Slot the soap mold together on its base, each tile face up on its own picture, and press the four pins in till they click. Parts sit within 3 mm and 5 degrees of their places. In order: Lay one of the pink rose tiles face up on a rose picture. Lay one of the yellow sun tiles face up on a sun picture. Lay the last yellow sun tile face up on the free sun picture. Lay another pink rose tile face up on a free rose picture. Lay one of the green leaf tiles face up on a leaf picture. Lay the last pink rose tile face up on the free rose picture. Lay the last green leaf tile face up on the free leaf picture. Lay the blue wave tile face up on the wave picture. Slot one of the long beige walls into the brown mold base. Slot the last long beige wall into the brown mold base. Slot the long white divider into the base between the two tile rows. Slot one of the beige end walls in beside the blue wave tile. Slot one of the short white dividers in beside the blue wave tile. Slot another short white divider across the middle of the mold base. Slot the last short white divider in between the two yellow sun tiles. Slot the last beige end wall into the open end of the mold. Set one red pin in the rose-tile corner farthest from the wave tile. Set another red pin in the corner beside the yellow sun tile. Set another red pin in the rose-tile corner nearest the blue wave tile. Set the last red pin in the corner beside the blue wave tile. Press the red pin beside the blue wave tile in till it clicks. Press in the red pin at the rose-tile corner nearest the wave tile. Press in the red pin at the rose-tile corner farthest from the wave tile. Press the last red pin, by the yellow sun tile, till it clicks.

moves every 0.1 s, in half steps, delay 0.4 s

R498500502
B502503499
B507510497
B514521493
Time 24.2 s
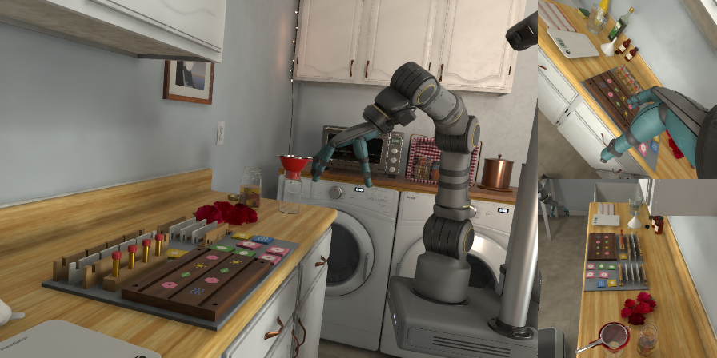C509 R538528451500600500402500518081t513490603i518589604m503590605e612502508

R496500499 B522532489
B529542486
B534549484
B538554483
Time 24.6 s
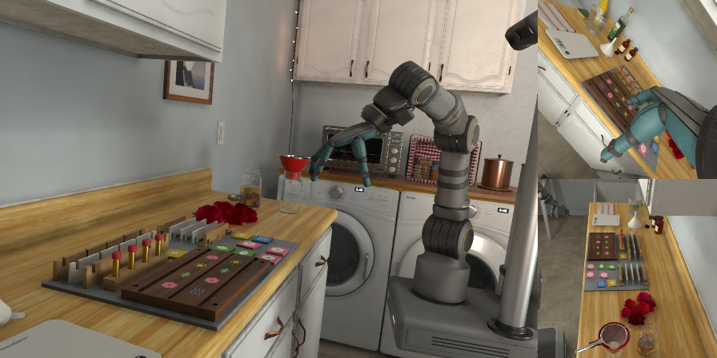C509 R537528451500600500402500518081t513490603i518589604m503590605e611502507

R498500500 B540557481
B541558481
B540556481
B537552483
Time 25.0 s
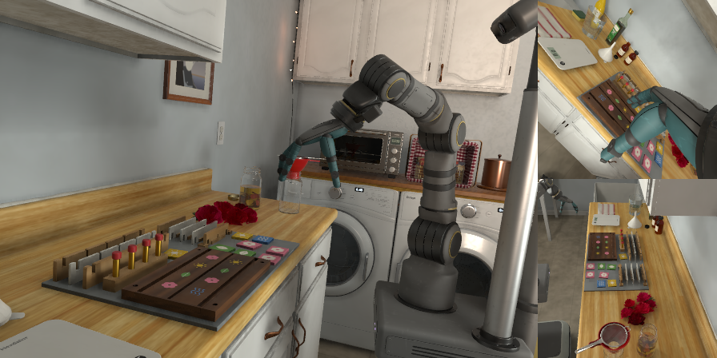C509 R521528441500600500402500522081t513490603i518589604m503590605e598502494

B532546484
B527539487
B520530490
B513519494
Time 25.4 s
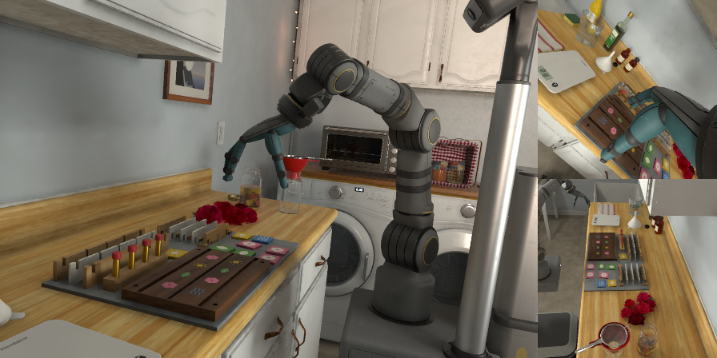C509 R497528427500600500404500527081t513490603i518589604m503590605e577502477

hold
hold
hold
hold
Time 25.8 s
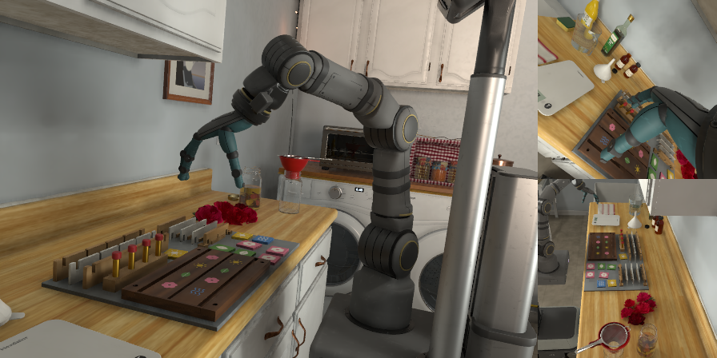C509 R479529418500600500405500530081t513490603i518589604m503590605e562502466

hold
hold
hold
R502498525t500503501i500497501m500497500
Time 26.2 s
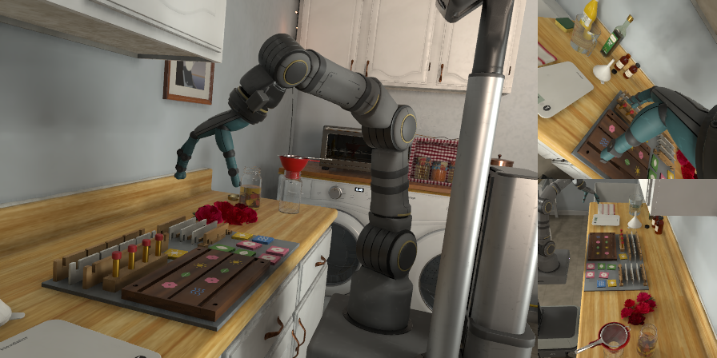C509 R479528418500600500405500531081t513490603i518589604m503590605e560502464

R506498551500502500500t500509501i500491501m500491500
R511496591500504500500t500507501i500493501m500499500
R515496617500504500500t500514503i500492502m500495501
R515496636500506500500t500501500i500499500m500498500
R517496642500506500500t500501499i500498499m500496499
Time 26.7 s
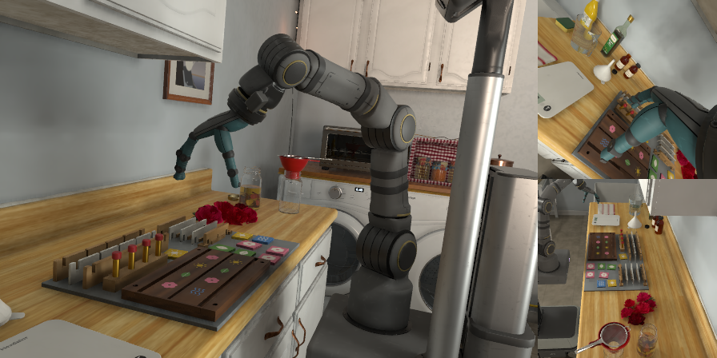C509 R478528418500600500405500531081t513490603i518589604m503589605e560501465

R518496644500506500500t500498498i500500498m500496499
R518496644500506500500t500501499i500499499m500496500
R518496644500506500500t500516500i500489500m500493500
R517496642502506499500t500501500i500499500m500498500e545512534
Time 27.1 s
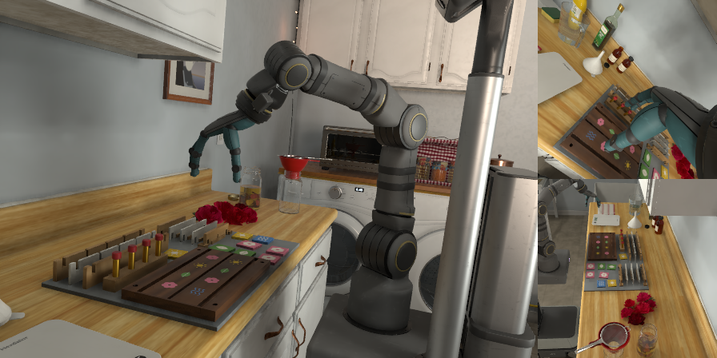C509 R481528435500600500405500533067t513501606i518579607m503583606e569500473

R517496642502506499500i500502500
R517498642501506497500
R517498642500506500500
R519496641500506500500
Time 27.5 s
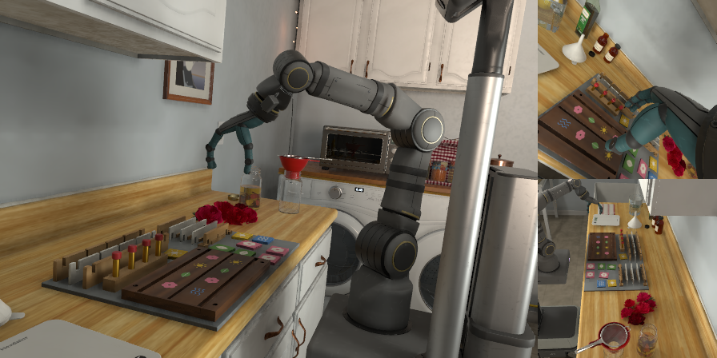C509 R484527459500600500407500536060t513504605i518575605m504577605e580502480

R517496642500506500500
R517496642502506499500e506506517
R517496642502506499500e497504518
R517498640500506500500e491502518
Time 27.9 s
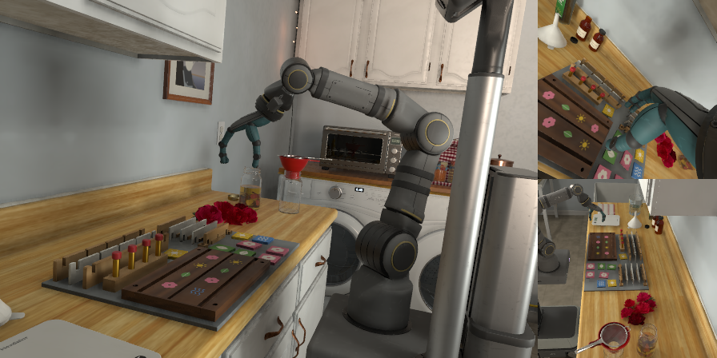C509 R487527481500600500408500539062t513502605i518577605m504577605e586504484

R517498640500506500500e484498514
R515502636500506500500e477496514
R514520618
R512540593502504499500
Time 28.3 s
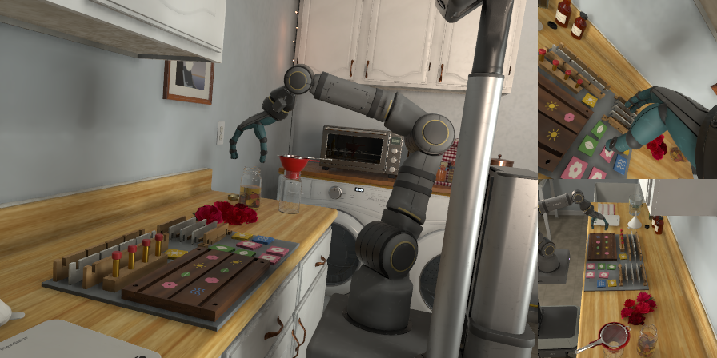C509 R490526507500600500409500542063t513502604i518577605m504577605e588505487

R506560557
R502568527
R501570508
R498568501
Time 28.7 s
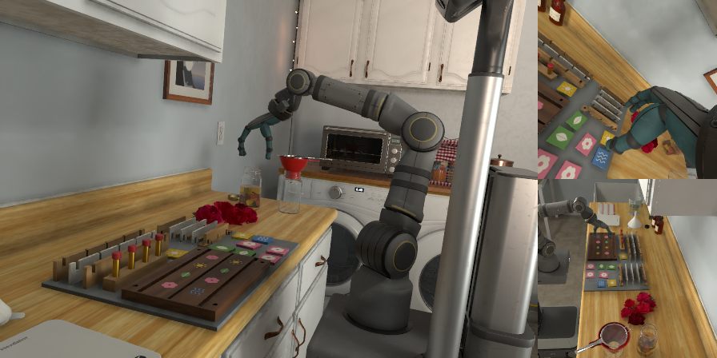C509 R493527530500600499411500545063t513502604i518577605m504577605e585505489

R498568501
R498568501
R500570500e510506505
R500568500
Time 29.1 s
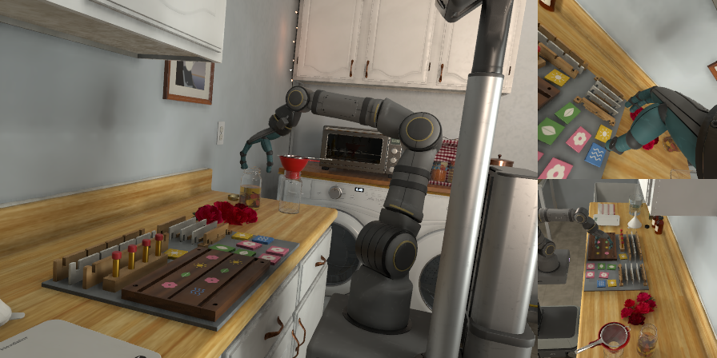C509 R494538537500600500411500546063t513502604i518577605m504577605e586505490

R498568501
R498568501
R498570501
R500570500
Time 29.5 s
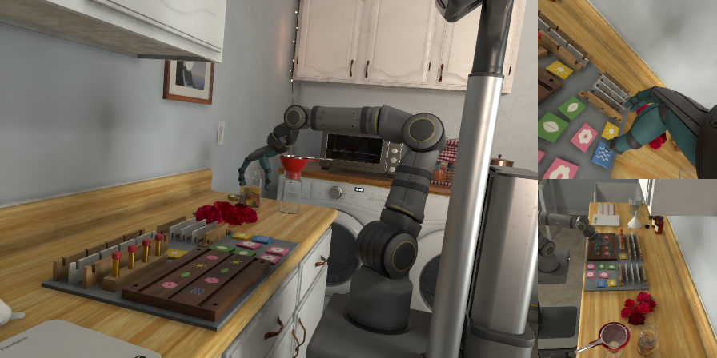C509 R494549538500600500411500546063t513502604i518577605m504577605e587505490

R498568501
R498568501
R498568501
R500568500
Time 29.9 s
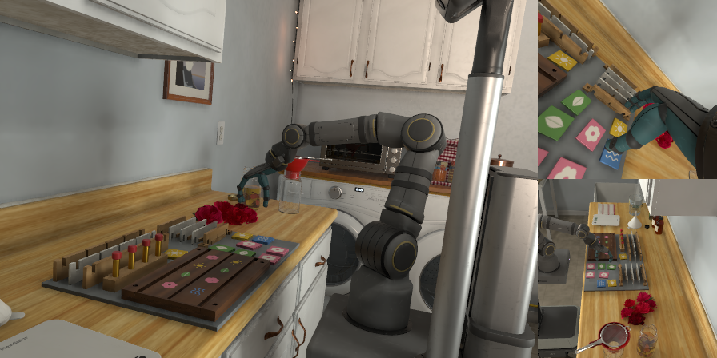C509 R494561538500600500411500546063t513502604i518577605m504577605e587506491

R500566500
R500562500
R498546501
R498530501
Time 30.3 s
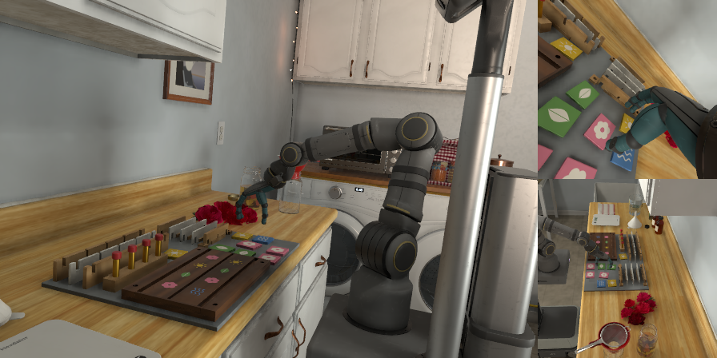C509 R494571538500600500411500546063t513502604i518577605m504577605e584505491

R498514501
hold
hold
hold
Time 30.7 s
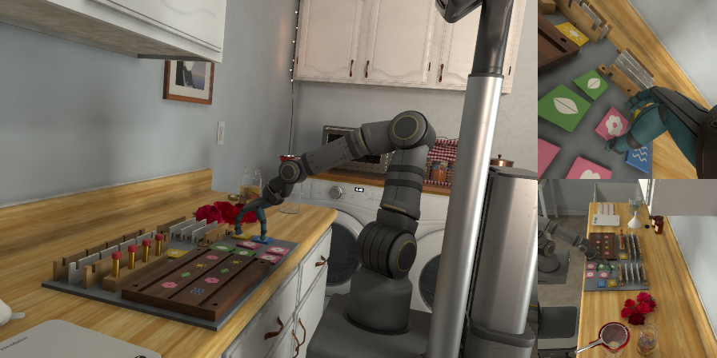C509 R494584537500600500411500546063t513502604i518577605m504577605e580504492

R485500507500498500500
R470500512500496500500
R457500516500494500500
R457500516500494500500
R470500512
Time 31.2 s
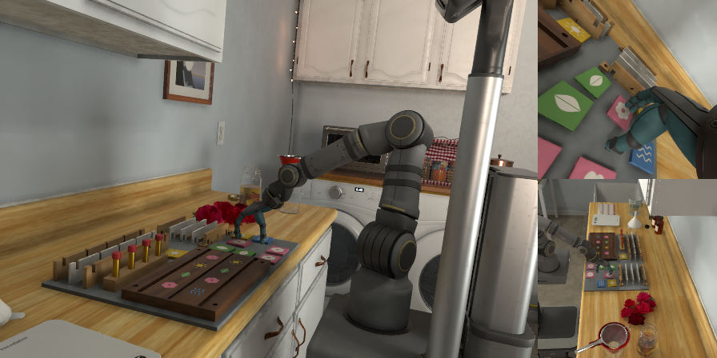C509 R494585537500600500411500546063t513502604i518577605m504577605e579504492

hold
R497500503
hold
hold
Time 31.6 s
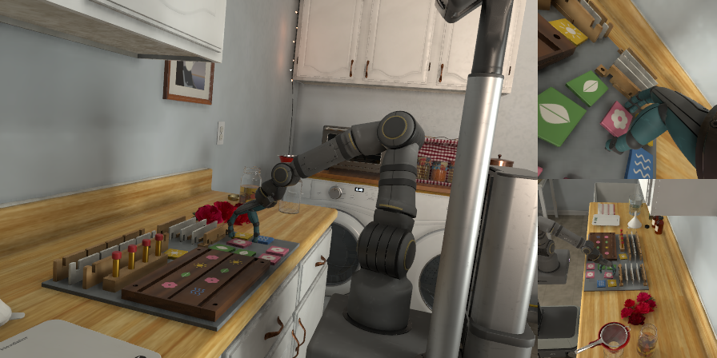C509 R489585539500600500410500544063t513502604i518577605m504577605e575505496

hold
R500510500
R501518502
R501524502
R499524503
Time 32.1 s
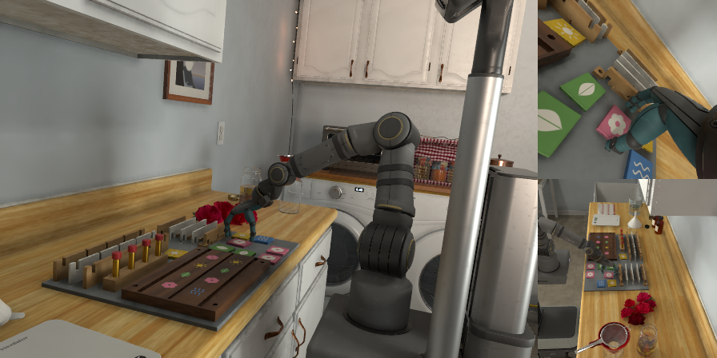C509 R487585540500600500409500543063t513502604i518577605m504577605e574506498

R498516501
hold
R500504500500500500500m500501501
hold
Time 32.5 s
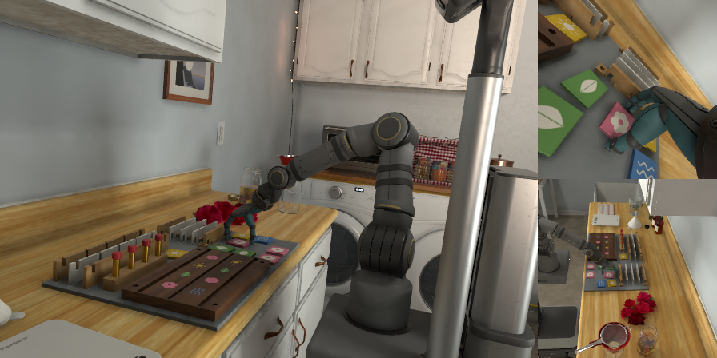C509 R487588541500600500409500542063t513502604i518577605m504577605e573506499

Rt500499500m500502501
Rt500503500i500497500m500497500
Rt500505500i500494500m500495500
hold
Rt500506500i500495500
Rt500506500m500495500
Rt500506500
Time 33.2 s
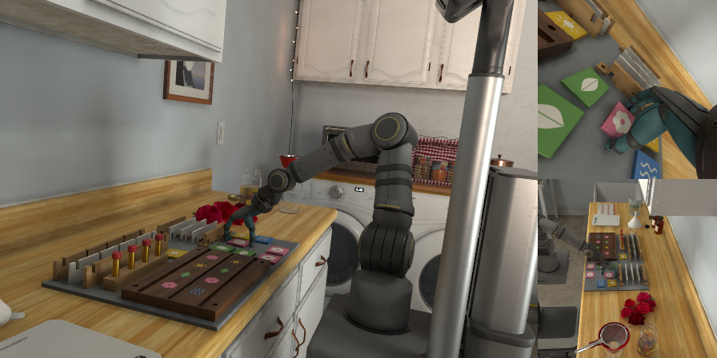C509 R487589541499600500410499543063t513501604i518577605m503576605e573506499

Rt500503500m500499500
Rt500507500i500495500m500499500
Rt501510500i500494500m500498500
R502502499
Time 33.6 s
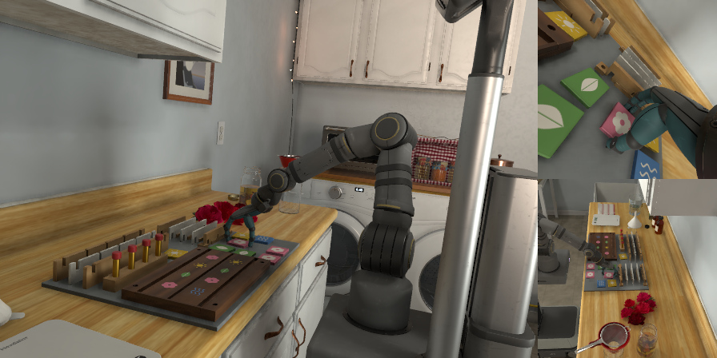C509 R487589541499600500410499543057t513504604i518571605m503575605e573506499

R502498499i500493500m500496500
R500494500
R500486500
R496468495500502500500t500509500i499492499
R494454483500508500500
R484452457501520502500
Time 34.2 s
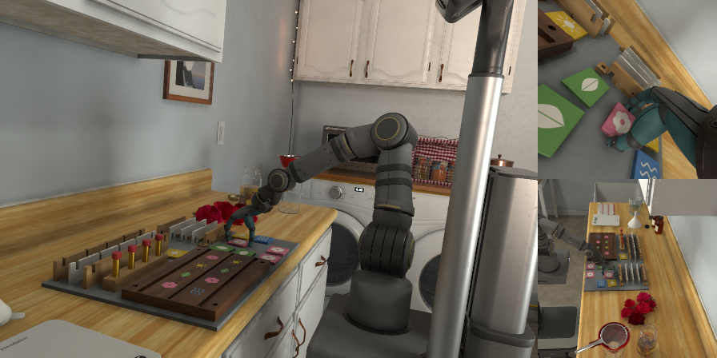C509 R487589541500600500410500543053t513506604i518571605m503573605e573506499

R476462428500532500500e473470406
R469478407500540500500e471478411
R466490397497544499500e481488437
R465492394498546501500e484494459
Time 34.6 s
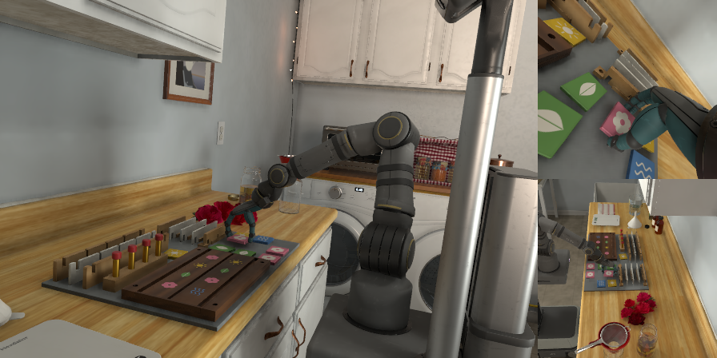C509 R487585540500600500410500544052t512506604i518570605m503572605e574505496

R464490392498548501500e482496470
R462488392500550500500e472498471
R462488392500550500500
R462490392500548500500
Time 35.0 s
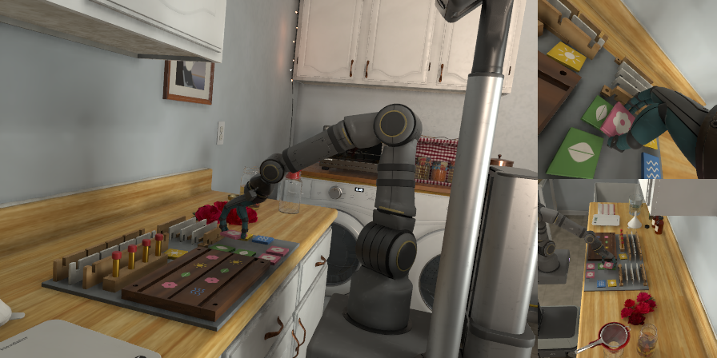C509 R482580526500600501421500561052t512506604i517570605m503572605e570501482

R464490392499548503500
R465490394499548503500
R465490394498548501500
R465490394498548501500
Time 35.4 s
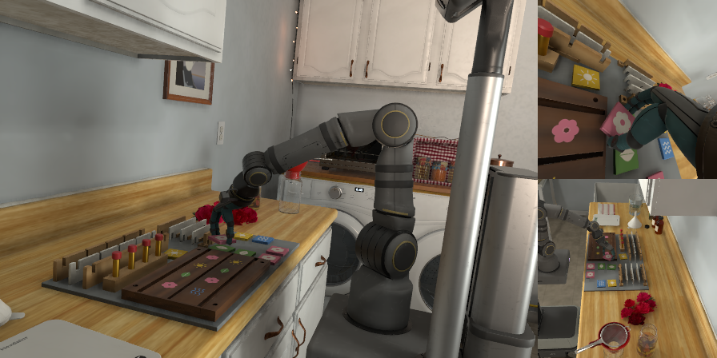C509 R476578508500600501442500581052t512506604i517570605m503572605e565501477

R464490392498548501500
R465490394500548500500
R465490394500548500500
R466490396499548498500
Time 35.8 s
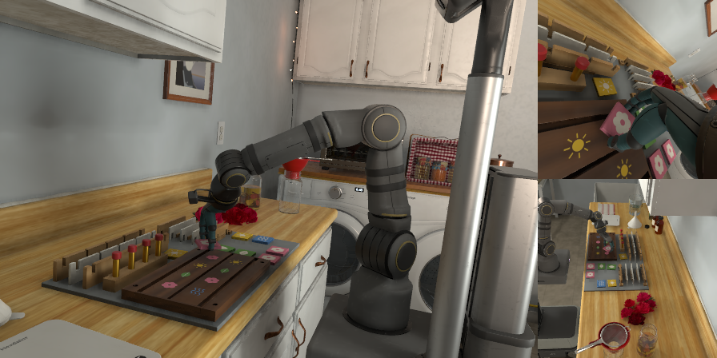C509 R470577490499600501467499594052t512506604i517570605m503572605e555502468

R466490396498548501500t502509500i500493500
R465494400498546501500
R467502406498544501500
R475522430500532500500
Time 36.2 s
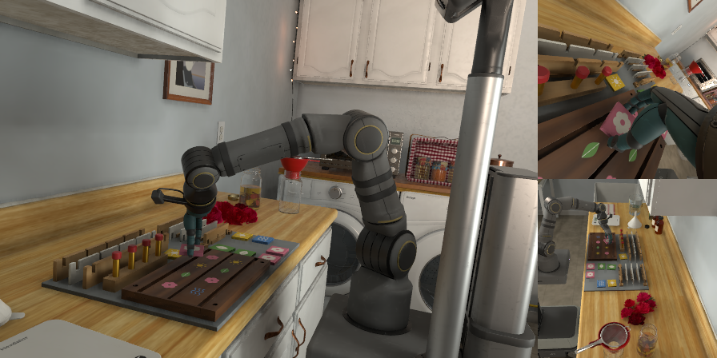C509 R464575471499600501495499600052t512506604i517570605m503572605e544508457

R487540460500518500500
R496542487
R500530500
hold
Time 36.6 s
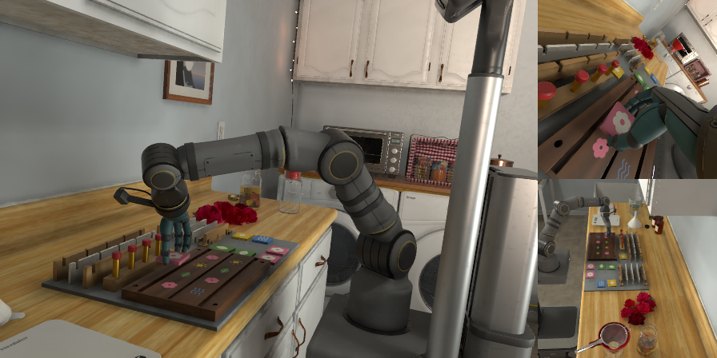C509 R459574455499600501520500598052t513506605i518570605m503572605e531519447

R501506502498500501500
hold
hold
hold
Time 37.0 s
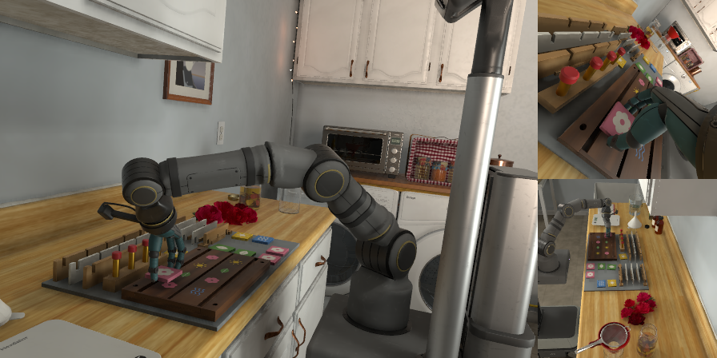C509 R457580448500600501531499595052t513506605i518570605m503572605e526525444

hold
Rt500509500
R499498504
R500496506
hold
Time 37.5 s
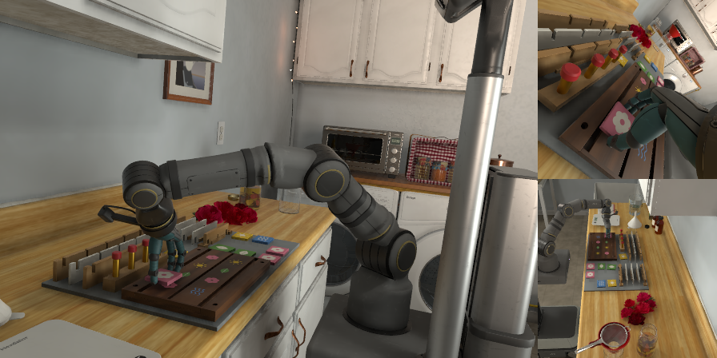C509 R457581448499600500531500595052t513506605i518570605m503572605e526525444

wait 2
R501506502502500499500
R503512501503500497500
R503516501
R503514501
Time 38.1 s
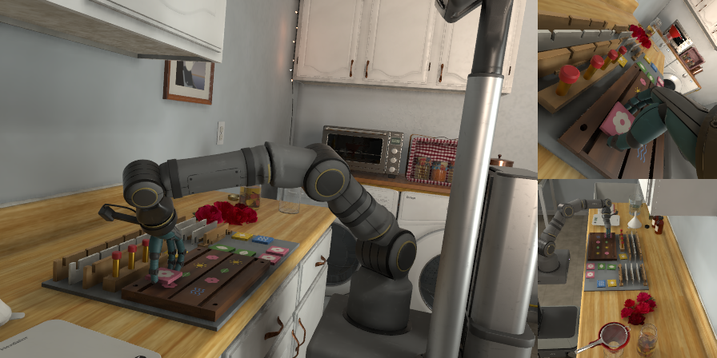C509 R457581448499600500531500595052t513506605i518570605m503572605e526525444

R501510502
hold
hold
Rt500507500i500494500
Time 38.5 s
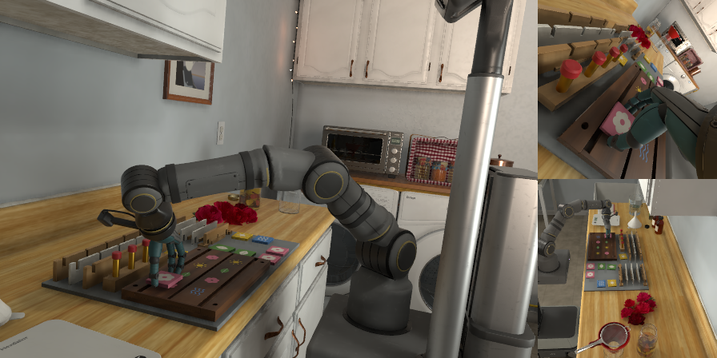C509 R457583448501600502531498595052t513506605i518570605m503572605e526526444

Rt500502500i500498500m500499500
Rt500499500i500501500m500501500
Rt500498500i500501500m500502500
Rt500498500i500502500m500502500
Rt500497500i500502500m500503500
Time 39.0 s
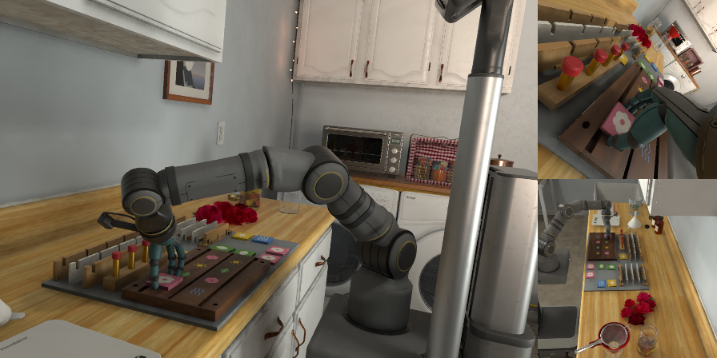C509 R457584448501600501531498595052t513506605i518571605m503572605e526526444

Rt500495500i500504500m500504500
Rt500494500
Rt500495500i500502500
Rt500496500
R501496502
R499478504
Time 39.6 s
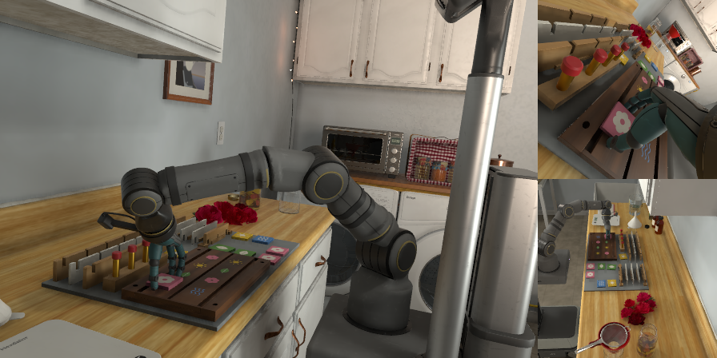C509 R457584448501600501531499595059t513504605i518574605m503576605e526526444

R498456513t501500500
R495440542500498500500t500503500i500501500
R492438577500496500500
R487448607500492500500
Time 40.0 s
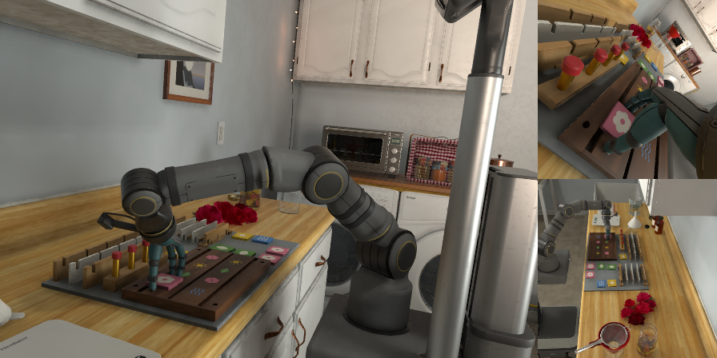C509 R457584448501600501531498595066t512498605i518576605m503577605e526526444

R483462626498492501500
R481470635498490501500
R482476638498490501500
R482476638500490500500
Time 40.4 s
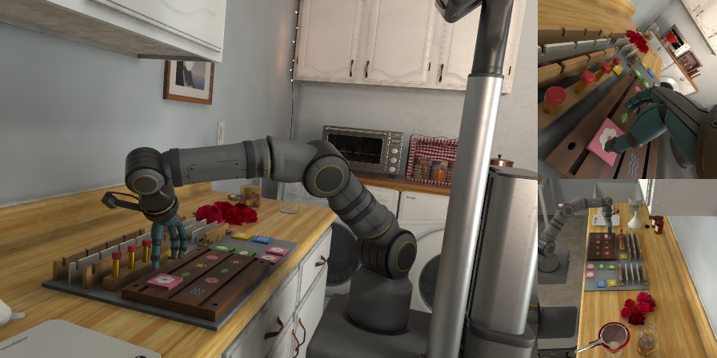C509 R456575456501600501529498596064t513501605i518577605m503577605e527523446

R484476638501490502500
R483482634501490502500
R484492623501490502500
R486520593
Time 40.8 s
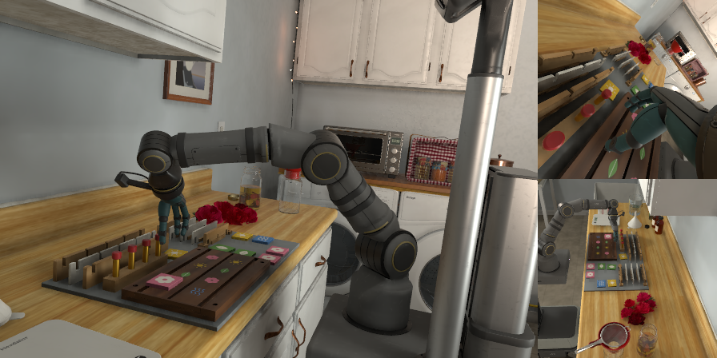C509 R453570475501600500524500597064t513501605i518577605m503577605e528519454

R492546559
R496564527
R499566511
R501564502
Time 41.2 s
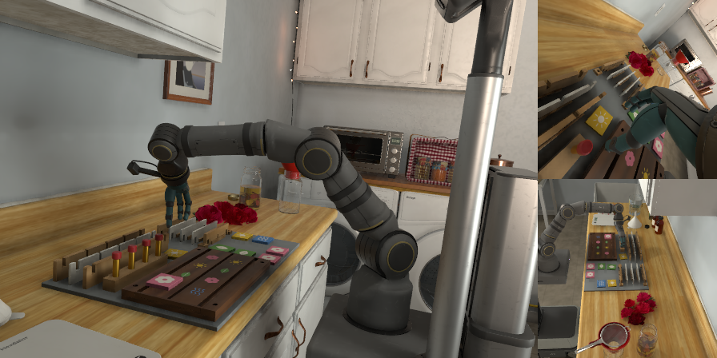C509 R450567500500600500518500598064t513501605i518577605m503577605e526518462

R500558500
R500544500
R501530502
hold
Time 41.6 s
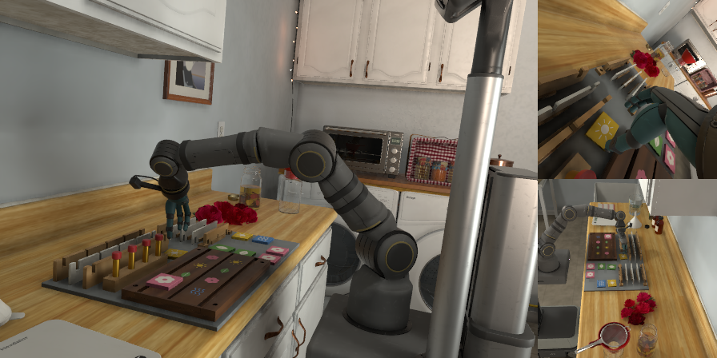C509 R449577505500600500517500598064t513501605i518577605m503577605e524519464

hold
hold
hold
R500510500498498501500
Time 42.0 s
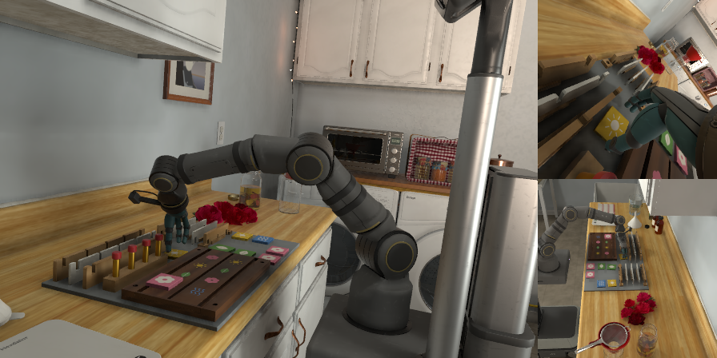C509 R449585505500600501517499598064t513501605i518577605m503577605e523521463

R500520500
R500528500
R500526500
R500518500
hold
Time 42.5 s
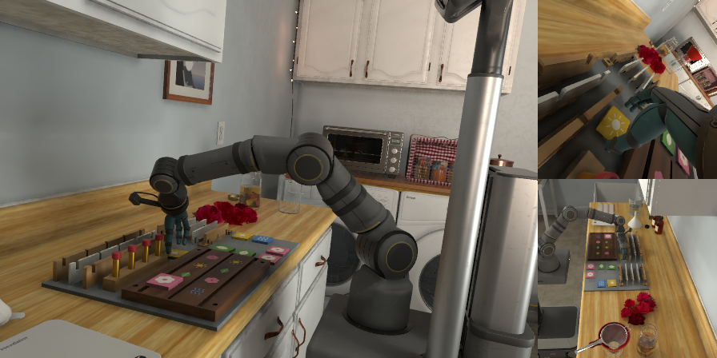C509 R449586505500600500517500599064t513501605i518577605m503577605e523521463

hold
R501488502
R501472502m500500501
R501458502
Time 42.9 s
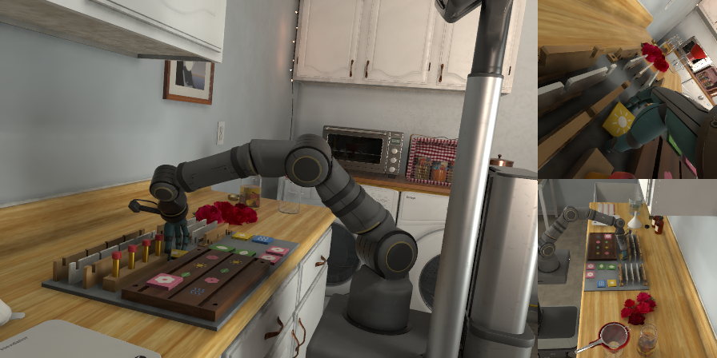C509 R449590505500600500517500599064t513501605i518577605m503578605e522522463

R501458502
R501470502
hold
hold
hold
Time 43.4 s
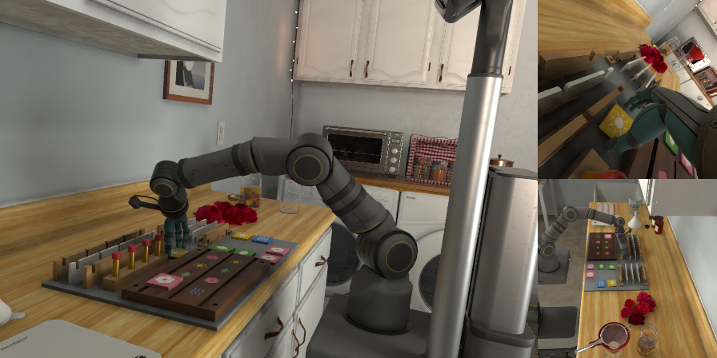C509 R449586505500600500516500599064t513501605i518577605m503578605e523521463

R501496502
R501494502
R501502502
R501512502
R500518500
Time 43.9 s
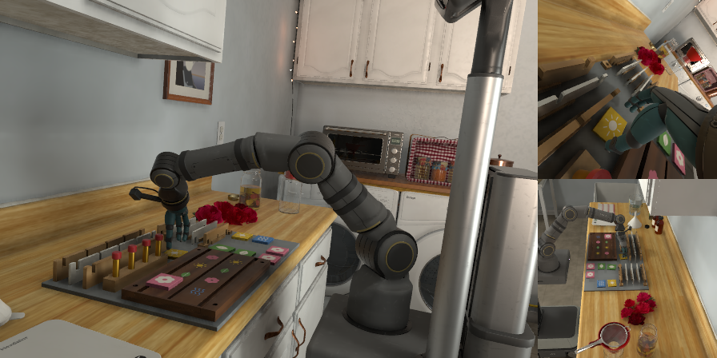C509 R449583505500600500517500599064t513501605i518577605m503578606e523520463

R500516500
hold
hold
hold
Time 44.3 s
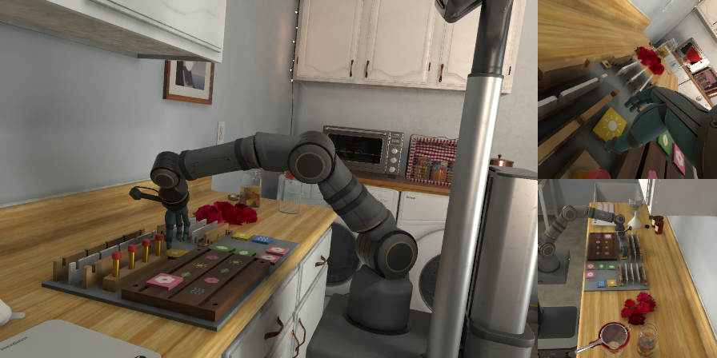C509 R449583505500600500517500599064t513501605i518577605m503578606e523520463

hold
R501510502
R501520502500502500500
R501528502
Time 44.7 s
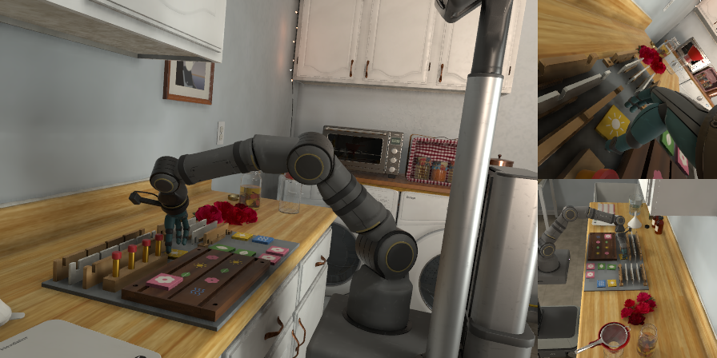C509 R449585505500600500516500599064t513501605i518577605m503578606e523520463

R499526503
R501518502
R501510502
hold
hold
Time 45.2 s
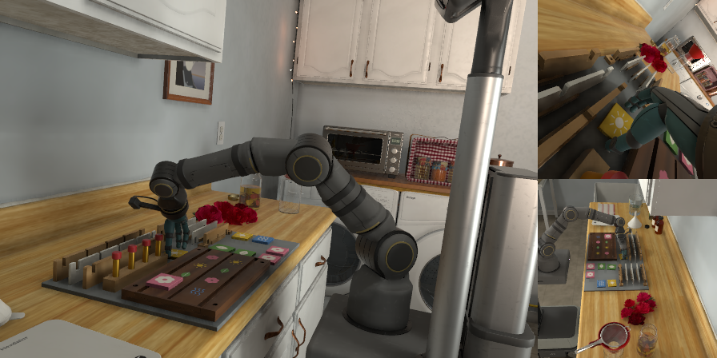C509 R449588505500600500517500598064t513501605i518577605m503578606e522521463

Rt500504500i500496500m500495500
hold
Ri500496500
Rt500504500i500495500m500495500
hold
Rt500504500
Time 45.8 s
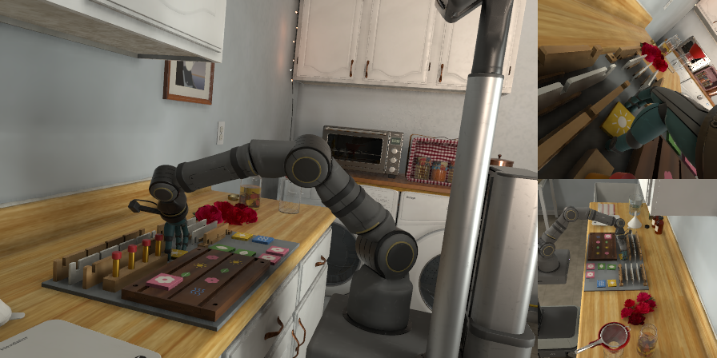C509 R449589505500600500517500598064t513501605i518577605m504578605e522522462

Rt500499500i500501500m500495500
hold
Rm500495500
Rm500495500
hold
Rt500502500i500498500m500499500
Rt500507500i500495500m500498500
Rt500508500i500494500m500497500
R500502500t500508500
R500498500m500496500
R500494500t501508500i499494500m500496500
R500488500i499493500
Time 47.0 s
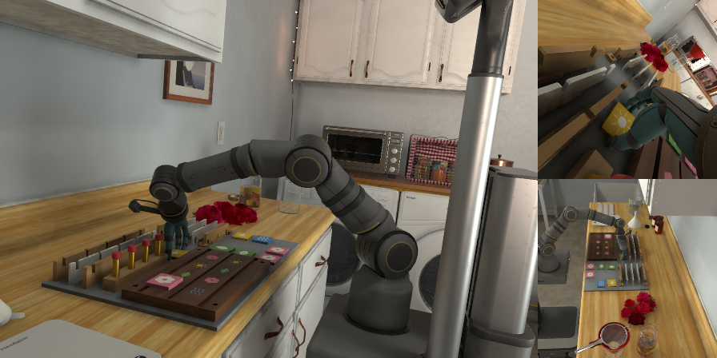C509 R449590505500600500517500598056t513504605i518572605m504575605e522522463

R501474502
R501458502
R501434502
R501412502
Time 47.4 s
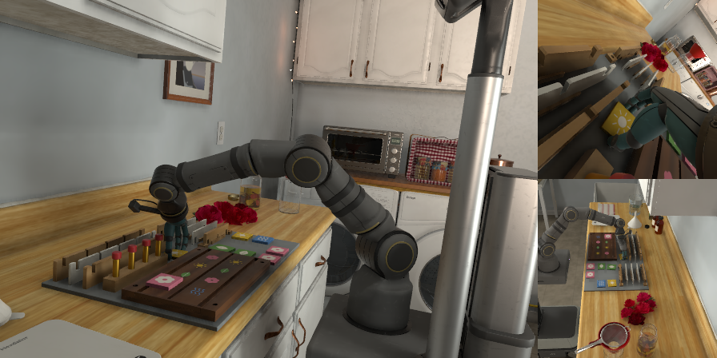C509 R449589505500600500517500598053t513506605i518571605m504572605e522522463

R509402489500502500500
R526410464500506500500
R545434432500510500500
R562464408500514500500
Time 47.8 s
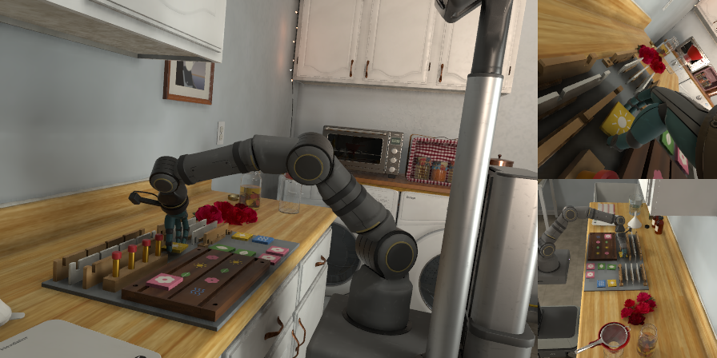C509 R449583505500600500517500598052t513506605i517571606m504572605e523520463

R569492397499516498500
R571512395499516498500
R559530411499514498500
R539548441
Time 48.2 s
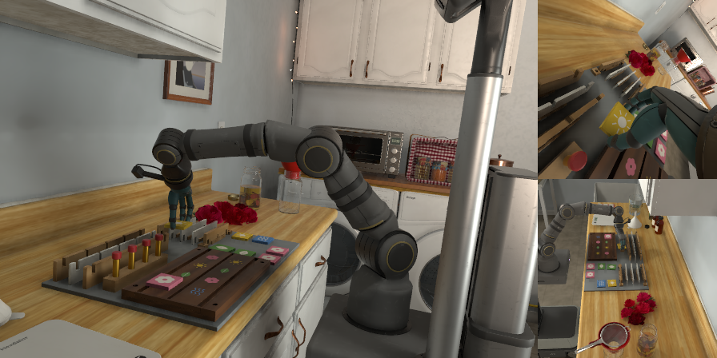C509 R453568500499600500520500598053t513506605i517571606m504572605e528516462

R520560470t500508500
R508564491499502498500
R501554497
R501538502
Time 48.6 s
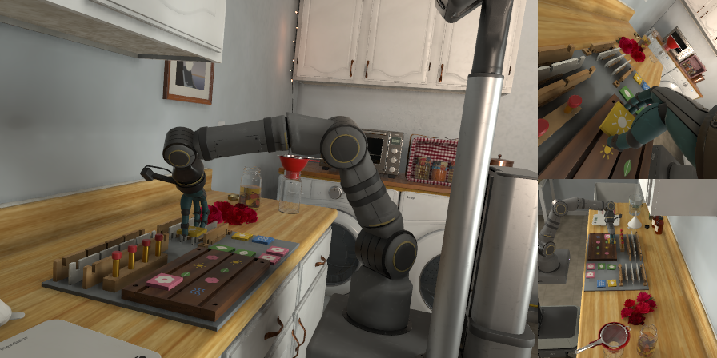C509 R463568484499600500528500596052t513506605i517571606m504572605e537511458

R501520502
hold
R501502502
hold
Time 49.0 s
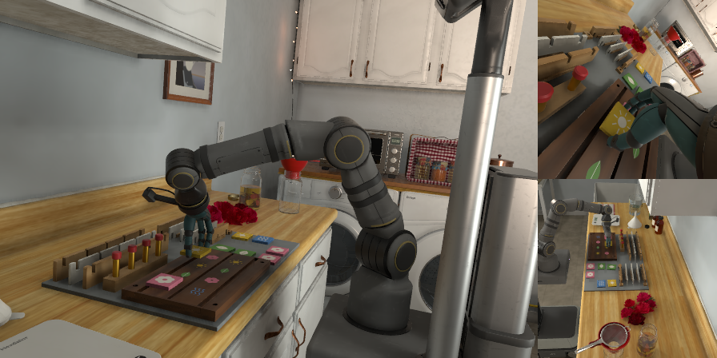C509 R467579479500600500531500595052t513506605i517571606m504572605e537511456

hold
R501504502501500502500
R501510502503502503500
R501514502
R501514502
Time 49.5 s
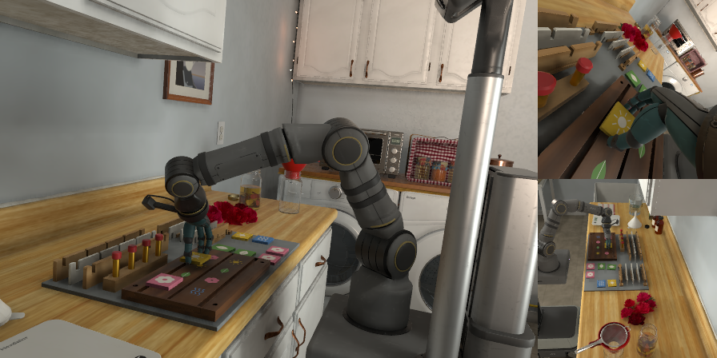C509 R467581478500600500531500595052t513506605i517571606m504572605e536512456

hold
hold
hold
hold
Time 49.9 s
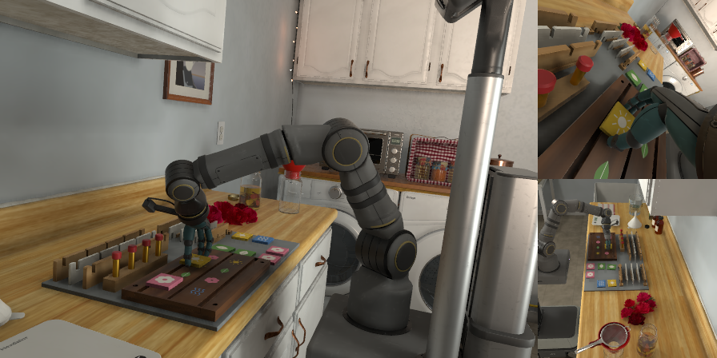C509 R467583479499600502531499595052t513506605i517571606m504572605e536512455

Rt500504500i500497500m500499500
Rt499500500i500499500m500499500
Rt500499500i500501500m500501500
Rt500499500i500502500m500502500
Rt500498500i500503500m500503500
Rt500497500i500503500m500504500
Ri500504500m500504500
hold
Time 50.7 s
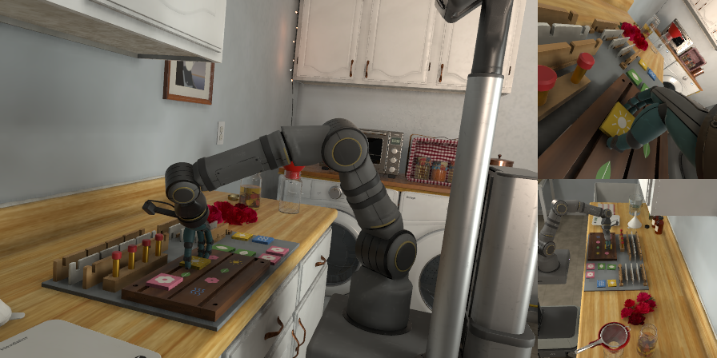C509 R467584479499600502531499595055t512505605i518572606m503572605e536512455

R501488502i500502500
R502466506
R507452527
R515450565500498500500
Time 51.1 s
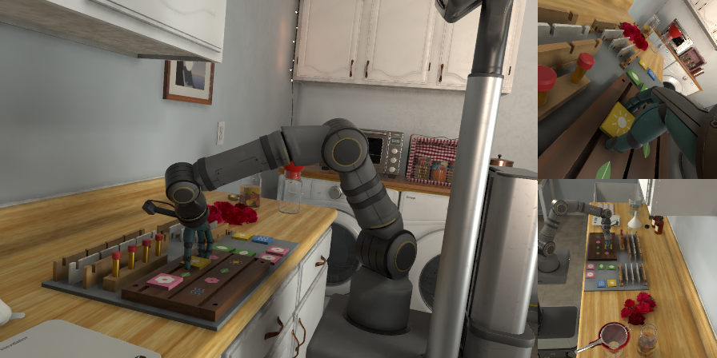C509 R467584479499600502531499595062t512502605i518576606m503577605e536512455

R525464601
R533480626499496498500
R536494635
R538502639497496499500
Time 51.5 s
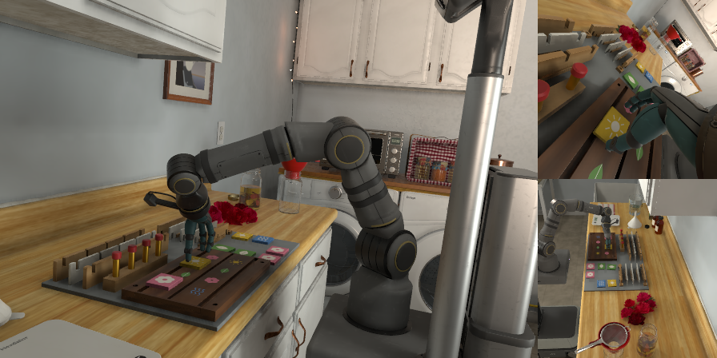C509 R467578480499600502531499595063t512502605i518577606m503577605e537511456

R536504640
R536504640500496500500t500499500
R536502640
R537502637500496500500
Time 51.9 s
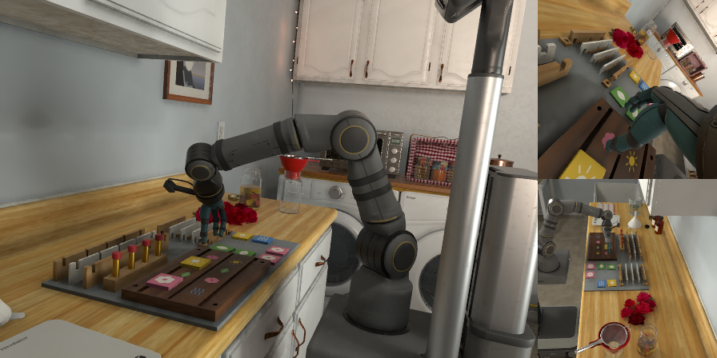C509 R473575501500600501529499596063t512502605i518577606m503577605e542507463

R538502639
R537504637500496500500
R534506636500496500500
R534512628
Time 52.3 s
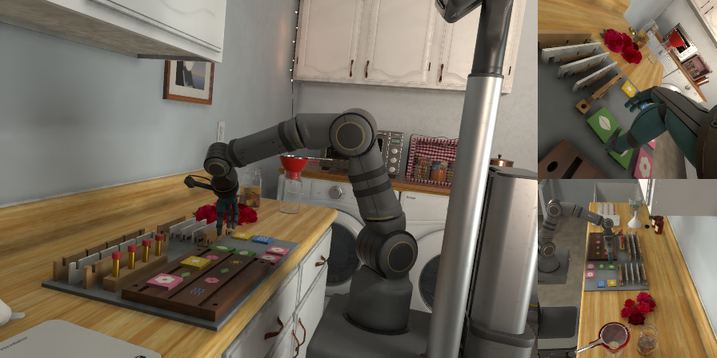C509 R479576525500600500528500596064t512501605i518577606m503577605e544506469

R528524603
R517542564
R507546527
R500538506
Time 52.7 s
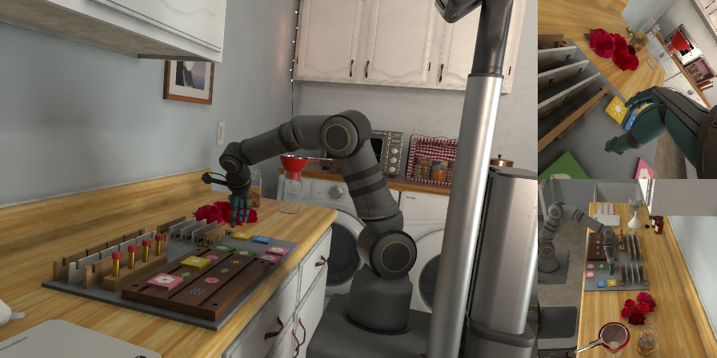C509 R484576545500600500526500597064t512501605i518577606m503577605e541507475

R498522501
R500508500500498500500
hold
R500500500
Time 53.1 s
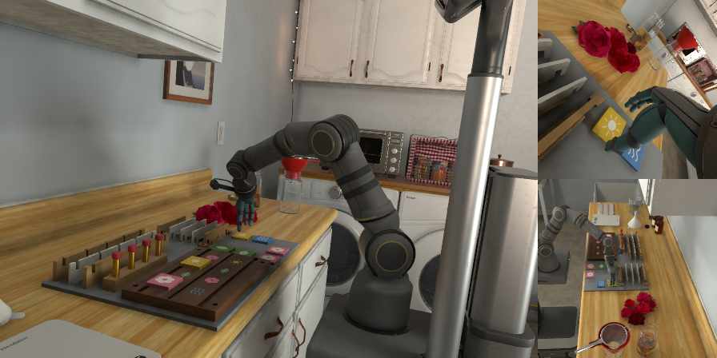C509 R488583558500600500525500597064t512501605i518577606m503577605e536510479

hold
hold
hold
hold
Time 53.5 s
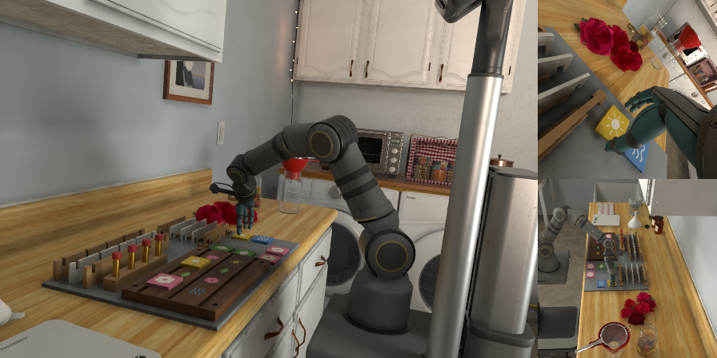C509 R488585558500600500524500597064t512501605i518577606m503577605e535510479

R500500500
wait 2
R500510500
R500522500500502500500
R498530501
R498526501
R498516501
hold
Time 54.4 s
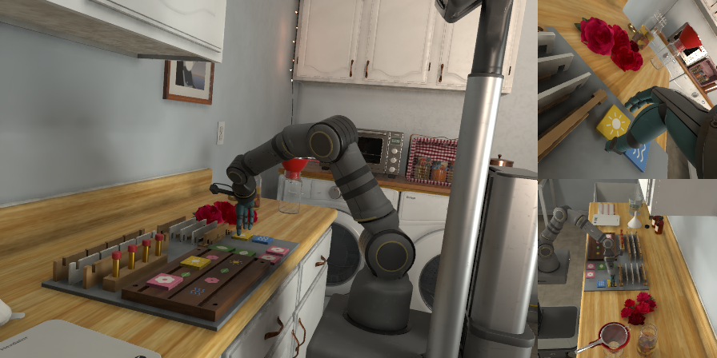C509 R488586558500600500524500597064t512501605i518577606m503577605e535510479

hold
Rt500501500i500499500m500497501
Rt500504500i500497500m500495501
hold
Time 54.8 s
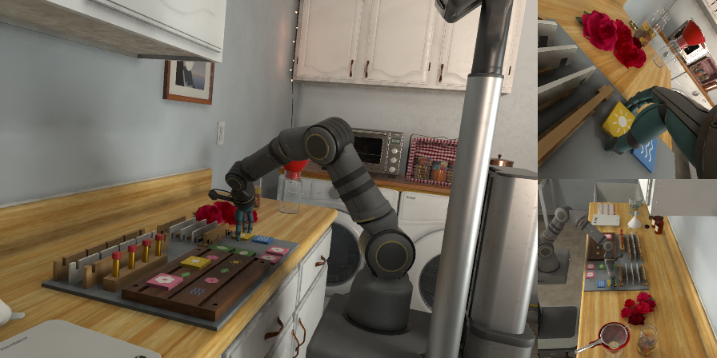C509 R488590558500600500525500597064t512501605i518577606m503577605e533512479

R500506500t500504500i500497500m500495500
Rt500504500i500497500m500495500
Ri500497500
Ri500496500m500499500
Rt500504500
hold
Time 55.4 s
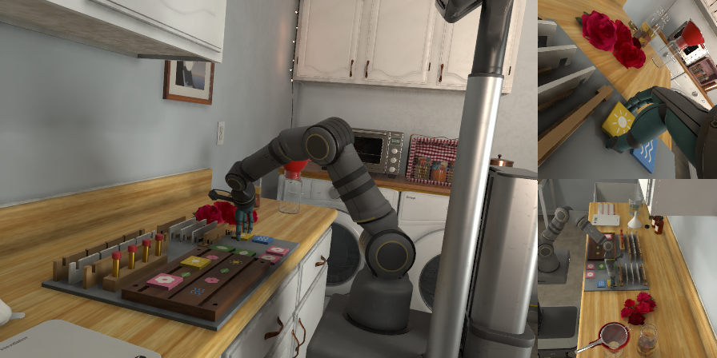C509 R488589559500600500525500597059t512504605i518574606m504576605e533512479

Rt500504500m500499500
Rt500502500i500499500
Rt501507500i500496500m500497500
Rt501508500i500495500m500496500
R500502500
R500500500t501508500i500494500m500496500
R500494500t500508500i500493500
R500486500
R500468494
R500454481
R499452446
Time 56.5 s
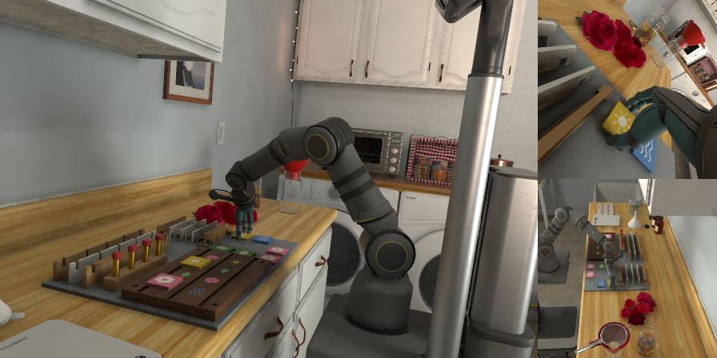C509 R488589558500600500525500597053t513508605i518573605m504574605e533512479

R502460409500502500500
R502472379
R502478367500504500500
R503482362
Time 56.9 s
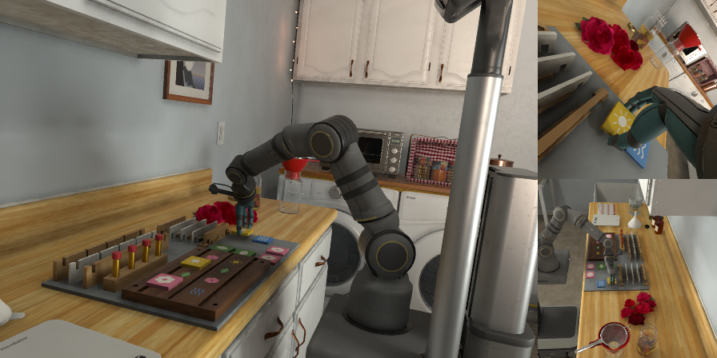C509 R488584556500600500525500597053t512508605i518572606m504574605e535510479

R501484363498504501500
R503484362497504499500
R501484363
R501484363499504498500t501508499m500498500
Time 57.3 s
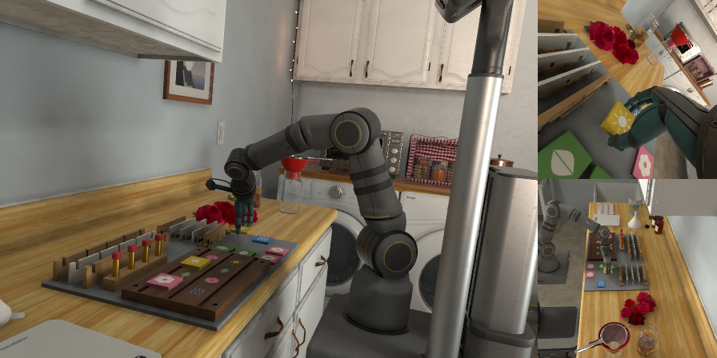C509 R488579537499600500526500596053t512508605i518572606m504574605e545505473

R501484363
R503492368500504500500
R501502382
R501522420
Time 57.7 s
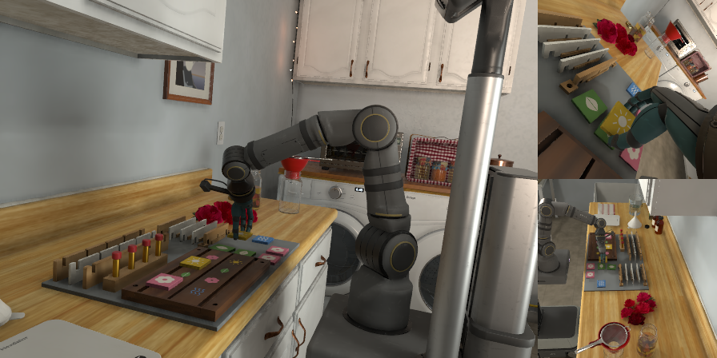C509 R488576513500600500528500596053t512508605i518572606m504574605e555502472

R501538458497502499500
R500540487
R500530500
R499514503
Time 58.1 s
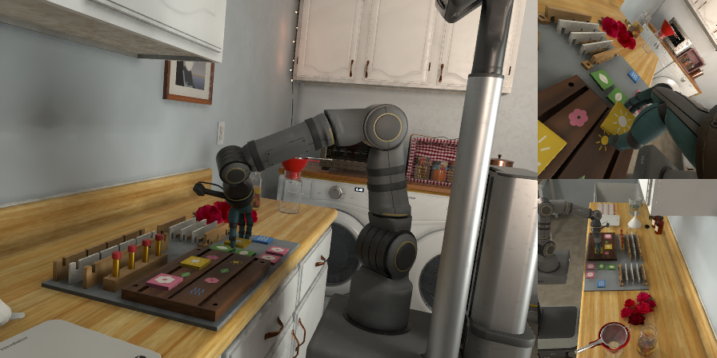C509 R489575491499600501530500595052t512508604i518572606m504573605e558502470

hold
hold
hold
R500504500501502497500
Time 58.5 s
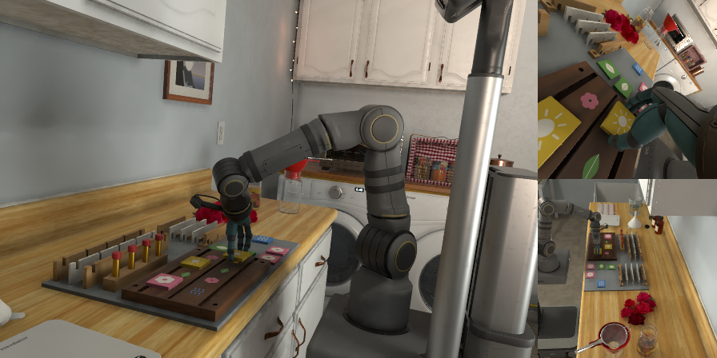C509 R489581488500600500531500595052t512508604i518572606m504573605e555502468

R498510501503504497500
R498514501
R498514501
hold
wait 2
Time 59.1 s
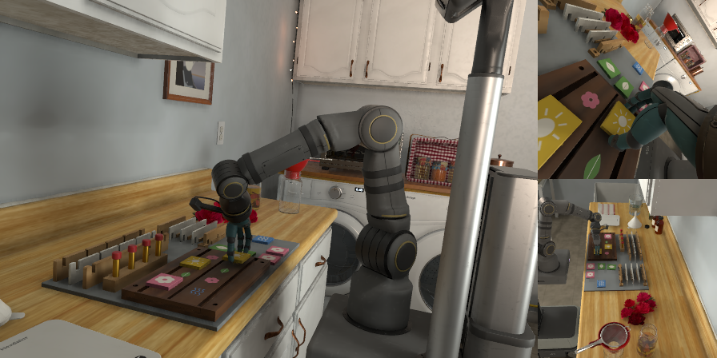C509 R489582488501600501531499595052t512508604i518572606m504573605e554503467

Rt501506500i499495500
Rt500502500i500498500m500499500
Rt500499500i500501500m500501500
Rt500499500i500501500m500502500
Rt500498500i500502500m500502500
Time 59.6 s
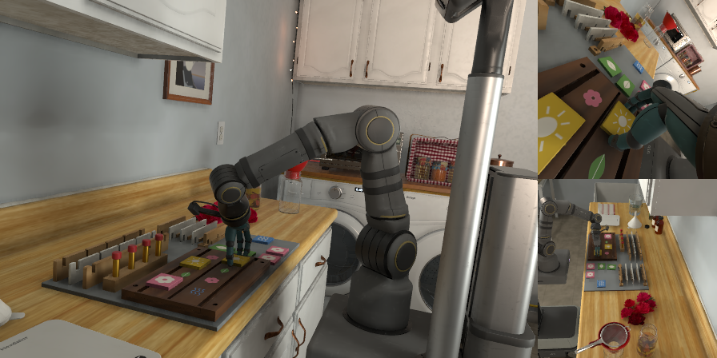C509 R489584488501600501532499595052t513508604i518572606m504573605e553503466

Rt500497500i500502500m500503500
Rt500495500i500504500m500504500
Rt500495500i500503500m500501500
Rt500496500i500501500
Rt500497500i500499500
R499496503
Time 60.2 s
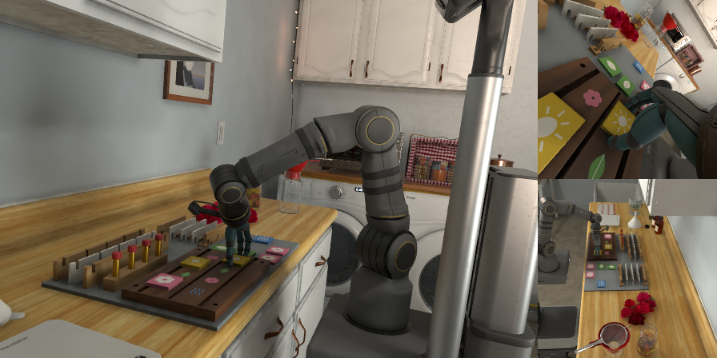C509 R489584488501600501532499595057t512506604i518575606m504576605e553503466

R501480504
R506460511t500499500
R526452534t500501500
R548456562500498500500
R569476587i500501500
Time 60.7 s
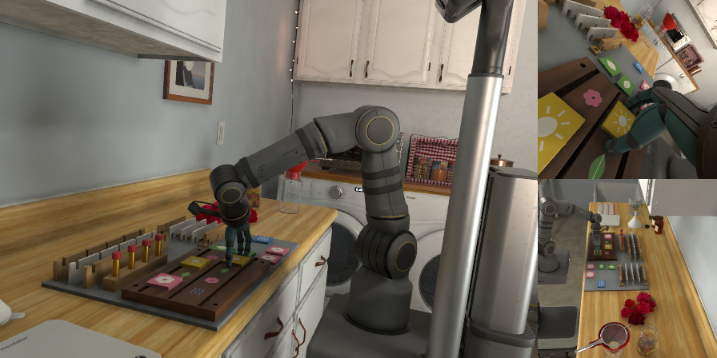C509 R489584488501600501532499595064t512501604i518577606m504577605e553503466

R577494599498498501500
R576514597498498501500e576500557
R568526585498498501500
R546540556
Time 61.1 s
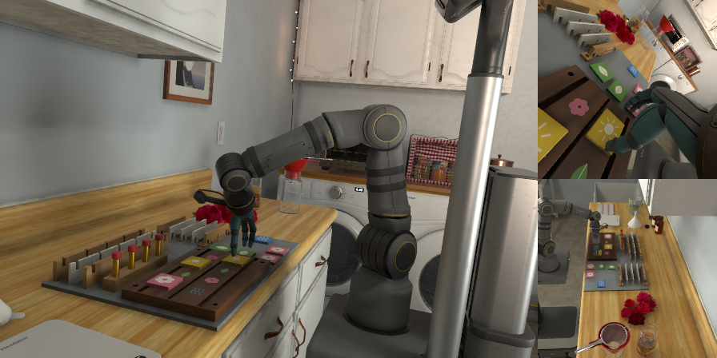C509 R492577492501600501532499595063t512501604i518576606m504577605e559501471

R523546530
R506540511
R499528503
hold
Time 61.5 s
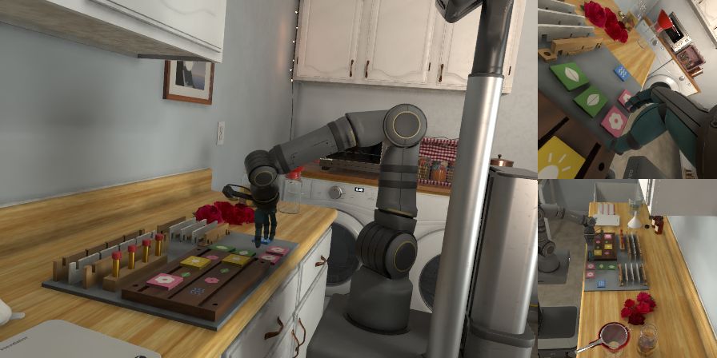C509 R505578508500600500530500595063t512501604i518577606m504577605e572501480

hold
hold
hold
R500510500
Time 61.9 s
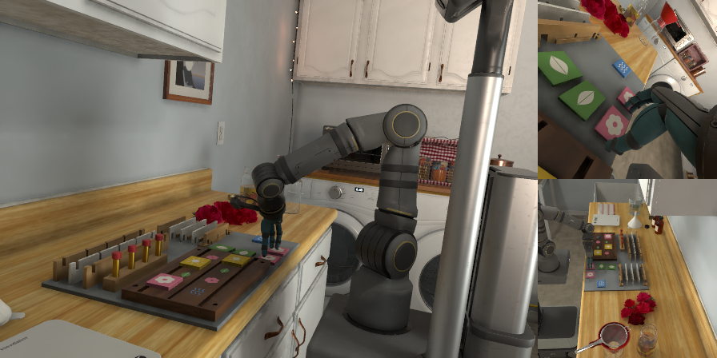C509 R508584512500600500530500595063t512501604i518577606m504577605e571501480

R500522500
R500530500
R499528503
R499518503
hold
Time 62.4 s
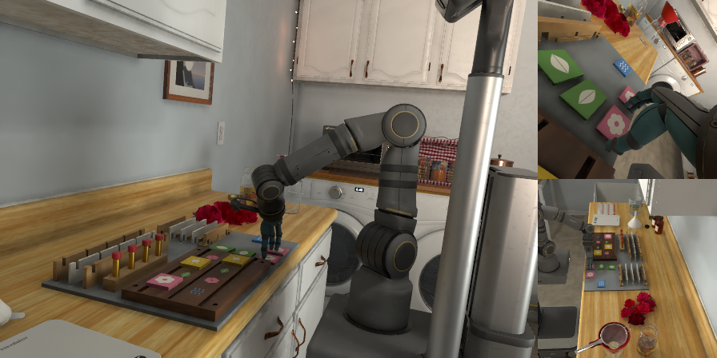C509 R508585512500600500530500595063t512501604i518577606m504577605e571501480

Rm500501501
hold
hold
Rt500506501i500496500m500495501
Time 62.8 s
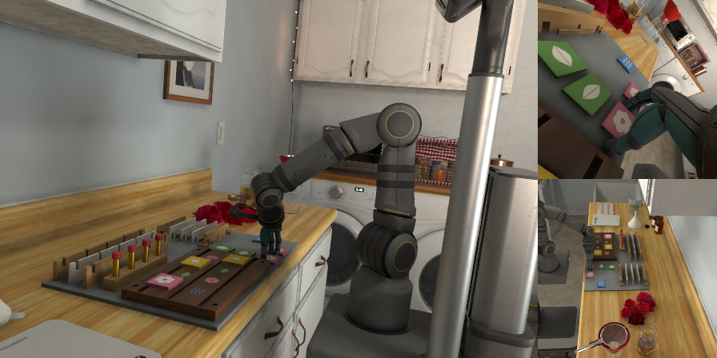C509 R508589512500600500530499595063t512501604i518577606m503577605e568501478

hold
Rt500506500i500496500
Rt500504500i500496500m500495500
Rt500504500i500496500
Rt500505500i500496500m500498500
Rm500500501
hold
Rt500506500
Rt501504500i500498500m500498500
Rt501508500i500495500m500496500
Rt501510500i500494500
hold
R500502500m500495500
R500498500i500494500
R498492501500500500500
R498480501t500508500i500492500m500497500
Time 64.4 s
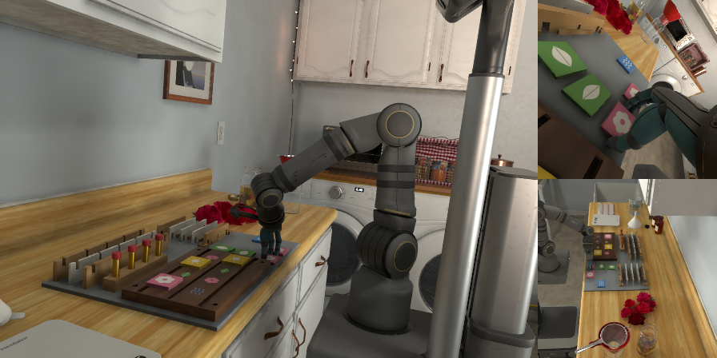C509 R508589512500600501530499595056t512506604i518572605m503576605e568501478

R497462499
R490450482
R475442458
R459450427
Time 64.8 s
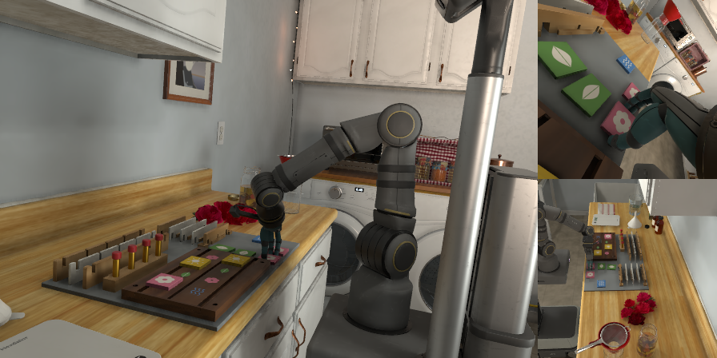C509 R508589512500600500530500595053t513507604i518572605m503573605e568501478

R447464404
R441480391
R439486385
R439488385
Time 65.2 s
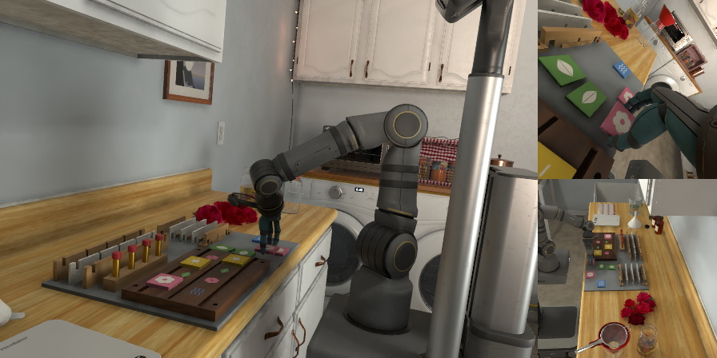C509 R505580508500600501530499595052t512507605i518571605m503572605e571501480

R440488387
R440490387
R438490388
R442496393e442526433
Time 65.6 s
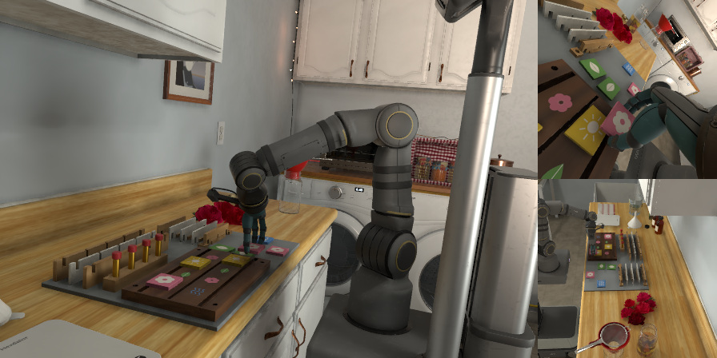C509 R496576489500600501530499595052t512507605i518571606m503572605e564501474

R447504404
R461520427
R476534459t501509500
R489538487
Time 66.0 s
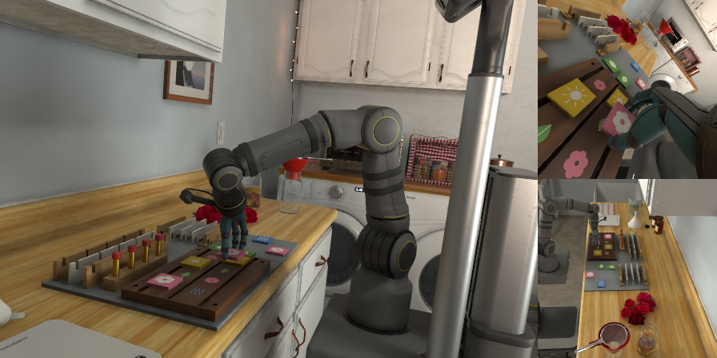C509 R485575470500600501530499595052t512507605i518571606m503572605e553503464

R498530501
R501518502
R501508502
hold
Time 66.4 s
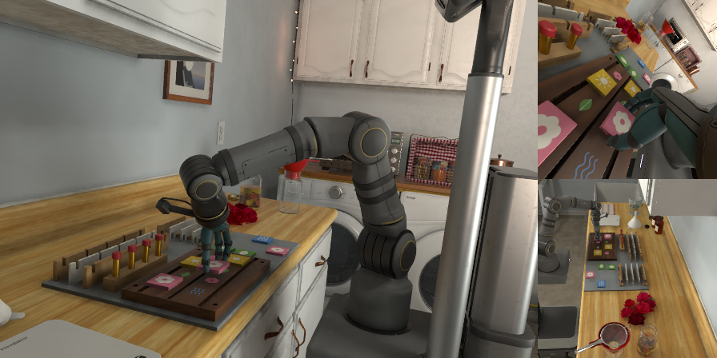C509 R479577458501600501530499595052t512507605i518571606m503572605e545508454

hold
hold
hold
hold
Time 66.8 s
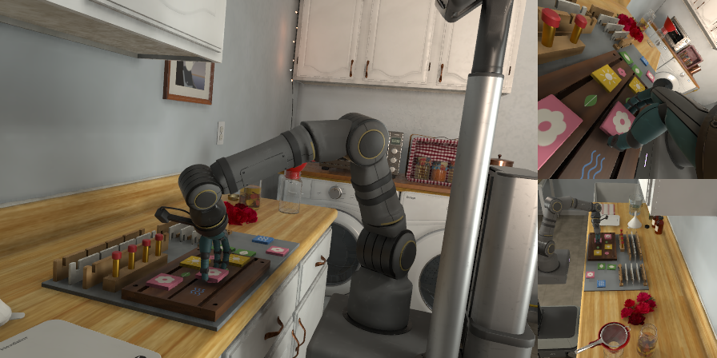C509 R479582458500600501530499595052t512507605i518571606m503572605e544508454

R499498504
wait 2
R501504502500502500500
R503508501500504500500
R503512501
R501512502
hold
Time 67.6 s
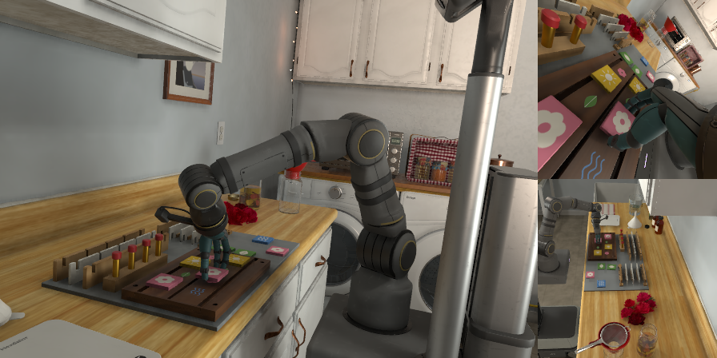C509 R479582458500600501530499595052t512507605i518571606m503572605e544508454

hold
Rt502509499i499493499
R501500502
hold
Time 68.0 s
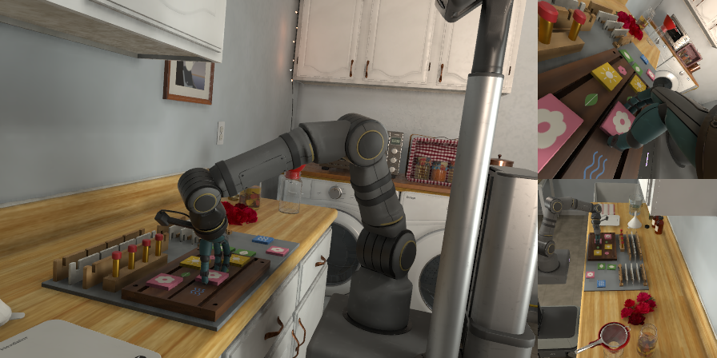C509 R479583458500600501532499595052t512507605i518571606m503572605e543509453

Rt501507500i499495500m500499500
Rt500502500i500498500
Rt499499500i501500500m500501500
Rt500499500i501501500m500502500
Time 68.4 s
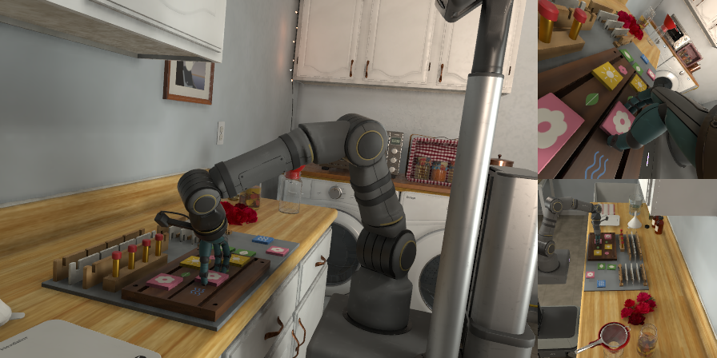C509 R479584458500600501532499595052t513507604i518571605m503572605e543509453

Rt500498500i500502500m500503500
Rt500498500i500503500m500503500
Rt500496500i500504500m500503500
hold
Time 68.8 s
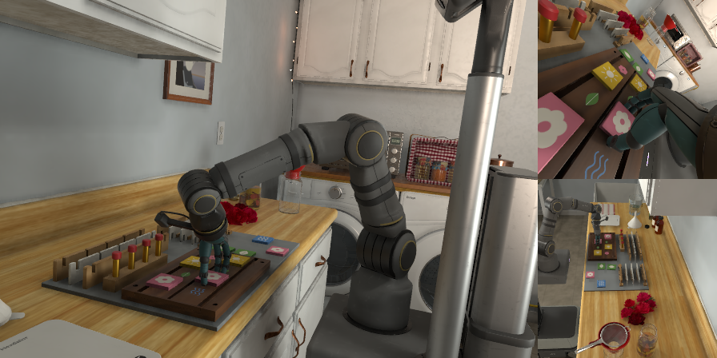C509 R479584458500600501532499595055t513505604i518572605m503573605e543509453

hold
hold
R501496502
R499478504
R500460513500502500500
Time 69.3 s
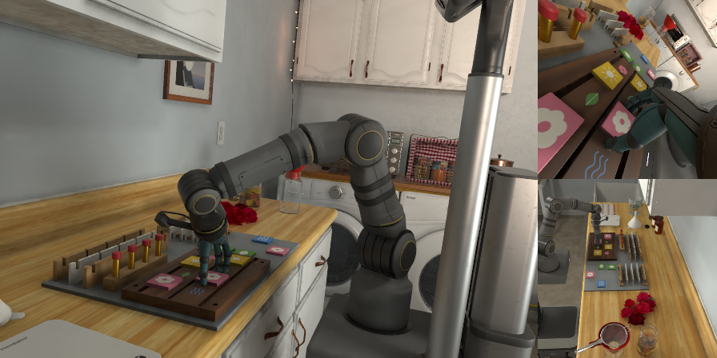C509 R479584458500600501532499595063t513501604i518577605m503577605e543509453

R498450545
R497454581500504500500
R496470615500506500500
R495488630500508500500
R495500637500508500500
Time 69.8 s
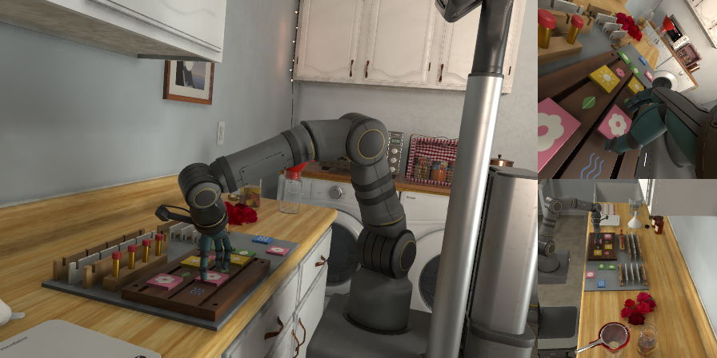C509 R479580459500600501532499595063t513501604i518577605m503577605e544508454

R495504638500508500500
R495504638500508500500
R497504638500508500500
R497504638500508500500
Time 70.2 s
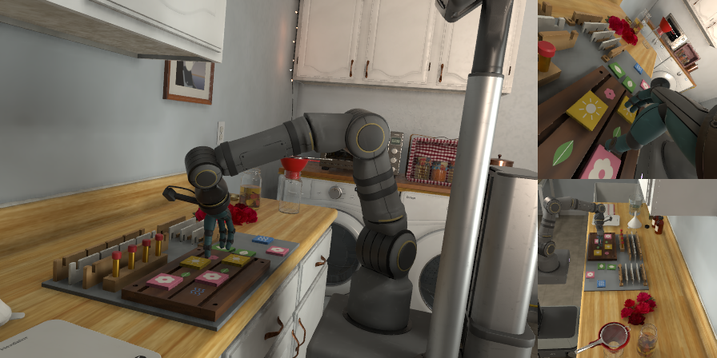C509 R478575477500600500536500593063t513501604i518577605m503577605e546506460

R497504638
R495510630501506502500
R495520613501506502500
R496534577
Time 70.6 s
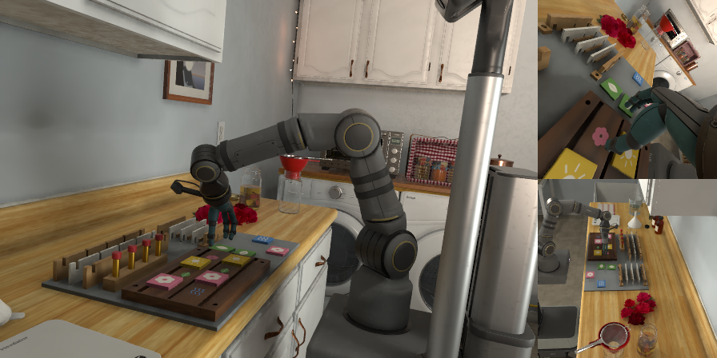C509 R478576497501600500539500592063t513501604i518577605m503577605e544506464

R499544540
R499540511
R501530502
hold
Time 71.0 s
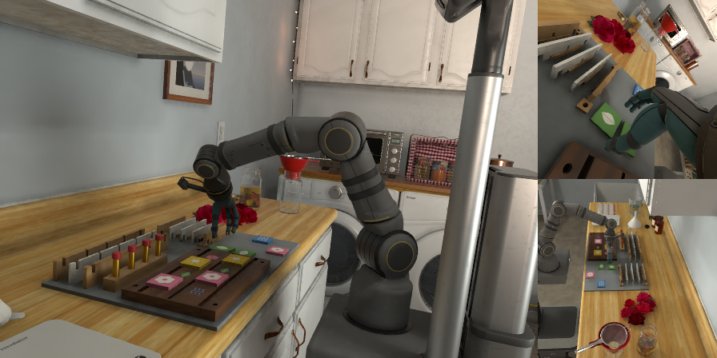C509 R477578519500600500543500590063t513501604i518577605m503577605e538508468

hold
hold
hold
R499510498502500499500t500504500i500497500m500499500
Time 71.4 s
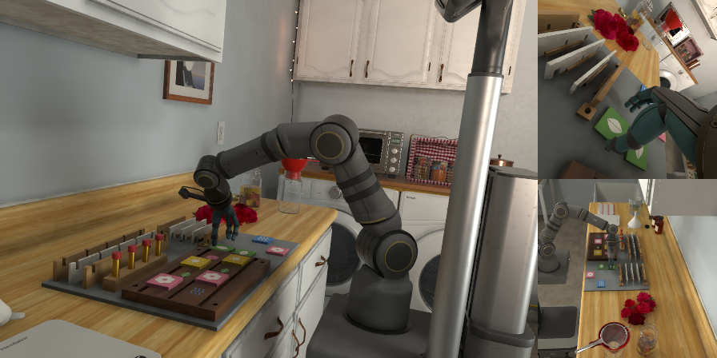C509 R477585524500600500544500590063t513501604i518577605m503577605e535510469

R499522496t500510500i499493500m500497500
R499530496503500497500t500504500i500497500m500499500
R499528498t499499500i500501500m500499500
hold
hold
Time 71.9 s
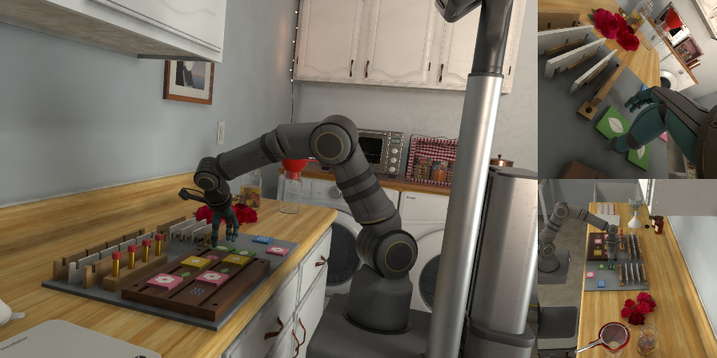C509 R477586524500600500544500590060t513503604i518575605m503576605e534510469

R500506500t500498500
Rt500498500
Rt500497500
Rt500502500i500496500m500497500
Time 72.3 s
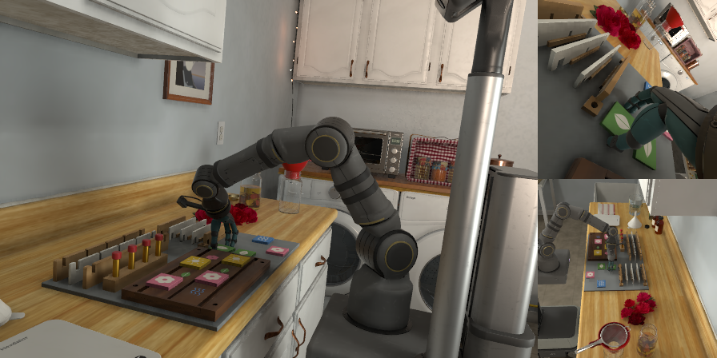C509 R477589524501600501544498590056t513506604i518574605m503575605e532512468

Rt500505500i500494500m500495500
Ri500494500m500495500
Rt500505500i500495500m500495500
Rt500502500i500499500m500499500
Rt500507500i500497500m500499500
Rt500510500i500495500m500498500
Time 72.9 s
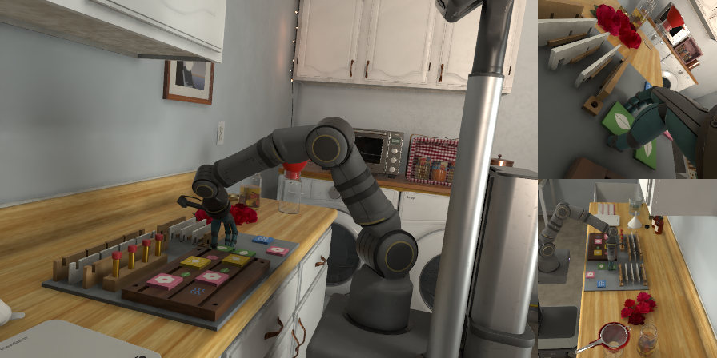C509 R477589524500600501544499590054t513506604i518572605m503573605e532512468

R501502502
R501500504t500510500i500495500m500497500
R501494504t500511500
R501486504
R502468499500496500500i499494499
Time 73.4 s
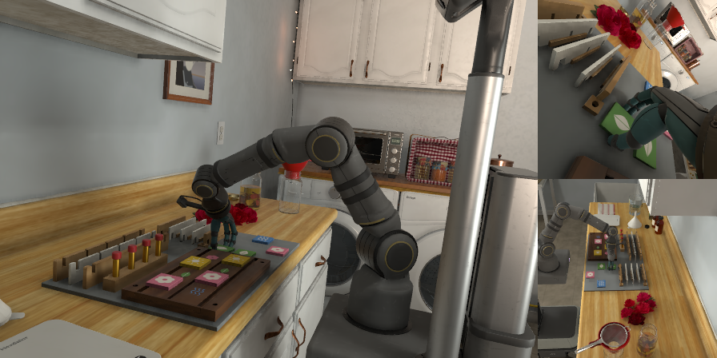C509 R476589523500600501544499590048t513508604i518567605m503569605e532512468

R503452495500492500500t501509499
R504444482500480500500
R506450466500468500500
R506464454500458500500
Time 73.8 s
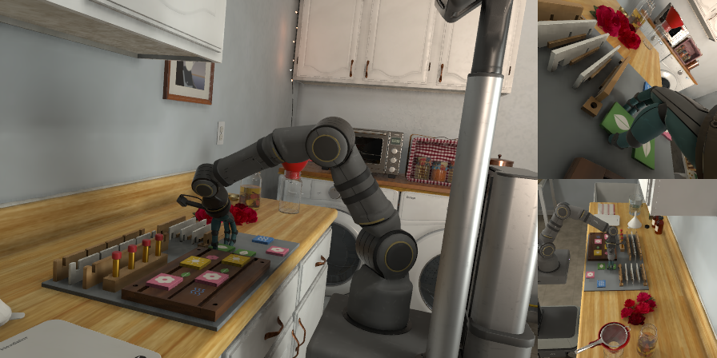C509 R477588524501600501544498590046t513509605i518568606m503569605e533512468

R505478452499452498500
R505488452499452498500
R505492452499452498500
R507494451498452501500
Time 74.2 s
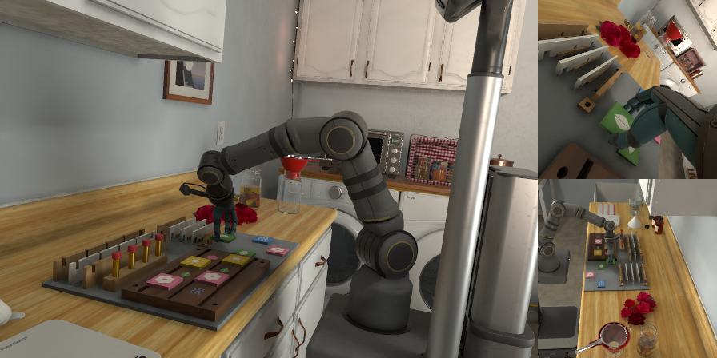C509 R477580520501600501532499595046t513509605i517568605m503569605e539508468

R507494451498452501500
R507496451497452499500
R507494451499454498500
R507494451499454498500
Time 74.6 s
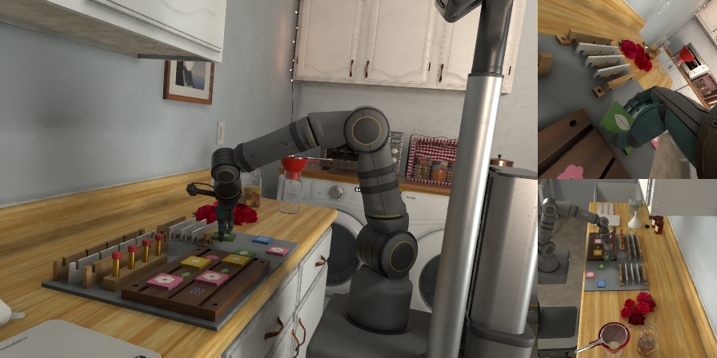C509 R478577513501600502508498600046t513509605i517568605m503569605e550503469

R507494451500454500500
R505496452500452500500
R505496452498452501500
R507494451497452499500
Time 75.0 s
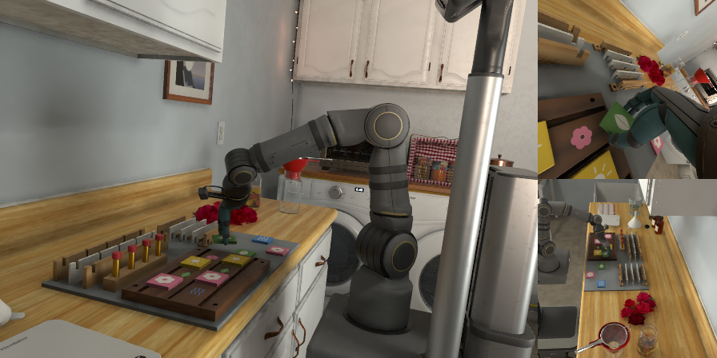C509 R479577504501600501479499598046t513509605i517568605m503569605e560501473

R508494453497452499500
R507494451499452498500e537506530
R505494452500452500500e533506531
R505494452500454500500e532508532
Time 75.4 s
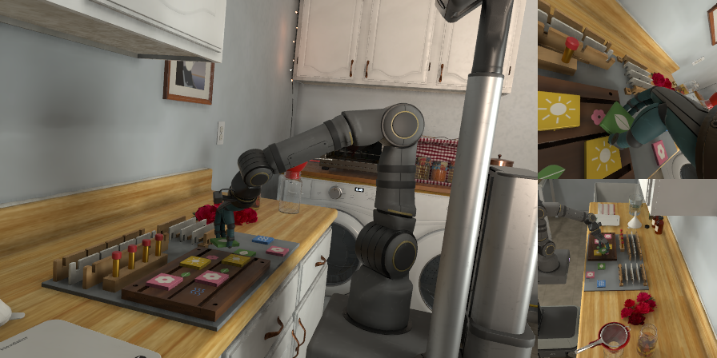C509 R480576496501600502453499588046t513509605i517568605m503569605e568500477

R506494454498454501500
R508494453497454499500
R507496451499452498500
R506502454499454498500
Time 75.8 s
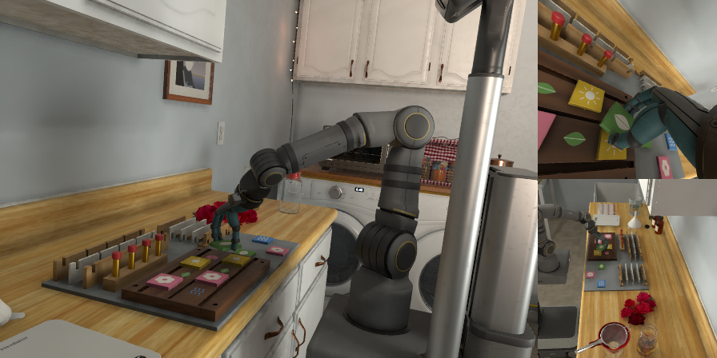C509 R482575486501600501428500569046t513509605i517568605m503569605e575501481

R505512458500458500500
R503528472498470501500
R501540483
R500540494499494498500
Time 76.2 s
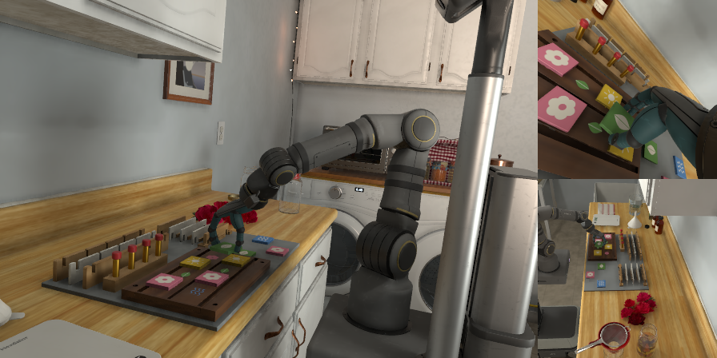C509 R483574478501600501411500546046t513509605i517568605m503569605e579503486

R500530500
hold
R499506503
hold
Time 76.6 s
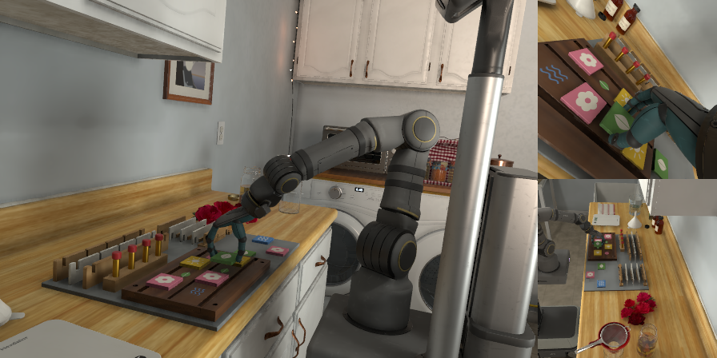C509 R484579473500600501405500531046t513509605i517568605m503569605e580503487

hold
hold
R499502503501500504500
R497508503502500506500
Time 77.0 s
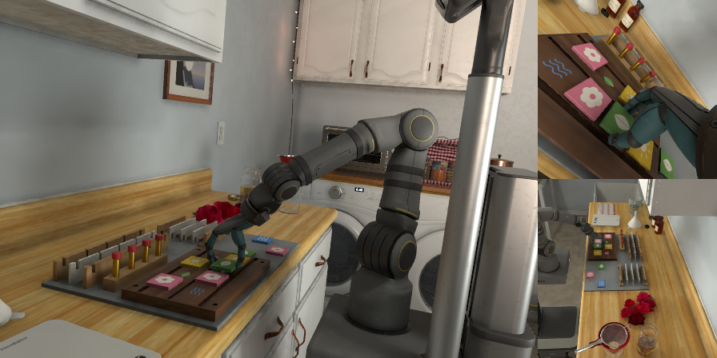C509 R484582473501600501405501531046t513509605i517568605m503569605e578502486

R497512505502500506500
R499514503
hold
hold
hold
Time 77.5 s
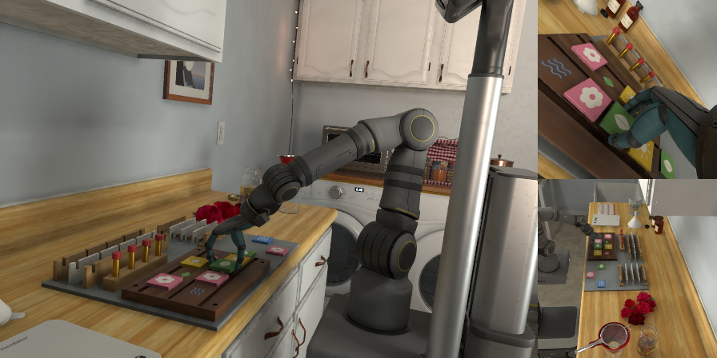C509 R484582473500600502405500531046t513509605i517568605m503569605e578502485

R499500503
hold
hold
hold
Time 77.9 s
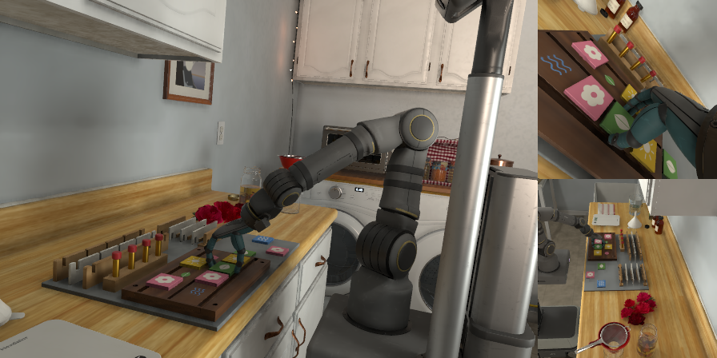C509 R483584473498600502405498531046t513509605i517568605m503569605e578502484

Rt500504500i500497500m500499500
Rt499500500i500499500m500499500
Rt500499500i500501500m500501500
Rt500499500i500502500m500502500
Rt500498500i500503500m500503500
Rt500497500i500503500m500503500
Rt500496500i500505500m500504500
hold
Rt500499500
Rt500499500
R501490502
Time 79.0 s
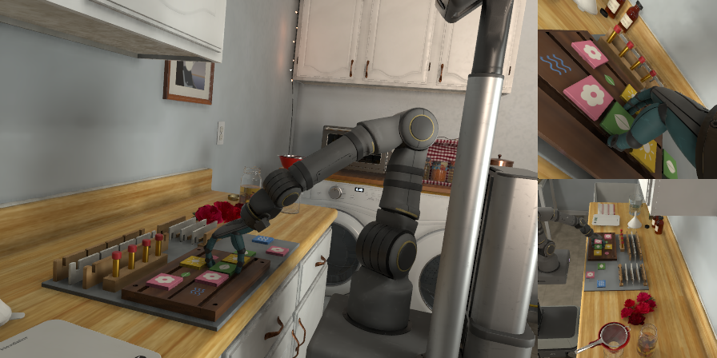C509 R483584473498600502405498531052t513506605i517571605m503572605e578502484

R501470504
R509454522
R526448553e557524553
R543462585e575536562
R554480606e585546560
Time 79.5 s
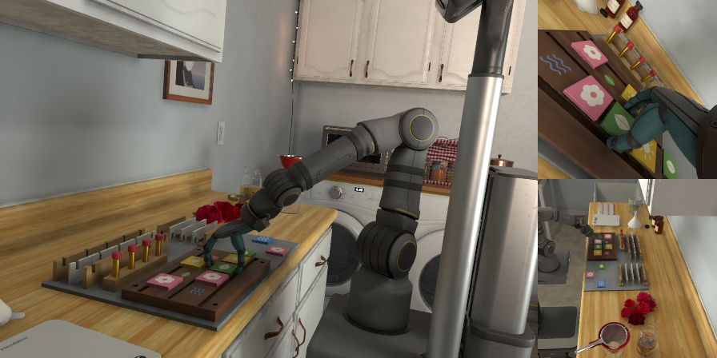C509 R483584473498600502405498531057t513505605i518575605m503574605e578502484

R558496618499500498500e586552550
R561504621e585558539
R561506621e580560532
R561506621499500498500e574562526
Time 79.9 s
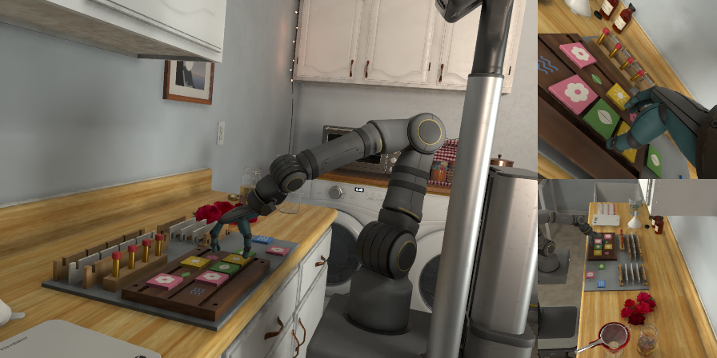C509 R487576480498600502405498531058t513504605i518575605m503574605e586506492

R561504621e566562520
R561504621499500498500e558560515
R559508615499500498500e548556512
R554516606e537548511
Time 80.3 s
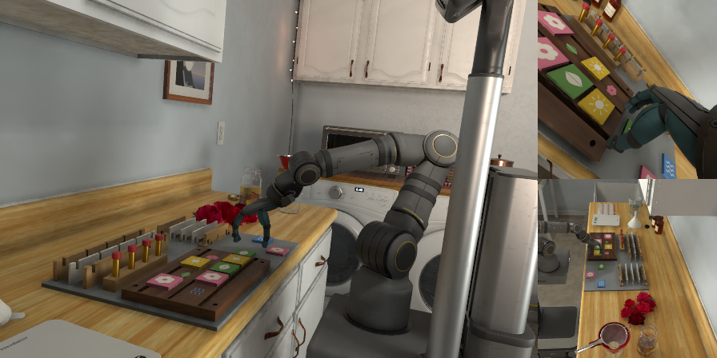C509 R497576500498600501405498531058t513504605i518575605m503574605e601515499

R540528582
R522542548
R506544519
R501534504
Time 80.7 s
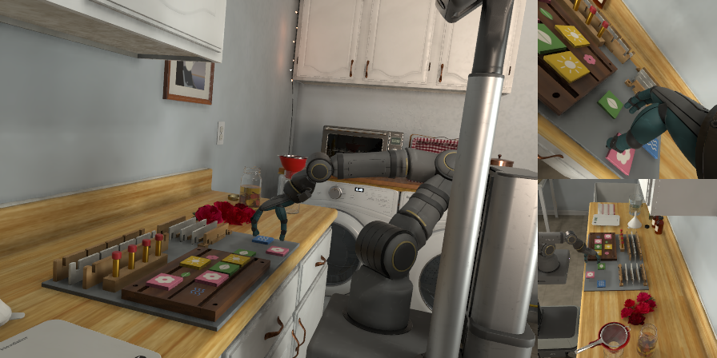C509 R508577520499600500405499530058t513504605i517575605m503574605e611526503

R498520501
hold
hold
hold
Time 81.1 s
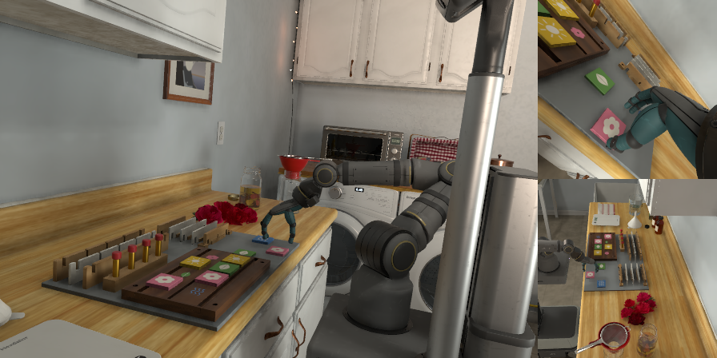C509 R513583531499600500405499530058t513504605i517575605m503574605e615530504

hold
hold
hold
hold
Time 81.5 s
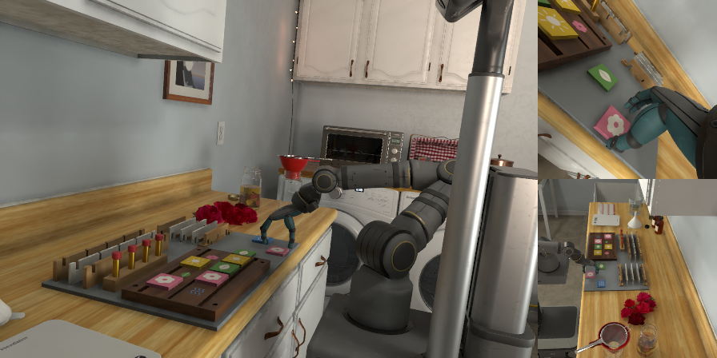C509 R513585531499600500405499530058t513504605i517575605m503574605e614530504

R497500499
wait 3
R500512500499500498500
R501522502
R500530500
R500528500
R500518500
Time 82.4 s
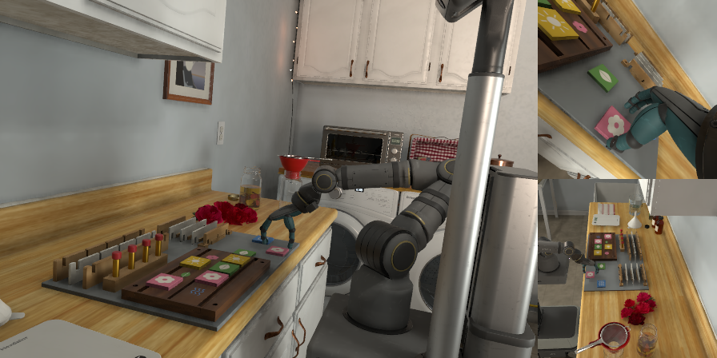C509 R513585530499600500405499530058t513504605i517575605m503574605e614529504

hold
hold
Rm501500501
R498506501i500499500
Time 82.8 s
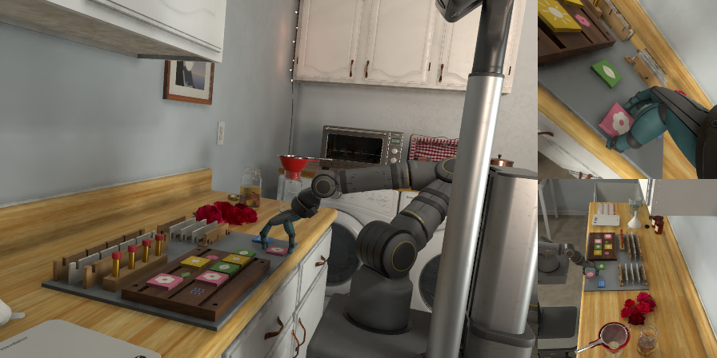C509 R514589530500600500405500530058t513504605i517575605m503574605e613529504

Rt500502500i500497500m500497501
Rt500504500i500495500m500495501
Ri500495500
Rt500504500i500495500m500495500
Rt500504500i500495500
Rt500504500
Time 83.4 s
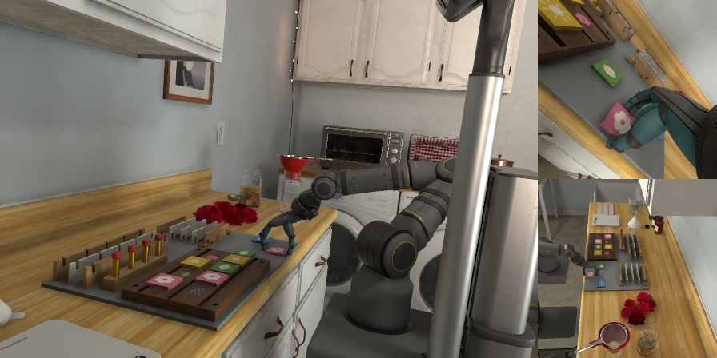C509 R513589531499600501405499530057t513505605i518574605m503574605e613529503

Rt500499500i500499500m501500500
Rt500504500i500497500m500498500
Rt500508500i500494500m500497500
hold
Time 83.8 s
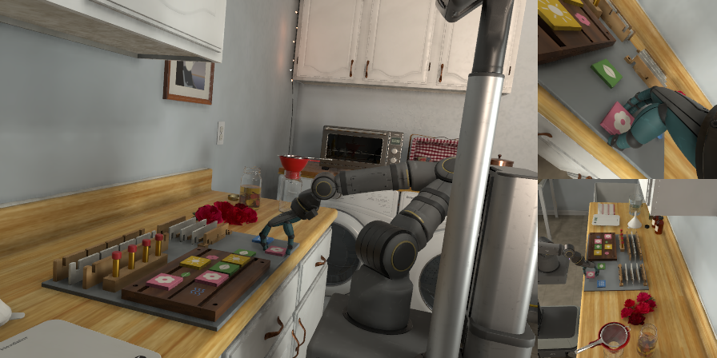C509 R513589531499600501405499530051t513508605i518570605m503573605e613529504

hold
R500504500
R500502500
R500496500e502508506
R498488501e502508506
R492470496t501508499i500494500m500497500
R484456489t501508499i500493499m500497500
R459452465
R433458442
R410468424e423438511
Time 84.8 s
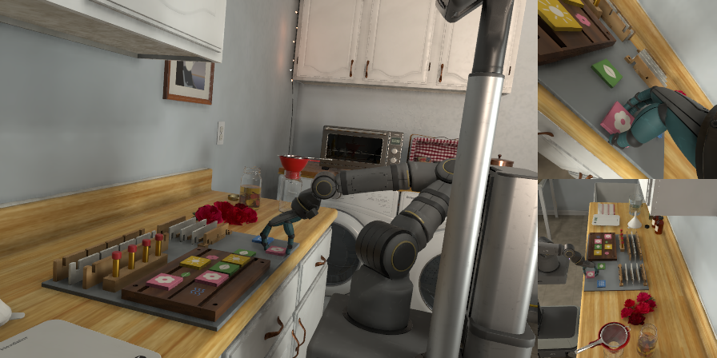C509 R514589530500600500405500530047t512510605i518569605m503571605e614530504

R400474415
R398478414498500501500
R397480412
R397480412e393440474
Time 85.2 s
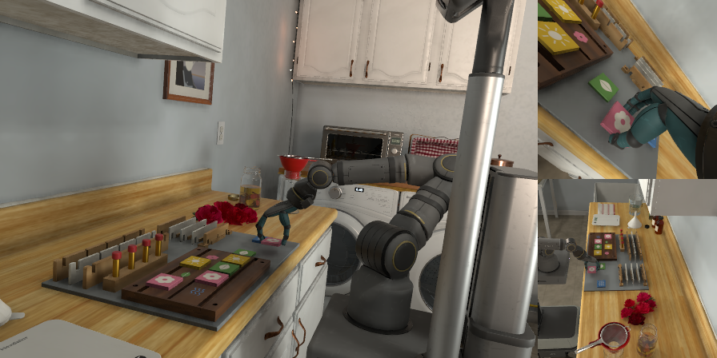C509 R508582526500600500405500530046t513510605i518568605m503569605e610526504

R399482411e393448464
R405488417e396456454
R415500427e406462445
R442520452
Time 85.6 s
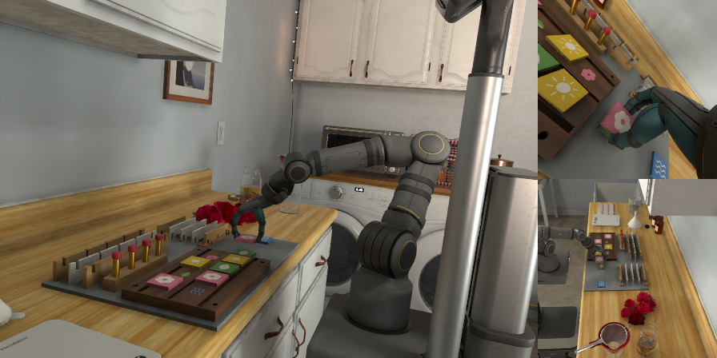C509 R491577511501600500405501531046t513510605i518568605m503569605e593514504

R469536477
R492538494
R498528501
R501514502
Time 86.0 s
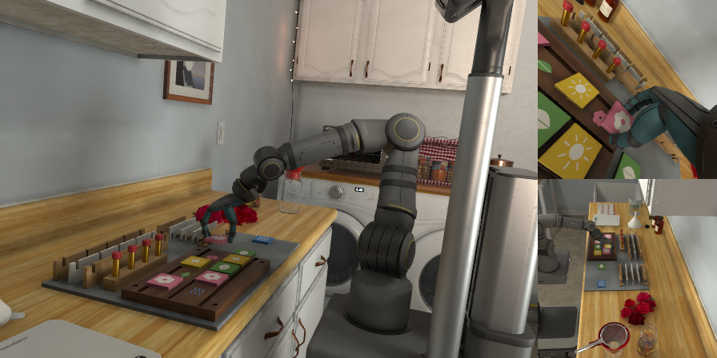C509 R477575498501600500405501531046t513510605i518568605m503569605e575505497

hold
hold
hold
hold
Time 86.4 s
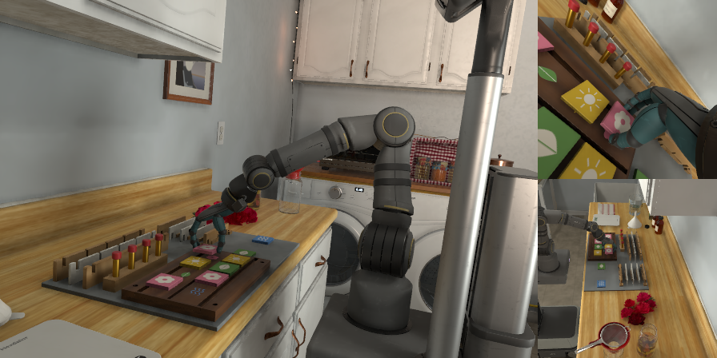C509 R471580493500600500405501531046t513510605i518568605m503569605e569503491

hold
R500504500504500501500
R502508499509502501500
R502514499511502501500
R502514499
R500512500
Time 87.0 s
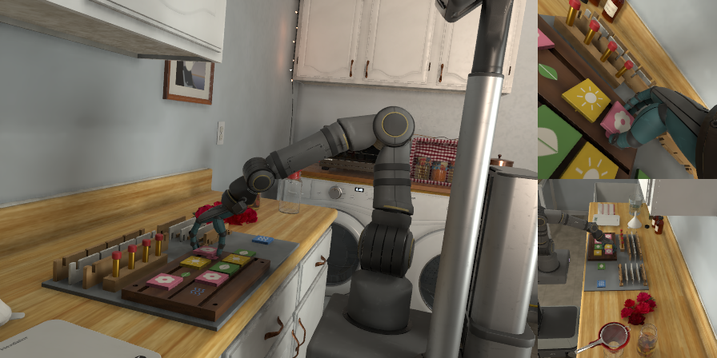C509 R471582494500600500405500531046t513510605i518568605m503569605e568503491

hold
hold
hold
Rt501504500i500497500m500499500
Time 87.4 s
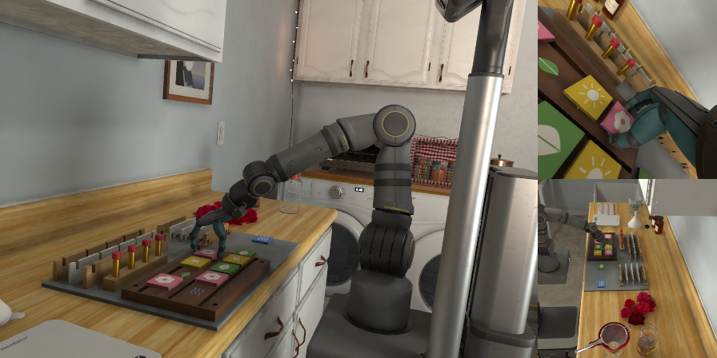C509 R471583493500600505405498531046t513510605i518568605m503569605e567502486

Rt500499500i500499500m500499500
Ri500501500m500501500
Rt500498500i500501500m500502500
Rt500497500i500502500m500503500
Rt500496500i500503500m500503500
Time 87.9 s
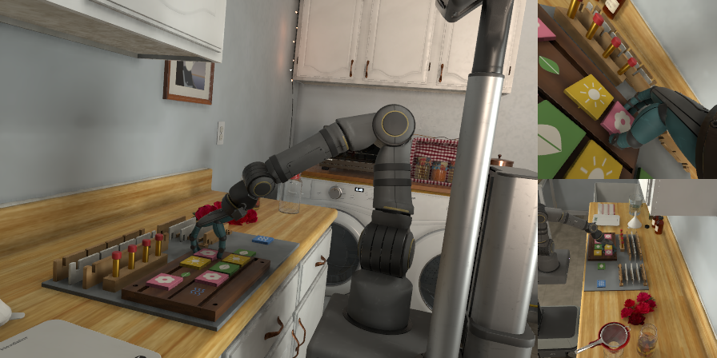C509 R471584493500600505405499531047t512510604i518569605m503570605e567502486

Rt500493500i500505500m500504500
Rt500492500i500503500m500502500
Rt501491500
Rt501492500
R501492502
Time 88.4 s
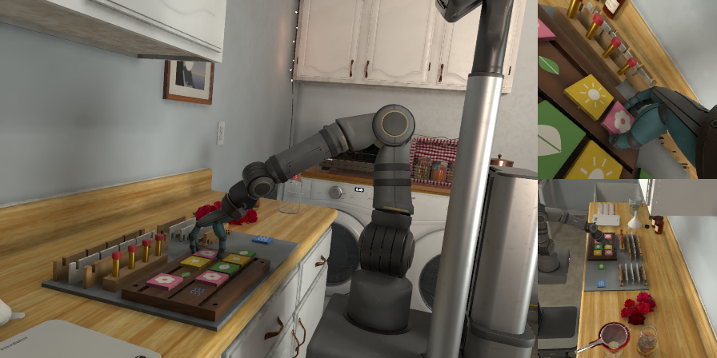C509 R471584493500600505405499531051t512509604i518572605m503573605e567502486

R501472504
R515454520t500501500
R539452548498500501500t500503500e569526574
R563464576496500501500t500504500e589540584
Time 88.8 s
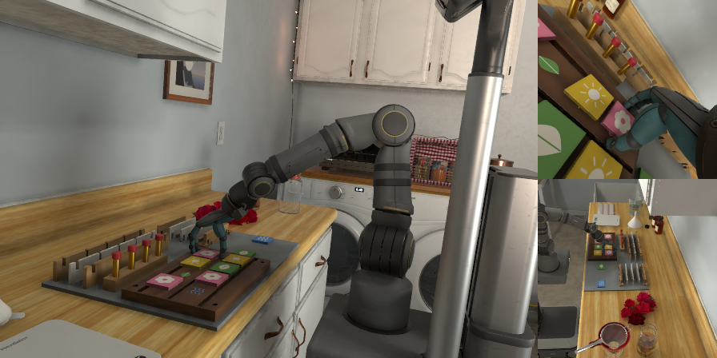C509 R471584493500600505405499531060t513502604i518575605m503575605e567502486

R577484594494500500500e598550581
R581504598e595554564
R577518593495498497500e583552546
R559532571e560540529
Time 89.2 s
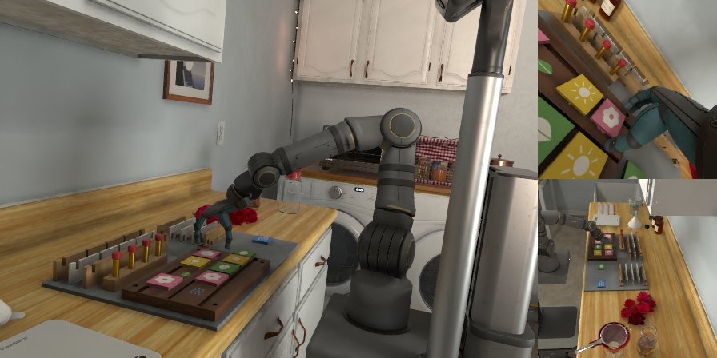C509 R474578496500600505405498531061t513501604i518575605m503575605e573503492

R535544543
R514546516
R501536504
R498520501
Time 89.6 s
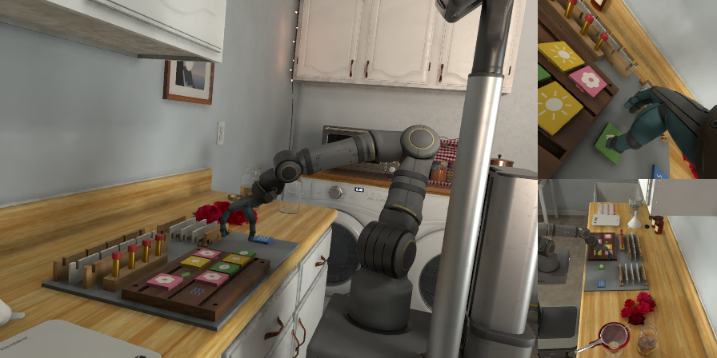C509 R488578514500600501405499531058t513504604i518575605m503575605e589512504

hold
hold
hold
R498512501498500501500
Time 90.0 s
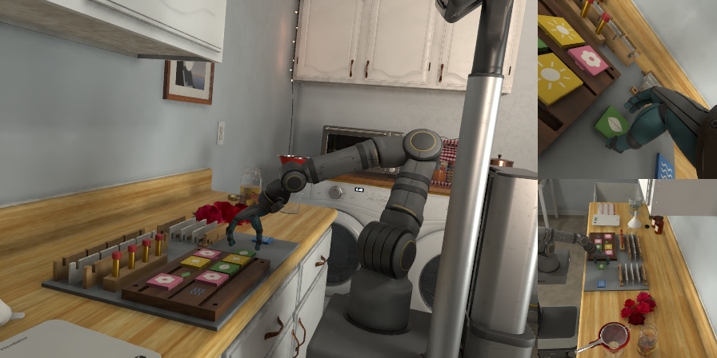C509 R492584517500600501405500530058t513504604i518575605m503575605e592514506

R498522501
R498530501
R498528501
hold
hold
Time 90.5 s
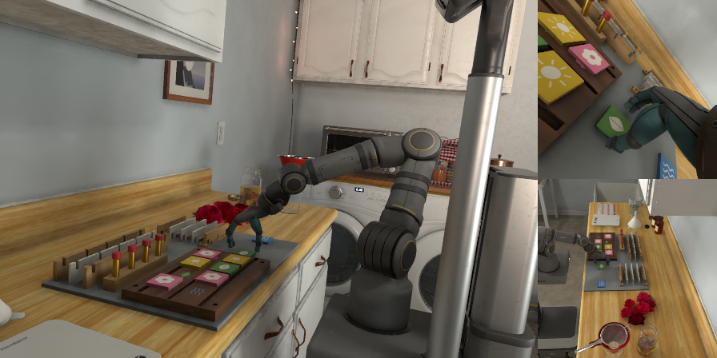C509 R492585517500600501405500530058t513504604i518575605m503575605e591514505

R501508502
hold
Rt499500500
Rt499504500i500497500m500497501
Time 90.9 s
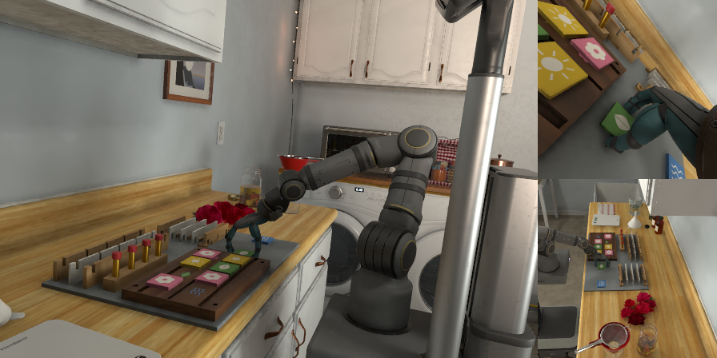C509 R491589517500600500405500530058t513504604i518575605m503574605e589512505

Rt499506500i500494500m500495500
hold
Ri500494500
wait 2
Rt499501500m500495500
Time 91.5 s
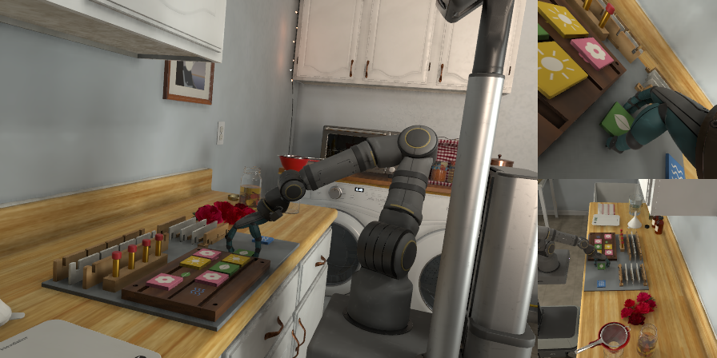C509 R491589517499600500405499530056t513504604i518571605m503574605e589512505

hold
Rm500495500
hold
Ri500499500m500498500
Rt500507500i499497500m500499500
Rt500511500i499494500m500497500
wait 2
R500506500t500509500i500493500m500497500
R500502500
R500498500
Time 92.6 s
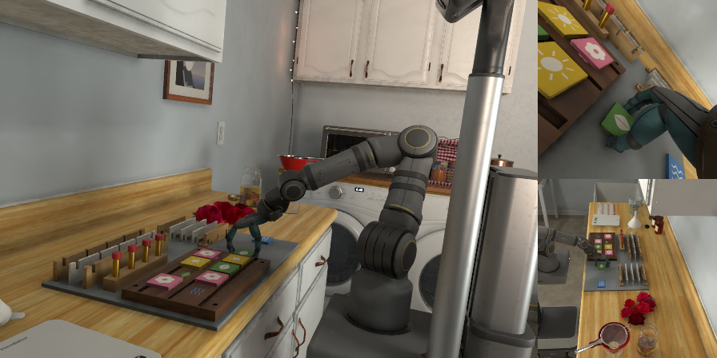C509 R491589517499600500405499530053t513506604i518570605m503571605e589512505

R500490500t500508500i500492499m500497500
R500472500
R496454493
R482444470t501509499e503502503
R464444442e481488494
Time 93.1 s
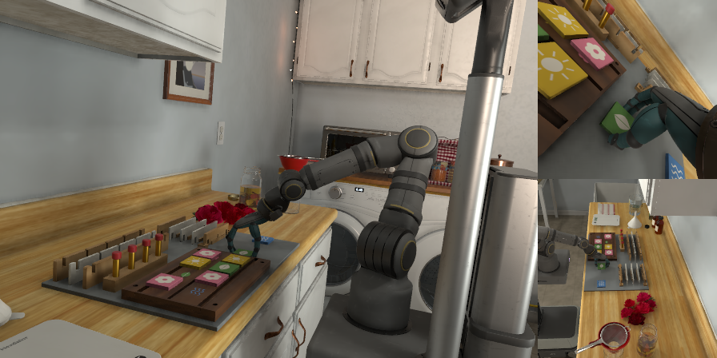C509 R491589517500600500405500530047t513509605i518568606m503569605e589513505

R448458414e456472481
R440472395e437462464
R438484388e427458452
R437488386e425460445
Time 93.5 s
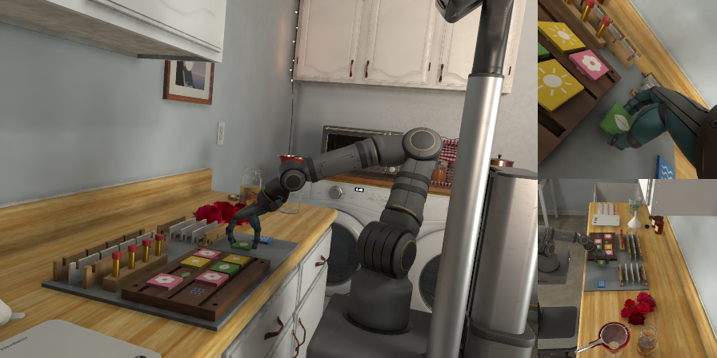C509 R490582515500600500405500530046t513509605i518567605m503568605e591514505

R435488387e422464437
R435488387e424470428
R435488387
R438490388
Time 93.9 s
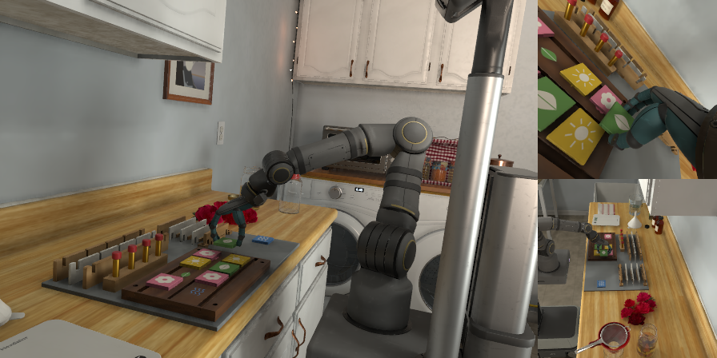C509 R480577497500600500405500531046t513509604i518567605m503568605e582508500

R443498397
R450510411
R467528444
R482540472
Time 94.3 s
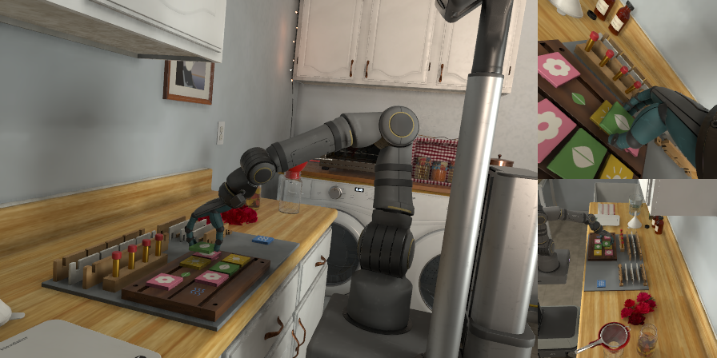C509 R469575478500600500405500531046t513509604i518567605m503568605e569502488

R494538496
R499526503
hold
R501504502
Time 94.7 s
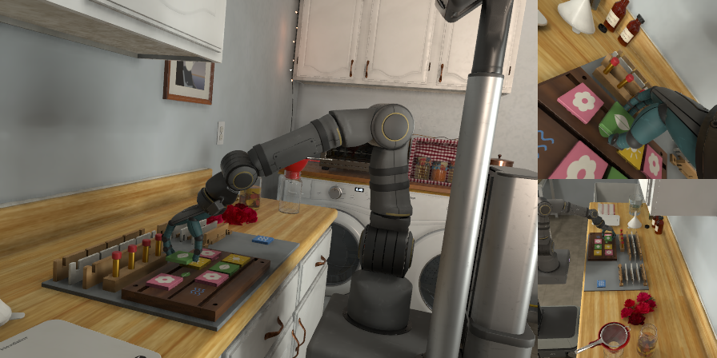C509 R462577463500600500405500530046t513509604i518567605m503568605e560501470

hold
hold
hold
hold
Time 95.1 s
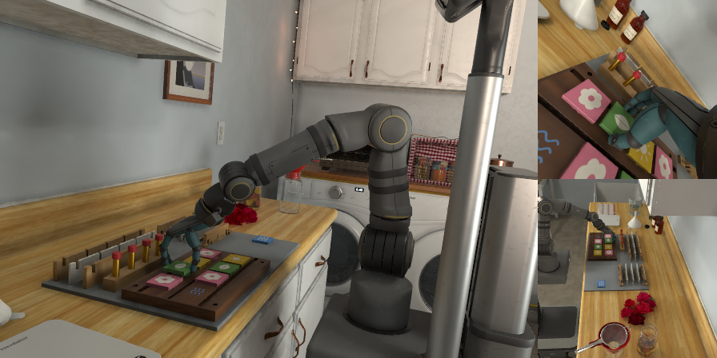C509 R461582463500600500405500530046t513509604i518567605m503568605e558502465

hold
hold
R501500502
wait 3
R501502502502500499500
R501506502504500501500
R503510501
R501512502
R501510502
hold
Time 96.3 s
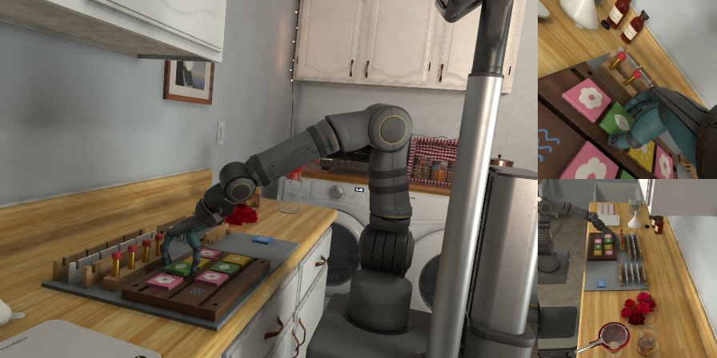C509 R461582463500600500405500530046t513509604i518567605m503568605e558502465

hold
Rt501506500i500496500
Rt500502500i500499500m500499500
Rt500499500i500501500m500501500
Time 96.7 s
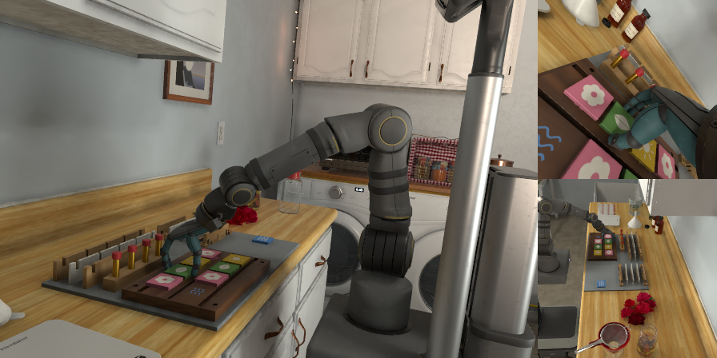C509 R462584463500600502405499530046t513509604i518567605m503568605e558502463

Rt500498500i500501500
Rt500498500i500502500m500502500
Rt500497500i500502500m500503500
Rt500494500i500506500m500506500
Ri500505500m500504500
Rt500494500i500503500
Rm500501500
R499498503t500499500
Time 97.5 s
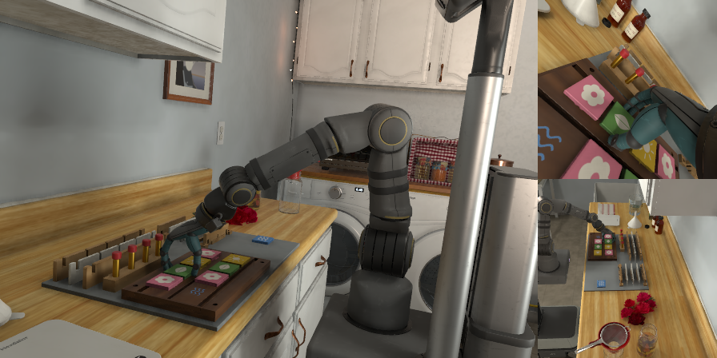C509 R462584463500600502405499530050t513508604i518570605m503570605e558502463

R501480504t500502500m500501500
R504460511
R517448539
R532452572e541498625
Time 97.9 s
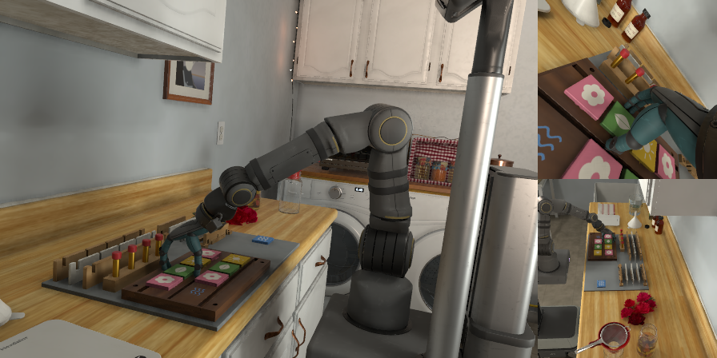C509 R462584463499600502405499530060t513502604i518574605m503574605e558502463

R544470601e551508643
R552488618e559518634
R555500623e566526611
R556502625e572532590
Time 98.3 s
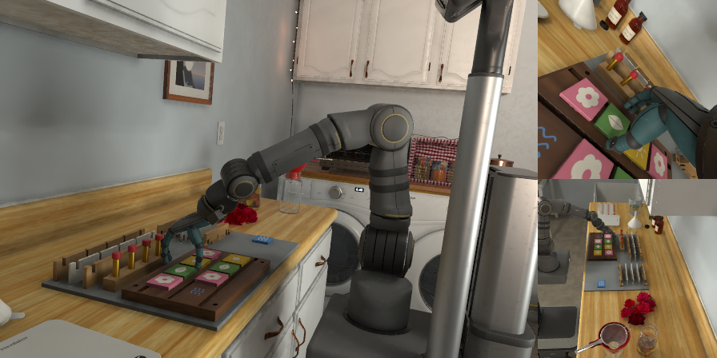C509 R462579465499600502405499530059t513503604i518574605m503575605e560501469

R555502623e574538577
R556502625499502498500e574542566
R558504624e572544558
R556504625e569548551
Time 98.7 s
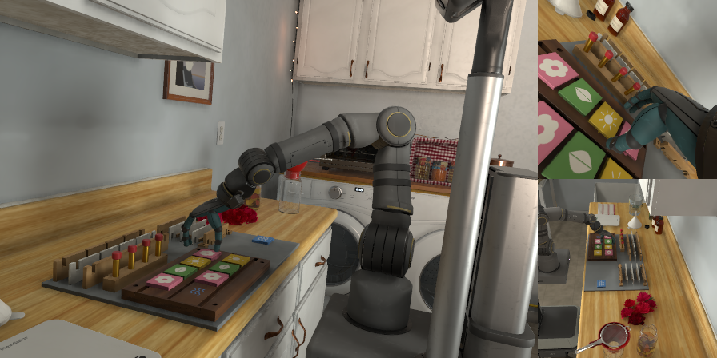C509 R471575483499600502405499530059t513503604i518574605m503575605e570503492

R555504623499500498500
R555504623
R555502623
R556502625500500500500e550554532
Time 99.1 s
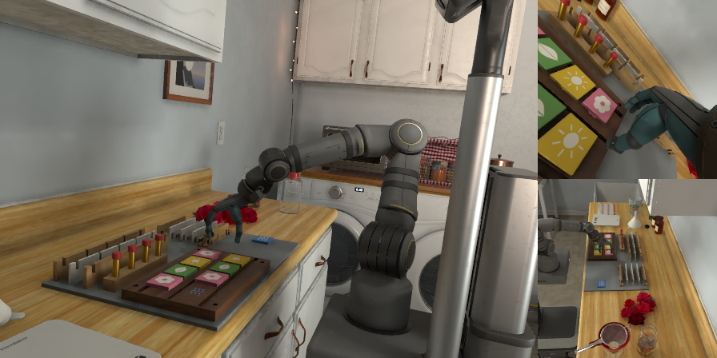C509 R480576504500600501405499531059t513503604i518574605m503575605e582510504

R554502625e544556532
R553504623e536556532
R551512616499500498500e526550527
R546522601e518544523
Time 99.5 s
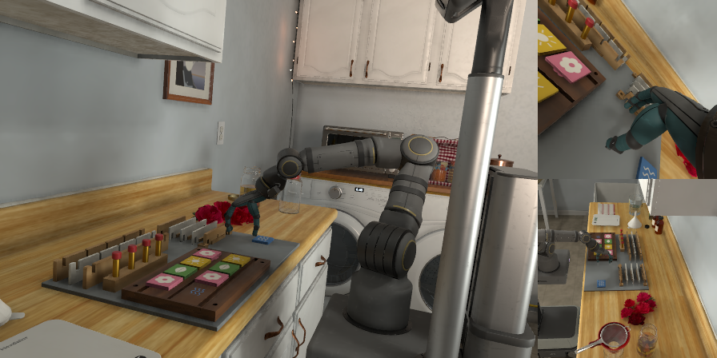C509 R490576525500600501405500531059t513503604i518574605m503575605e593519511

R531536568
R513544534
R501538510
R498528501
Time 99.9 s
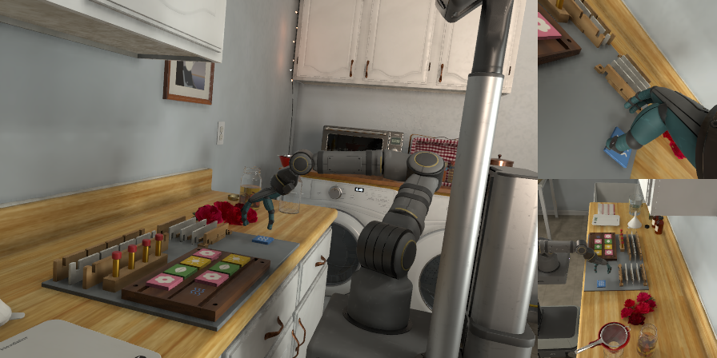C509 R500577546500600500405500531059t513503604i518574605m503575605e600528517

hold
hold
hold
hold
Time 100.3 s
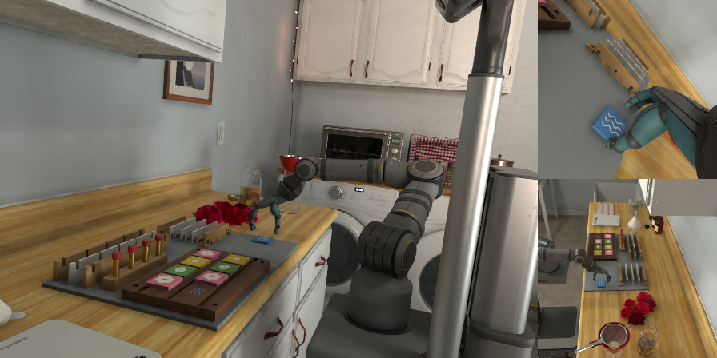C509 R504584555500600500405500530059t513503604i518574605m503575605e601533519

hold
hold
R497500499
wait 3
R497512499
R495522497
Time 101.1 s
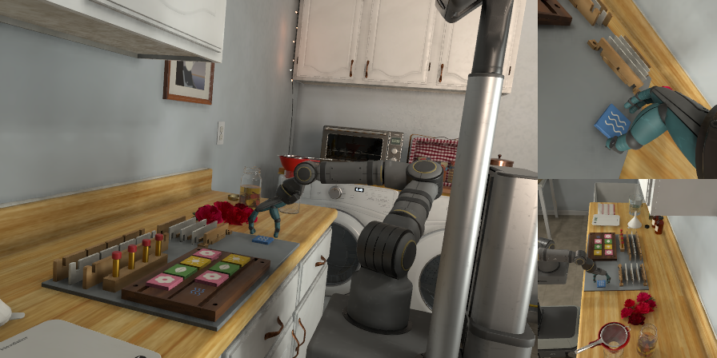C509 R504585555500600500405500531059t513503604i518574605m503575605e601533519

R495528497
R496526499
R498518501
hold
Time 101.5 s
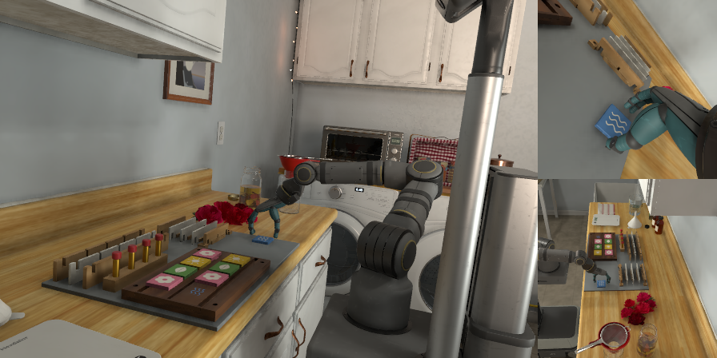C509 R504586554500600500405500531059t513503604i518574605m503575605e601533519

R500508500
hold
Rt500501500
Rt500504500i500497500m500497501
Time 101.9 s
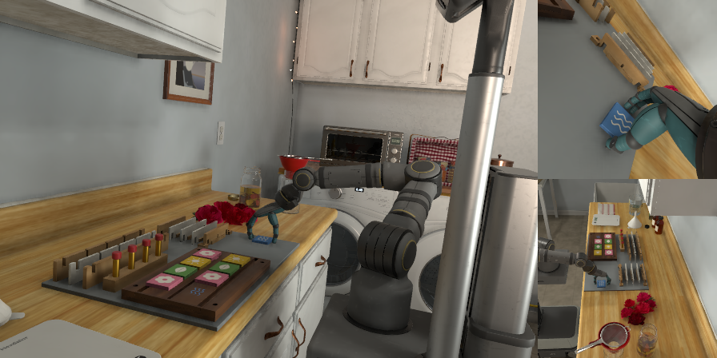C509 R503589554500600500405500531059t513503604i518574605m503574605e601533520

Rt500506500i500495500m500495501
hold
Rt500506500i500495500m500495500
Rt500506500i500495500
hold
Rt500506500m501500500
Rt500505500i500498500m500499500
Rt500509500i500495500m500497500
Rt500509500i500494500
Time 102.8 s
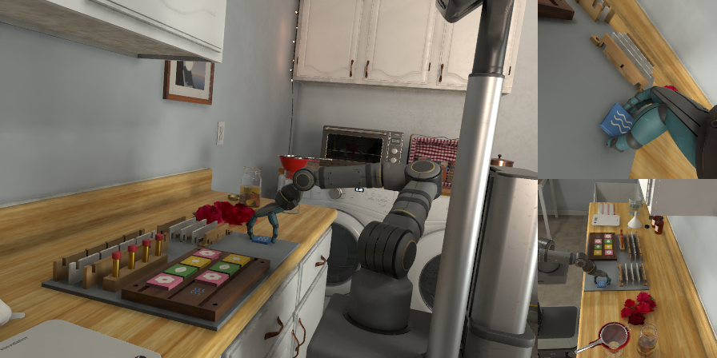C509 R503589554500600501405499531053t513506604i518570605m503574605e601533520

Rt500509500
R500506500t500509500i500494500m500496500
R500502500i500493500
R500498500
R500490500i500492499
R498472494
R494456483e504492492
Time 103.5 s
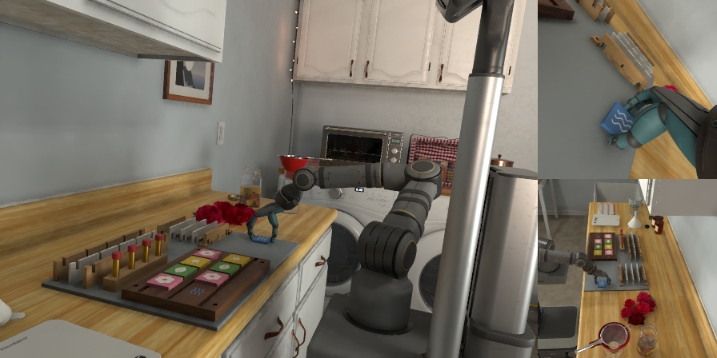C509 R503589554500600500405500531050t513509604i518570605m503573605e601533520

R485454448t501508499m500498500
R475464411
R467476382
R466484370e488452464
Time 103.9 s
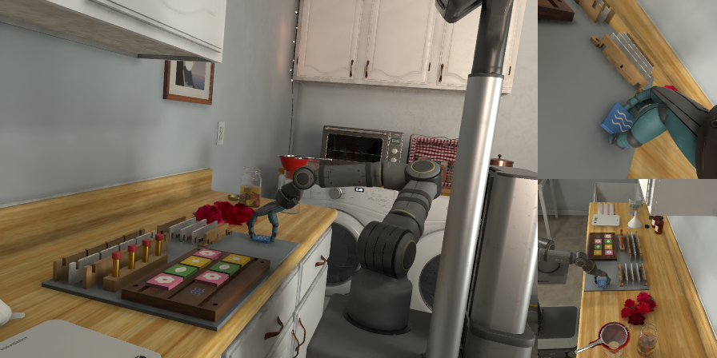C509 R503589554500600500405500531047t512510605i518569605m503570605e601533519

R465490368
R465490368
R465490368
R465490368e466456467
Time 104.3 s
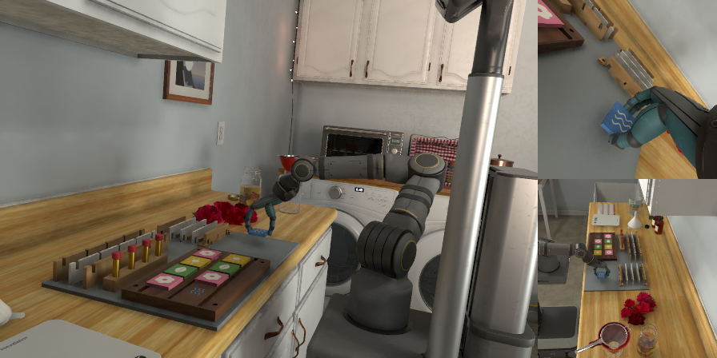C509 R500581542500600500405500531046t512510605i518568605m503570605e600527515

R465490368e460460469
R463490369e455462471
R463490369e448460464
R465492368e444460459
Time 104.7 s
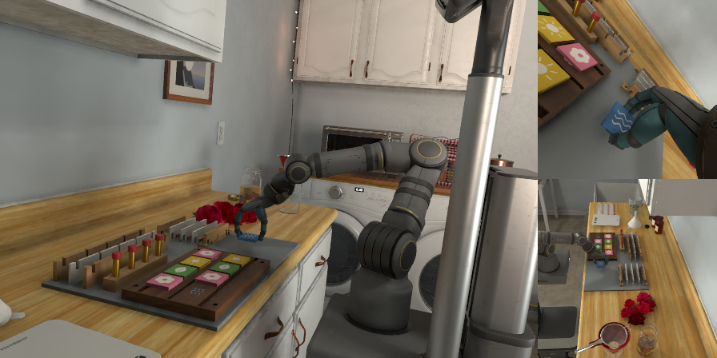C509 R494579519501600501405500531046t512510604i518568605m503570605e596518508

R466490370e441460454
R466490370e439464449
R466490370e437466443
R463490369e436472435
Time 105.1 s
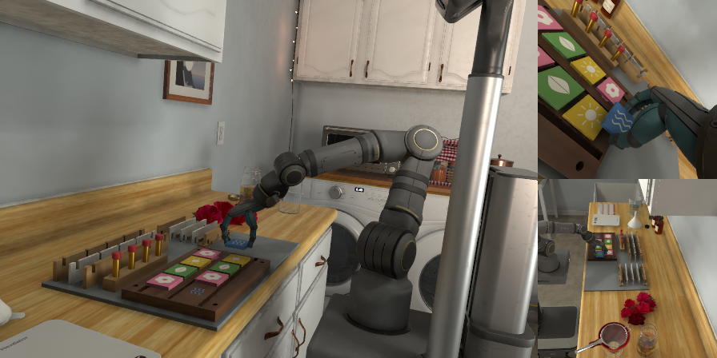C509 R488577497501600501405500531046t512510604i518568605m503570605e589511502

R463490369e438474426
R464490371
R468496378
R473508391
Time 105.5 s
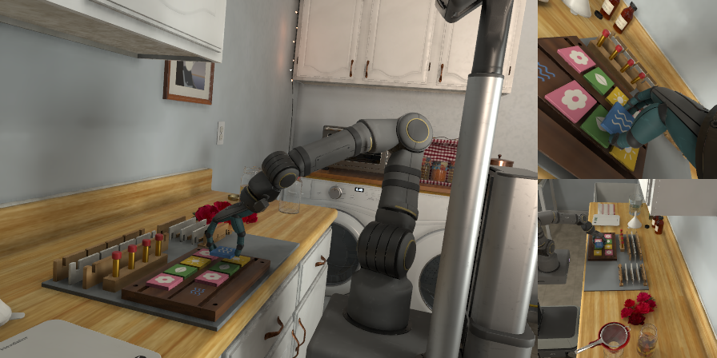C509 R482576474501600501405500531046t512510604i518568605m503570605e578505494

R480526427
R488540464t502508500i499493500m500499500
R495538491
R498528501
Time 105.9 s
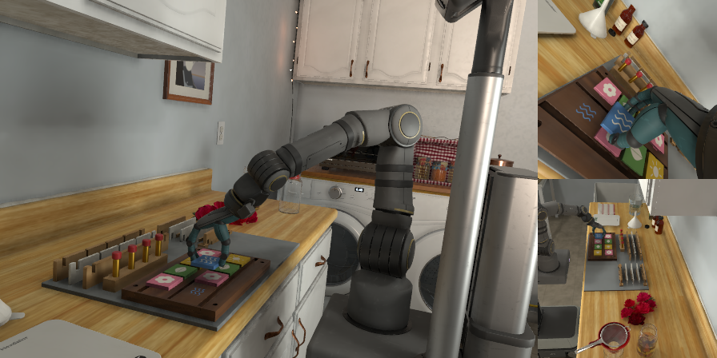C509 R476574452501600501405500531046t512510604i518568605m503570605e567501480

R499514503
hold
hold
hold
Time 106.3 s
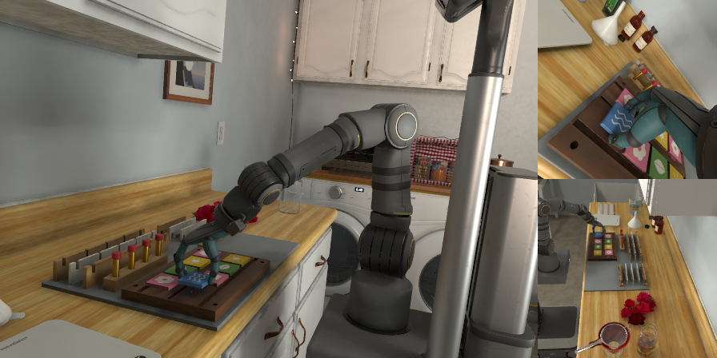C509 R473579442501600501405500531047t513510605i518568605m503570605e562501470

R501498502
hold
R501502502501498502500
R503506501t500508499
R505510503501496504500
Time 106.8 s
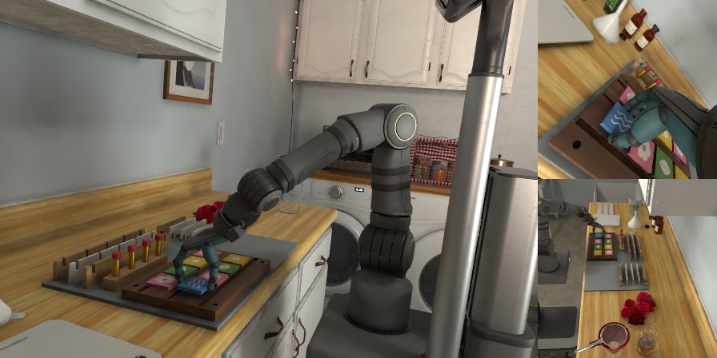C509 R473582442500600500405500531046t514510605i517568606m503570605e562501469

R503510503
R501510504
hold
hold
hold
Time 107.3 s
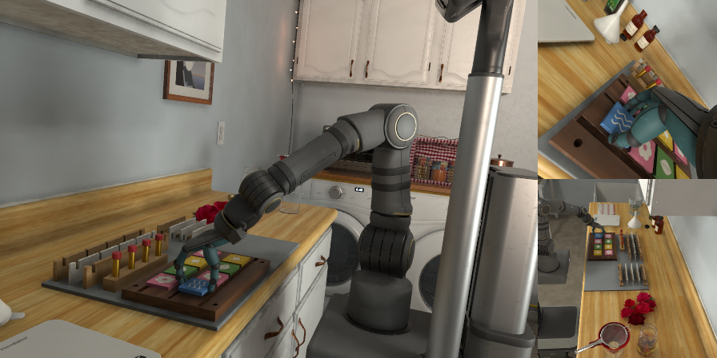C509 R474583442499600501404499530046t513510605i517568606m503570605e562501470

hold
hold
hold
hold
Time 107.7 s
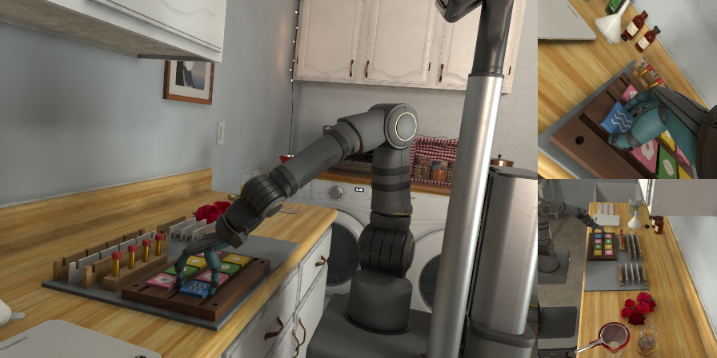C509 R474584442499600501404498529048t513509605i518569606m503570605e562501470

hold
Rt500504500i500496500
Rt500501500i500499500m500499500
Rt500499500i500501500m500501500
Rt500498500i500502500m500502500
Rt500498500i500502500m500503500
Rt500497500i500503500m500504500
Rt500497500i500503500
hold
R501490502
R501474502t500498500
R501458502
R499450503
R499458503
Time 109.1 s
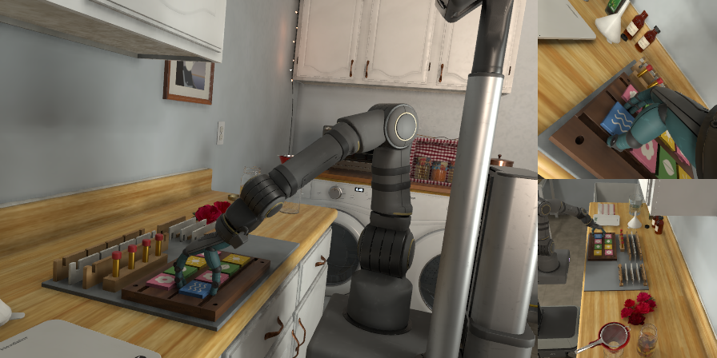C509 R474584442498600501404498529055t513506605i518573606m503574605e562501470

R499474503
R501490502
hold
hold
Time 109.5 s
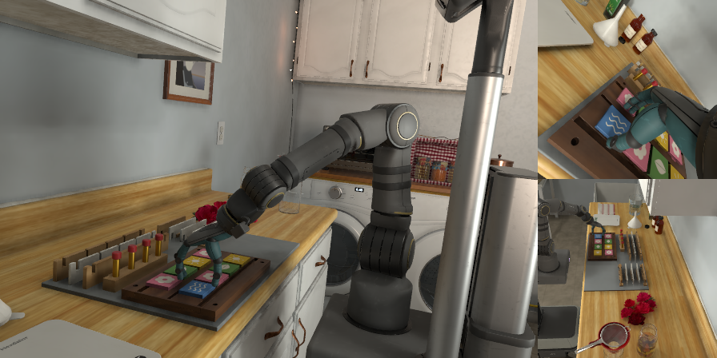C509 R474579442498600501404498529057t513505605i518573606m503574605e564501472

hold
R499476503t500505500i500496500m500494500
R492454509t500510500i500491500m500489500
R467442528t500511500i500490500m500488500
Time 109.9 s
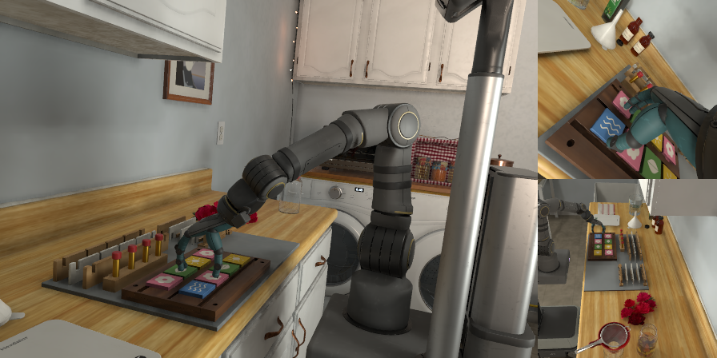C509 R474575442499600501404498529057t513505605i518573606m503574605e564501474

R439448552t500511500i500489500m500488500
R412468571500502500500t500510500i500488500m500489500
R397484583t500509500i500493500m500495500
R390498589t500504500i500495500m500496500
R387502592500500500500t500501499i500497499
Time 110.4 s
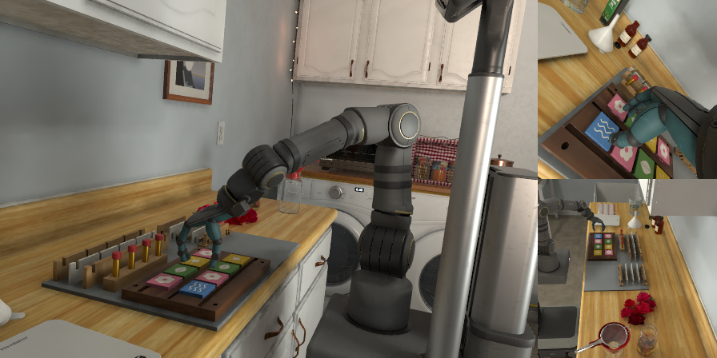C509 R473569444498600501404498529040t513513605i518566606m503565605e565501475

R385502593t500504498i500495498m500497499
R385502593t499502500i500499500m500499500
R387504590t500502500i500499500m500499500
R387504592t500505499i500497499m500498499
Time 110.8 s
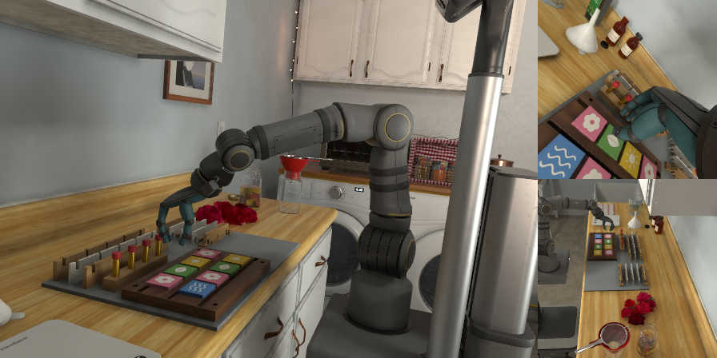C509 R457565456499600501404499530020t513523605i518555606m503556605e558501467

R388504589498502501500t500500501i500501500m500501500
R390506589m500501500
R407522575t500498501i500503501
R429540559t500499500
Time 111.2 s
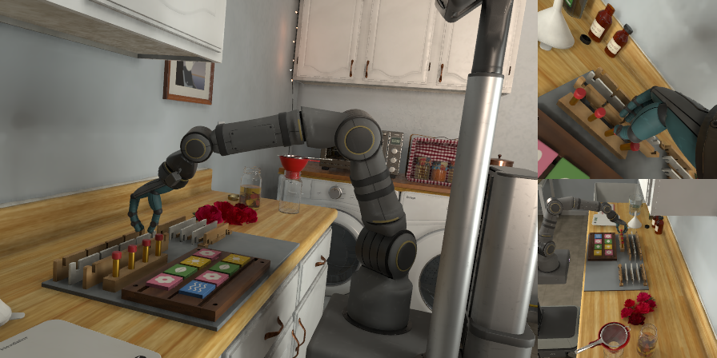C509 R440566469500600501404500529016t513525604i518552605m503554605e541508460

R459554537
R480556517
R496546506
R500530500
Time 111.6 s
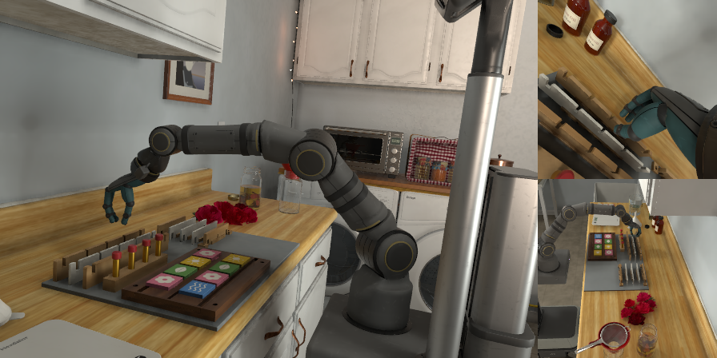C509 R419567486500600500405500530016t513525605i518553605m503554605e522520466

R500514500
hold
hold
hold
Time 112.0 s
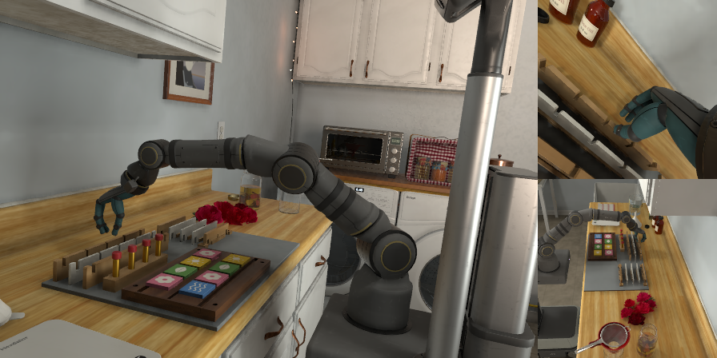C509 R414576490500600500405500530016t513525605i518554605m503554605e517527469

hold
hold
hold
R503498501
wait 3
R500508500e499504492
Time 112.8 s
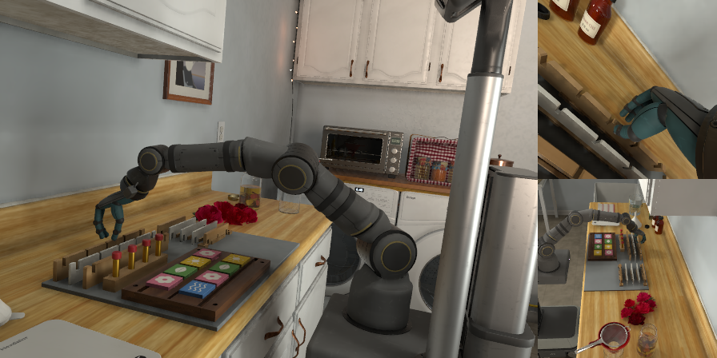C509 R414578490499600500405500530016t513525605i518554605m503554605e517527469

R502516499
R502524499
R503522501
R501516502
hold
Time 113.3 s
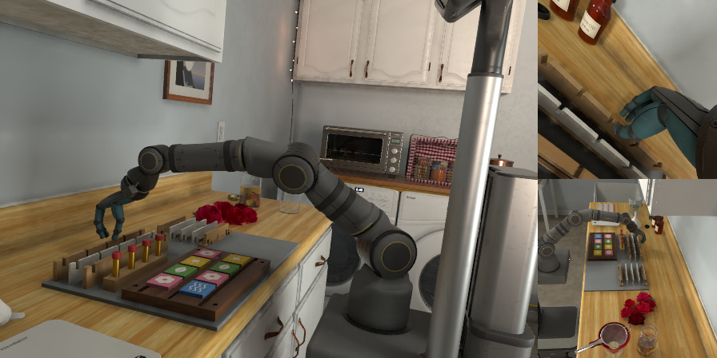C509 R414578490499600500405499530016t513525605i518554605m503554605e517527468

hold
hold
Rt500507500i500494500m500494500
Ri500493500m500493500
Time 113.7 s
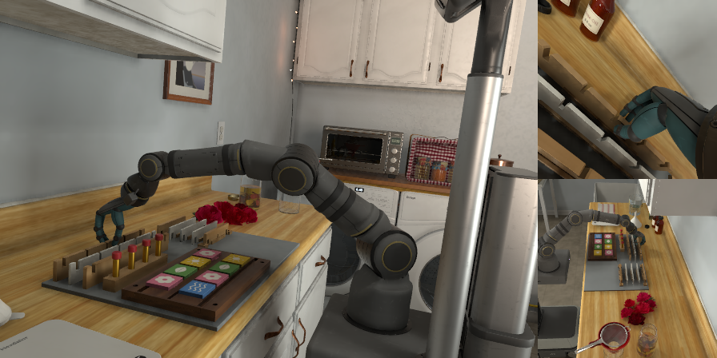C509 R414582490499600500405500530016t513525605i518554605m503554605e516527467

hold
Rt500503500
Rt500505499i500496499m501496500
Rt501508498i500495499m501495500
Rt501510497i500494499m501494499
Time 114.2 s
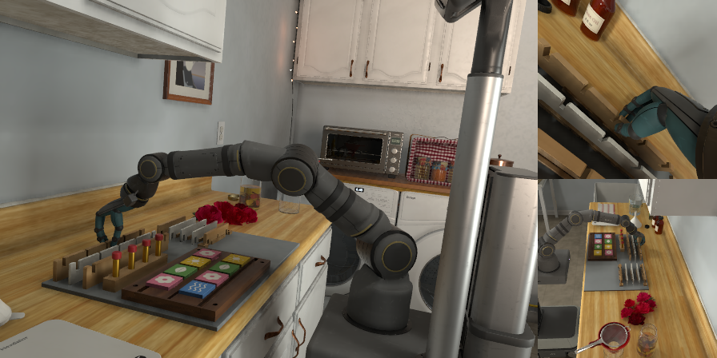C509 R414582490499600500405500530008t513529605i518550606m503550605e516527467

Rt501512496i500494498m500494498
Rt501514494i499494497m500494496
Rt501516493i499496497m499495494
hold
hold
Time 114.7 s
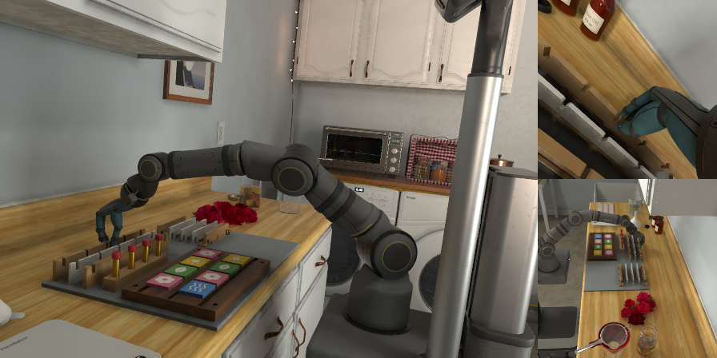C509 R414582490499600500405499530005t513530605i518547606m504547607e516527467

hold
R501488502
R501476502
R501458502
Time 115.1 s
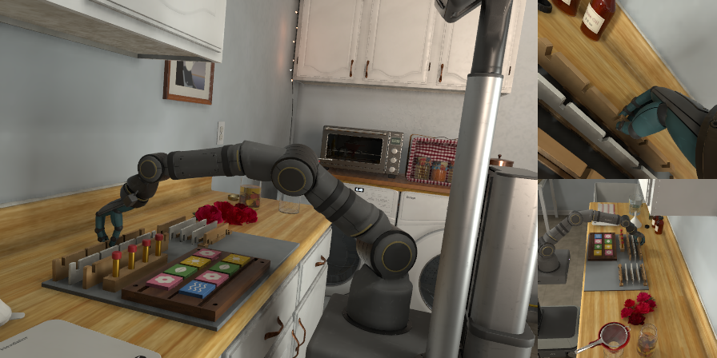C509 R414582490500600500405500530004t512532604i518549605m502548604e516527467

R501446502
R501442502
R501448502
R501466502
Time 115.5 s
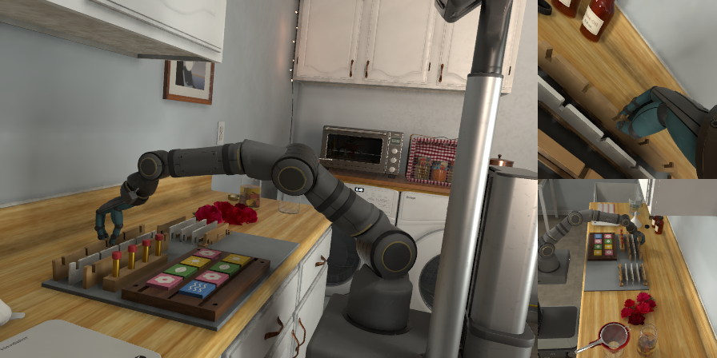C509 R414580490500600500405500530004t512532604i518549605m502549604e516527467

hold
hold
R500498500
hold
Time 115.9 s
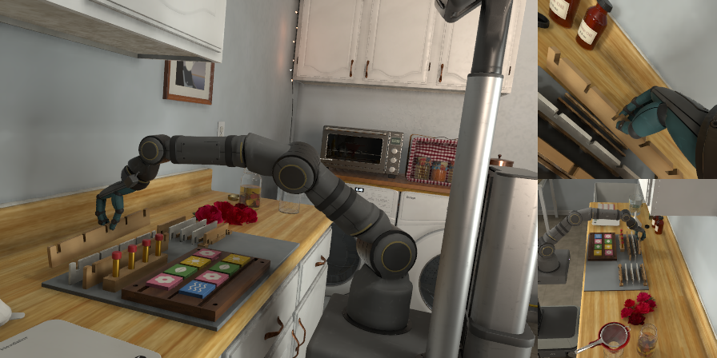C509 R414571490499600500405500530004t513532604i518550605m502548604e517526468

R500494500
R501476502
R504454501
R520432496501498502500
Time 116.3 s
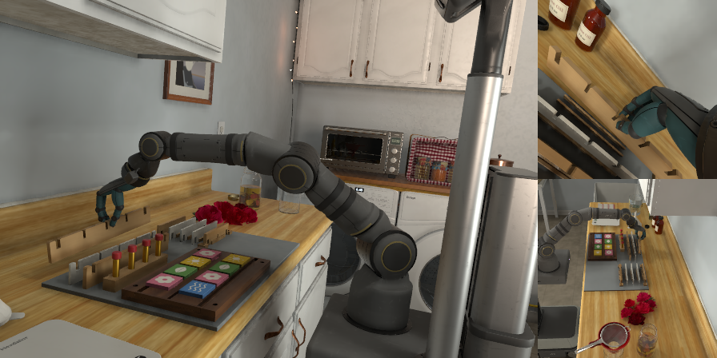C509 R414570490500600500405500530004t513532604i518550605m502548604e517526469

R539422489499496503500
R568436477497494503500
R591458468495494504500
R608480462495494504500
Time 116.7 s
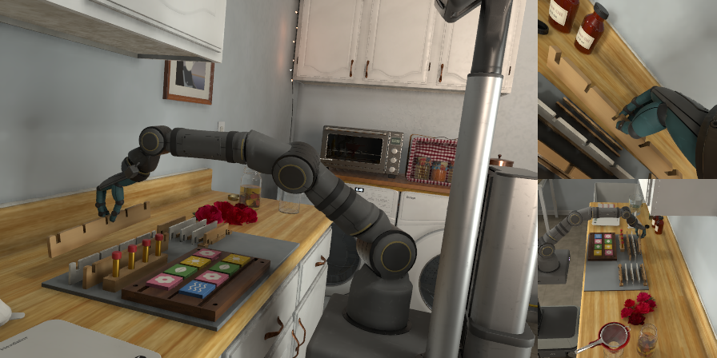C509 R414566490499600500405499530004t513532604i518550605m502548604e517526469

R613490460493492504500
R613494460493492504500
R611496461493492504500
R606502463495492504500
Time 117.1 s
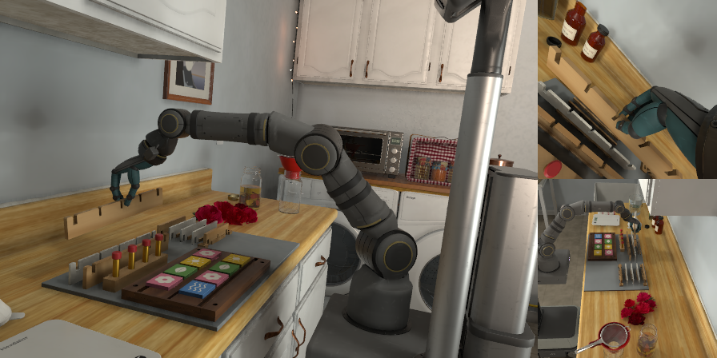C509 R425556486497600498404498527004t513532604i518550605m502548604e527516467

R596512466495492504500
R572534476
R544552486
R519564494
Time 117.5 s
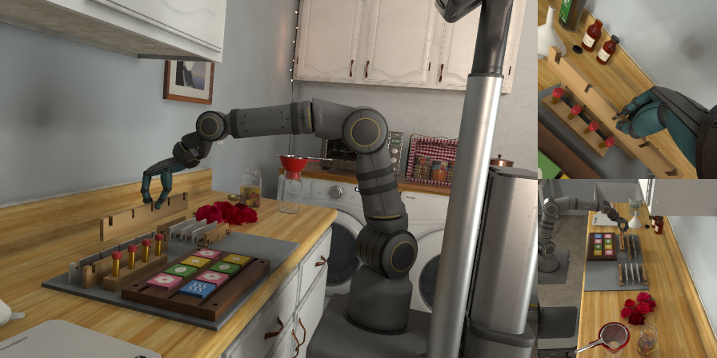C509 R444555478493600495403495523004t513532604i518550605m502548604e549504468

R504566499
R501564502
R501558502
R501544502
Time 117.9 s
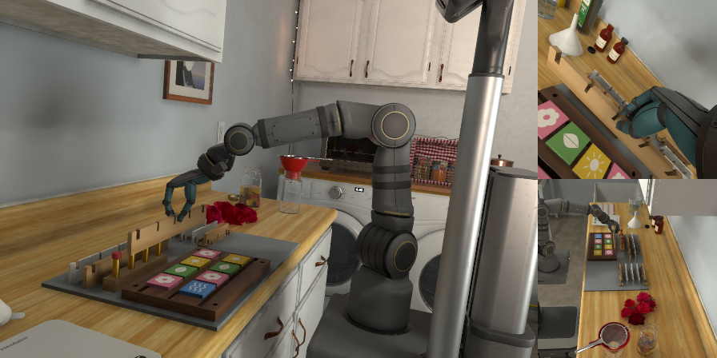C509 R456559474492599493402493520004t513532604i518550605m502548604e563501474

R499528503
R499514503
hold
hold
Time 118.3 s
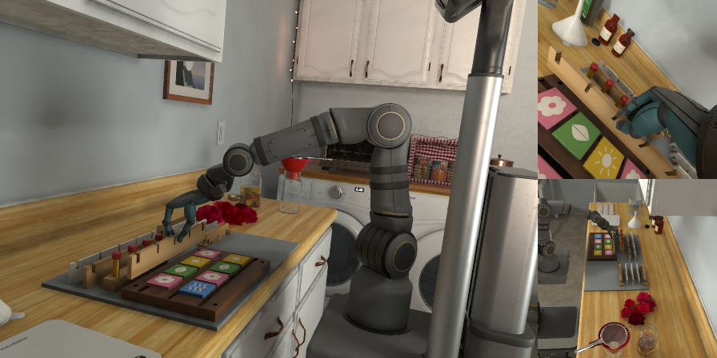C509 R457572474493599493402494520004t513532604i518550605m502548604e561501473

hold
R498504501499498503500
R498508501497498503500
R502510499
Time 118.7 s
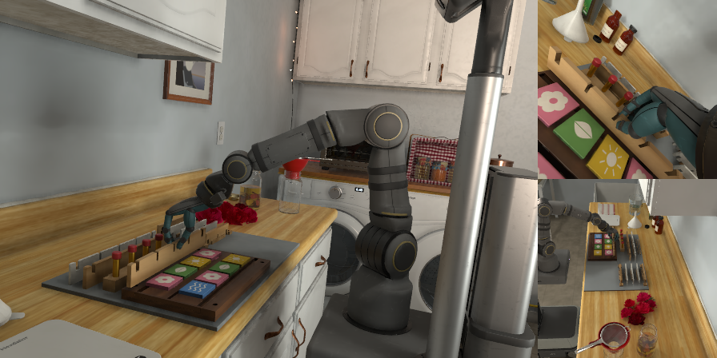C509 R456575474492599493402494520004t513532604i518550605m502548604e559501472

R506506500
R512502498
R514500498
R516500497
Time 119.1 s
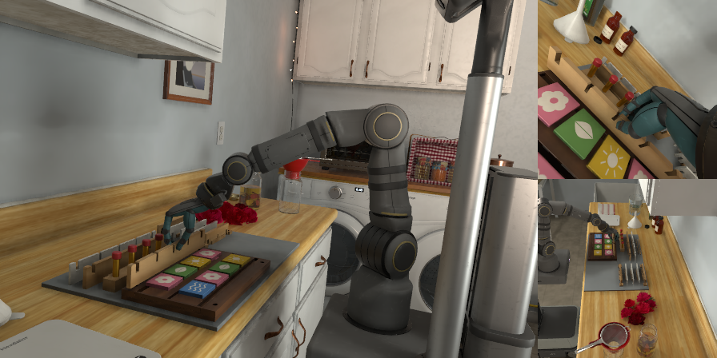C509 R456575474491599492402493520004t513532604i518550605m502548604e559501472

R516500497
R513498496
R511498496
hold
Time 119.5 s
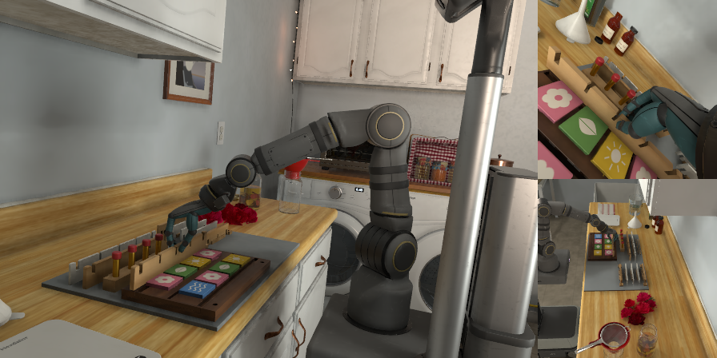C509 R458576473491599491402493520004t513532604i518550605m502548604e560501473

hold
R497498503
R496496506
R498496513
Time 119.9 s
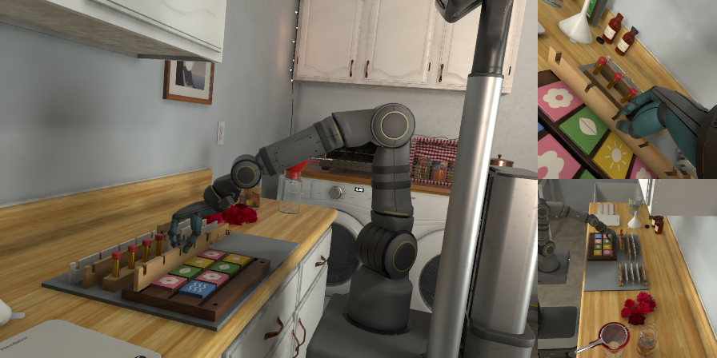C509 R460576472491599492402493520004t513532604i518550605m502548604e563501474

R502498520
R504500520
hold
hold
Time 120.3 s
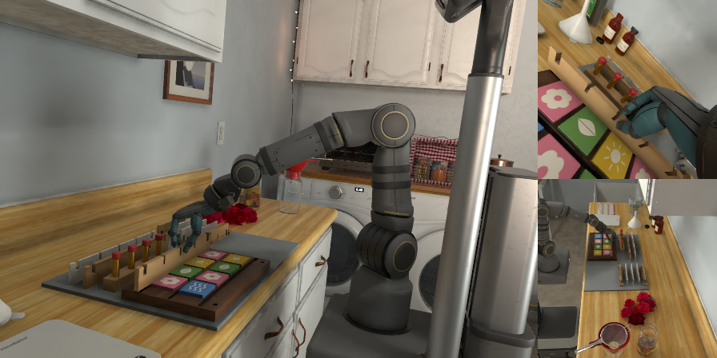C509 R460576473491599491402493520004t513532604i518550605m502548604e563501474

R501502502
hold
hold
hold
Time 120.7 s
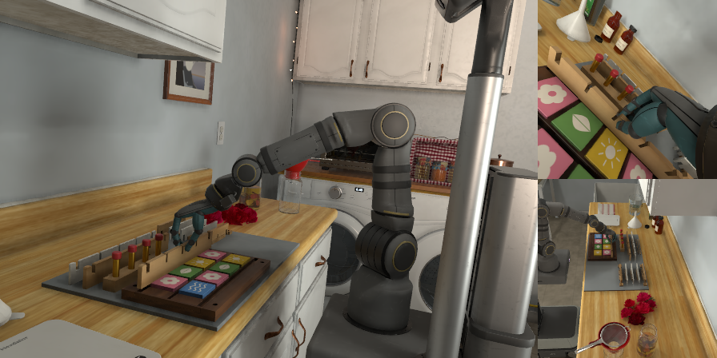C509 R461576475491599491402493520004t513532604i518550605m502548604e563501474

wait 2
R500500500499500498500
R500504500
R500508500
R499510503
hold
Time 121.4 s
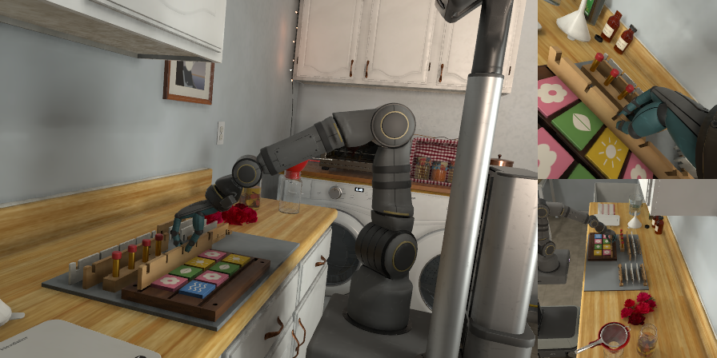C509 R461576475491599491402493520004t513532604i518550605m502548604e563501474

hold
hold
R501502502
R501506502
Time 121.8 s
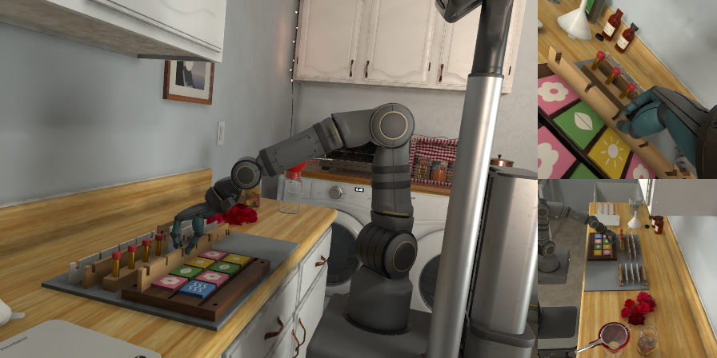C509 R461578475492599491402494520004t513532604i518550605m502548604e562501474

R501508502
hold
R500504500
hold
hold
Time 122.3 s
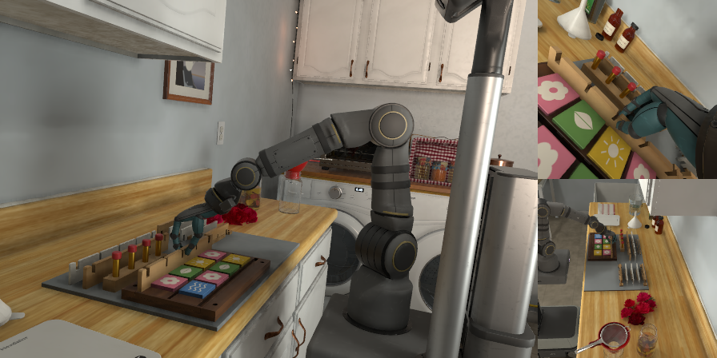C509 R461578475492599491402494520004t513532604i518550605m502548604e562501474

hold
hold
hold
R499500503
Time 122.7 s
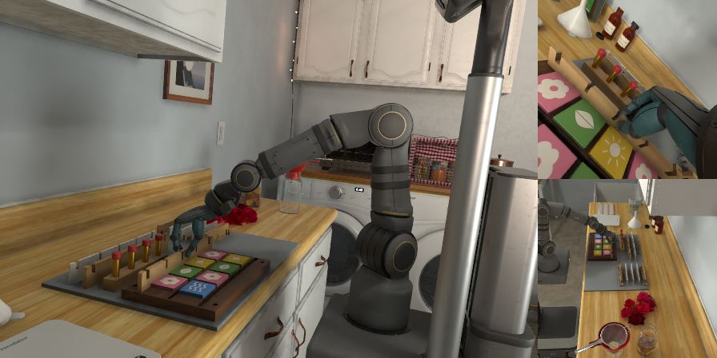C509 R461579475492599491402494520004t513532604i518550605m502548604e562501474

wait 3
R499502503t499500500i500498500m501499501
Rt499500500i500499500m500499500
Rt500499500i500501500m500501500
Ri500502499m499502499
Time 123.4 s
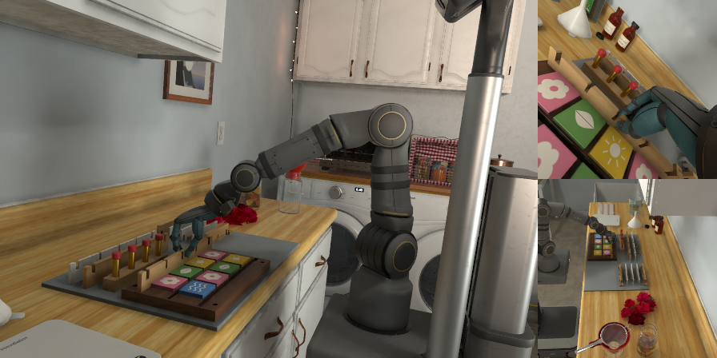C509 R461579475492599491402494520004t513532604i518550605m502548604e562501474

Rt500499500i500503500m500503500
Rt500498500i500503500m500503500
hold
R500496500m500500499
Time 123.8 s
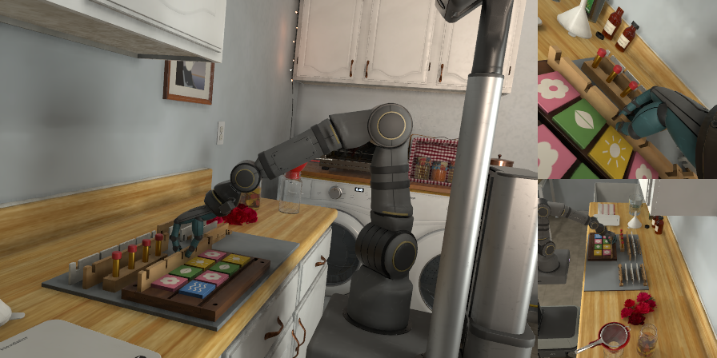C509 R461579475492599491402494520007t513530604i518551606m502549604e561501473

R500480500t500497500m500501500
R496458501m501501501
R479438507500502500500t500497500
R454428515504504501500m501501501
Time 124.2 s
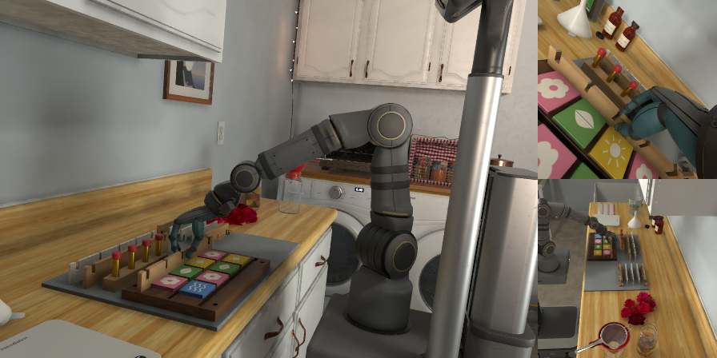C509 R461579475492599491402494520012t513529604i518554605m502552604e561501473

R422446524508508499500
R397470532510512499500e405520447
R382492537511514496500
R381504535512514498500
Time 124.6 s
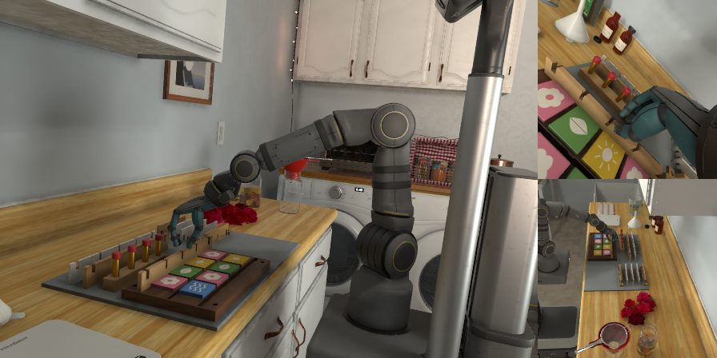C509 R459572476492599491402494520015t513526604i518554605m503553605e563501474

R404522529510510499500
R435544519506508500500
R468554511
R487554506
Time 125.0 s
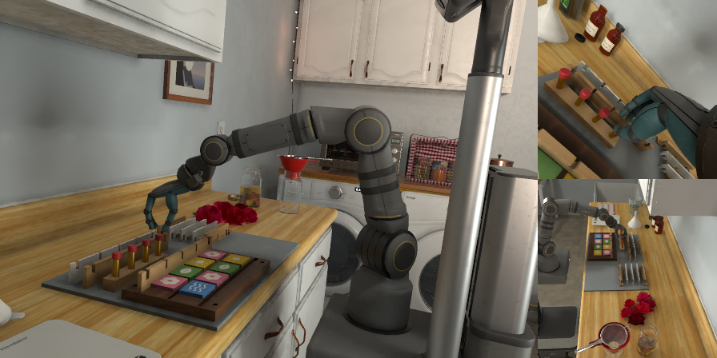C509 R442567481493600498404494526016t513525604i518554605m503553605e550503467

R497540503501500502500
R501526502
R501512502
R501504502
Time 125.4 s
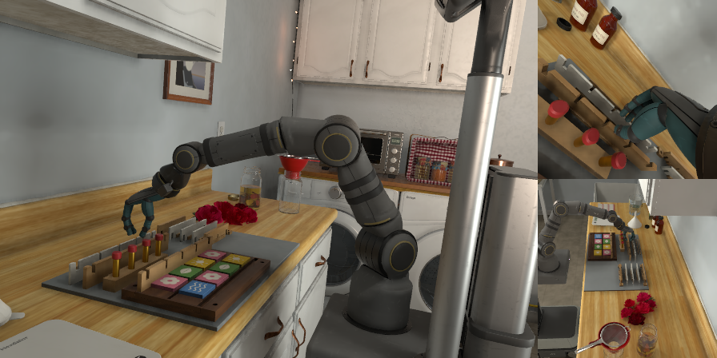C509 R431574484494600502405494530016t513525604i518554605m503553605e535510463

hold
hold
hold
R501506502501500502500
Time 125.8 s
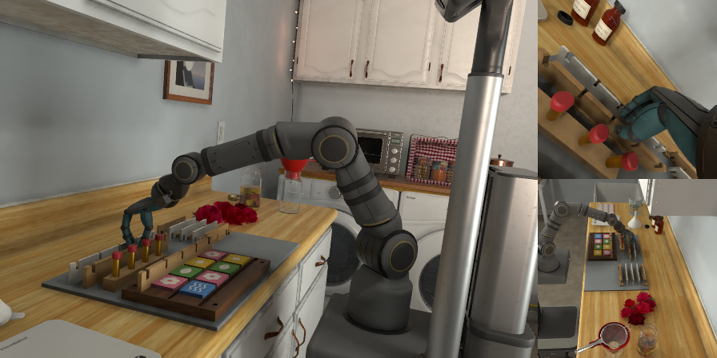C509 R431578484494600502405493530016t513525604i518554605m503553605e534511462

R503514501
R503520501
R501520502
R501514502
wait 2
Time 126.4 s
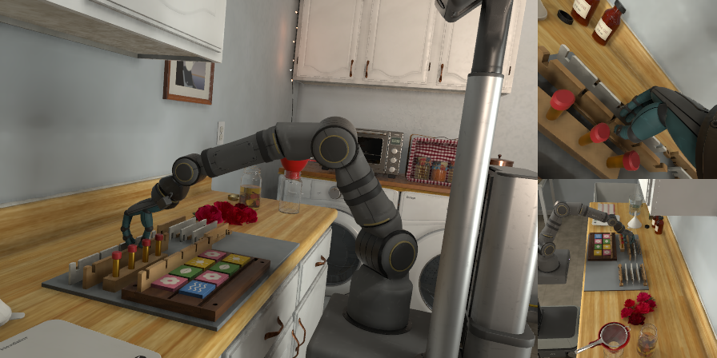C509 R431579484493600502405493530016t513525604i518554605m503553605e534511462

hold
Rt501505500i500494500m500493500
Rt501507500i500493500
Rm500495500
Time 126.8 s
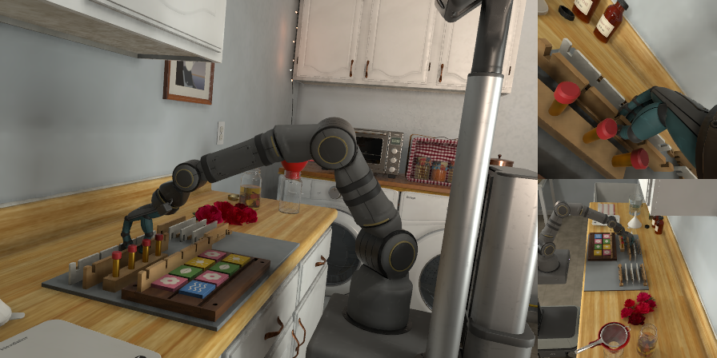C509 R432582484493600502405493530016t513525604i518554605m503553605e533512462

Rm500498500
Rt500505500i500497499m500497499
Rt500508500i500495499m500495499
Rt500509499i500494498m501494498
Rt500511498i500493498m501493498
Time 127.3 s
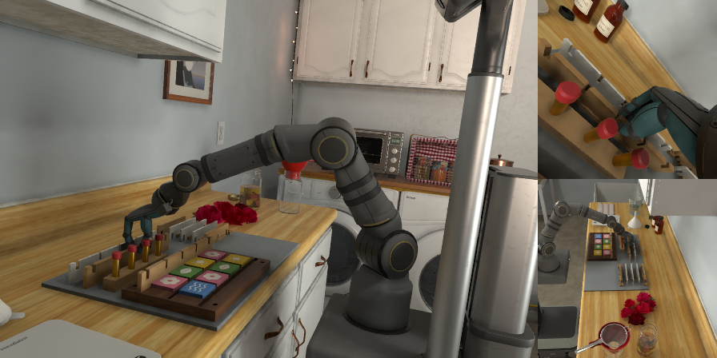C509 R432582484493600502405492530007t513529604i518549606m503548605e533512462

Rt500513495i499493497m501493496
Rt500514494i499492497
hold
hold
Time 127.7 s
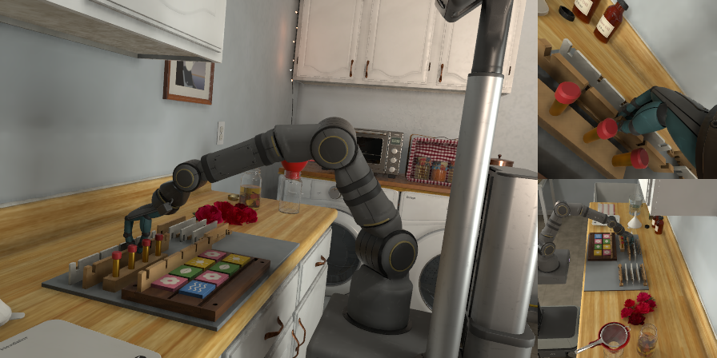C509 R432582484493600502405492530005t513530606i518547606m504547606e533512462

hold
R501488502
R501476502
R499458503
R501448502
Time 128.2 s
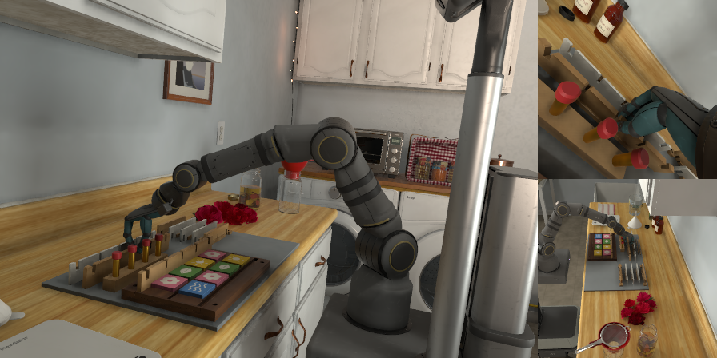C509 R432582484493600502405493530004t513530605i518547605m504547605e533512462

R499444503
R501450502
R501466502
R501482502
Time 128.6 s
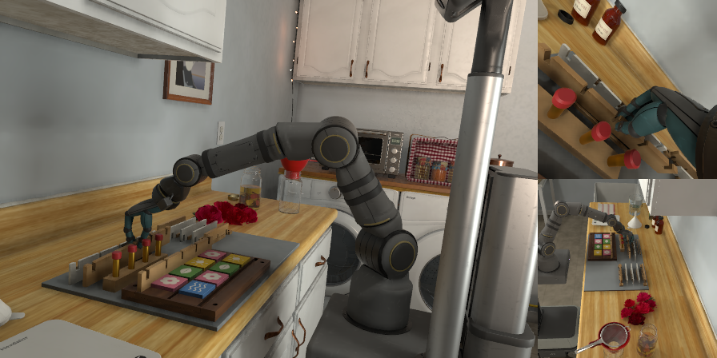C509 R432578484493600502405493530004t513530605i518547605m504547605e534511462

hold
hold
hold
R501480502
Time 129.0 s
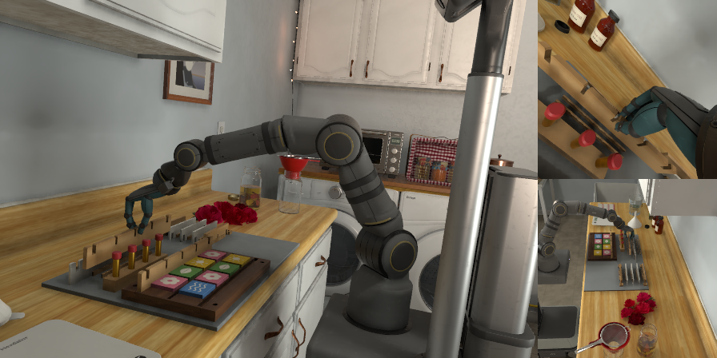C509 R432571484493600502405493530004t513530605i518547605m504547605e536510463

R501456502
R506428500
R518416496
R546430487498500501500
R575456477497500499500
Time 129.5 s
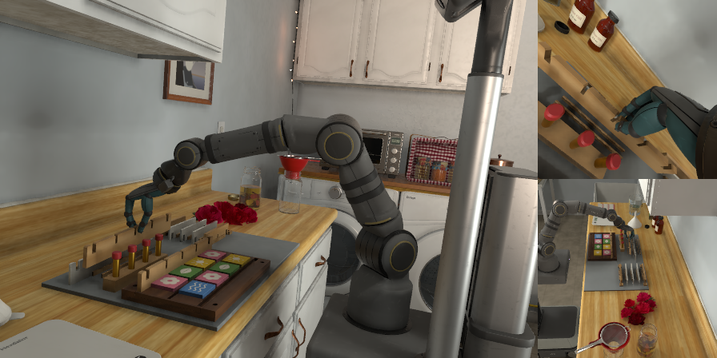C509 R432570484493600502405493530004t513530605i518547605m504547605e536510463

R596488472
R604506470497498497500
R606514469497498497500
R608516469496498495500
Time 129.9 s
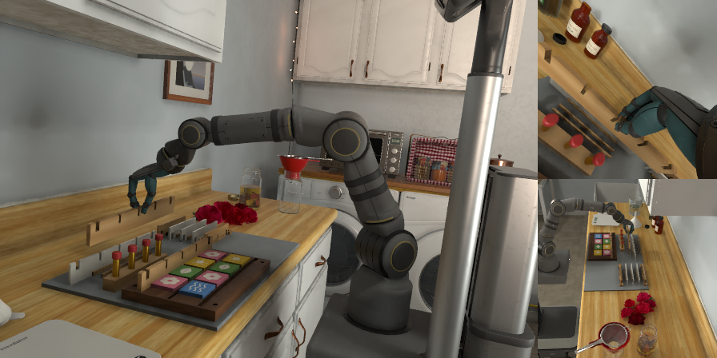C509 R434557483493600502405492530004t513530605i518547605m504547605e541507464

R607516467
R607516467496500495500
R607514467497500497500
R608514469497500497500e584520563
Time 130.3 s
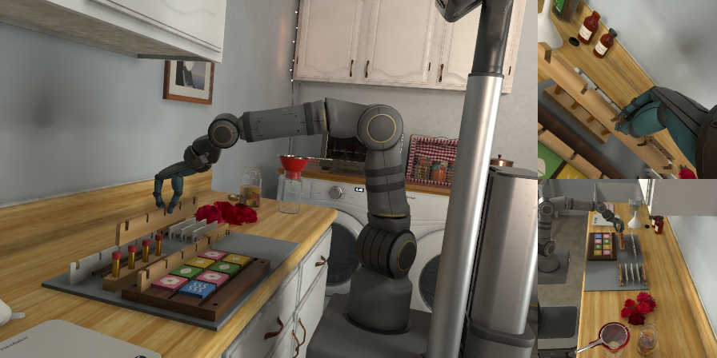C509 R451557478493600501405493529004t513530605i518547605m504547605e558501470

R606516469497498497500
R600520471
R578534476
R556548484499500496500
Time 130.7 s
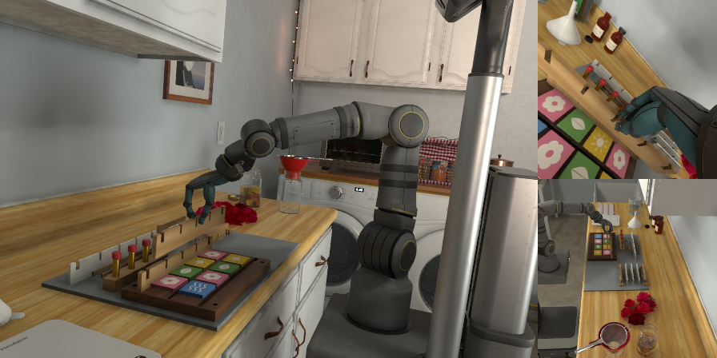C509 R469559472495600499404496529004t513530605i518547605m504547605e574501483

R527556493
R510554499
R502542499
R500526500
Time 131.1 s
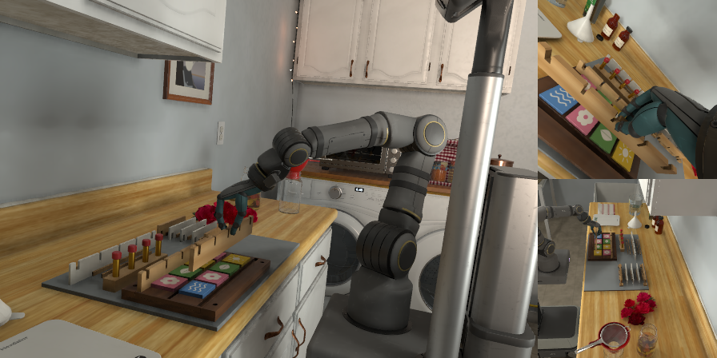C509 R486563467495600497404496528004t513530605i518547605m504547605e587506491

R498512501
hold
hold
hold
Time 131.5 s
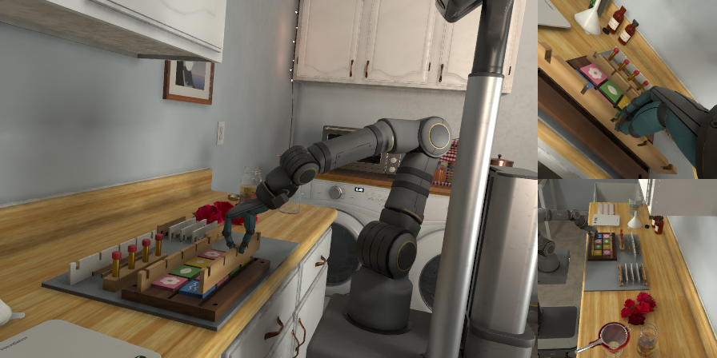C509 R490572466497600497404498529004t513530605i518547605m504547605e588506490

R499506503498500501500
R499514503
R499518503
R498514501
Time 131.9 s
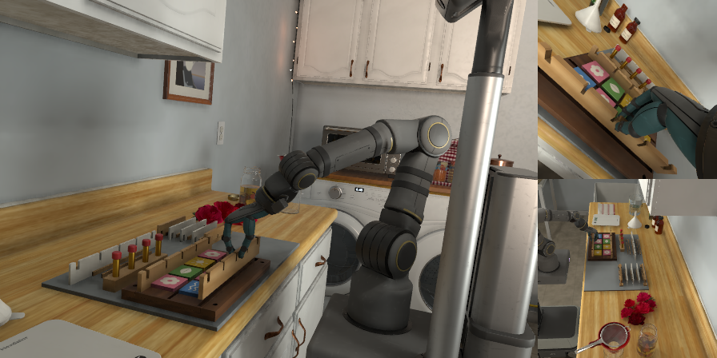C509 R490573466497600497404498529004t513530605i518547605m504547605e588505489

R498510501
R498510501
R499508503
hold
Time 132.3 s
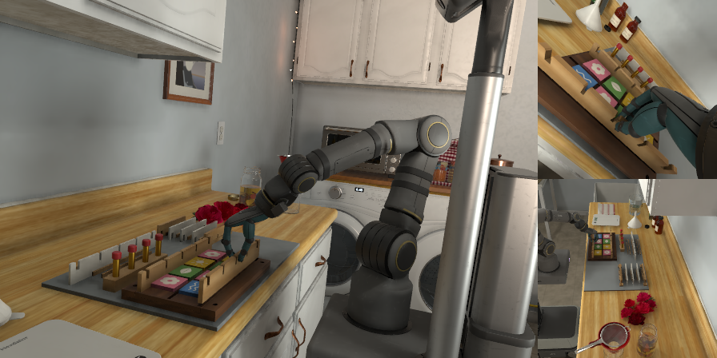C509 R490576466497600496404498529004t513530605i518547605m504547605e587505489

hold
hold
R500502500
R500506500
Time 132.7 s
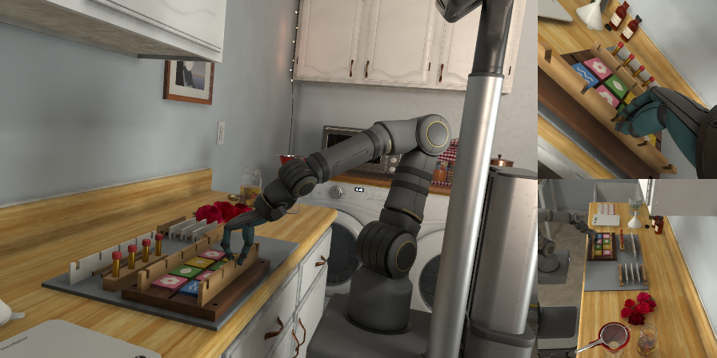C509 R490577466497600497404498529004t513530605i518547605m504547605e587505488

R499508503
R499506503
hold
hold
Rt499502499i499500500m499500500
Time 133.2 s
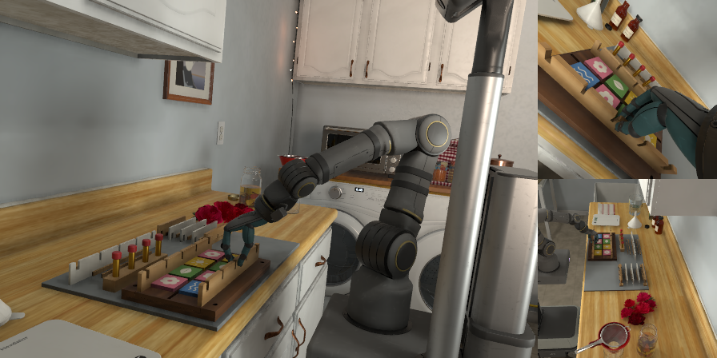C509 R490578466497600497404498529004t513530605i518547605m504547605e587505488

Rt500501500i499500500m499500500
Rt501500500i500501500m501500500
Rt500499500m501501500
Rt500499500i501502500m501502500
Rt500498500i500502500m500503500
Rt500495500i500506500m500505500
R498498501t500497500i500505500m499504500
R498480501t500498499m499503500e505506515
R495458504t500500499i500501500e507508521
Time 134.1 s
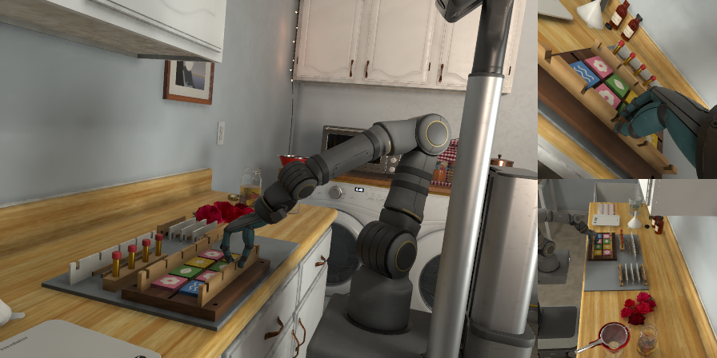C509 R490579466497600497404498529009t513528605i518549606m505548605e586504488

R474436511
R447430519
R411450529501500497500
R387474535
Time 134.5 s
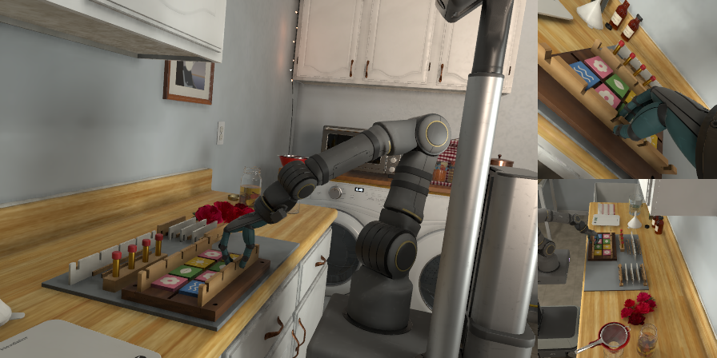C509 R490578466497600497404498529017t513524605i518554606m504553605e586505488

R372494540503502497500
R366500542
R365502544
R365500544503500501500
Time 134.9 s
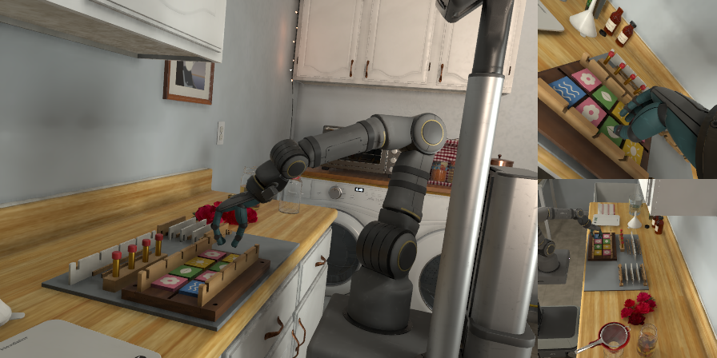C509 R485568468497600496404498529017t513524604i518554606m504554605e583504489

R366498546503502501500
R365498544504502501500
R365502544
R369508543502500499500
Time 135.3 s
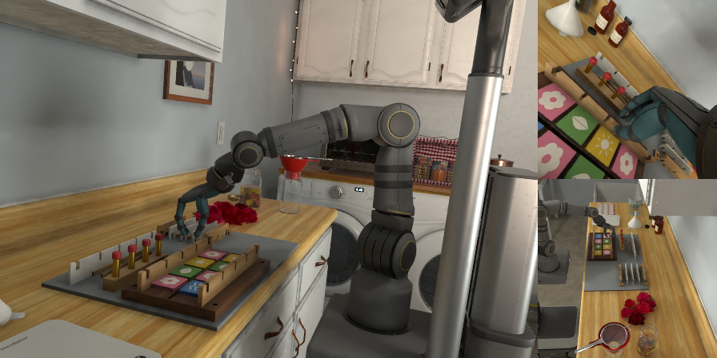C509 R461567475500600497404500529017t513524604i518554606m504554605e563501475

R392526538
R421544528
R455556517
R480556509
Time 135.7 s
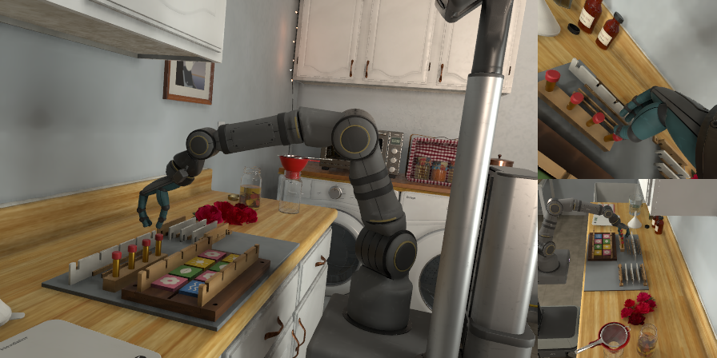C509 R438566482500600500405500530017t513524604i518554606m504554605e540508463

R495544504
R501528502
R501514502
hold
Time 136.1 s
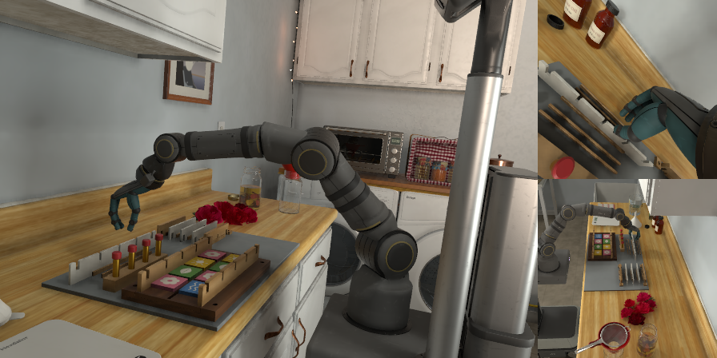C509 R423572487501600500404501530017t513524604i518554606m504554605e525519464

hold
hold
hold
hold
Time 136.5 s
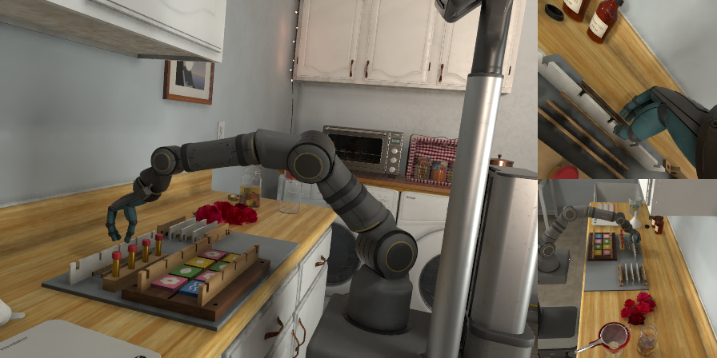C509 R422578487500600500405500530017t513524604i518554606m504554605e523520464

hold
R501496502
hold
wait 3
R502510499
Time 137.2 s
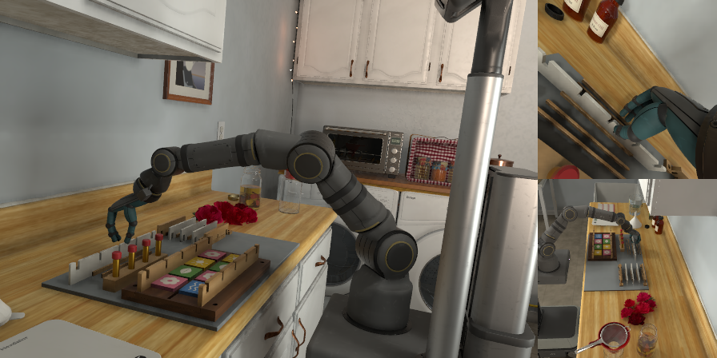C509 R422578487500600500405500530017t513524604i518554606m504554605e523520464

R504522499501502502500
R504528499
R502526499
R501516502
hold
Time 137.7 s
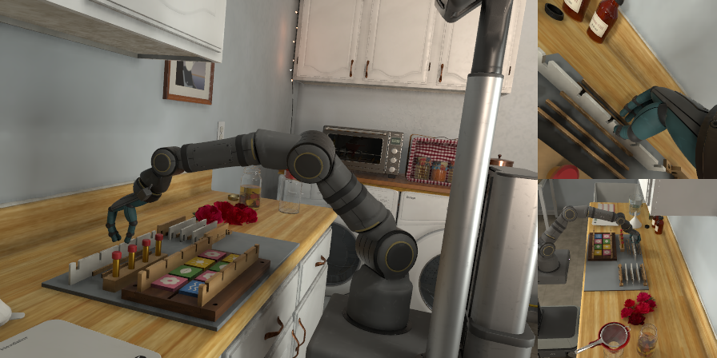C509 R422579487500600500405500530017t513524604i518554606m504554605e523520464

hold
hold
Rt500506500i500495500m500494500
Rt500509500i500491500m500492500
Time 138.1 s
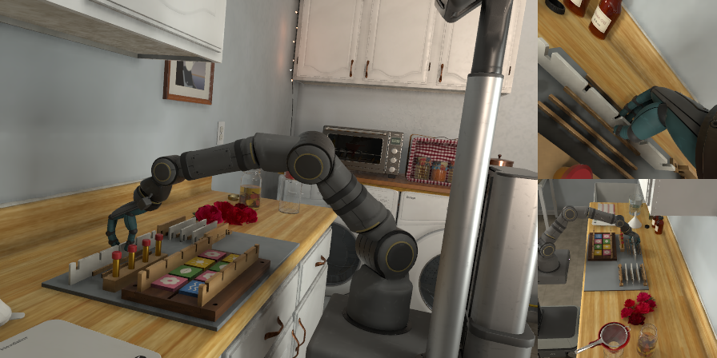C509 R422583487500600500405500531017t513524604i518554606m504554605e523520463

hold
hold
Ri500498499m500498499
Rt500504500i500498499m500497499
Rt500506499i500497498
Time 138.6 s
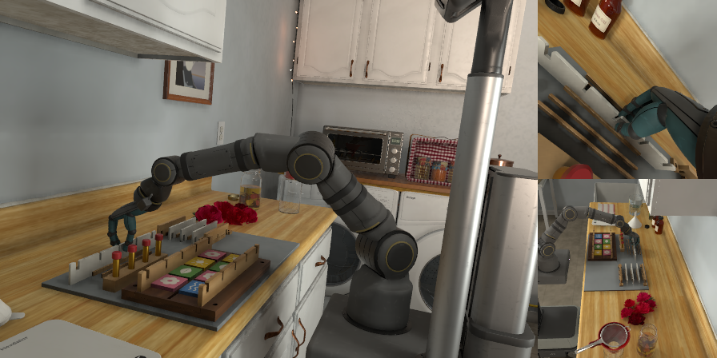C509 R423583487500600500405500531006t513530605i518548606m504548606e523520463

Rt500507498i499497498m500496498
Rt500508497i499496498
Rt500508495m500495497
Rt500509495i500495499
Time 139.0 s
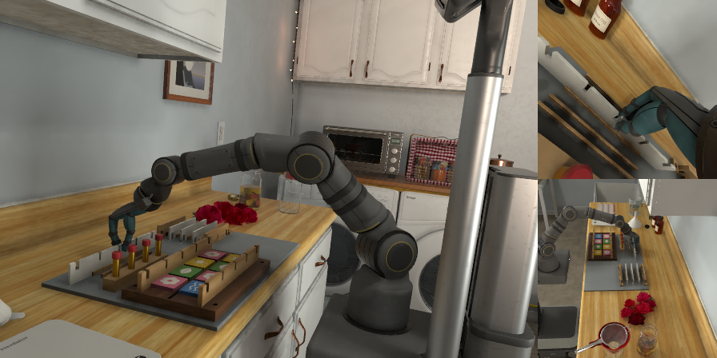C509 R423583487499600500405500531002t513531605i518546606m503546606e523520463

hold
hold
R501488502
R501476502
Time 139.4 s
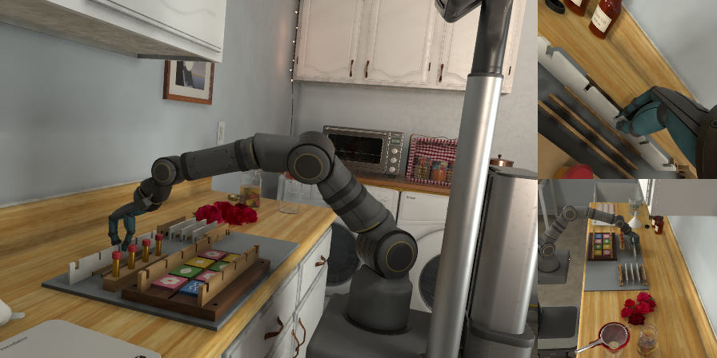C509 R423583487500600500405500531001t512532604i517546605m503546605e523520463

R501460502
R501450502
R500444500
R501448502
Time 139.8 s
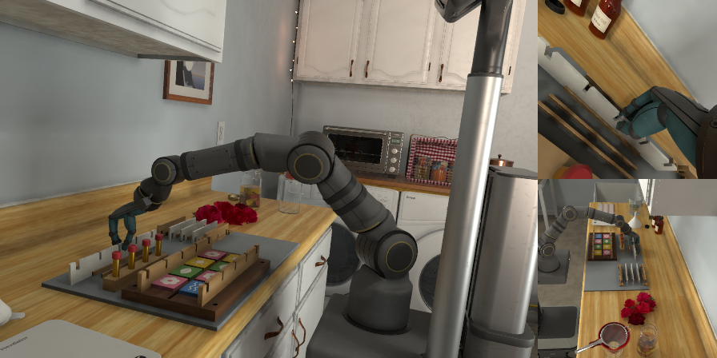C509 R422583487500600500405500531001t512532604i518545605m503545605e523520463

R501464502
hold
hold
hold
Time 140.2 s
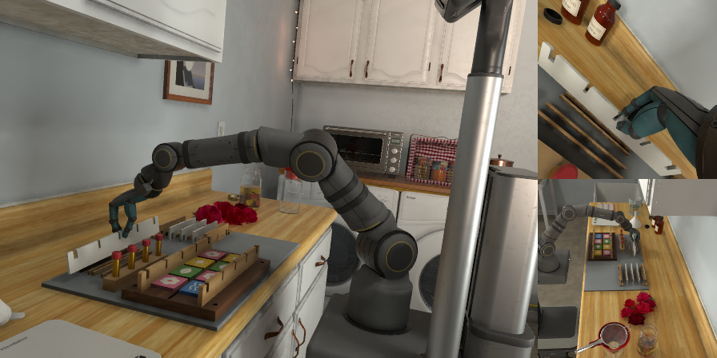C509 R422575487499600500405499531001t512532603i518546605m503545605e524519464

R501478502
R503454501
R508424499
R520412496
R548426486499498503500e553460489
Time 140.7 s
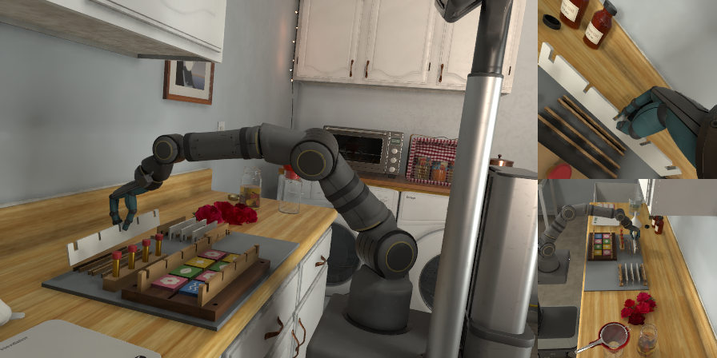C509 R422571487499600500405499531001t512532603i518546605m503545605e525518464

R578452476499498504500
R602480471498498507500
R611496467499498509500
R614504469496496508500
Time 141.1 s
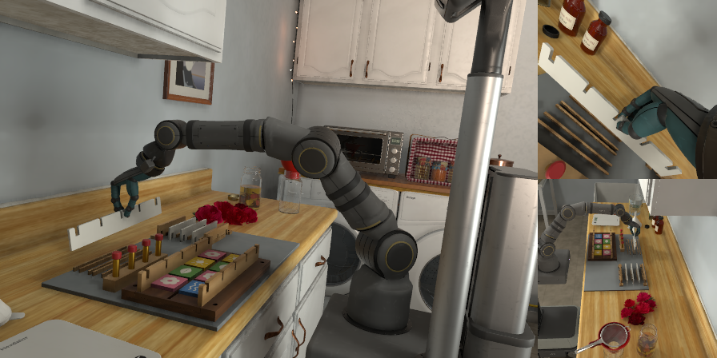C509 R423561487499600500405499531001t512532603i518546605m503545605e526517465

R613508467496496508500
R613508467496496506500
R611508466498498507500
R611508466498498507500
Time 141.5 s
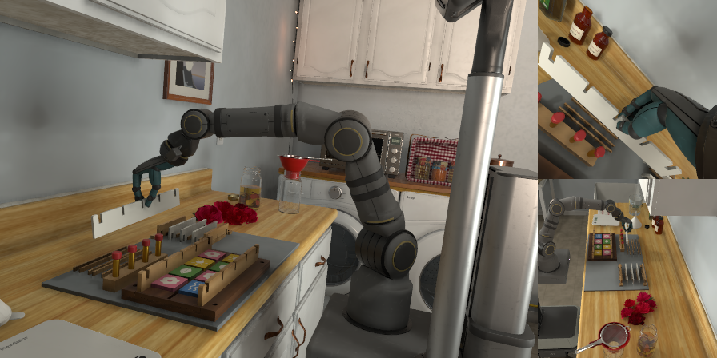C509 R438555482495600500405496530001t512532603i518546605m503545605e543506463

R607508467498498507500
R590524472498498507500
R567540480
R539558489
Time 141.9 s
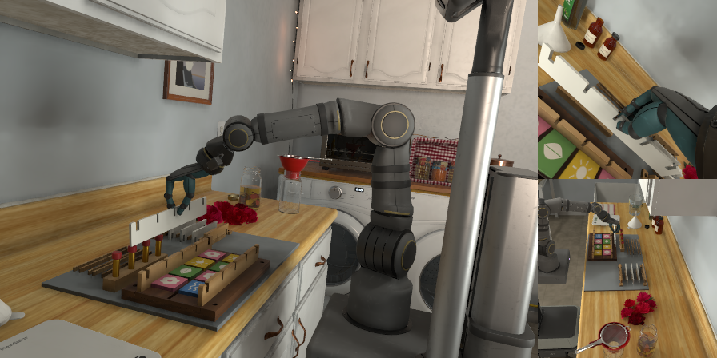C509 R457557476491600497404492528001t512532603i518546605m503545605e565501477

R518562496
R504562501
R500556500
R499544503
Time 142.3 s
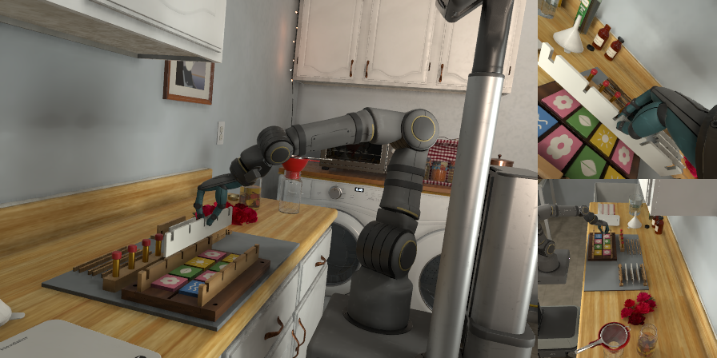C509 R473560471486599496405487527001t512532603i518546605m503545605e580503488

R499528503
R499514503
hold
hold
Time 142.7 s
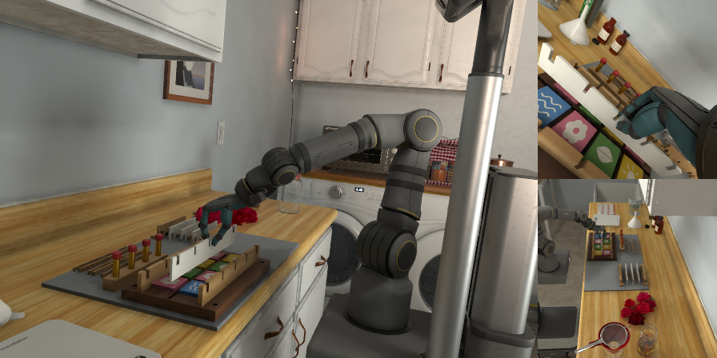C509 R476571470486599497405488527001t512532603i518546605m503545605e580502485

hold
hold
hold
hold
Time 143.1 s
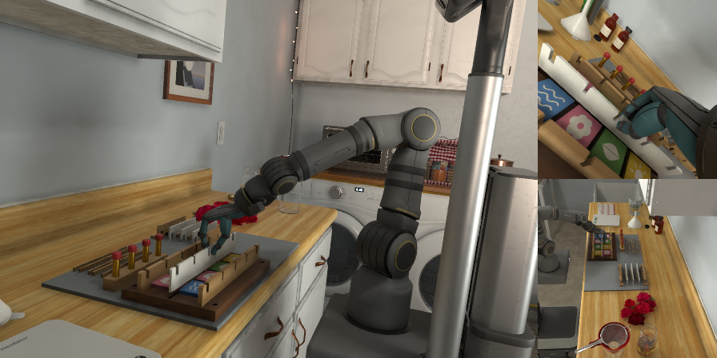C509 R476575470486599496405488527001t512532603i518546605m503545605e579502484

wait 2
R496506501501498504500
R496512501502498506500
R496516501
R499514503
R501512502
R501510502
R501508502
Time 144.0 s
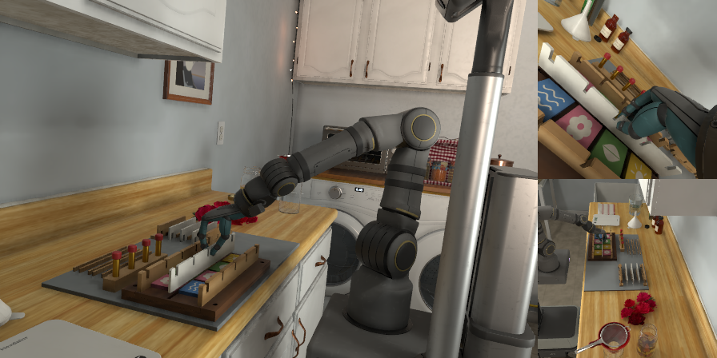C509 R475575470485599497405487526001t512532603i518546605m503545605e578502483

hold
hold
hold
R498502501
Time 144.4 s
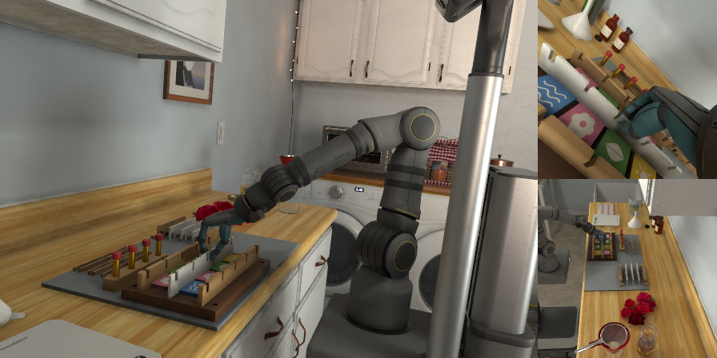C509 R475578470484599497405485526001t512532603i518546605m503545605e578501482

R498506501
R498508501
hold
hold
hold
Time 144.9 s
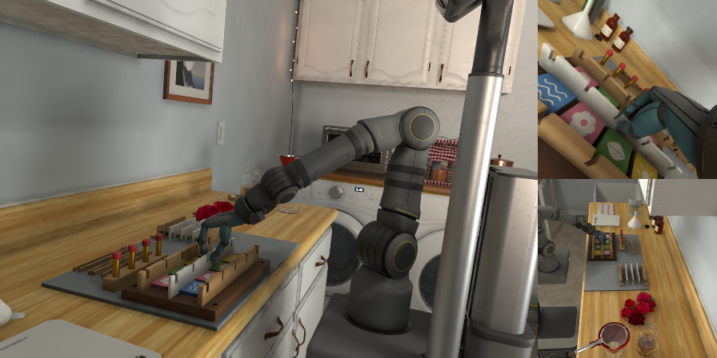C509 R475578470484599497405485526001t512532603i518546605m503545605e577501481

R499500503t499501501i500500499m500500501
Ri500500499m500500501
Rt500500499i500501500m500500499
Rt500499499m500501499
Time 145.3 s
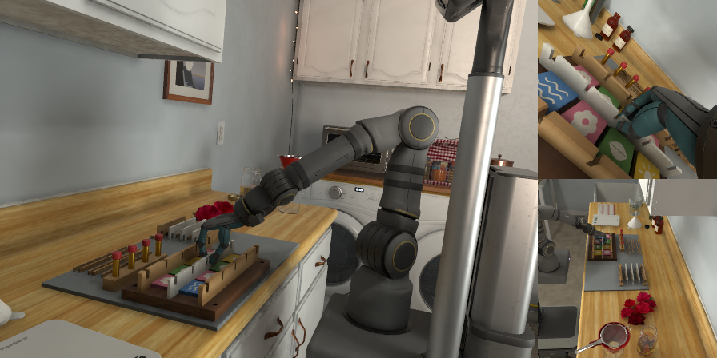C509 R475580470484599497405485526001t512532603i518546605m503545605e577501481

Rt500498499i500501500m500502499
Rt500498500i500502500m500503500
Rt500495500i500506500m500506500
R500496500i500506500
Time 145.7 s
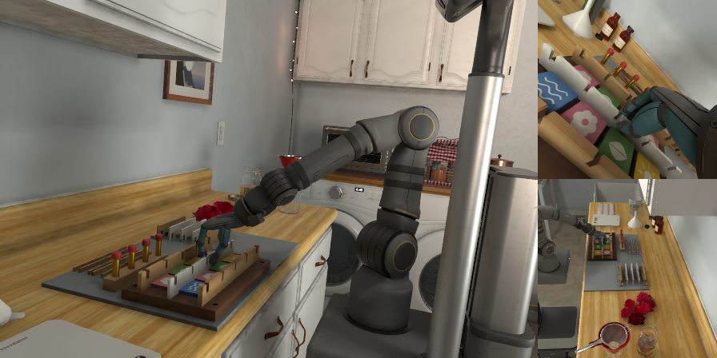C509 R475580470484599497405485526003t512531604i518547605m503546605e577501481

R501478502m500504500
R497456505t501499501m500502501
R488438527t501499501
R476434554501500497500e505508534
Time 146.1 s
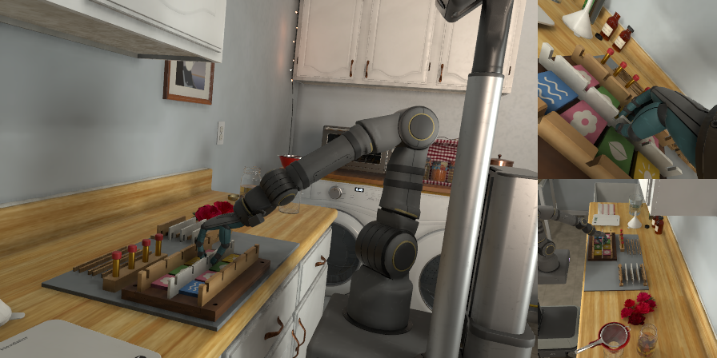C509 R475580471484599497405485526011t512527604i518551605m503551605e577501481

R463454586501502496500
R452478611502502493500
R446500623502502493500
R445506626502502493500
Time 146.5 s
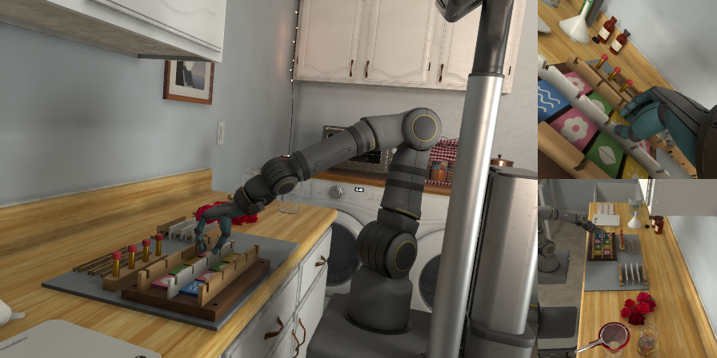C509 R474572472484599497405485526016t513525605i518554605m503554605e579502483

R450506617e434498499
R455502607503502497500e443506519
R456502603503502497500e452518554
R454504610503502495500
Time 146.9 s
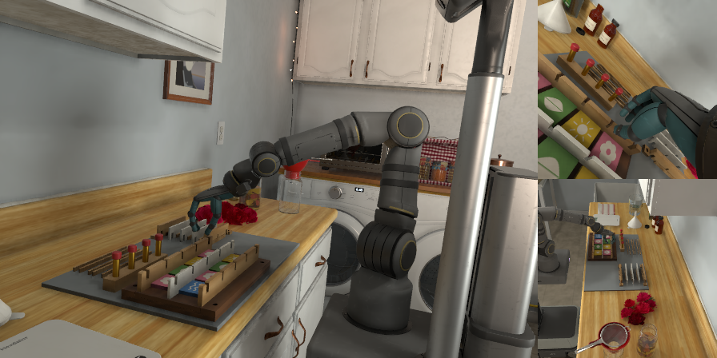C509 R466569490488599498404489527017t513524605i518554605m503554605e574502486

R449510620502502493500
R447512627502502493500
R445512628502502493500
R446510629502502493500
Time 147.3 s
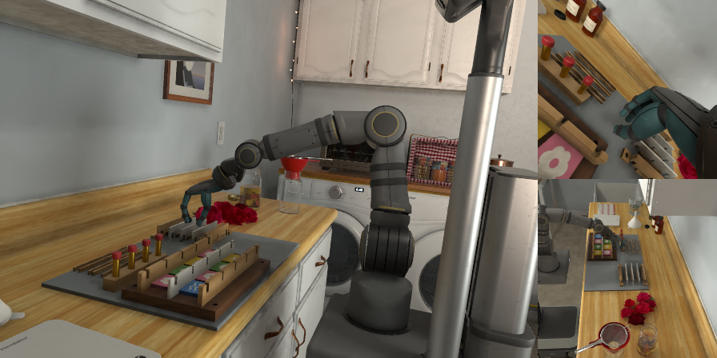C509 R459568508490599498404491527017t513524605i518554605m503554605e565503489

R444508630502504493500
R443508628503504495500
R445510626503504495500
R450514616
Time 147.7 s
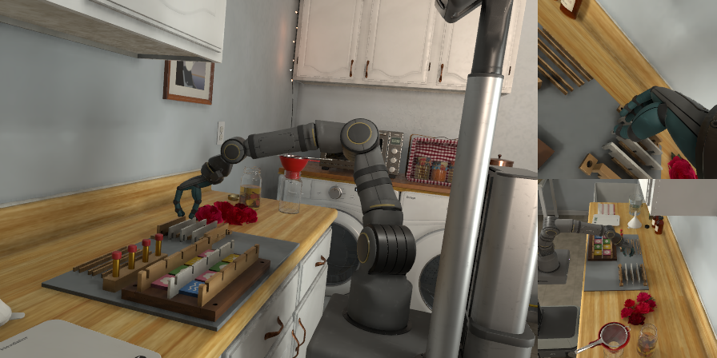C509 R450570529494600499404495528017t513524605i518554605m503554605e555511506

R459522600503502497500
R473538566501500497500
R488546533
R497540511
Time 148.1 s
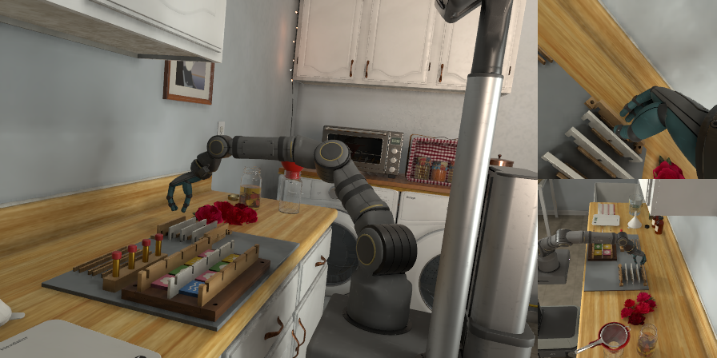C509 R440571551498600500404498529017t513524605i518554605m503554605e542526517

R501524502
R501510502
hold
hold
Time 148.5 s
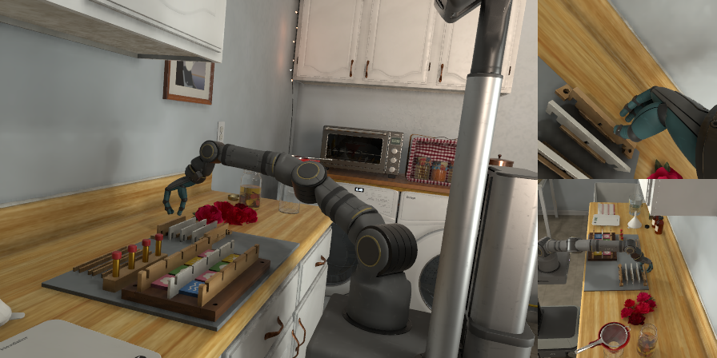C509 R436578561500600500404500529017t513524605i518554605m503554605e530540518

hold
hold
hold
R502500499
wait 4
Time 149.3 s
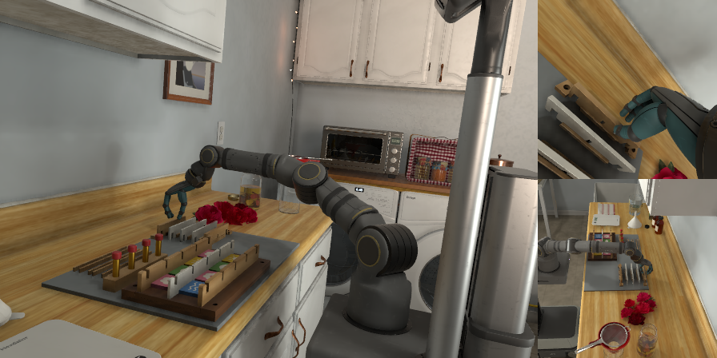C509 R436580562500600500404500530017t513524605i518554605m503554605e531541519

R501506497500502500500
R503514497
R504520499
R503520501
R501514502
R500508500
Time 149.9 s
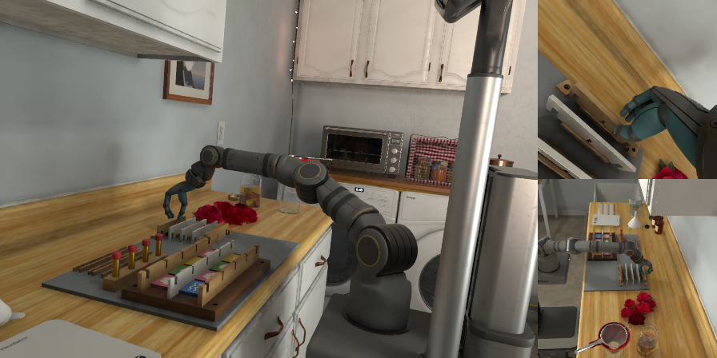C509 R436581562500600500405500530017t513524605i518554605m503554605e531540519

hold
hold
hold
Rt500507500i500493500m501493500
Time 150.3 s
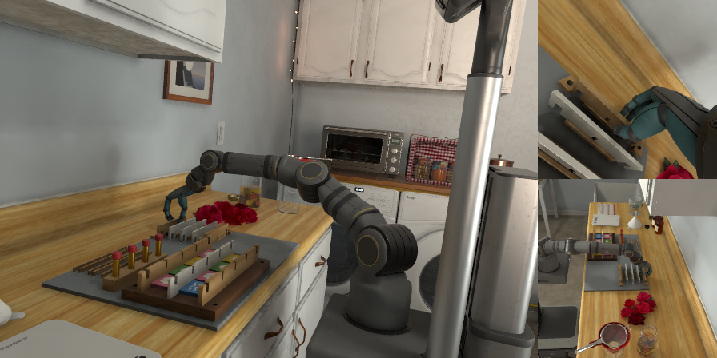C509 R437584561500600500405500530017t513524605i518554605m503554605e532540520

hold
hold
Rt500504500
Rt500506499i500496500m499496499
Rt500508498i499495499m499495498
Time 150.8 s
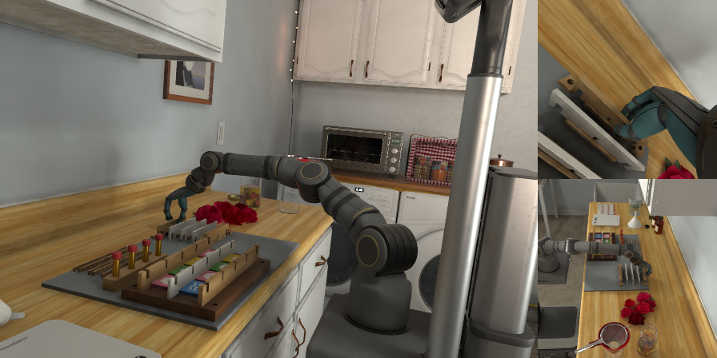C509 R437584561500600500405500530011t513527605i518551605m503550606e533540520

Rt501510497i499494499m499494497
Rt501512495i499493497m500494496
Rt501513495m501494496
Rt501514493i500495497m502494496
hold
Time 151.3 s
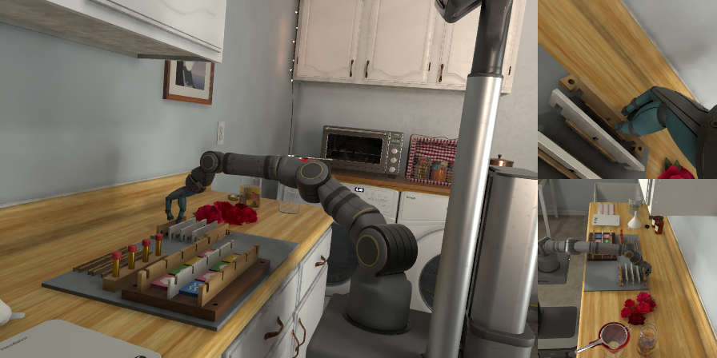C509 R437584561500600500405499530005t513530605i518548606m503547606e533540520

hold
hold
R500488500
R500476500
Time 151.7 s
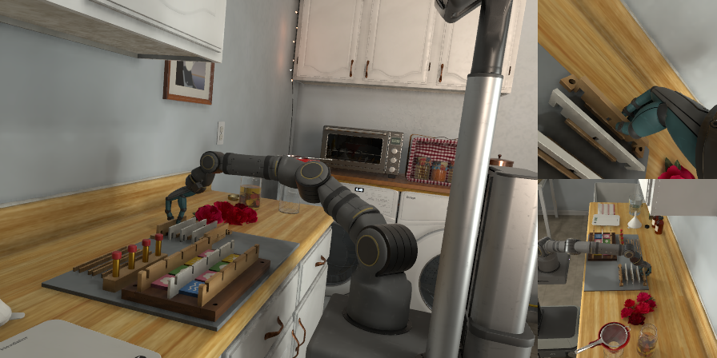C509 R437584561500600500405500530004t513530604i517547605m503547605e533540520

R500458500
R502448499
R502444499
R500450500
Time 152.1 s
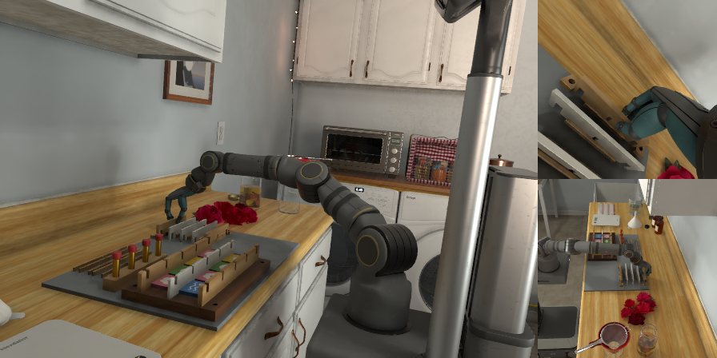C509 R437584561500600500405500530004t513531603i518548605m504548605e532540520

R500466500
hold
hold
hold
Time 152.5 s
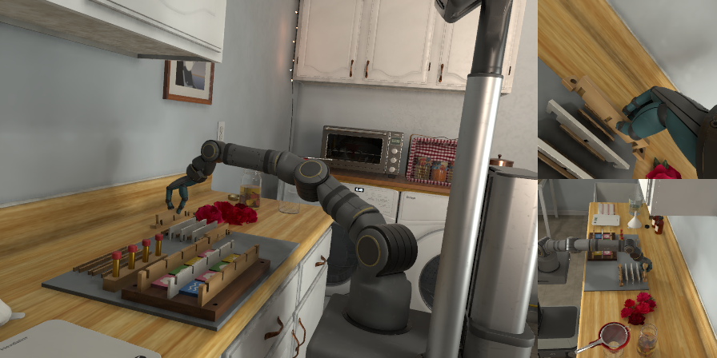C509 R437575561499600500405499530004t513531603i518548605m504547605e531539519

hold
R499478498
R502456493501498502500
R506440466501488502500
R514442434499476503500
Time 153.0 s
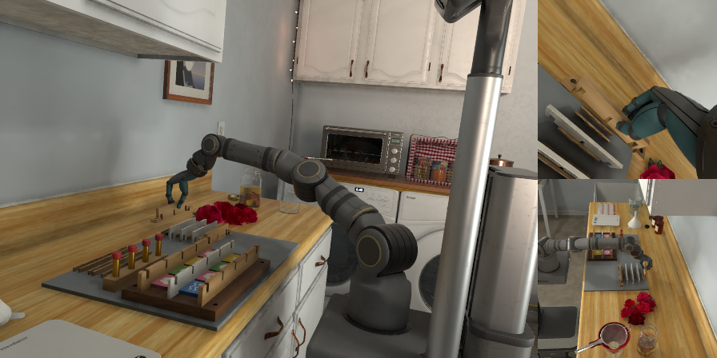C509 R437572561499600500405499530004t513531603i518548605m504547605e530539517

R521460403498464501500
R523478385498456501500
R525492378496452501500
R524496376497452503500
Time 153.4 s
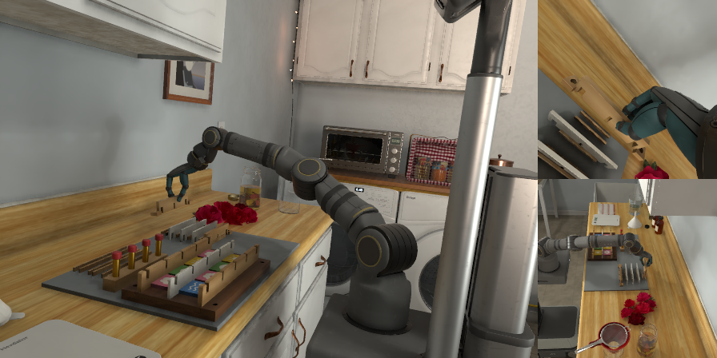C509 R437566559499600500404499527004t513531603i518548605m504547605e529538516

R526498375497452503500
R526498375497452503500
R524498376496452501500
R524498376494452502500
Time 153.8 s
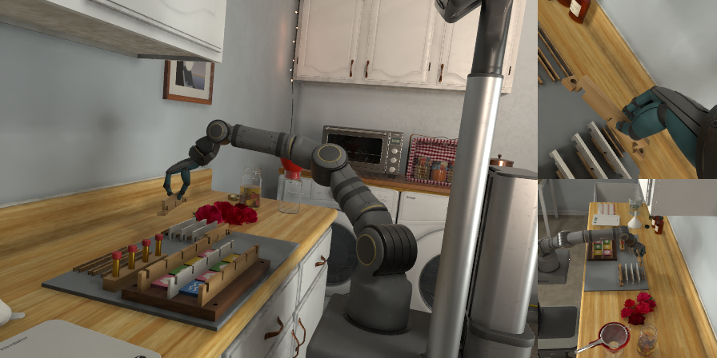C509 R441562540498600499400498503004t513531603i518548605m504547605e540528518

R524498376496452501500
R524498376496452501500
R524498376496452501500
R524498376496452501500
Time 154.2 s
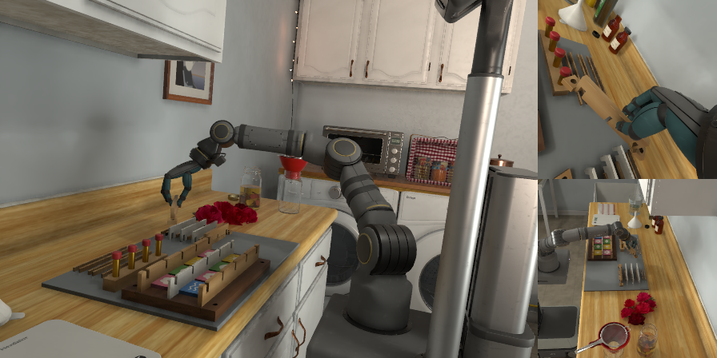C509 R445561521497600498402496479004t513531603i518548605m504547605e548524518

R525498378496452501500
R525498378497452503500
R523498377497452503500
R523498377496452501500
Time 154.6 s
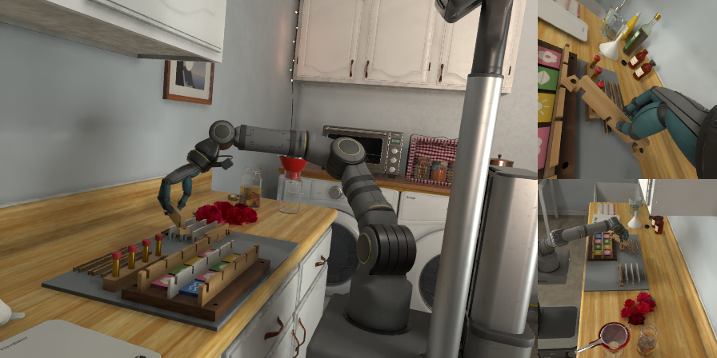C509 R449561497497600495414495449004t513531603i518548605m504547605e550524519

R523498377496452501500
R525498378496454501500
R525498378497454503500
R526500380496454501500
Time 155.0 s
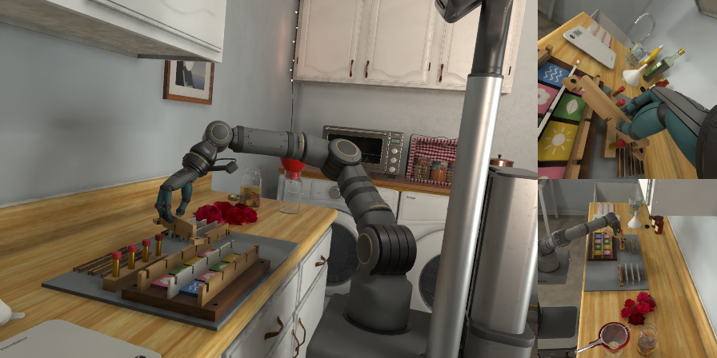C509 R453561476497600493432493427004t513531603i518548605m504547605e547525518

R521506386497456503500
R519516399496460501500
R513530430498472501500
R509542463
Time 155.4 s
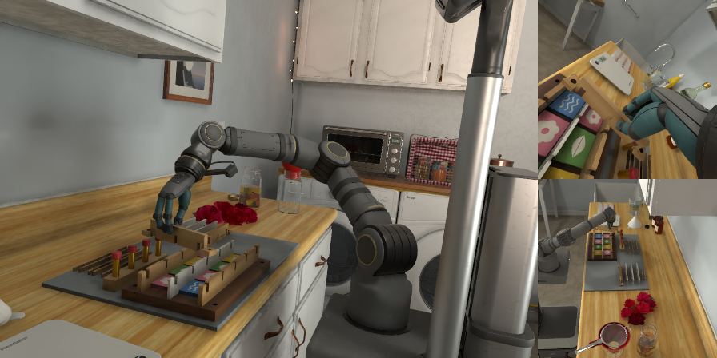C509 R458561455498600491454491411004t513531603i518548605m504547605e540527516

R503540491
R502528499
R499512503
hold
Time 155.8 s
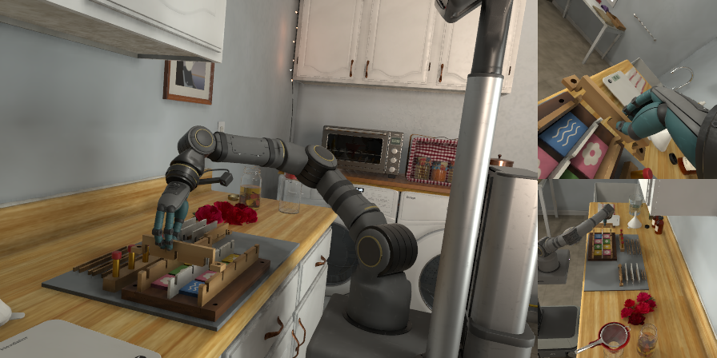C509 R461564439500599489475490404004t513531603i518548605m504547605e531529511

hold
hold
R498510501
R498520501500498500500
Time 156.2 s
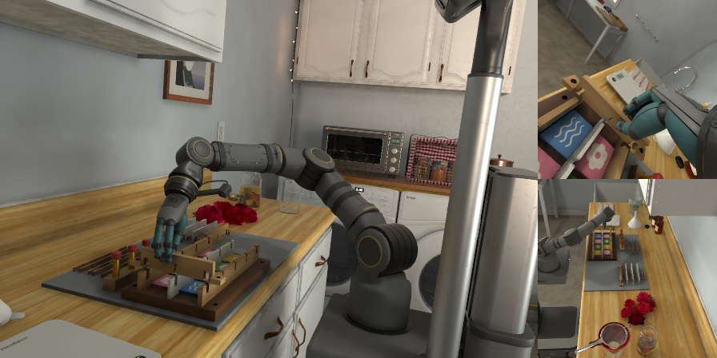C509 R461569438500599489476490404004t513531603i518548605m504547605e530531512

R498526501
R499524503
R499518503
R501514502
R501512502
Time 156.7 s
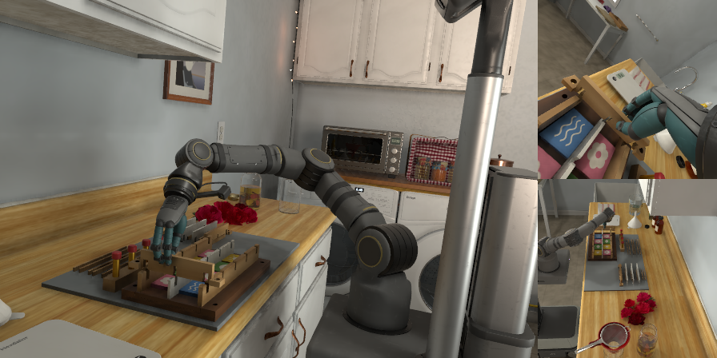C509 R461570438500599489475490404004t513531603i518548605m504547605e529532512

R500510500
hold
R500502500
hold
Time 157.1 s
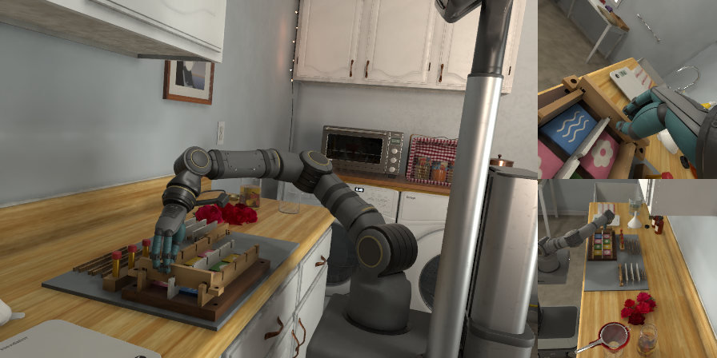C509 R460574438500599489476490403004t513531603i518548605m504547605e529533512

R501500502
hold
hold
hold
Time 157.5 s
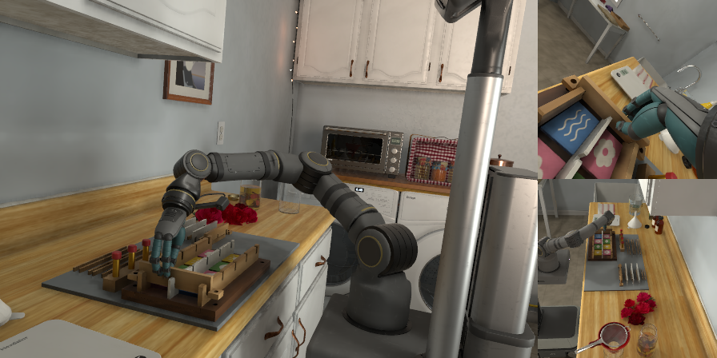C509 R460576438500599489476490403004t513531603i518548605m504547605e529534513

R501504502
R501510502
R501514502
R500516500
R500514500
R500510500
hold
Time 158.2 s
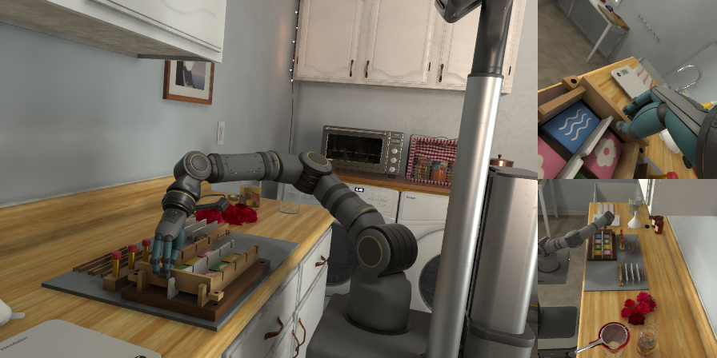C509 R460577438500599489476490403004t513531603i518548605m504547605e529534513

R501502502
hold
hold
hold
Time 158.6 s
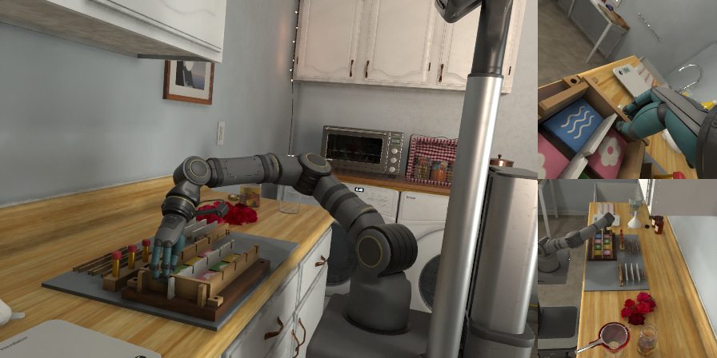C509 R460579438500599489476490403004t513531603i518548605m504547605e528535513

Rt499501501i500499500m500500501
Rt499500500m500500501
Rt500500499i500501500m500500499
Rt500500499m500501499
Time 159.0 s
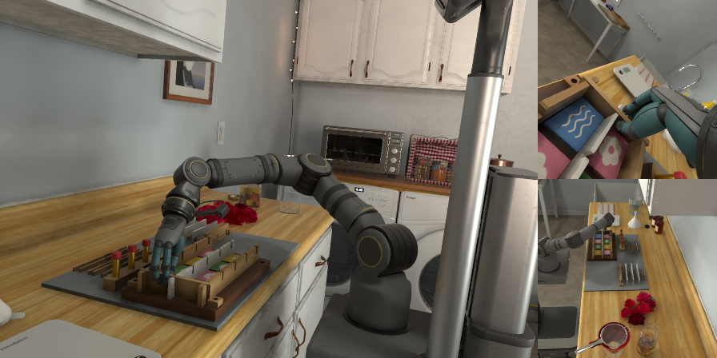C509 R460579438500599489476490403004t513531603i518548605m504547605e528535513

Rt500499499i500502499m500502499
Rt500498500i500503500m500502500
Rt500497500m500502500
R500496500t500498500i500503500m500503500
R500478500t500498501
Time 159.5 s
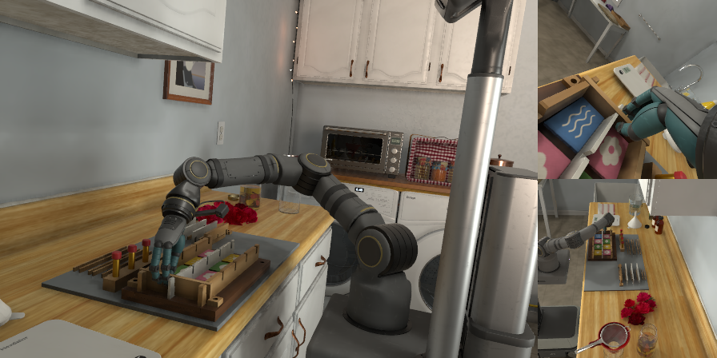C509 R460579438500599489476490403007t513530603i518549606m504548605e528535513

R499456504500502500500
R496434527500510500500t500499501m500501501
R495428554501522497500
R490446585501534497500t500499500
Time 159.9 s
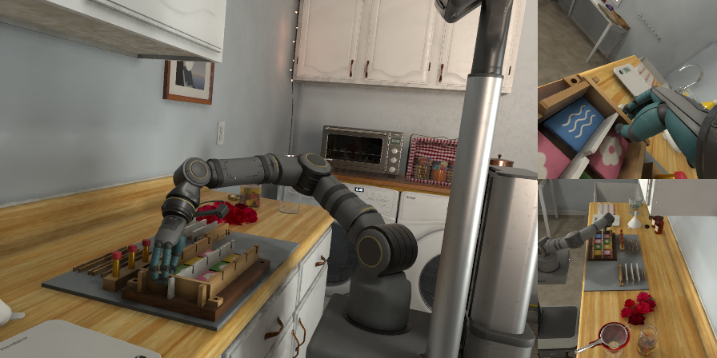C509 R460580438500599489476490403013t513527603i518553605m504551605e528535513

R488470605501540497500
R484490617501544497500
R483498621503546497500
R484498623503548497500
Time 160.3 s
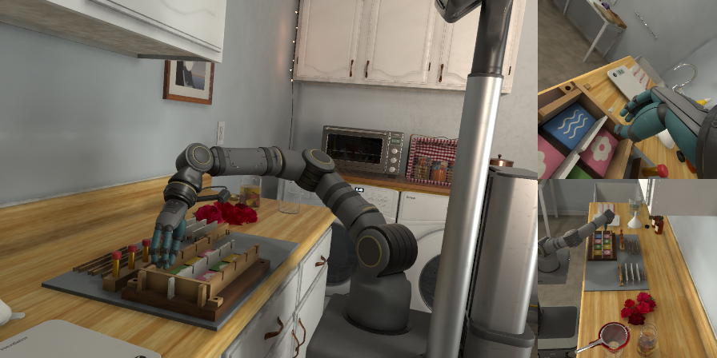C509 R460571442500599489471490405016t512526604i518554605m504553605e531531513

R486498623503548497500e551488519
R486498623503548497500
R485500621503546497500
R483500621504546499500
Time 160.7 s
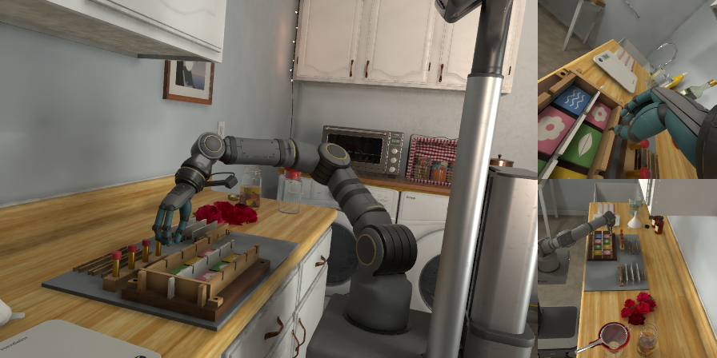C509 R458567458499599490452491413016t512525604i518554605m504553605e541527518

R483498621504546499500
R485498621504548499500
R484498619503548497500
R485498621503548497500
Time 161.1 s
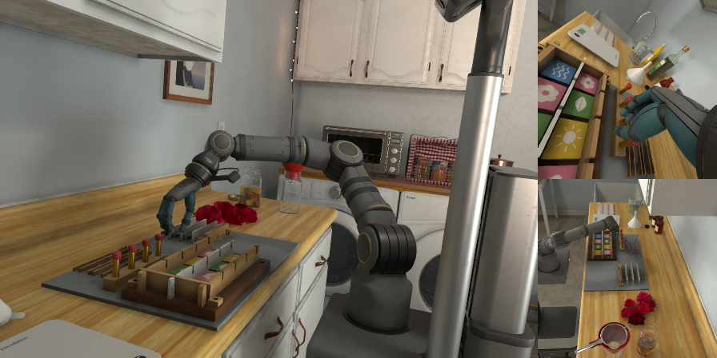C509 R455567478499600492429493430016t512525604i518554605m504553605e549525520

R483498621503546497500
R485500621503546497500
R484500619504546499500
R484498619504548499500
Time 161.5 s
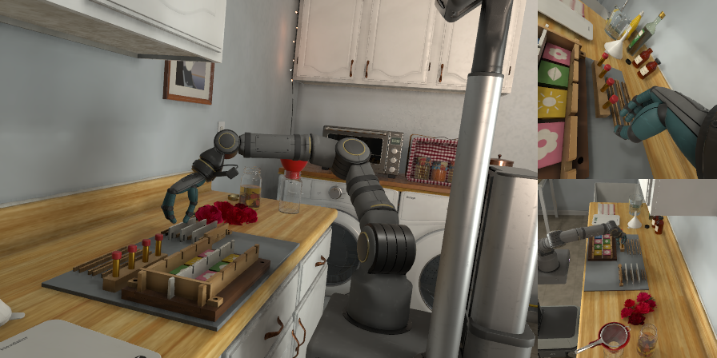C509 R452567502498600494411495455016t512525604i518554605m504553605e553523520

R483498621504548499500
R483498621503548497500
R483500621503548497500
R484506617503546497500
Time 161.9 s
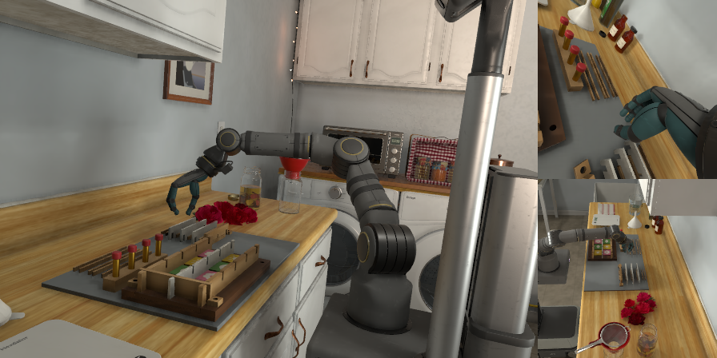C509 R450567522498600496402498481016t512525604i518554605m504553605e553523519

R485516608504542499500
R490536579502530499500
R492554547502518499500
R496562518
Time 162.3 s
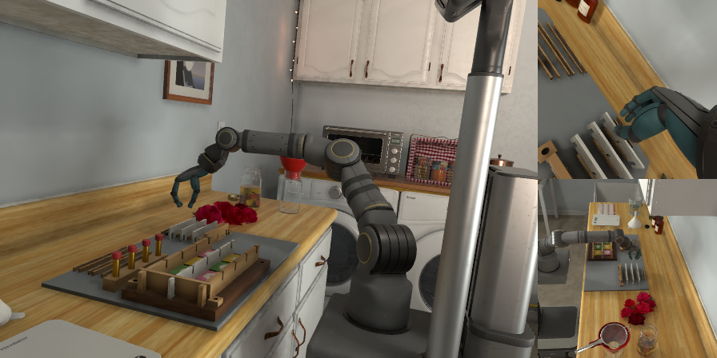C509 R447566543499600498400499509016t512525604i518554605m504553605e548525519

R497560505502504499500
R500544500
R502530499
hold
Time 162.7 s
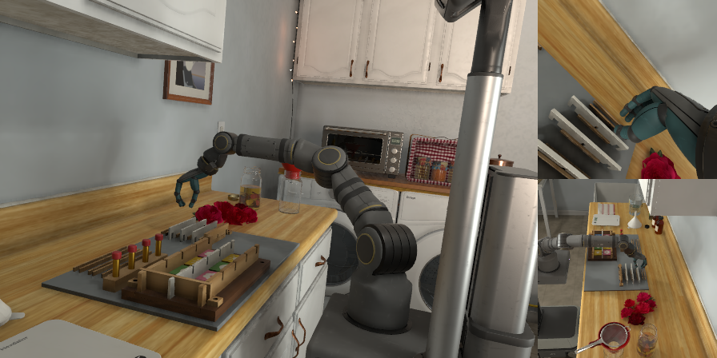C509 R445571558500600499404500529016t512525604i518554605m504553605e542530520

hold
hold
hold
R500508500t501501500i500499500m500499500
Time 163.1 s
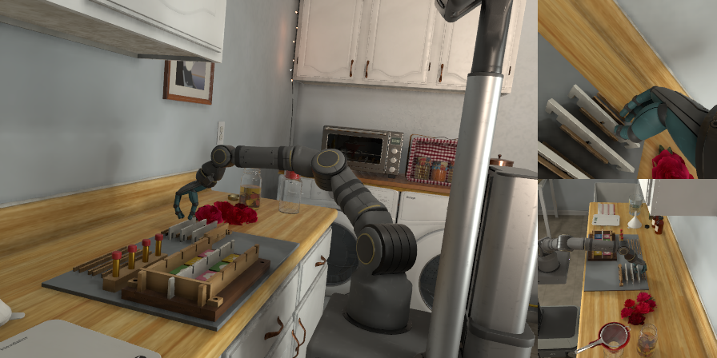C509 R445580559500600500405500531016t512525604i518554605m504553605e542532522

R502518499503498501500t501509498i500494499m500496499
R503526501t500502500i500499500m500499500
R503524501t501509497i499494498m500496498
R500516500t500497501i500502501m500501500
hold
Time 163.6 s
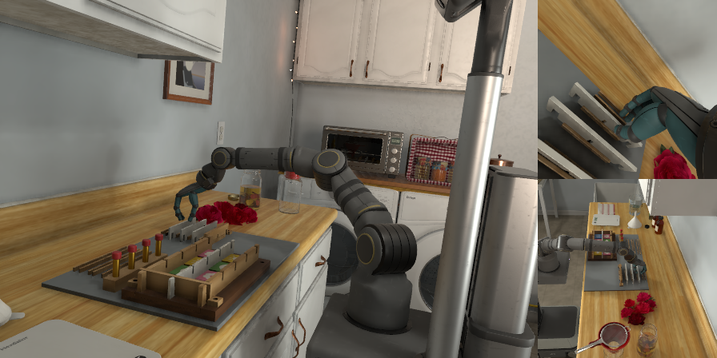C509 R445581559500600500405500530015t513525604i518553605m504553605e542532522

hold
R500500500
hold
hold
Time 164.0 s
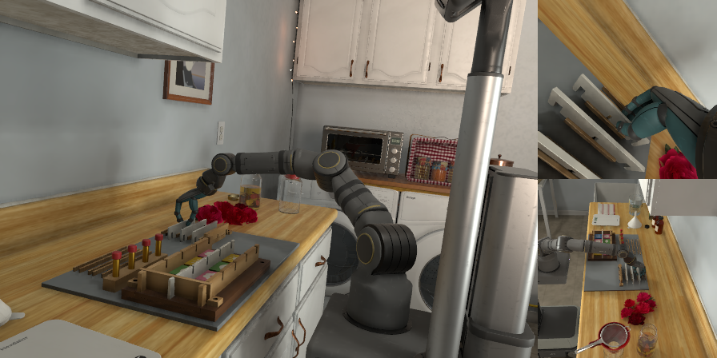C509 R445585559499600501405499530008t513530603i517550605m504551604e543532523

Rt500502500i500498500m500498500
Rt500506500i500493500m500494500
hold
hold
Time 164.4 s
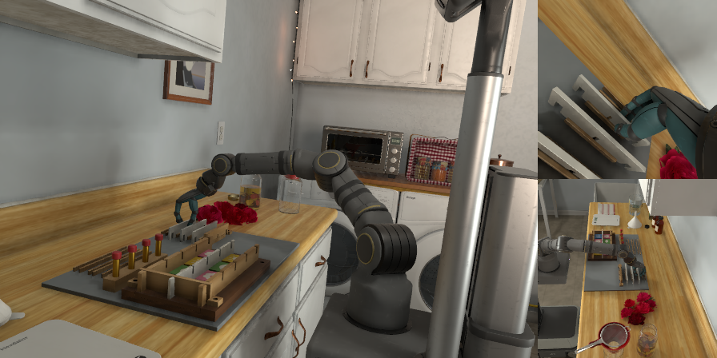C509 R445585559499600501405499530013t513527604i518552606m504552605e543533523

hold
Rt500504500i500498499m500498500
Rt500506499i500497498m500497500
Rt500507499m500496500
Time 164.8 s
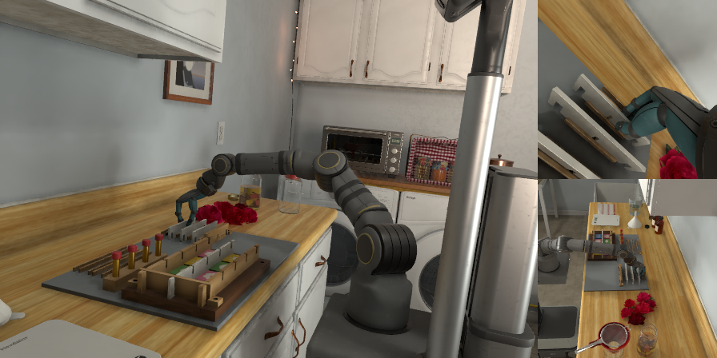C509 R445585559499600501405499530004t513531604i518547606m504547605e543533523

Rt500508498i499496498m500496499
Rt500509497m500496498
Ri499495499m500496497
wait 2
R500490500
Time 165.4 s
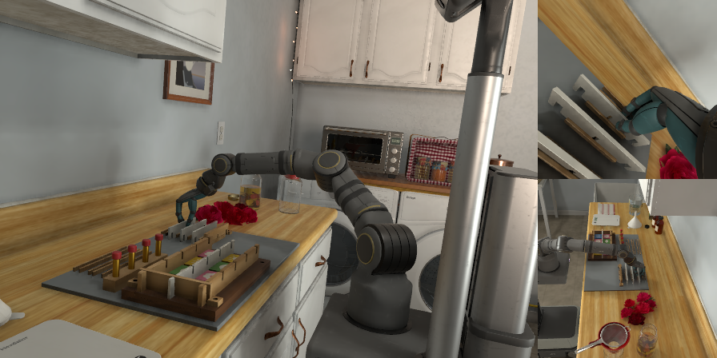C509 R445585559499600501405499530001t513532605i518546605m503546606e543533523

R500476500
R500458500
R500448500
R500446500
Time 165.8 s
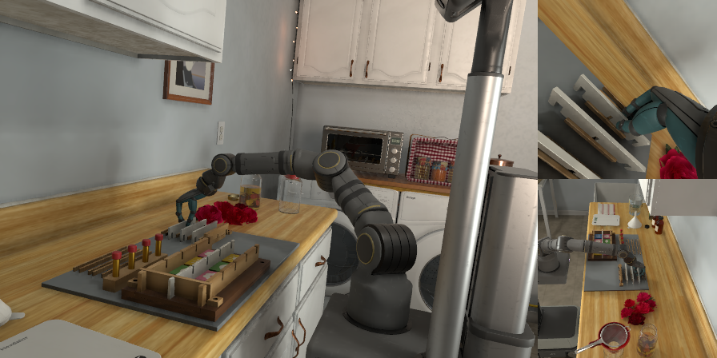C509 R445585559499600501405499530001t512532605i517546605m503546605e543533523

R500450500
R500466500
hold
hold
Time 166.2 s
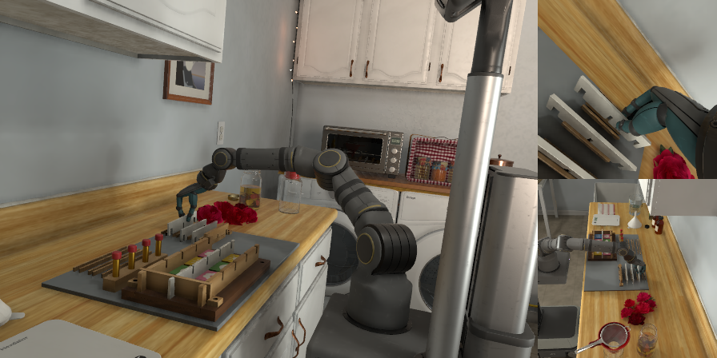C509 R445579559499600501405499530001t512532605i517546606m503546605e543531522

hold
R500478494500498500500
R503458482500492500500
R510450453498480501500
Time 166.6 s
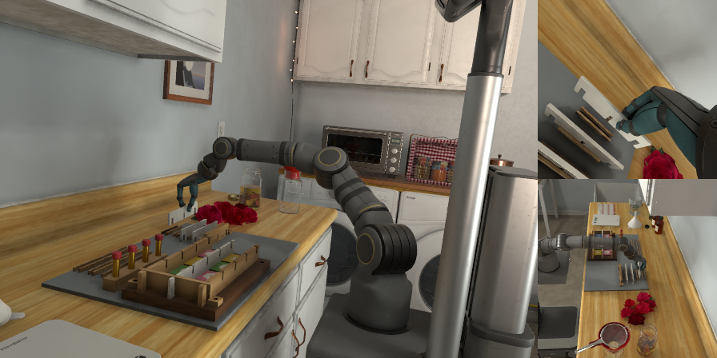C509 R445573559499600501404499530001t512532605i517546606m503546605e542530521

R517460423498466501500
R522476400497456499500
R521486392497452499500
R522492389497450499500e534480495
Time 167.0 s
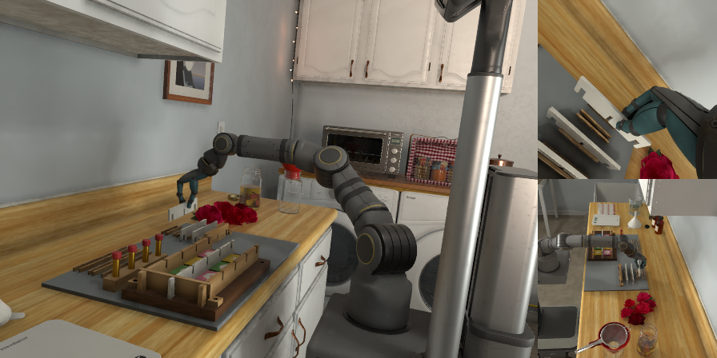C509 R445570558499600501404499529001t512532605i517546606m503546605e542530520

R522496389496450499500
R522494389496450499500
R521494390496450499500
R521494390497450499500
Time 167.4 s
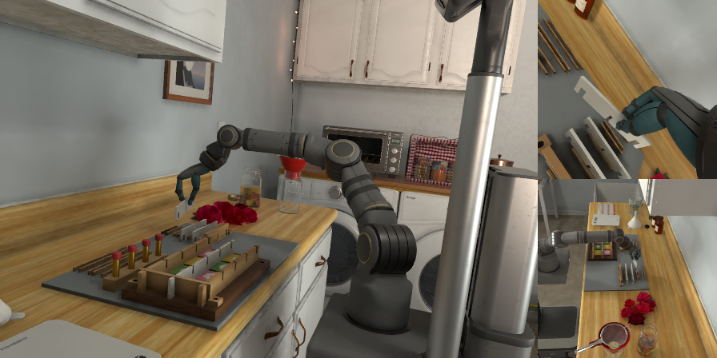C509 R449565541500600500400500503001t512532605i517546606m503546605e549525520

R520496388497450499500
R522496389497452499500
R521494390496452499500
R521494392496450499500
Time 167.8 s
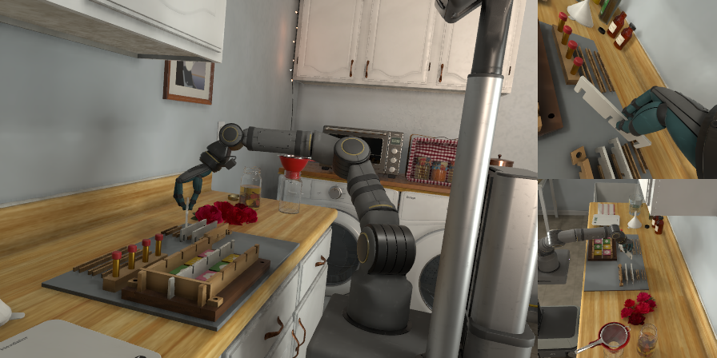C509 R452564524500600498403500478001t512532605i517546606m503546605e553523519

R521494390496450499500
R521494390497450499500
R521494390497452499500
R521494390497452499500
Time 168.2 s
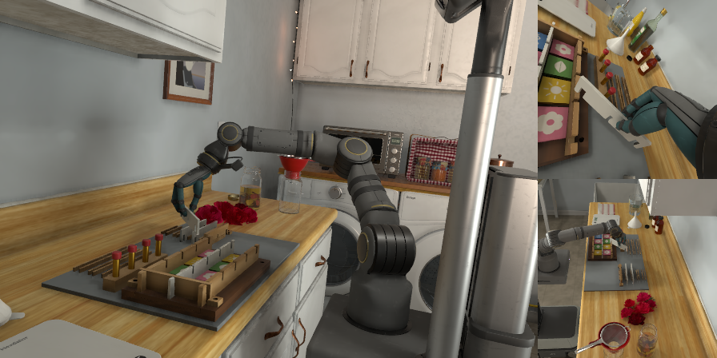C509 R456563503501600497415500448001t512532605i517546606m503546605e554523520

R521494392497450499500
R522494389496450499500
R521496392496450499500
R522500394497452499500
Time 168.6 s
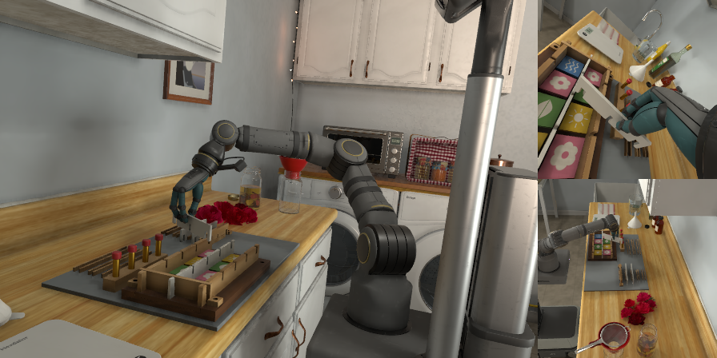C509 R460562484503600497434499425001t512532605i517546606m503546605e551524520

R519508403497458499500
R513526432497470499500
R507542464497484499500
R503542489
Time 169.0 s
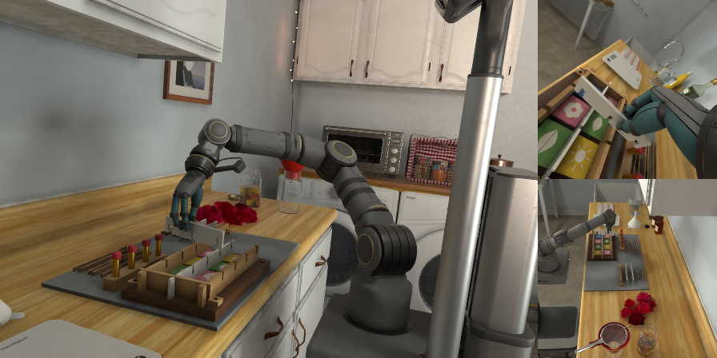C509 R463561468504600496455498411001t512532605i517546606m503546605e544526518

R501530497
hold
R499506503
hold
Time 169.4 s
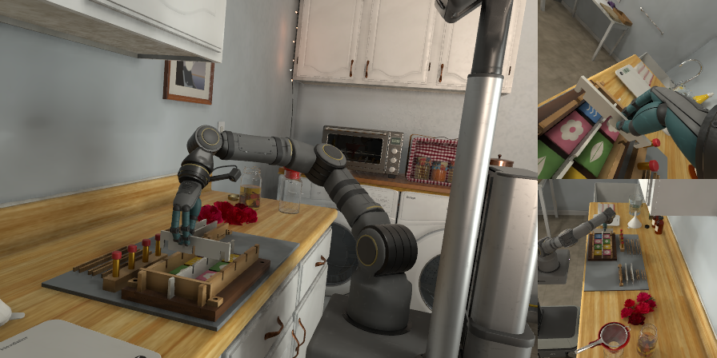C509 R465566454506600496474497403001t512532605i517546606m503546605e537528516

hold
hold
R500510500
R499522498
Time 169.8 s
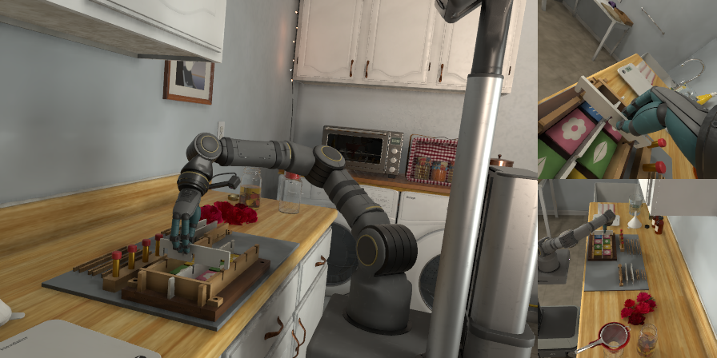C509 R466569454506600496474497403001t512532605i517546606m503546605e537530516

R497528499
R498524501
R499518503
R501514502
R501512502
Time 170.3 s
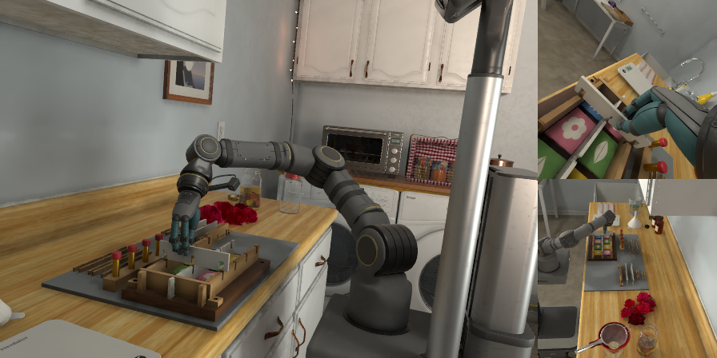C509 R465571454506600496474497403001t512532605i517546606m503546605e537530516

R500510500
hold
hold
hold
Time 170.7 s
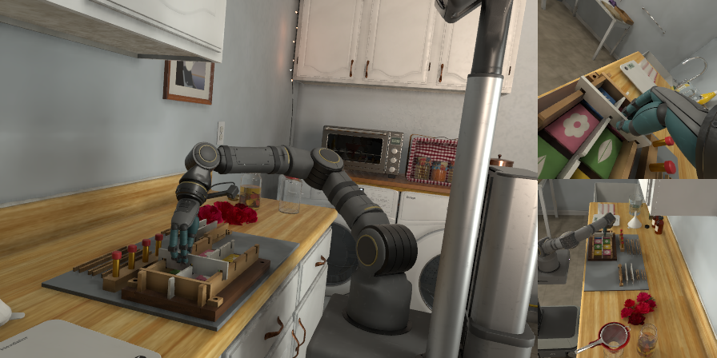C509 R465574454506600496474497403001t512532605i517546606m503546605e536531517

R500502500506500498500
R500504500509500497500
R499506498509500497500
R500508500
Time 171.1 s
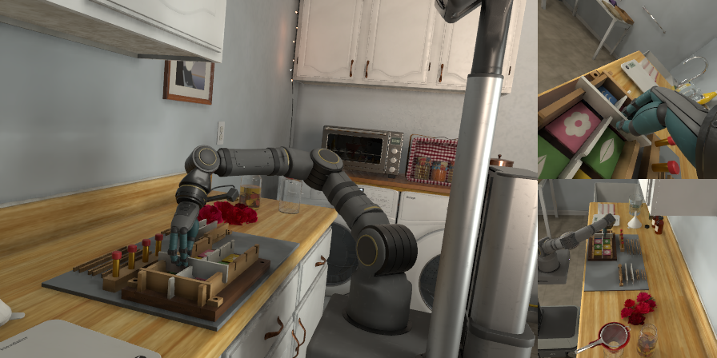C509 R465576454506600496474497403001t512532605i517546606m503546605e536532517

R500510500
R501512502
R501510502496500501500
R501508502494500502500
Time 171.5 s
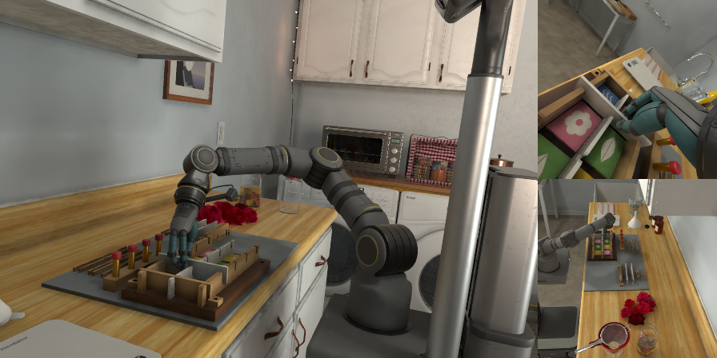C509 R465577454507600499474501403001t512532605i517546606m503546605e535530516

R501506502492500503500
R501506502494498502500
R501506502
R501502502498500501500
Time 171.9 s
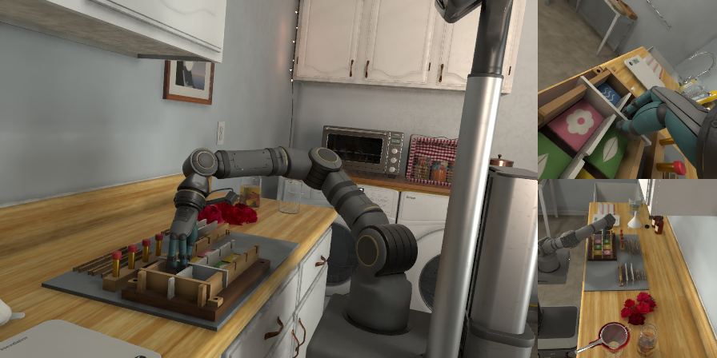C509 R465579454507600499474501403001t512532605i517546606m503546605e535531516

hold
hold
R498502501t499501500i501500500m501500500
Rt499500500i501500500m501500500
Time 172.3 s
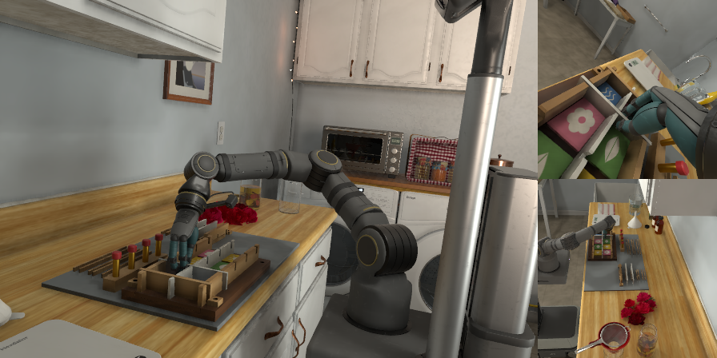C509 R465580454506600496475498403001t512532605i517546606m503545605e535532518

Rt500500499i500501500m500501500
Rt500499500i499501500
Rt500499500i499502500m499502500
Rt500498500i500503500m500503500
Rt500495500i500505500m500505500
R501496502
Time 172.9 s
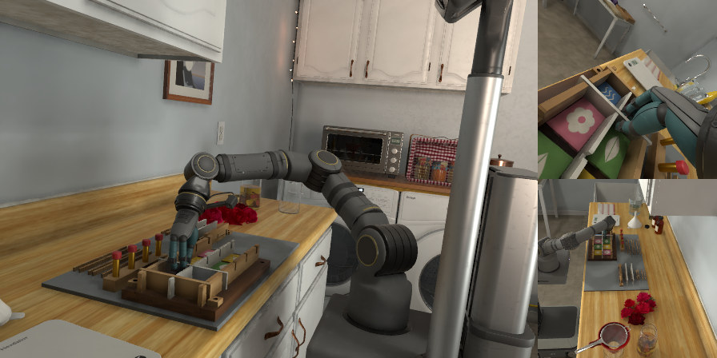C509 R465580454506600496475498403003t512531605i518547606m504547605e535533518

R501478502t500497500
R499456504500502500500
R497436524500510500500
R495432550500522500500
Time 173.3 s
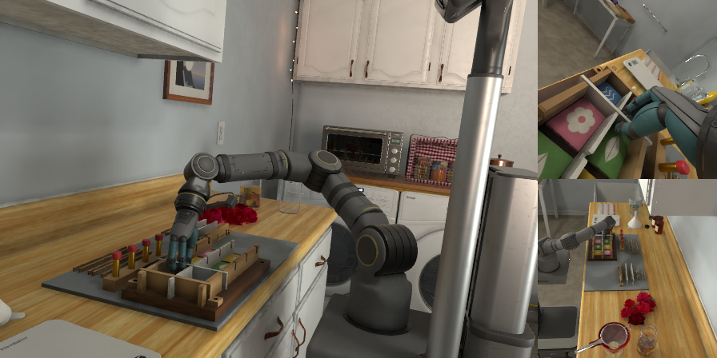C509 R465580454506600496475498403011t512528605i517551606m503550605e535533518

R492450577501534502500
R491476594503542501500t501501499
R489496601503546501500
R488504605502546499500
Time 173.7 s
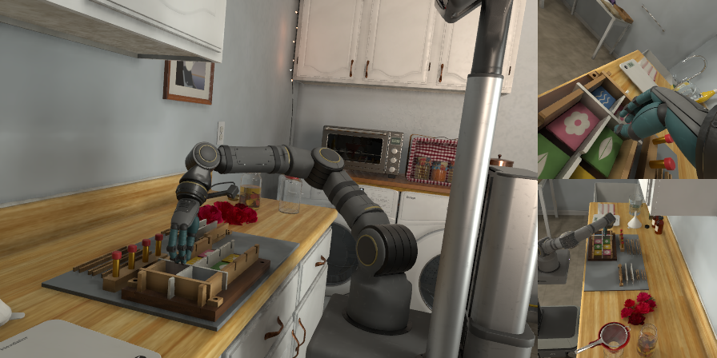C509 R465573456506600496472498404014t512526605i517553606m503552605e537531517

R488504605502546499500
R488504605502548499500
R488504605504548501500
R488504603504548501500
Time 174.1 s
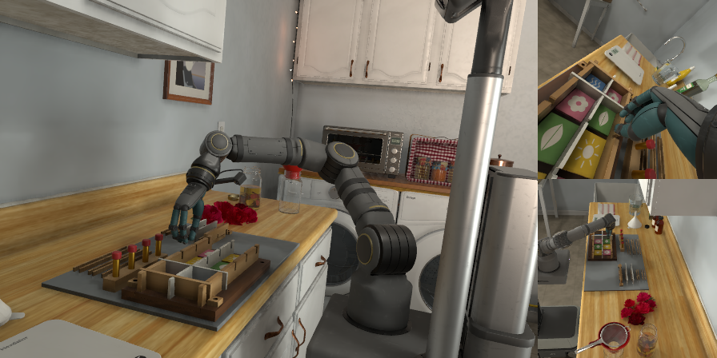C509 R463568471504600496450498414013t513527604i517553606m503552605e545527519

R488504603503546501500
R488504603502546499500
R488504605503548501500
R488504605504548501500
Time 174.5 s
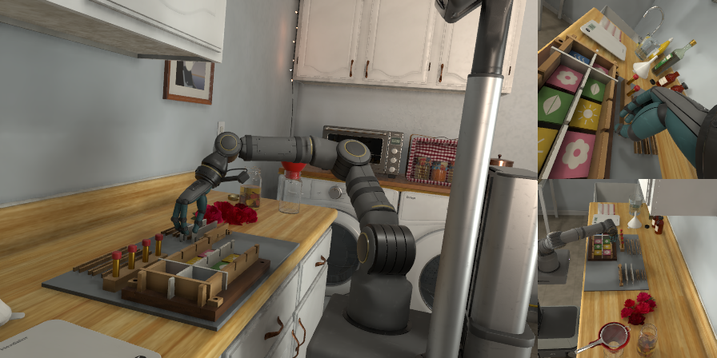C509 R461569489503600496428499431013t513527604i517553606m503552605e554525521

R488504603504548501500
R488504603502546499500
R488506603502546499500
R488504603503548501500
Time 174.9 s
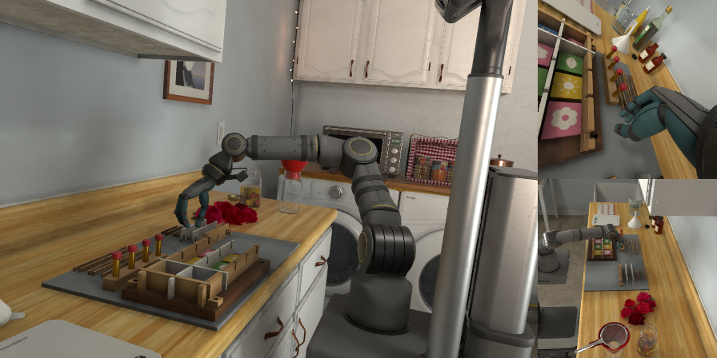C509 R459570506502600496411500454013t513527604i517553606m503552605e558523520

R488504603504548501500
R488504603504548501500
R488504603504546501500
R488506603503546501500
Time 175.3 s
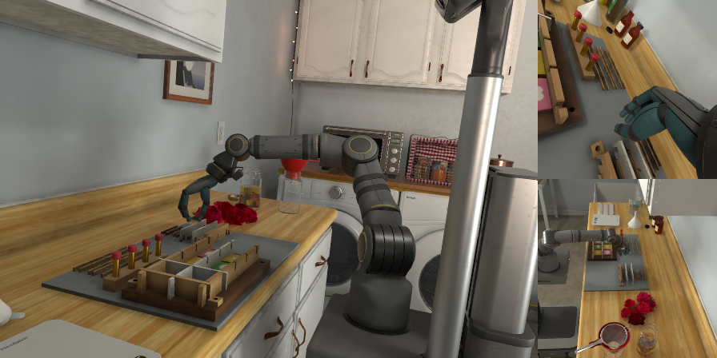C509 R457571524501600497402501480013t513527604i517553606m503552605e559521519

R488512599503544501500
R491520587503540501500
R492534559502528499500
R495544531502516499500
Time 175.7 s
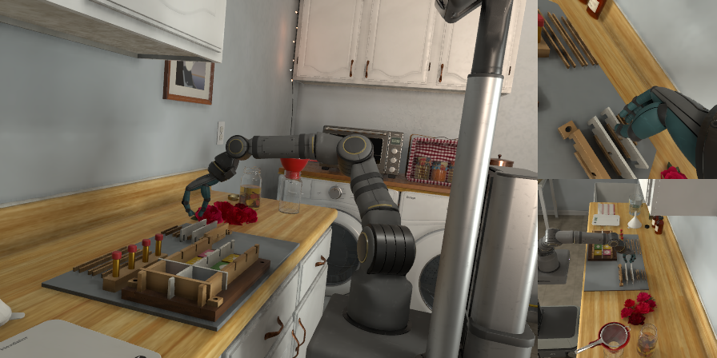C509 R455571539500600499400500504013t513527604i517553606m503552605e556521518

R499542509
R500530500
hold
hold
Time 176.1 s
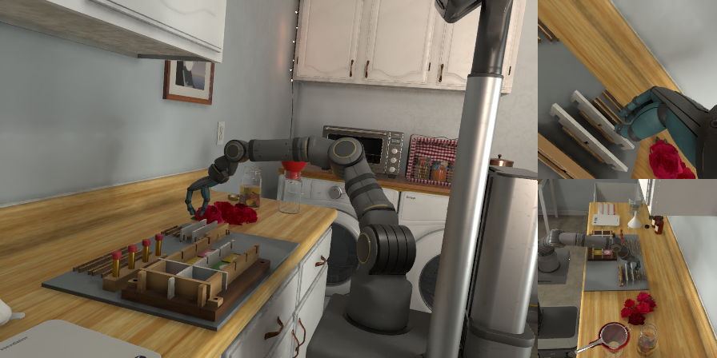C509 R454575555500600500404500529013t513527604i517553606m503552605e551524519

hold
R500500500
hold
R500502500
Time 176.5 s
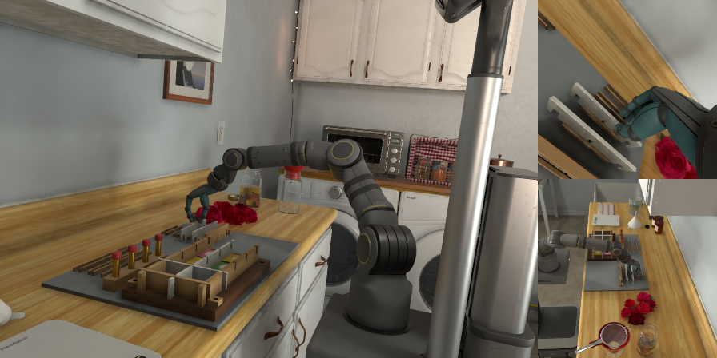C509 R453580556500600500405500530013t513527604i517553606m503552605e551525520

R500510500501500502500
R501518502
R501524502
R501524502
hold
R500508500
hold
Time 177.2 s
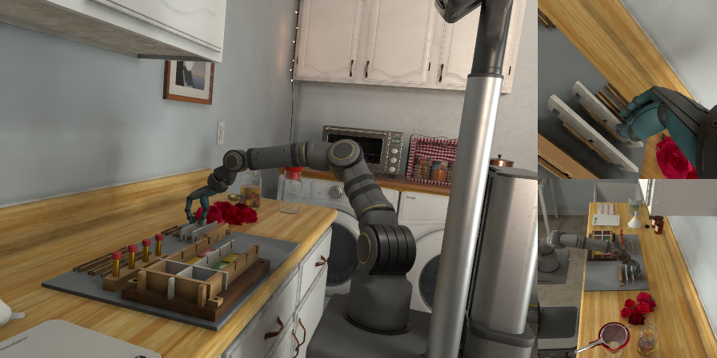C509 R453581556500600500405499530013t513527604i517553606m503552605e551525520

hold
Rt500506500i501493499m500494500
hold
Ri500494500
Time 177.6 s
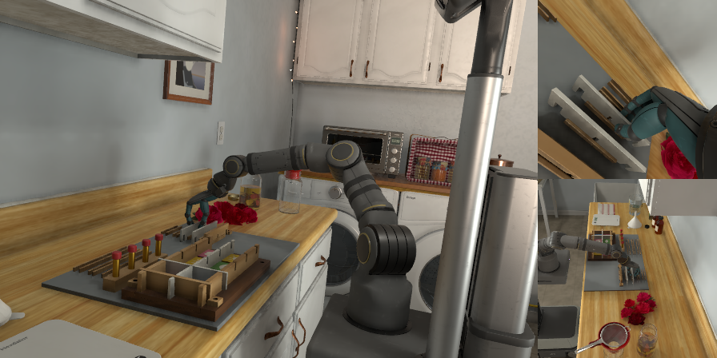C509 R454585556499600500405499530013t513527604i517553606m503552605e551526521

hold
Rt500504500i499498500m500498500
Rt500505500i500497499m501497499
Rt500507499i500496498m501496499
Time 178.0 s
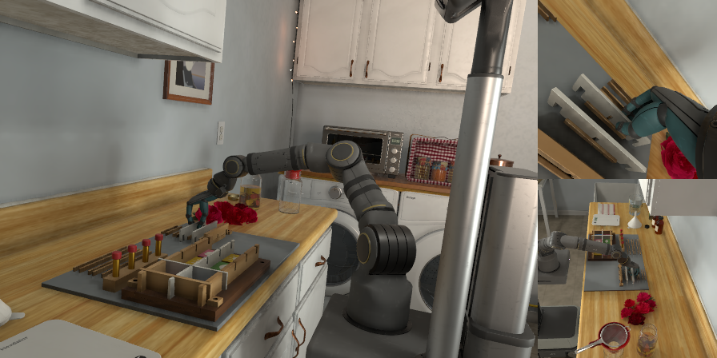C509 R454585556499600501405499530004t513531604i518547605m503547605e551526521

Rt500508498i500496498m501496498
Rt500509498i500496498m500495498
Rt500509497
hold
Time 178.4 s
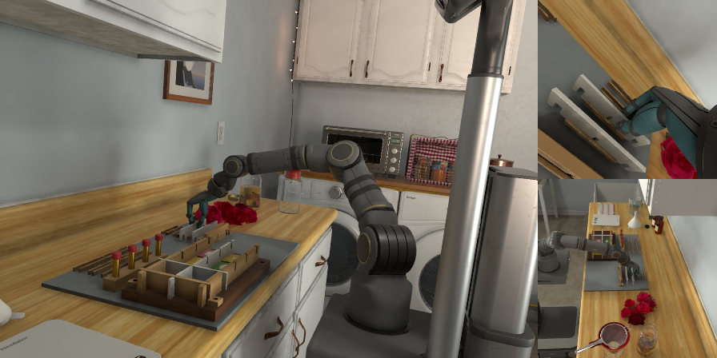C509 R454585556499600501405499530002t513532605i517546606m503546606e551526521

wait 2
R500490500
R500476500
R500458500
R500448500
R500446500
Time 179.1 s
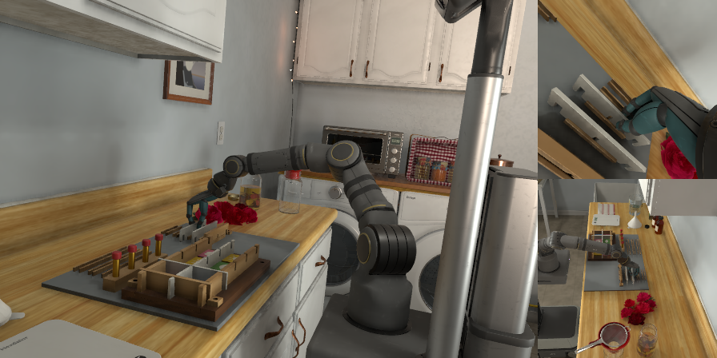C509 R454585556499600501405499530001t513532605i518546605m504546606e551526521

R500450500
R500466500
hold
hold
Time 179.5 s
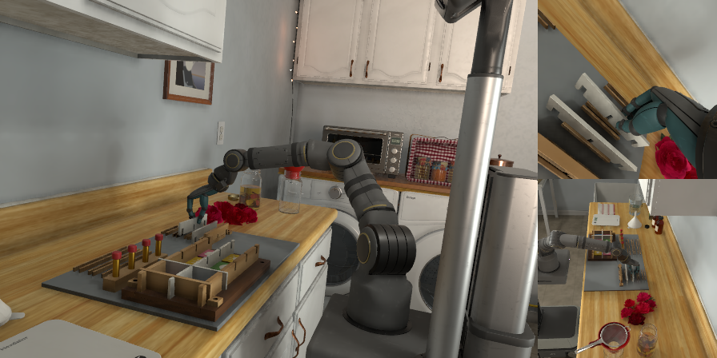C509 R454580556499600501405499530001t513532605i518546605m504546606e551525520

hold
R500478494500496500500
R503458484500490500500
R508450460500478500500
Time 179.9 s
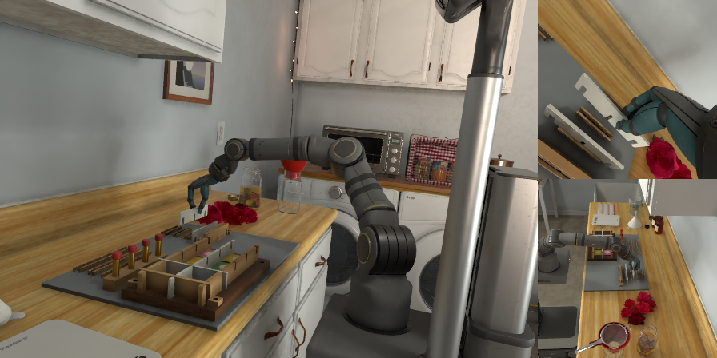C509 R454573556499600501405499530001t513532605i518546605m504546606e552523519

R512462435500466500500
R515476417500456500500
R517486410500452500500
R519492410500450500500
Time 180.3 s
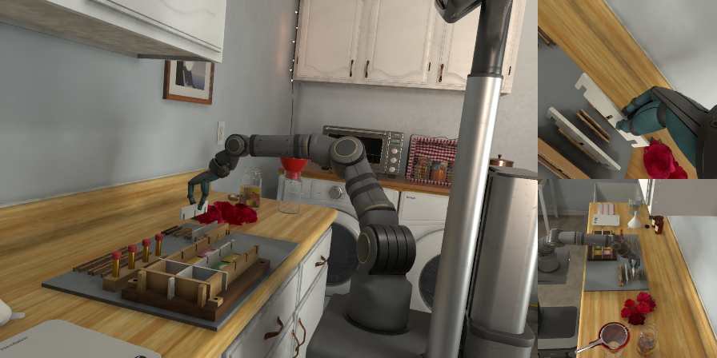C509 R454569555499600501404499527001t513532605i518546605m504546606e552523519

R518494408500450500500
R519494410500450500500
R517494410498452501500
R517494410497452499500
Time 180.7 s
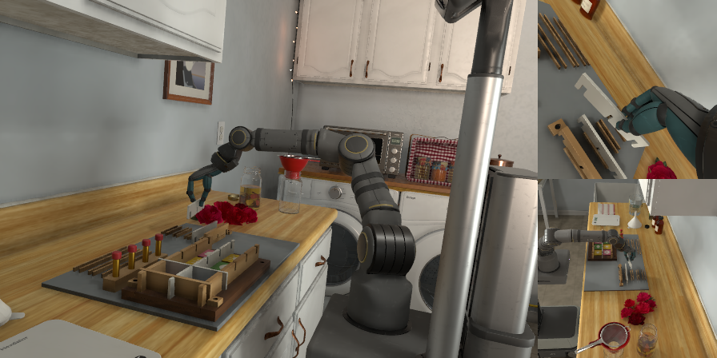C509 R456565541499600501400499503001t513532605i518546605m504546606e557521518

R516494408497452499500
R517496410500452500500
R519496410500450500500
R517494410500450500500
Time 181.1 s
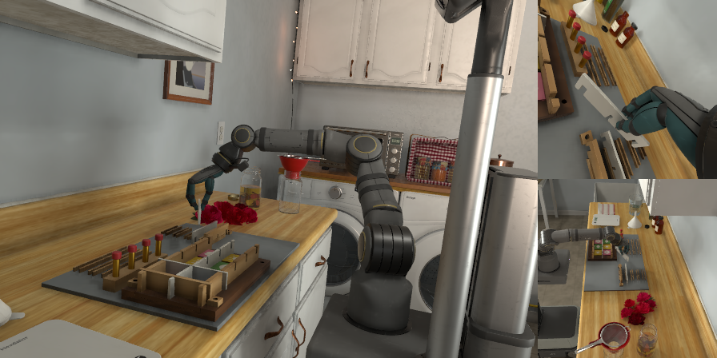C509 R460564525498600501404499474001t513532605i518546605m504546606e561521519

R516494408499450498500
R517494410500452500500
R517494410500452500500
R517494410500452500500
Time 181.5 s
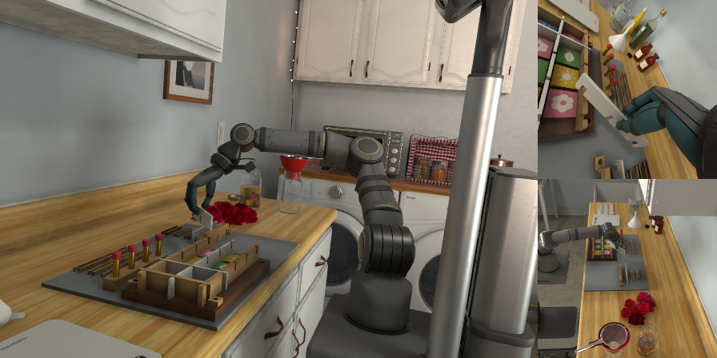C509 R462563512498600501413499451001t513532605i518546605m504546606e562522521

R516494408500452500500
R516496408500452500500
R517496410500452500500
R517500412499452498500
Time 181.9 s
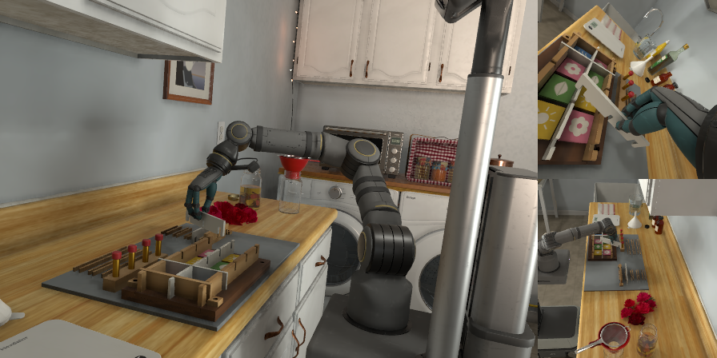C509 R465562494498600501434499425001t513532605i518546605m504546606e559524522

R516508421499456498500
R511526444500468500500
R507542470
R503542491
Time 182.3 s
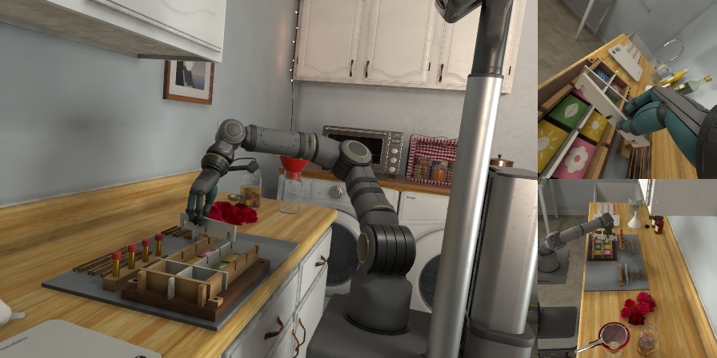C509 R468562479498600501457500410001t513532605i518546605m504546606e554525521

R501530497
R500514500
R498506501
hold
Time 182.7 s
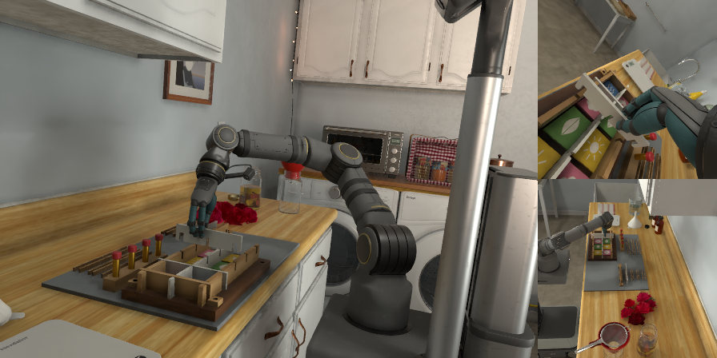C509 R470566469498600500474500403001t513532605i518546605m504546606e548527521

hold
hold
R500510500499498498500
R499520498
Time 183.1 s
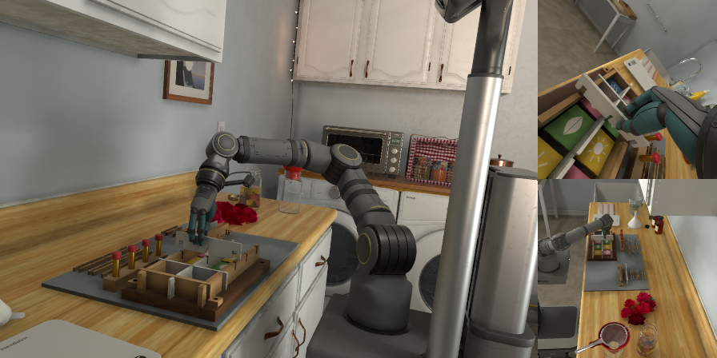C509 R470569469498600500474500403001t513532605i518546605m504546606e548528522

R499526498
R499524498
R500520500
R501516502
R499512503
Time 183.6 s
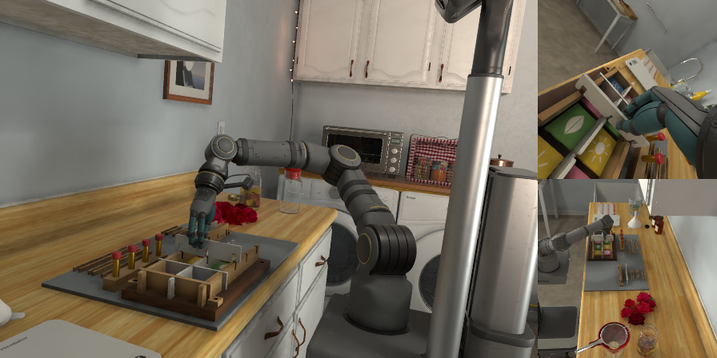C509 R470571469499600500475500403001t513532605i518546605m504546606e548529522

R501510502
R500506500
hold
hold
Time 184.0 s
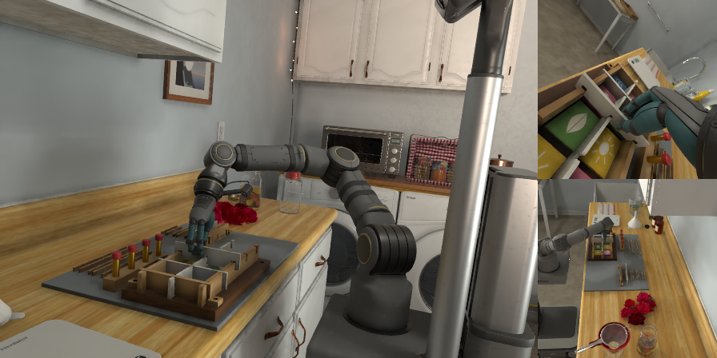C509 R470575469499600500475500403001t513532605i518546605m504546606e547530522

R500502500502500499500
R498504501506500498500
R498506501
R498508501
R501510502
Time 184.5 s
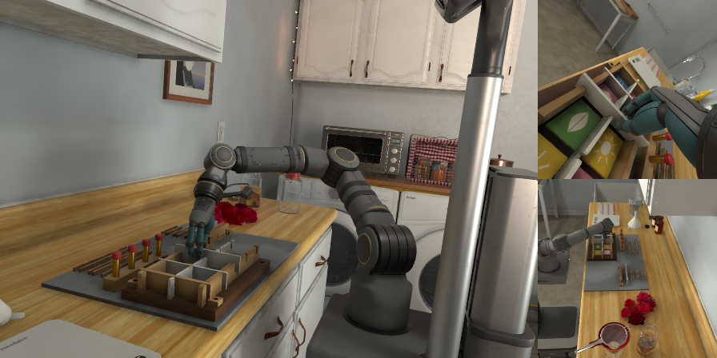C509 R470576469499600500475500403001t513532605i518546605m504546606e547530523

R501512502
R501510502498500501500
R500508500496500501500
R500506500
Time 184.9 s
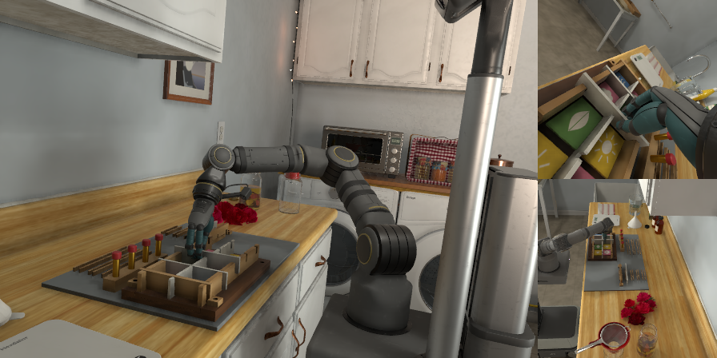C509 R470577469500600503475502403001t513532605i518546605m504546606e547529522

R500506500496500501500
hold
hold
hold
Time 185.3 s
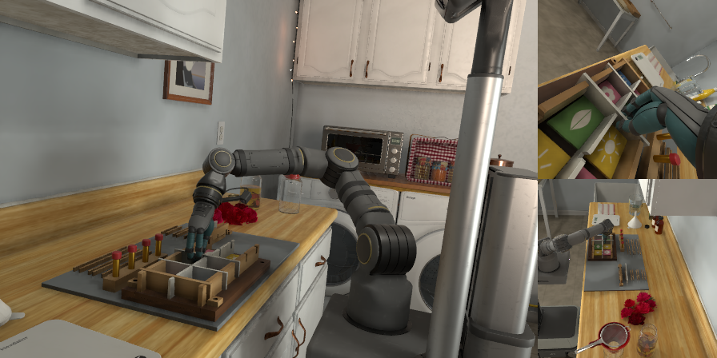C509 R470579469499600501475501403001t513532605i518546605m504546606e547530523

Rt499501499i500499500m500500499
Rt499500500i500499500m500500499
Rt501500500i500501500m500501500
Rt500499500
Rt500499500i500502500m500502501
Rt500498500i500503500m500503500
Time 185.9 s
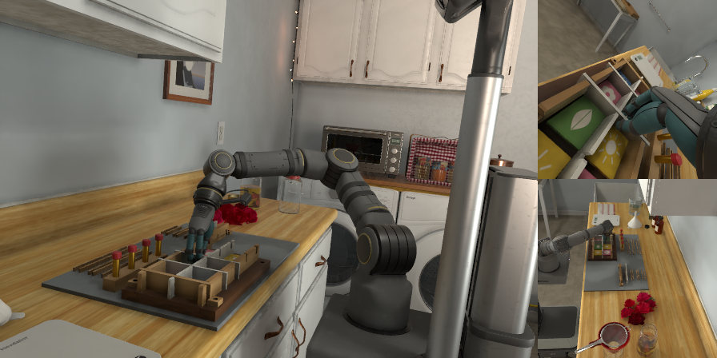C509 R470580469499600500475500403002t513532605i518546605m504546606e547531523

Rt500494500i500506500m500506500
R501498502t500496500i500504500
R501480502t500497499m500503500
R499458504500502500500t500500499
R497438522499512498500
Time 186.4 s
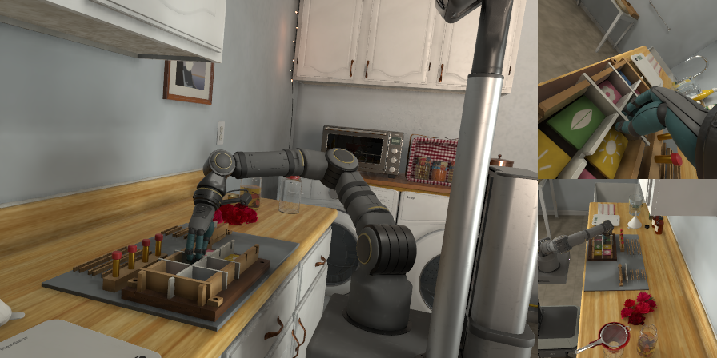C509 R470580469499600500475500403006t513530605i518549605m504548606e547531523

R495434544499524498500
R494452565499534498500
R493476576501542497500
R492494583501546497500
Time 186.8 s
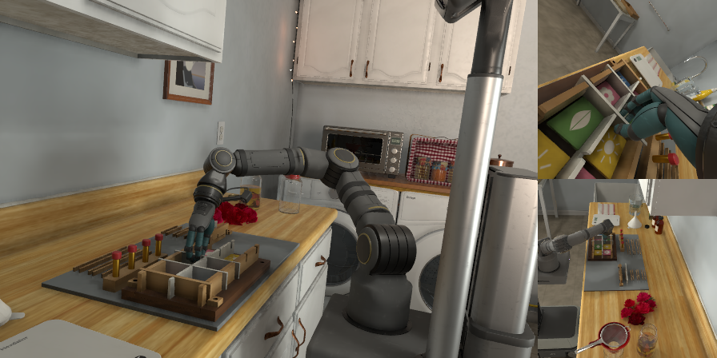C509 R470577469499600500475500403014t513526605i518552605m504553606e547530523

R490502585501548497500
R491504587501546497500
R491504587501546497500
R492504585501546497500
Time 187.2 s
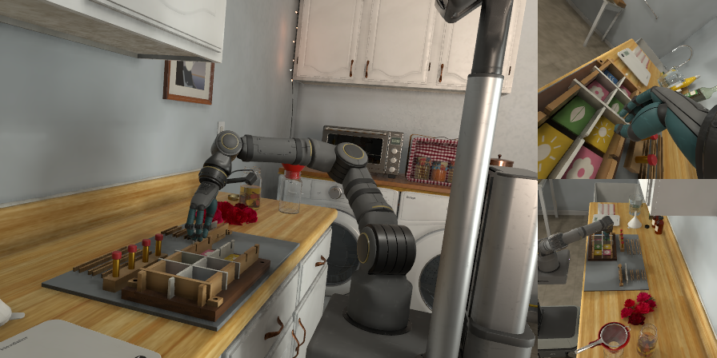C509 R469568478500600500459500409014t513526604i518552605m504553606e553527522

R492504585501548497500
R492506585501548497500
R490504585501548497500
R490504585502546499500
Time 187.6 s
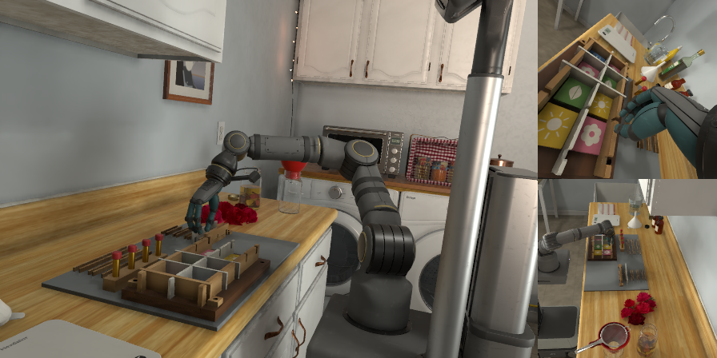C509 R468569491502600500438501422014t513526604i518552605m504553606e559524522

R490504585502546499500
R492504585501546497500
R492504585501548497500
R493504587501548497500
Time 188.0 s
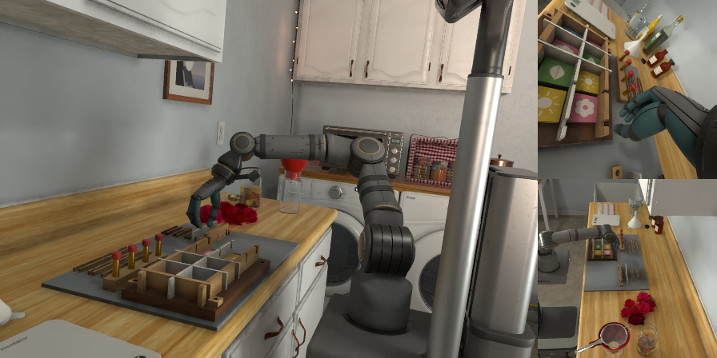C509 R466570507503600500417503445014t513526604i518552605m504553606e563522520

R490504585503546497500
R490504585503546497500
R490504585501546497500
R492504585502548499500
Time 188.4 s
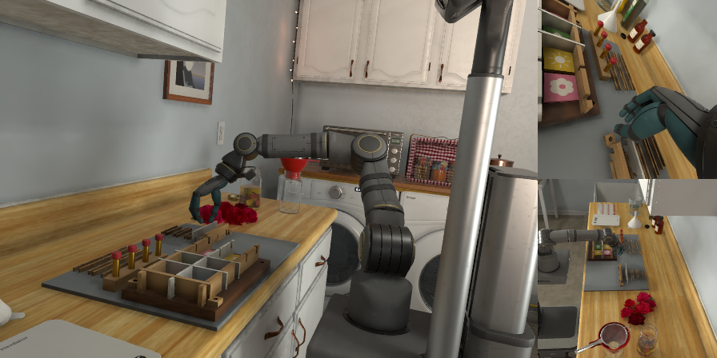C509 R465570520504600499406504466014t513526604i518552605m504553606e564520519

R492506585502548499500
R493512580503544497500
R492520572501540497500
R495536550501528497500
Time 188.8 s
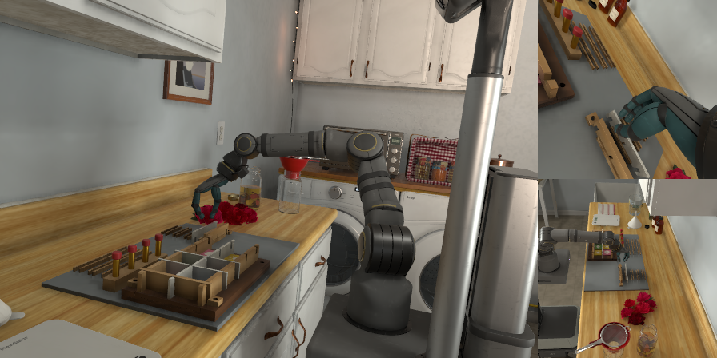C509 R464571536506600499400506497014t513526604i518552605m504553606e561519517

R496544527
R499540509
R498528501
R500514500
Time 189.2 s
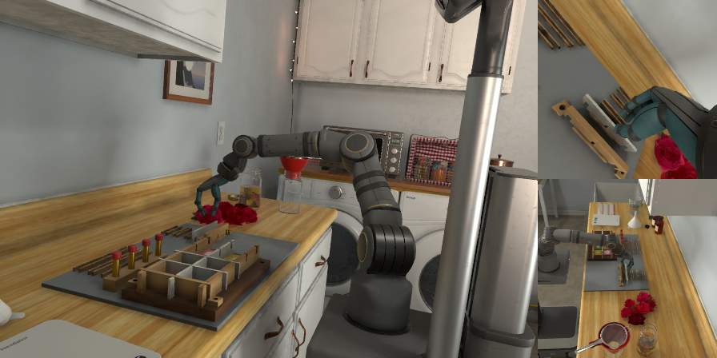C509 R463573550507600498403507524014t513526604i518552605m504553606e557519517

hold
hold
R500500500
hold
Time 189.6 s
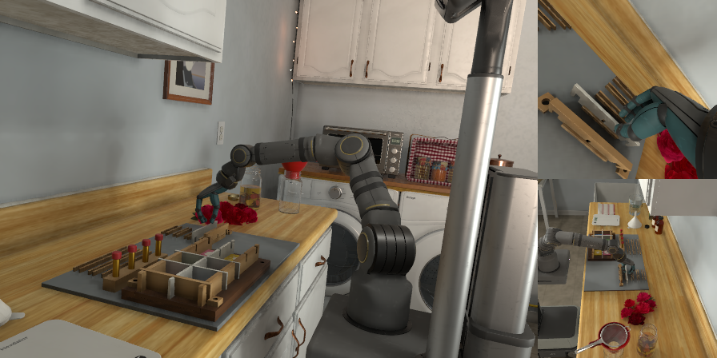C509 R462579553507600498405507530014t513526604i518552605m504553606e556521518

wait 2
R500508500501500502500
R501516502
R501522502501502502500
R500522500
R500516500
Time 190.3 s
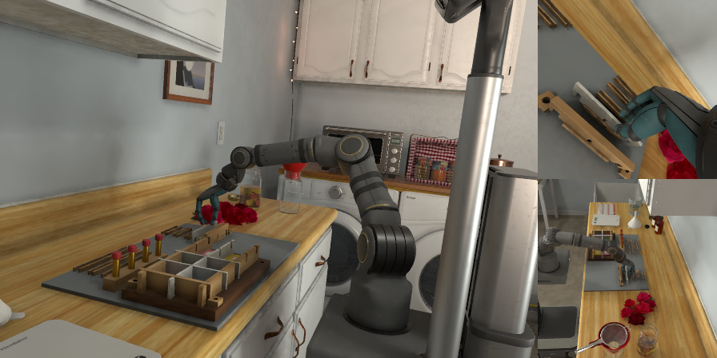C509 R462580553507600498405507530014t513526604i518552605m504553606e556521518

hold
R500502500
hold
hold
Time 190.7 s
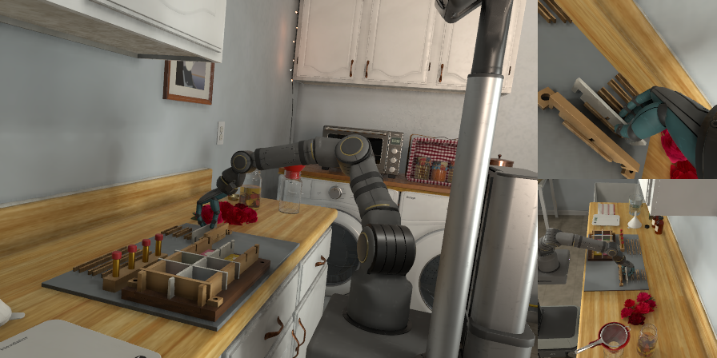C509 R462583553506600498405506531014t513526604i518552605m504553606e556521519

Rt500507500i499493500m500493500
hold
Rt500505500
hold
Rt500503500m500497499
Rt500505499i501497499m500497498
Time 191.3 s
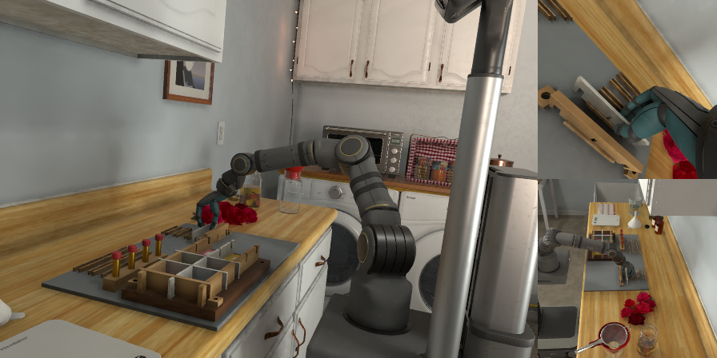C509 R462585553506600498405506531013t513527604i518552605m504552606e556522519

Rt500507498i501496498m500496497
Rt500508497
Rt500509497i500496498m500496497
Rt500510497i499496499m500496498
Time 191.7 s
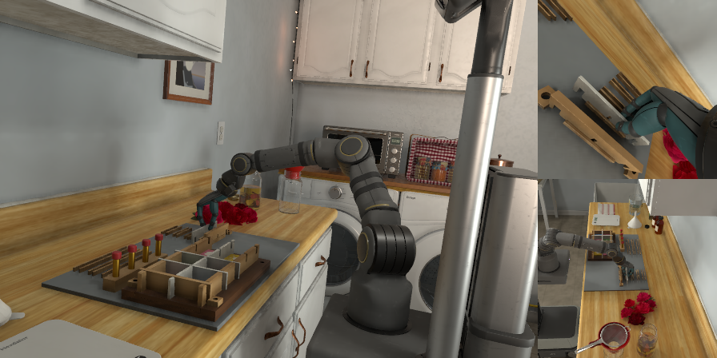C509 R462584553506600498405506531003t513531605i517546606m503546606e556521519

hold
hold
hold
R498488501
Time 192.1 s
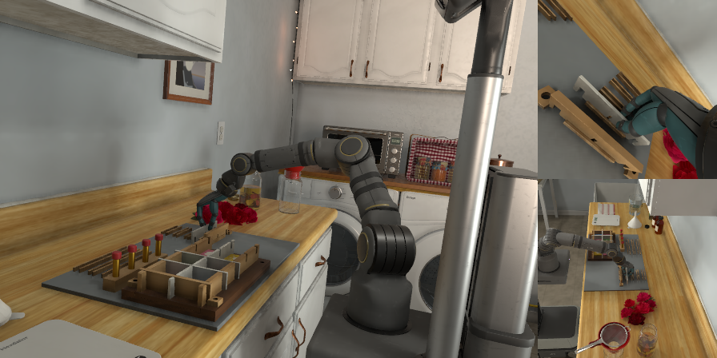C509 R462585553506600498405506531001t513532605i519546605m503546604e556522519

R498476501
R498460501
R500448500
R500446500
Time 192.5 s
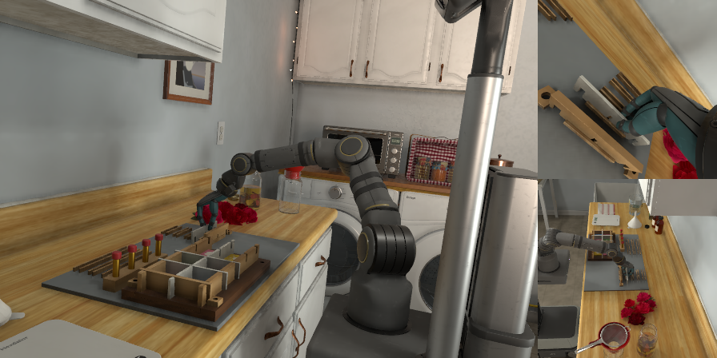C509 R462585553506600498405506531001t512533605i518546606m503546605e556522519

R501450502
R500466500
hold
hold
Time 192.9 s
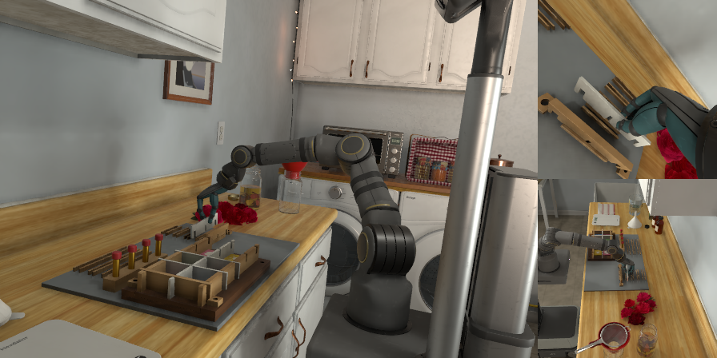C509 R462578553506600498405506531001t512533605i518546606m503546605e556521518

hold
hold
R501480496500496500500
R502460487500490500500
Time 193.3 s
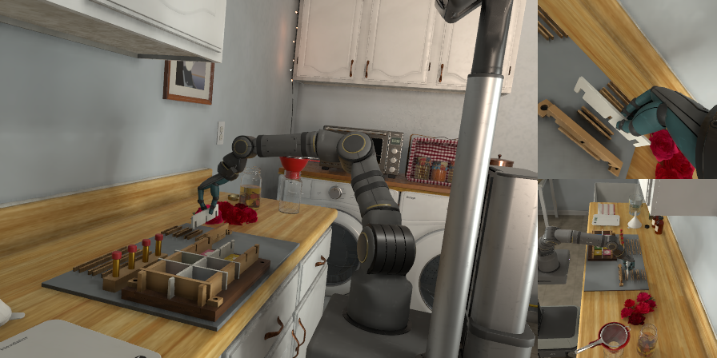C509 R462572553506600498405506531001t512533605i518546606m503546605e556519517

R506452466500476500500
R510460448498464501500
R512476433498456501500
R513486430496454501500
R512492429496452501500
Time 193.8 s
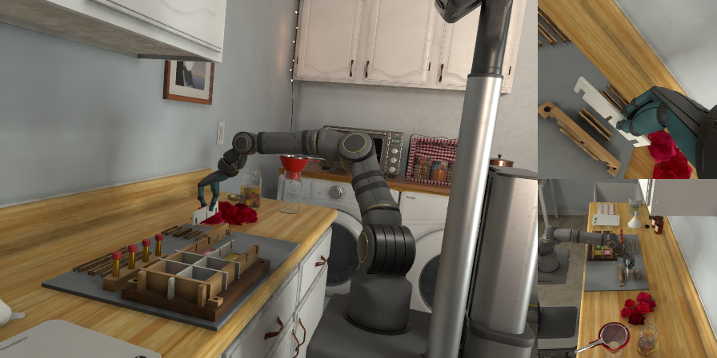C509 R462569552506600498404506528001t512533605i518546606m503546605e557519516

R514494428496452499500
R514494428498452501500
R514494428497452499500
R512494429498452501500
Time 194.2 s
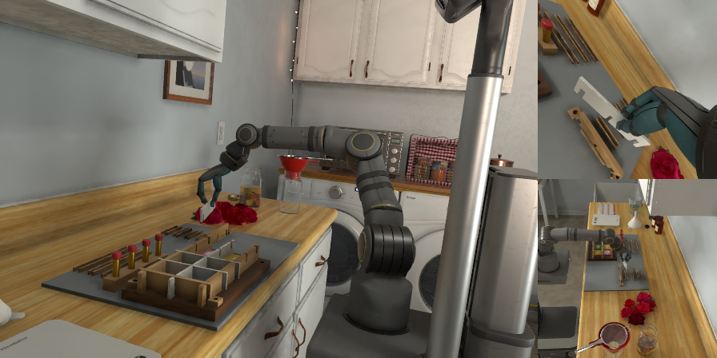C509 R464564541506600499400506503001t512533605i518546606m503546605e561518516

R512494429496452499500
R512496429496452499500
R515494430496452499500
R513494430496452501500
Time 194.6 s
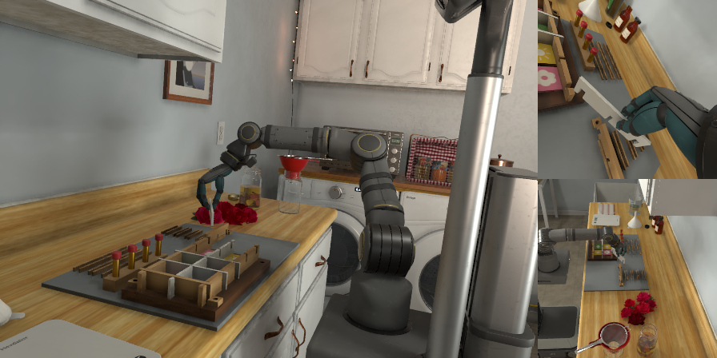C509 R467563529506600499403506475001t512533605i518546606m503546605e564519518

R512494429496452501500
R512496427498452501500
R512496429497452499500
R514494428497452499500
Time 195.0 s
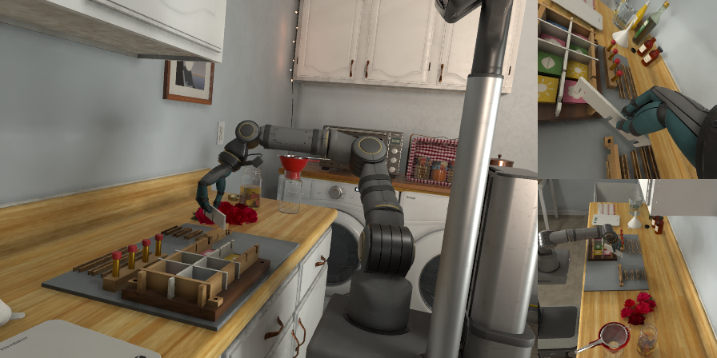C509 R469563517506600499415505448001t512533605i518546606m503546605e564522520

R514494428496452499500
R514494428496452501500
R512496429498452501500
R511500431498454501500
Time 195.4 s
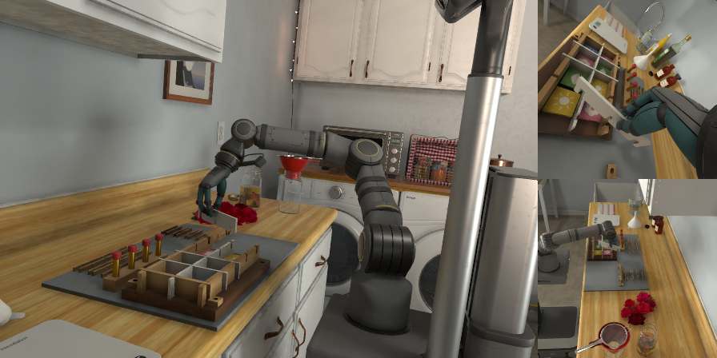C509 R471562506506600500430504429001t512533605i518546606m503546605e562524522

R511510437497458499500
R508528455497470499500
R505542475497482499500
R501542491
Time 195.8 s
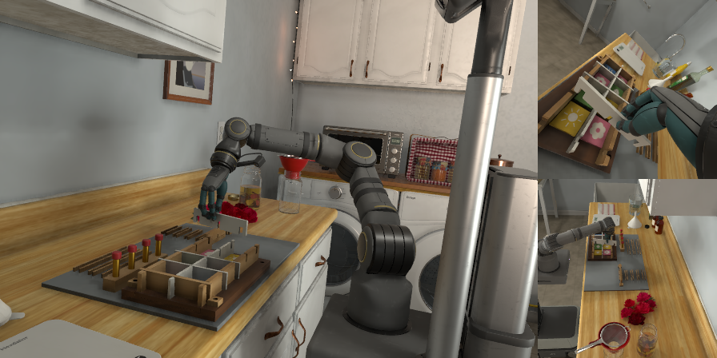C509 R474561492506600500456503410001t512533605i518546606m503546605e557526523

R500530500
R500514500
hold
hold
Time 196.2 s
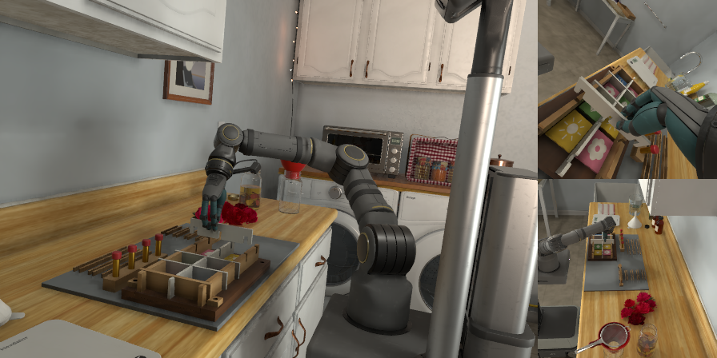C509 R475565485506600500472502404001t512533605i518546606m503546605e553528523

hold
R500510500
R500520500
R500528500
R500526500
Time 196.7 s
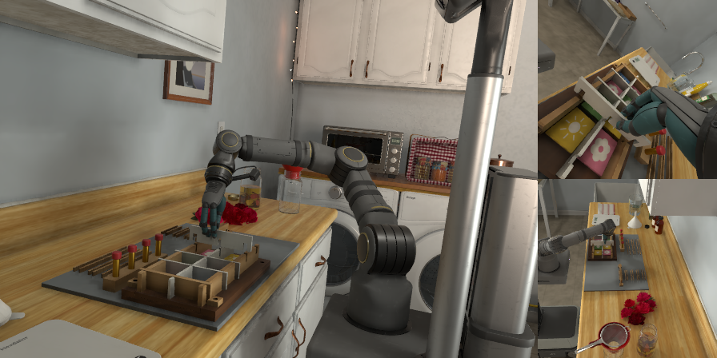C509 R475569484506600500473501404001t512533605i518546606m503546605e553529524

R500520500
R500514500
R500510500
R500510500
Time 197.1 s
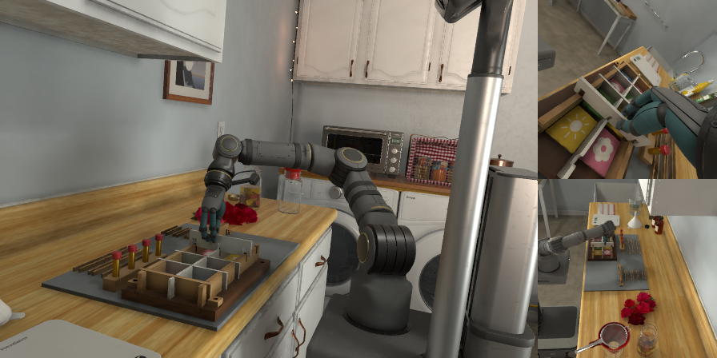C509 R475572484506600500472501404001t512533605i518546606m503546605e553530525

hold
hold
hold
hold
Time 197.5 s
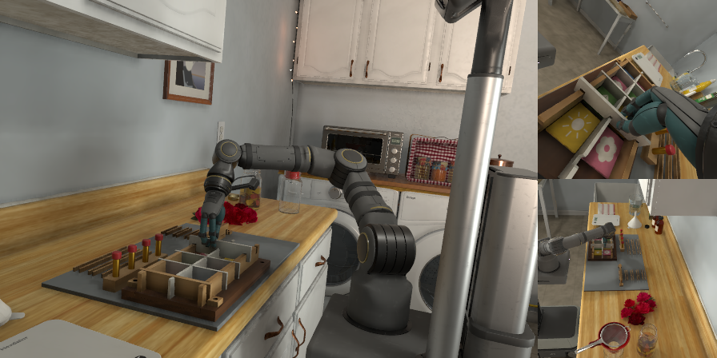C509 R475575484506600500472501404001t512533605i518546606m503546605e553531525

R500506500
R500512500
R501518502
R501518502
R500514500
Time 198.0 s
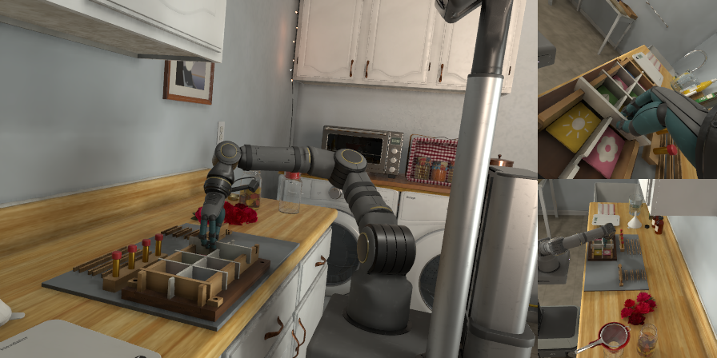C509 R475575484506600500472501404001t512533605i518546606m503546605e553531525

R500510500
R500506500
hold
hold
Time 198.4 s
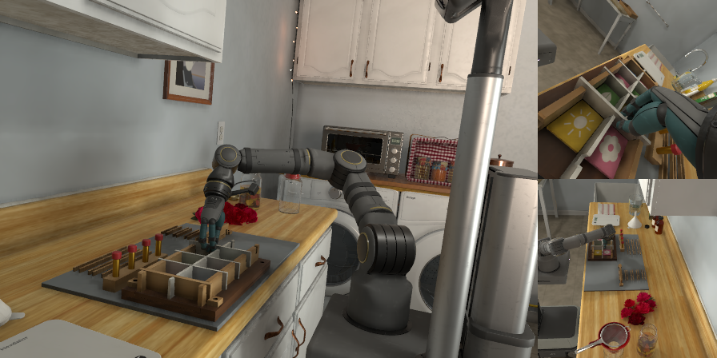C509 R475578484506600500472501404001t512533605i518546606m503546605e553532526

Rt499500500i500499500m500500501
Ri500499500m500499500
Rt500499500i500501500m500500499
Rm500501500
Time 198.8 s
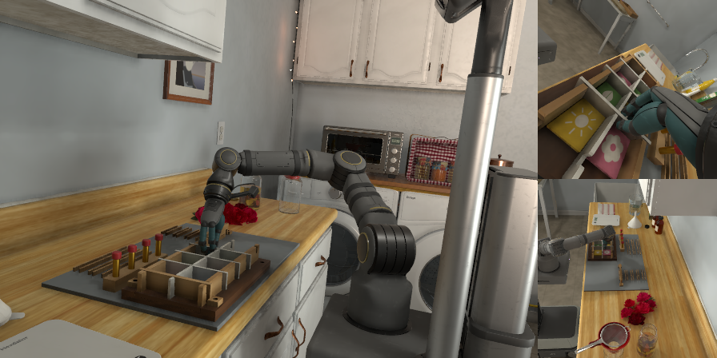C509 R475579484506600500472501404001t512533605i518546606m503546605e553532526

Rt500499500i500502500m500502500
Rt500498500i500503500m500503500
Rt500494500i500506500m500506500
hold
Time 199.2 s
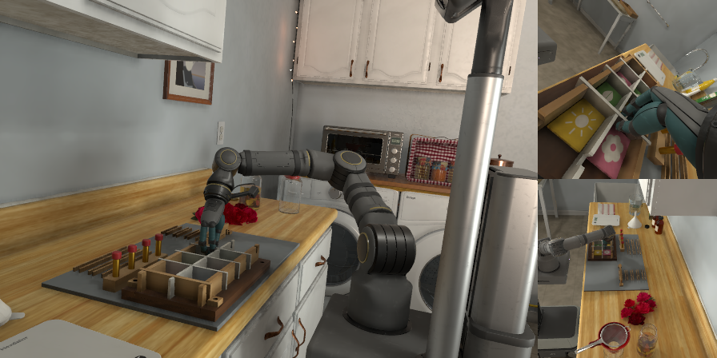C509 R475579484506600500472501404003t512531605i518547606m503547605e553532526

hold
hold
hold
hold
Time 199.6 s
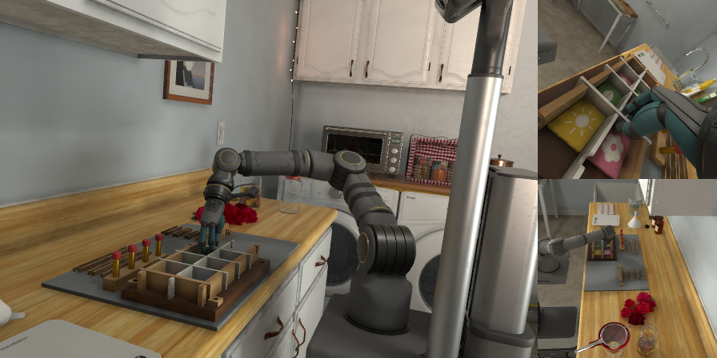C509 R475580484506600500472501404009t512529605i518550606m503550605e553532526

Rm501500500
hold
R498496501
R500478500
R499458503500502500500
R499440517500512500500
R497436537501524502500
R497452554501536502500
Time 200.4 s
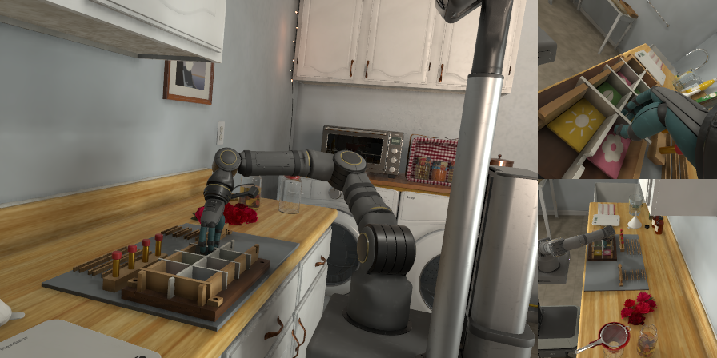C509 R475579484506600500472501404016t512525605i518554606m504554605e553532526

R497474562503542501500
R497494566502546499500
R497502566503546501500
R495504569501546502500
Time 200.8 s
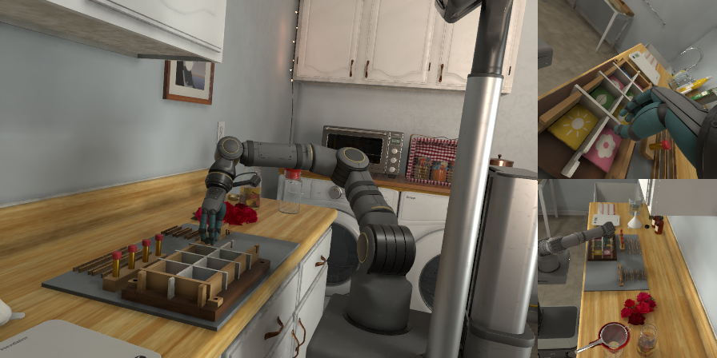C509 R475571486506600499467501406016t512525605i518554606m504554605e555529525

R495504569503546501500
R495504569501546502500
R497504566503546501500
R497506566503546501500
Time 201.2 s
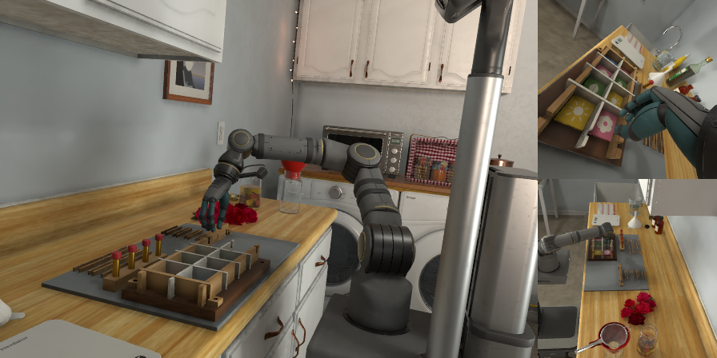C509 R474568497505600499444502417016t512525605i518554606m504554605e562526524

R497506566503546501500
R495504569503546501500
R495504569501546502500
R495504569501546502500
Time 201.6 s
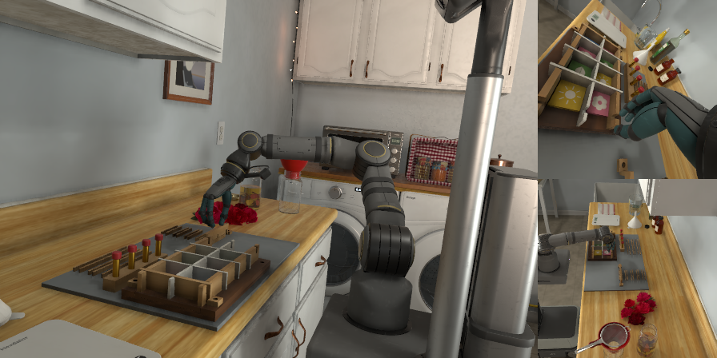C509 R474569509504600498424502435016t512525605i518554606m504554605e568524523

R495504567501546502500
R497504566503546501500
R497504566503548501500
R497504566503546501500
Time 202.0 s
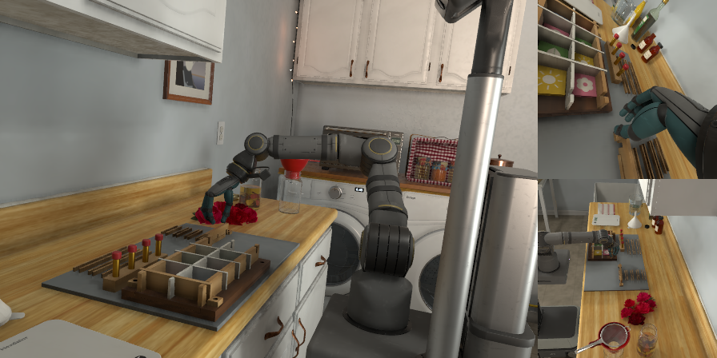C509 R473570520503600499409502458016t512525605i518554606m504554605e571521520

R495506567503546501500
R495506567503546501500
R495506567503546501500
R495512563503544501500
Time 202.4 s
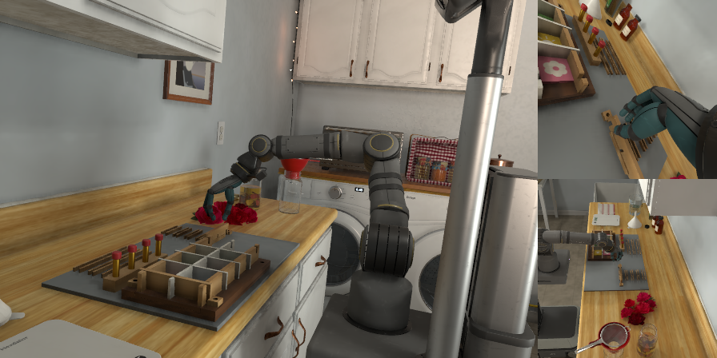C509 R472571532502600499401501485016t512525605i518554606m504554605e572518517

R495520556503540501500
R498536539503528501500
R499544521
R500540506
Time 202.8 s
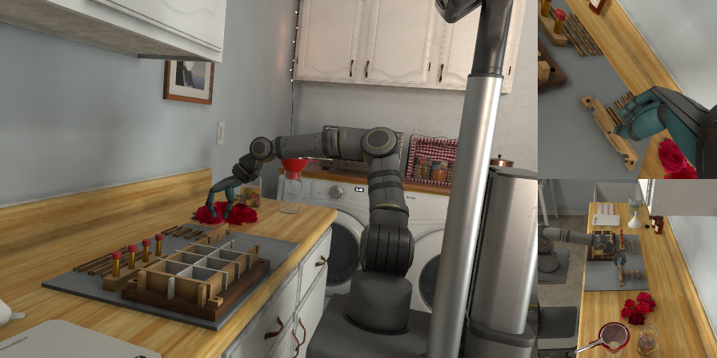C509 R472572543501600499401501512016t512525605i518554606m504554605e570515514

R498528501
R498514501500500500500
hold
hold
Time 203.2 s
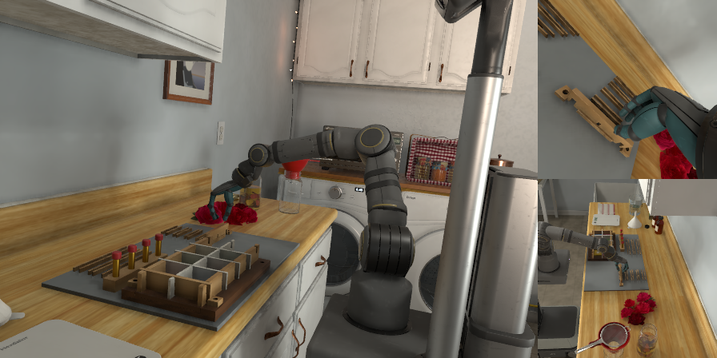C509 R471577551500600500405500530016t512525605i518554606m504554605e566514512

hold
R502508499501500502500
R502518499501498504500
R502524499
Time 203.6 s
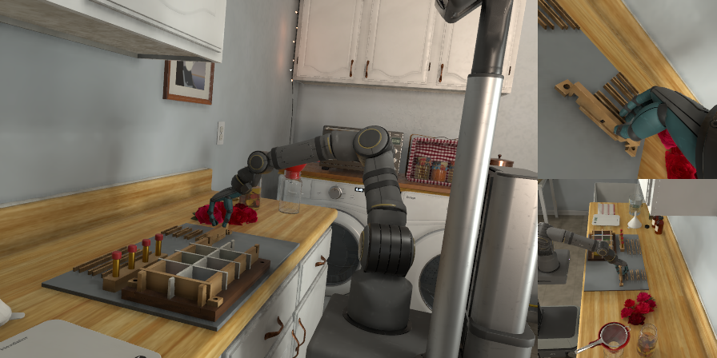C509 R471580551500600500405500531016t512525605i518554606m504554605e566515513

R500524500
R498516501
hold
hold
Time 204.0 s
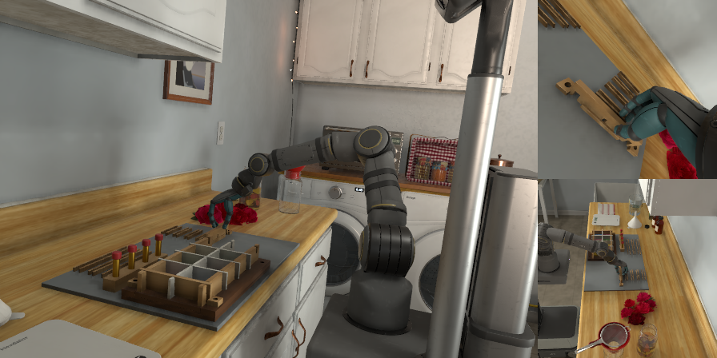C509 R471581551499600501405499531016t512525605i518554606m504554605e566515513

R500500500
hold
Rt501507499i499495499m500494500
Ri499493499m500493500
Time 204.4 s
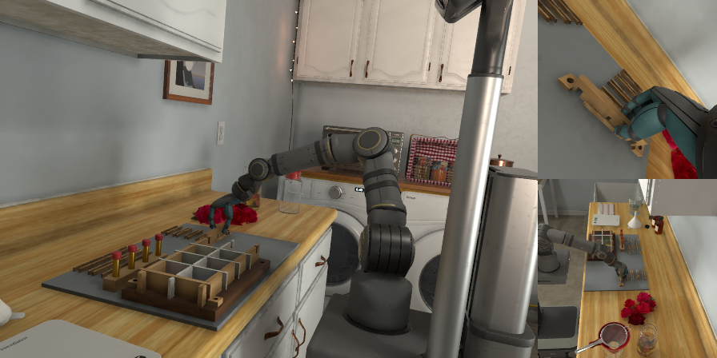C509 R471585551498600501405498530016t512525605i518554606m504554605e566516514

Rt501506500i500494500
hold
Rt500505500i500496500m499496499
Rt500507499i500495499m499495499
Rt501509497i500494498m500494498
Rt501511495i499493497m501494497
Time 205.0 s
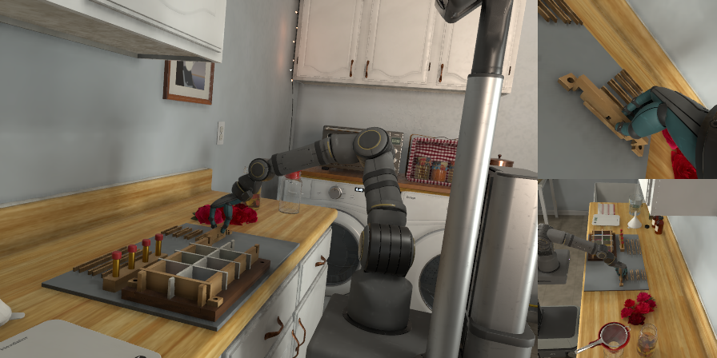C509 R471585551498600501405498530007t513529605i518549605m504548606e566516514

Rt501513494i499493496m501494496
Rt501514493
hold
hold
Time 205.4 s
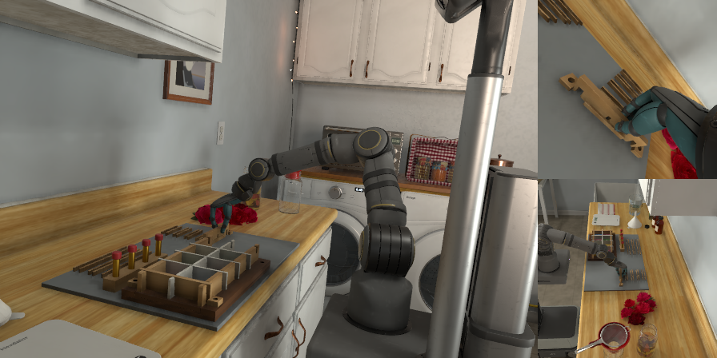C509 R471585551498600501405498530005t513530605i518547606m503547606e566516514

hold
R500488500
R500476500
R501460502
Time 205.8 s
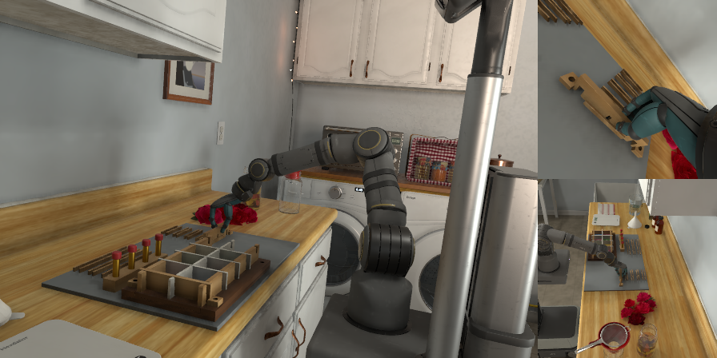C509 R471585551498600501405498530004t513530604i518547605m503547605e566516514

R500450500
R500444500
R501448502
R500466500
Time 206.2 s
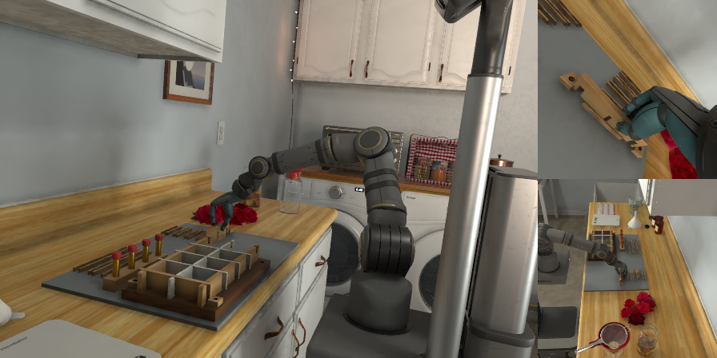C509 R471583551498600501405498530004t513530603i518547605m503547605e567515514

hold
R498496501
hold
hold
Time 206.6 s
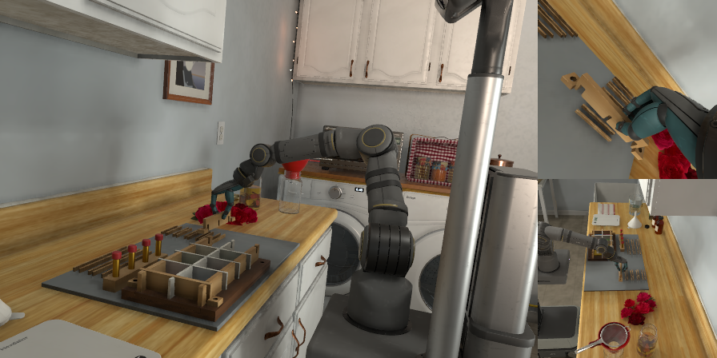C509 R471574551498600501405498530004t513531603i518548605m503547605e568514512

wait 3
R498500501
hold
hold
R500500500
hold
hold
R501480496500496500500
R502462487500490500500
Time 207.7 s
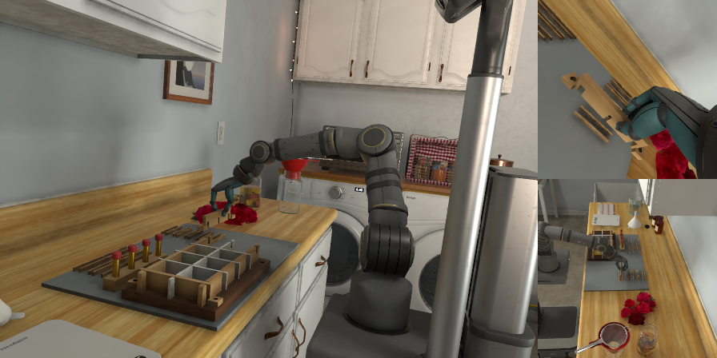C509 R471573551498600501405498530004t513531603i518548605m503547605e568514512

R504452473498476501500
R506460460499464503500
R508474453499454503500
R508486449499452503500
R508492449498450501500
R508494449498452501500
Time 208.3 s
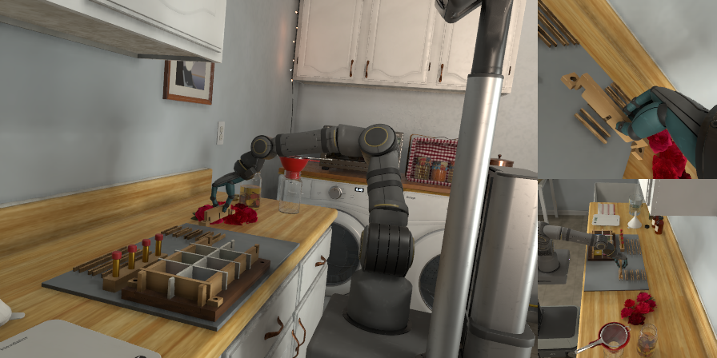C509 R472568549498600501403498525004t513531603i518548605m503547605e569514512

R508494449498452501500
R508496449498452501500
R508496447498450501500
R508496447496450501500
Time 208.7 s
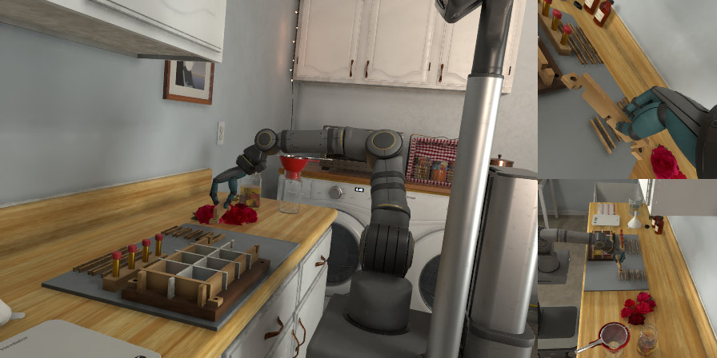C509 R473565541497600499400497498004t513531603i518548605m503547605e573517516

R508494447497452503500
R508494449499452503500
R508494449499452503500
R508496449498450501500
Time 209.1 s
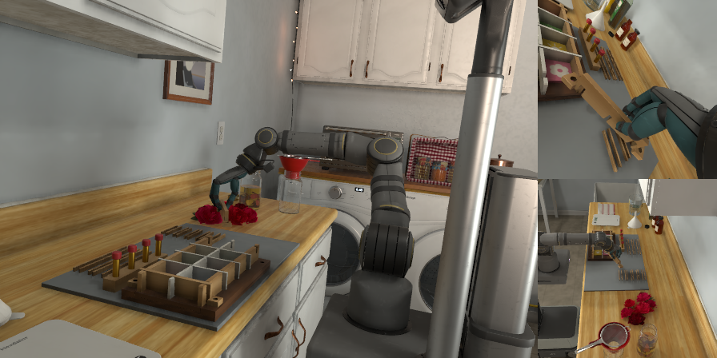C509 R475564532497600498405496469004t513531603i518548605m503547605e575522520

R508496447498452501500
R508496449498452501500
R508494447498452501500
R508494447498452501500
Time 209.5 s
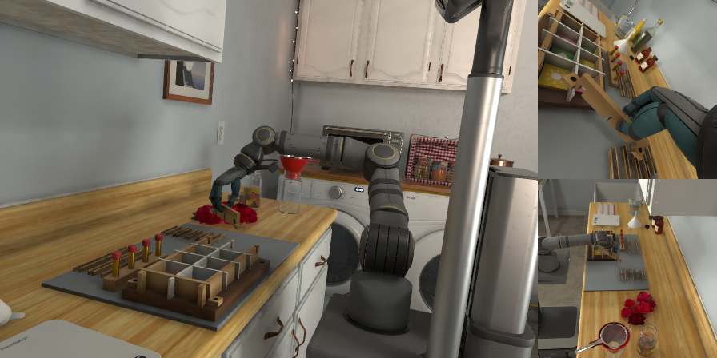C509 R476563524496600496416494447004t513531603i518548605m503547605e574526524

R508494447498452501500
R508496449499452503500
R507502451499452503500
R506510454498456501500
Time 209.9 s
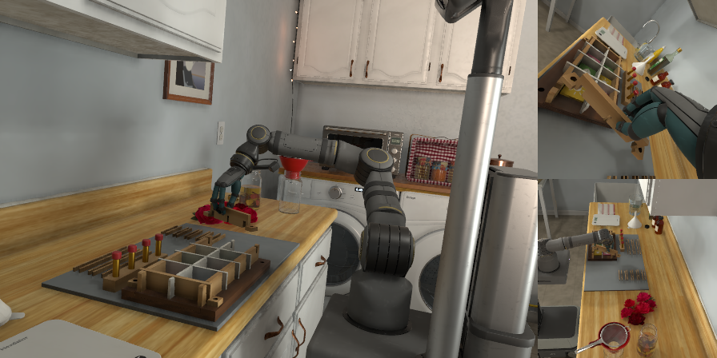C509 R478562514497600494437493422004t513531603i518548605m503547605e570529527

R504528467498468501500
R502542480500482500500
R502542493
R501530497500498500500
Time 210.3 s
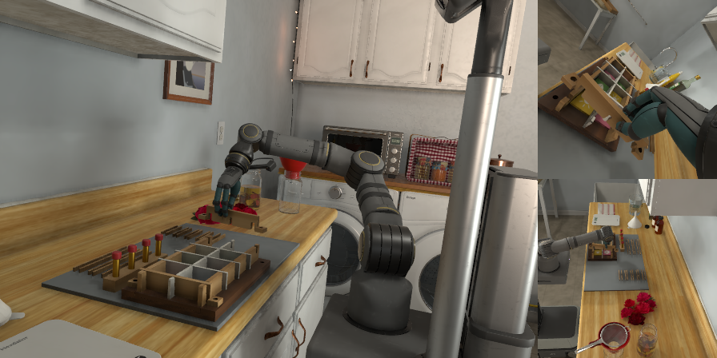C509 R479562505497600493462492408004t513531603i518548605m503547605e564532528

hold
hold
hold
hold
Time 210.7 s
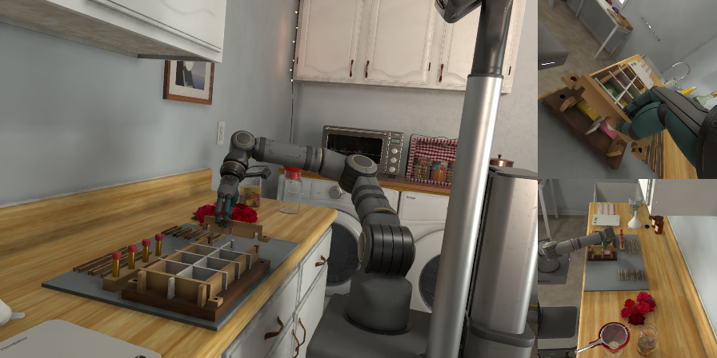C509 R480568500498600492476492403004t513531603i518548605m503547605e561534529

R500510500
R499518498
R499526498
R497524499498498501500
R498520501
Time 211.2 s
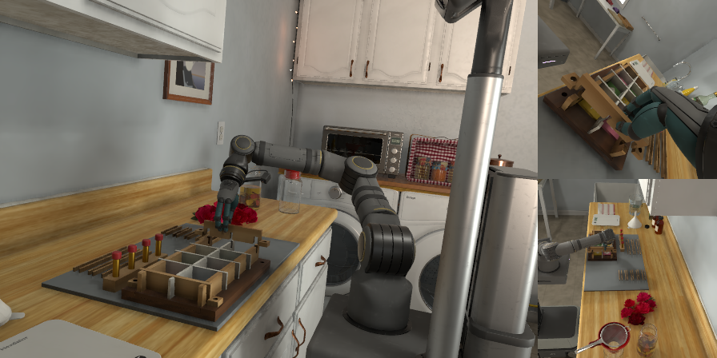C509 R480569500498600492476491403004t513531603i518548605m503547605e561535530

R498514501
R500512500
R500510500
hold
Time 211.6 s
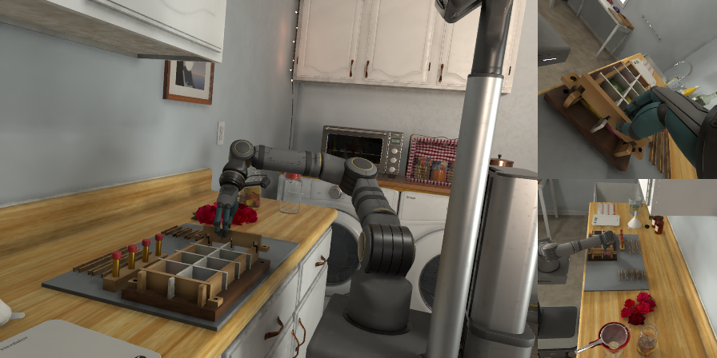C509 R480573500498600492476491403004t513531603i518548605m503547605e562536530

hold
hold
R500506500
R500512500
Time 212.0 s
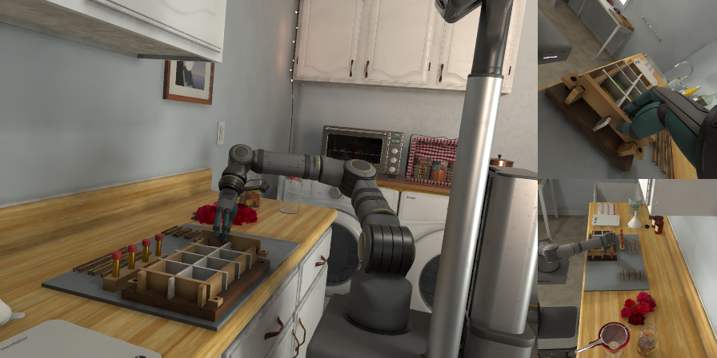C509 R480575500498600491477491403004t513531603i518548605m503547605e561537531

R500516500
R500516500
R500514500
R500512500
hold
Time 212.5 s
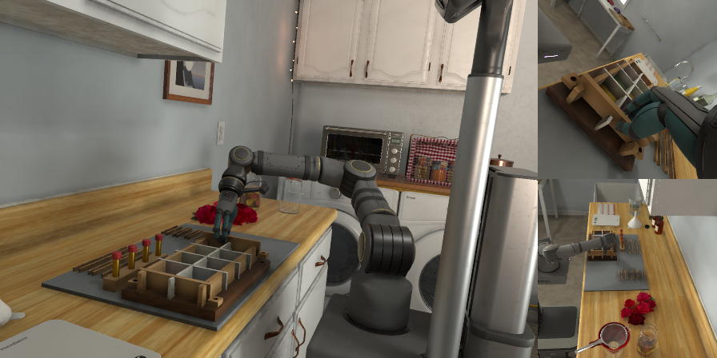C509 R480577500498600491477491403004t513531603i518548605m503547605e562538531

hold
hold
Rt499501500i500499500m500500501
Rt499500500i500499500m500499500
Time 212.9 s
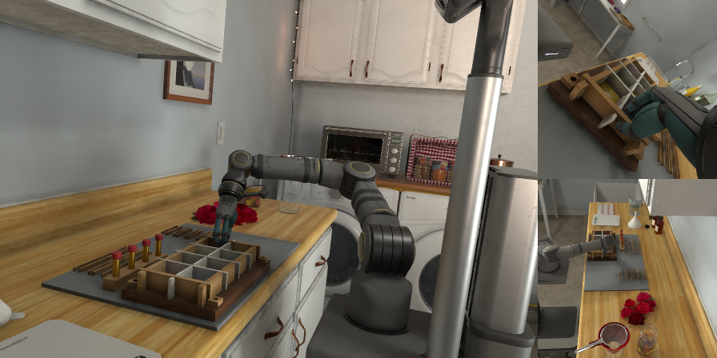C509 R480579500498600491477491403004t513531603i518548605m503547605e562539532

Rt500499500i500501500m500501500
Rt500499499i500501499m500501499
Rt500498500i500502500m500502500
Rt500498500i500503500m500503500
Rt500494500i500507500m500508500
Rt500495501i500506500
hold
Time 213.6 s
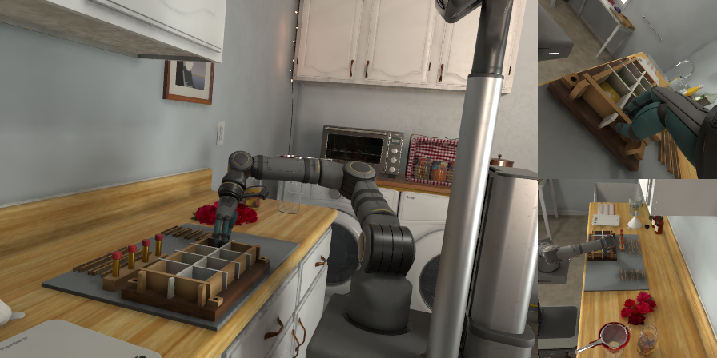C509 R480580500498600491477491403008t513528604i518549605m503548605e562539532

hold
Rt500499500
hold
R498490501
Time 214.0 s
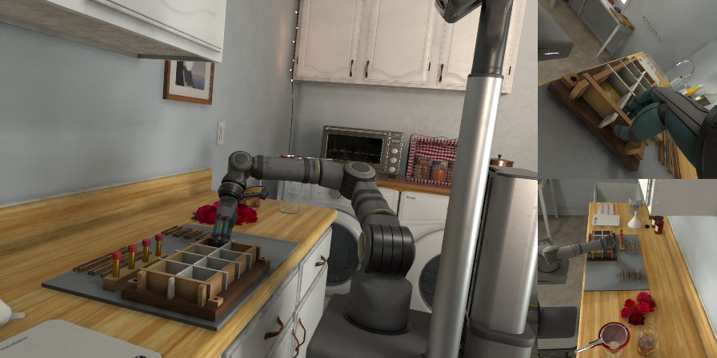C509 R480580500498600491477491403020t512523604i518556605m503556605e562539532

R498472501500502500500
R484452495502508499500
R461438485504518499500
R437440475503530497500
R420454468505538496500
R413468466505542496500
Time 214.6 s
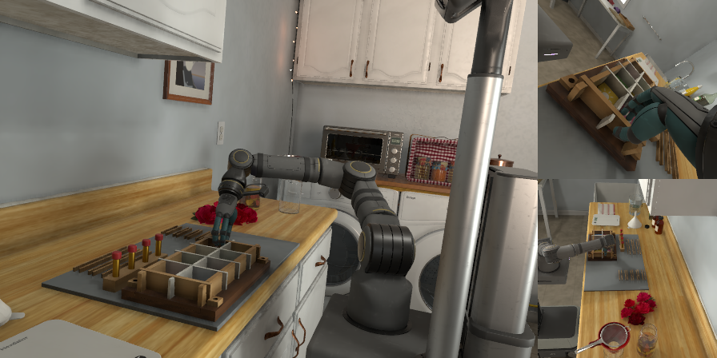C509 R479577500498600491476491403022t512522604i518556605m503557605e562538531

R410476464506544498500
R408478463506544498500
R408480463506544498500
R413486466506542498500
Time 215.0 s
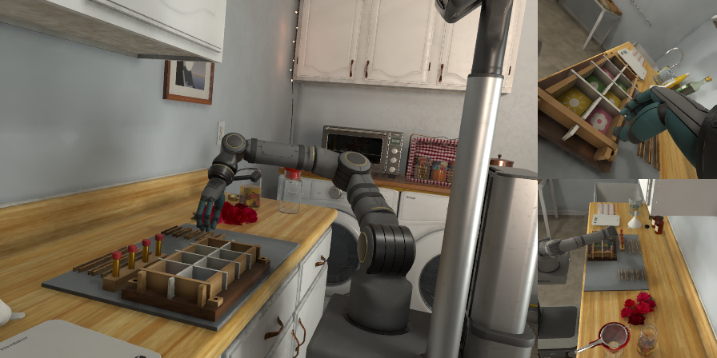C509 R469568496499600494460494409022t512522604i518556605m503557605e556532527

R420498469506538498500
R440514478504530501500
R464532487
R486538496
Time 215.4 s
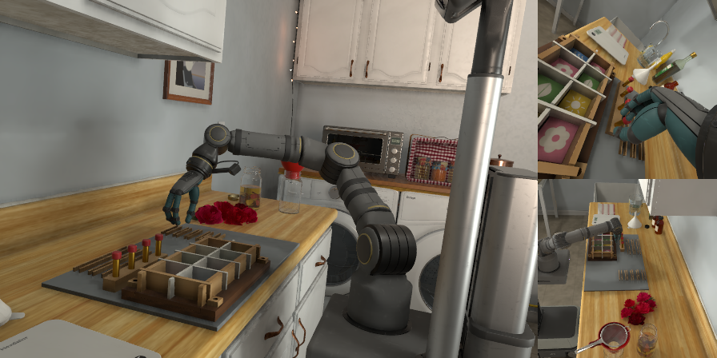C509 R456565491500600497440497420022t512522604i518556605m503557605e547527520

R498532501500502500500
R501518502
hold
hold
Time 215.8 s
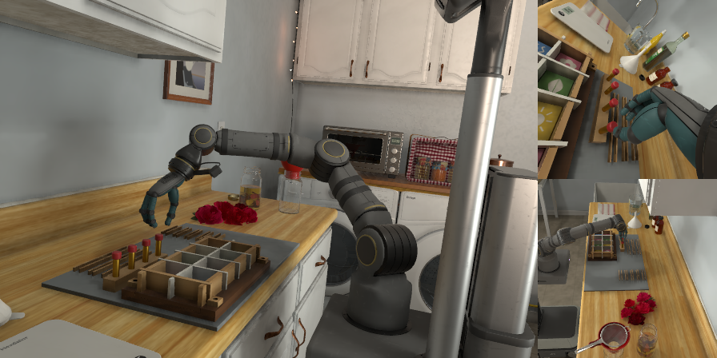C509 R444567486500600500426500432022t512522604i518556605m503557605e539525514

hold
Rt500497500i500504500m500503500
Rt500496500i500505500m500505500
hold
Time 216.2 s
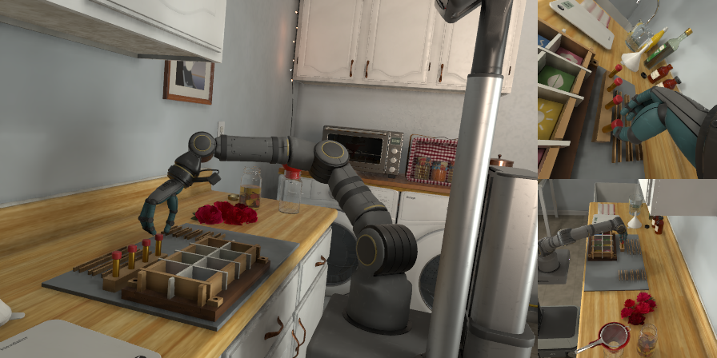C509 R444570486500600500426500433022t512522604i518556605m503557605e539526515

hold
R500502500
R499508503
R499514503
R499518503
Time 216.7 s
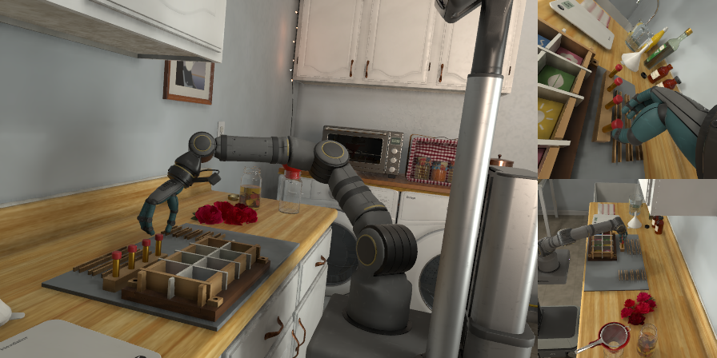C509 R444570486500600500426500433030t512519604i518561605m503561605e539526515

R501518502
R500514500
hold
R500502500
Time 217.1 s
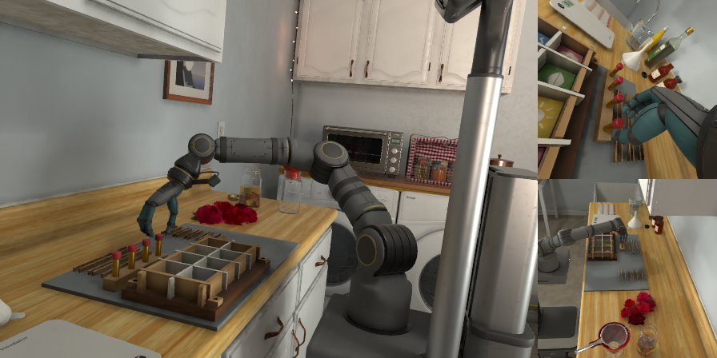C509 R444571486500600500426500433031t512518604i518561605m503562605e539527515

hold
hold
hold
Rt500503500i500498500m500497500
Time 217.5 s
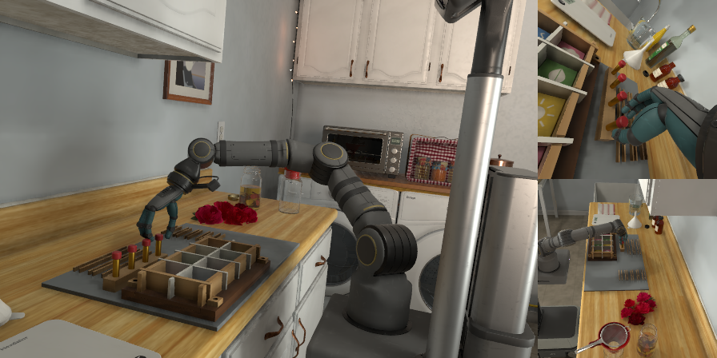C509 R444574486500600500426500433031t512518604i518561605m503562605e539527516

Rt500508500i500492500m500492500
Rt500510500i500489500m500489500
Rt501503500i500499500m500499500
Ri500499500m500499500
Rt500499500i500499500m500499500
Rt500505499i500495499m500496499
Rt500501500i500498500m500498500
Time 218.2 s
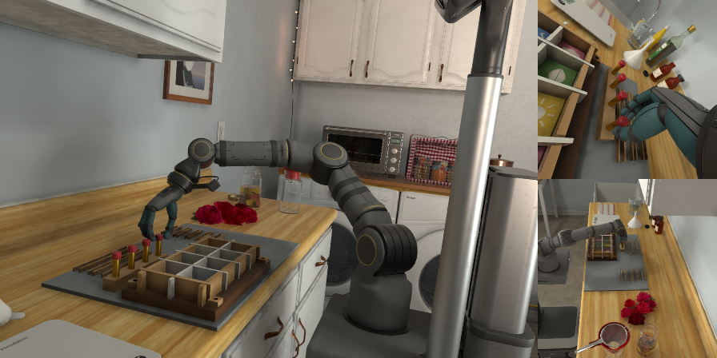C509 R444574486500600500426500433018t512524604i518555605m503555605e539527516

hold
Rt501505499i500497499m500499500
Rt501511497i499493498m501497499
Rt501513496i499492497m501496498
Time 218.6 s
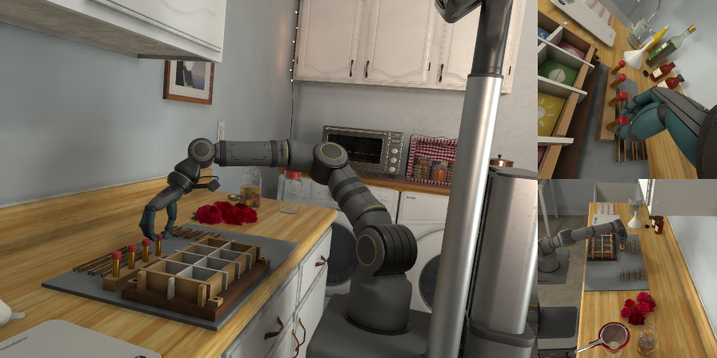C509 R444574486500600500426500433016t513525604i518553605m503553605e539527516

R500498500t501511496
R500494500t501511496i500491497m500495498
R500488500
R500470500t501511497
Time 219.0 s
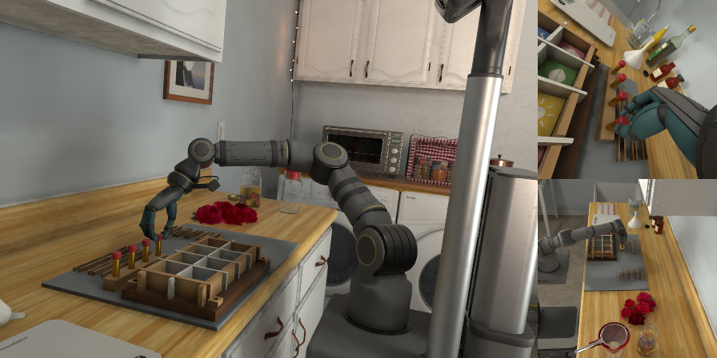C509 R444574486500600500426500433012t513527604i518552605m503552605e539527516

R503452503
R518432517
R539424536
R566436560
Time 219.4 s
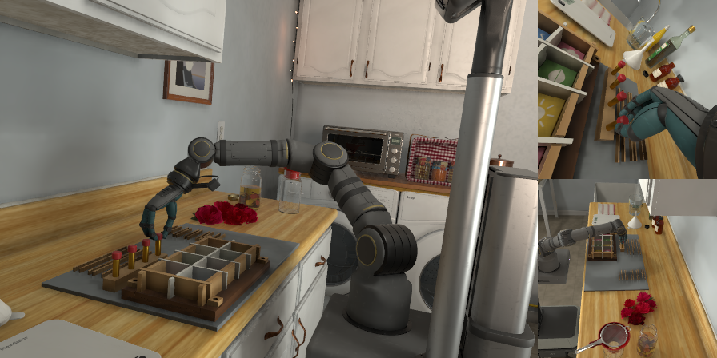C509 R444574486500600500426500433011t513528604i518551605m504551605e539527516

R585458577
R592484581
R586500575
R561522551
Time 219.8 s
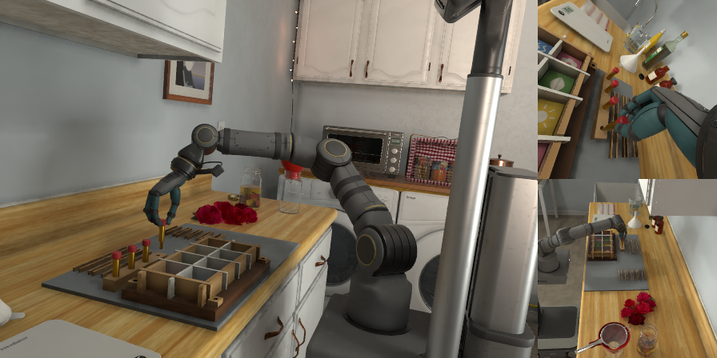C509 R446564488500600500426500433011t513527604i518551605m503551605e542525515

R532538527
R509540510
R501530502
hold
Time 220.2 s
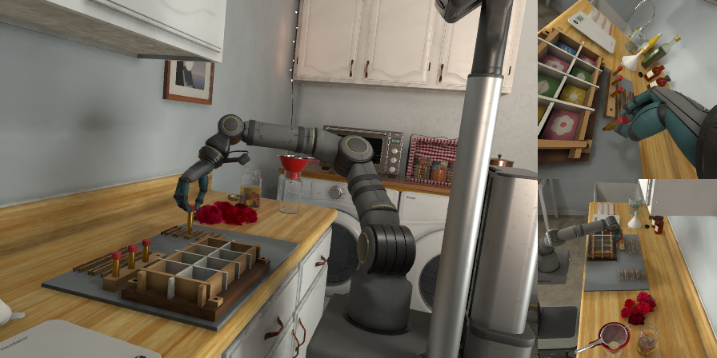C509 R461559501500600500426499433011t513527604i518551605m503551605e556522519

hold
R498500501
hold
hold
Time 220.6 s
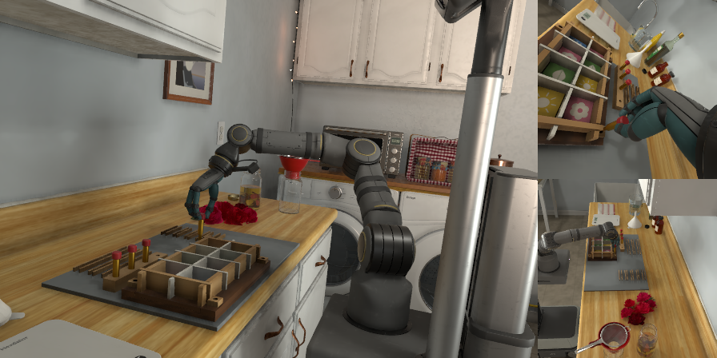C509 R465565504500600500426500433011t513527604i518551605m503551605e560523521

R500502500
R500504500501498502500
R500506500
R498506501
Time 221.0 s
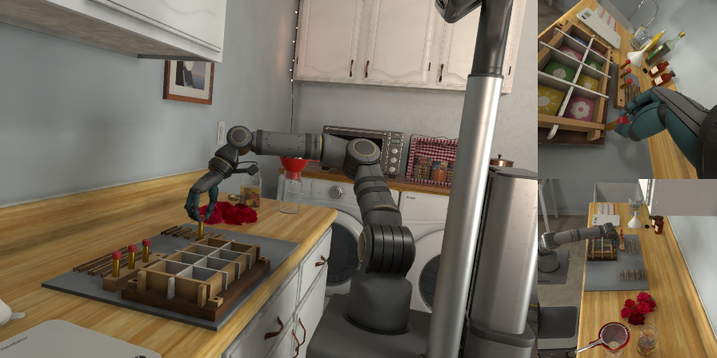C509 R465566505500600500426500433011t513527604i518551605m503551605e560524522

R498506501
R498508501
R500510500
R500510500
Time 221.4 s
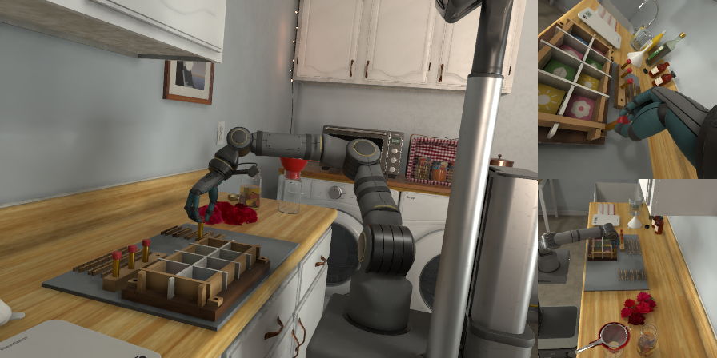C509 R465566505499600500426500432011t513527604i518551605m503551605e560524522

R501508502
hold
hold
hold
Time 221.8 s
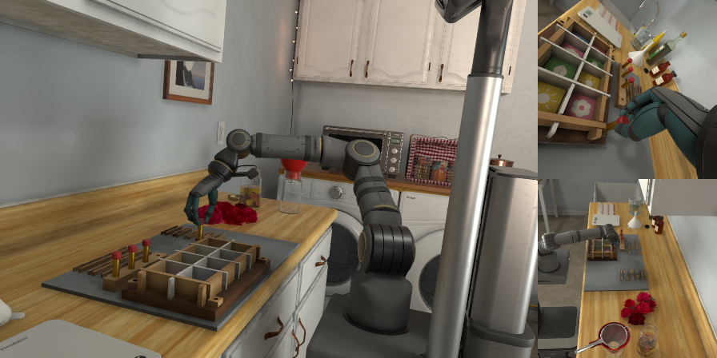C509 R465568504499600500427499432011t513527604i518551605m503551605e560524522

hold
R500502500
R500506500
R500510500
R500514500t502512496i499493498m500497499
R500514500
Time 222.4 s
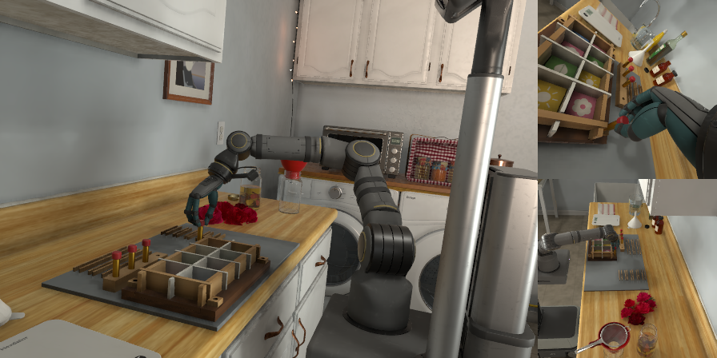C509 R465569505499600500427499432011t513527604i518551605m503551605e560525522

hold
hold
hold
R498504501t500506499i500496499m500498500
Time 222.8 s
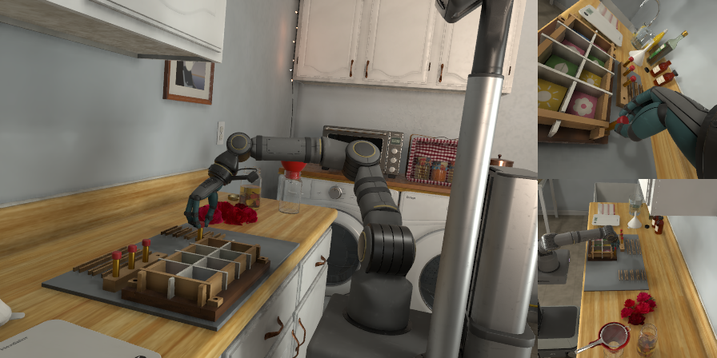C509 R465570505499600500427499432011t513528604i518551605m503551605e560525523

Rt499500500i500499500m500499500
Rt500499500i500501500m500501500
Rt500499500i500502500m500502500
Rt500498500i500503500m500503500
Rt500498500i500503500m500503500
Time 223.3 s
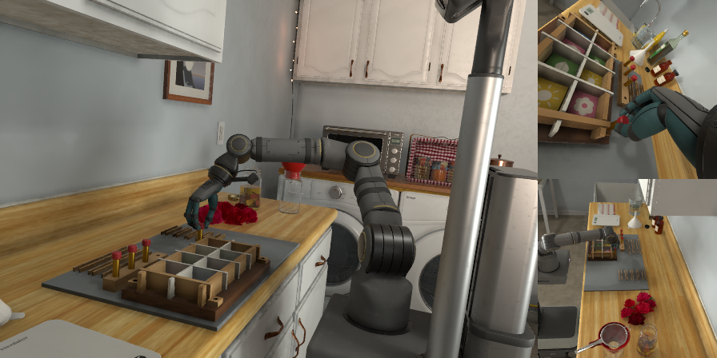C509 R465571504499600500427499432012t513527604i518552605m503551605e561525523

Rt500492500i500507500m500508500
Rt500493500
hold
hold
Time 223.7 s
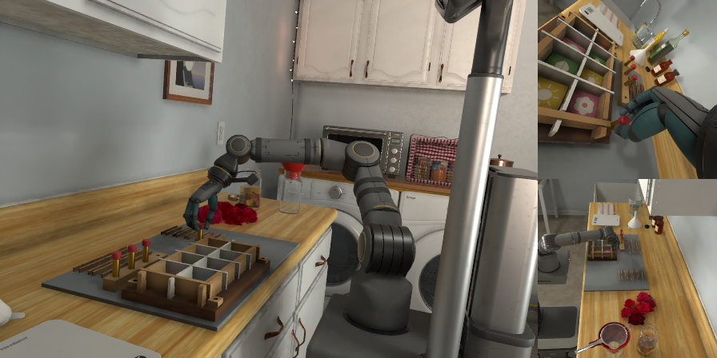C509 R465571505499600500427499432015t513525604i518554605m503553605e560525523

hold
hold
R500488500
R497470499
R487454485
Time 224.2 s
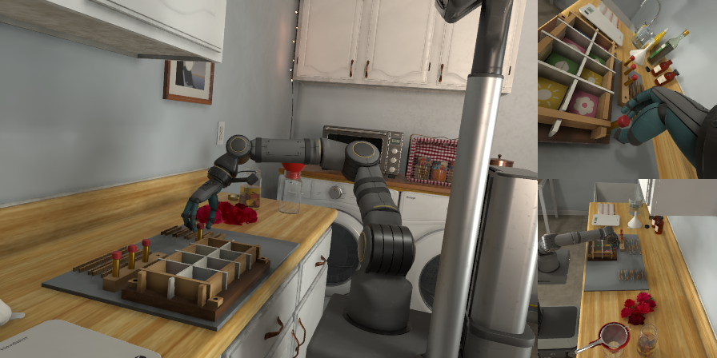C509 R465571505499600500427499432030t513518604i518561605m503561605e560525523

R466448461
R445458434
R429476412499500498500
R422492404
R418498399
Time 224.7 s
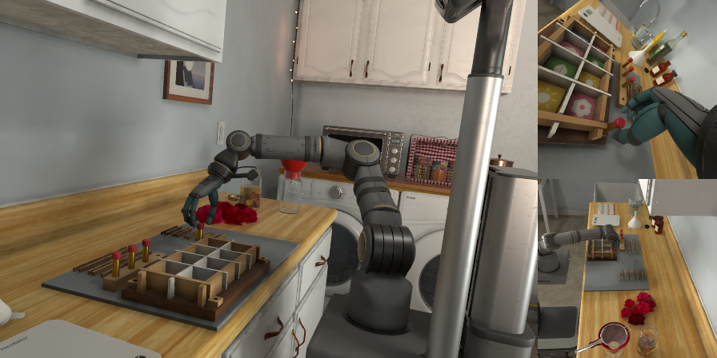C509 R464567504499600500427499432030t513518604i518561605m503561605e560524522

R422506404
R429516414
R448528437
R469540464
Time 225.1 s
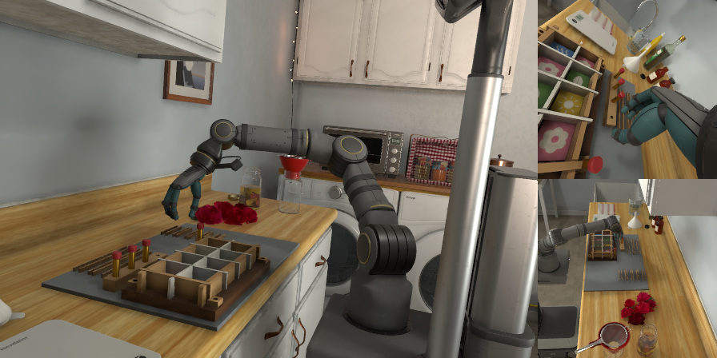C509 R454562491500600500427500432030t513518604i518561605m503561605e548522517

R489540487
R497532499
R501518502
hold
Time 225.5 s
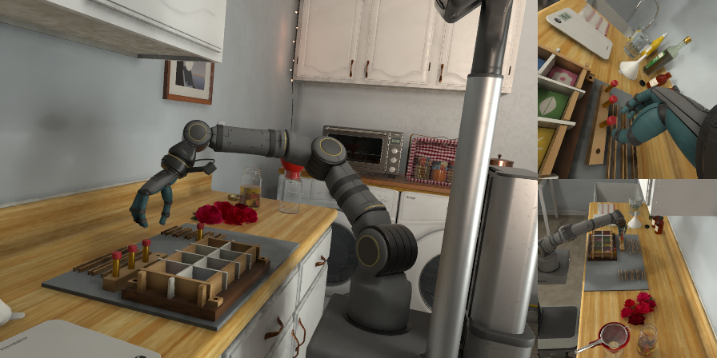C509 R441564476501600500427500432030t513518604i518561605m503561605e535524510

hold
hold
hold
hold
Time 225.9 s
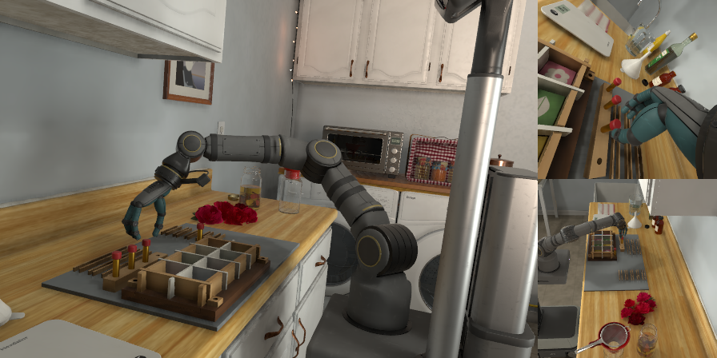C509 R440570474500600500426500432030t513518604i518561605m503561605e534526510

R503506501
R503514501500502500500
R503518501
R501518502
R501512502
R501506502
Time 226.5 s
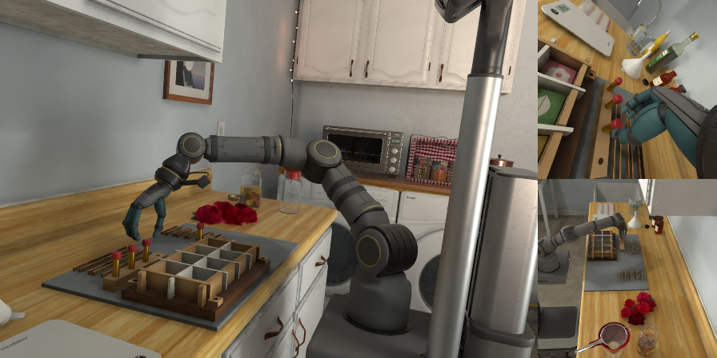C509 R440571474500600500427500432030t513518604i518561605m503561605e534526510

hold
hold
hold
Rt500505500i499495500m501494500
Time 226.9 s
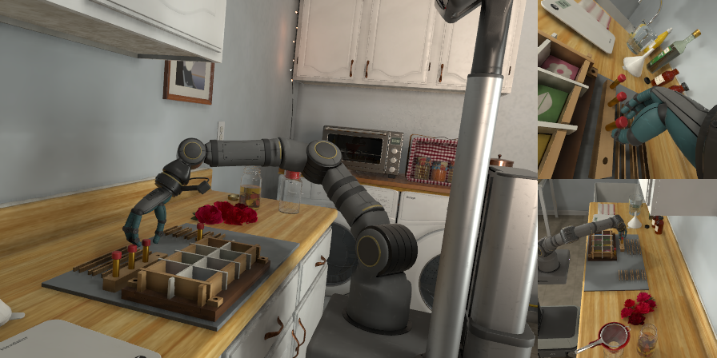C509 R440574474500600500426500433030t513518604i518561605m503561605e534526511

Rt500511500i499489500m501489500
Rt500504500i500498500m500499500
Ri500499500m500499500
Rt500503500i500496500m500496500
Rt500503500i500495500m500495500
Rt500504500i500495500m500495500
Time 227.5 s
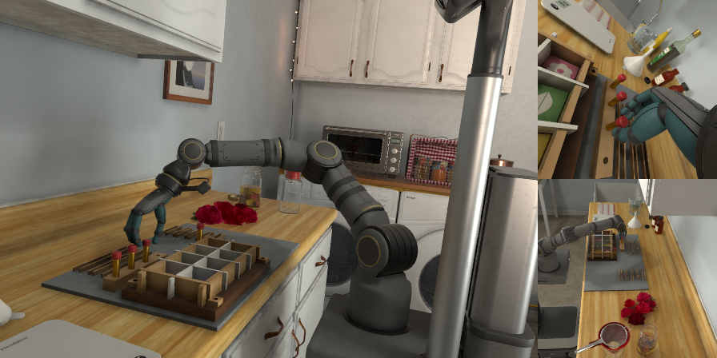C509 R440574474500600500426500433021t513522604i518556605m504556605e534526511

Rt500502499i500498499m500499499
Rt501508498i500495498m500498499
Rt501513496i499492497m500497498
R500498500t501513496
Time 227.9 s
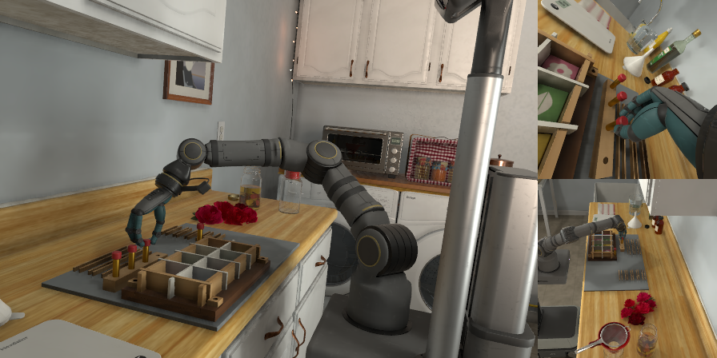C509 R440574474500600500426500433014t513525604i518552606m504552606e534526511

R500494500t501513496i499491497m500496498
R500480500
R501458502
R503432503
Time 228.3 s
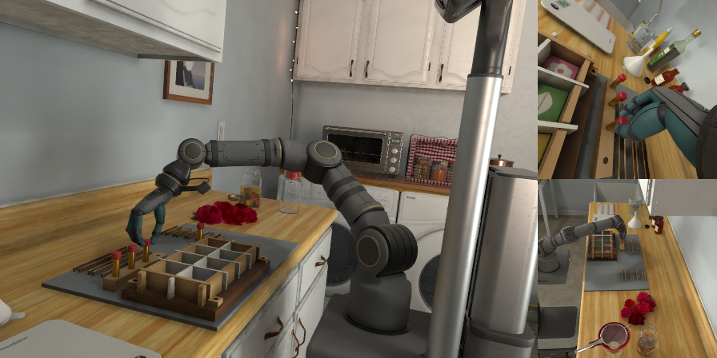C509 R440574474500600500426500433012t513526604i518551605m504551605e534526511

R508408504
R531408511t500508497i500493498m500497499
R568426520t500509497
R605456531t501511497i500492498
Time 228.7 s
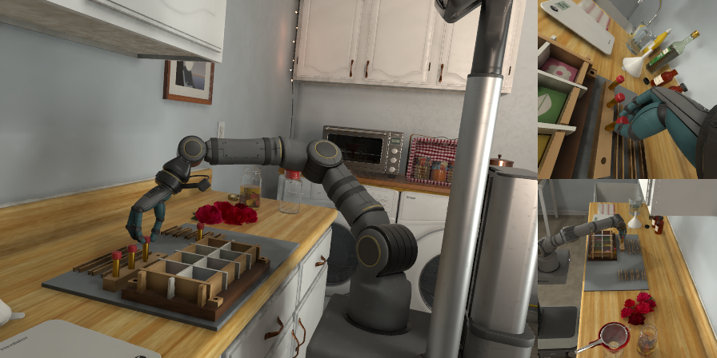C509 R440571474500600500426500433011t513527604i517551605m503551605e534526511

R628478536t501513496i500491497m501496499
R637494537
R638500536t501512496
R639500538
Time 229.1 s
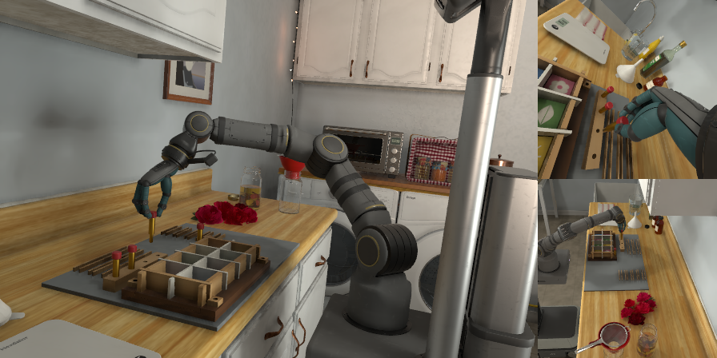C509 R443558475500600500426500433011t513527604i518551605m503551605e538521509

R639500538
R637498539
R637500539
R625508535
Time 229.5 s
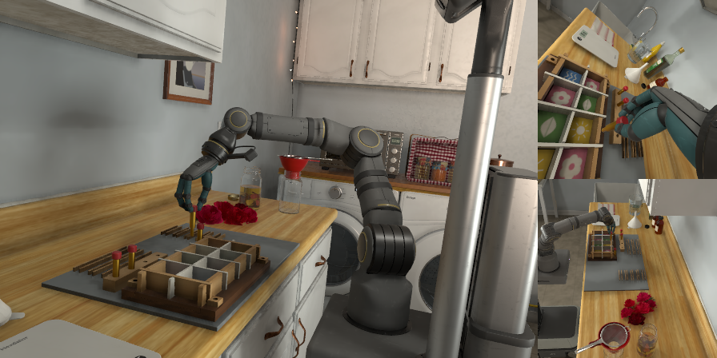C509 R466554482499600500426499433011t513527604i519550605m504551605e561516514

R604526529
R571544519
R537556511e542532505
R512552504e518520509
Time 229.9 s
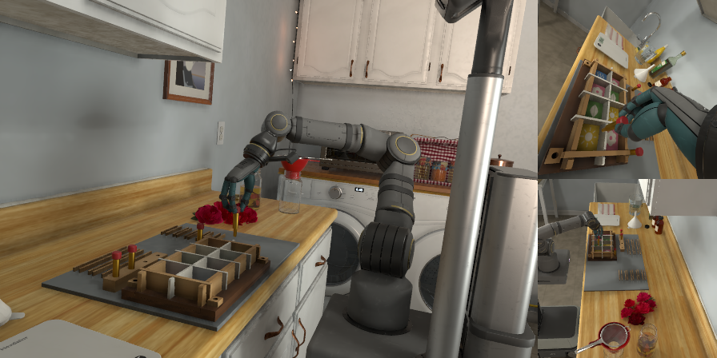C509 R487554487499600500426500433011t513527604i519550605m504551605e584519516

R501538502
R498522501500500500500
hold
hold
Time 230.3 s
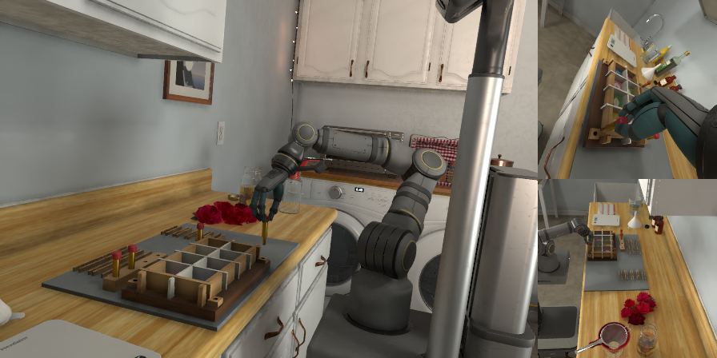C509 R504560492500600500426500433011t513527604i519550605m504551605e599526515

hold
R499502503499500503500
R499504503497500505500
R499506503498500507500
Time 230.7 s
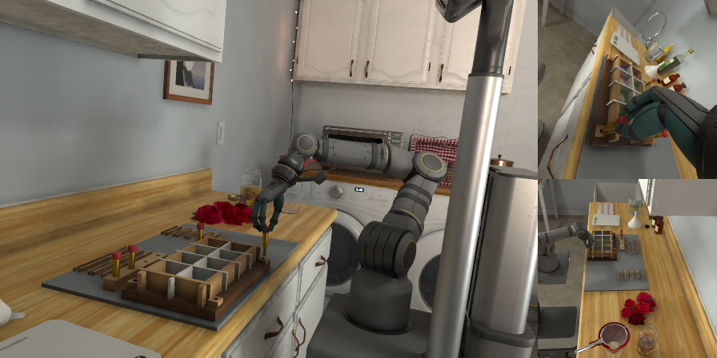C509 R505565492500600500426500433011t513527604i519550605m504551605e600528516

R498506501t502512496m500495498
R498508501
R498508501
R498510501
R498510501
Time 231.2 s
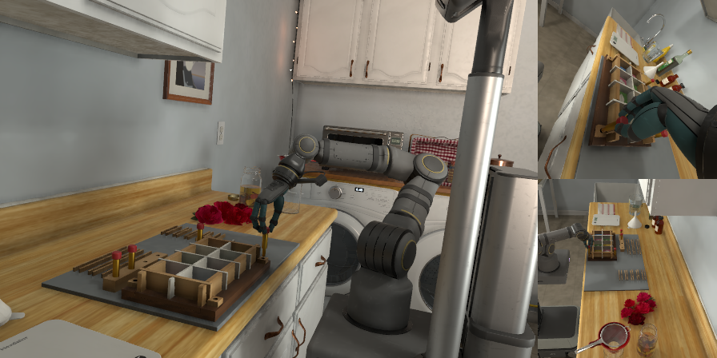C509 R505566492498600499426497433011t513527604i519550605m504551605e601529517

hold
hold
hold
R498502501
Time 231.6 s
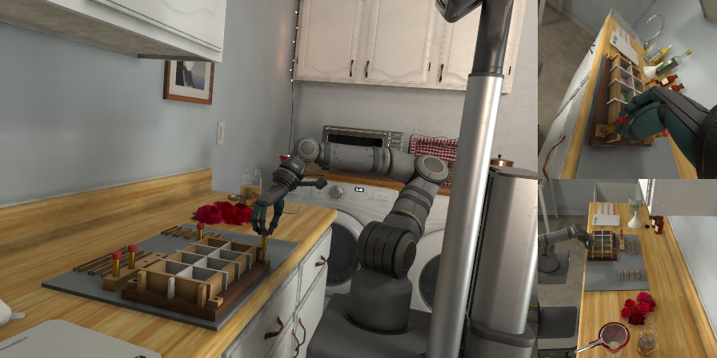C509 R505568492497600499426497433011t513527604i519550605m504551605e601530517

R498504501499500498500
R498508501
R498512501
R498514501
R498514501
R498512501
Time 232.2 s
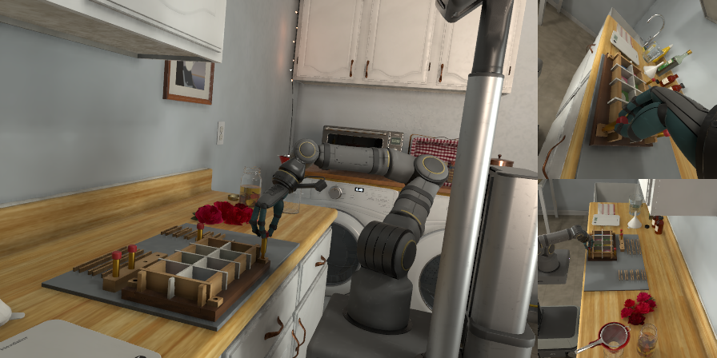C509 R504569492497600499426497433011t513527604i519550605m504551605e601530517

hold
R498504501
hold
hold
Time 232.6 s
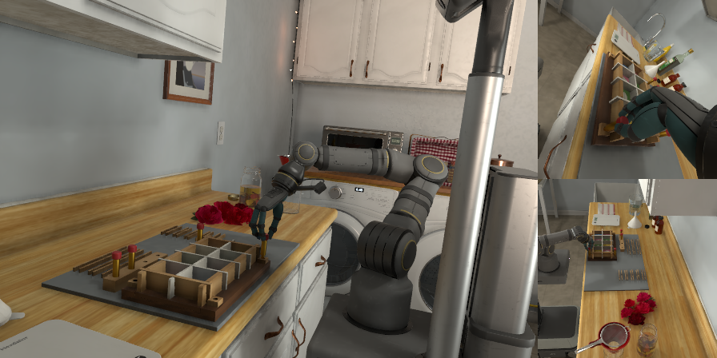C509 R504570492497600499426497433011t513527604i519550605m504550605e601530517

Rt501506498i499496498m500498499
Rt500501500i500499500m500499500
Rt500499500i500501500m500501500
Rt500499500i500502500m500502500
Rt500498500i500502500m500503500
Rt500498500i500503500m500503500
Rt500492500i500508500m500508500
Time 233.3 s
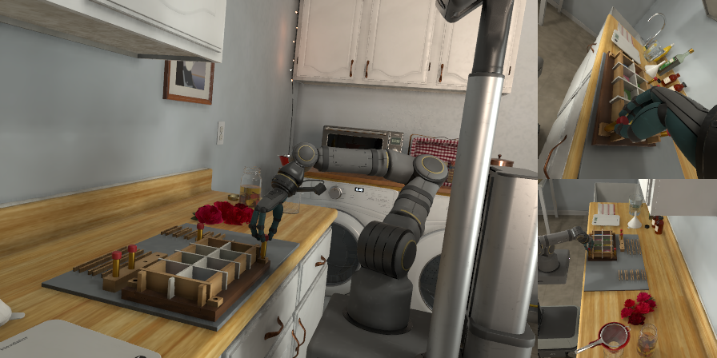C509 R504571492497600499426497433012t513526604i518551605m503551605e601530517

Rt500494500
hold
Rt500498500i499502500
Rm500501500
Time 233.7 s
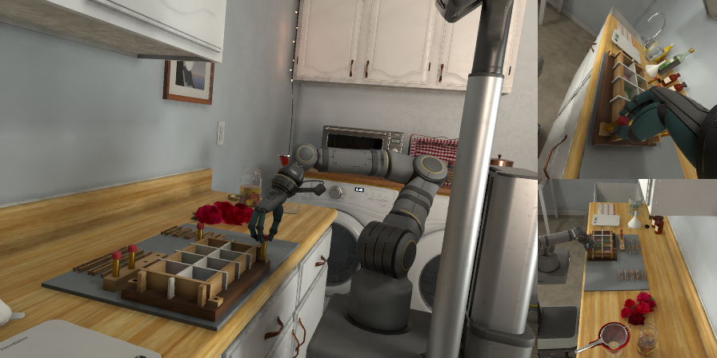C509 R504571492497600499426497433018t513524604i519554605m503554605e601530517

hold
R498488501
R496470499
R479454492
R449448479
R417458466
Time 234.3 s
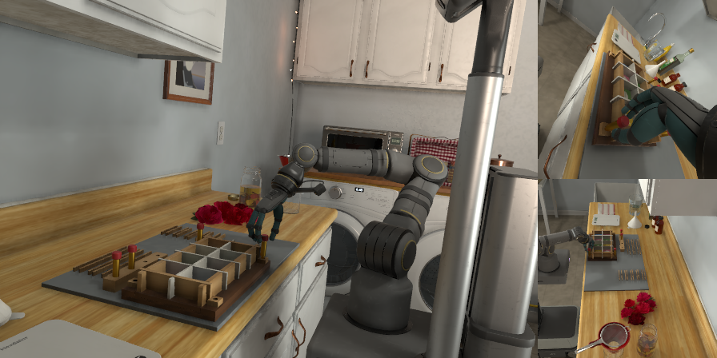C509 R504571492497600499426497433030t513518604i518560605m503561605e601530517

R392476453501500497500
R382492448e378450494
R377498448
R377500448
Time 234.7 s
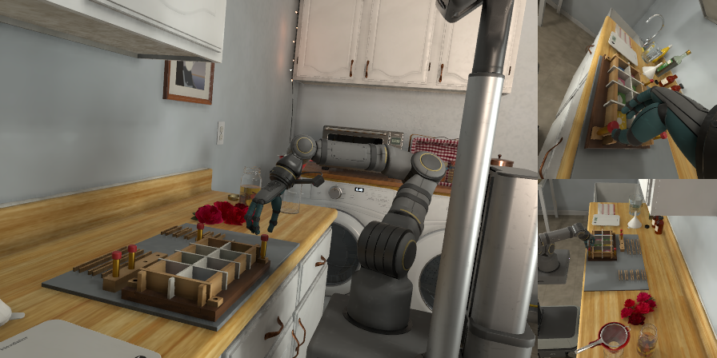C509 R501565491497600499426497433030t513518604i518560605m503561605e597527517

R377500448500500500500
R377502448
R377502448
R377502448
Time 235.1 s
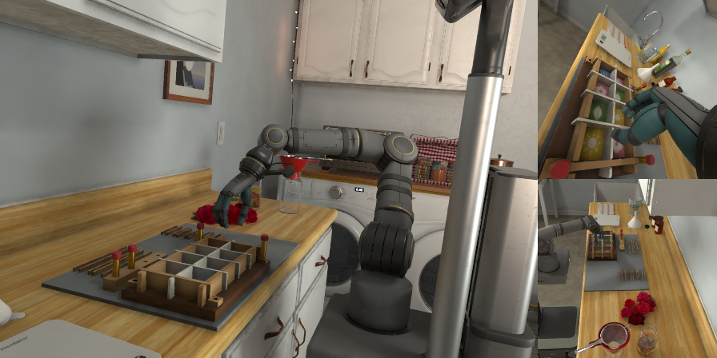C509 R483562483499600499426499433031t513518604i518560605m503561605e578518516

R377500448
R383506450502500499500
R393516455
R419532466
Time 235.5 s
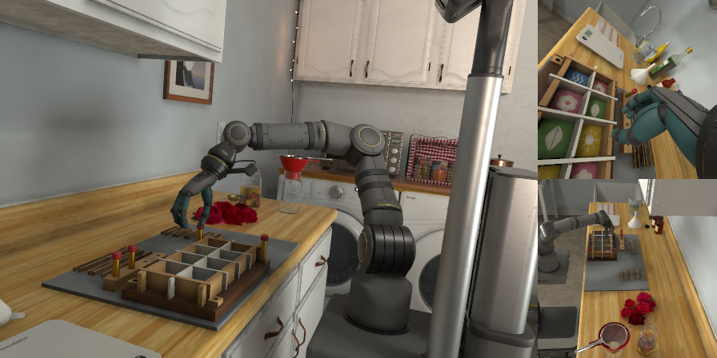C509 R462562474500600499426499432031t513518604i518561605m503561605e556515511

R452544482
R482546496
R496536501
R501520502
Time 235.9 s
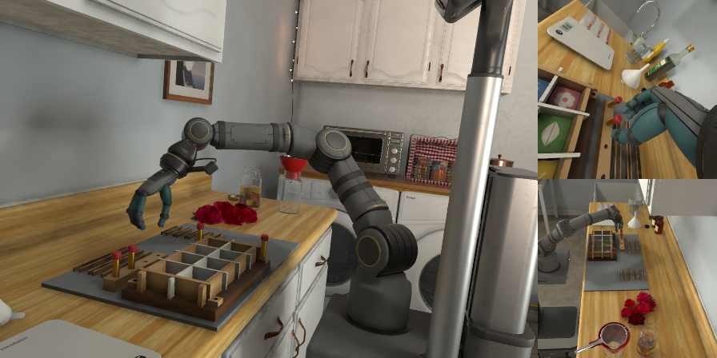C509 R444562466500600499426500432031t513518604i518561605m503561605e535520504

hold
R501502502
hold
hold
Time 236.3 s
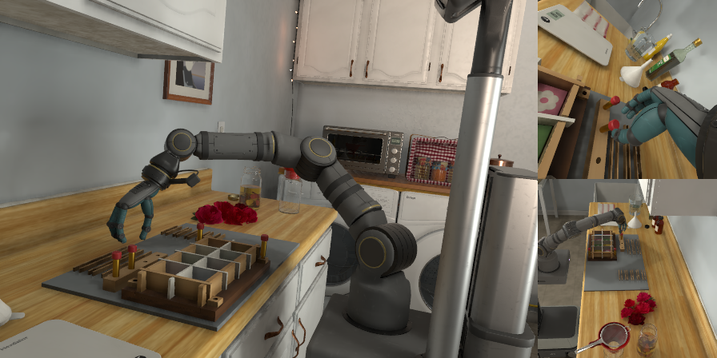C509 R436569463500600500426500432031t513518604i518560605m503561605e529524503

R500508500
R500514500
R501520502
R503520501
R501514502
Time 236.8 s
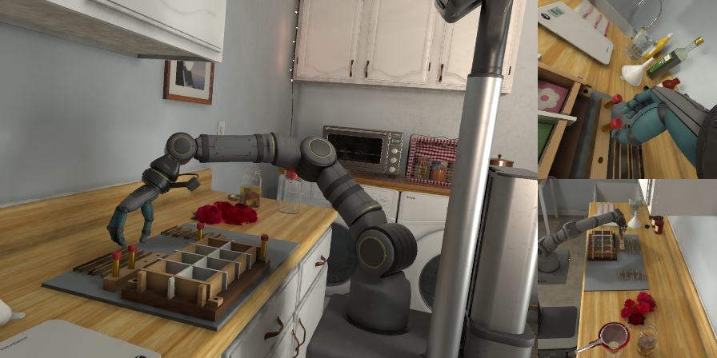C509 R436570463500600500426500432031t513518604i518561605m503561605e529524503

R501506502500502500500
hold
hold
hold
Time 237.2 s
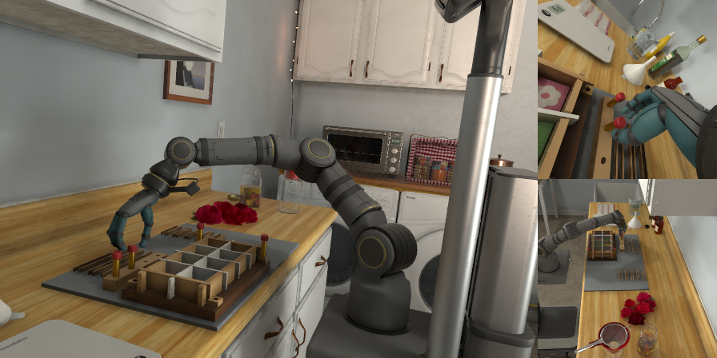C509 R436573463500600500426500432031t513518604i518561605m503561605e529525504

R500500500
Rt500502500i500497500m500497500
Rt500508500i500492500m500492500
Rt500505500i500495500m500496500
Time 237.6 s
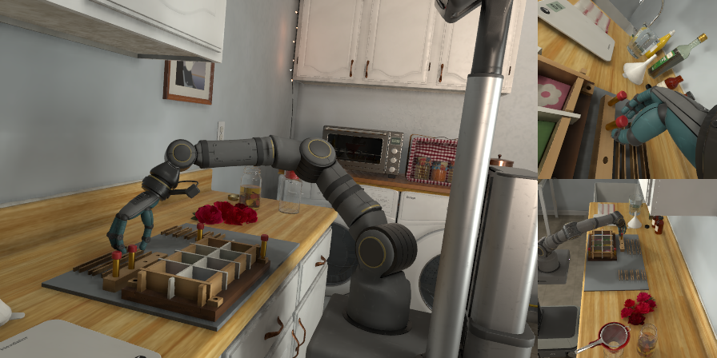C509 R436574463500600500426500433031t513518604i518561605m503561605e529525504

Rt500505499i500497499
Rt500501500i500498500m500498500
Rt500503500i500496500m500495500
hold
Rt500503500i500497500m500496500
Rt500501500m500500499
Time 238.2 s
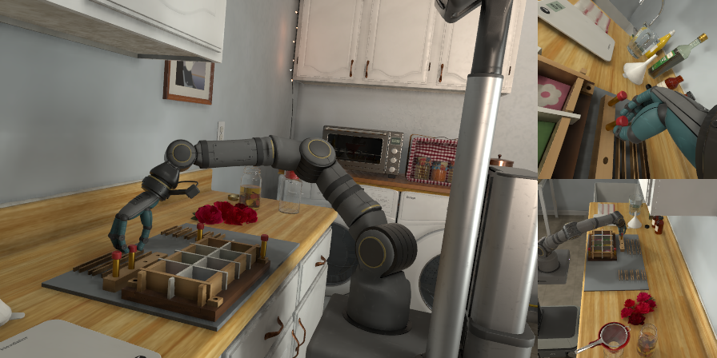C509 R436574462500600500426500433019t513523604i518554605m503556605e529525504

Rt500506498i500496498m500499499
Rt501510497i500493498m500498499
Rt501511497i500493498m500497499
R501498502i499492498m500496499
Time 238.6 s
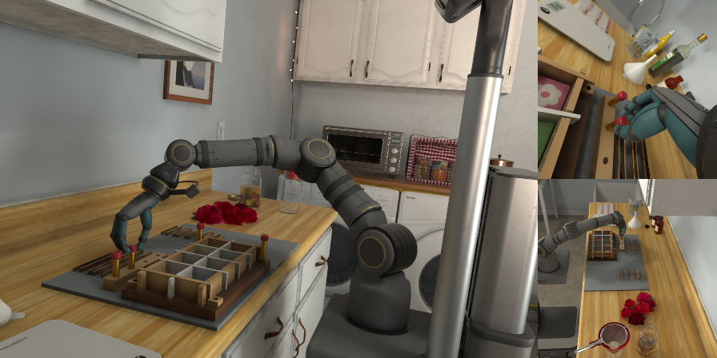C509 R436574462500600500426500433014t513525604i518552606m503551605e529525504

R501496502t501511497
R501488502i499491497
R501472502t501512497
R500454500
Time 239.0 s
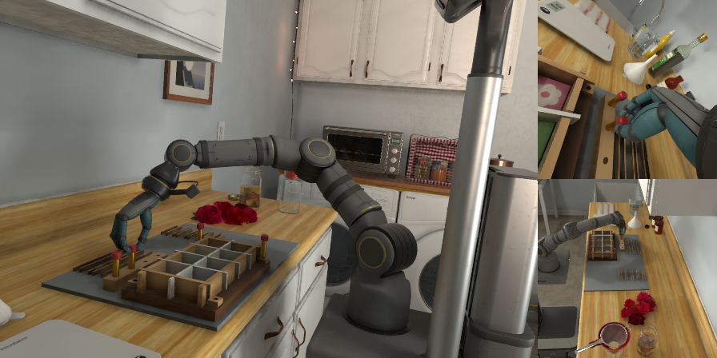C509 R436574462500600500426500433011t513527604i518551605m503550605e529525504

R500430500
R504414492t502512496m501496499
R513416470
R525430443
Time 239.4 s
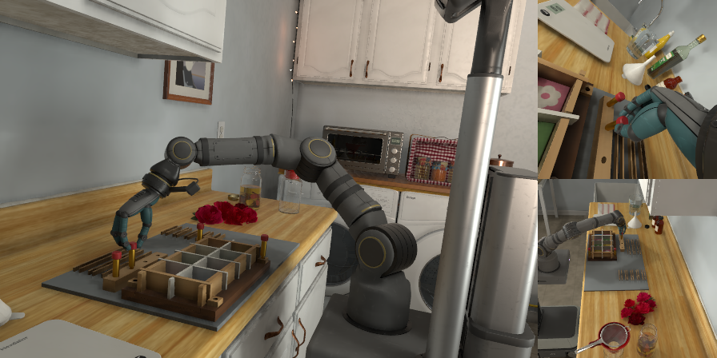C509 R436573463500600500426500433011t513527604i518551605m503550605e529525504

R537456414
R543482401
R536516419497500499500
R526540445
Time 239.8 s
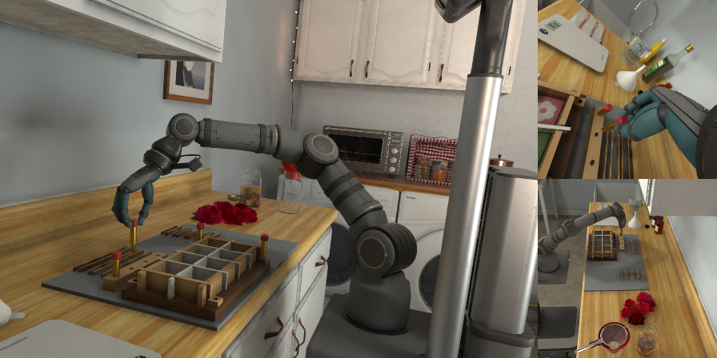C509 R437559460500600500426500433011t513527604i518551605m504550605e530522501

R513552475t501511497
R504550492t501508498i500493498m500497499
R500538500
R501524502
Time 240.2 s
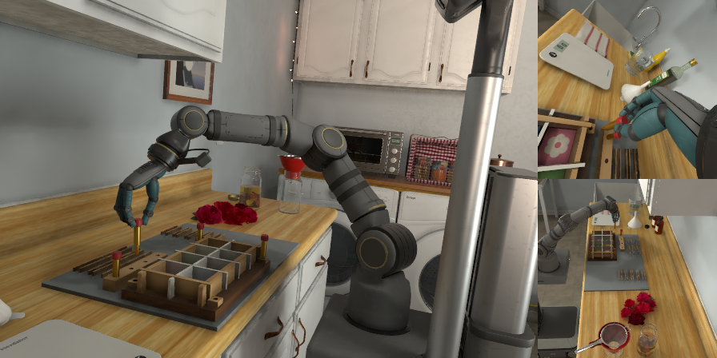C509 R444557445500600500426500433011t513527604i518551605m504550605e533517496

R501512502
hold
hold
hold
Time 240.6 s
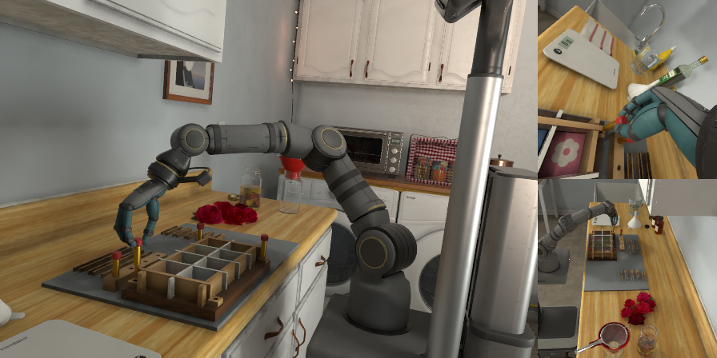C509 R445565443501600499426500433011t513526604i518551605m504550605e533517497

hold
hold
R501498502
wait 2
R503498501501498504500
R503500501503498508500
R503502501
R501504502502500506500
R501506502
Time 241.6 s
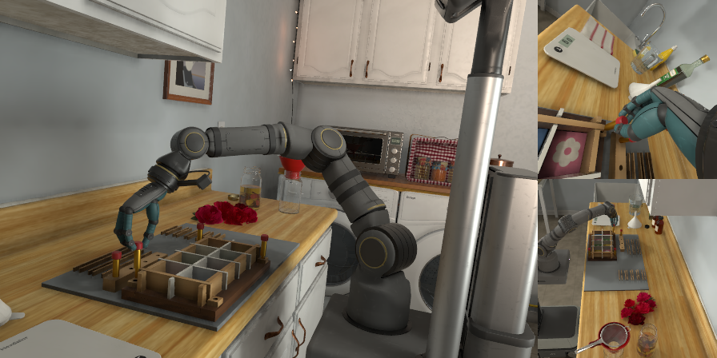C509 R445566443501600499426500433011t513526604i518551605m504550605e533518497

R501508502
R501508502
R501510502
hold
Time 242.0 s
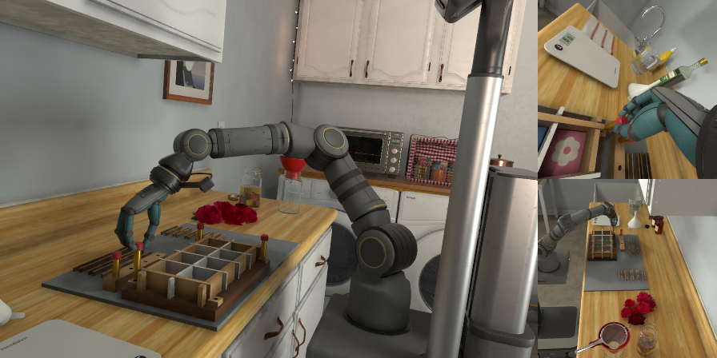C509 R445566443497600500426498432011t513526604i518551605m504550605e534517497

hold
hold
hold
R501500502
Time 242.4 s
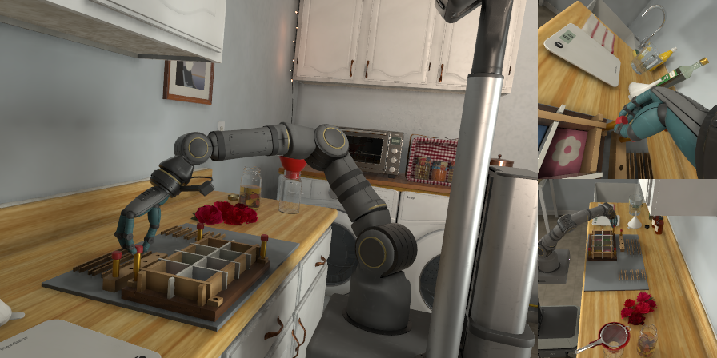C509 R445567443497600501426498433011t513526604i518551605m504550605e534517498

R501502502499500498500
R501506502
R499510503
R499512503
R501512502t502509497m500497498
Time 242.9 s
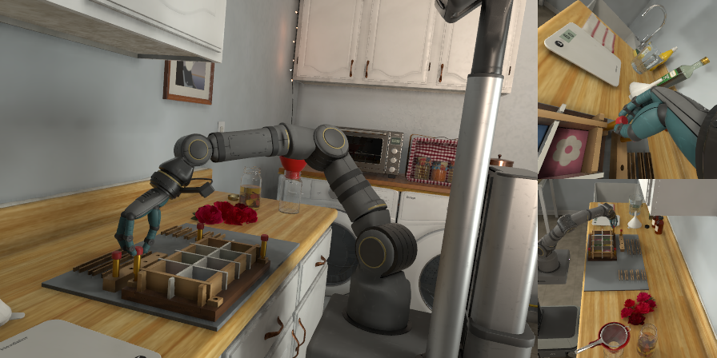C509 R445568443497600501426498432011t513526604i518551605m504550605e534517498

R501510502t503511497
Rt502512496i499492497m500497498
hold
hold
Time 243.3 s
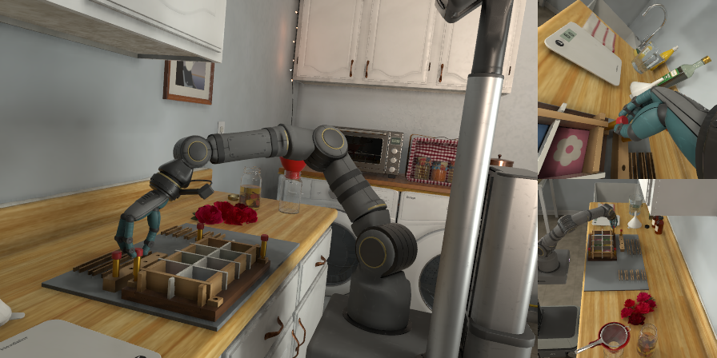C509 R445569443497600500426498432011t513526604i518551605m504550605e533517498

Rt501506499i499496499m500498500
Rt500499500i500499500m500499500
Rt500499500i500501500m500501500
Rt500499500i500501500m500502500
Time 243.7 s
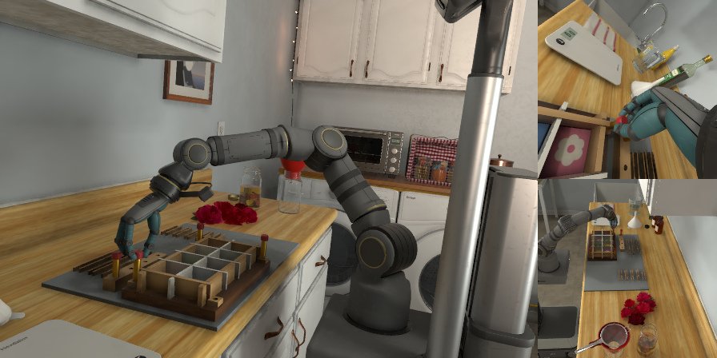C509 R445570443497600500426498432011t514527604i518551605m504549604e533517498

Rt500498500i500502500m500503500
Rt500497500i500503500m500503500
R500500500t500492500i500509500m500509500
Rt499494500
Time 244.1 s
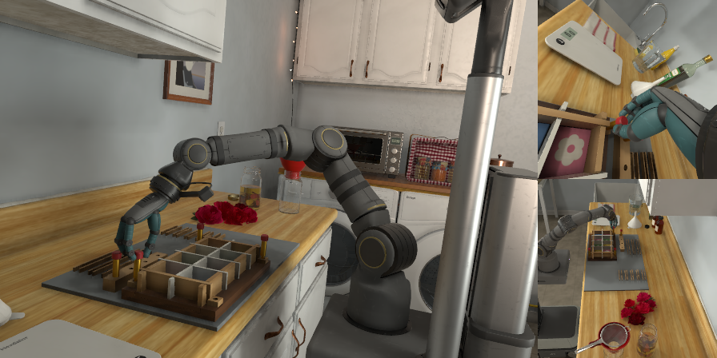C509 R445570443497600500426498432013t514525605i518552606m504550605e533517498

Ri500505500
Rt499499500m500503501
hold
Rm500501500
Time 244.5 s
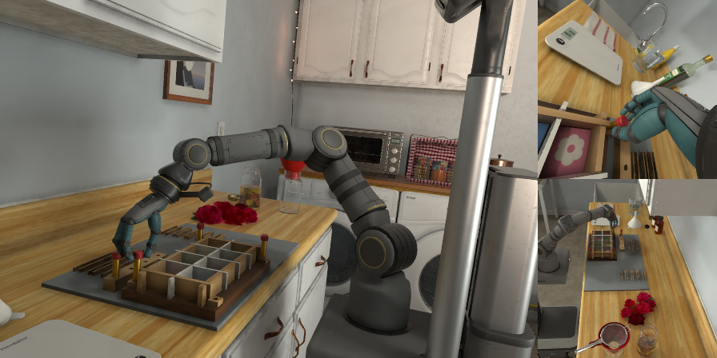C509 R445571443497600500426498433022t514521605i518556606m503554605e533517498

R499490503
R499472503
R485456511
R460450526499500498500
R439466539499500496500
R432496543
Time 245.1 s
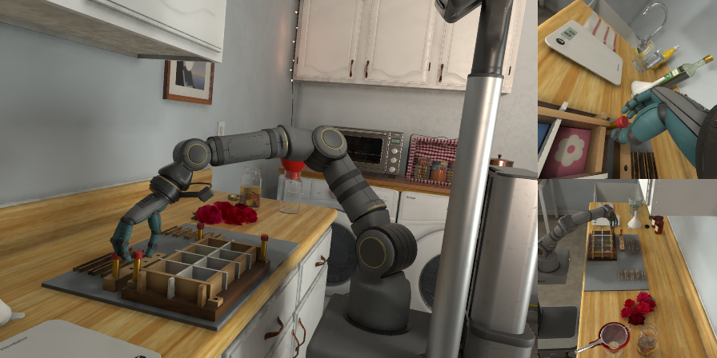C509 R445571443497600500426498433031t513517605i518561606m503561605e533517498

R446524535501500496500
R469538521
R488536508
R497528503
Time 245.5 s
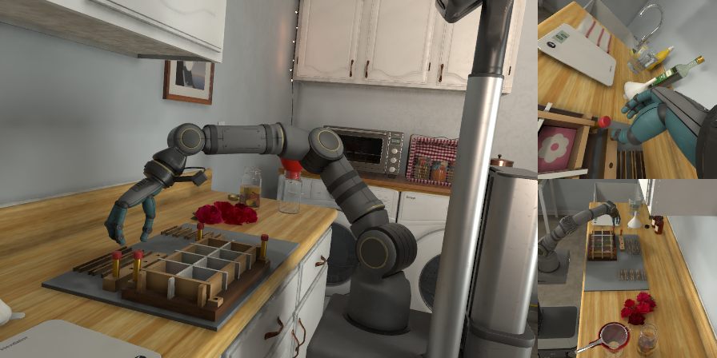C509 R440563446498600500426499433031t513517605i518561606m503561605e530520497

R501516502
hold
hold
hold
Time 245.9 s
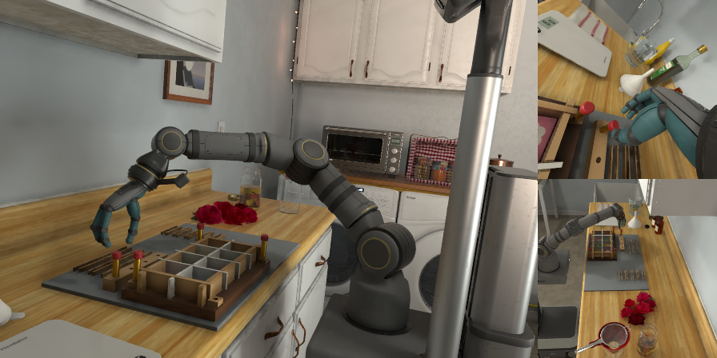C509 R433568450501600500426501432031t513517605i518561606m503561605e524526497

R499506503
R498514501498500501500
R498520501
R500520500
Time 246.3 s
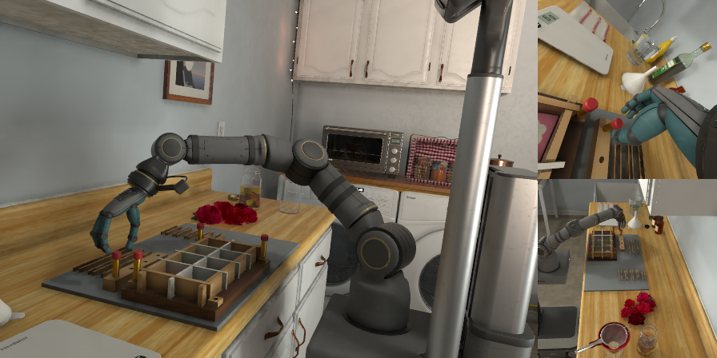C509 R433570451500600500426500433031t513517605i518561606m503561605e524526497

hold
R501506502
hold
hold
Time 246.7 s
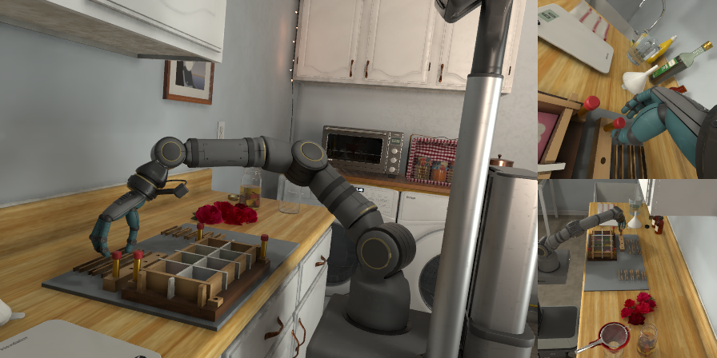C509 R433573450500600500426500433031t513517605i518561606m503561605e523527498

Rt500506500i500493500m500495500
Rt500512500i500489500m500489500
Rt500504499i500497499m500499500
Rt500508498i499494498m500498499
Rt500503500i500496500m500496500
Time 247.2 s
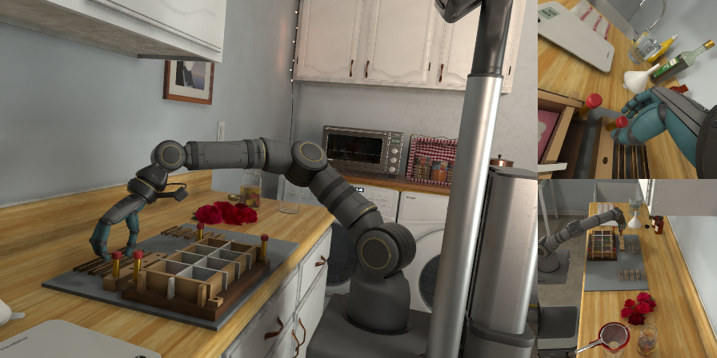C509 R433574451500600500426500433031t513518605i518561606m503561605e523527498

Rt500502500i500497500m500498500
Rt501506499i500495499m500498500
Rt501510496i499493497m500498498
R501498502m500498499
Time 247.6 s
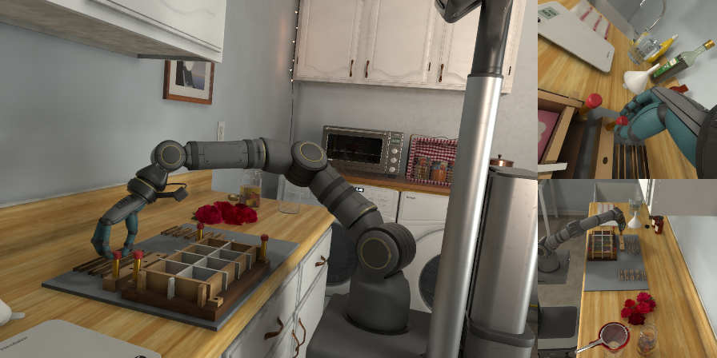C509 R433574451500600500426500433017t513525604i518553605m503556605e523527498

R501494502t501511496i499491497m500496499
R501480502t502511497
R501458502e504486488
R500432500t502509498i500493498m500498500
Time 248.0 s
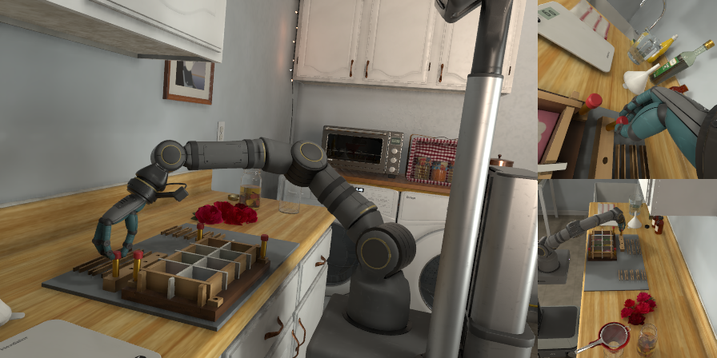C509 R433574451500600500426500433012t513527604i518552605m503552605e523527498

R501406502t501508498m500499500
R504392499t501510497
R513386496t501511497i500491497m500498499e501488479
R539406485t502512496m500497499e517482501
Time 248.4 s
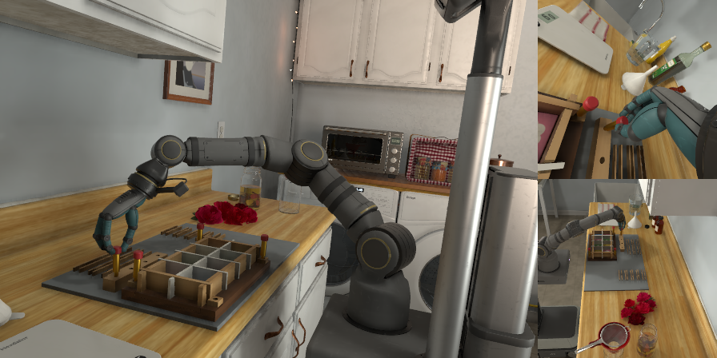C509 R433570451500600500426500433011t513527604i517551605m503551605e523526498

R575442473e552464525
R608480462i499490497
R628504454
R633518450500500500500
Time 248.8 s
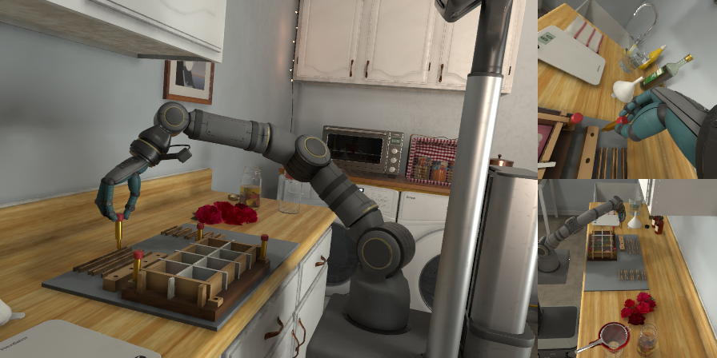C509 R434552450500600499426500433011t513528604i518551605m503552605e524523494

R632522448
R632524448
R632524448e590478512
R620532454
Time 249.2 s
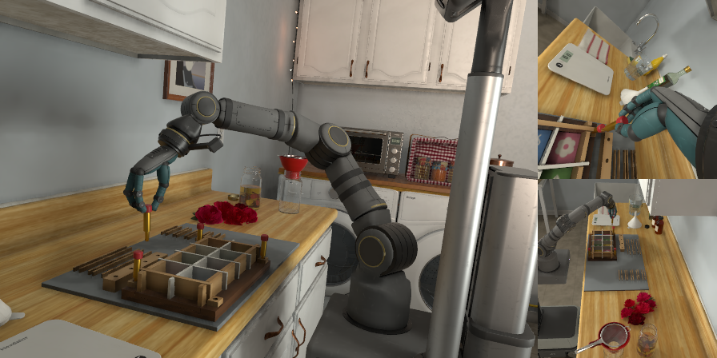C509 R451548443499600500426499433011t513528604i518551605m503551605e535516498

R598542464
R566552476
R534558489
R511552496
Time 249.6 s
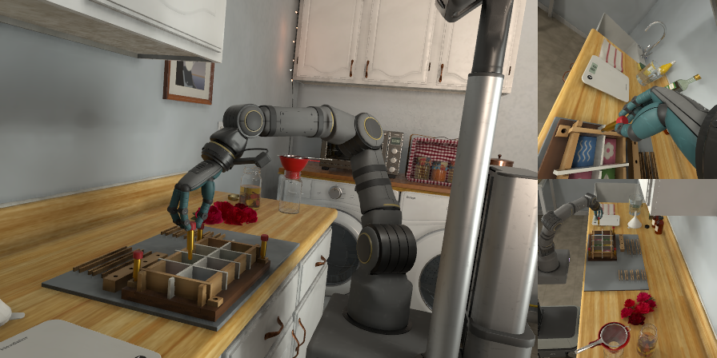C509 R474552434499600500426499433011t513528604i518551605m503551605e553508499

R501538502
R499522503
R501510502
hold
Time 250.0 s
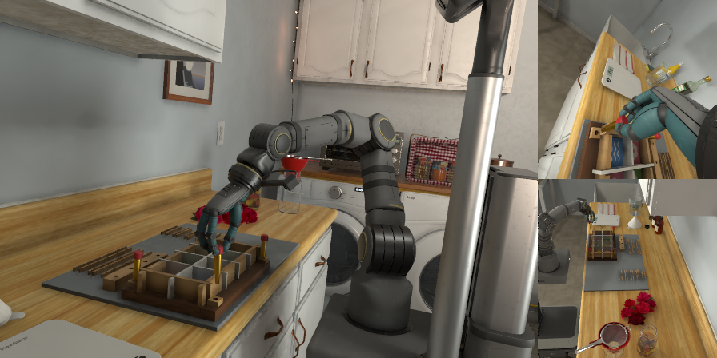C509 R484561430499600500426500433011t513528604i518551605m503551605e561508502

hold
hold
R499500503497500503500
R501504504494500508500
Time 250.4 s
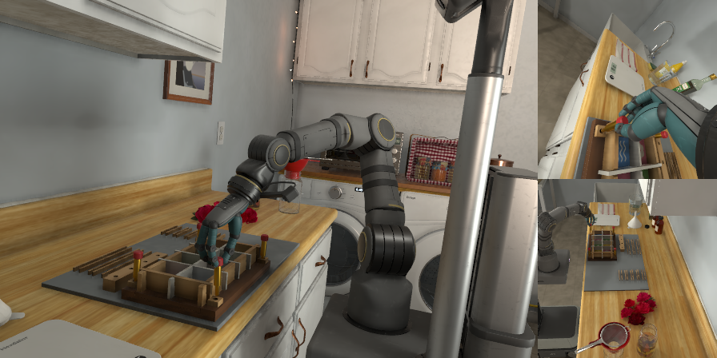C509 R485566430500600500426500433011t513528604i518551605m503551605e561508501

R501506504494500508500
R501506504
R499506503
R499508503
R499510503
R501510502
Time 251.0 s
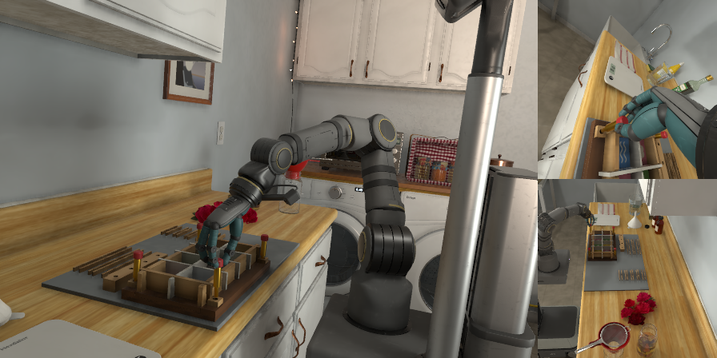C509 R485566430496600498426496433011t513528604i518551605m503551605e562508502

hold
hold
hold
R498502501
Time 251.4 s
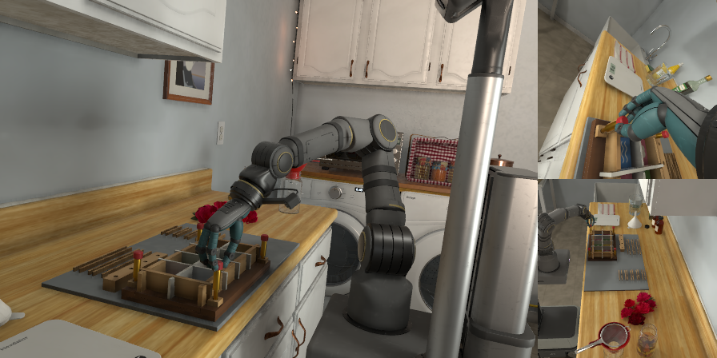C509 R485568430496600497426495433011t513528604i518551605m503551605e562508502

R498504501i498489496m501496498
R498508501
R499510503
R501512502
R501514502
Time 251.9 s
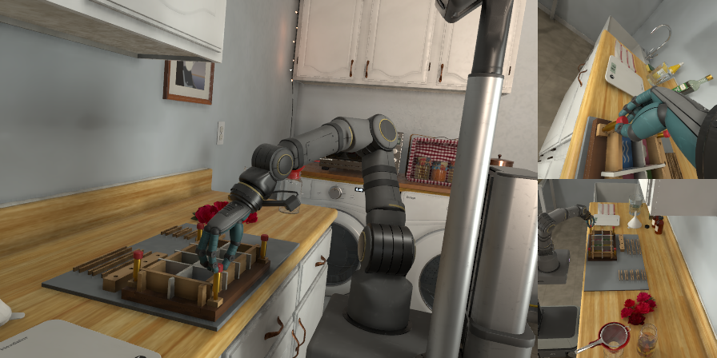C509 R485568430496600497426495433011t513528604i518551605m503551605e562508502

hold
R498506501
Ri500490496m500498499
hold
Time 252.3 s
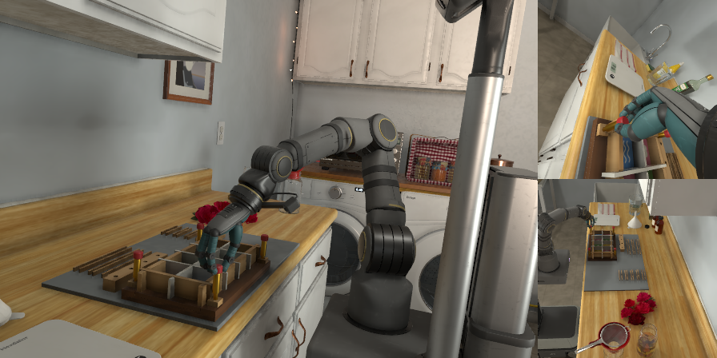C509 R485570430496600497426495433011t513527604i517551605m504551604e562508502

hold
Rt500509498i500492498
Rt500503499i500497499m500499500
Rt500499500i499500500m500501500
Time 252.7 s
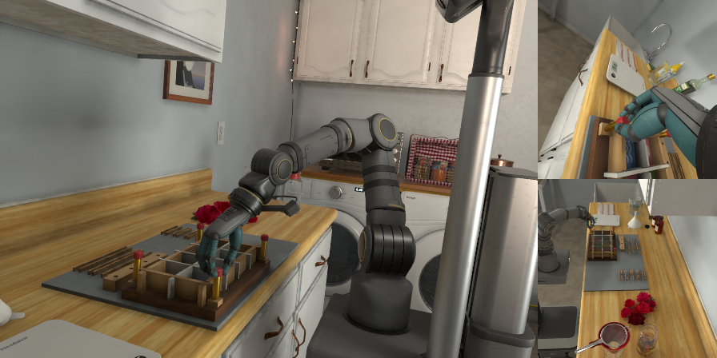C509 R485571430496600497426495433011t513527604i517551605m504551604e562508501

Rt500499500i499501500
Rt500498500i500502500m500502500
Rt500498500i500503500m500503500
Rt500494500i500507500m500506500
Rt500493500i500507500m500507500
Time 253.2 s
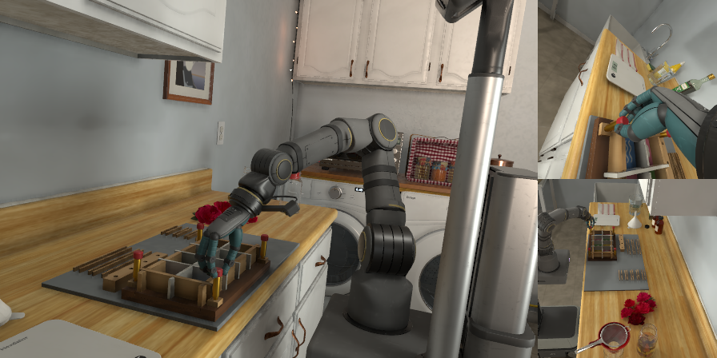C509 R485571430496600497426495433013t513526604i517552605m503551605e562508501

Rm500506501
hold
R499496503i501501500
R499486503
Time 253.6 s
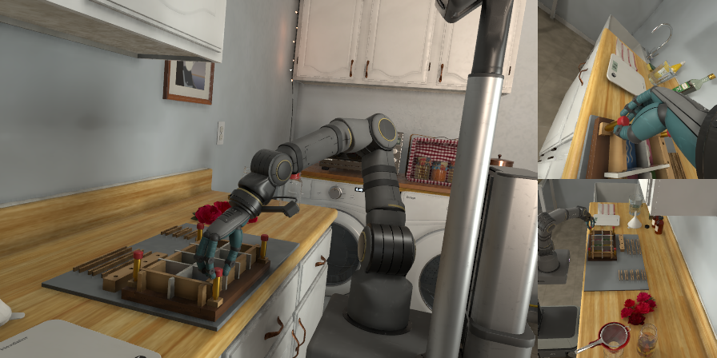C509 R485571430496600497426495433020t513523604i517555605m503555604e562508501

R499474503496500501500
R499466504491500503500e505514528
R500466506484500508500
R499468509476500510500
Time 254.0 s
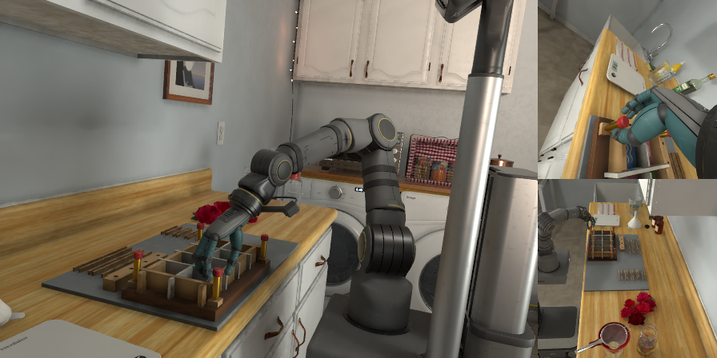C509 R485571430496600497426495433030t513518604i517560605m503561605e562508501

R497472509471500514500
R496478508472500511500
R497486505480500509500
R499492503489500504500
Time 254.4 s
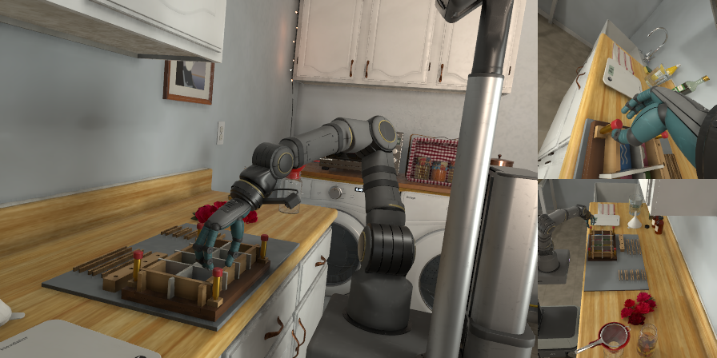C509 R484566430494600493426491433031t513518604i518561605m503561605e563509505

hold
R499498503498500501500
hold
hold
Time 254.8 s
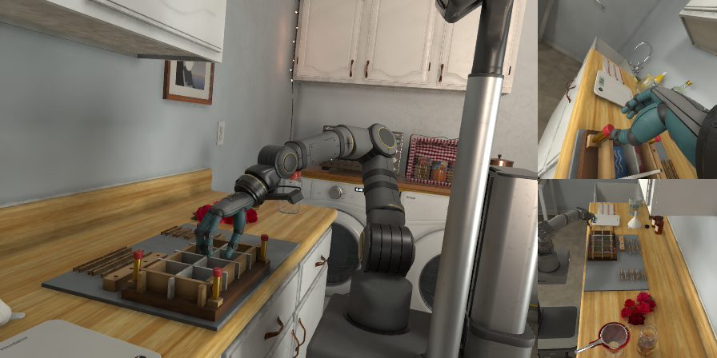C509 R484562431488597479427477435031t513518604i518561605m503561605e565514512

hold
hold
Rt504501501i500504500m500501500
Rt523512499i501519499m500510502
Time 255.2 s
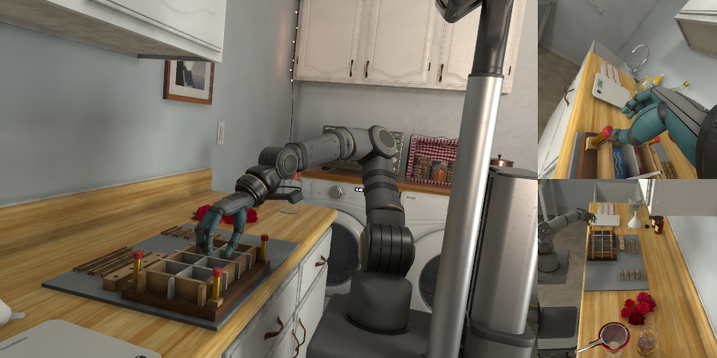C509 R484562431486596476428474436031t513518604i518561605m503561605e566515513

Rt540530489i502538493m500530502
Rt539546474i503546484m500554490
Rt518553464i503536481m500553480
Rt496543468m501536478
Ri501509492
Rt493508494i499500500m500505495
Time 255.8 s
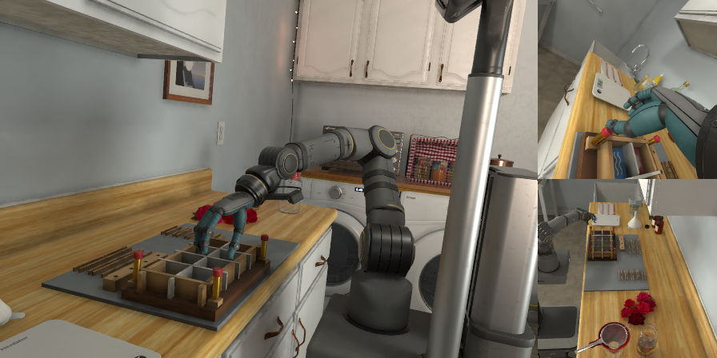C509 R484562431486596476428474436036t536528603i519580605m503573608e566515513

Rt497496504i495484513m499487510
Rt494483510i492457522m499441518
Rt485472510i494435517m501415491
Rt475464501i498445507m502430466
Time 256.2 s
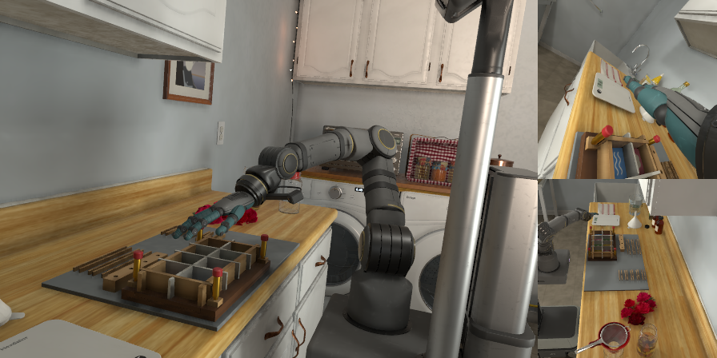C509 R484562431486596476428474436028t556580567i522615587m504625589e566515513

Rt476469494i500467499m502467463
Rt483479494i500488498
hold
Rt496496498i500497499m500500495
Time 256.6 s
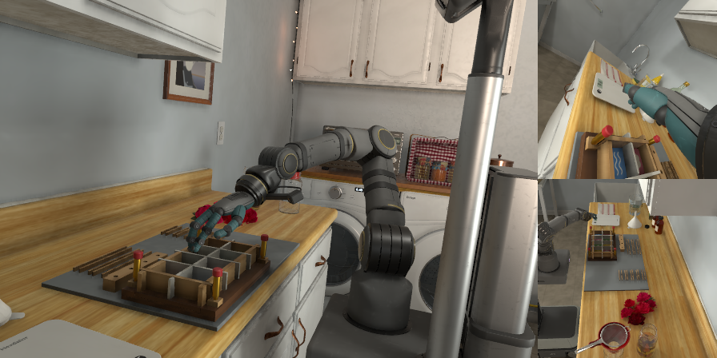C509 R484562431486596476428474436000t543570574i514577607m503569603e566515513

R500506500t498498499i501495499
R500516500t499499499
R500528500
R498532501i500499500
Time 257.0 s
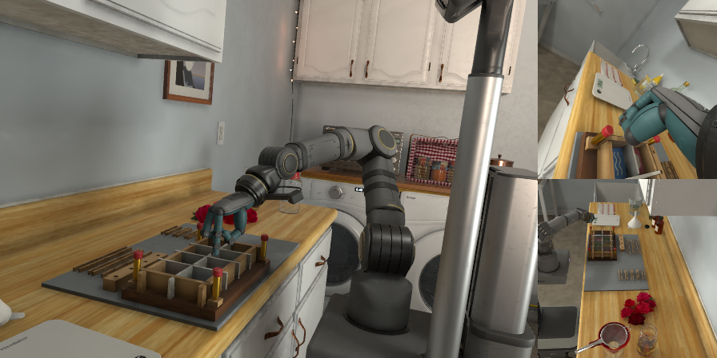C509 R484562431486596476428474436000t521540569i514545606m505537567e566515513

R498530501
R498524501
R500522500
R500520500
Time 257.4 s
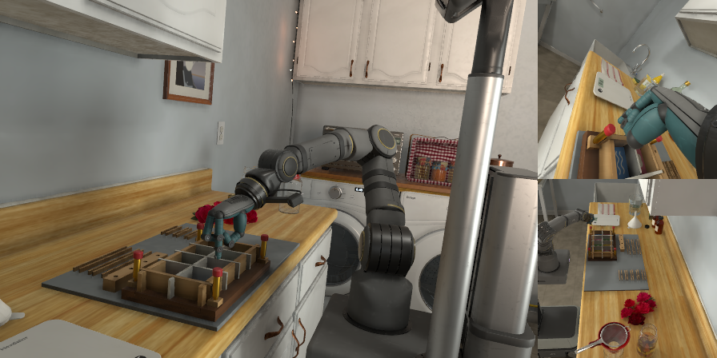C509 R484563431486596476428474436000t518537568i515540605m505537562e565514513

R500524500
R499528503
R499528503i500496499
Ri500495499
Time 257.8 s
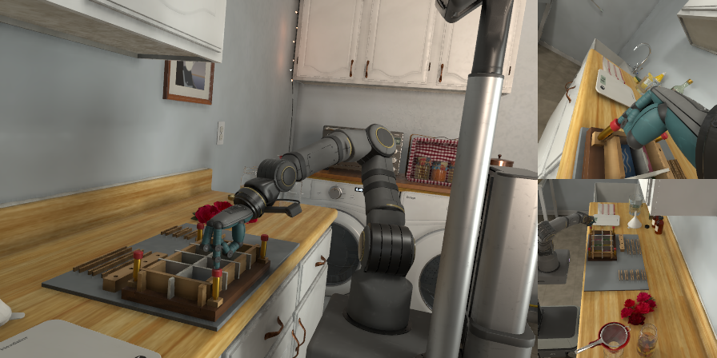C509 R483568431486596475428473436000t518537568i515541605m505537562e565514512

R501520502i501494498
Ri501493498
Ri501492497
Ri501491497
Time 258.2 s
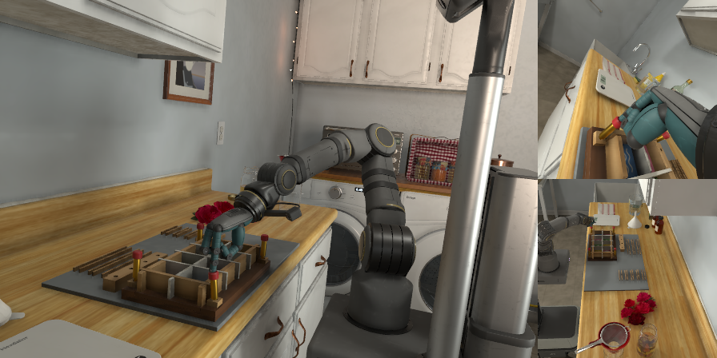C509 R483570431485596474428472437000t518537568i514545606m505537562e564514512

hold
hold
Ri501494498
hold
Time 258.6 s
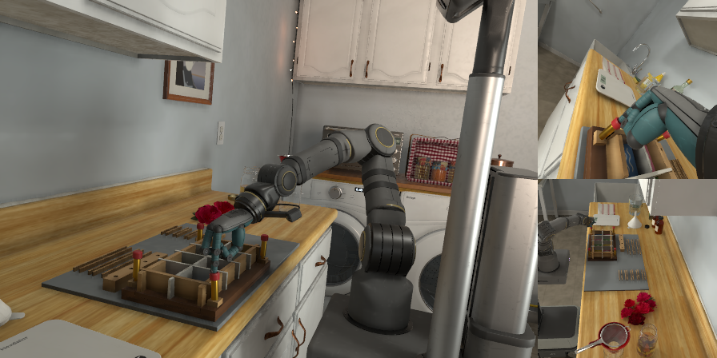C509 R483570431485595474428471437000t518537568i514543605m505537562e564514512

R501510502
R499490503
R482468508
R453446516
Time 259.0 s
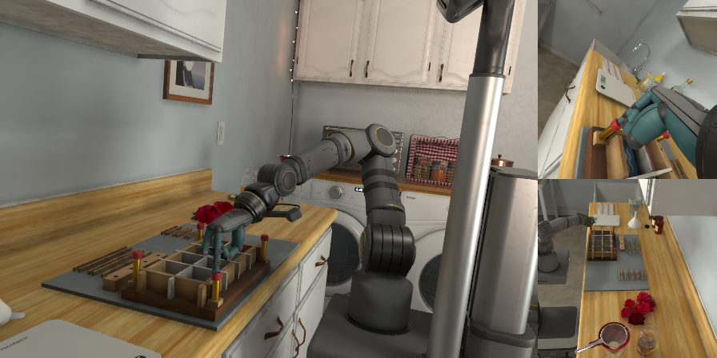C509 R483570431485595474428472437000t518537568i515540604m505537562e564514512

R422442526i500501500
R396458534e427522509
R380474539
R373484542
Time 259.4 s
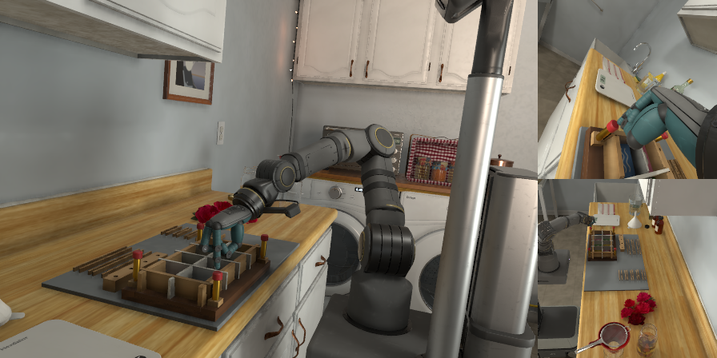C509 R482567431486596476428473436000t518537567i515537603m505537562e564514512

R375490541
R378494540501500502500
R403510532
R439528520
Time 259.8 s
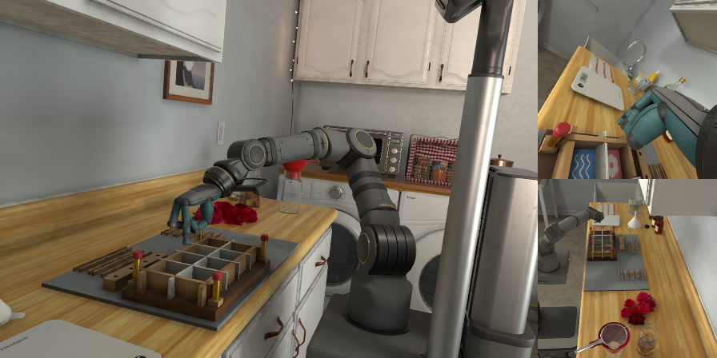C509 R465560437487596475428474436000t518537567i515537603m505537562e554517513

R474538511
R493532504
R499520503
hold
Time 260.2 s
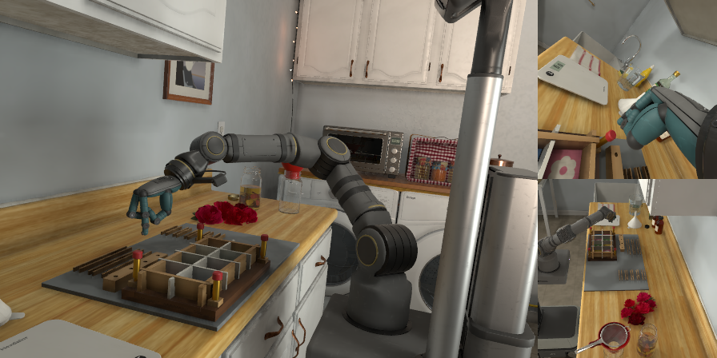C509 R447559443487596475428474436000t518537567i515537603m505537562e538524512

hold
hold
R500508500
R502518499498500501500
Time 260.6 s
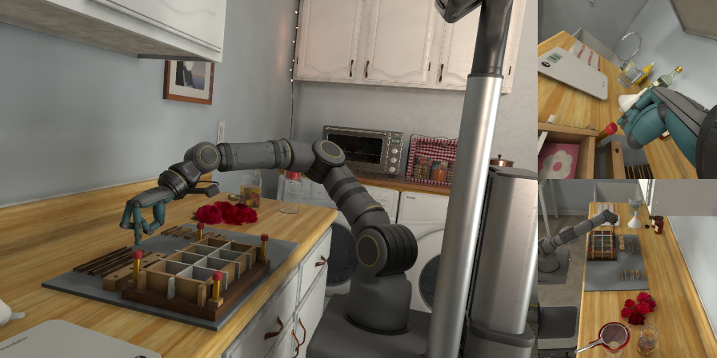C509 R444565444486596476428474436000t518537567i515537603m505537562e536526512

R502524499
R501524502
R501520502
R501524502i500502501
R501526502i499502501
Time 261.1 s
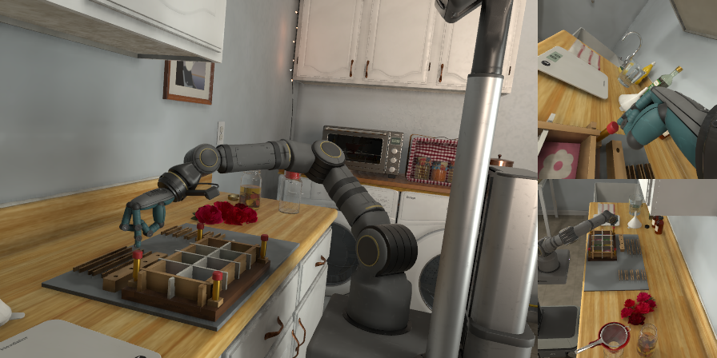C509 R444566444486596476428473436000t518537567i515537603m505537562e536526513

R499526503i499503501
R499524503502500499500
Ri499502501
hold
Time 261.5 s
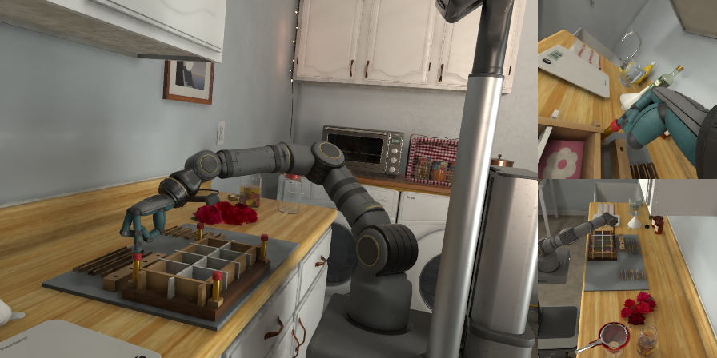C509 R444569444486596475428472436000t518537567i515538604m505537562e535527513

hold
R497502503
R499482509i500501500
R505460534
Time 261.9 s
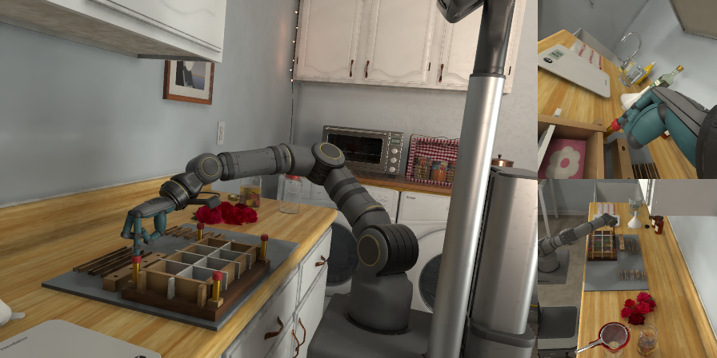C509 R445569443485595474428471436000t518537567i514540605m505537562e535528514

R517444564
R532452597i500499500
R538470616
R541484625i500498500
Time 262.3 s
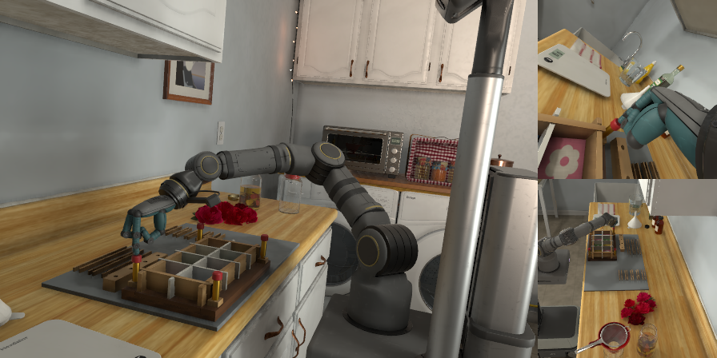C509 R444569444486596475428472436000t518537567i514541605m505537562e536527514

R541490630e564536555
R541492630e561540550
R541492630
R541492630
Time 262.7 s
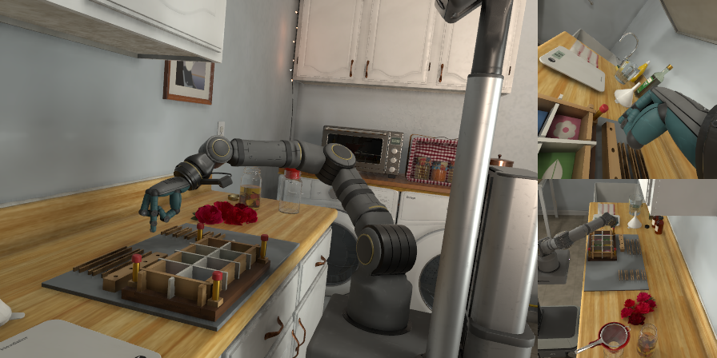C509 R449561460485596475428472436000t518537567i514541605m505537562e544528519

R540492628
R541496623
R537504612
R526522578
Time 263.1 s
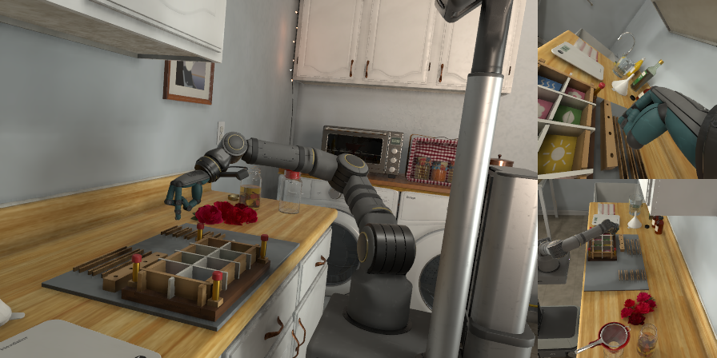C509 R456560482485596475428472436000t518537567i515540604m505537562e554534528

R512538542
R502538514
R499528504
R500514500
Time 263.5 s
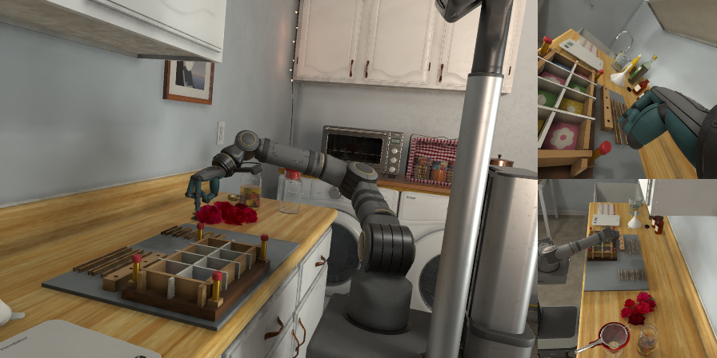C509 R463559502485596475428472436000t518537567i515540604m505537562e562539532

hold
hold
hold
hold
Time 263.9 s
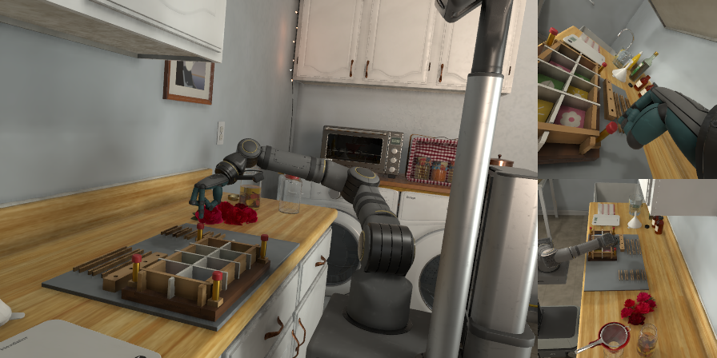C509 R464565506486596475428472436000t518537567i515540604m505537562e564542533

hold
hold
R497500499
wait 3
R497508499
R497516499
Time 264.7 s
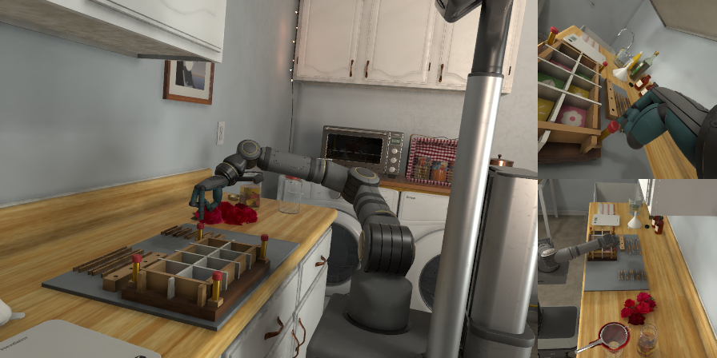C509 R464565506486596475428473436000t518537567i515540604m505537562e565542534

R496522499
R498520501
R498518501e504496499
R500524500i500499500e505490496
R499528503e505490496
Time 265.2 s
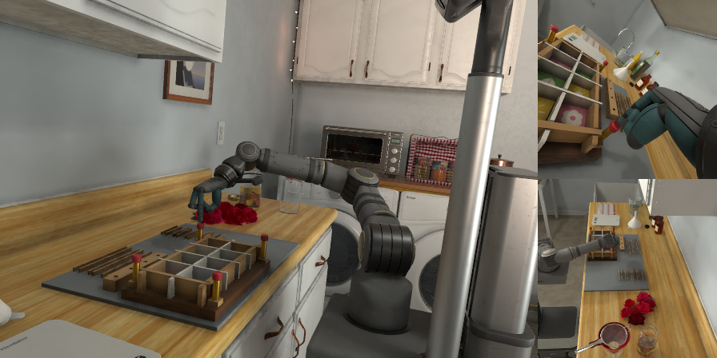C509 R464567505486596475428473436000t518537567i515540604m505537562e564543534

R499530503i501497499e503494497
Ri501495499
Ri501493498
R499526503
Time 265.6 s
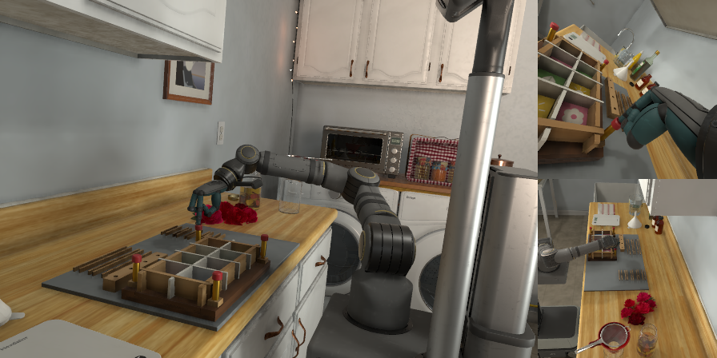C509 R464569505485596475428472436000t518537567i514545606m505537562e565542534

Ri502489497
Ri502488496
Ri502488496
R499524503
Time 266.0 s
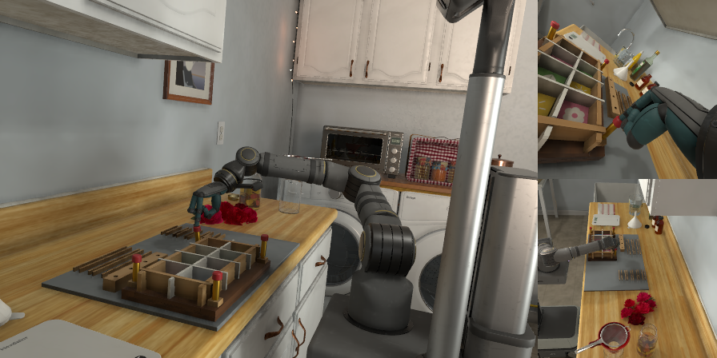C509 R464570505484595474428471436000t518537567i513547606m505537562e565541533

R499526503
R499528503i501490496
R499530503i501489496
hold
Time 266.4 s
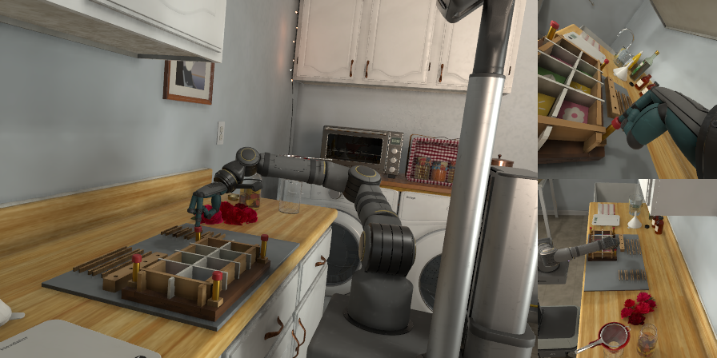C509 R464570505484595474429471436000t518537567i514544606m505537562e565541533

hold
Ri502487495
Ri503486495
Ri503486494
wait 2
Ri501493497
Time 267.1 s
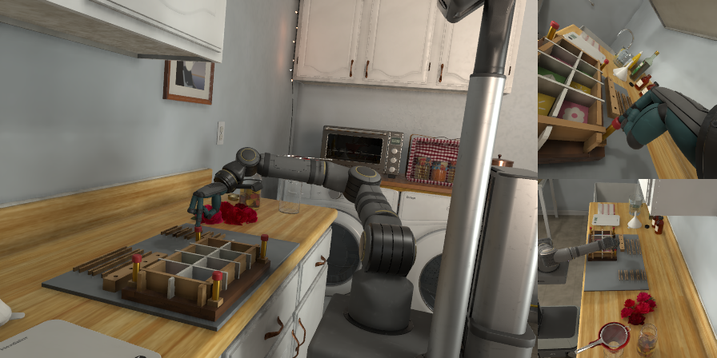C509 R464570505484595474429470436000t518537567i514544606m505537562e565542533

Ri501496498
hold
R499520504i501496498
R499500503i501497499
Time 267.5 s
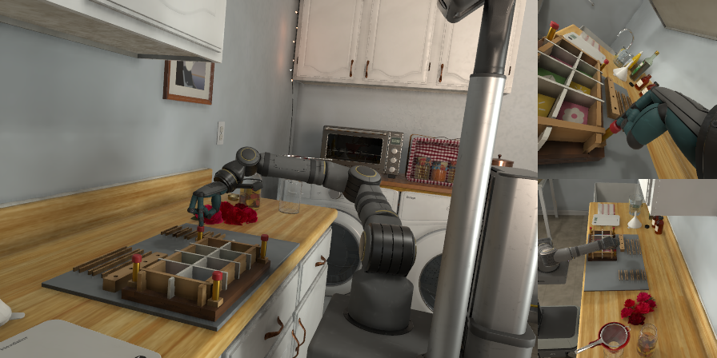C509 R464569505484595474428471436000t518537567i516534602m505537562e565541533

R514476498i500498499
R542454486
R578442474i498502501
R604454466i499505502
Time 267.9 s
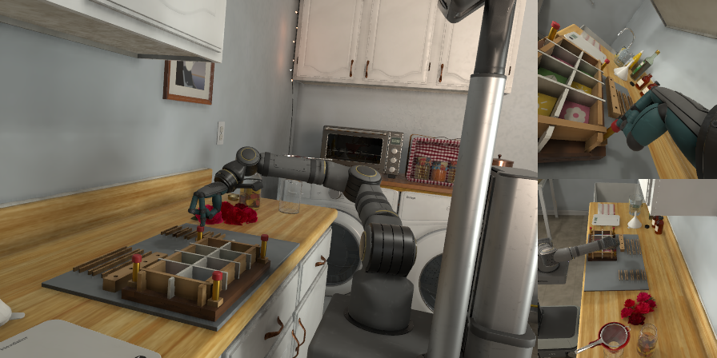C509 R464570505485596474428472436000t518535568i516533602m505537562e565541533

R618472463
R626482461i499504501e620506475
R624486461e619518471
R620490462e615516460
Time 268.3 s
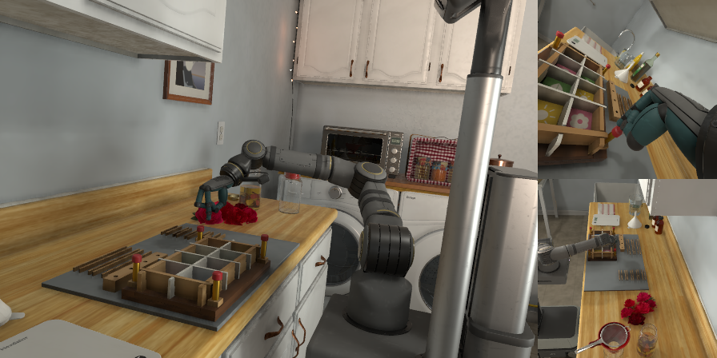C509 R470564503486596475428473436000t518536568i515535602m505537562e571538532

R597506470499500498500e595510456
R561528480i500501501e563506467
R527538491
R506534498
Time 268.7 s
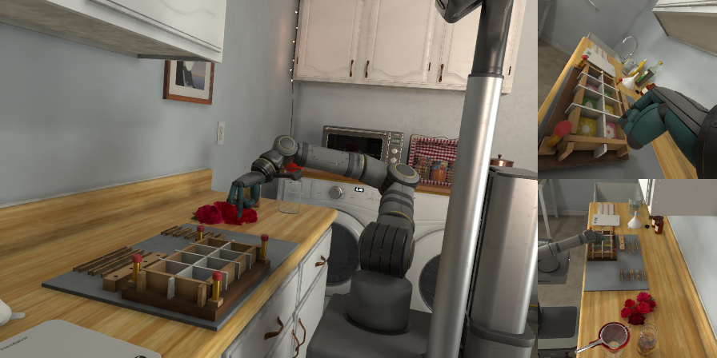C509 R488560498485596476428473436000t518537568i515539604m505537562e591538527

R498522501i500501500
R498510501
hold
hold
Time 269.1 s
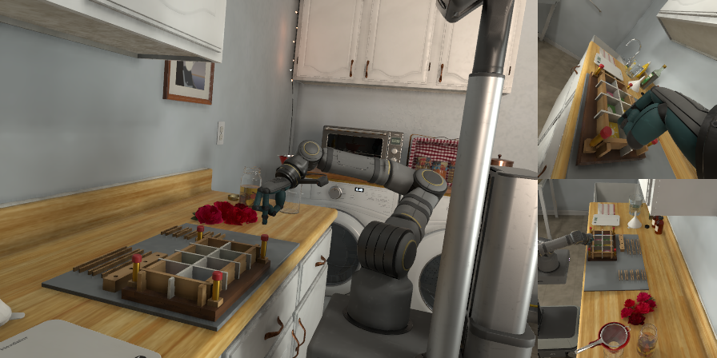C509 R503563493485596476428473436000t518537568i515539604m505537562e604539522

hold
R499508503
R499516504e503496495
R499522504e503490491
R499520503e503488491
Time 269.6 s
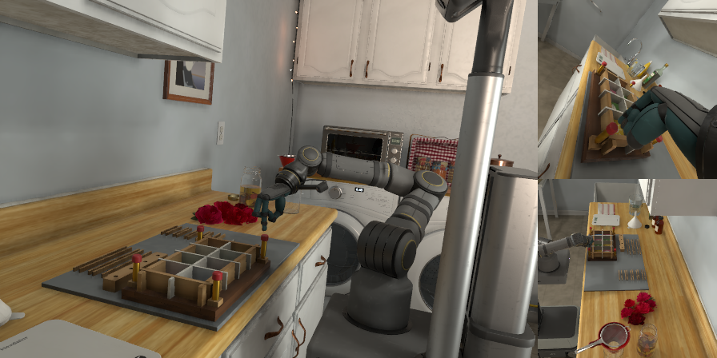C509 R503565493486596475428473436000t518537568i515540604m505537562e604540522

R498518501e500490494
R500520500i499503501
R498524501i499503501
R500528500i499502501
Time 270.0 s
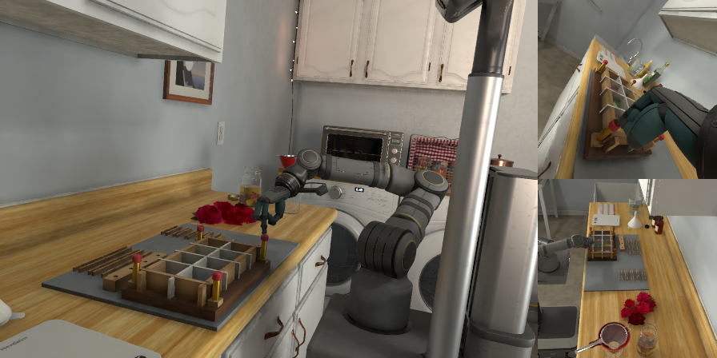C509 R503568493486596475428473436000t518537568i515540604m505537562e604539521

R498530501501498497500
R498528501i501495499
R496526501i501494498
Ri501493498
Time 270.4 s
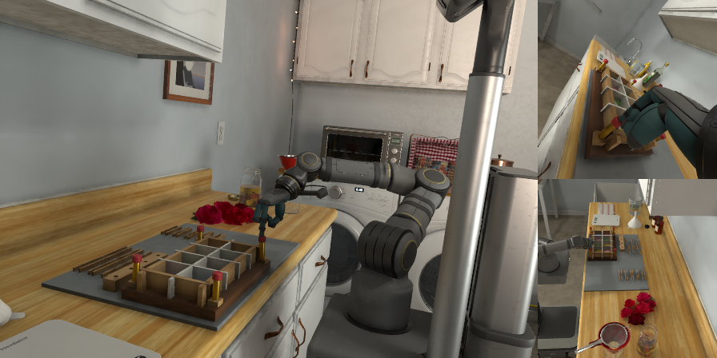C509 R503569493485596475428472437000t518537568i513547606m505537562e605538520

R497526499i501491497
Ri501489497
Ri502488497
R497524499
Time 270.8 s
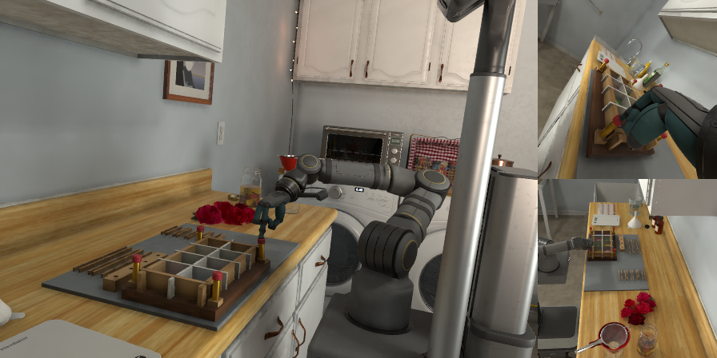C509 R504570493485595474428471437000t518537568i513548607m505537562e605539521

R497508499i502488496
R498490501i502487496
R498468501i502486495
R501446504503500497500i502489495
R506430513507500496500i500499500
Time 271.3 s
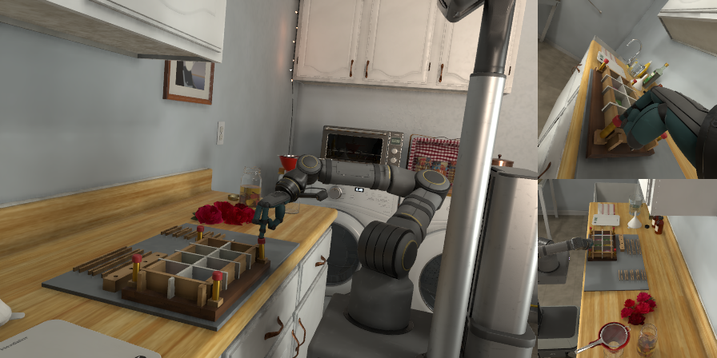C509 R503570493484595474428471437000t518537568i514547606m505537562e605539521

R513428527511500494500i499504502
R522436547518500490500i499505502
R531446561522500489500i499503501
R536454570527500485500e494474483
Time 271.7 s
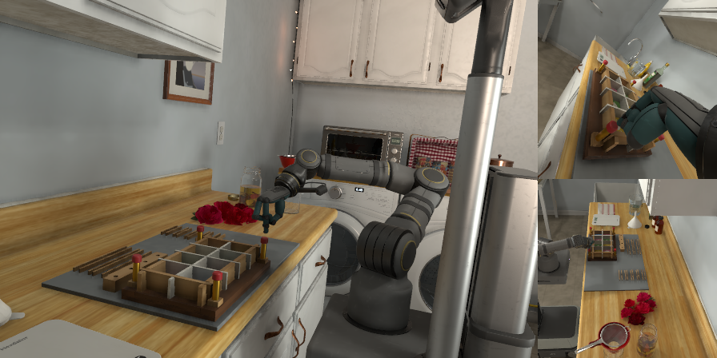C509 R503566493486596475428473436000t518537567i516533602m505537562e604537520

R536458572527500485500
R530464564523500486500
R523472549518500490500
R511484528510500492500
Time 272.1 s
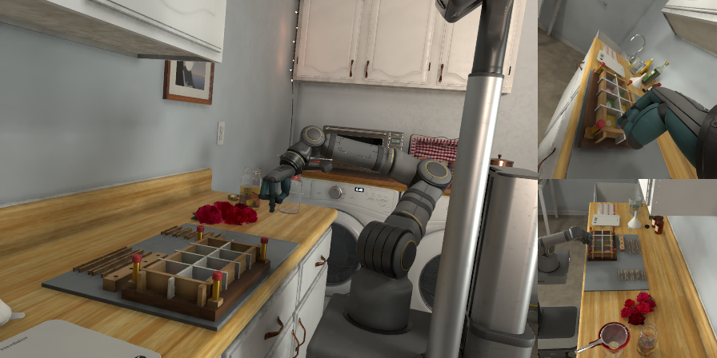C509 R507554500491598484427482434000t518537567i515537604m505537562e604532517

R504494513
hold
hold
hold
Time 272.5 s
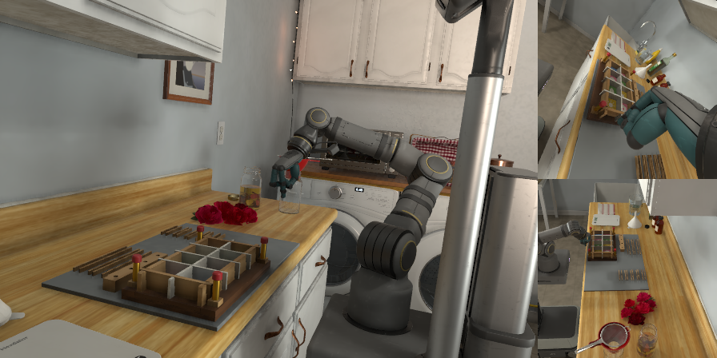C509 R513548512498600497426497433000t518537567i515538604m505537562e602528515

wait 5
Rt500500502i499504502m500500501
Rt499499513i498516504m500500510
Rt497485531i498532504m499512529
Rt496461534i501540501m499531539
Rt496458522i502533497m499548530
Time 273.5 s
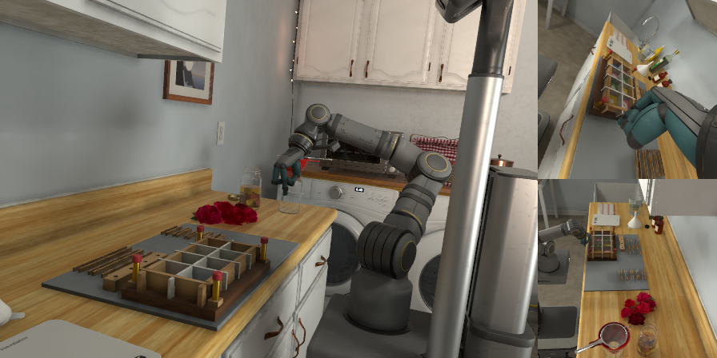C509 R514547513500600499426500433000t518537567i515538604m505537562e602527514

Rt498467506i502521496m500536514
Rt499483498i502511497m500522501
Ri503506498m500511499
Rm500507500
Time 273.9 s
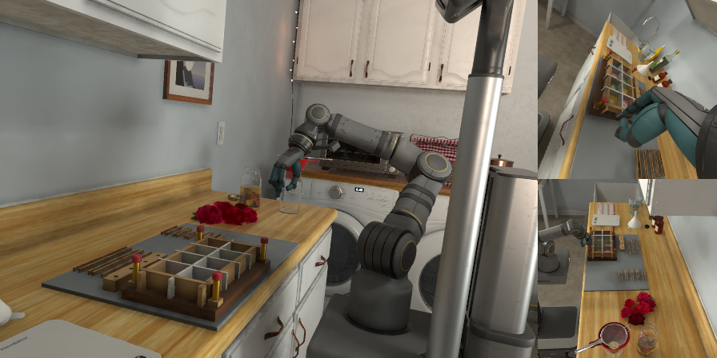C509 R514547513500600499426500433021t515524598i513568608m504547592e602527514

hold
hold
hold
hold
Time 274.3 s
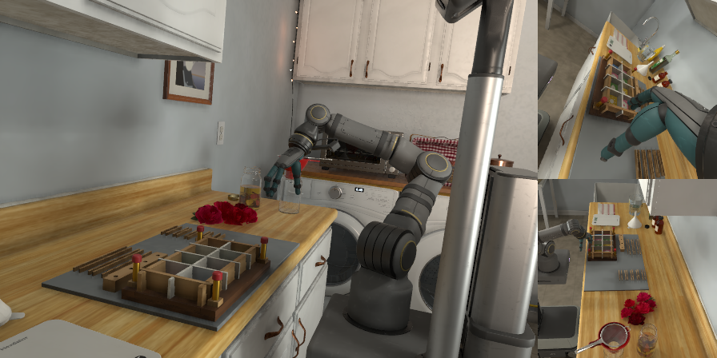C509 R514547513500600499426500433081t513490604i516587605m504586605e602527514

hold
hold
hold
hold
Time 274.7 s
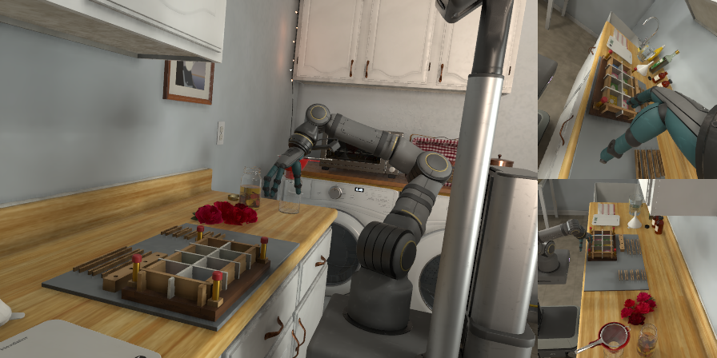C509 R514547513500600499426500433081t513489603i517586605m504590605e602527514

hold
hold
hold
hold
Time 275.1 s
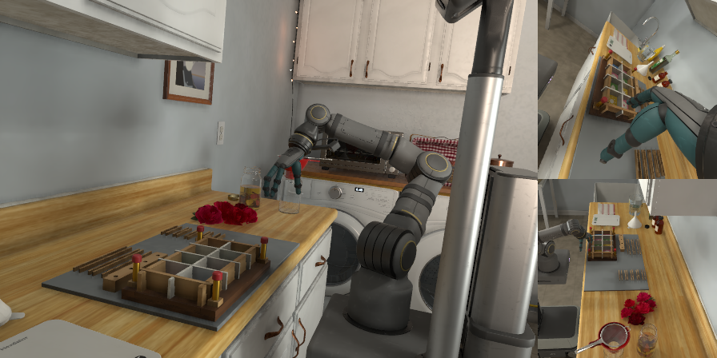C509 R514547513500600499426500433081t513489603i517586605m504590605e602527514

done
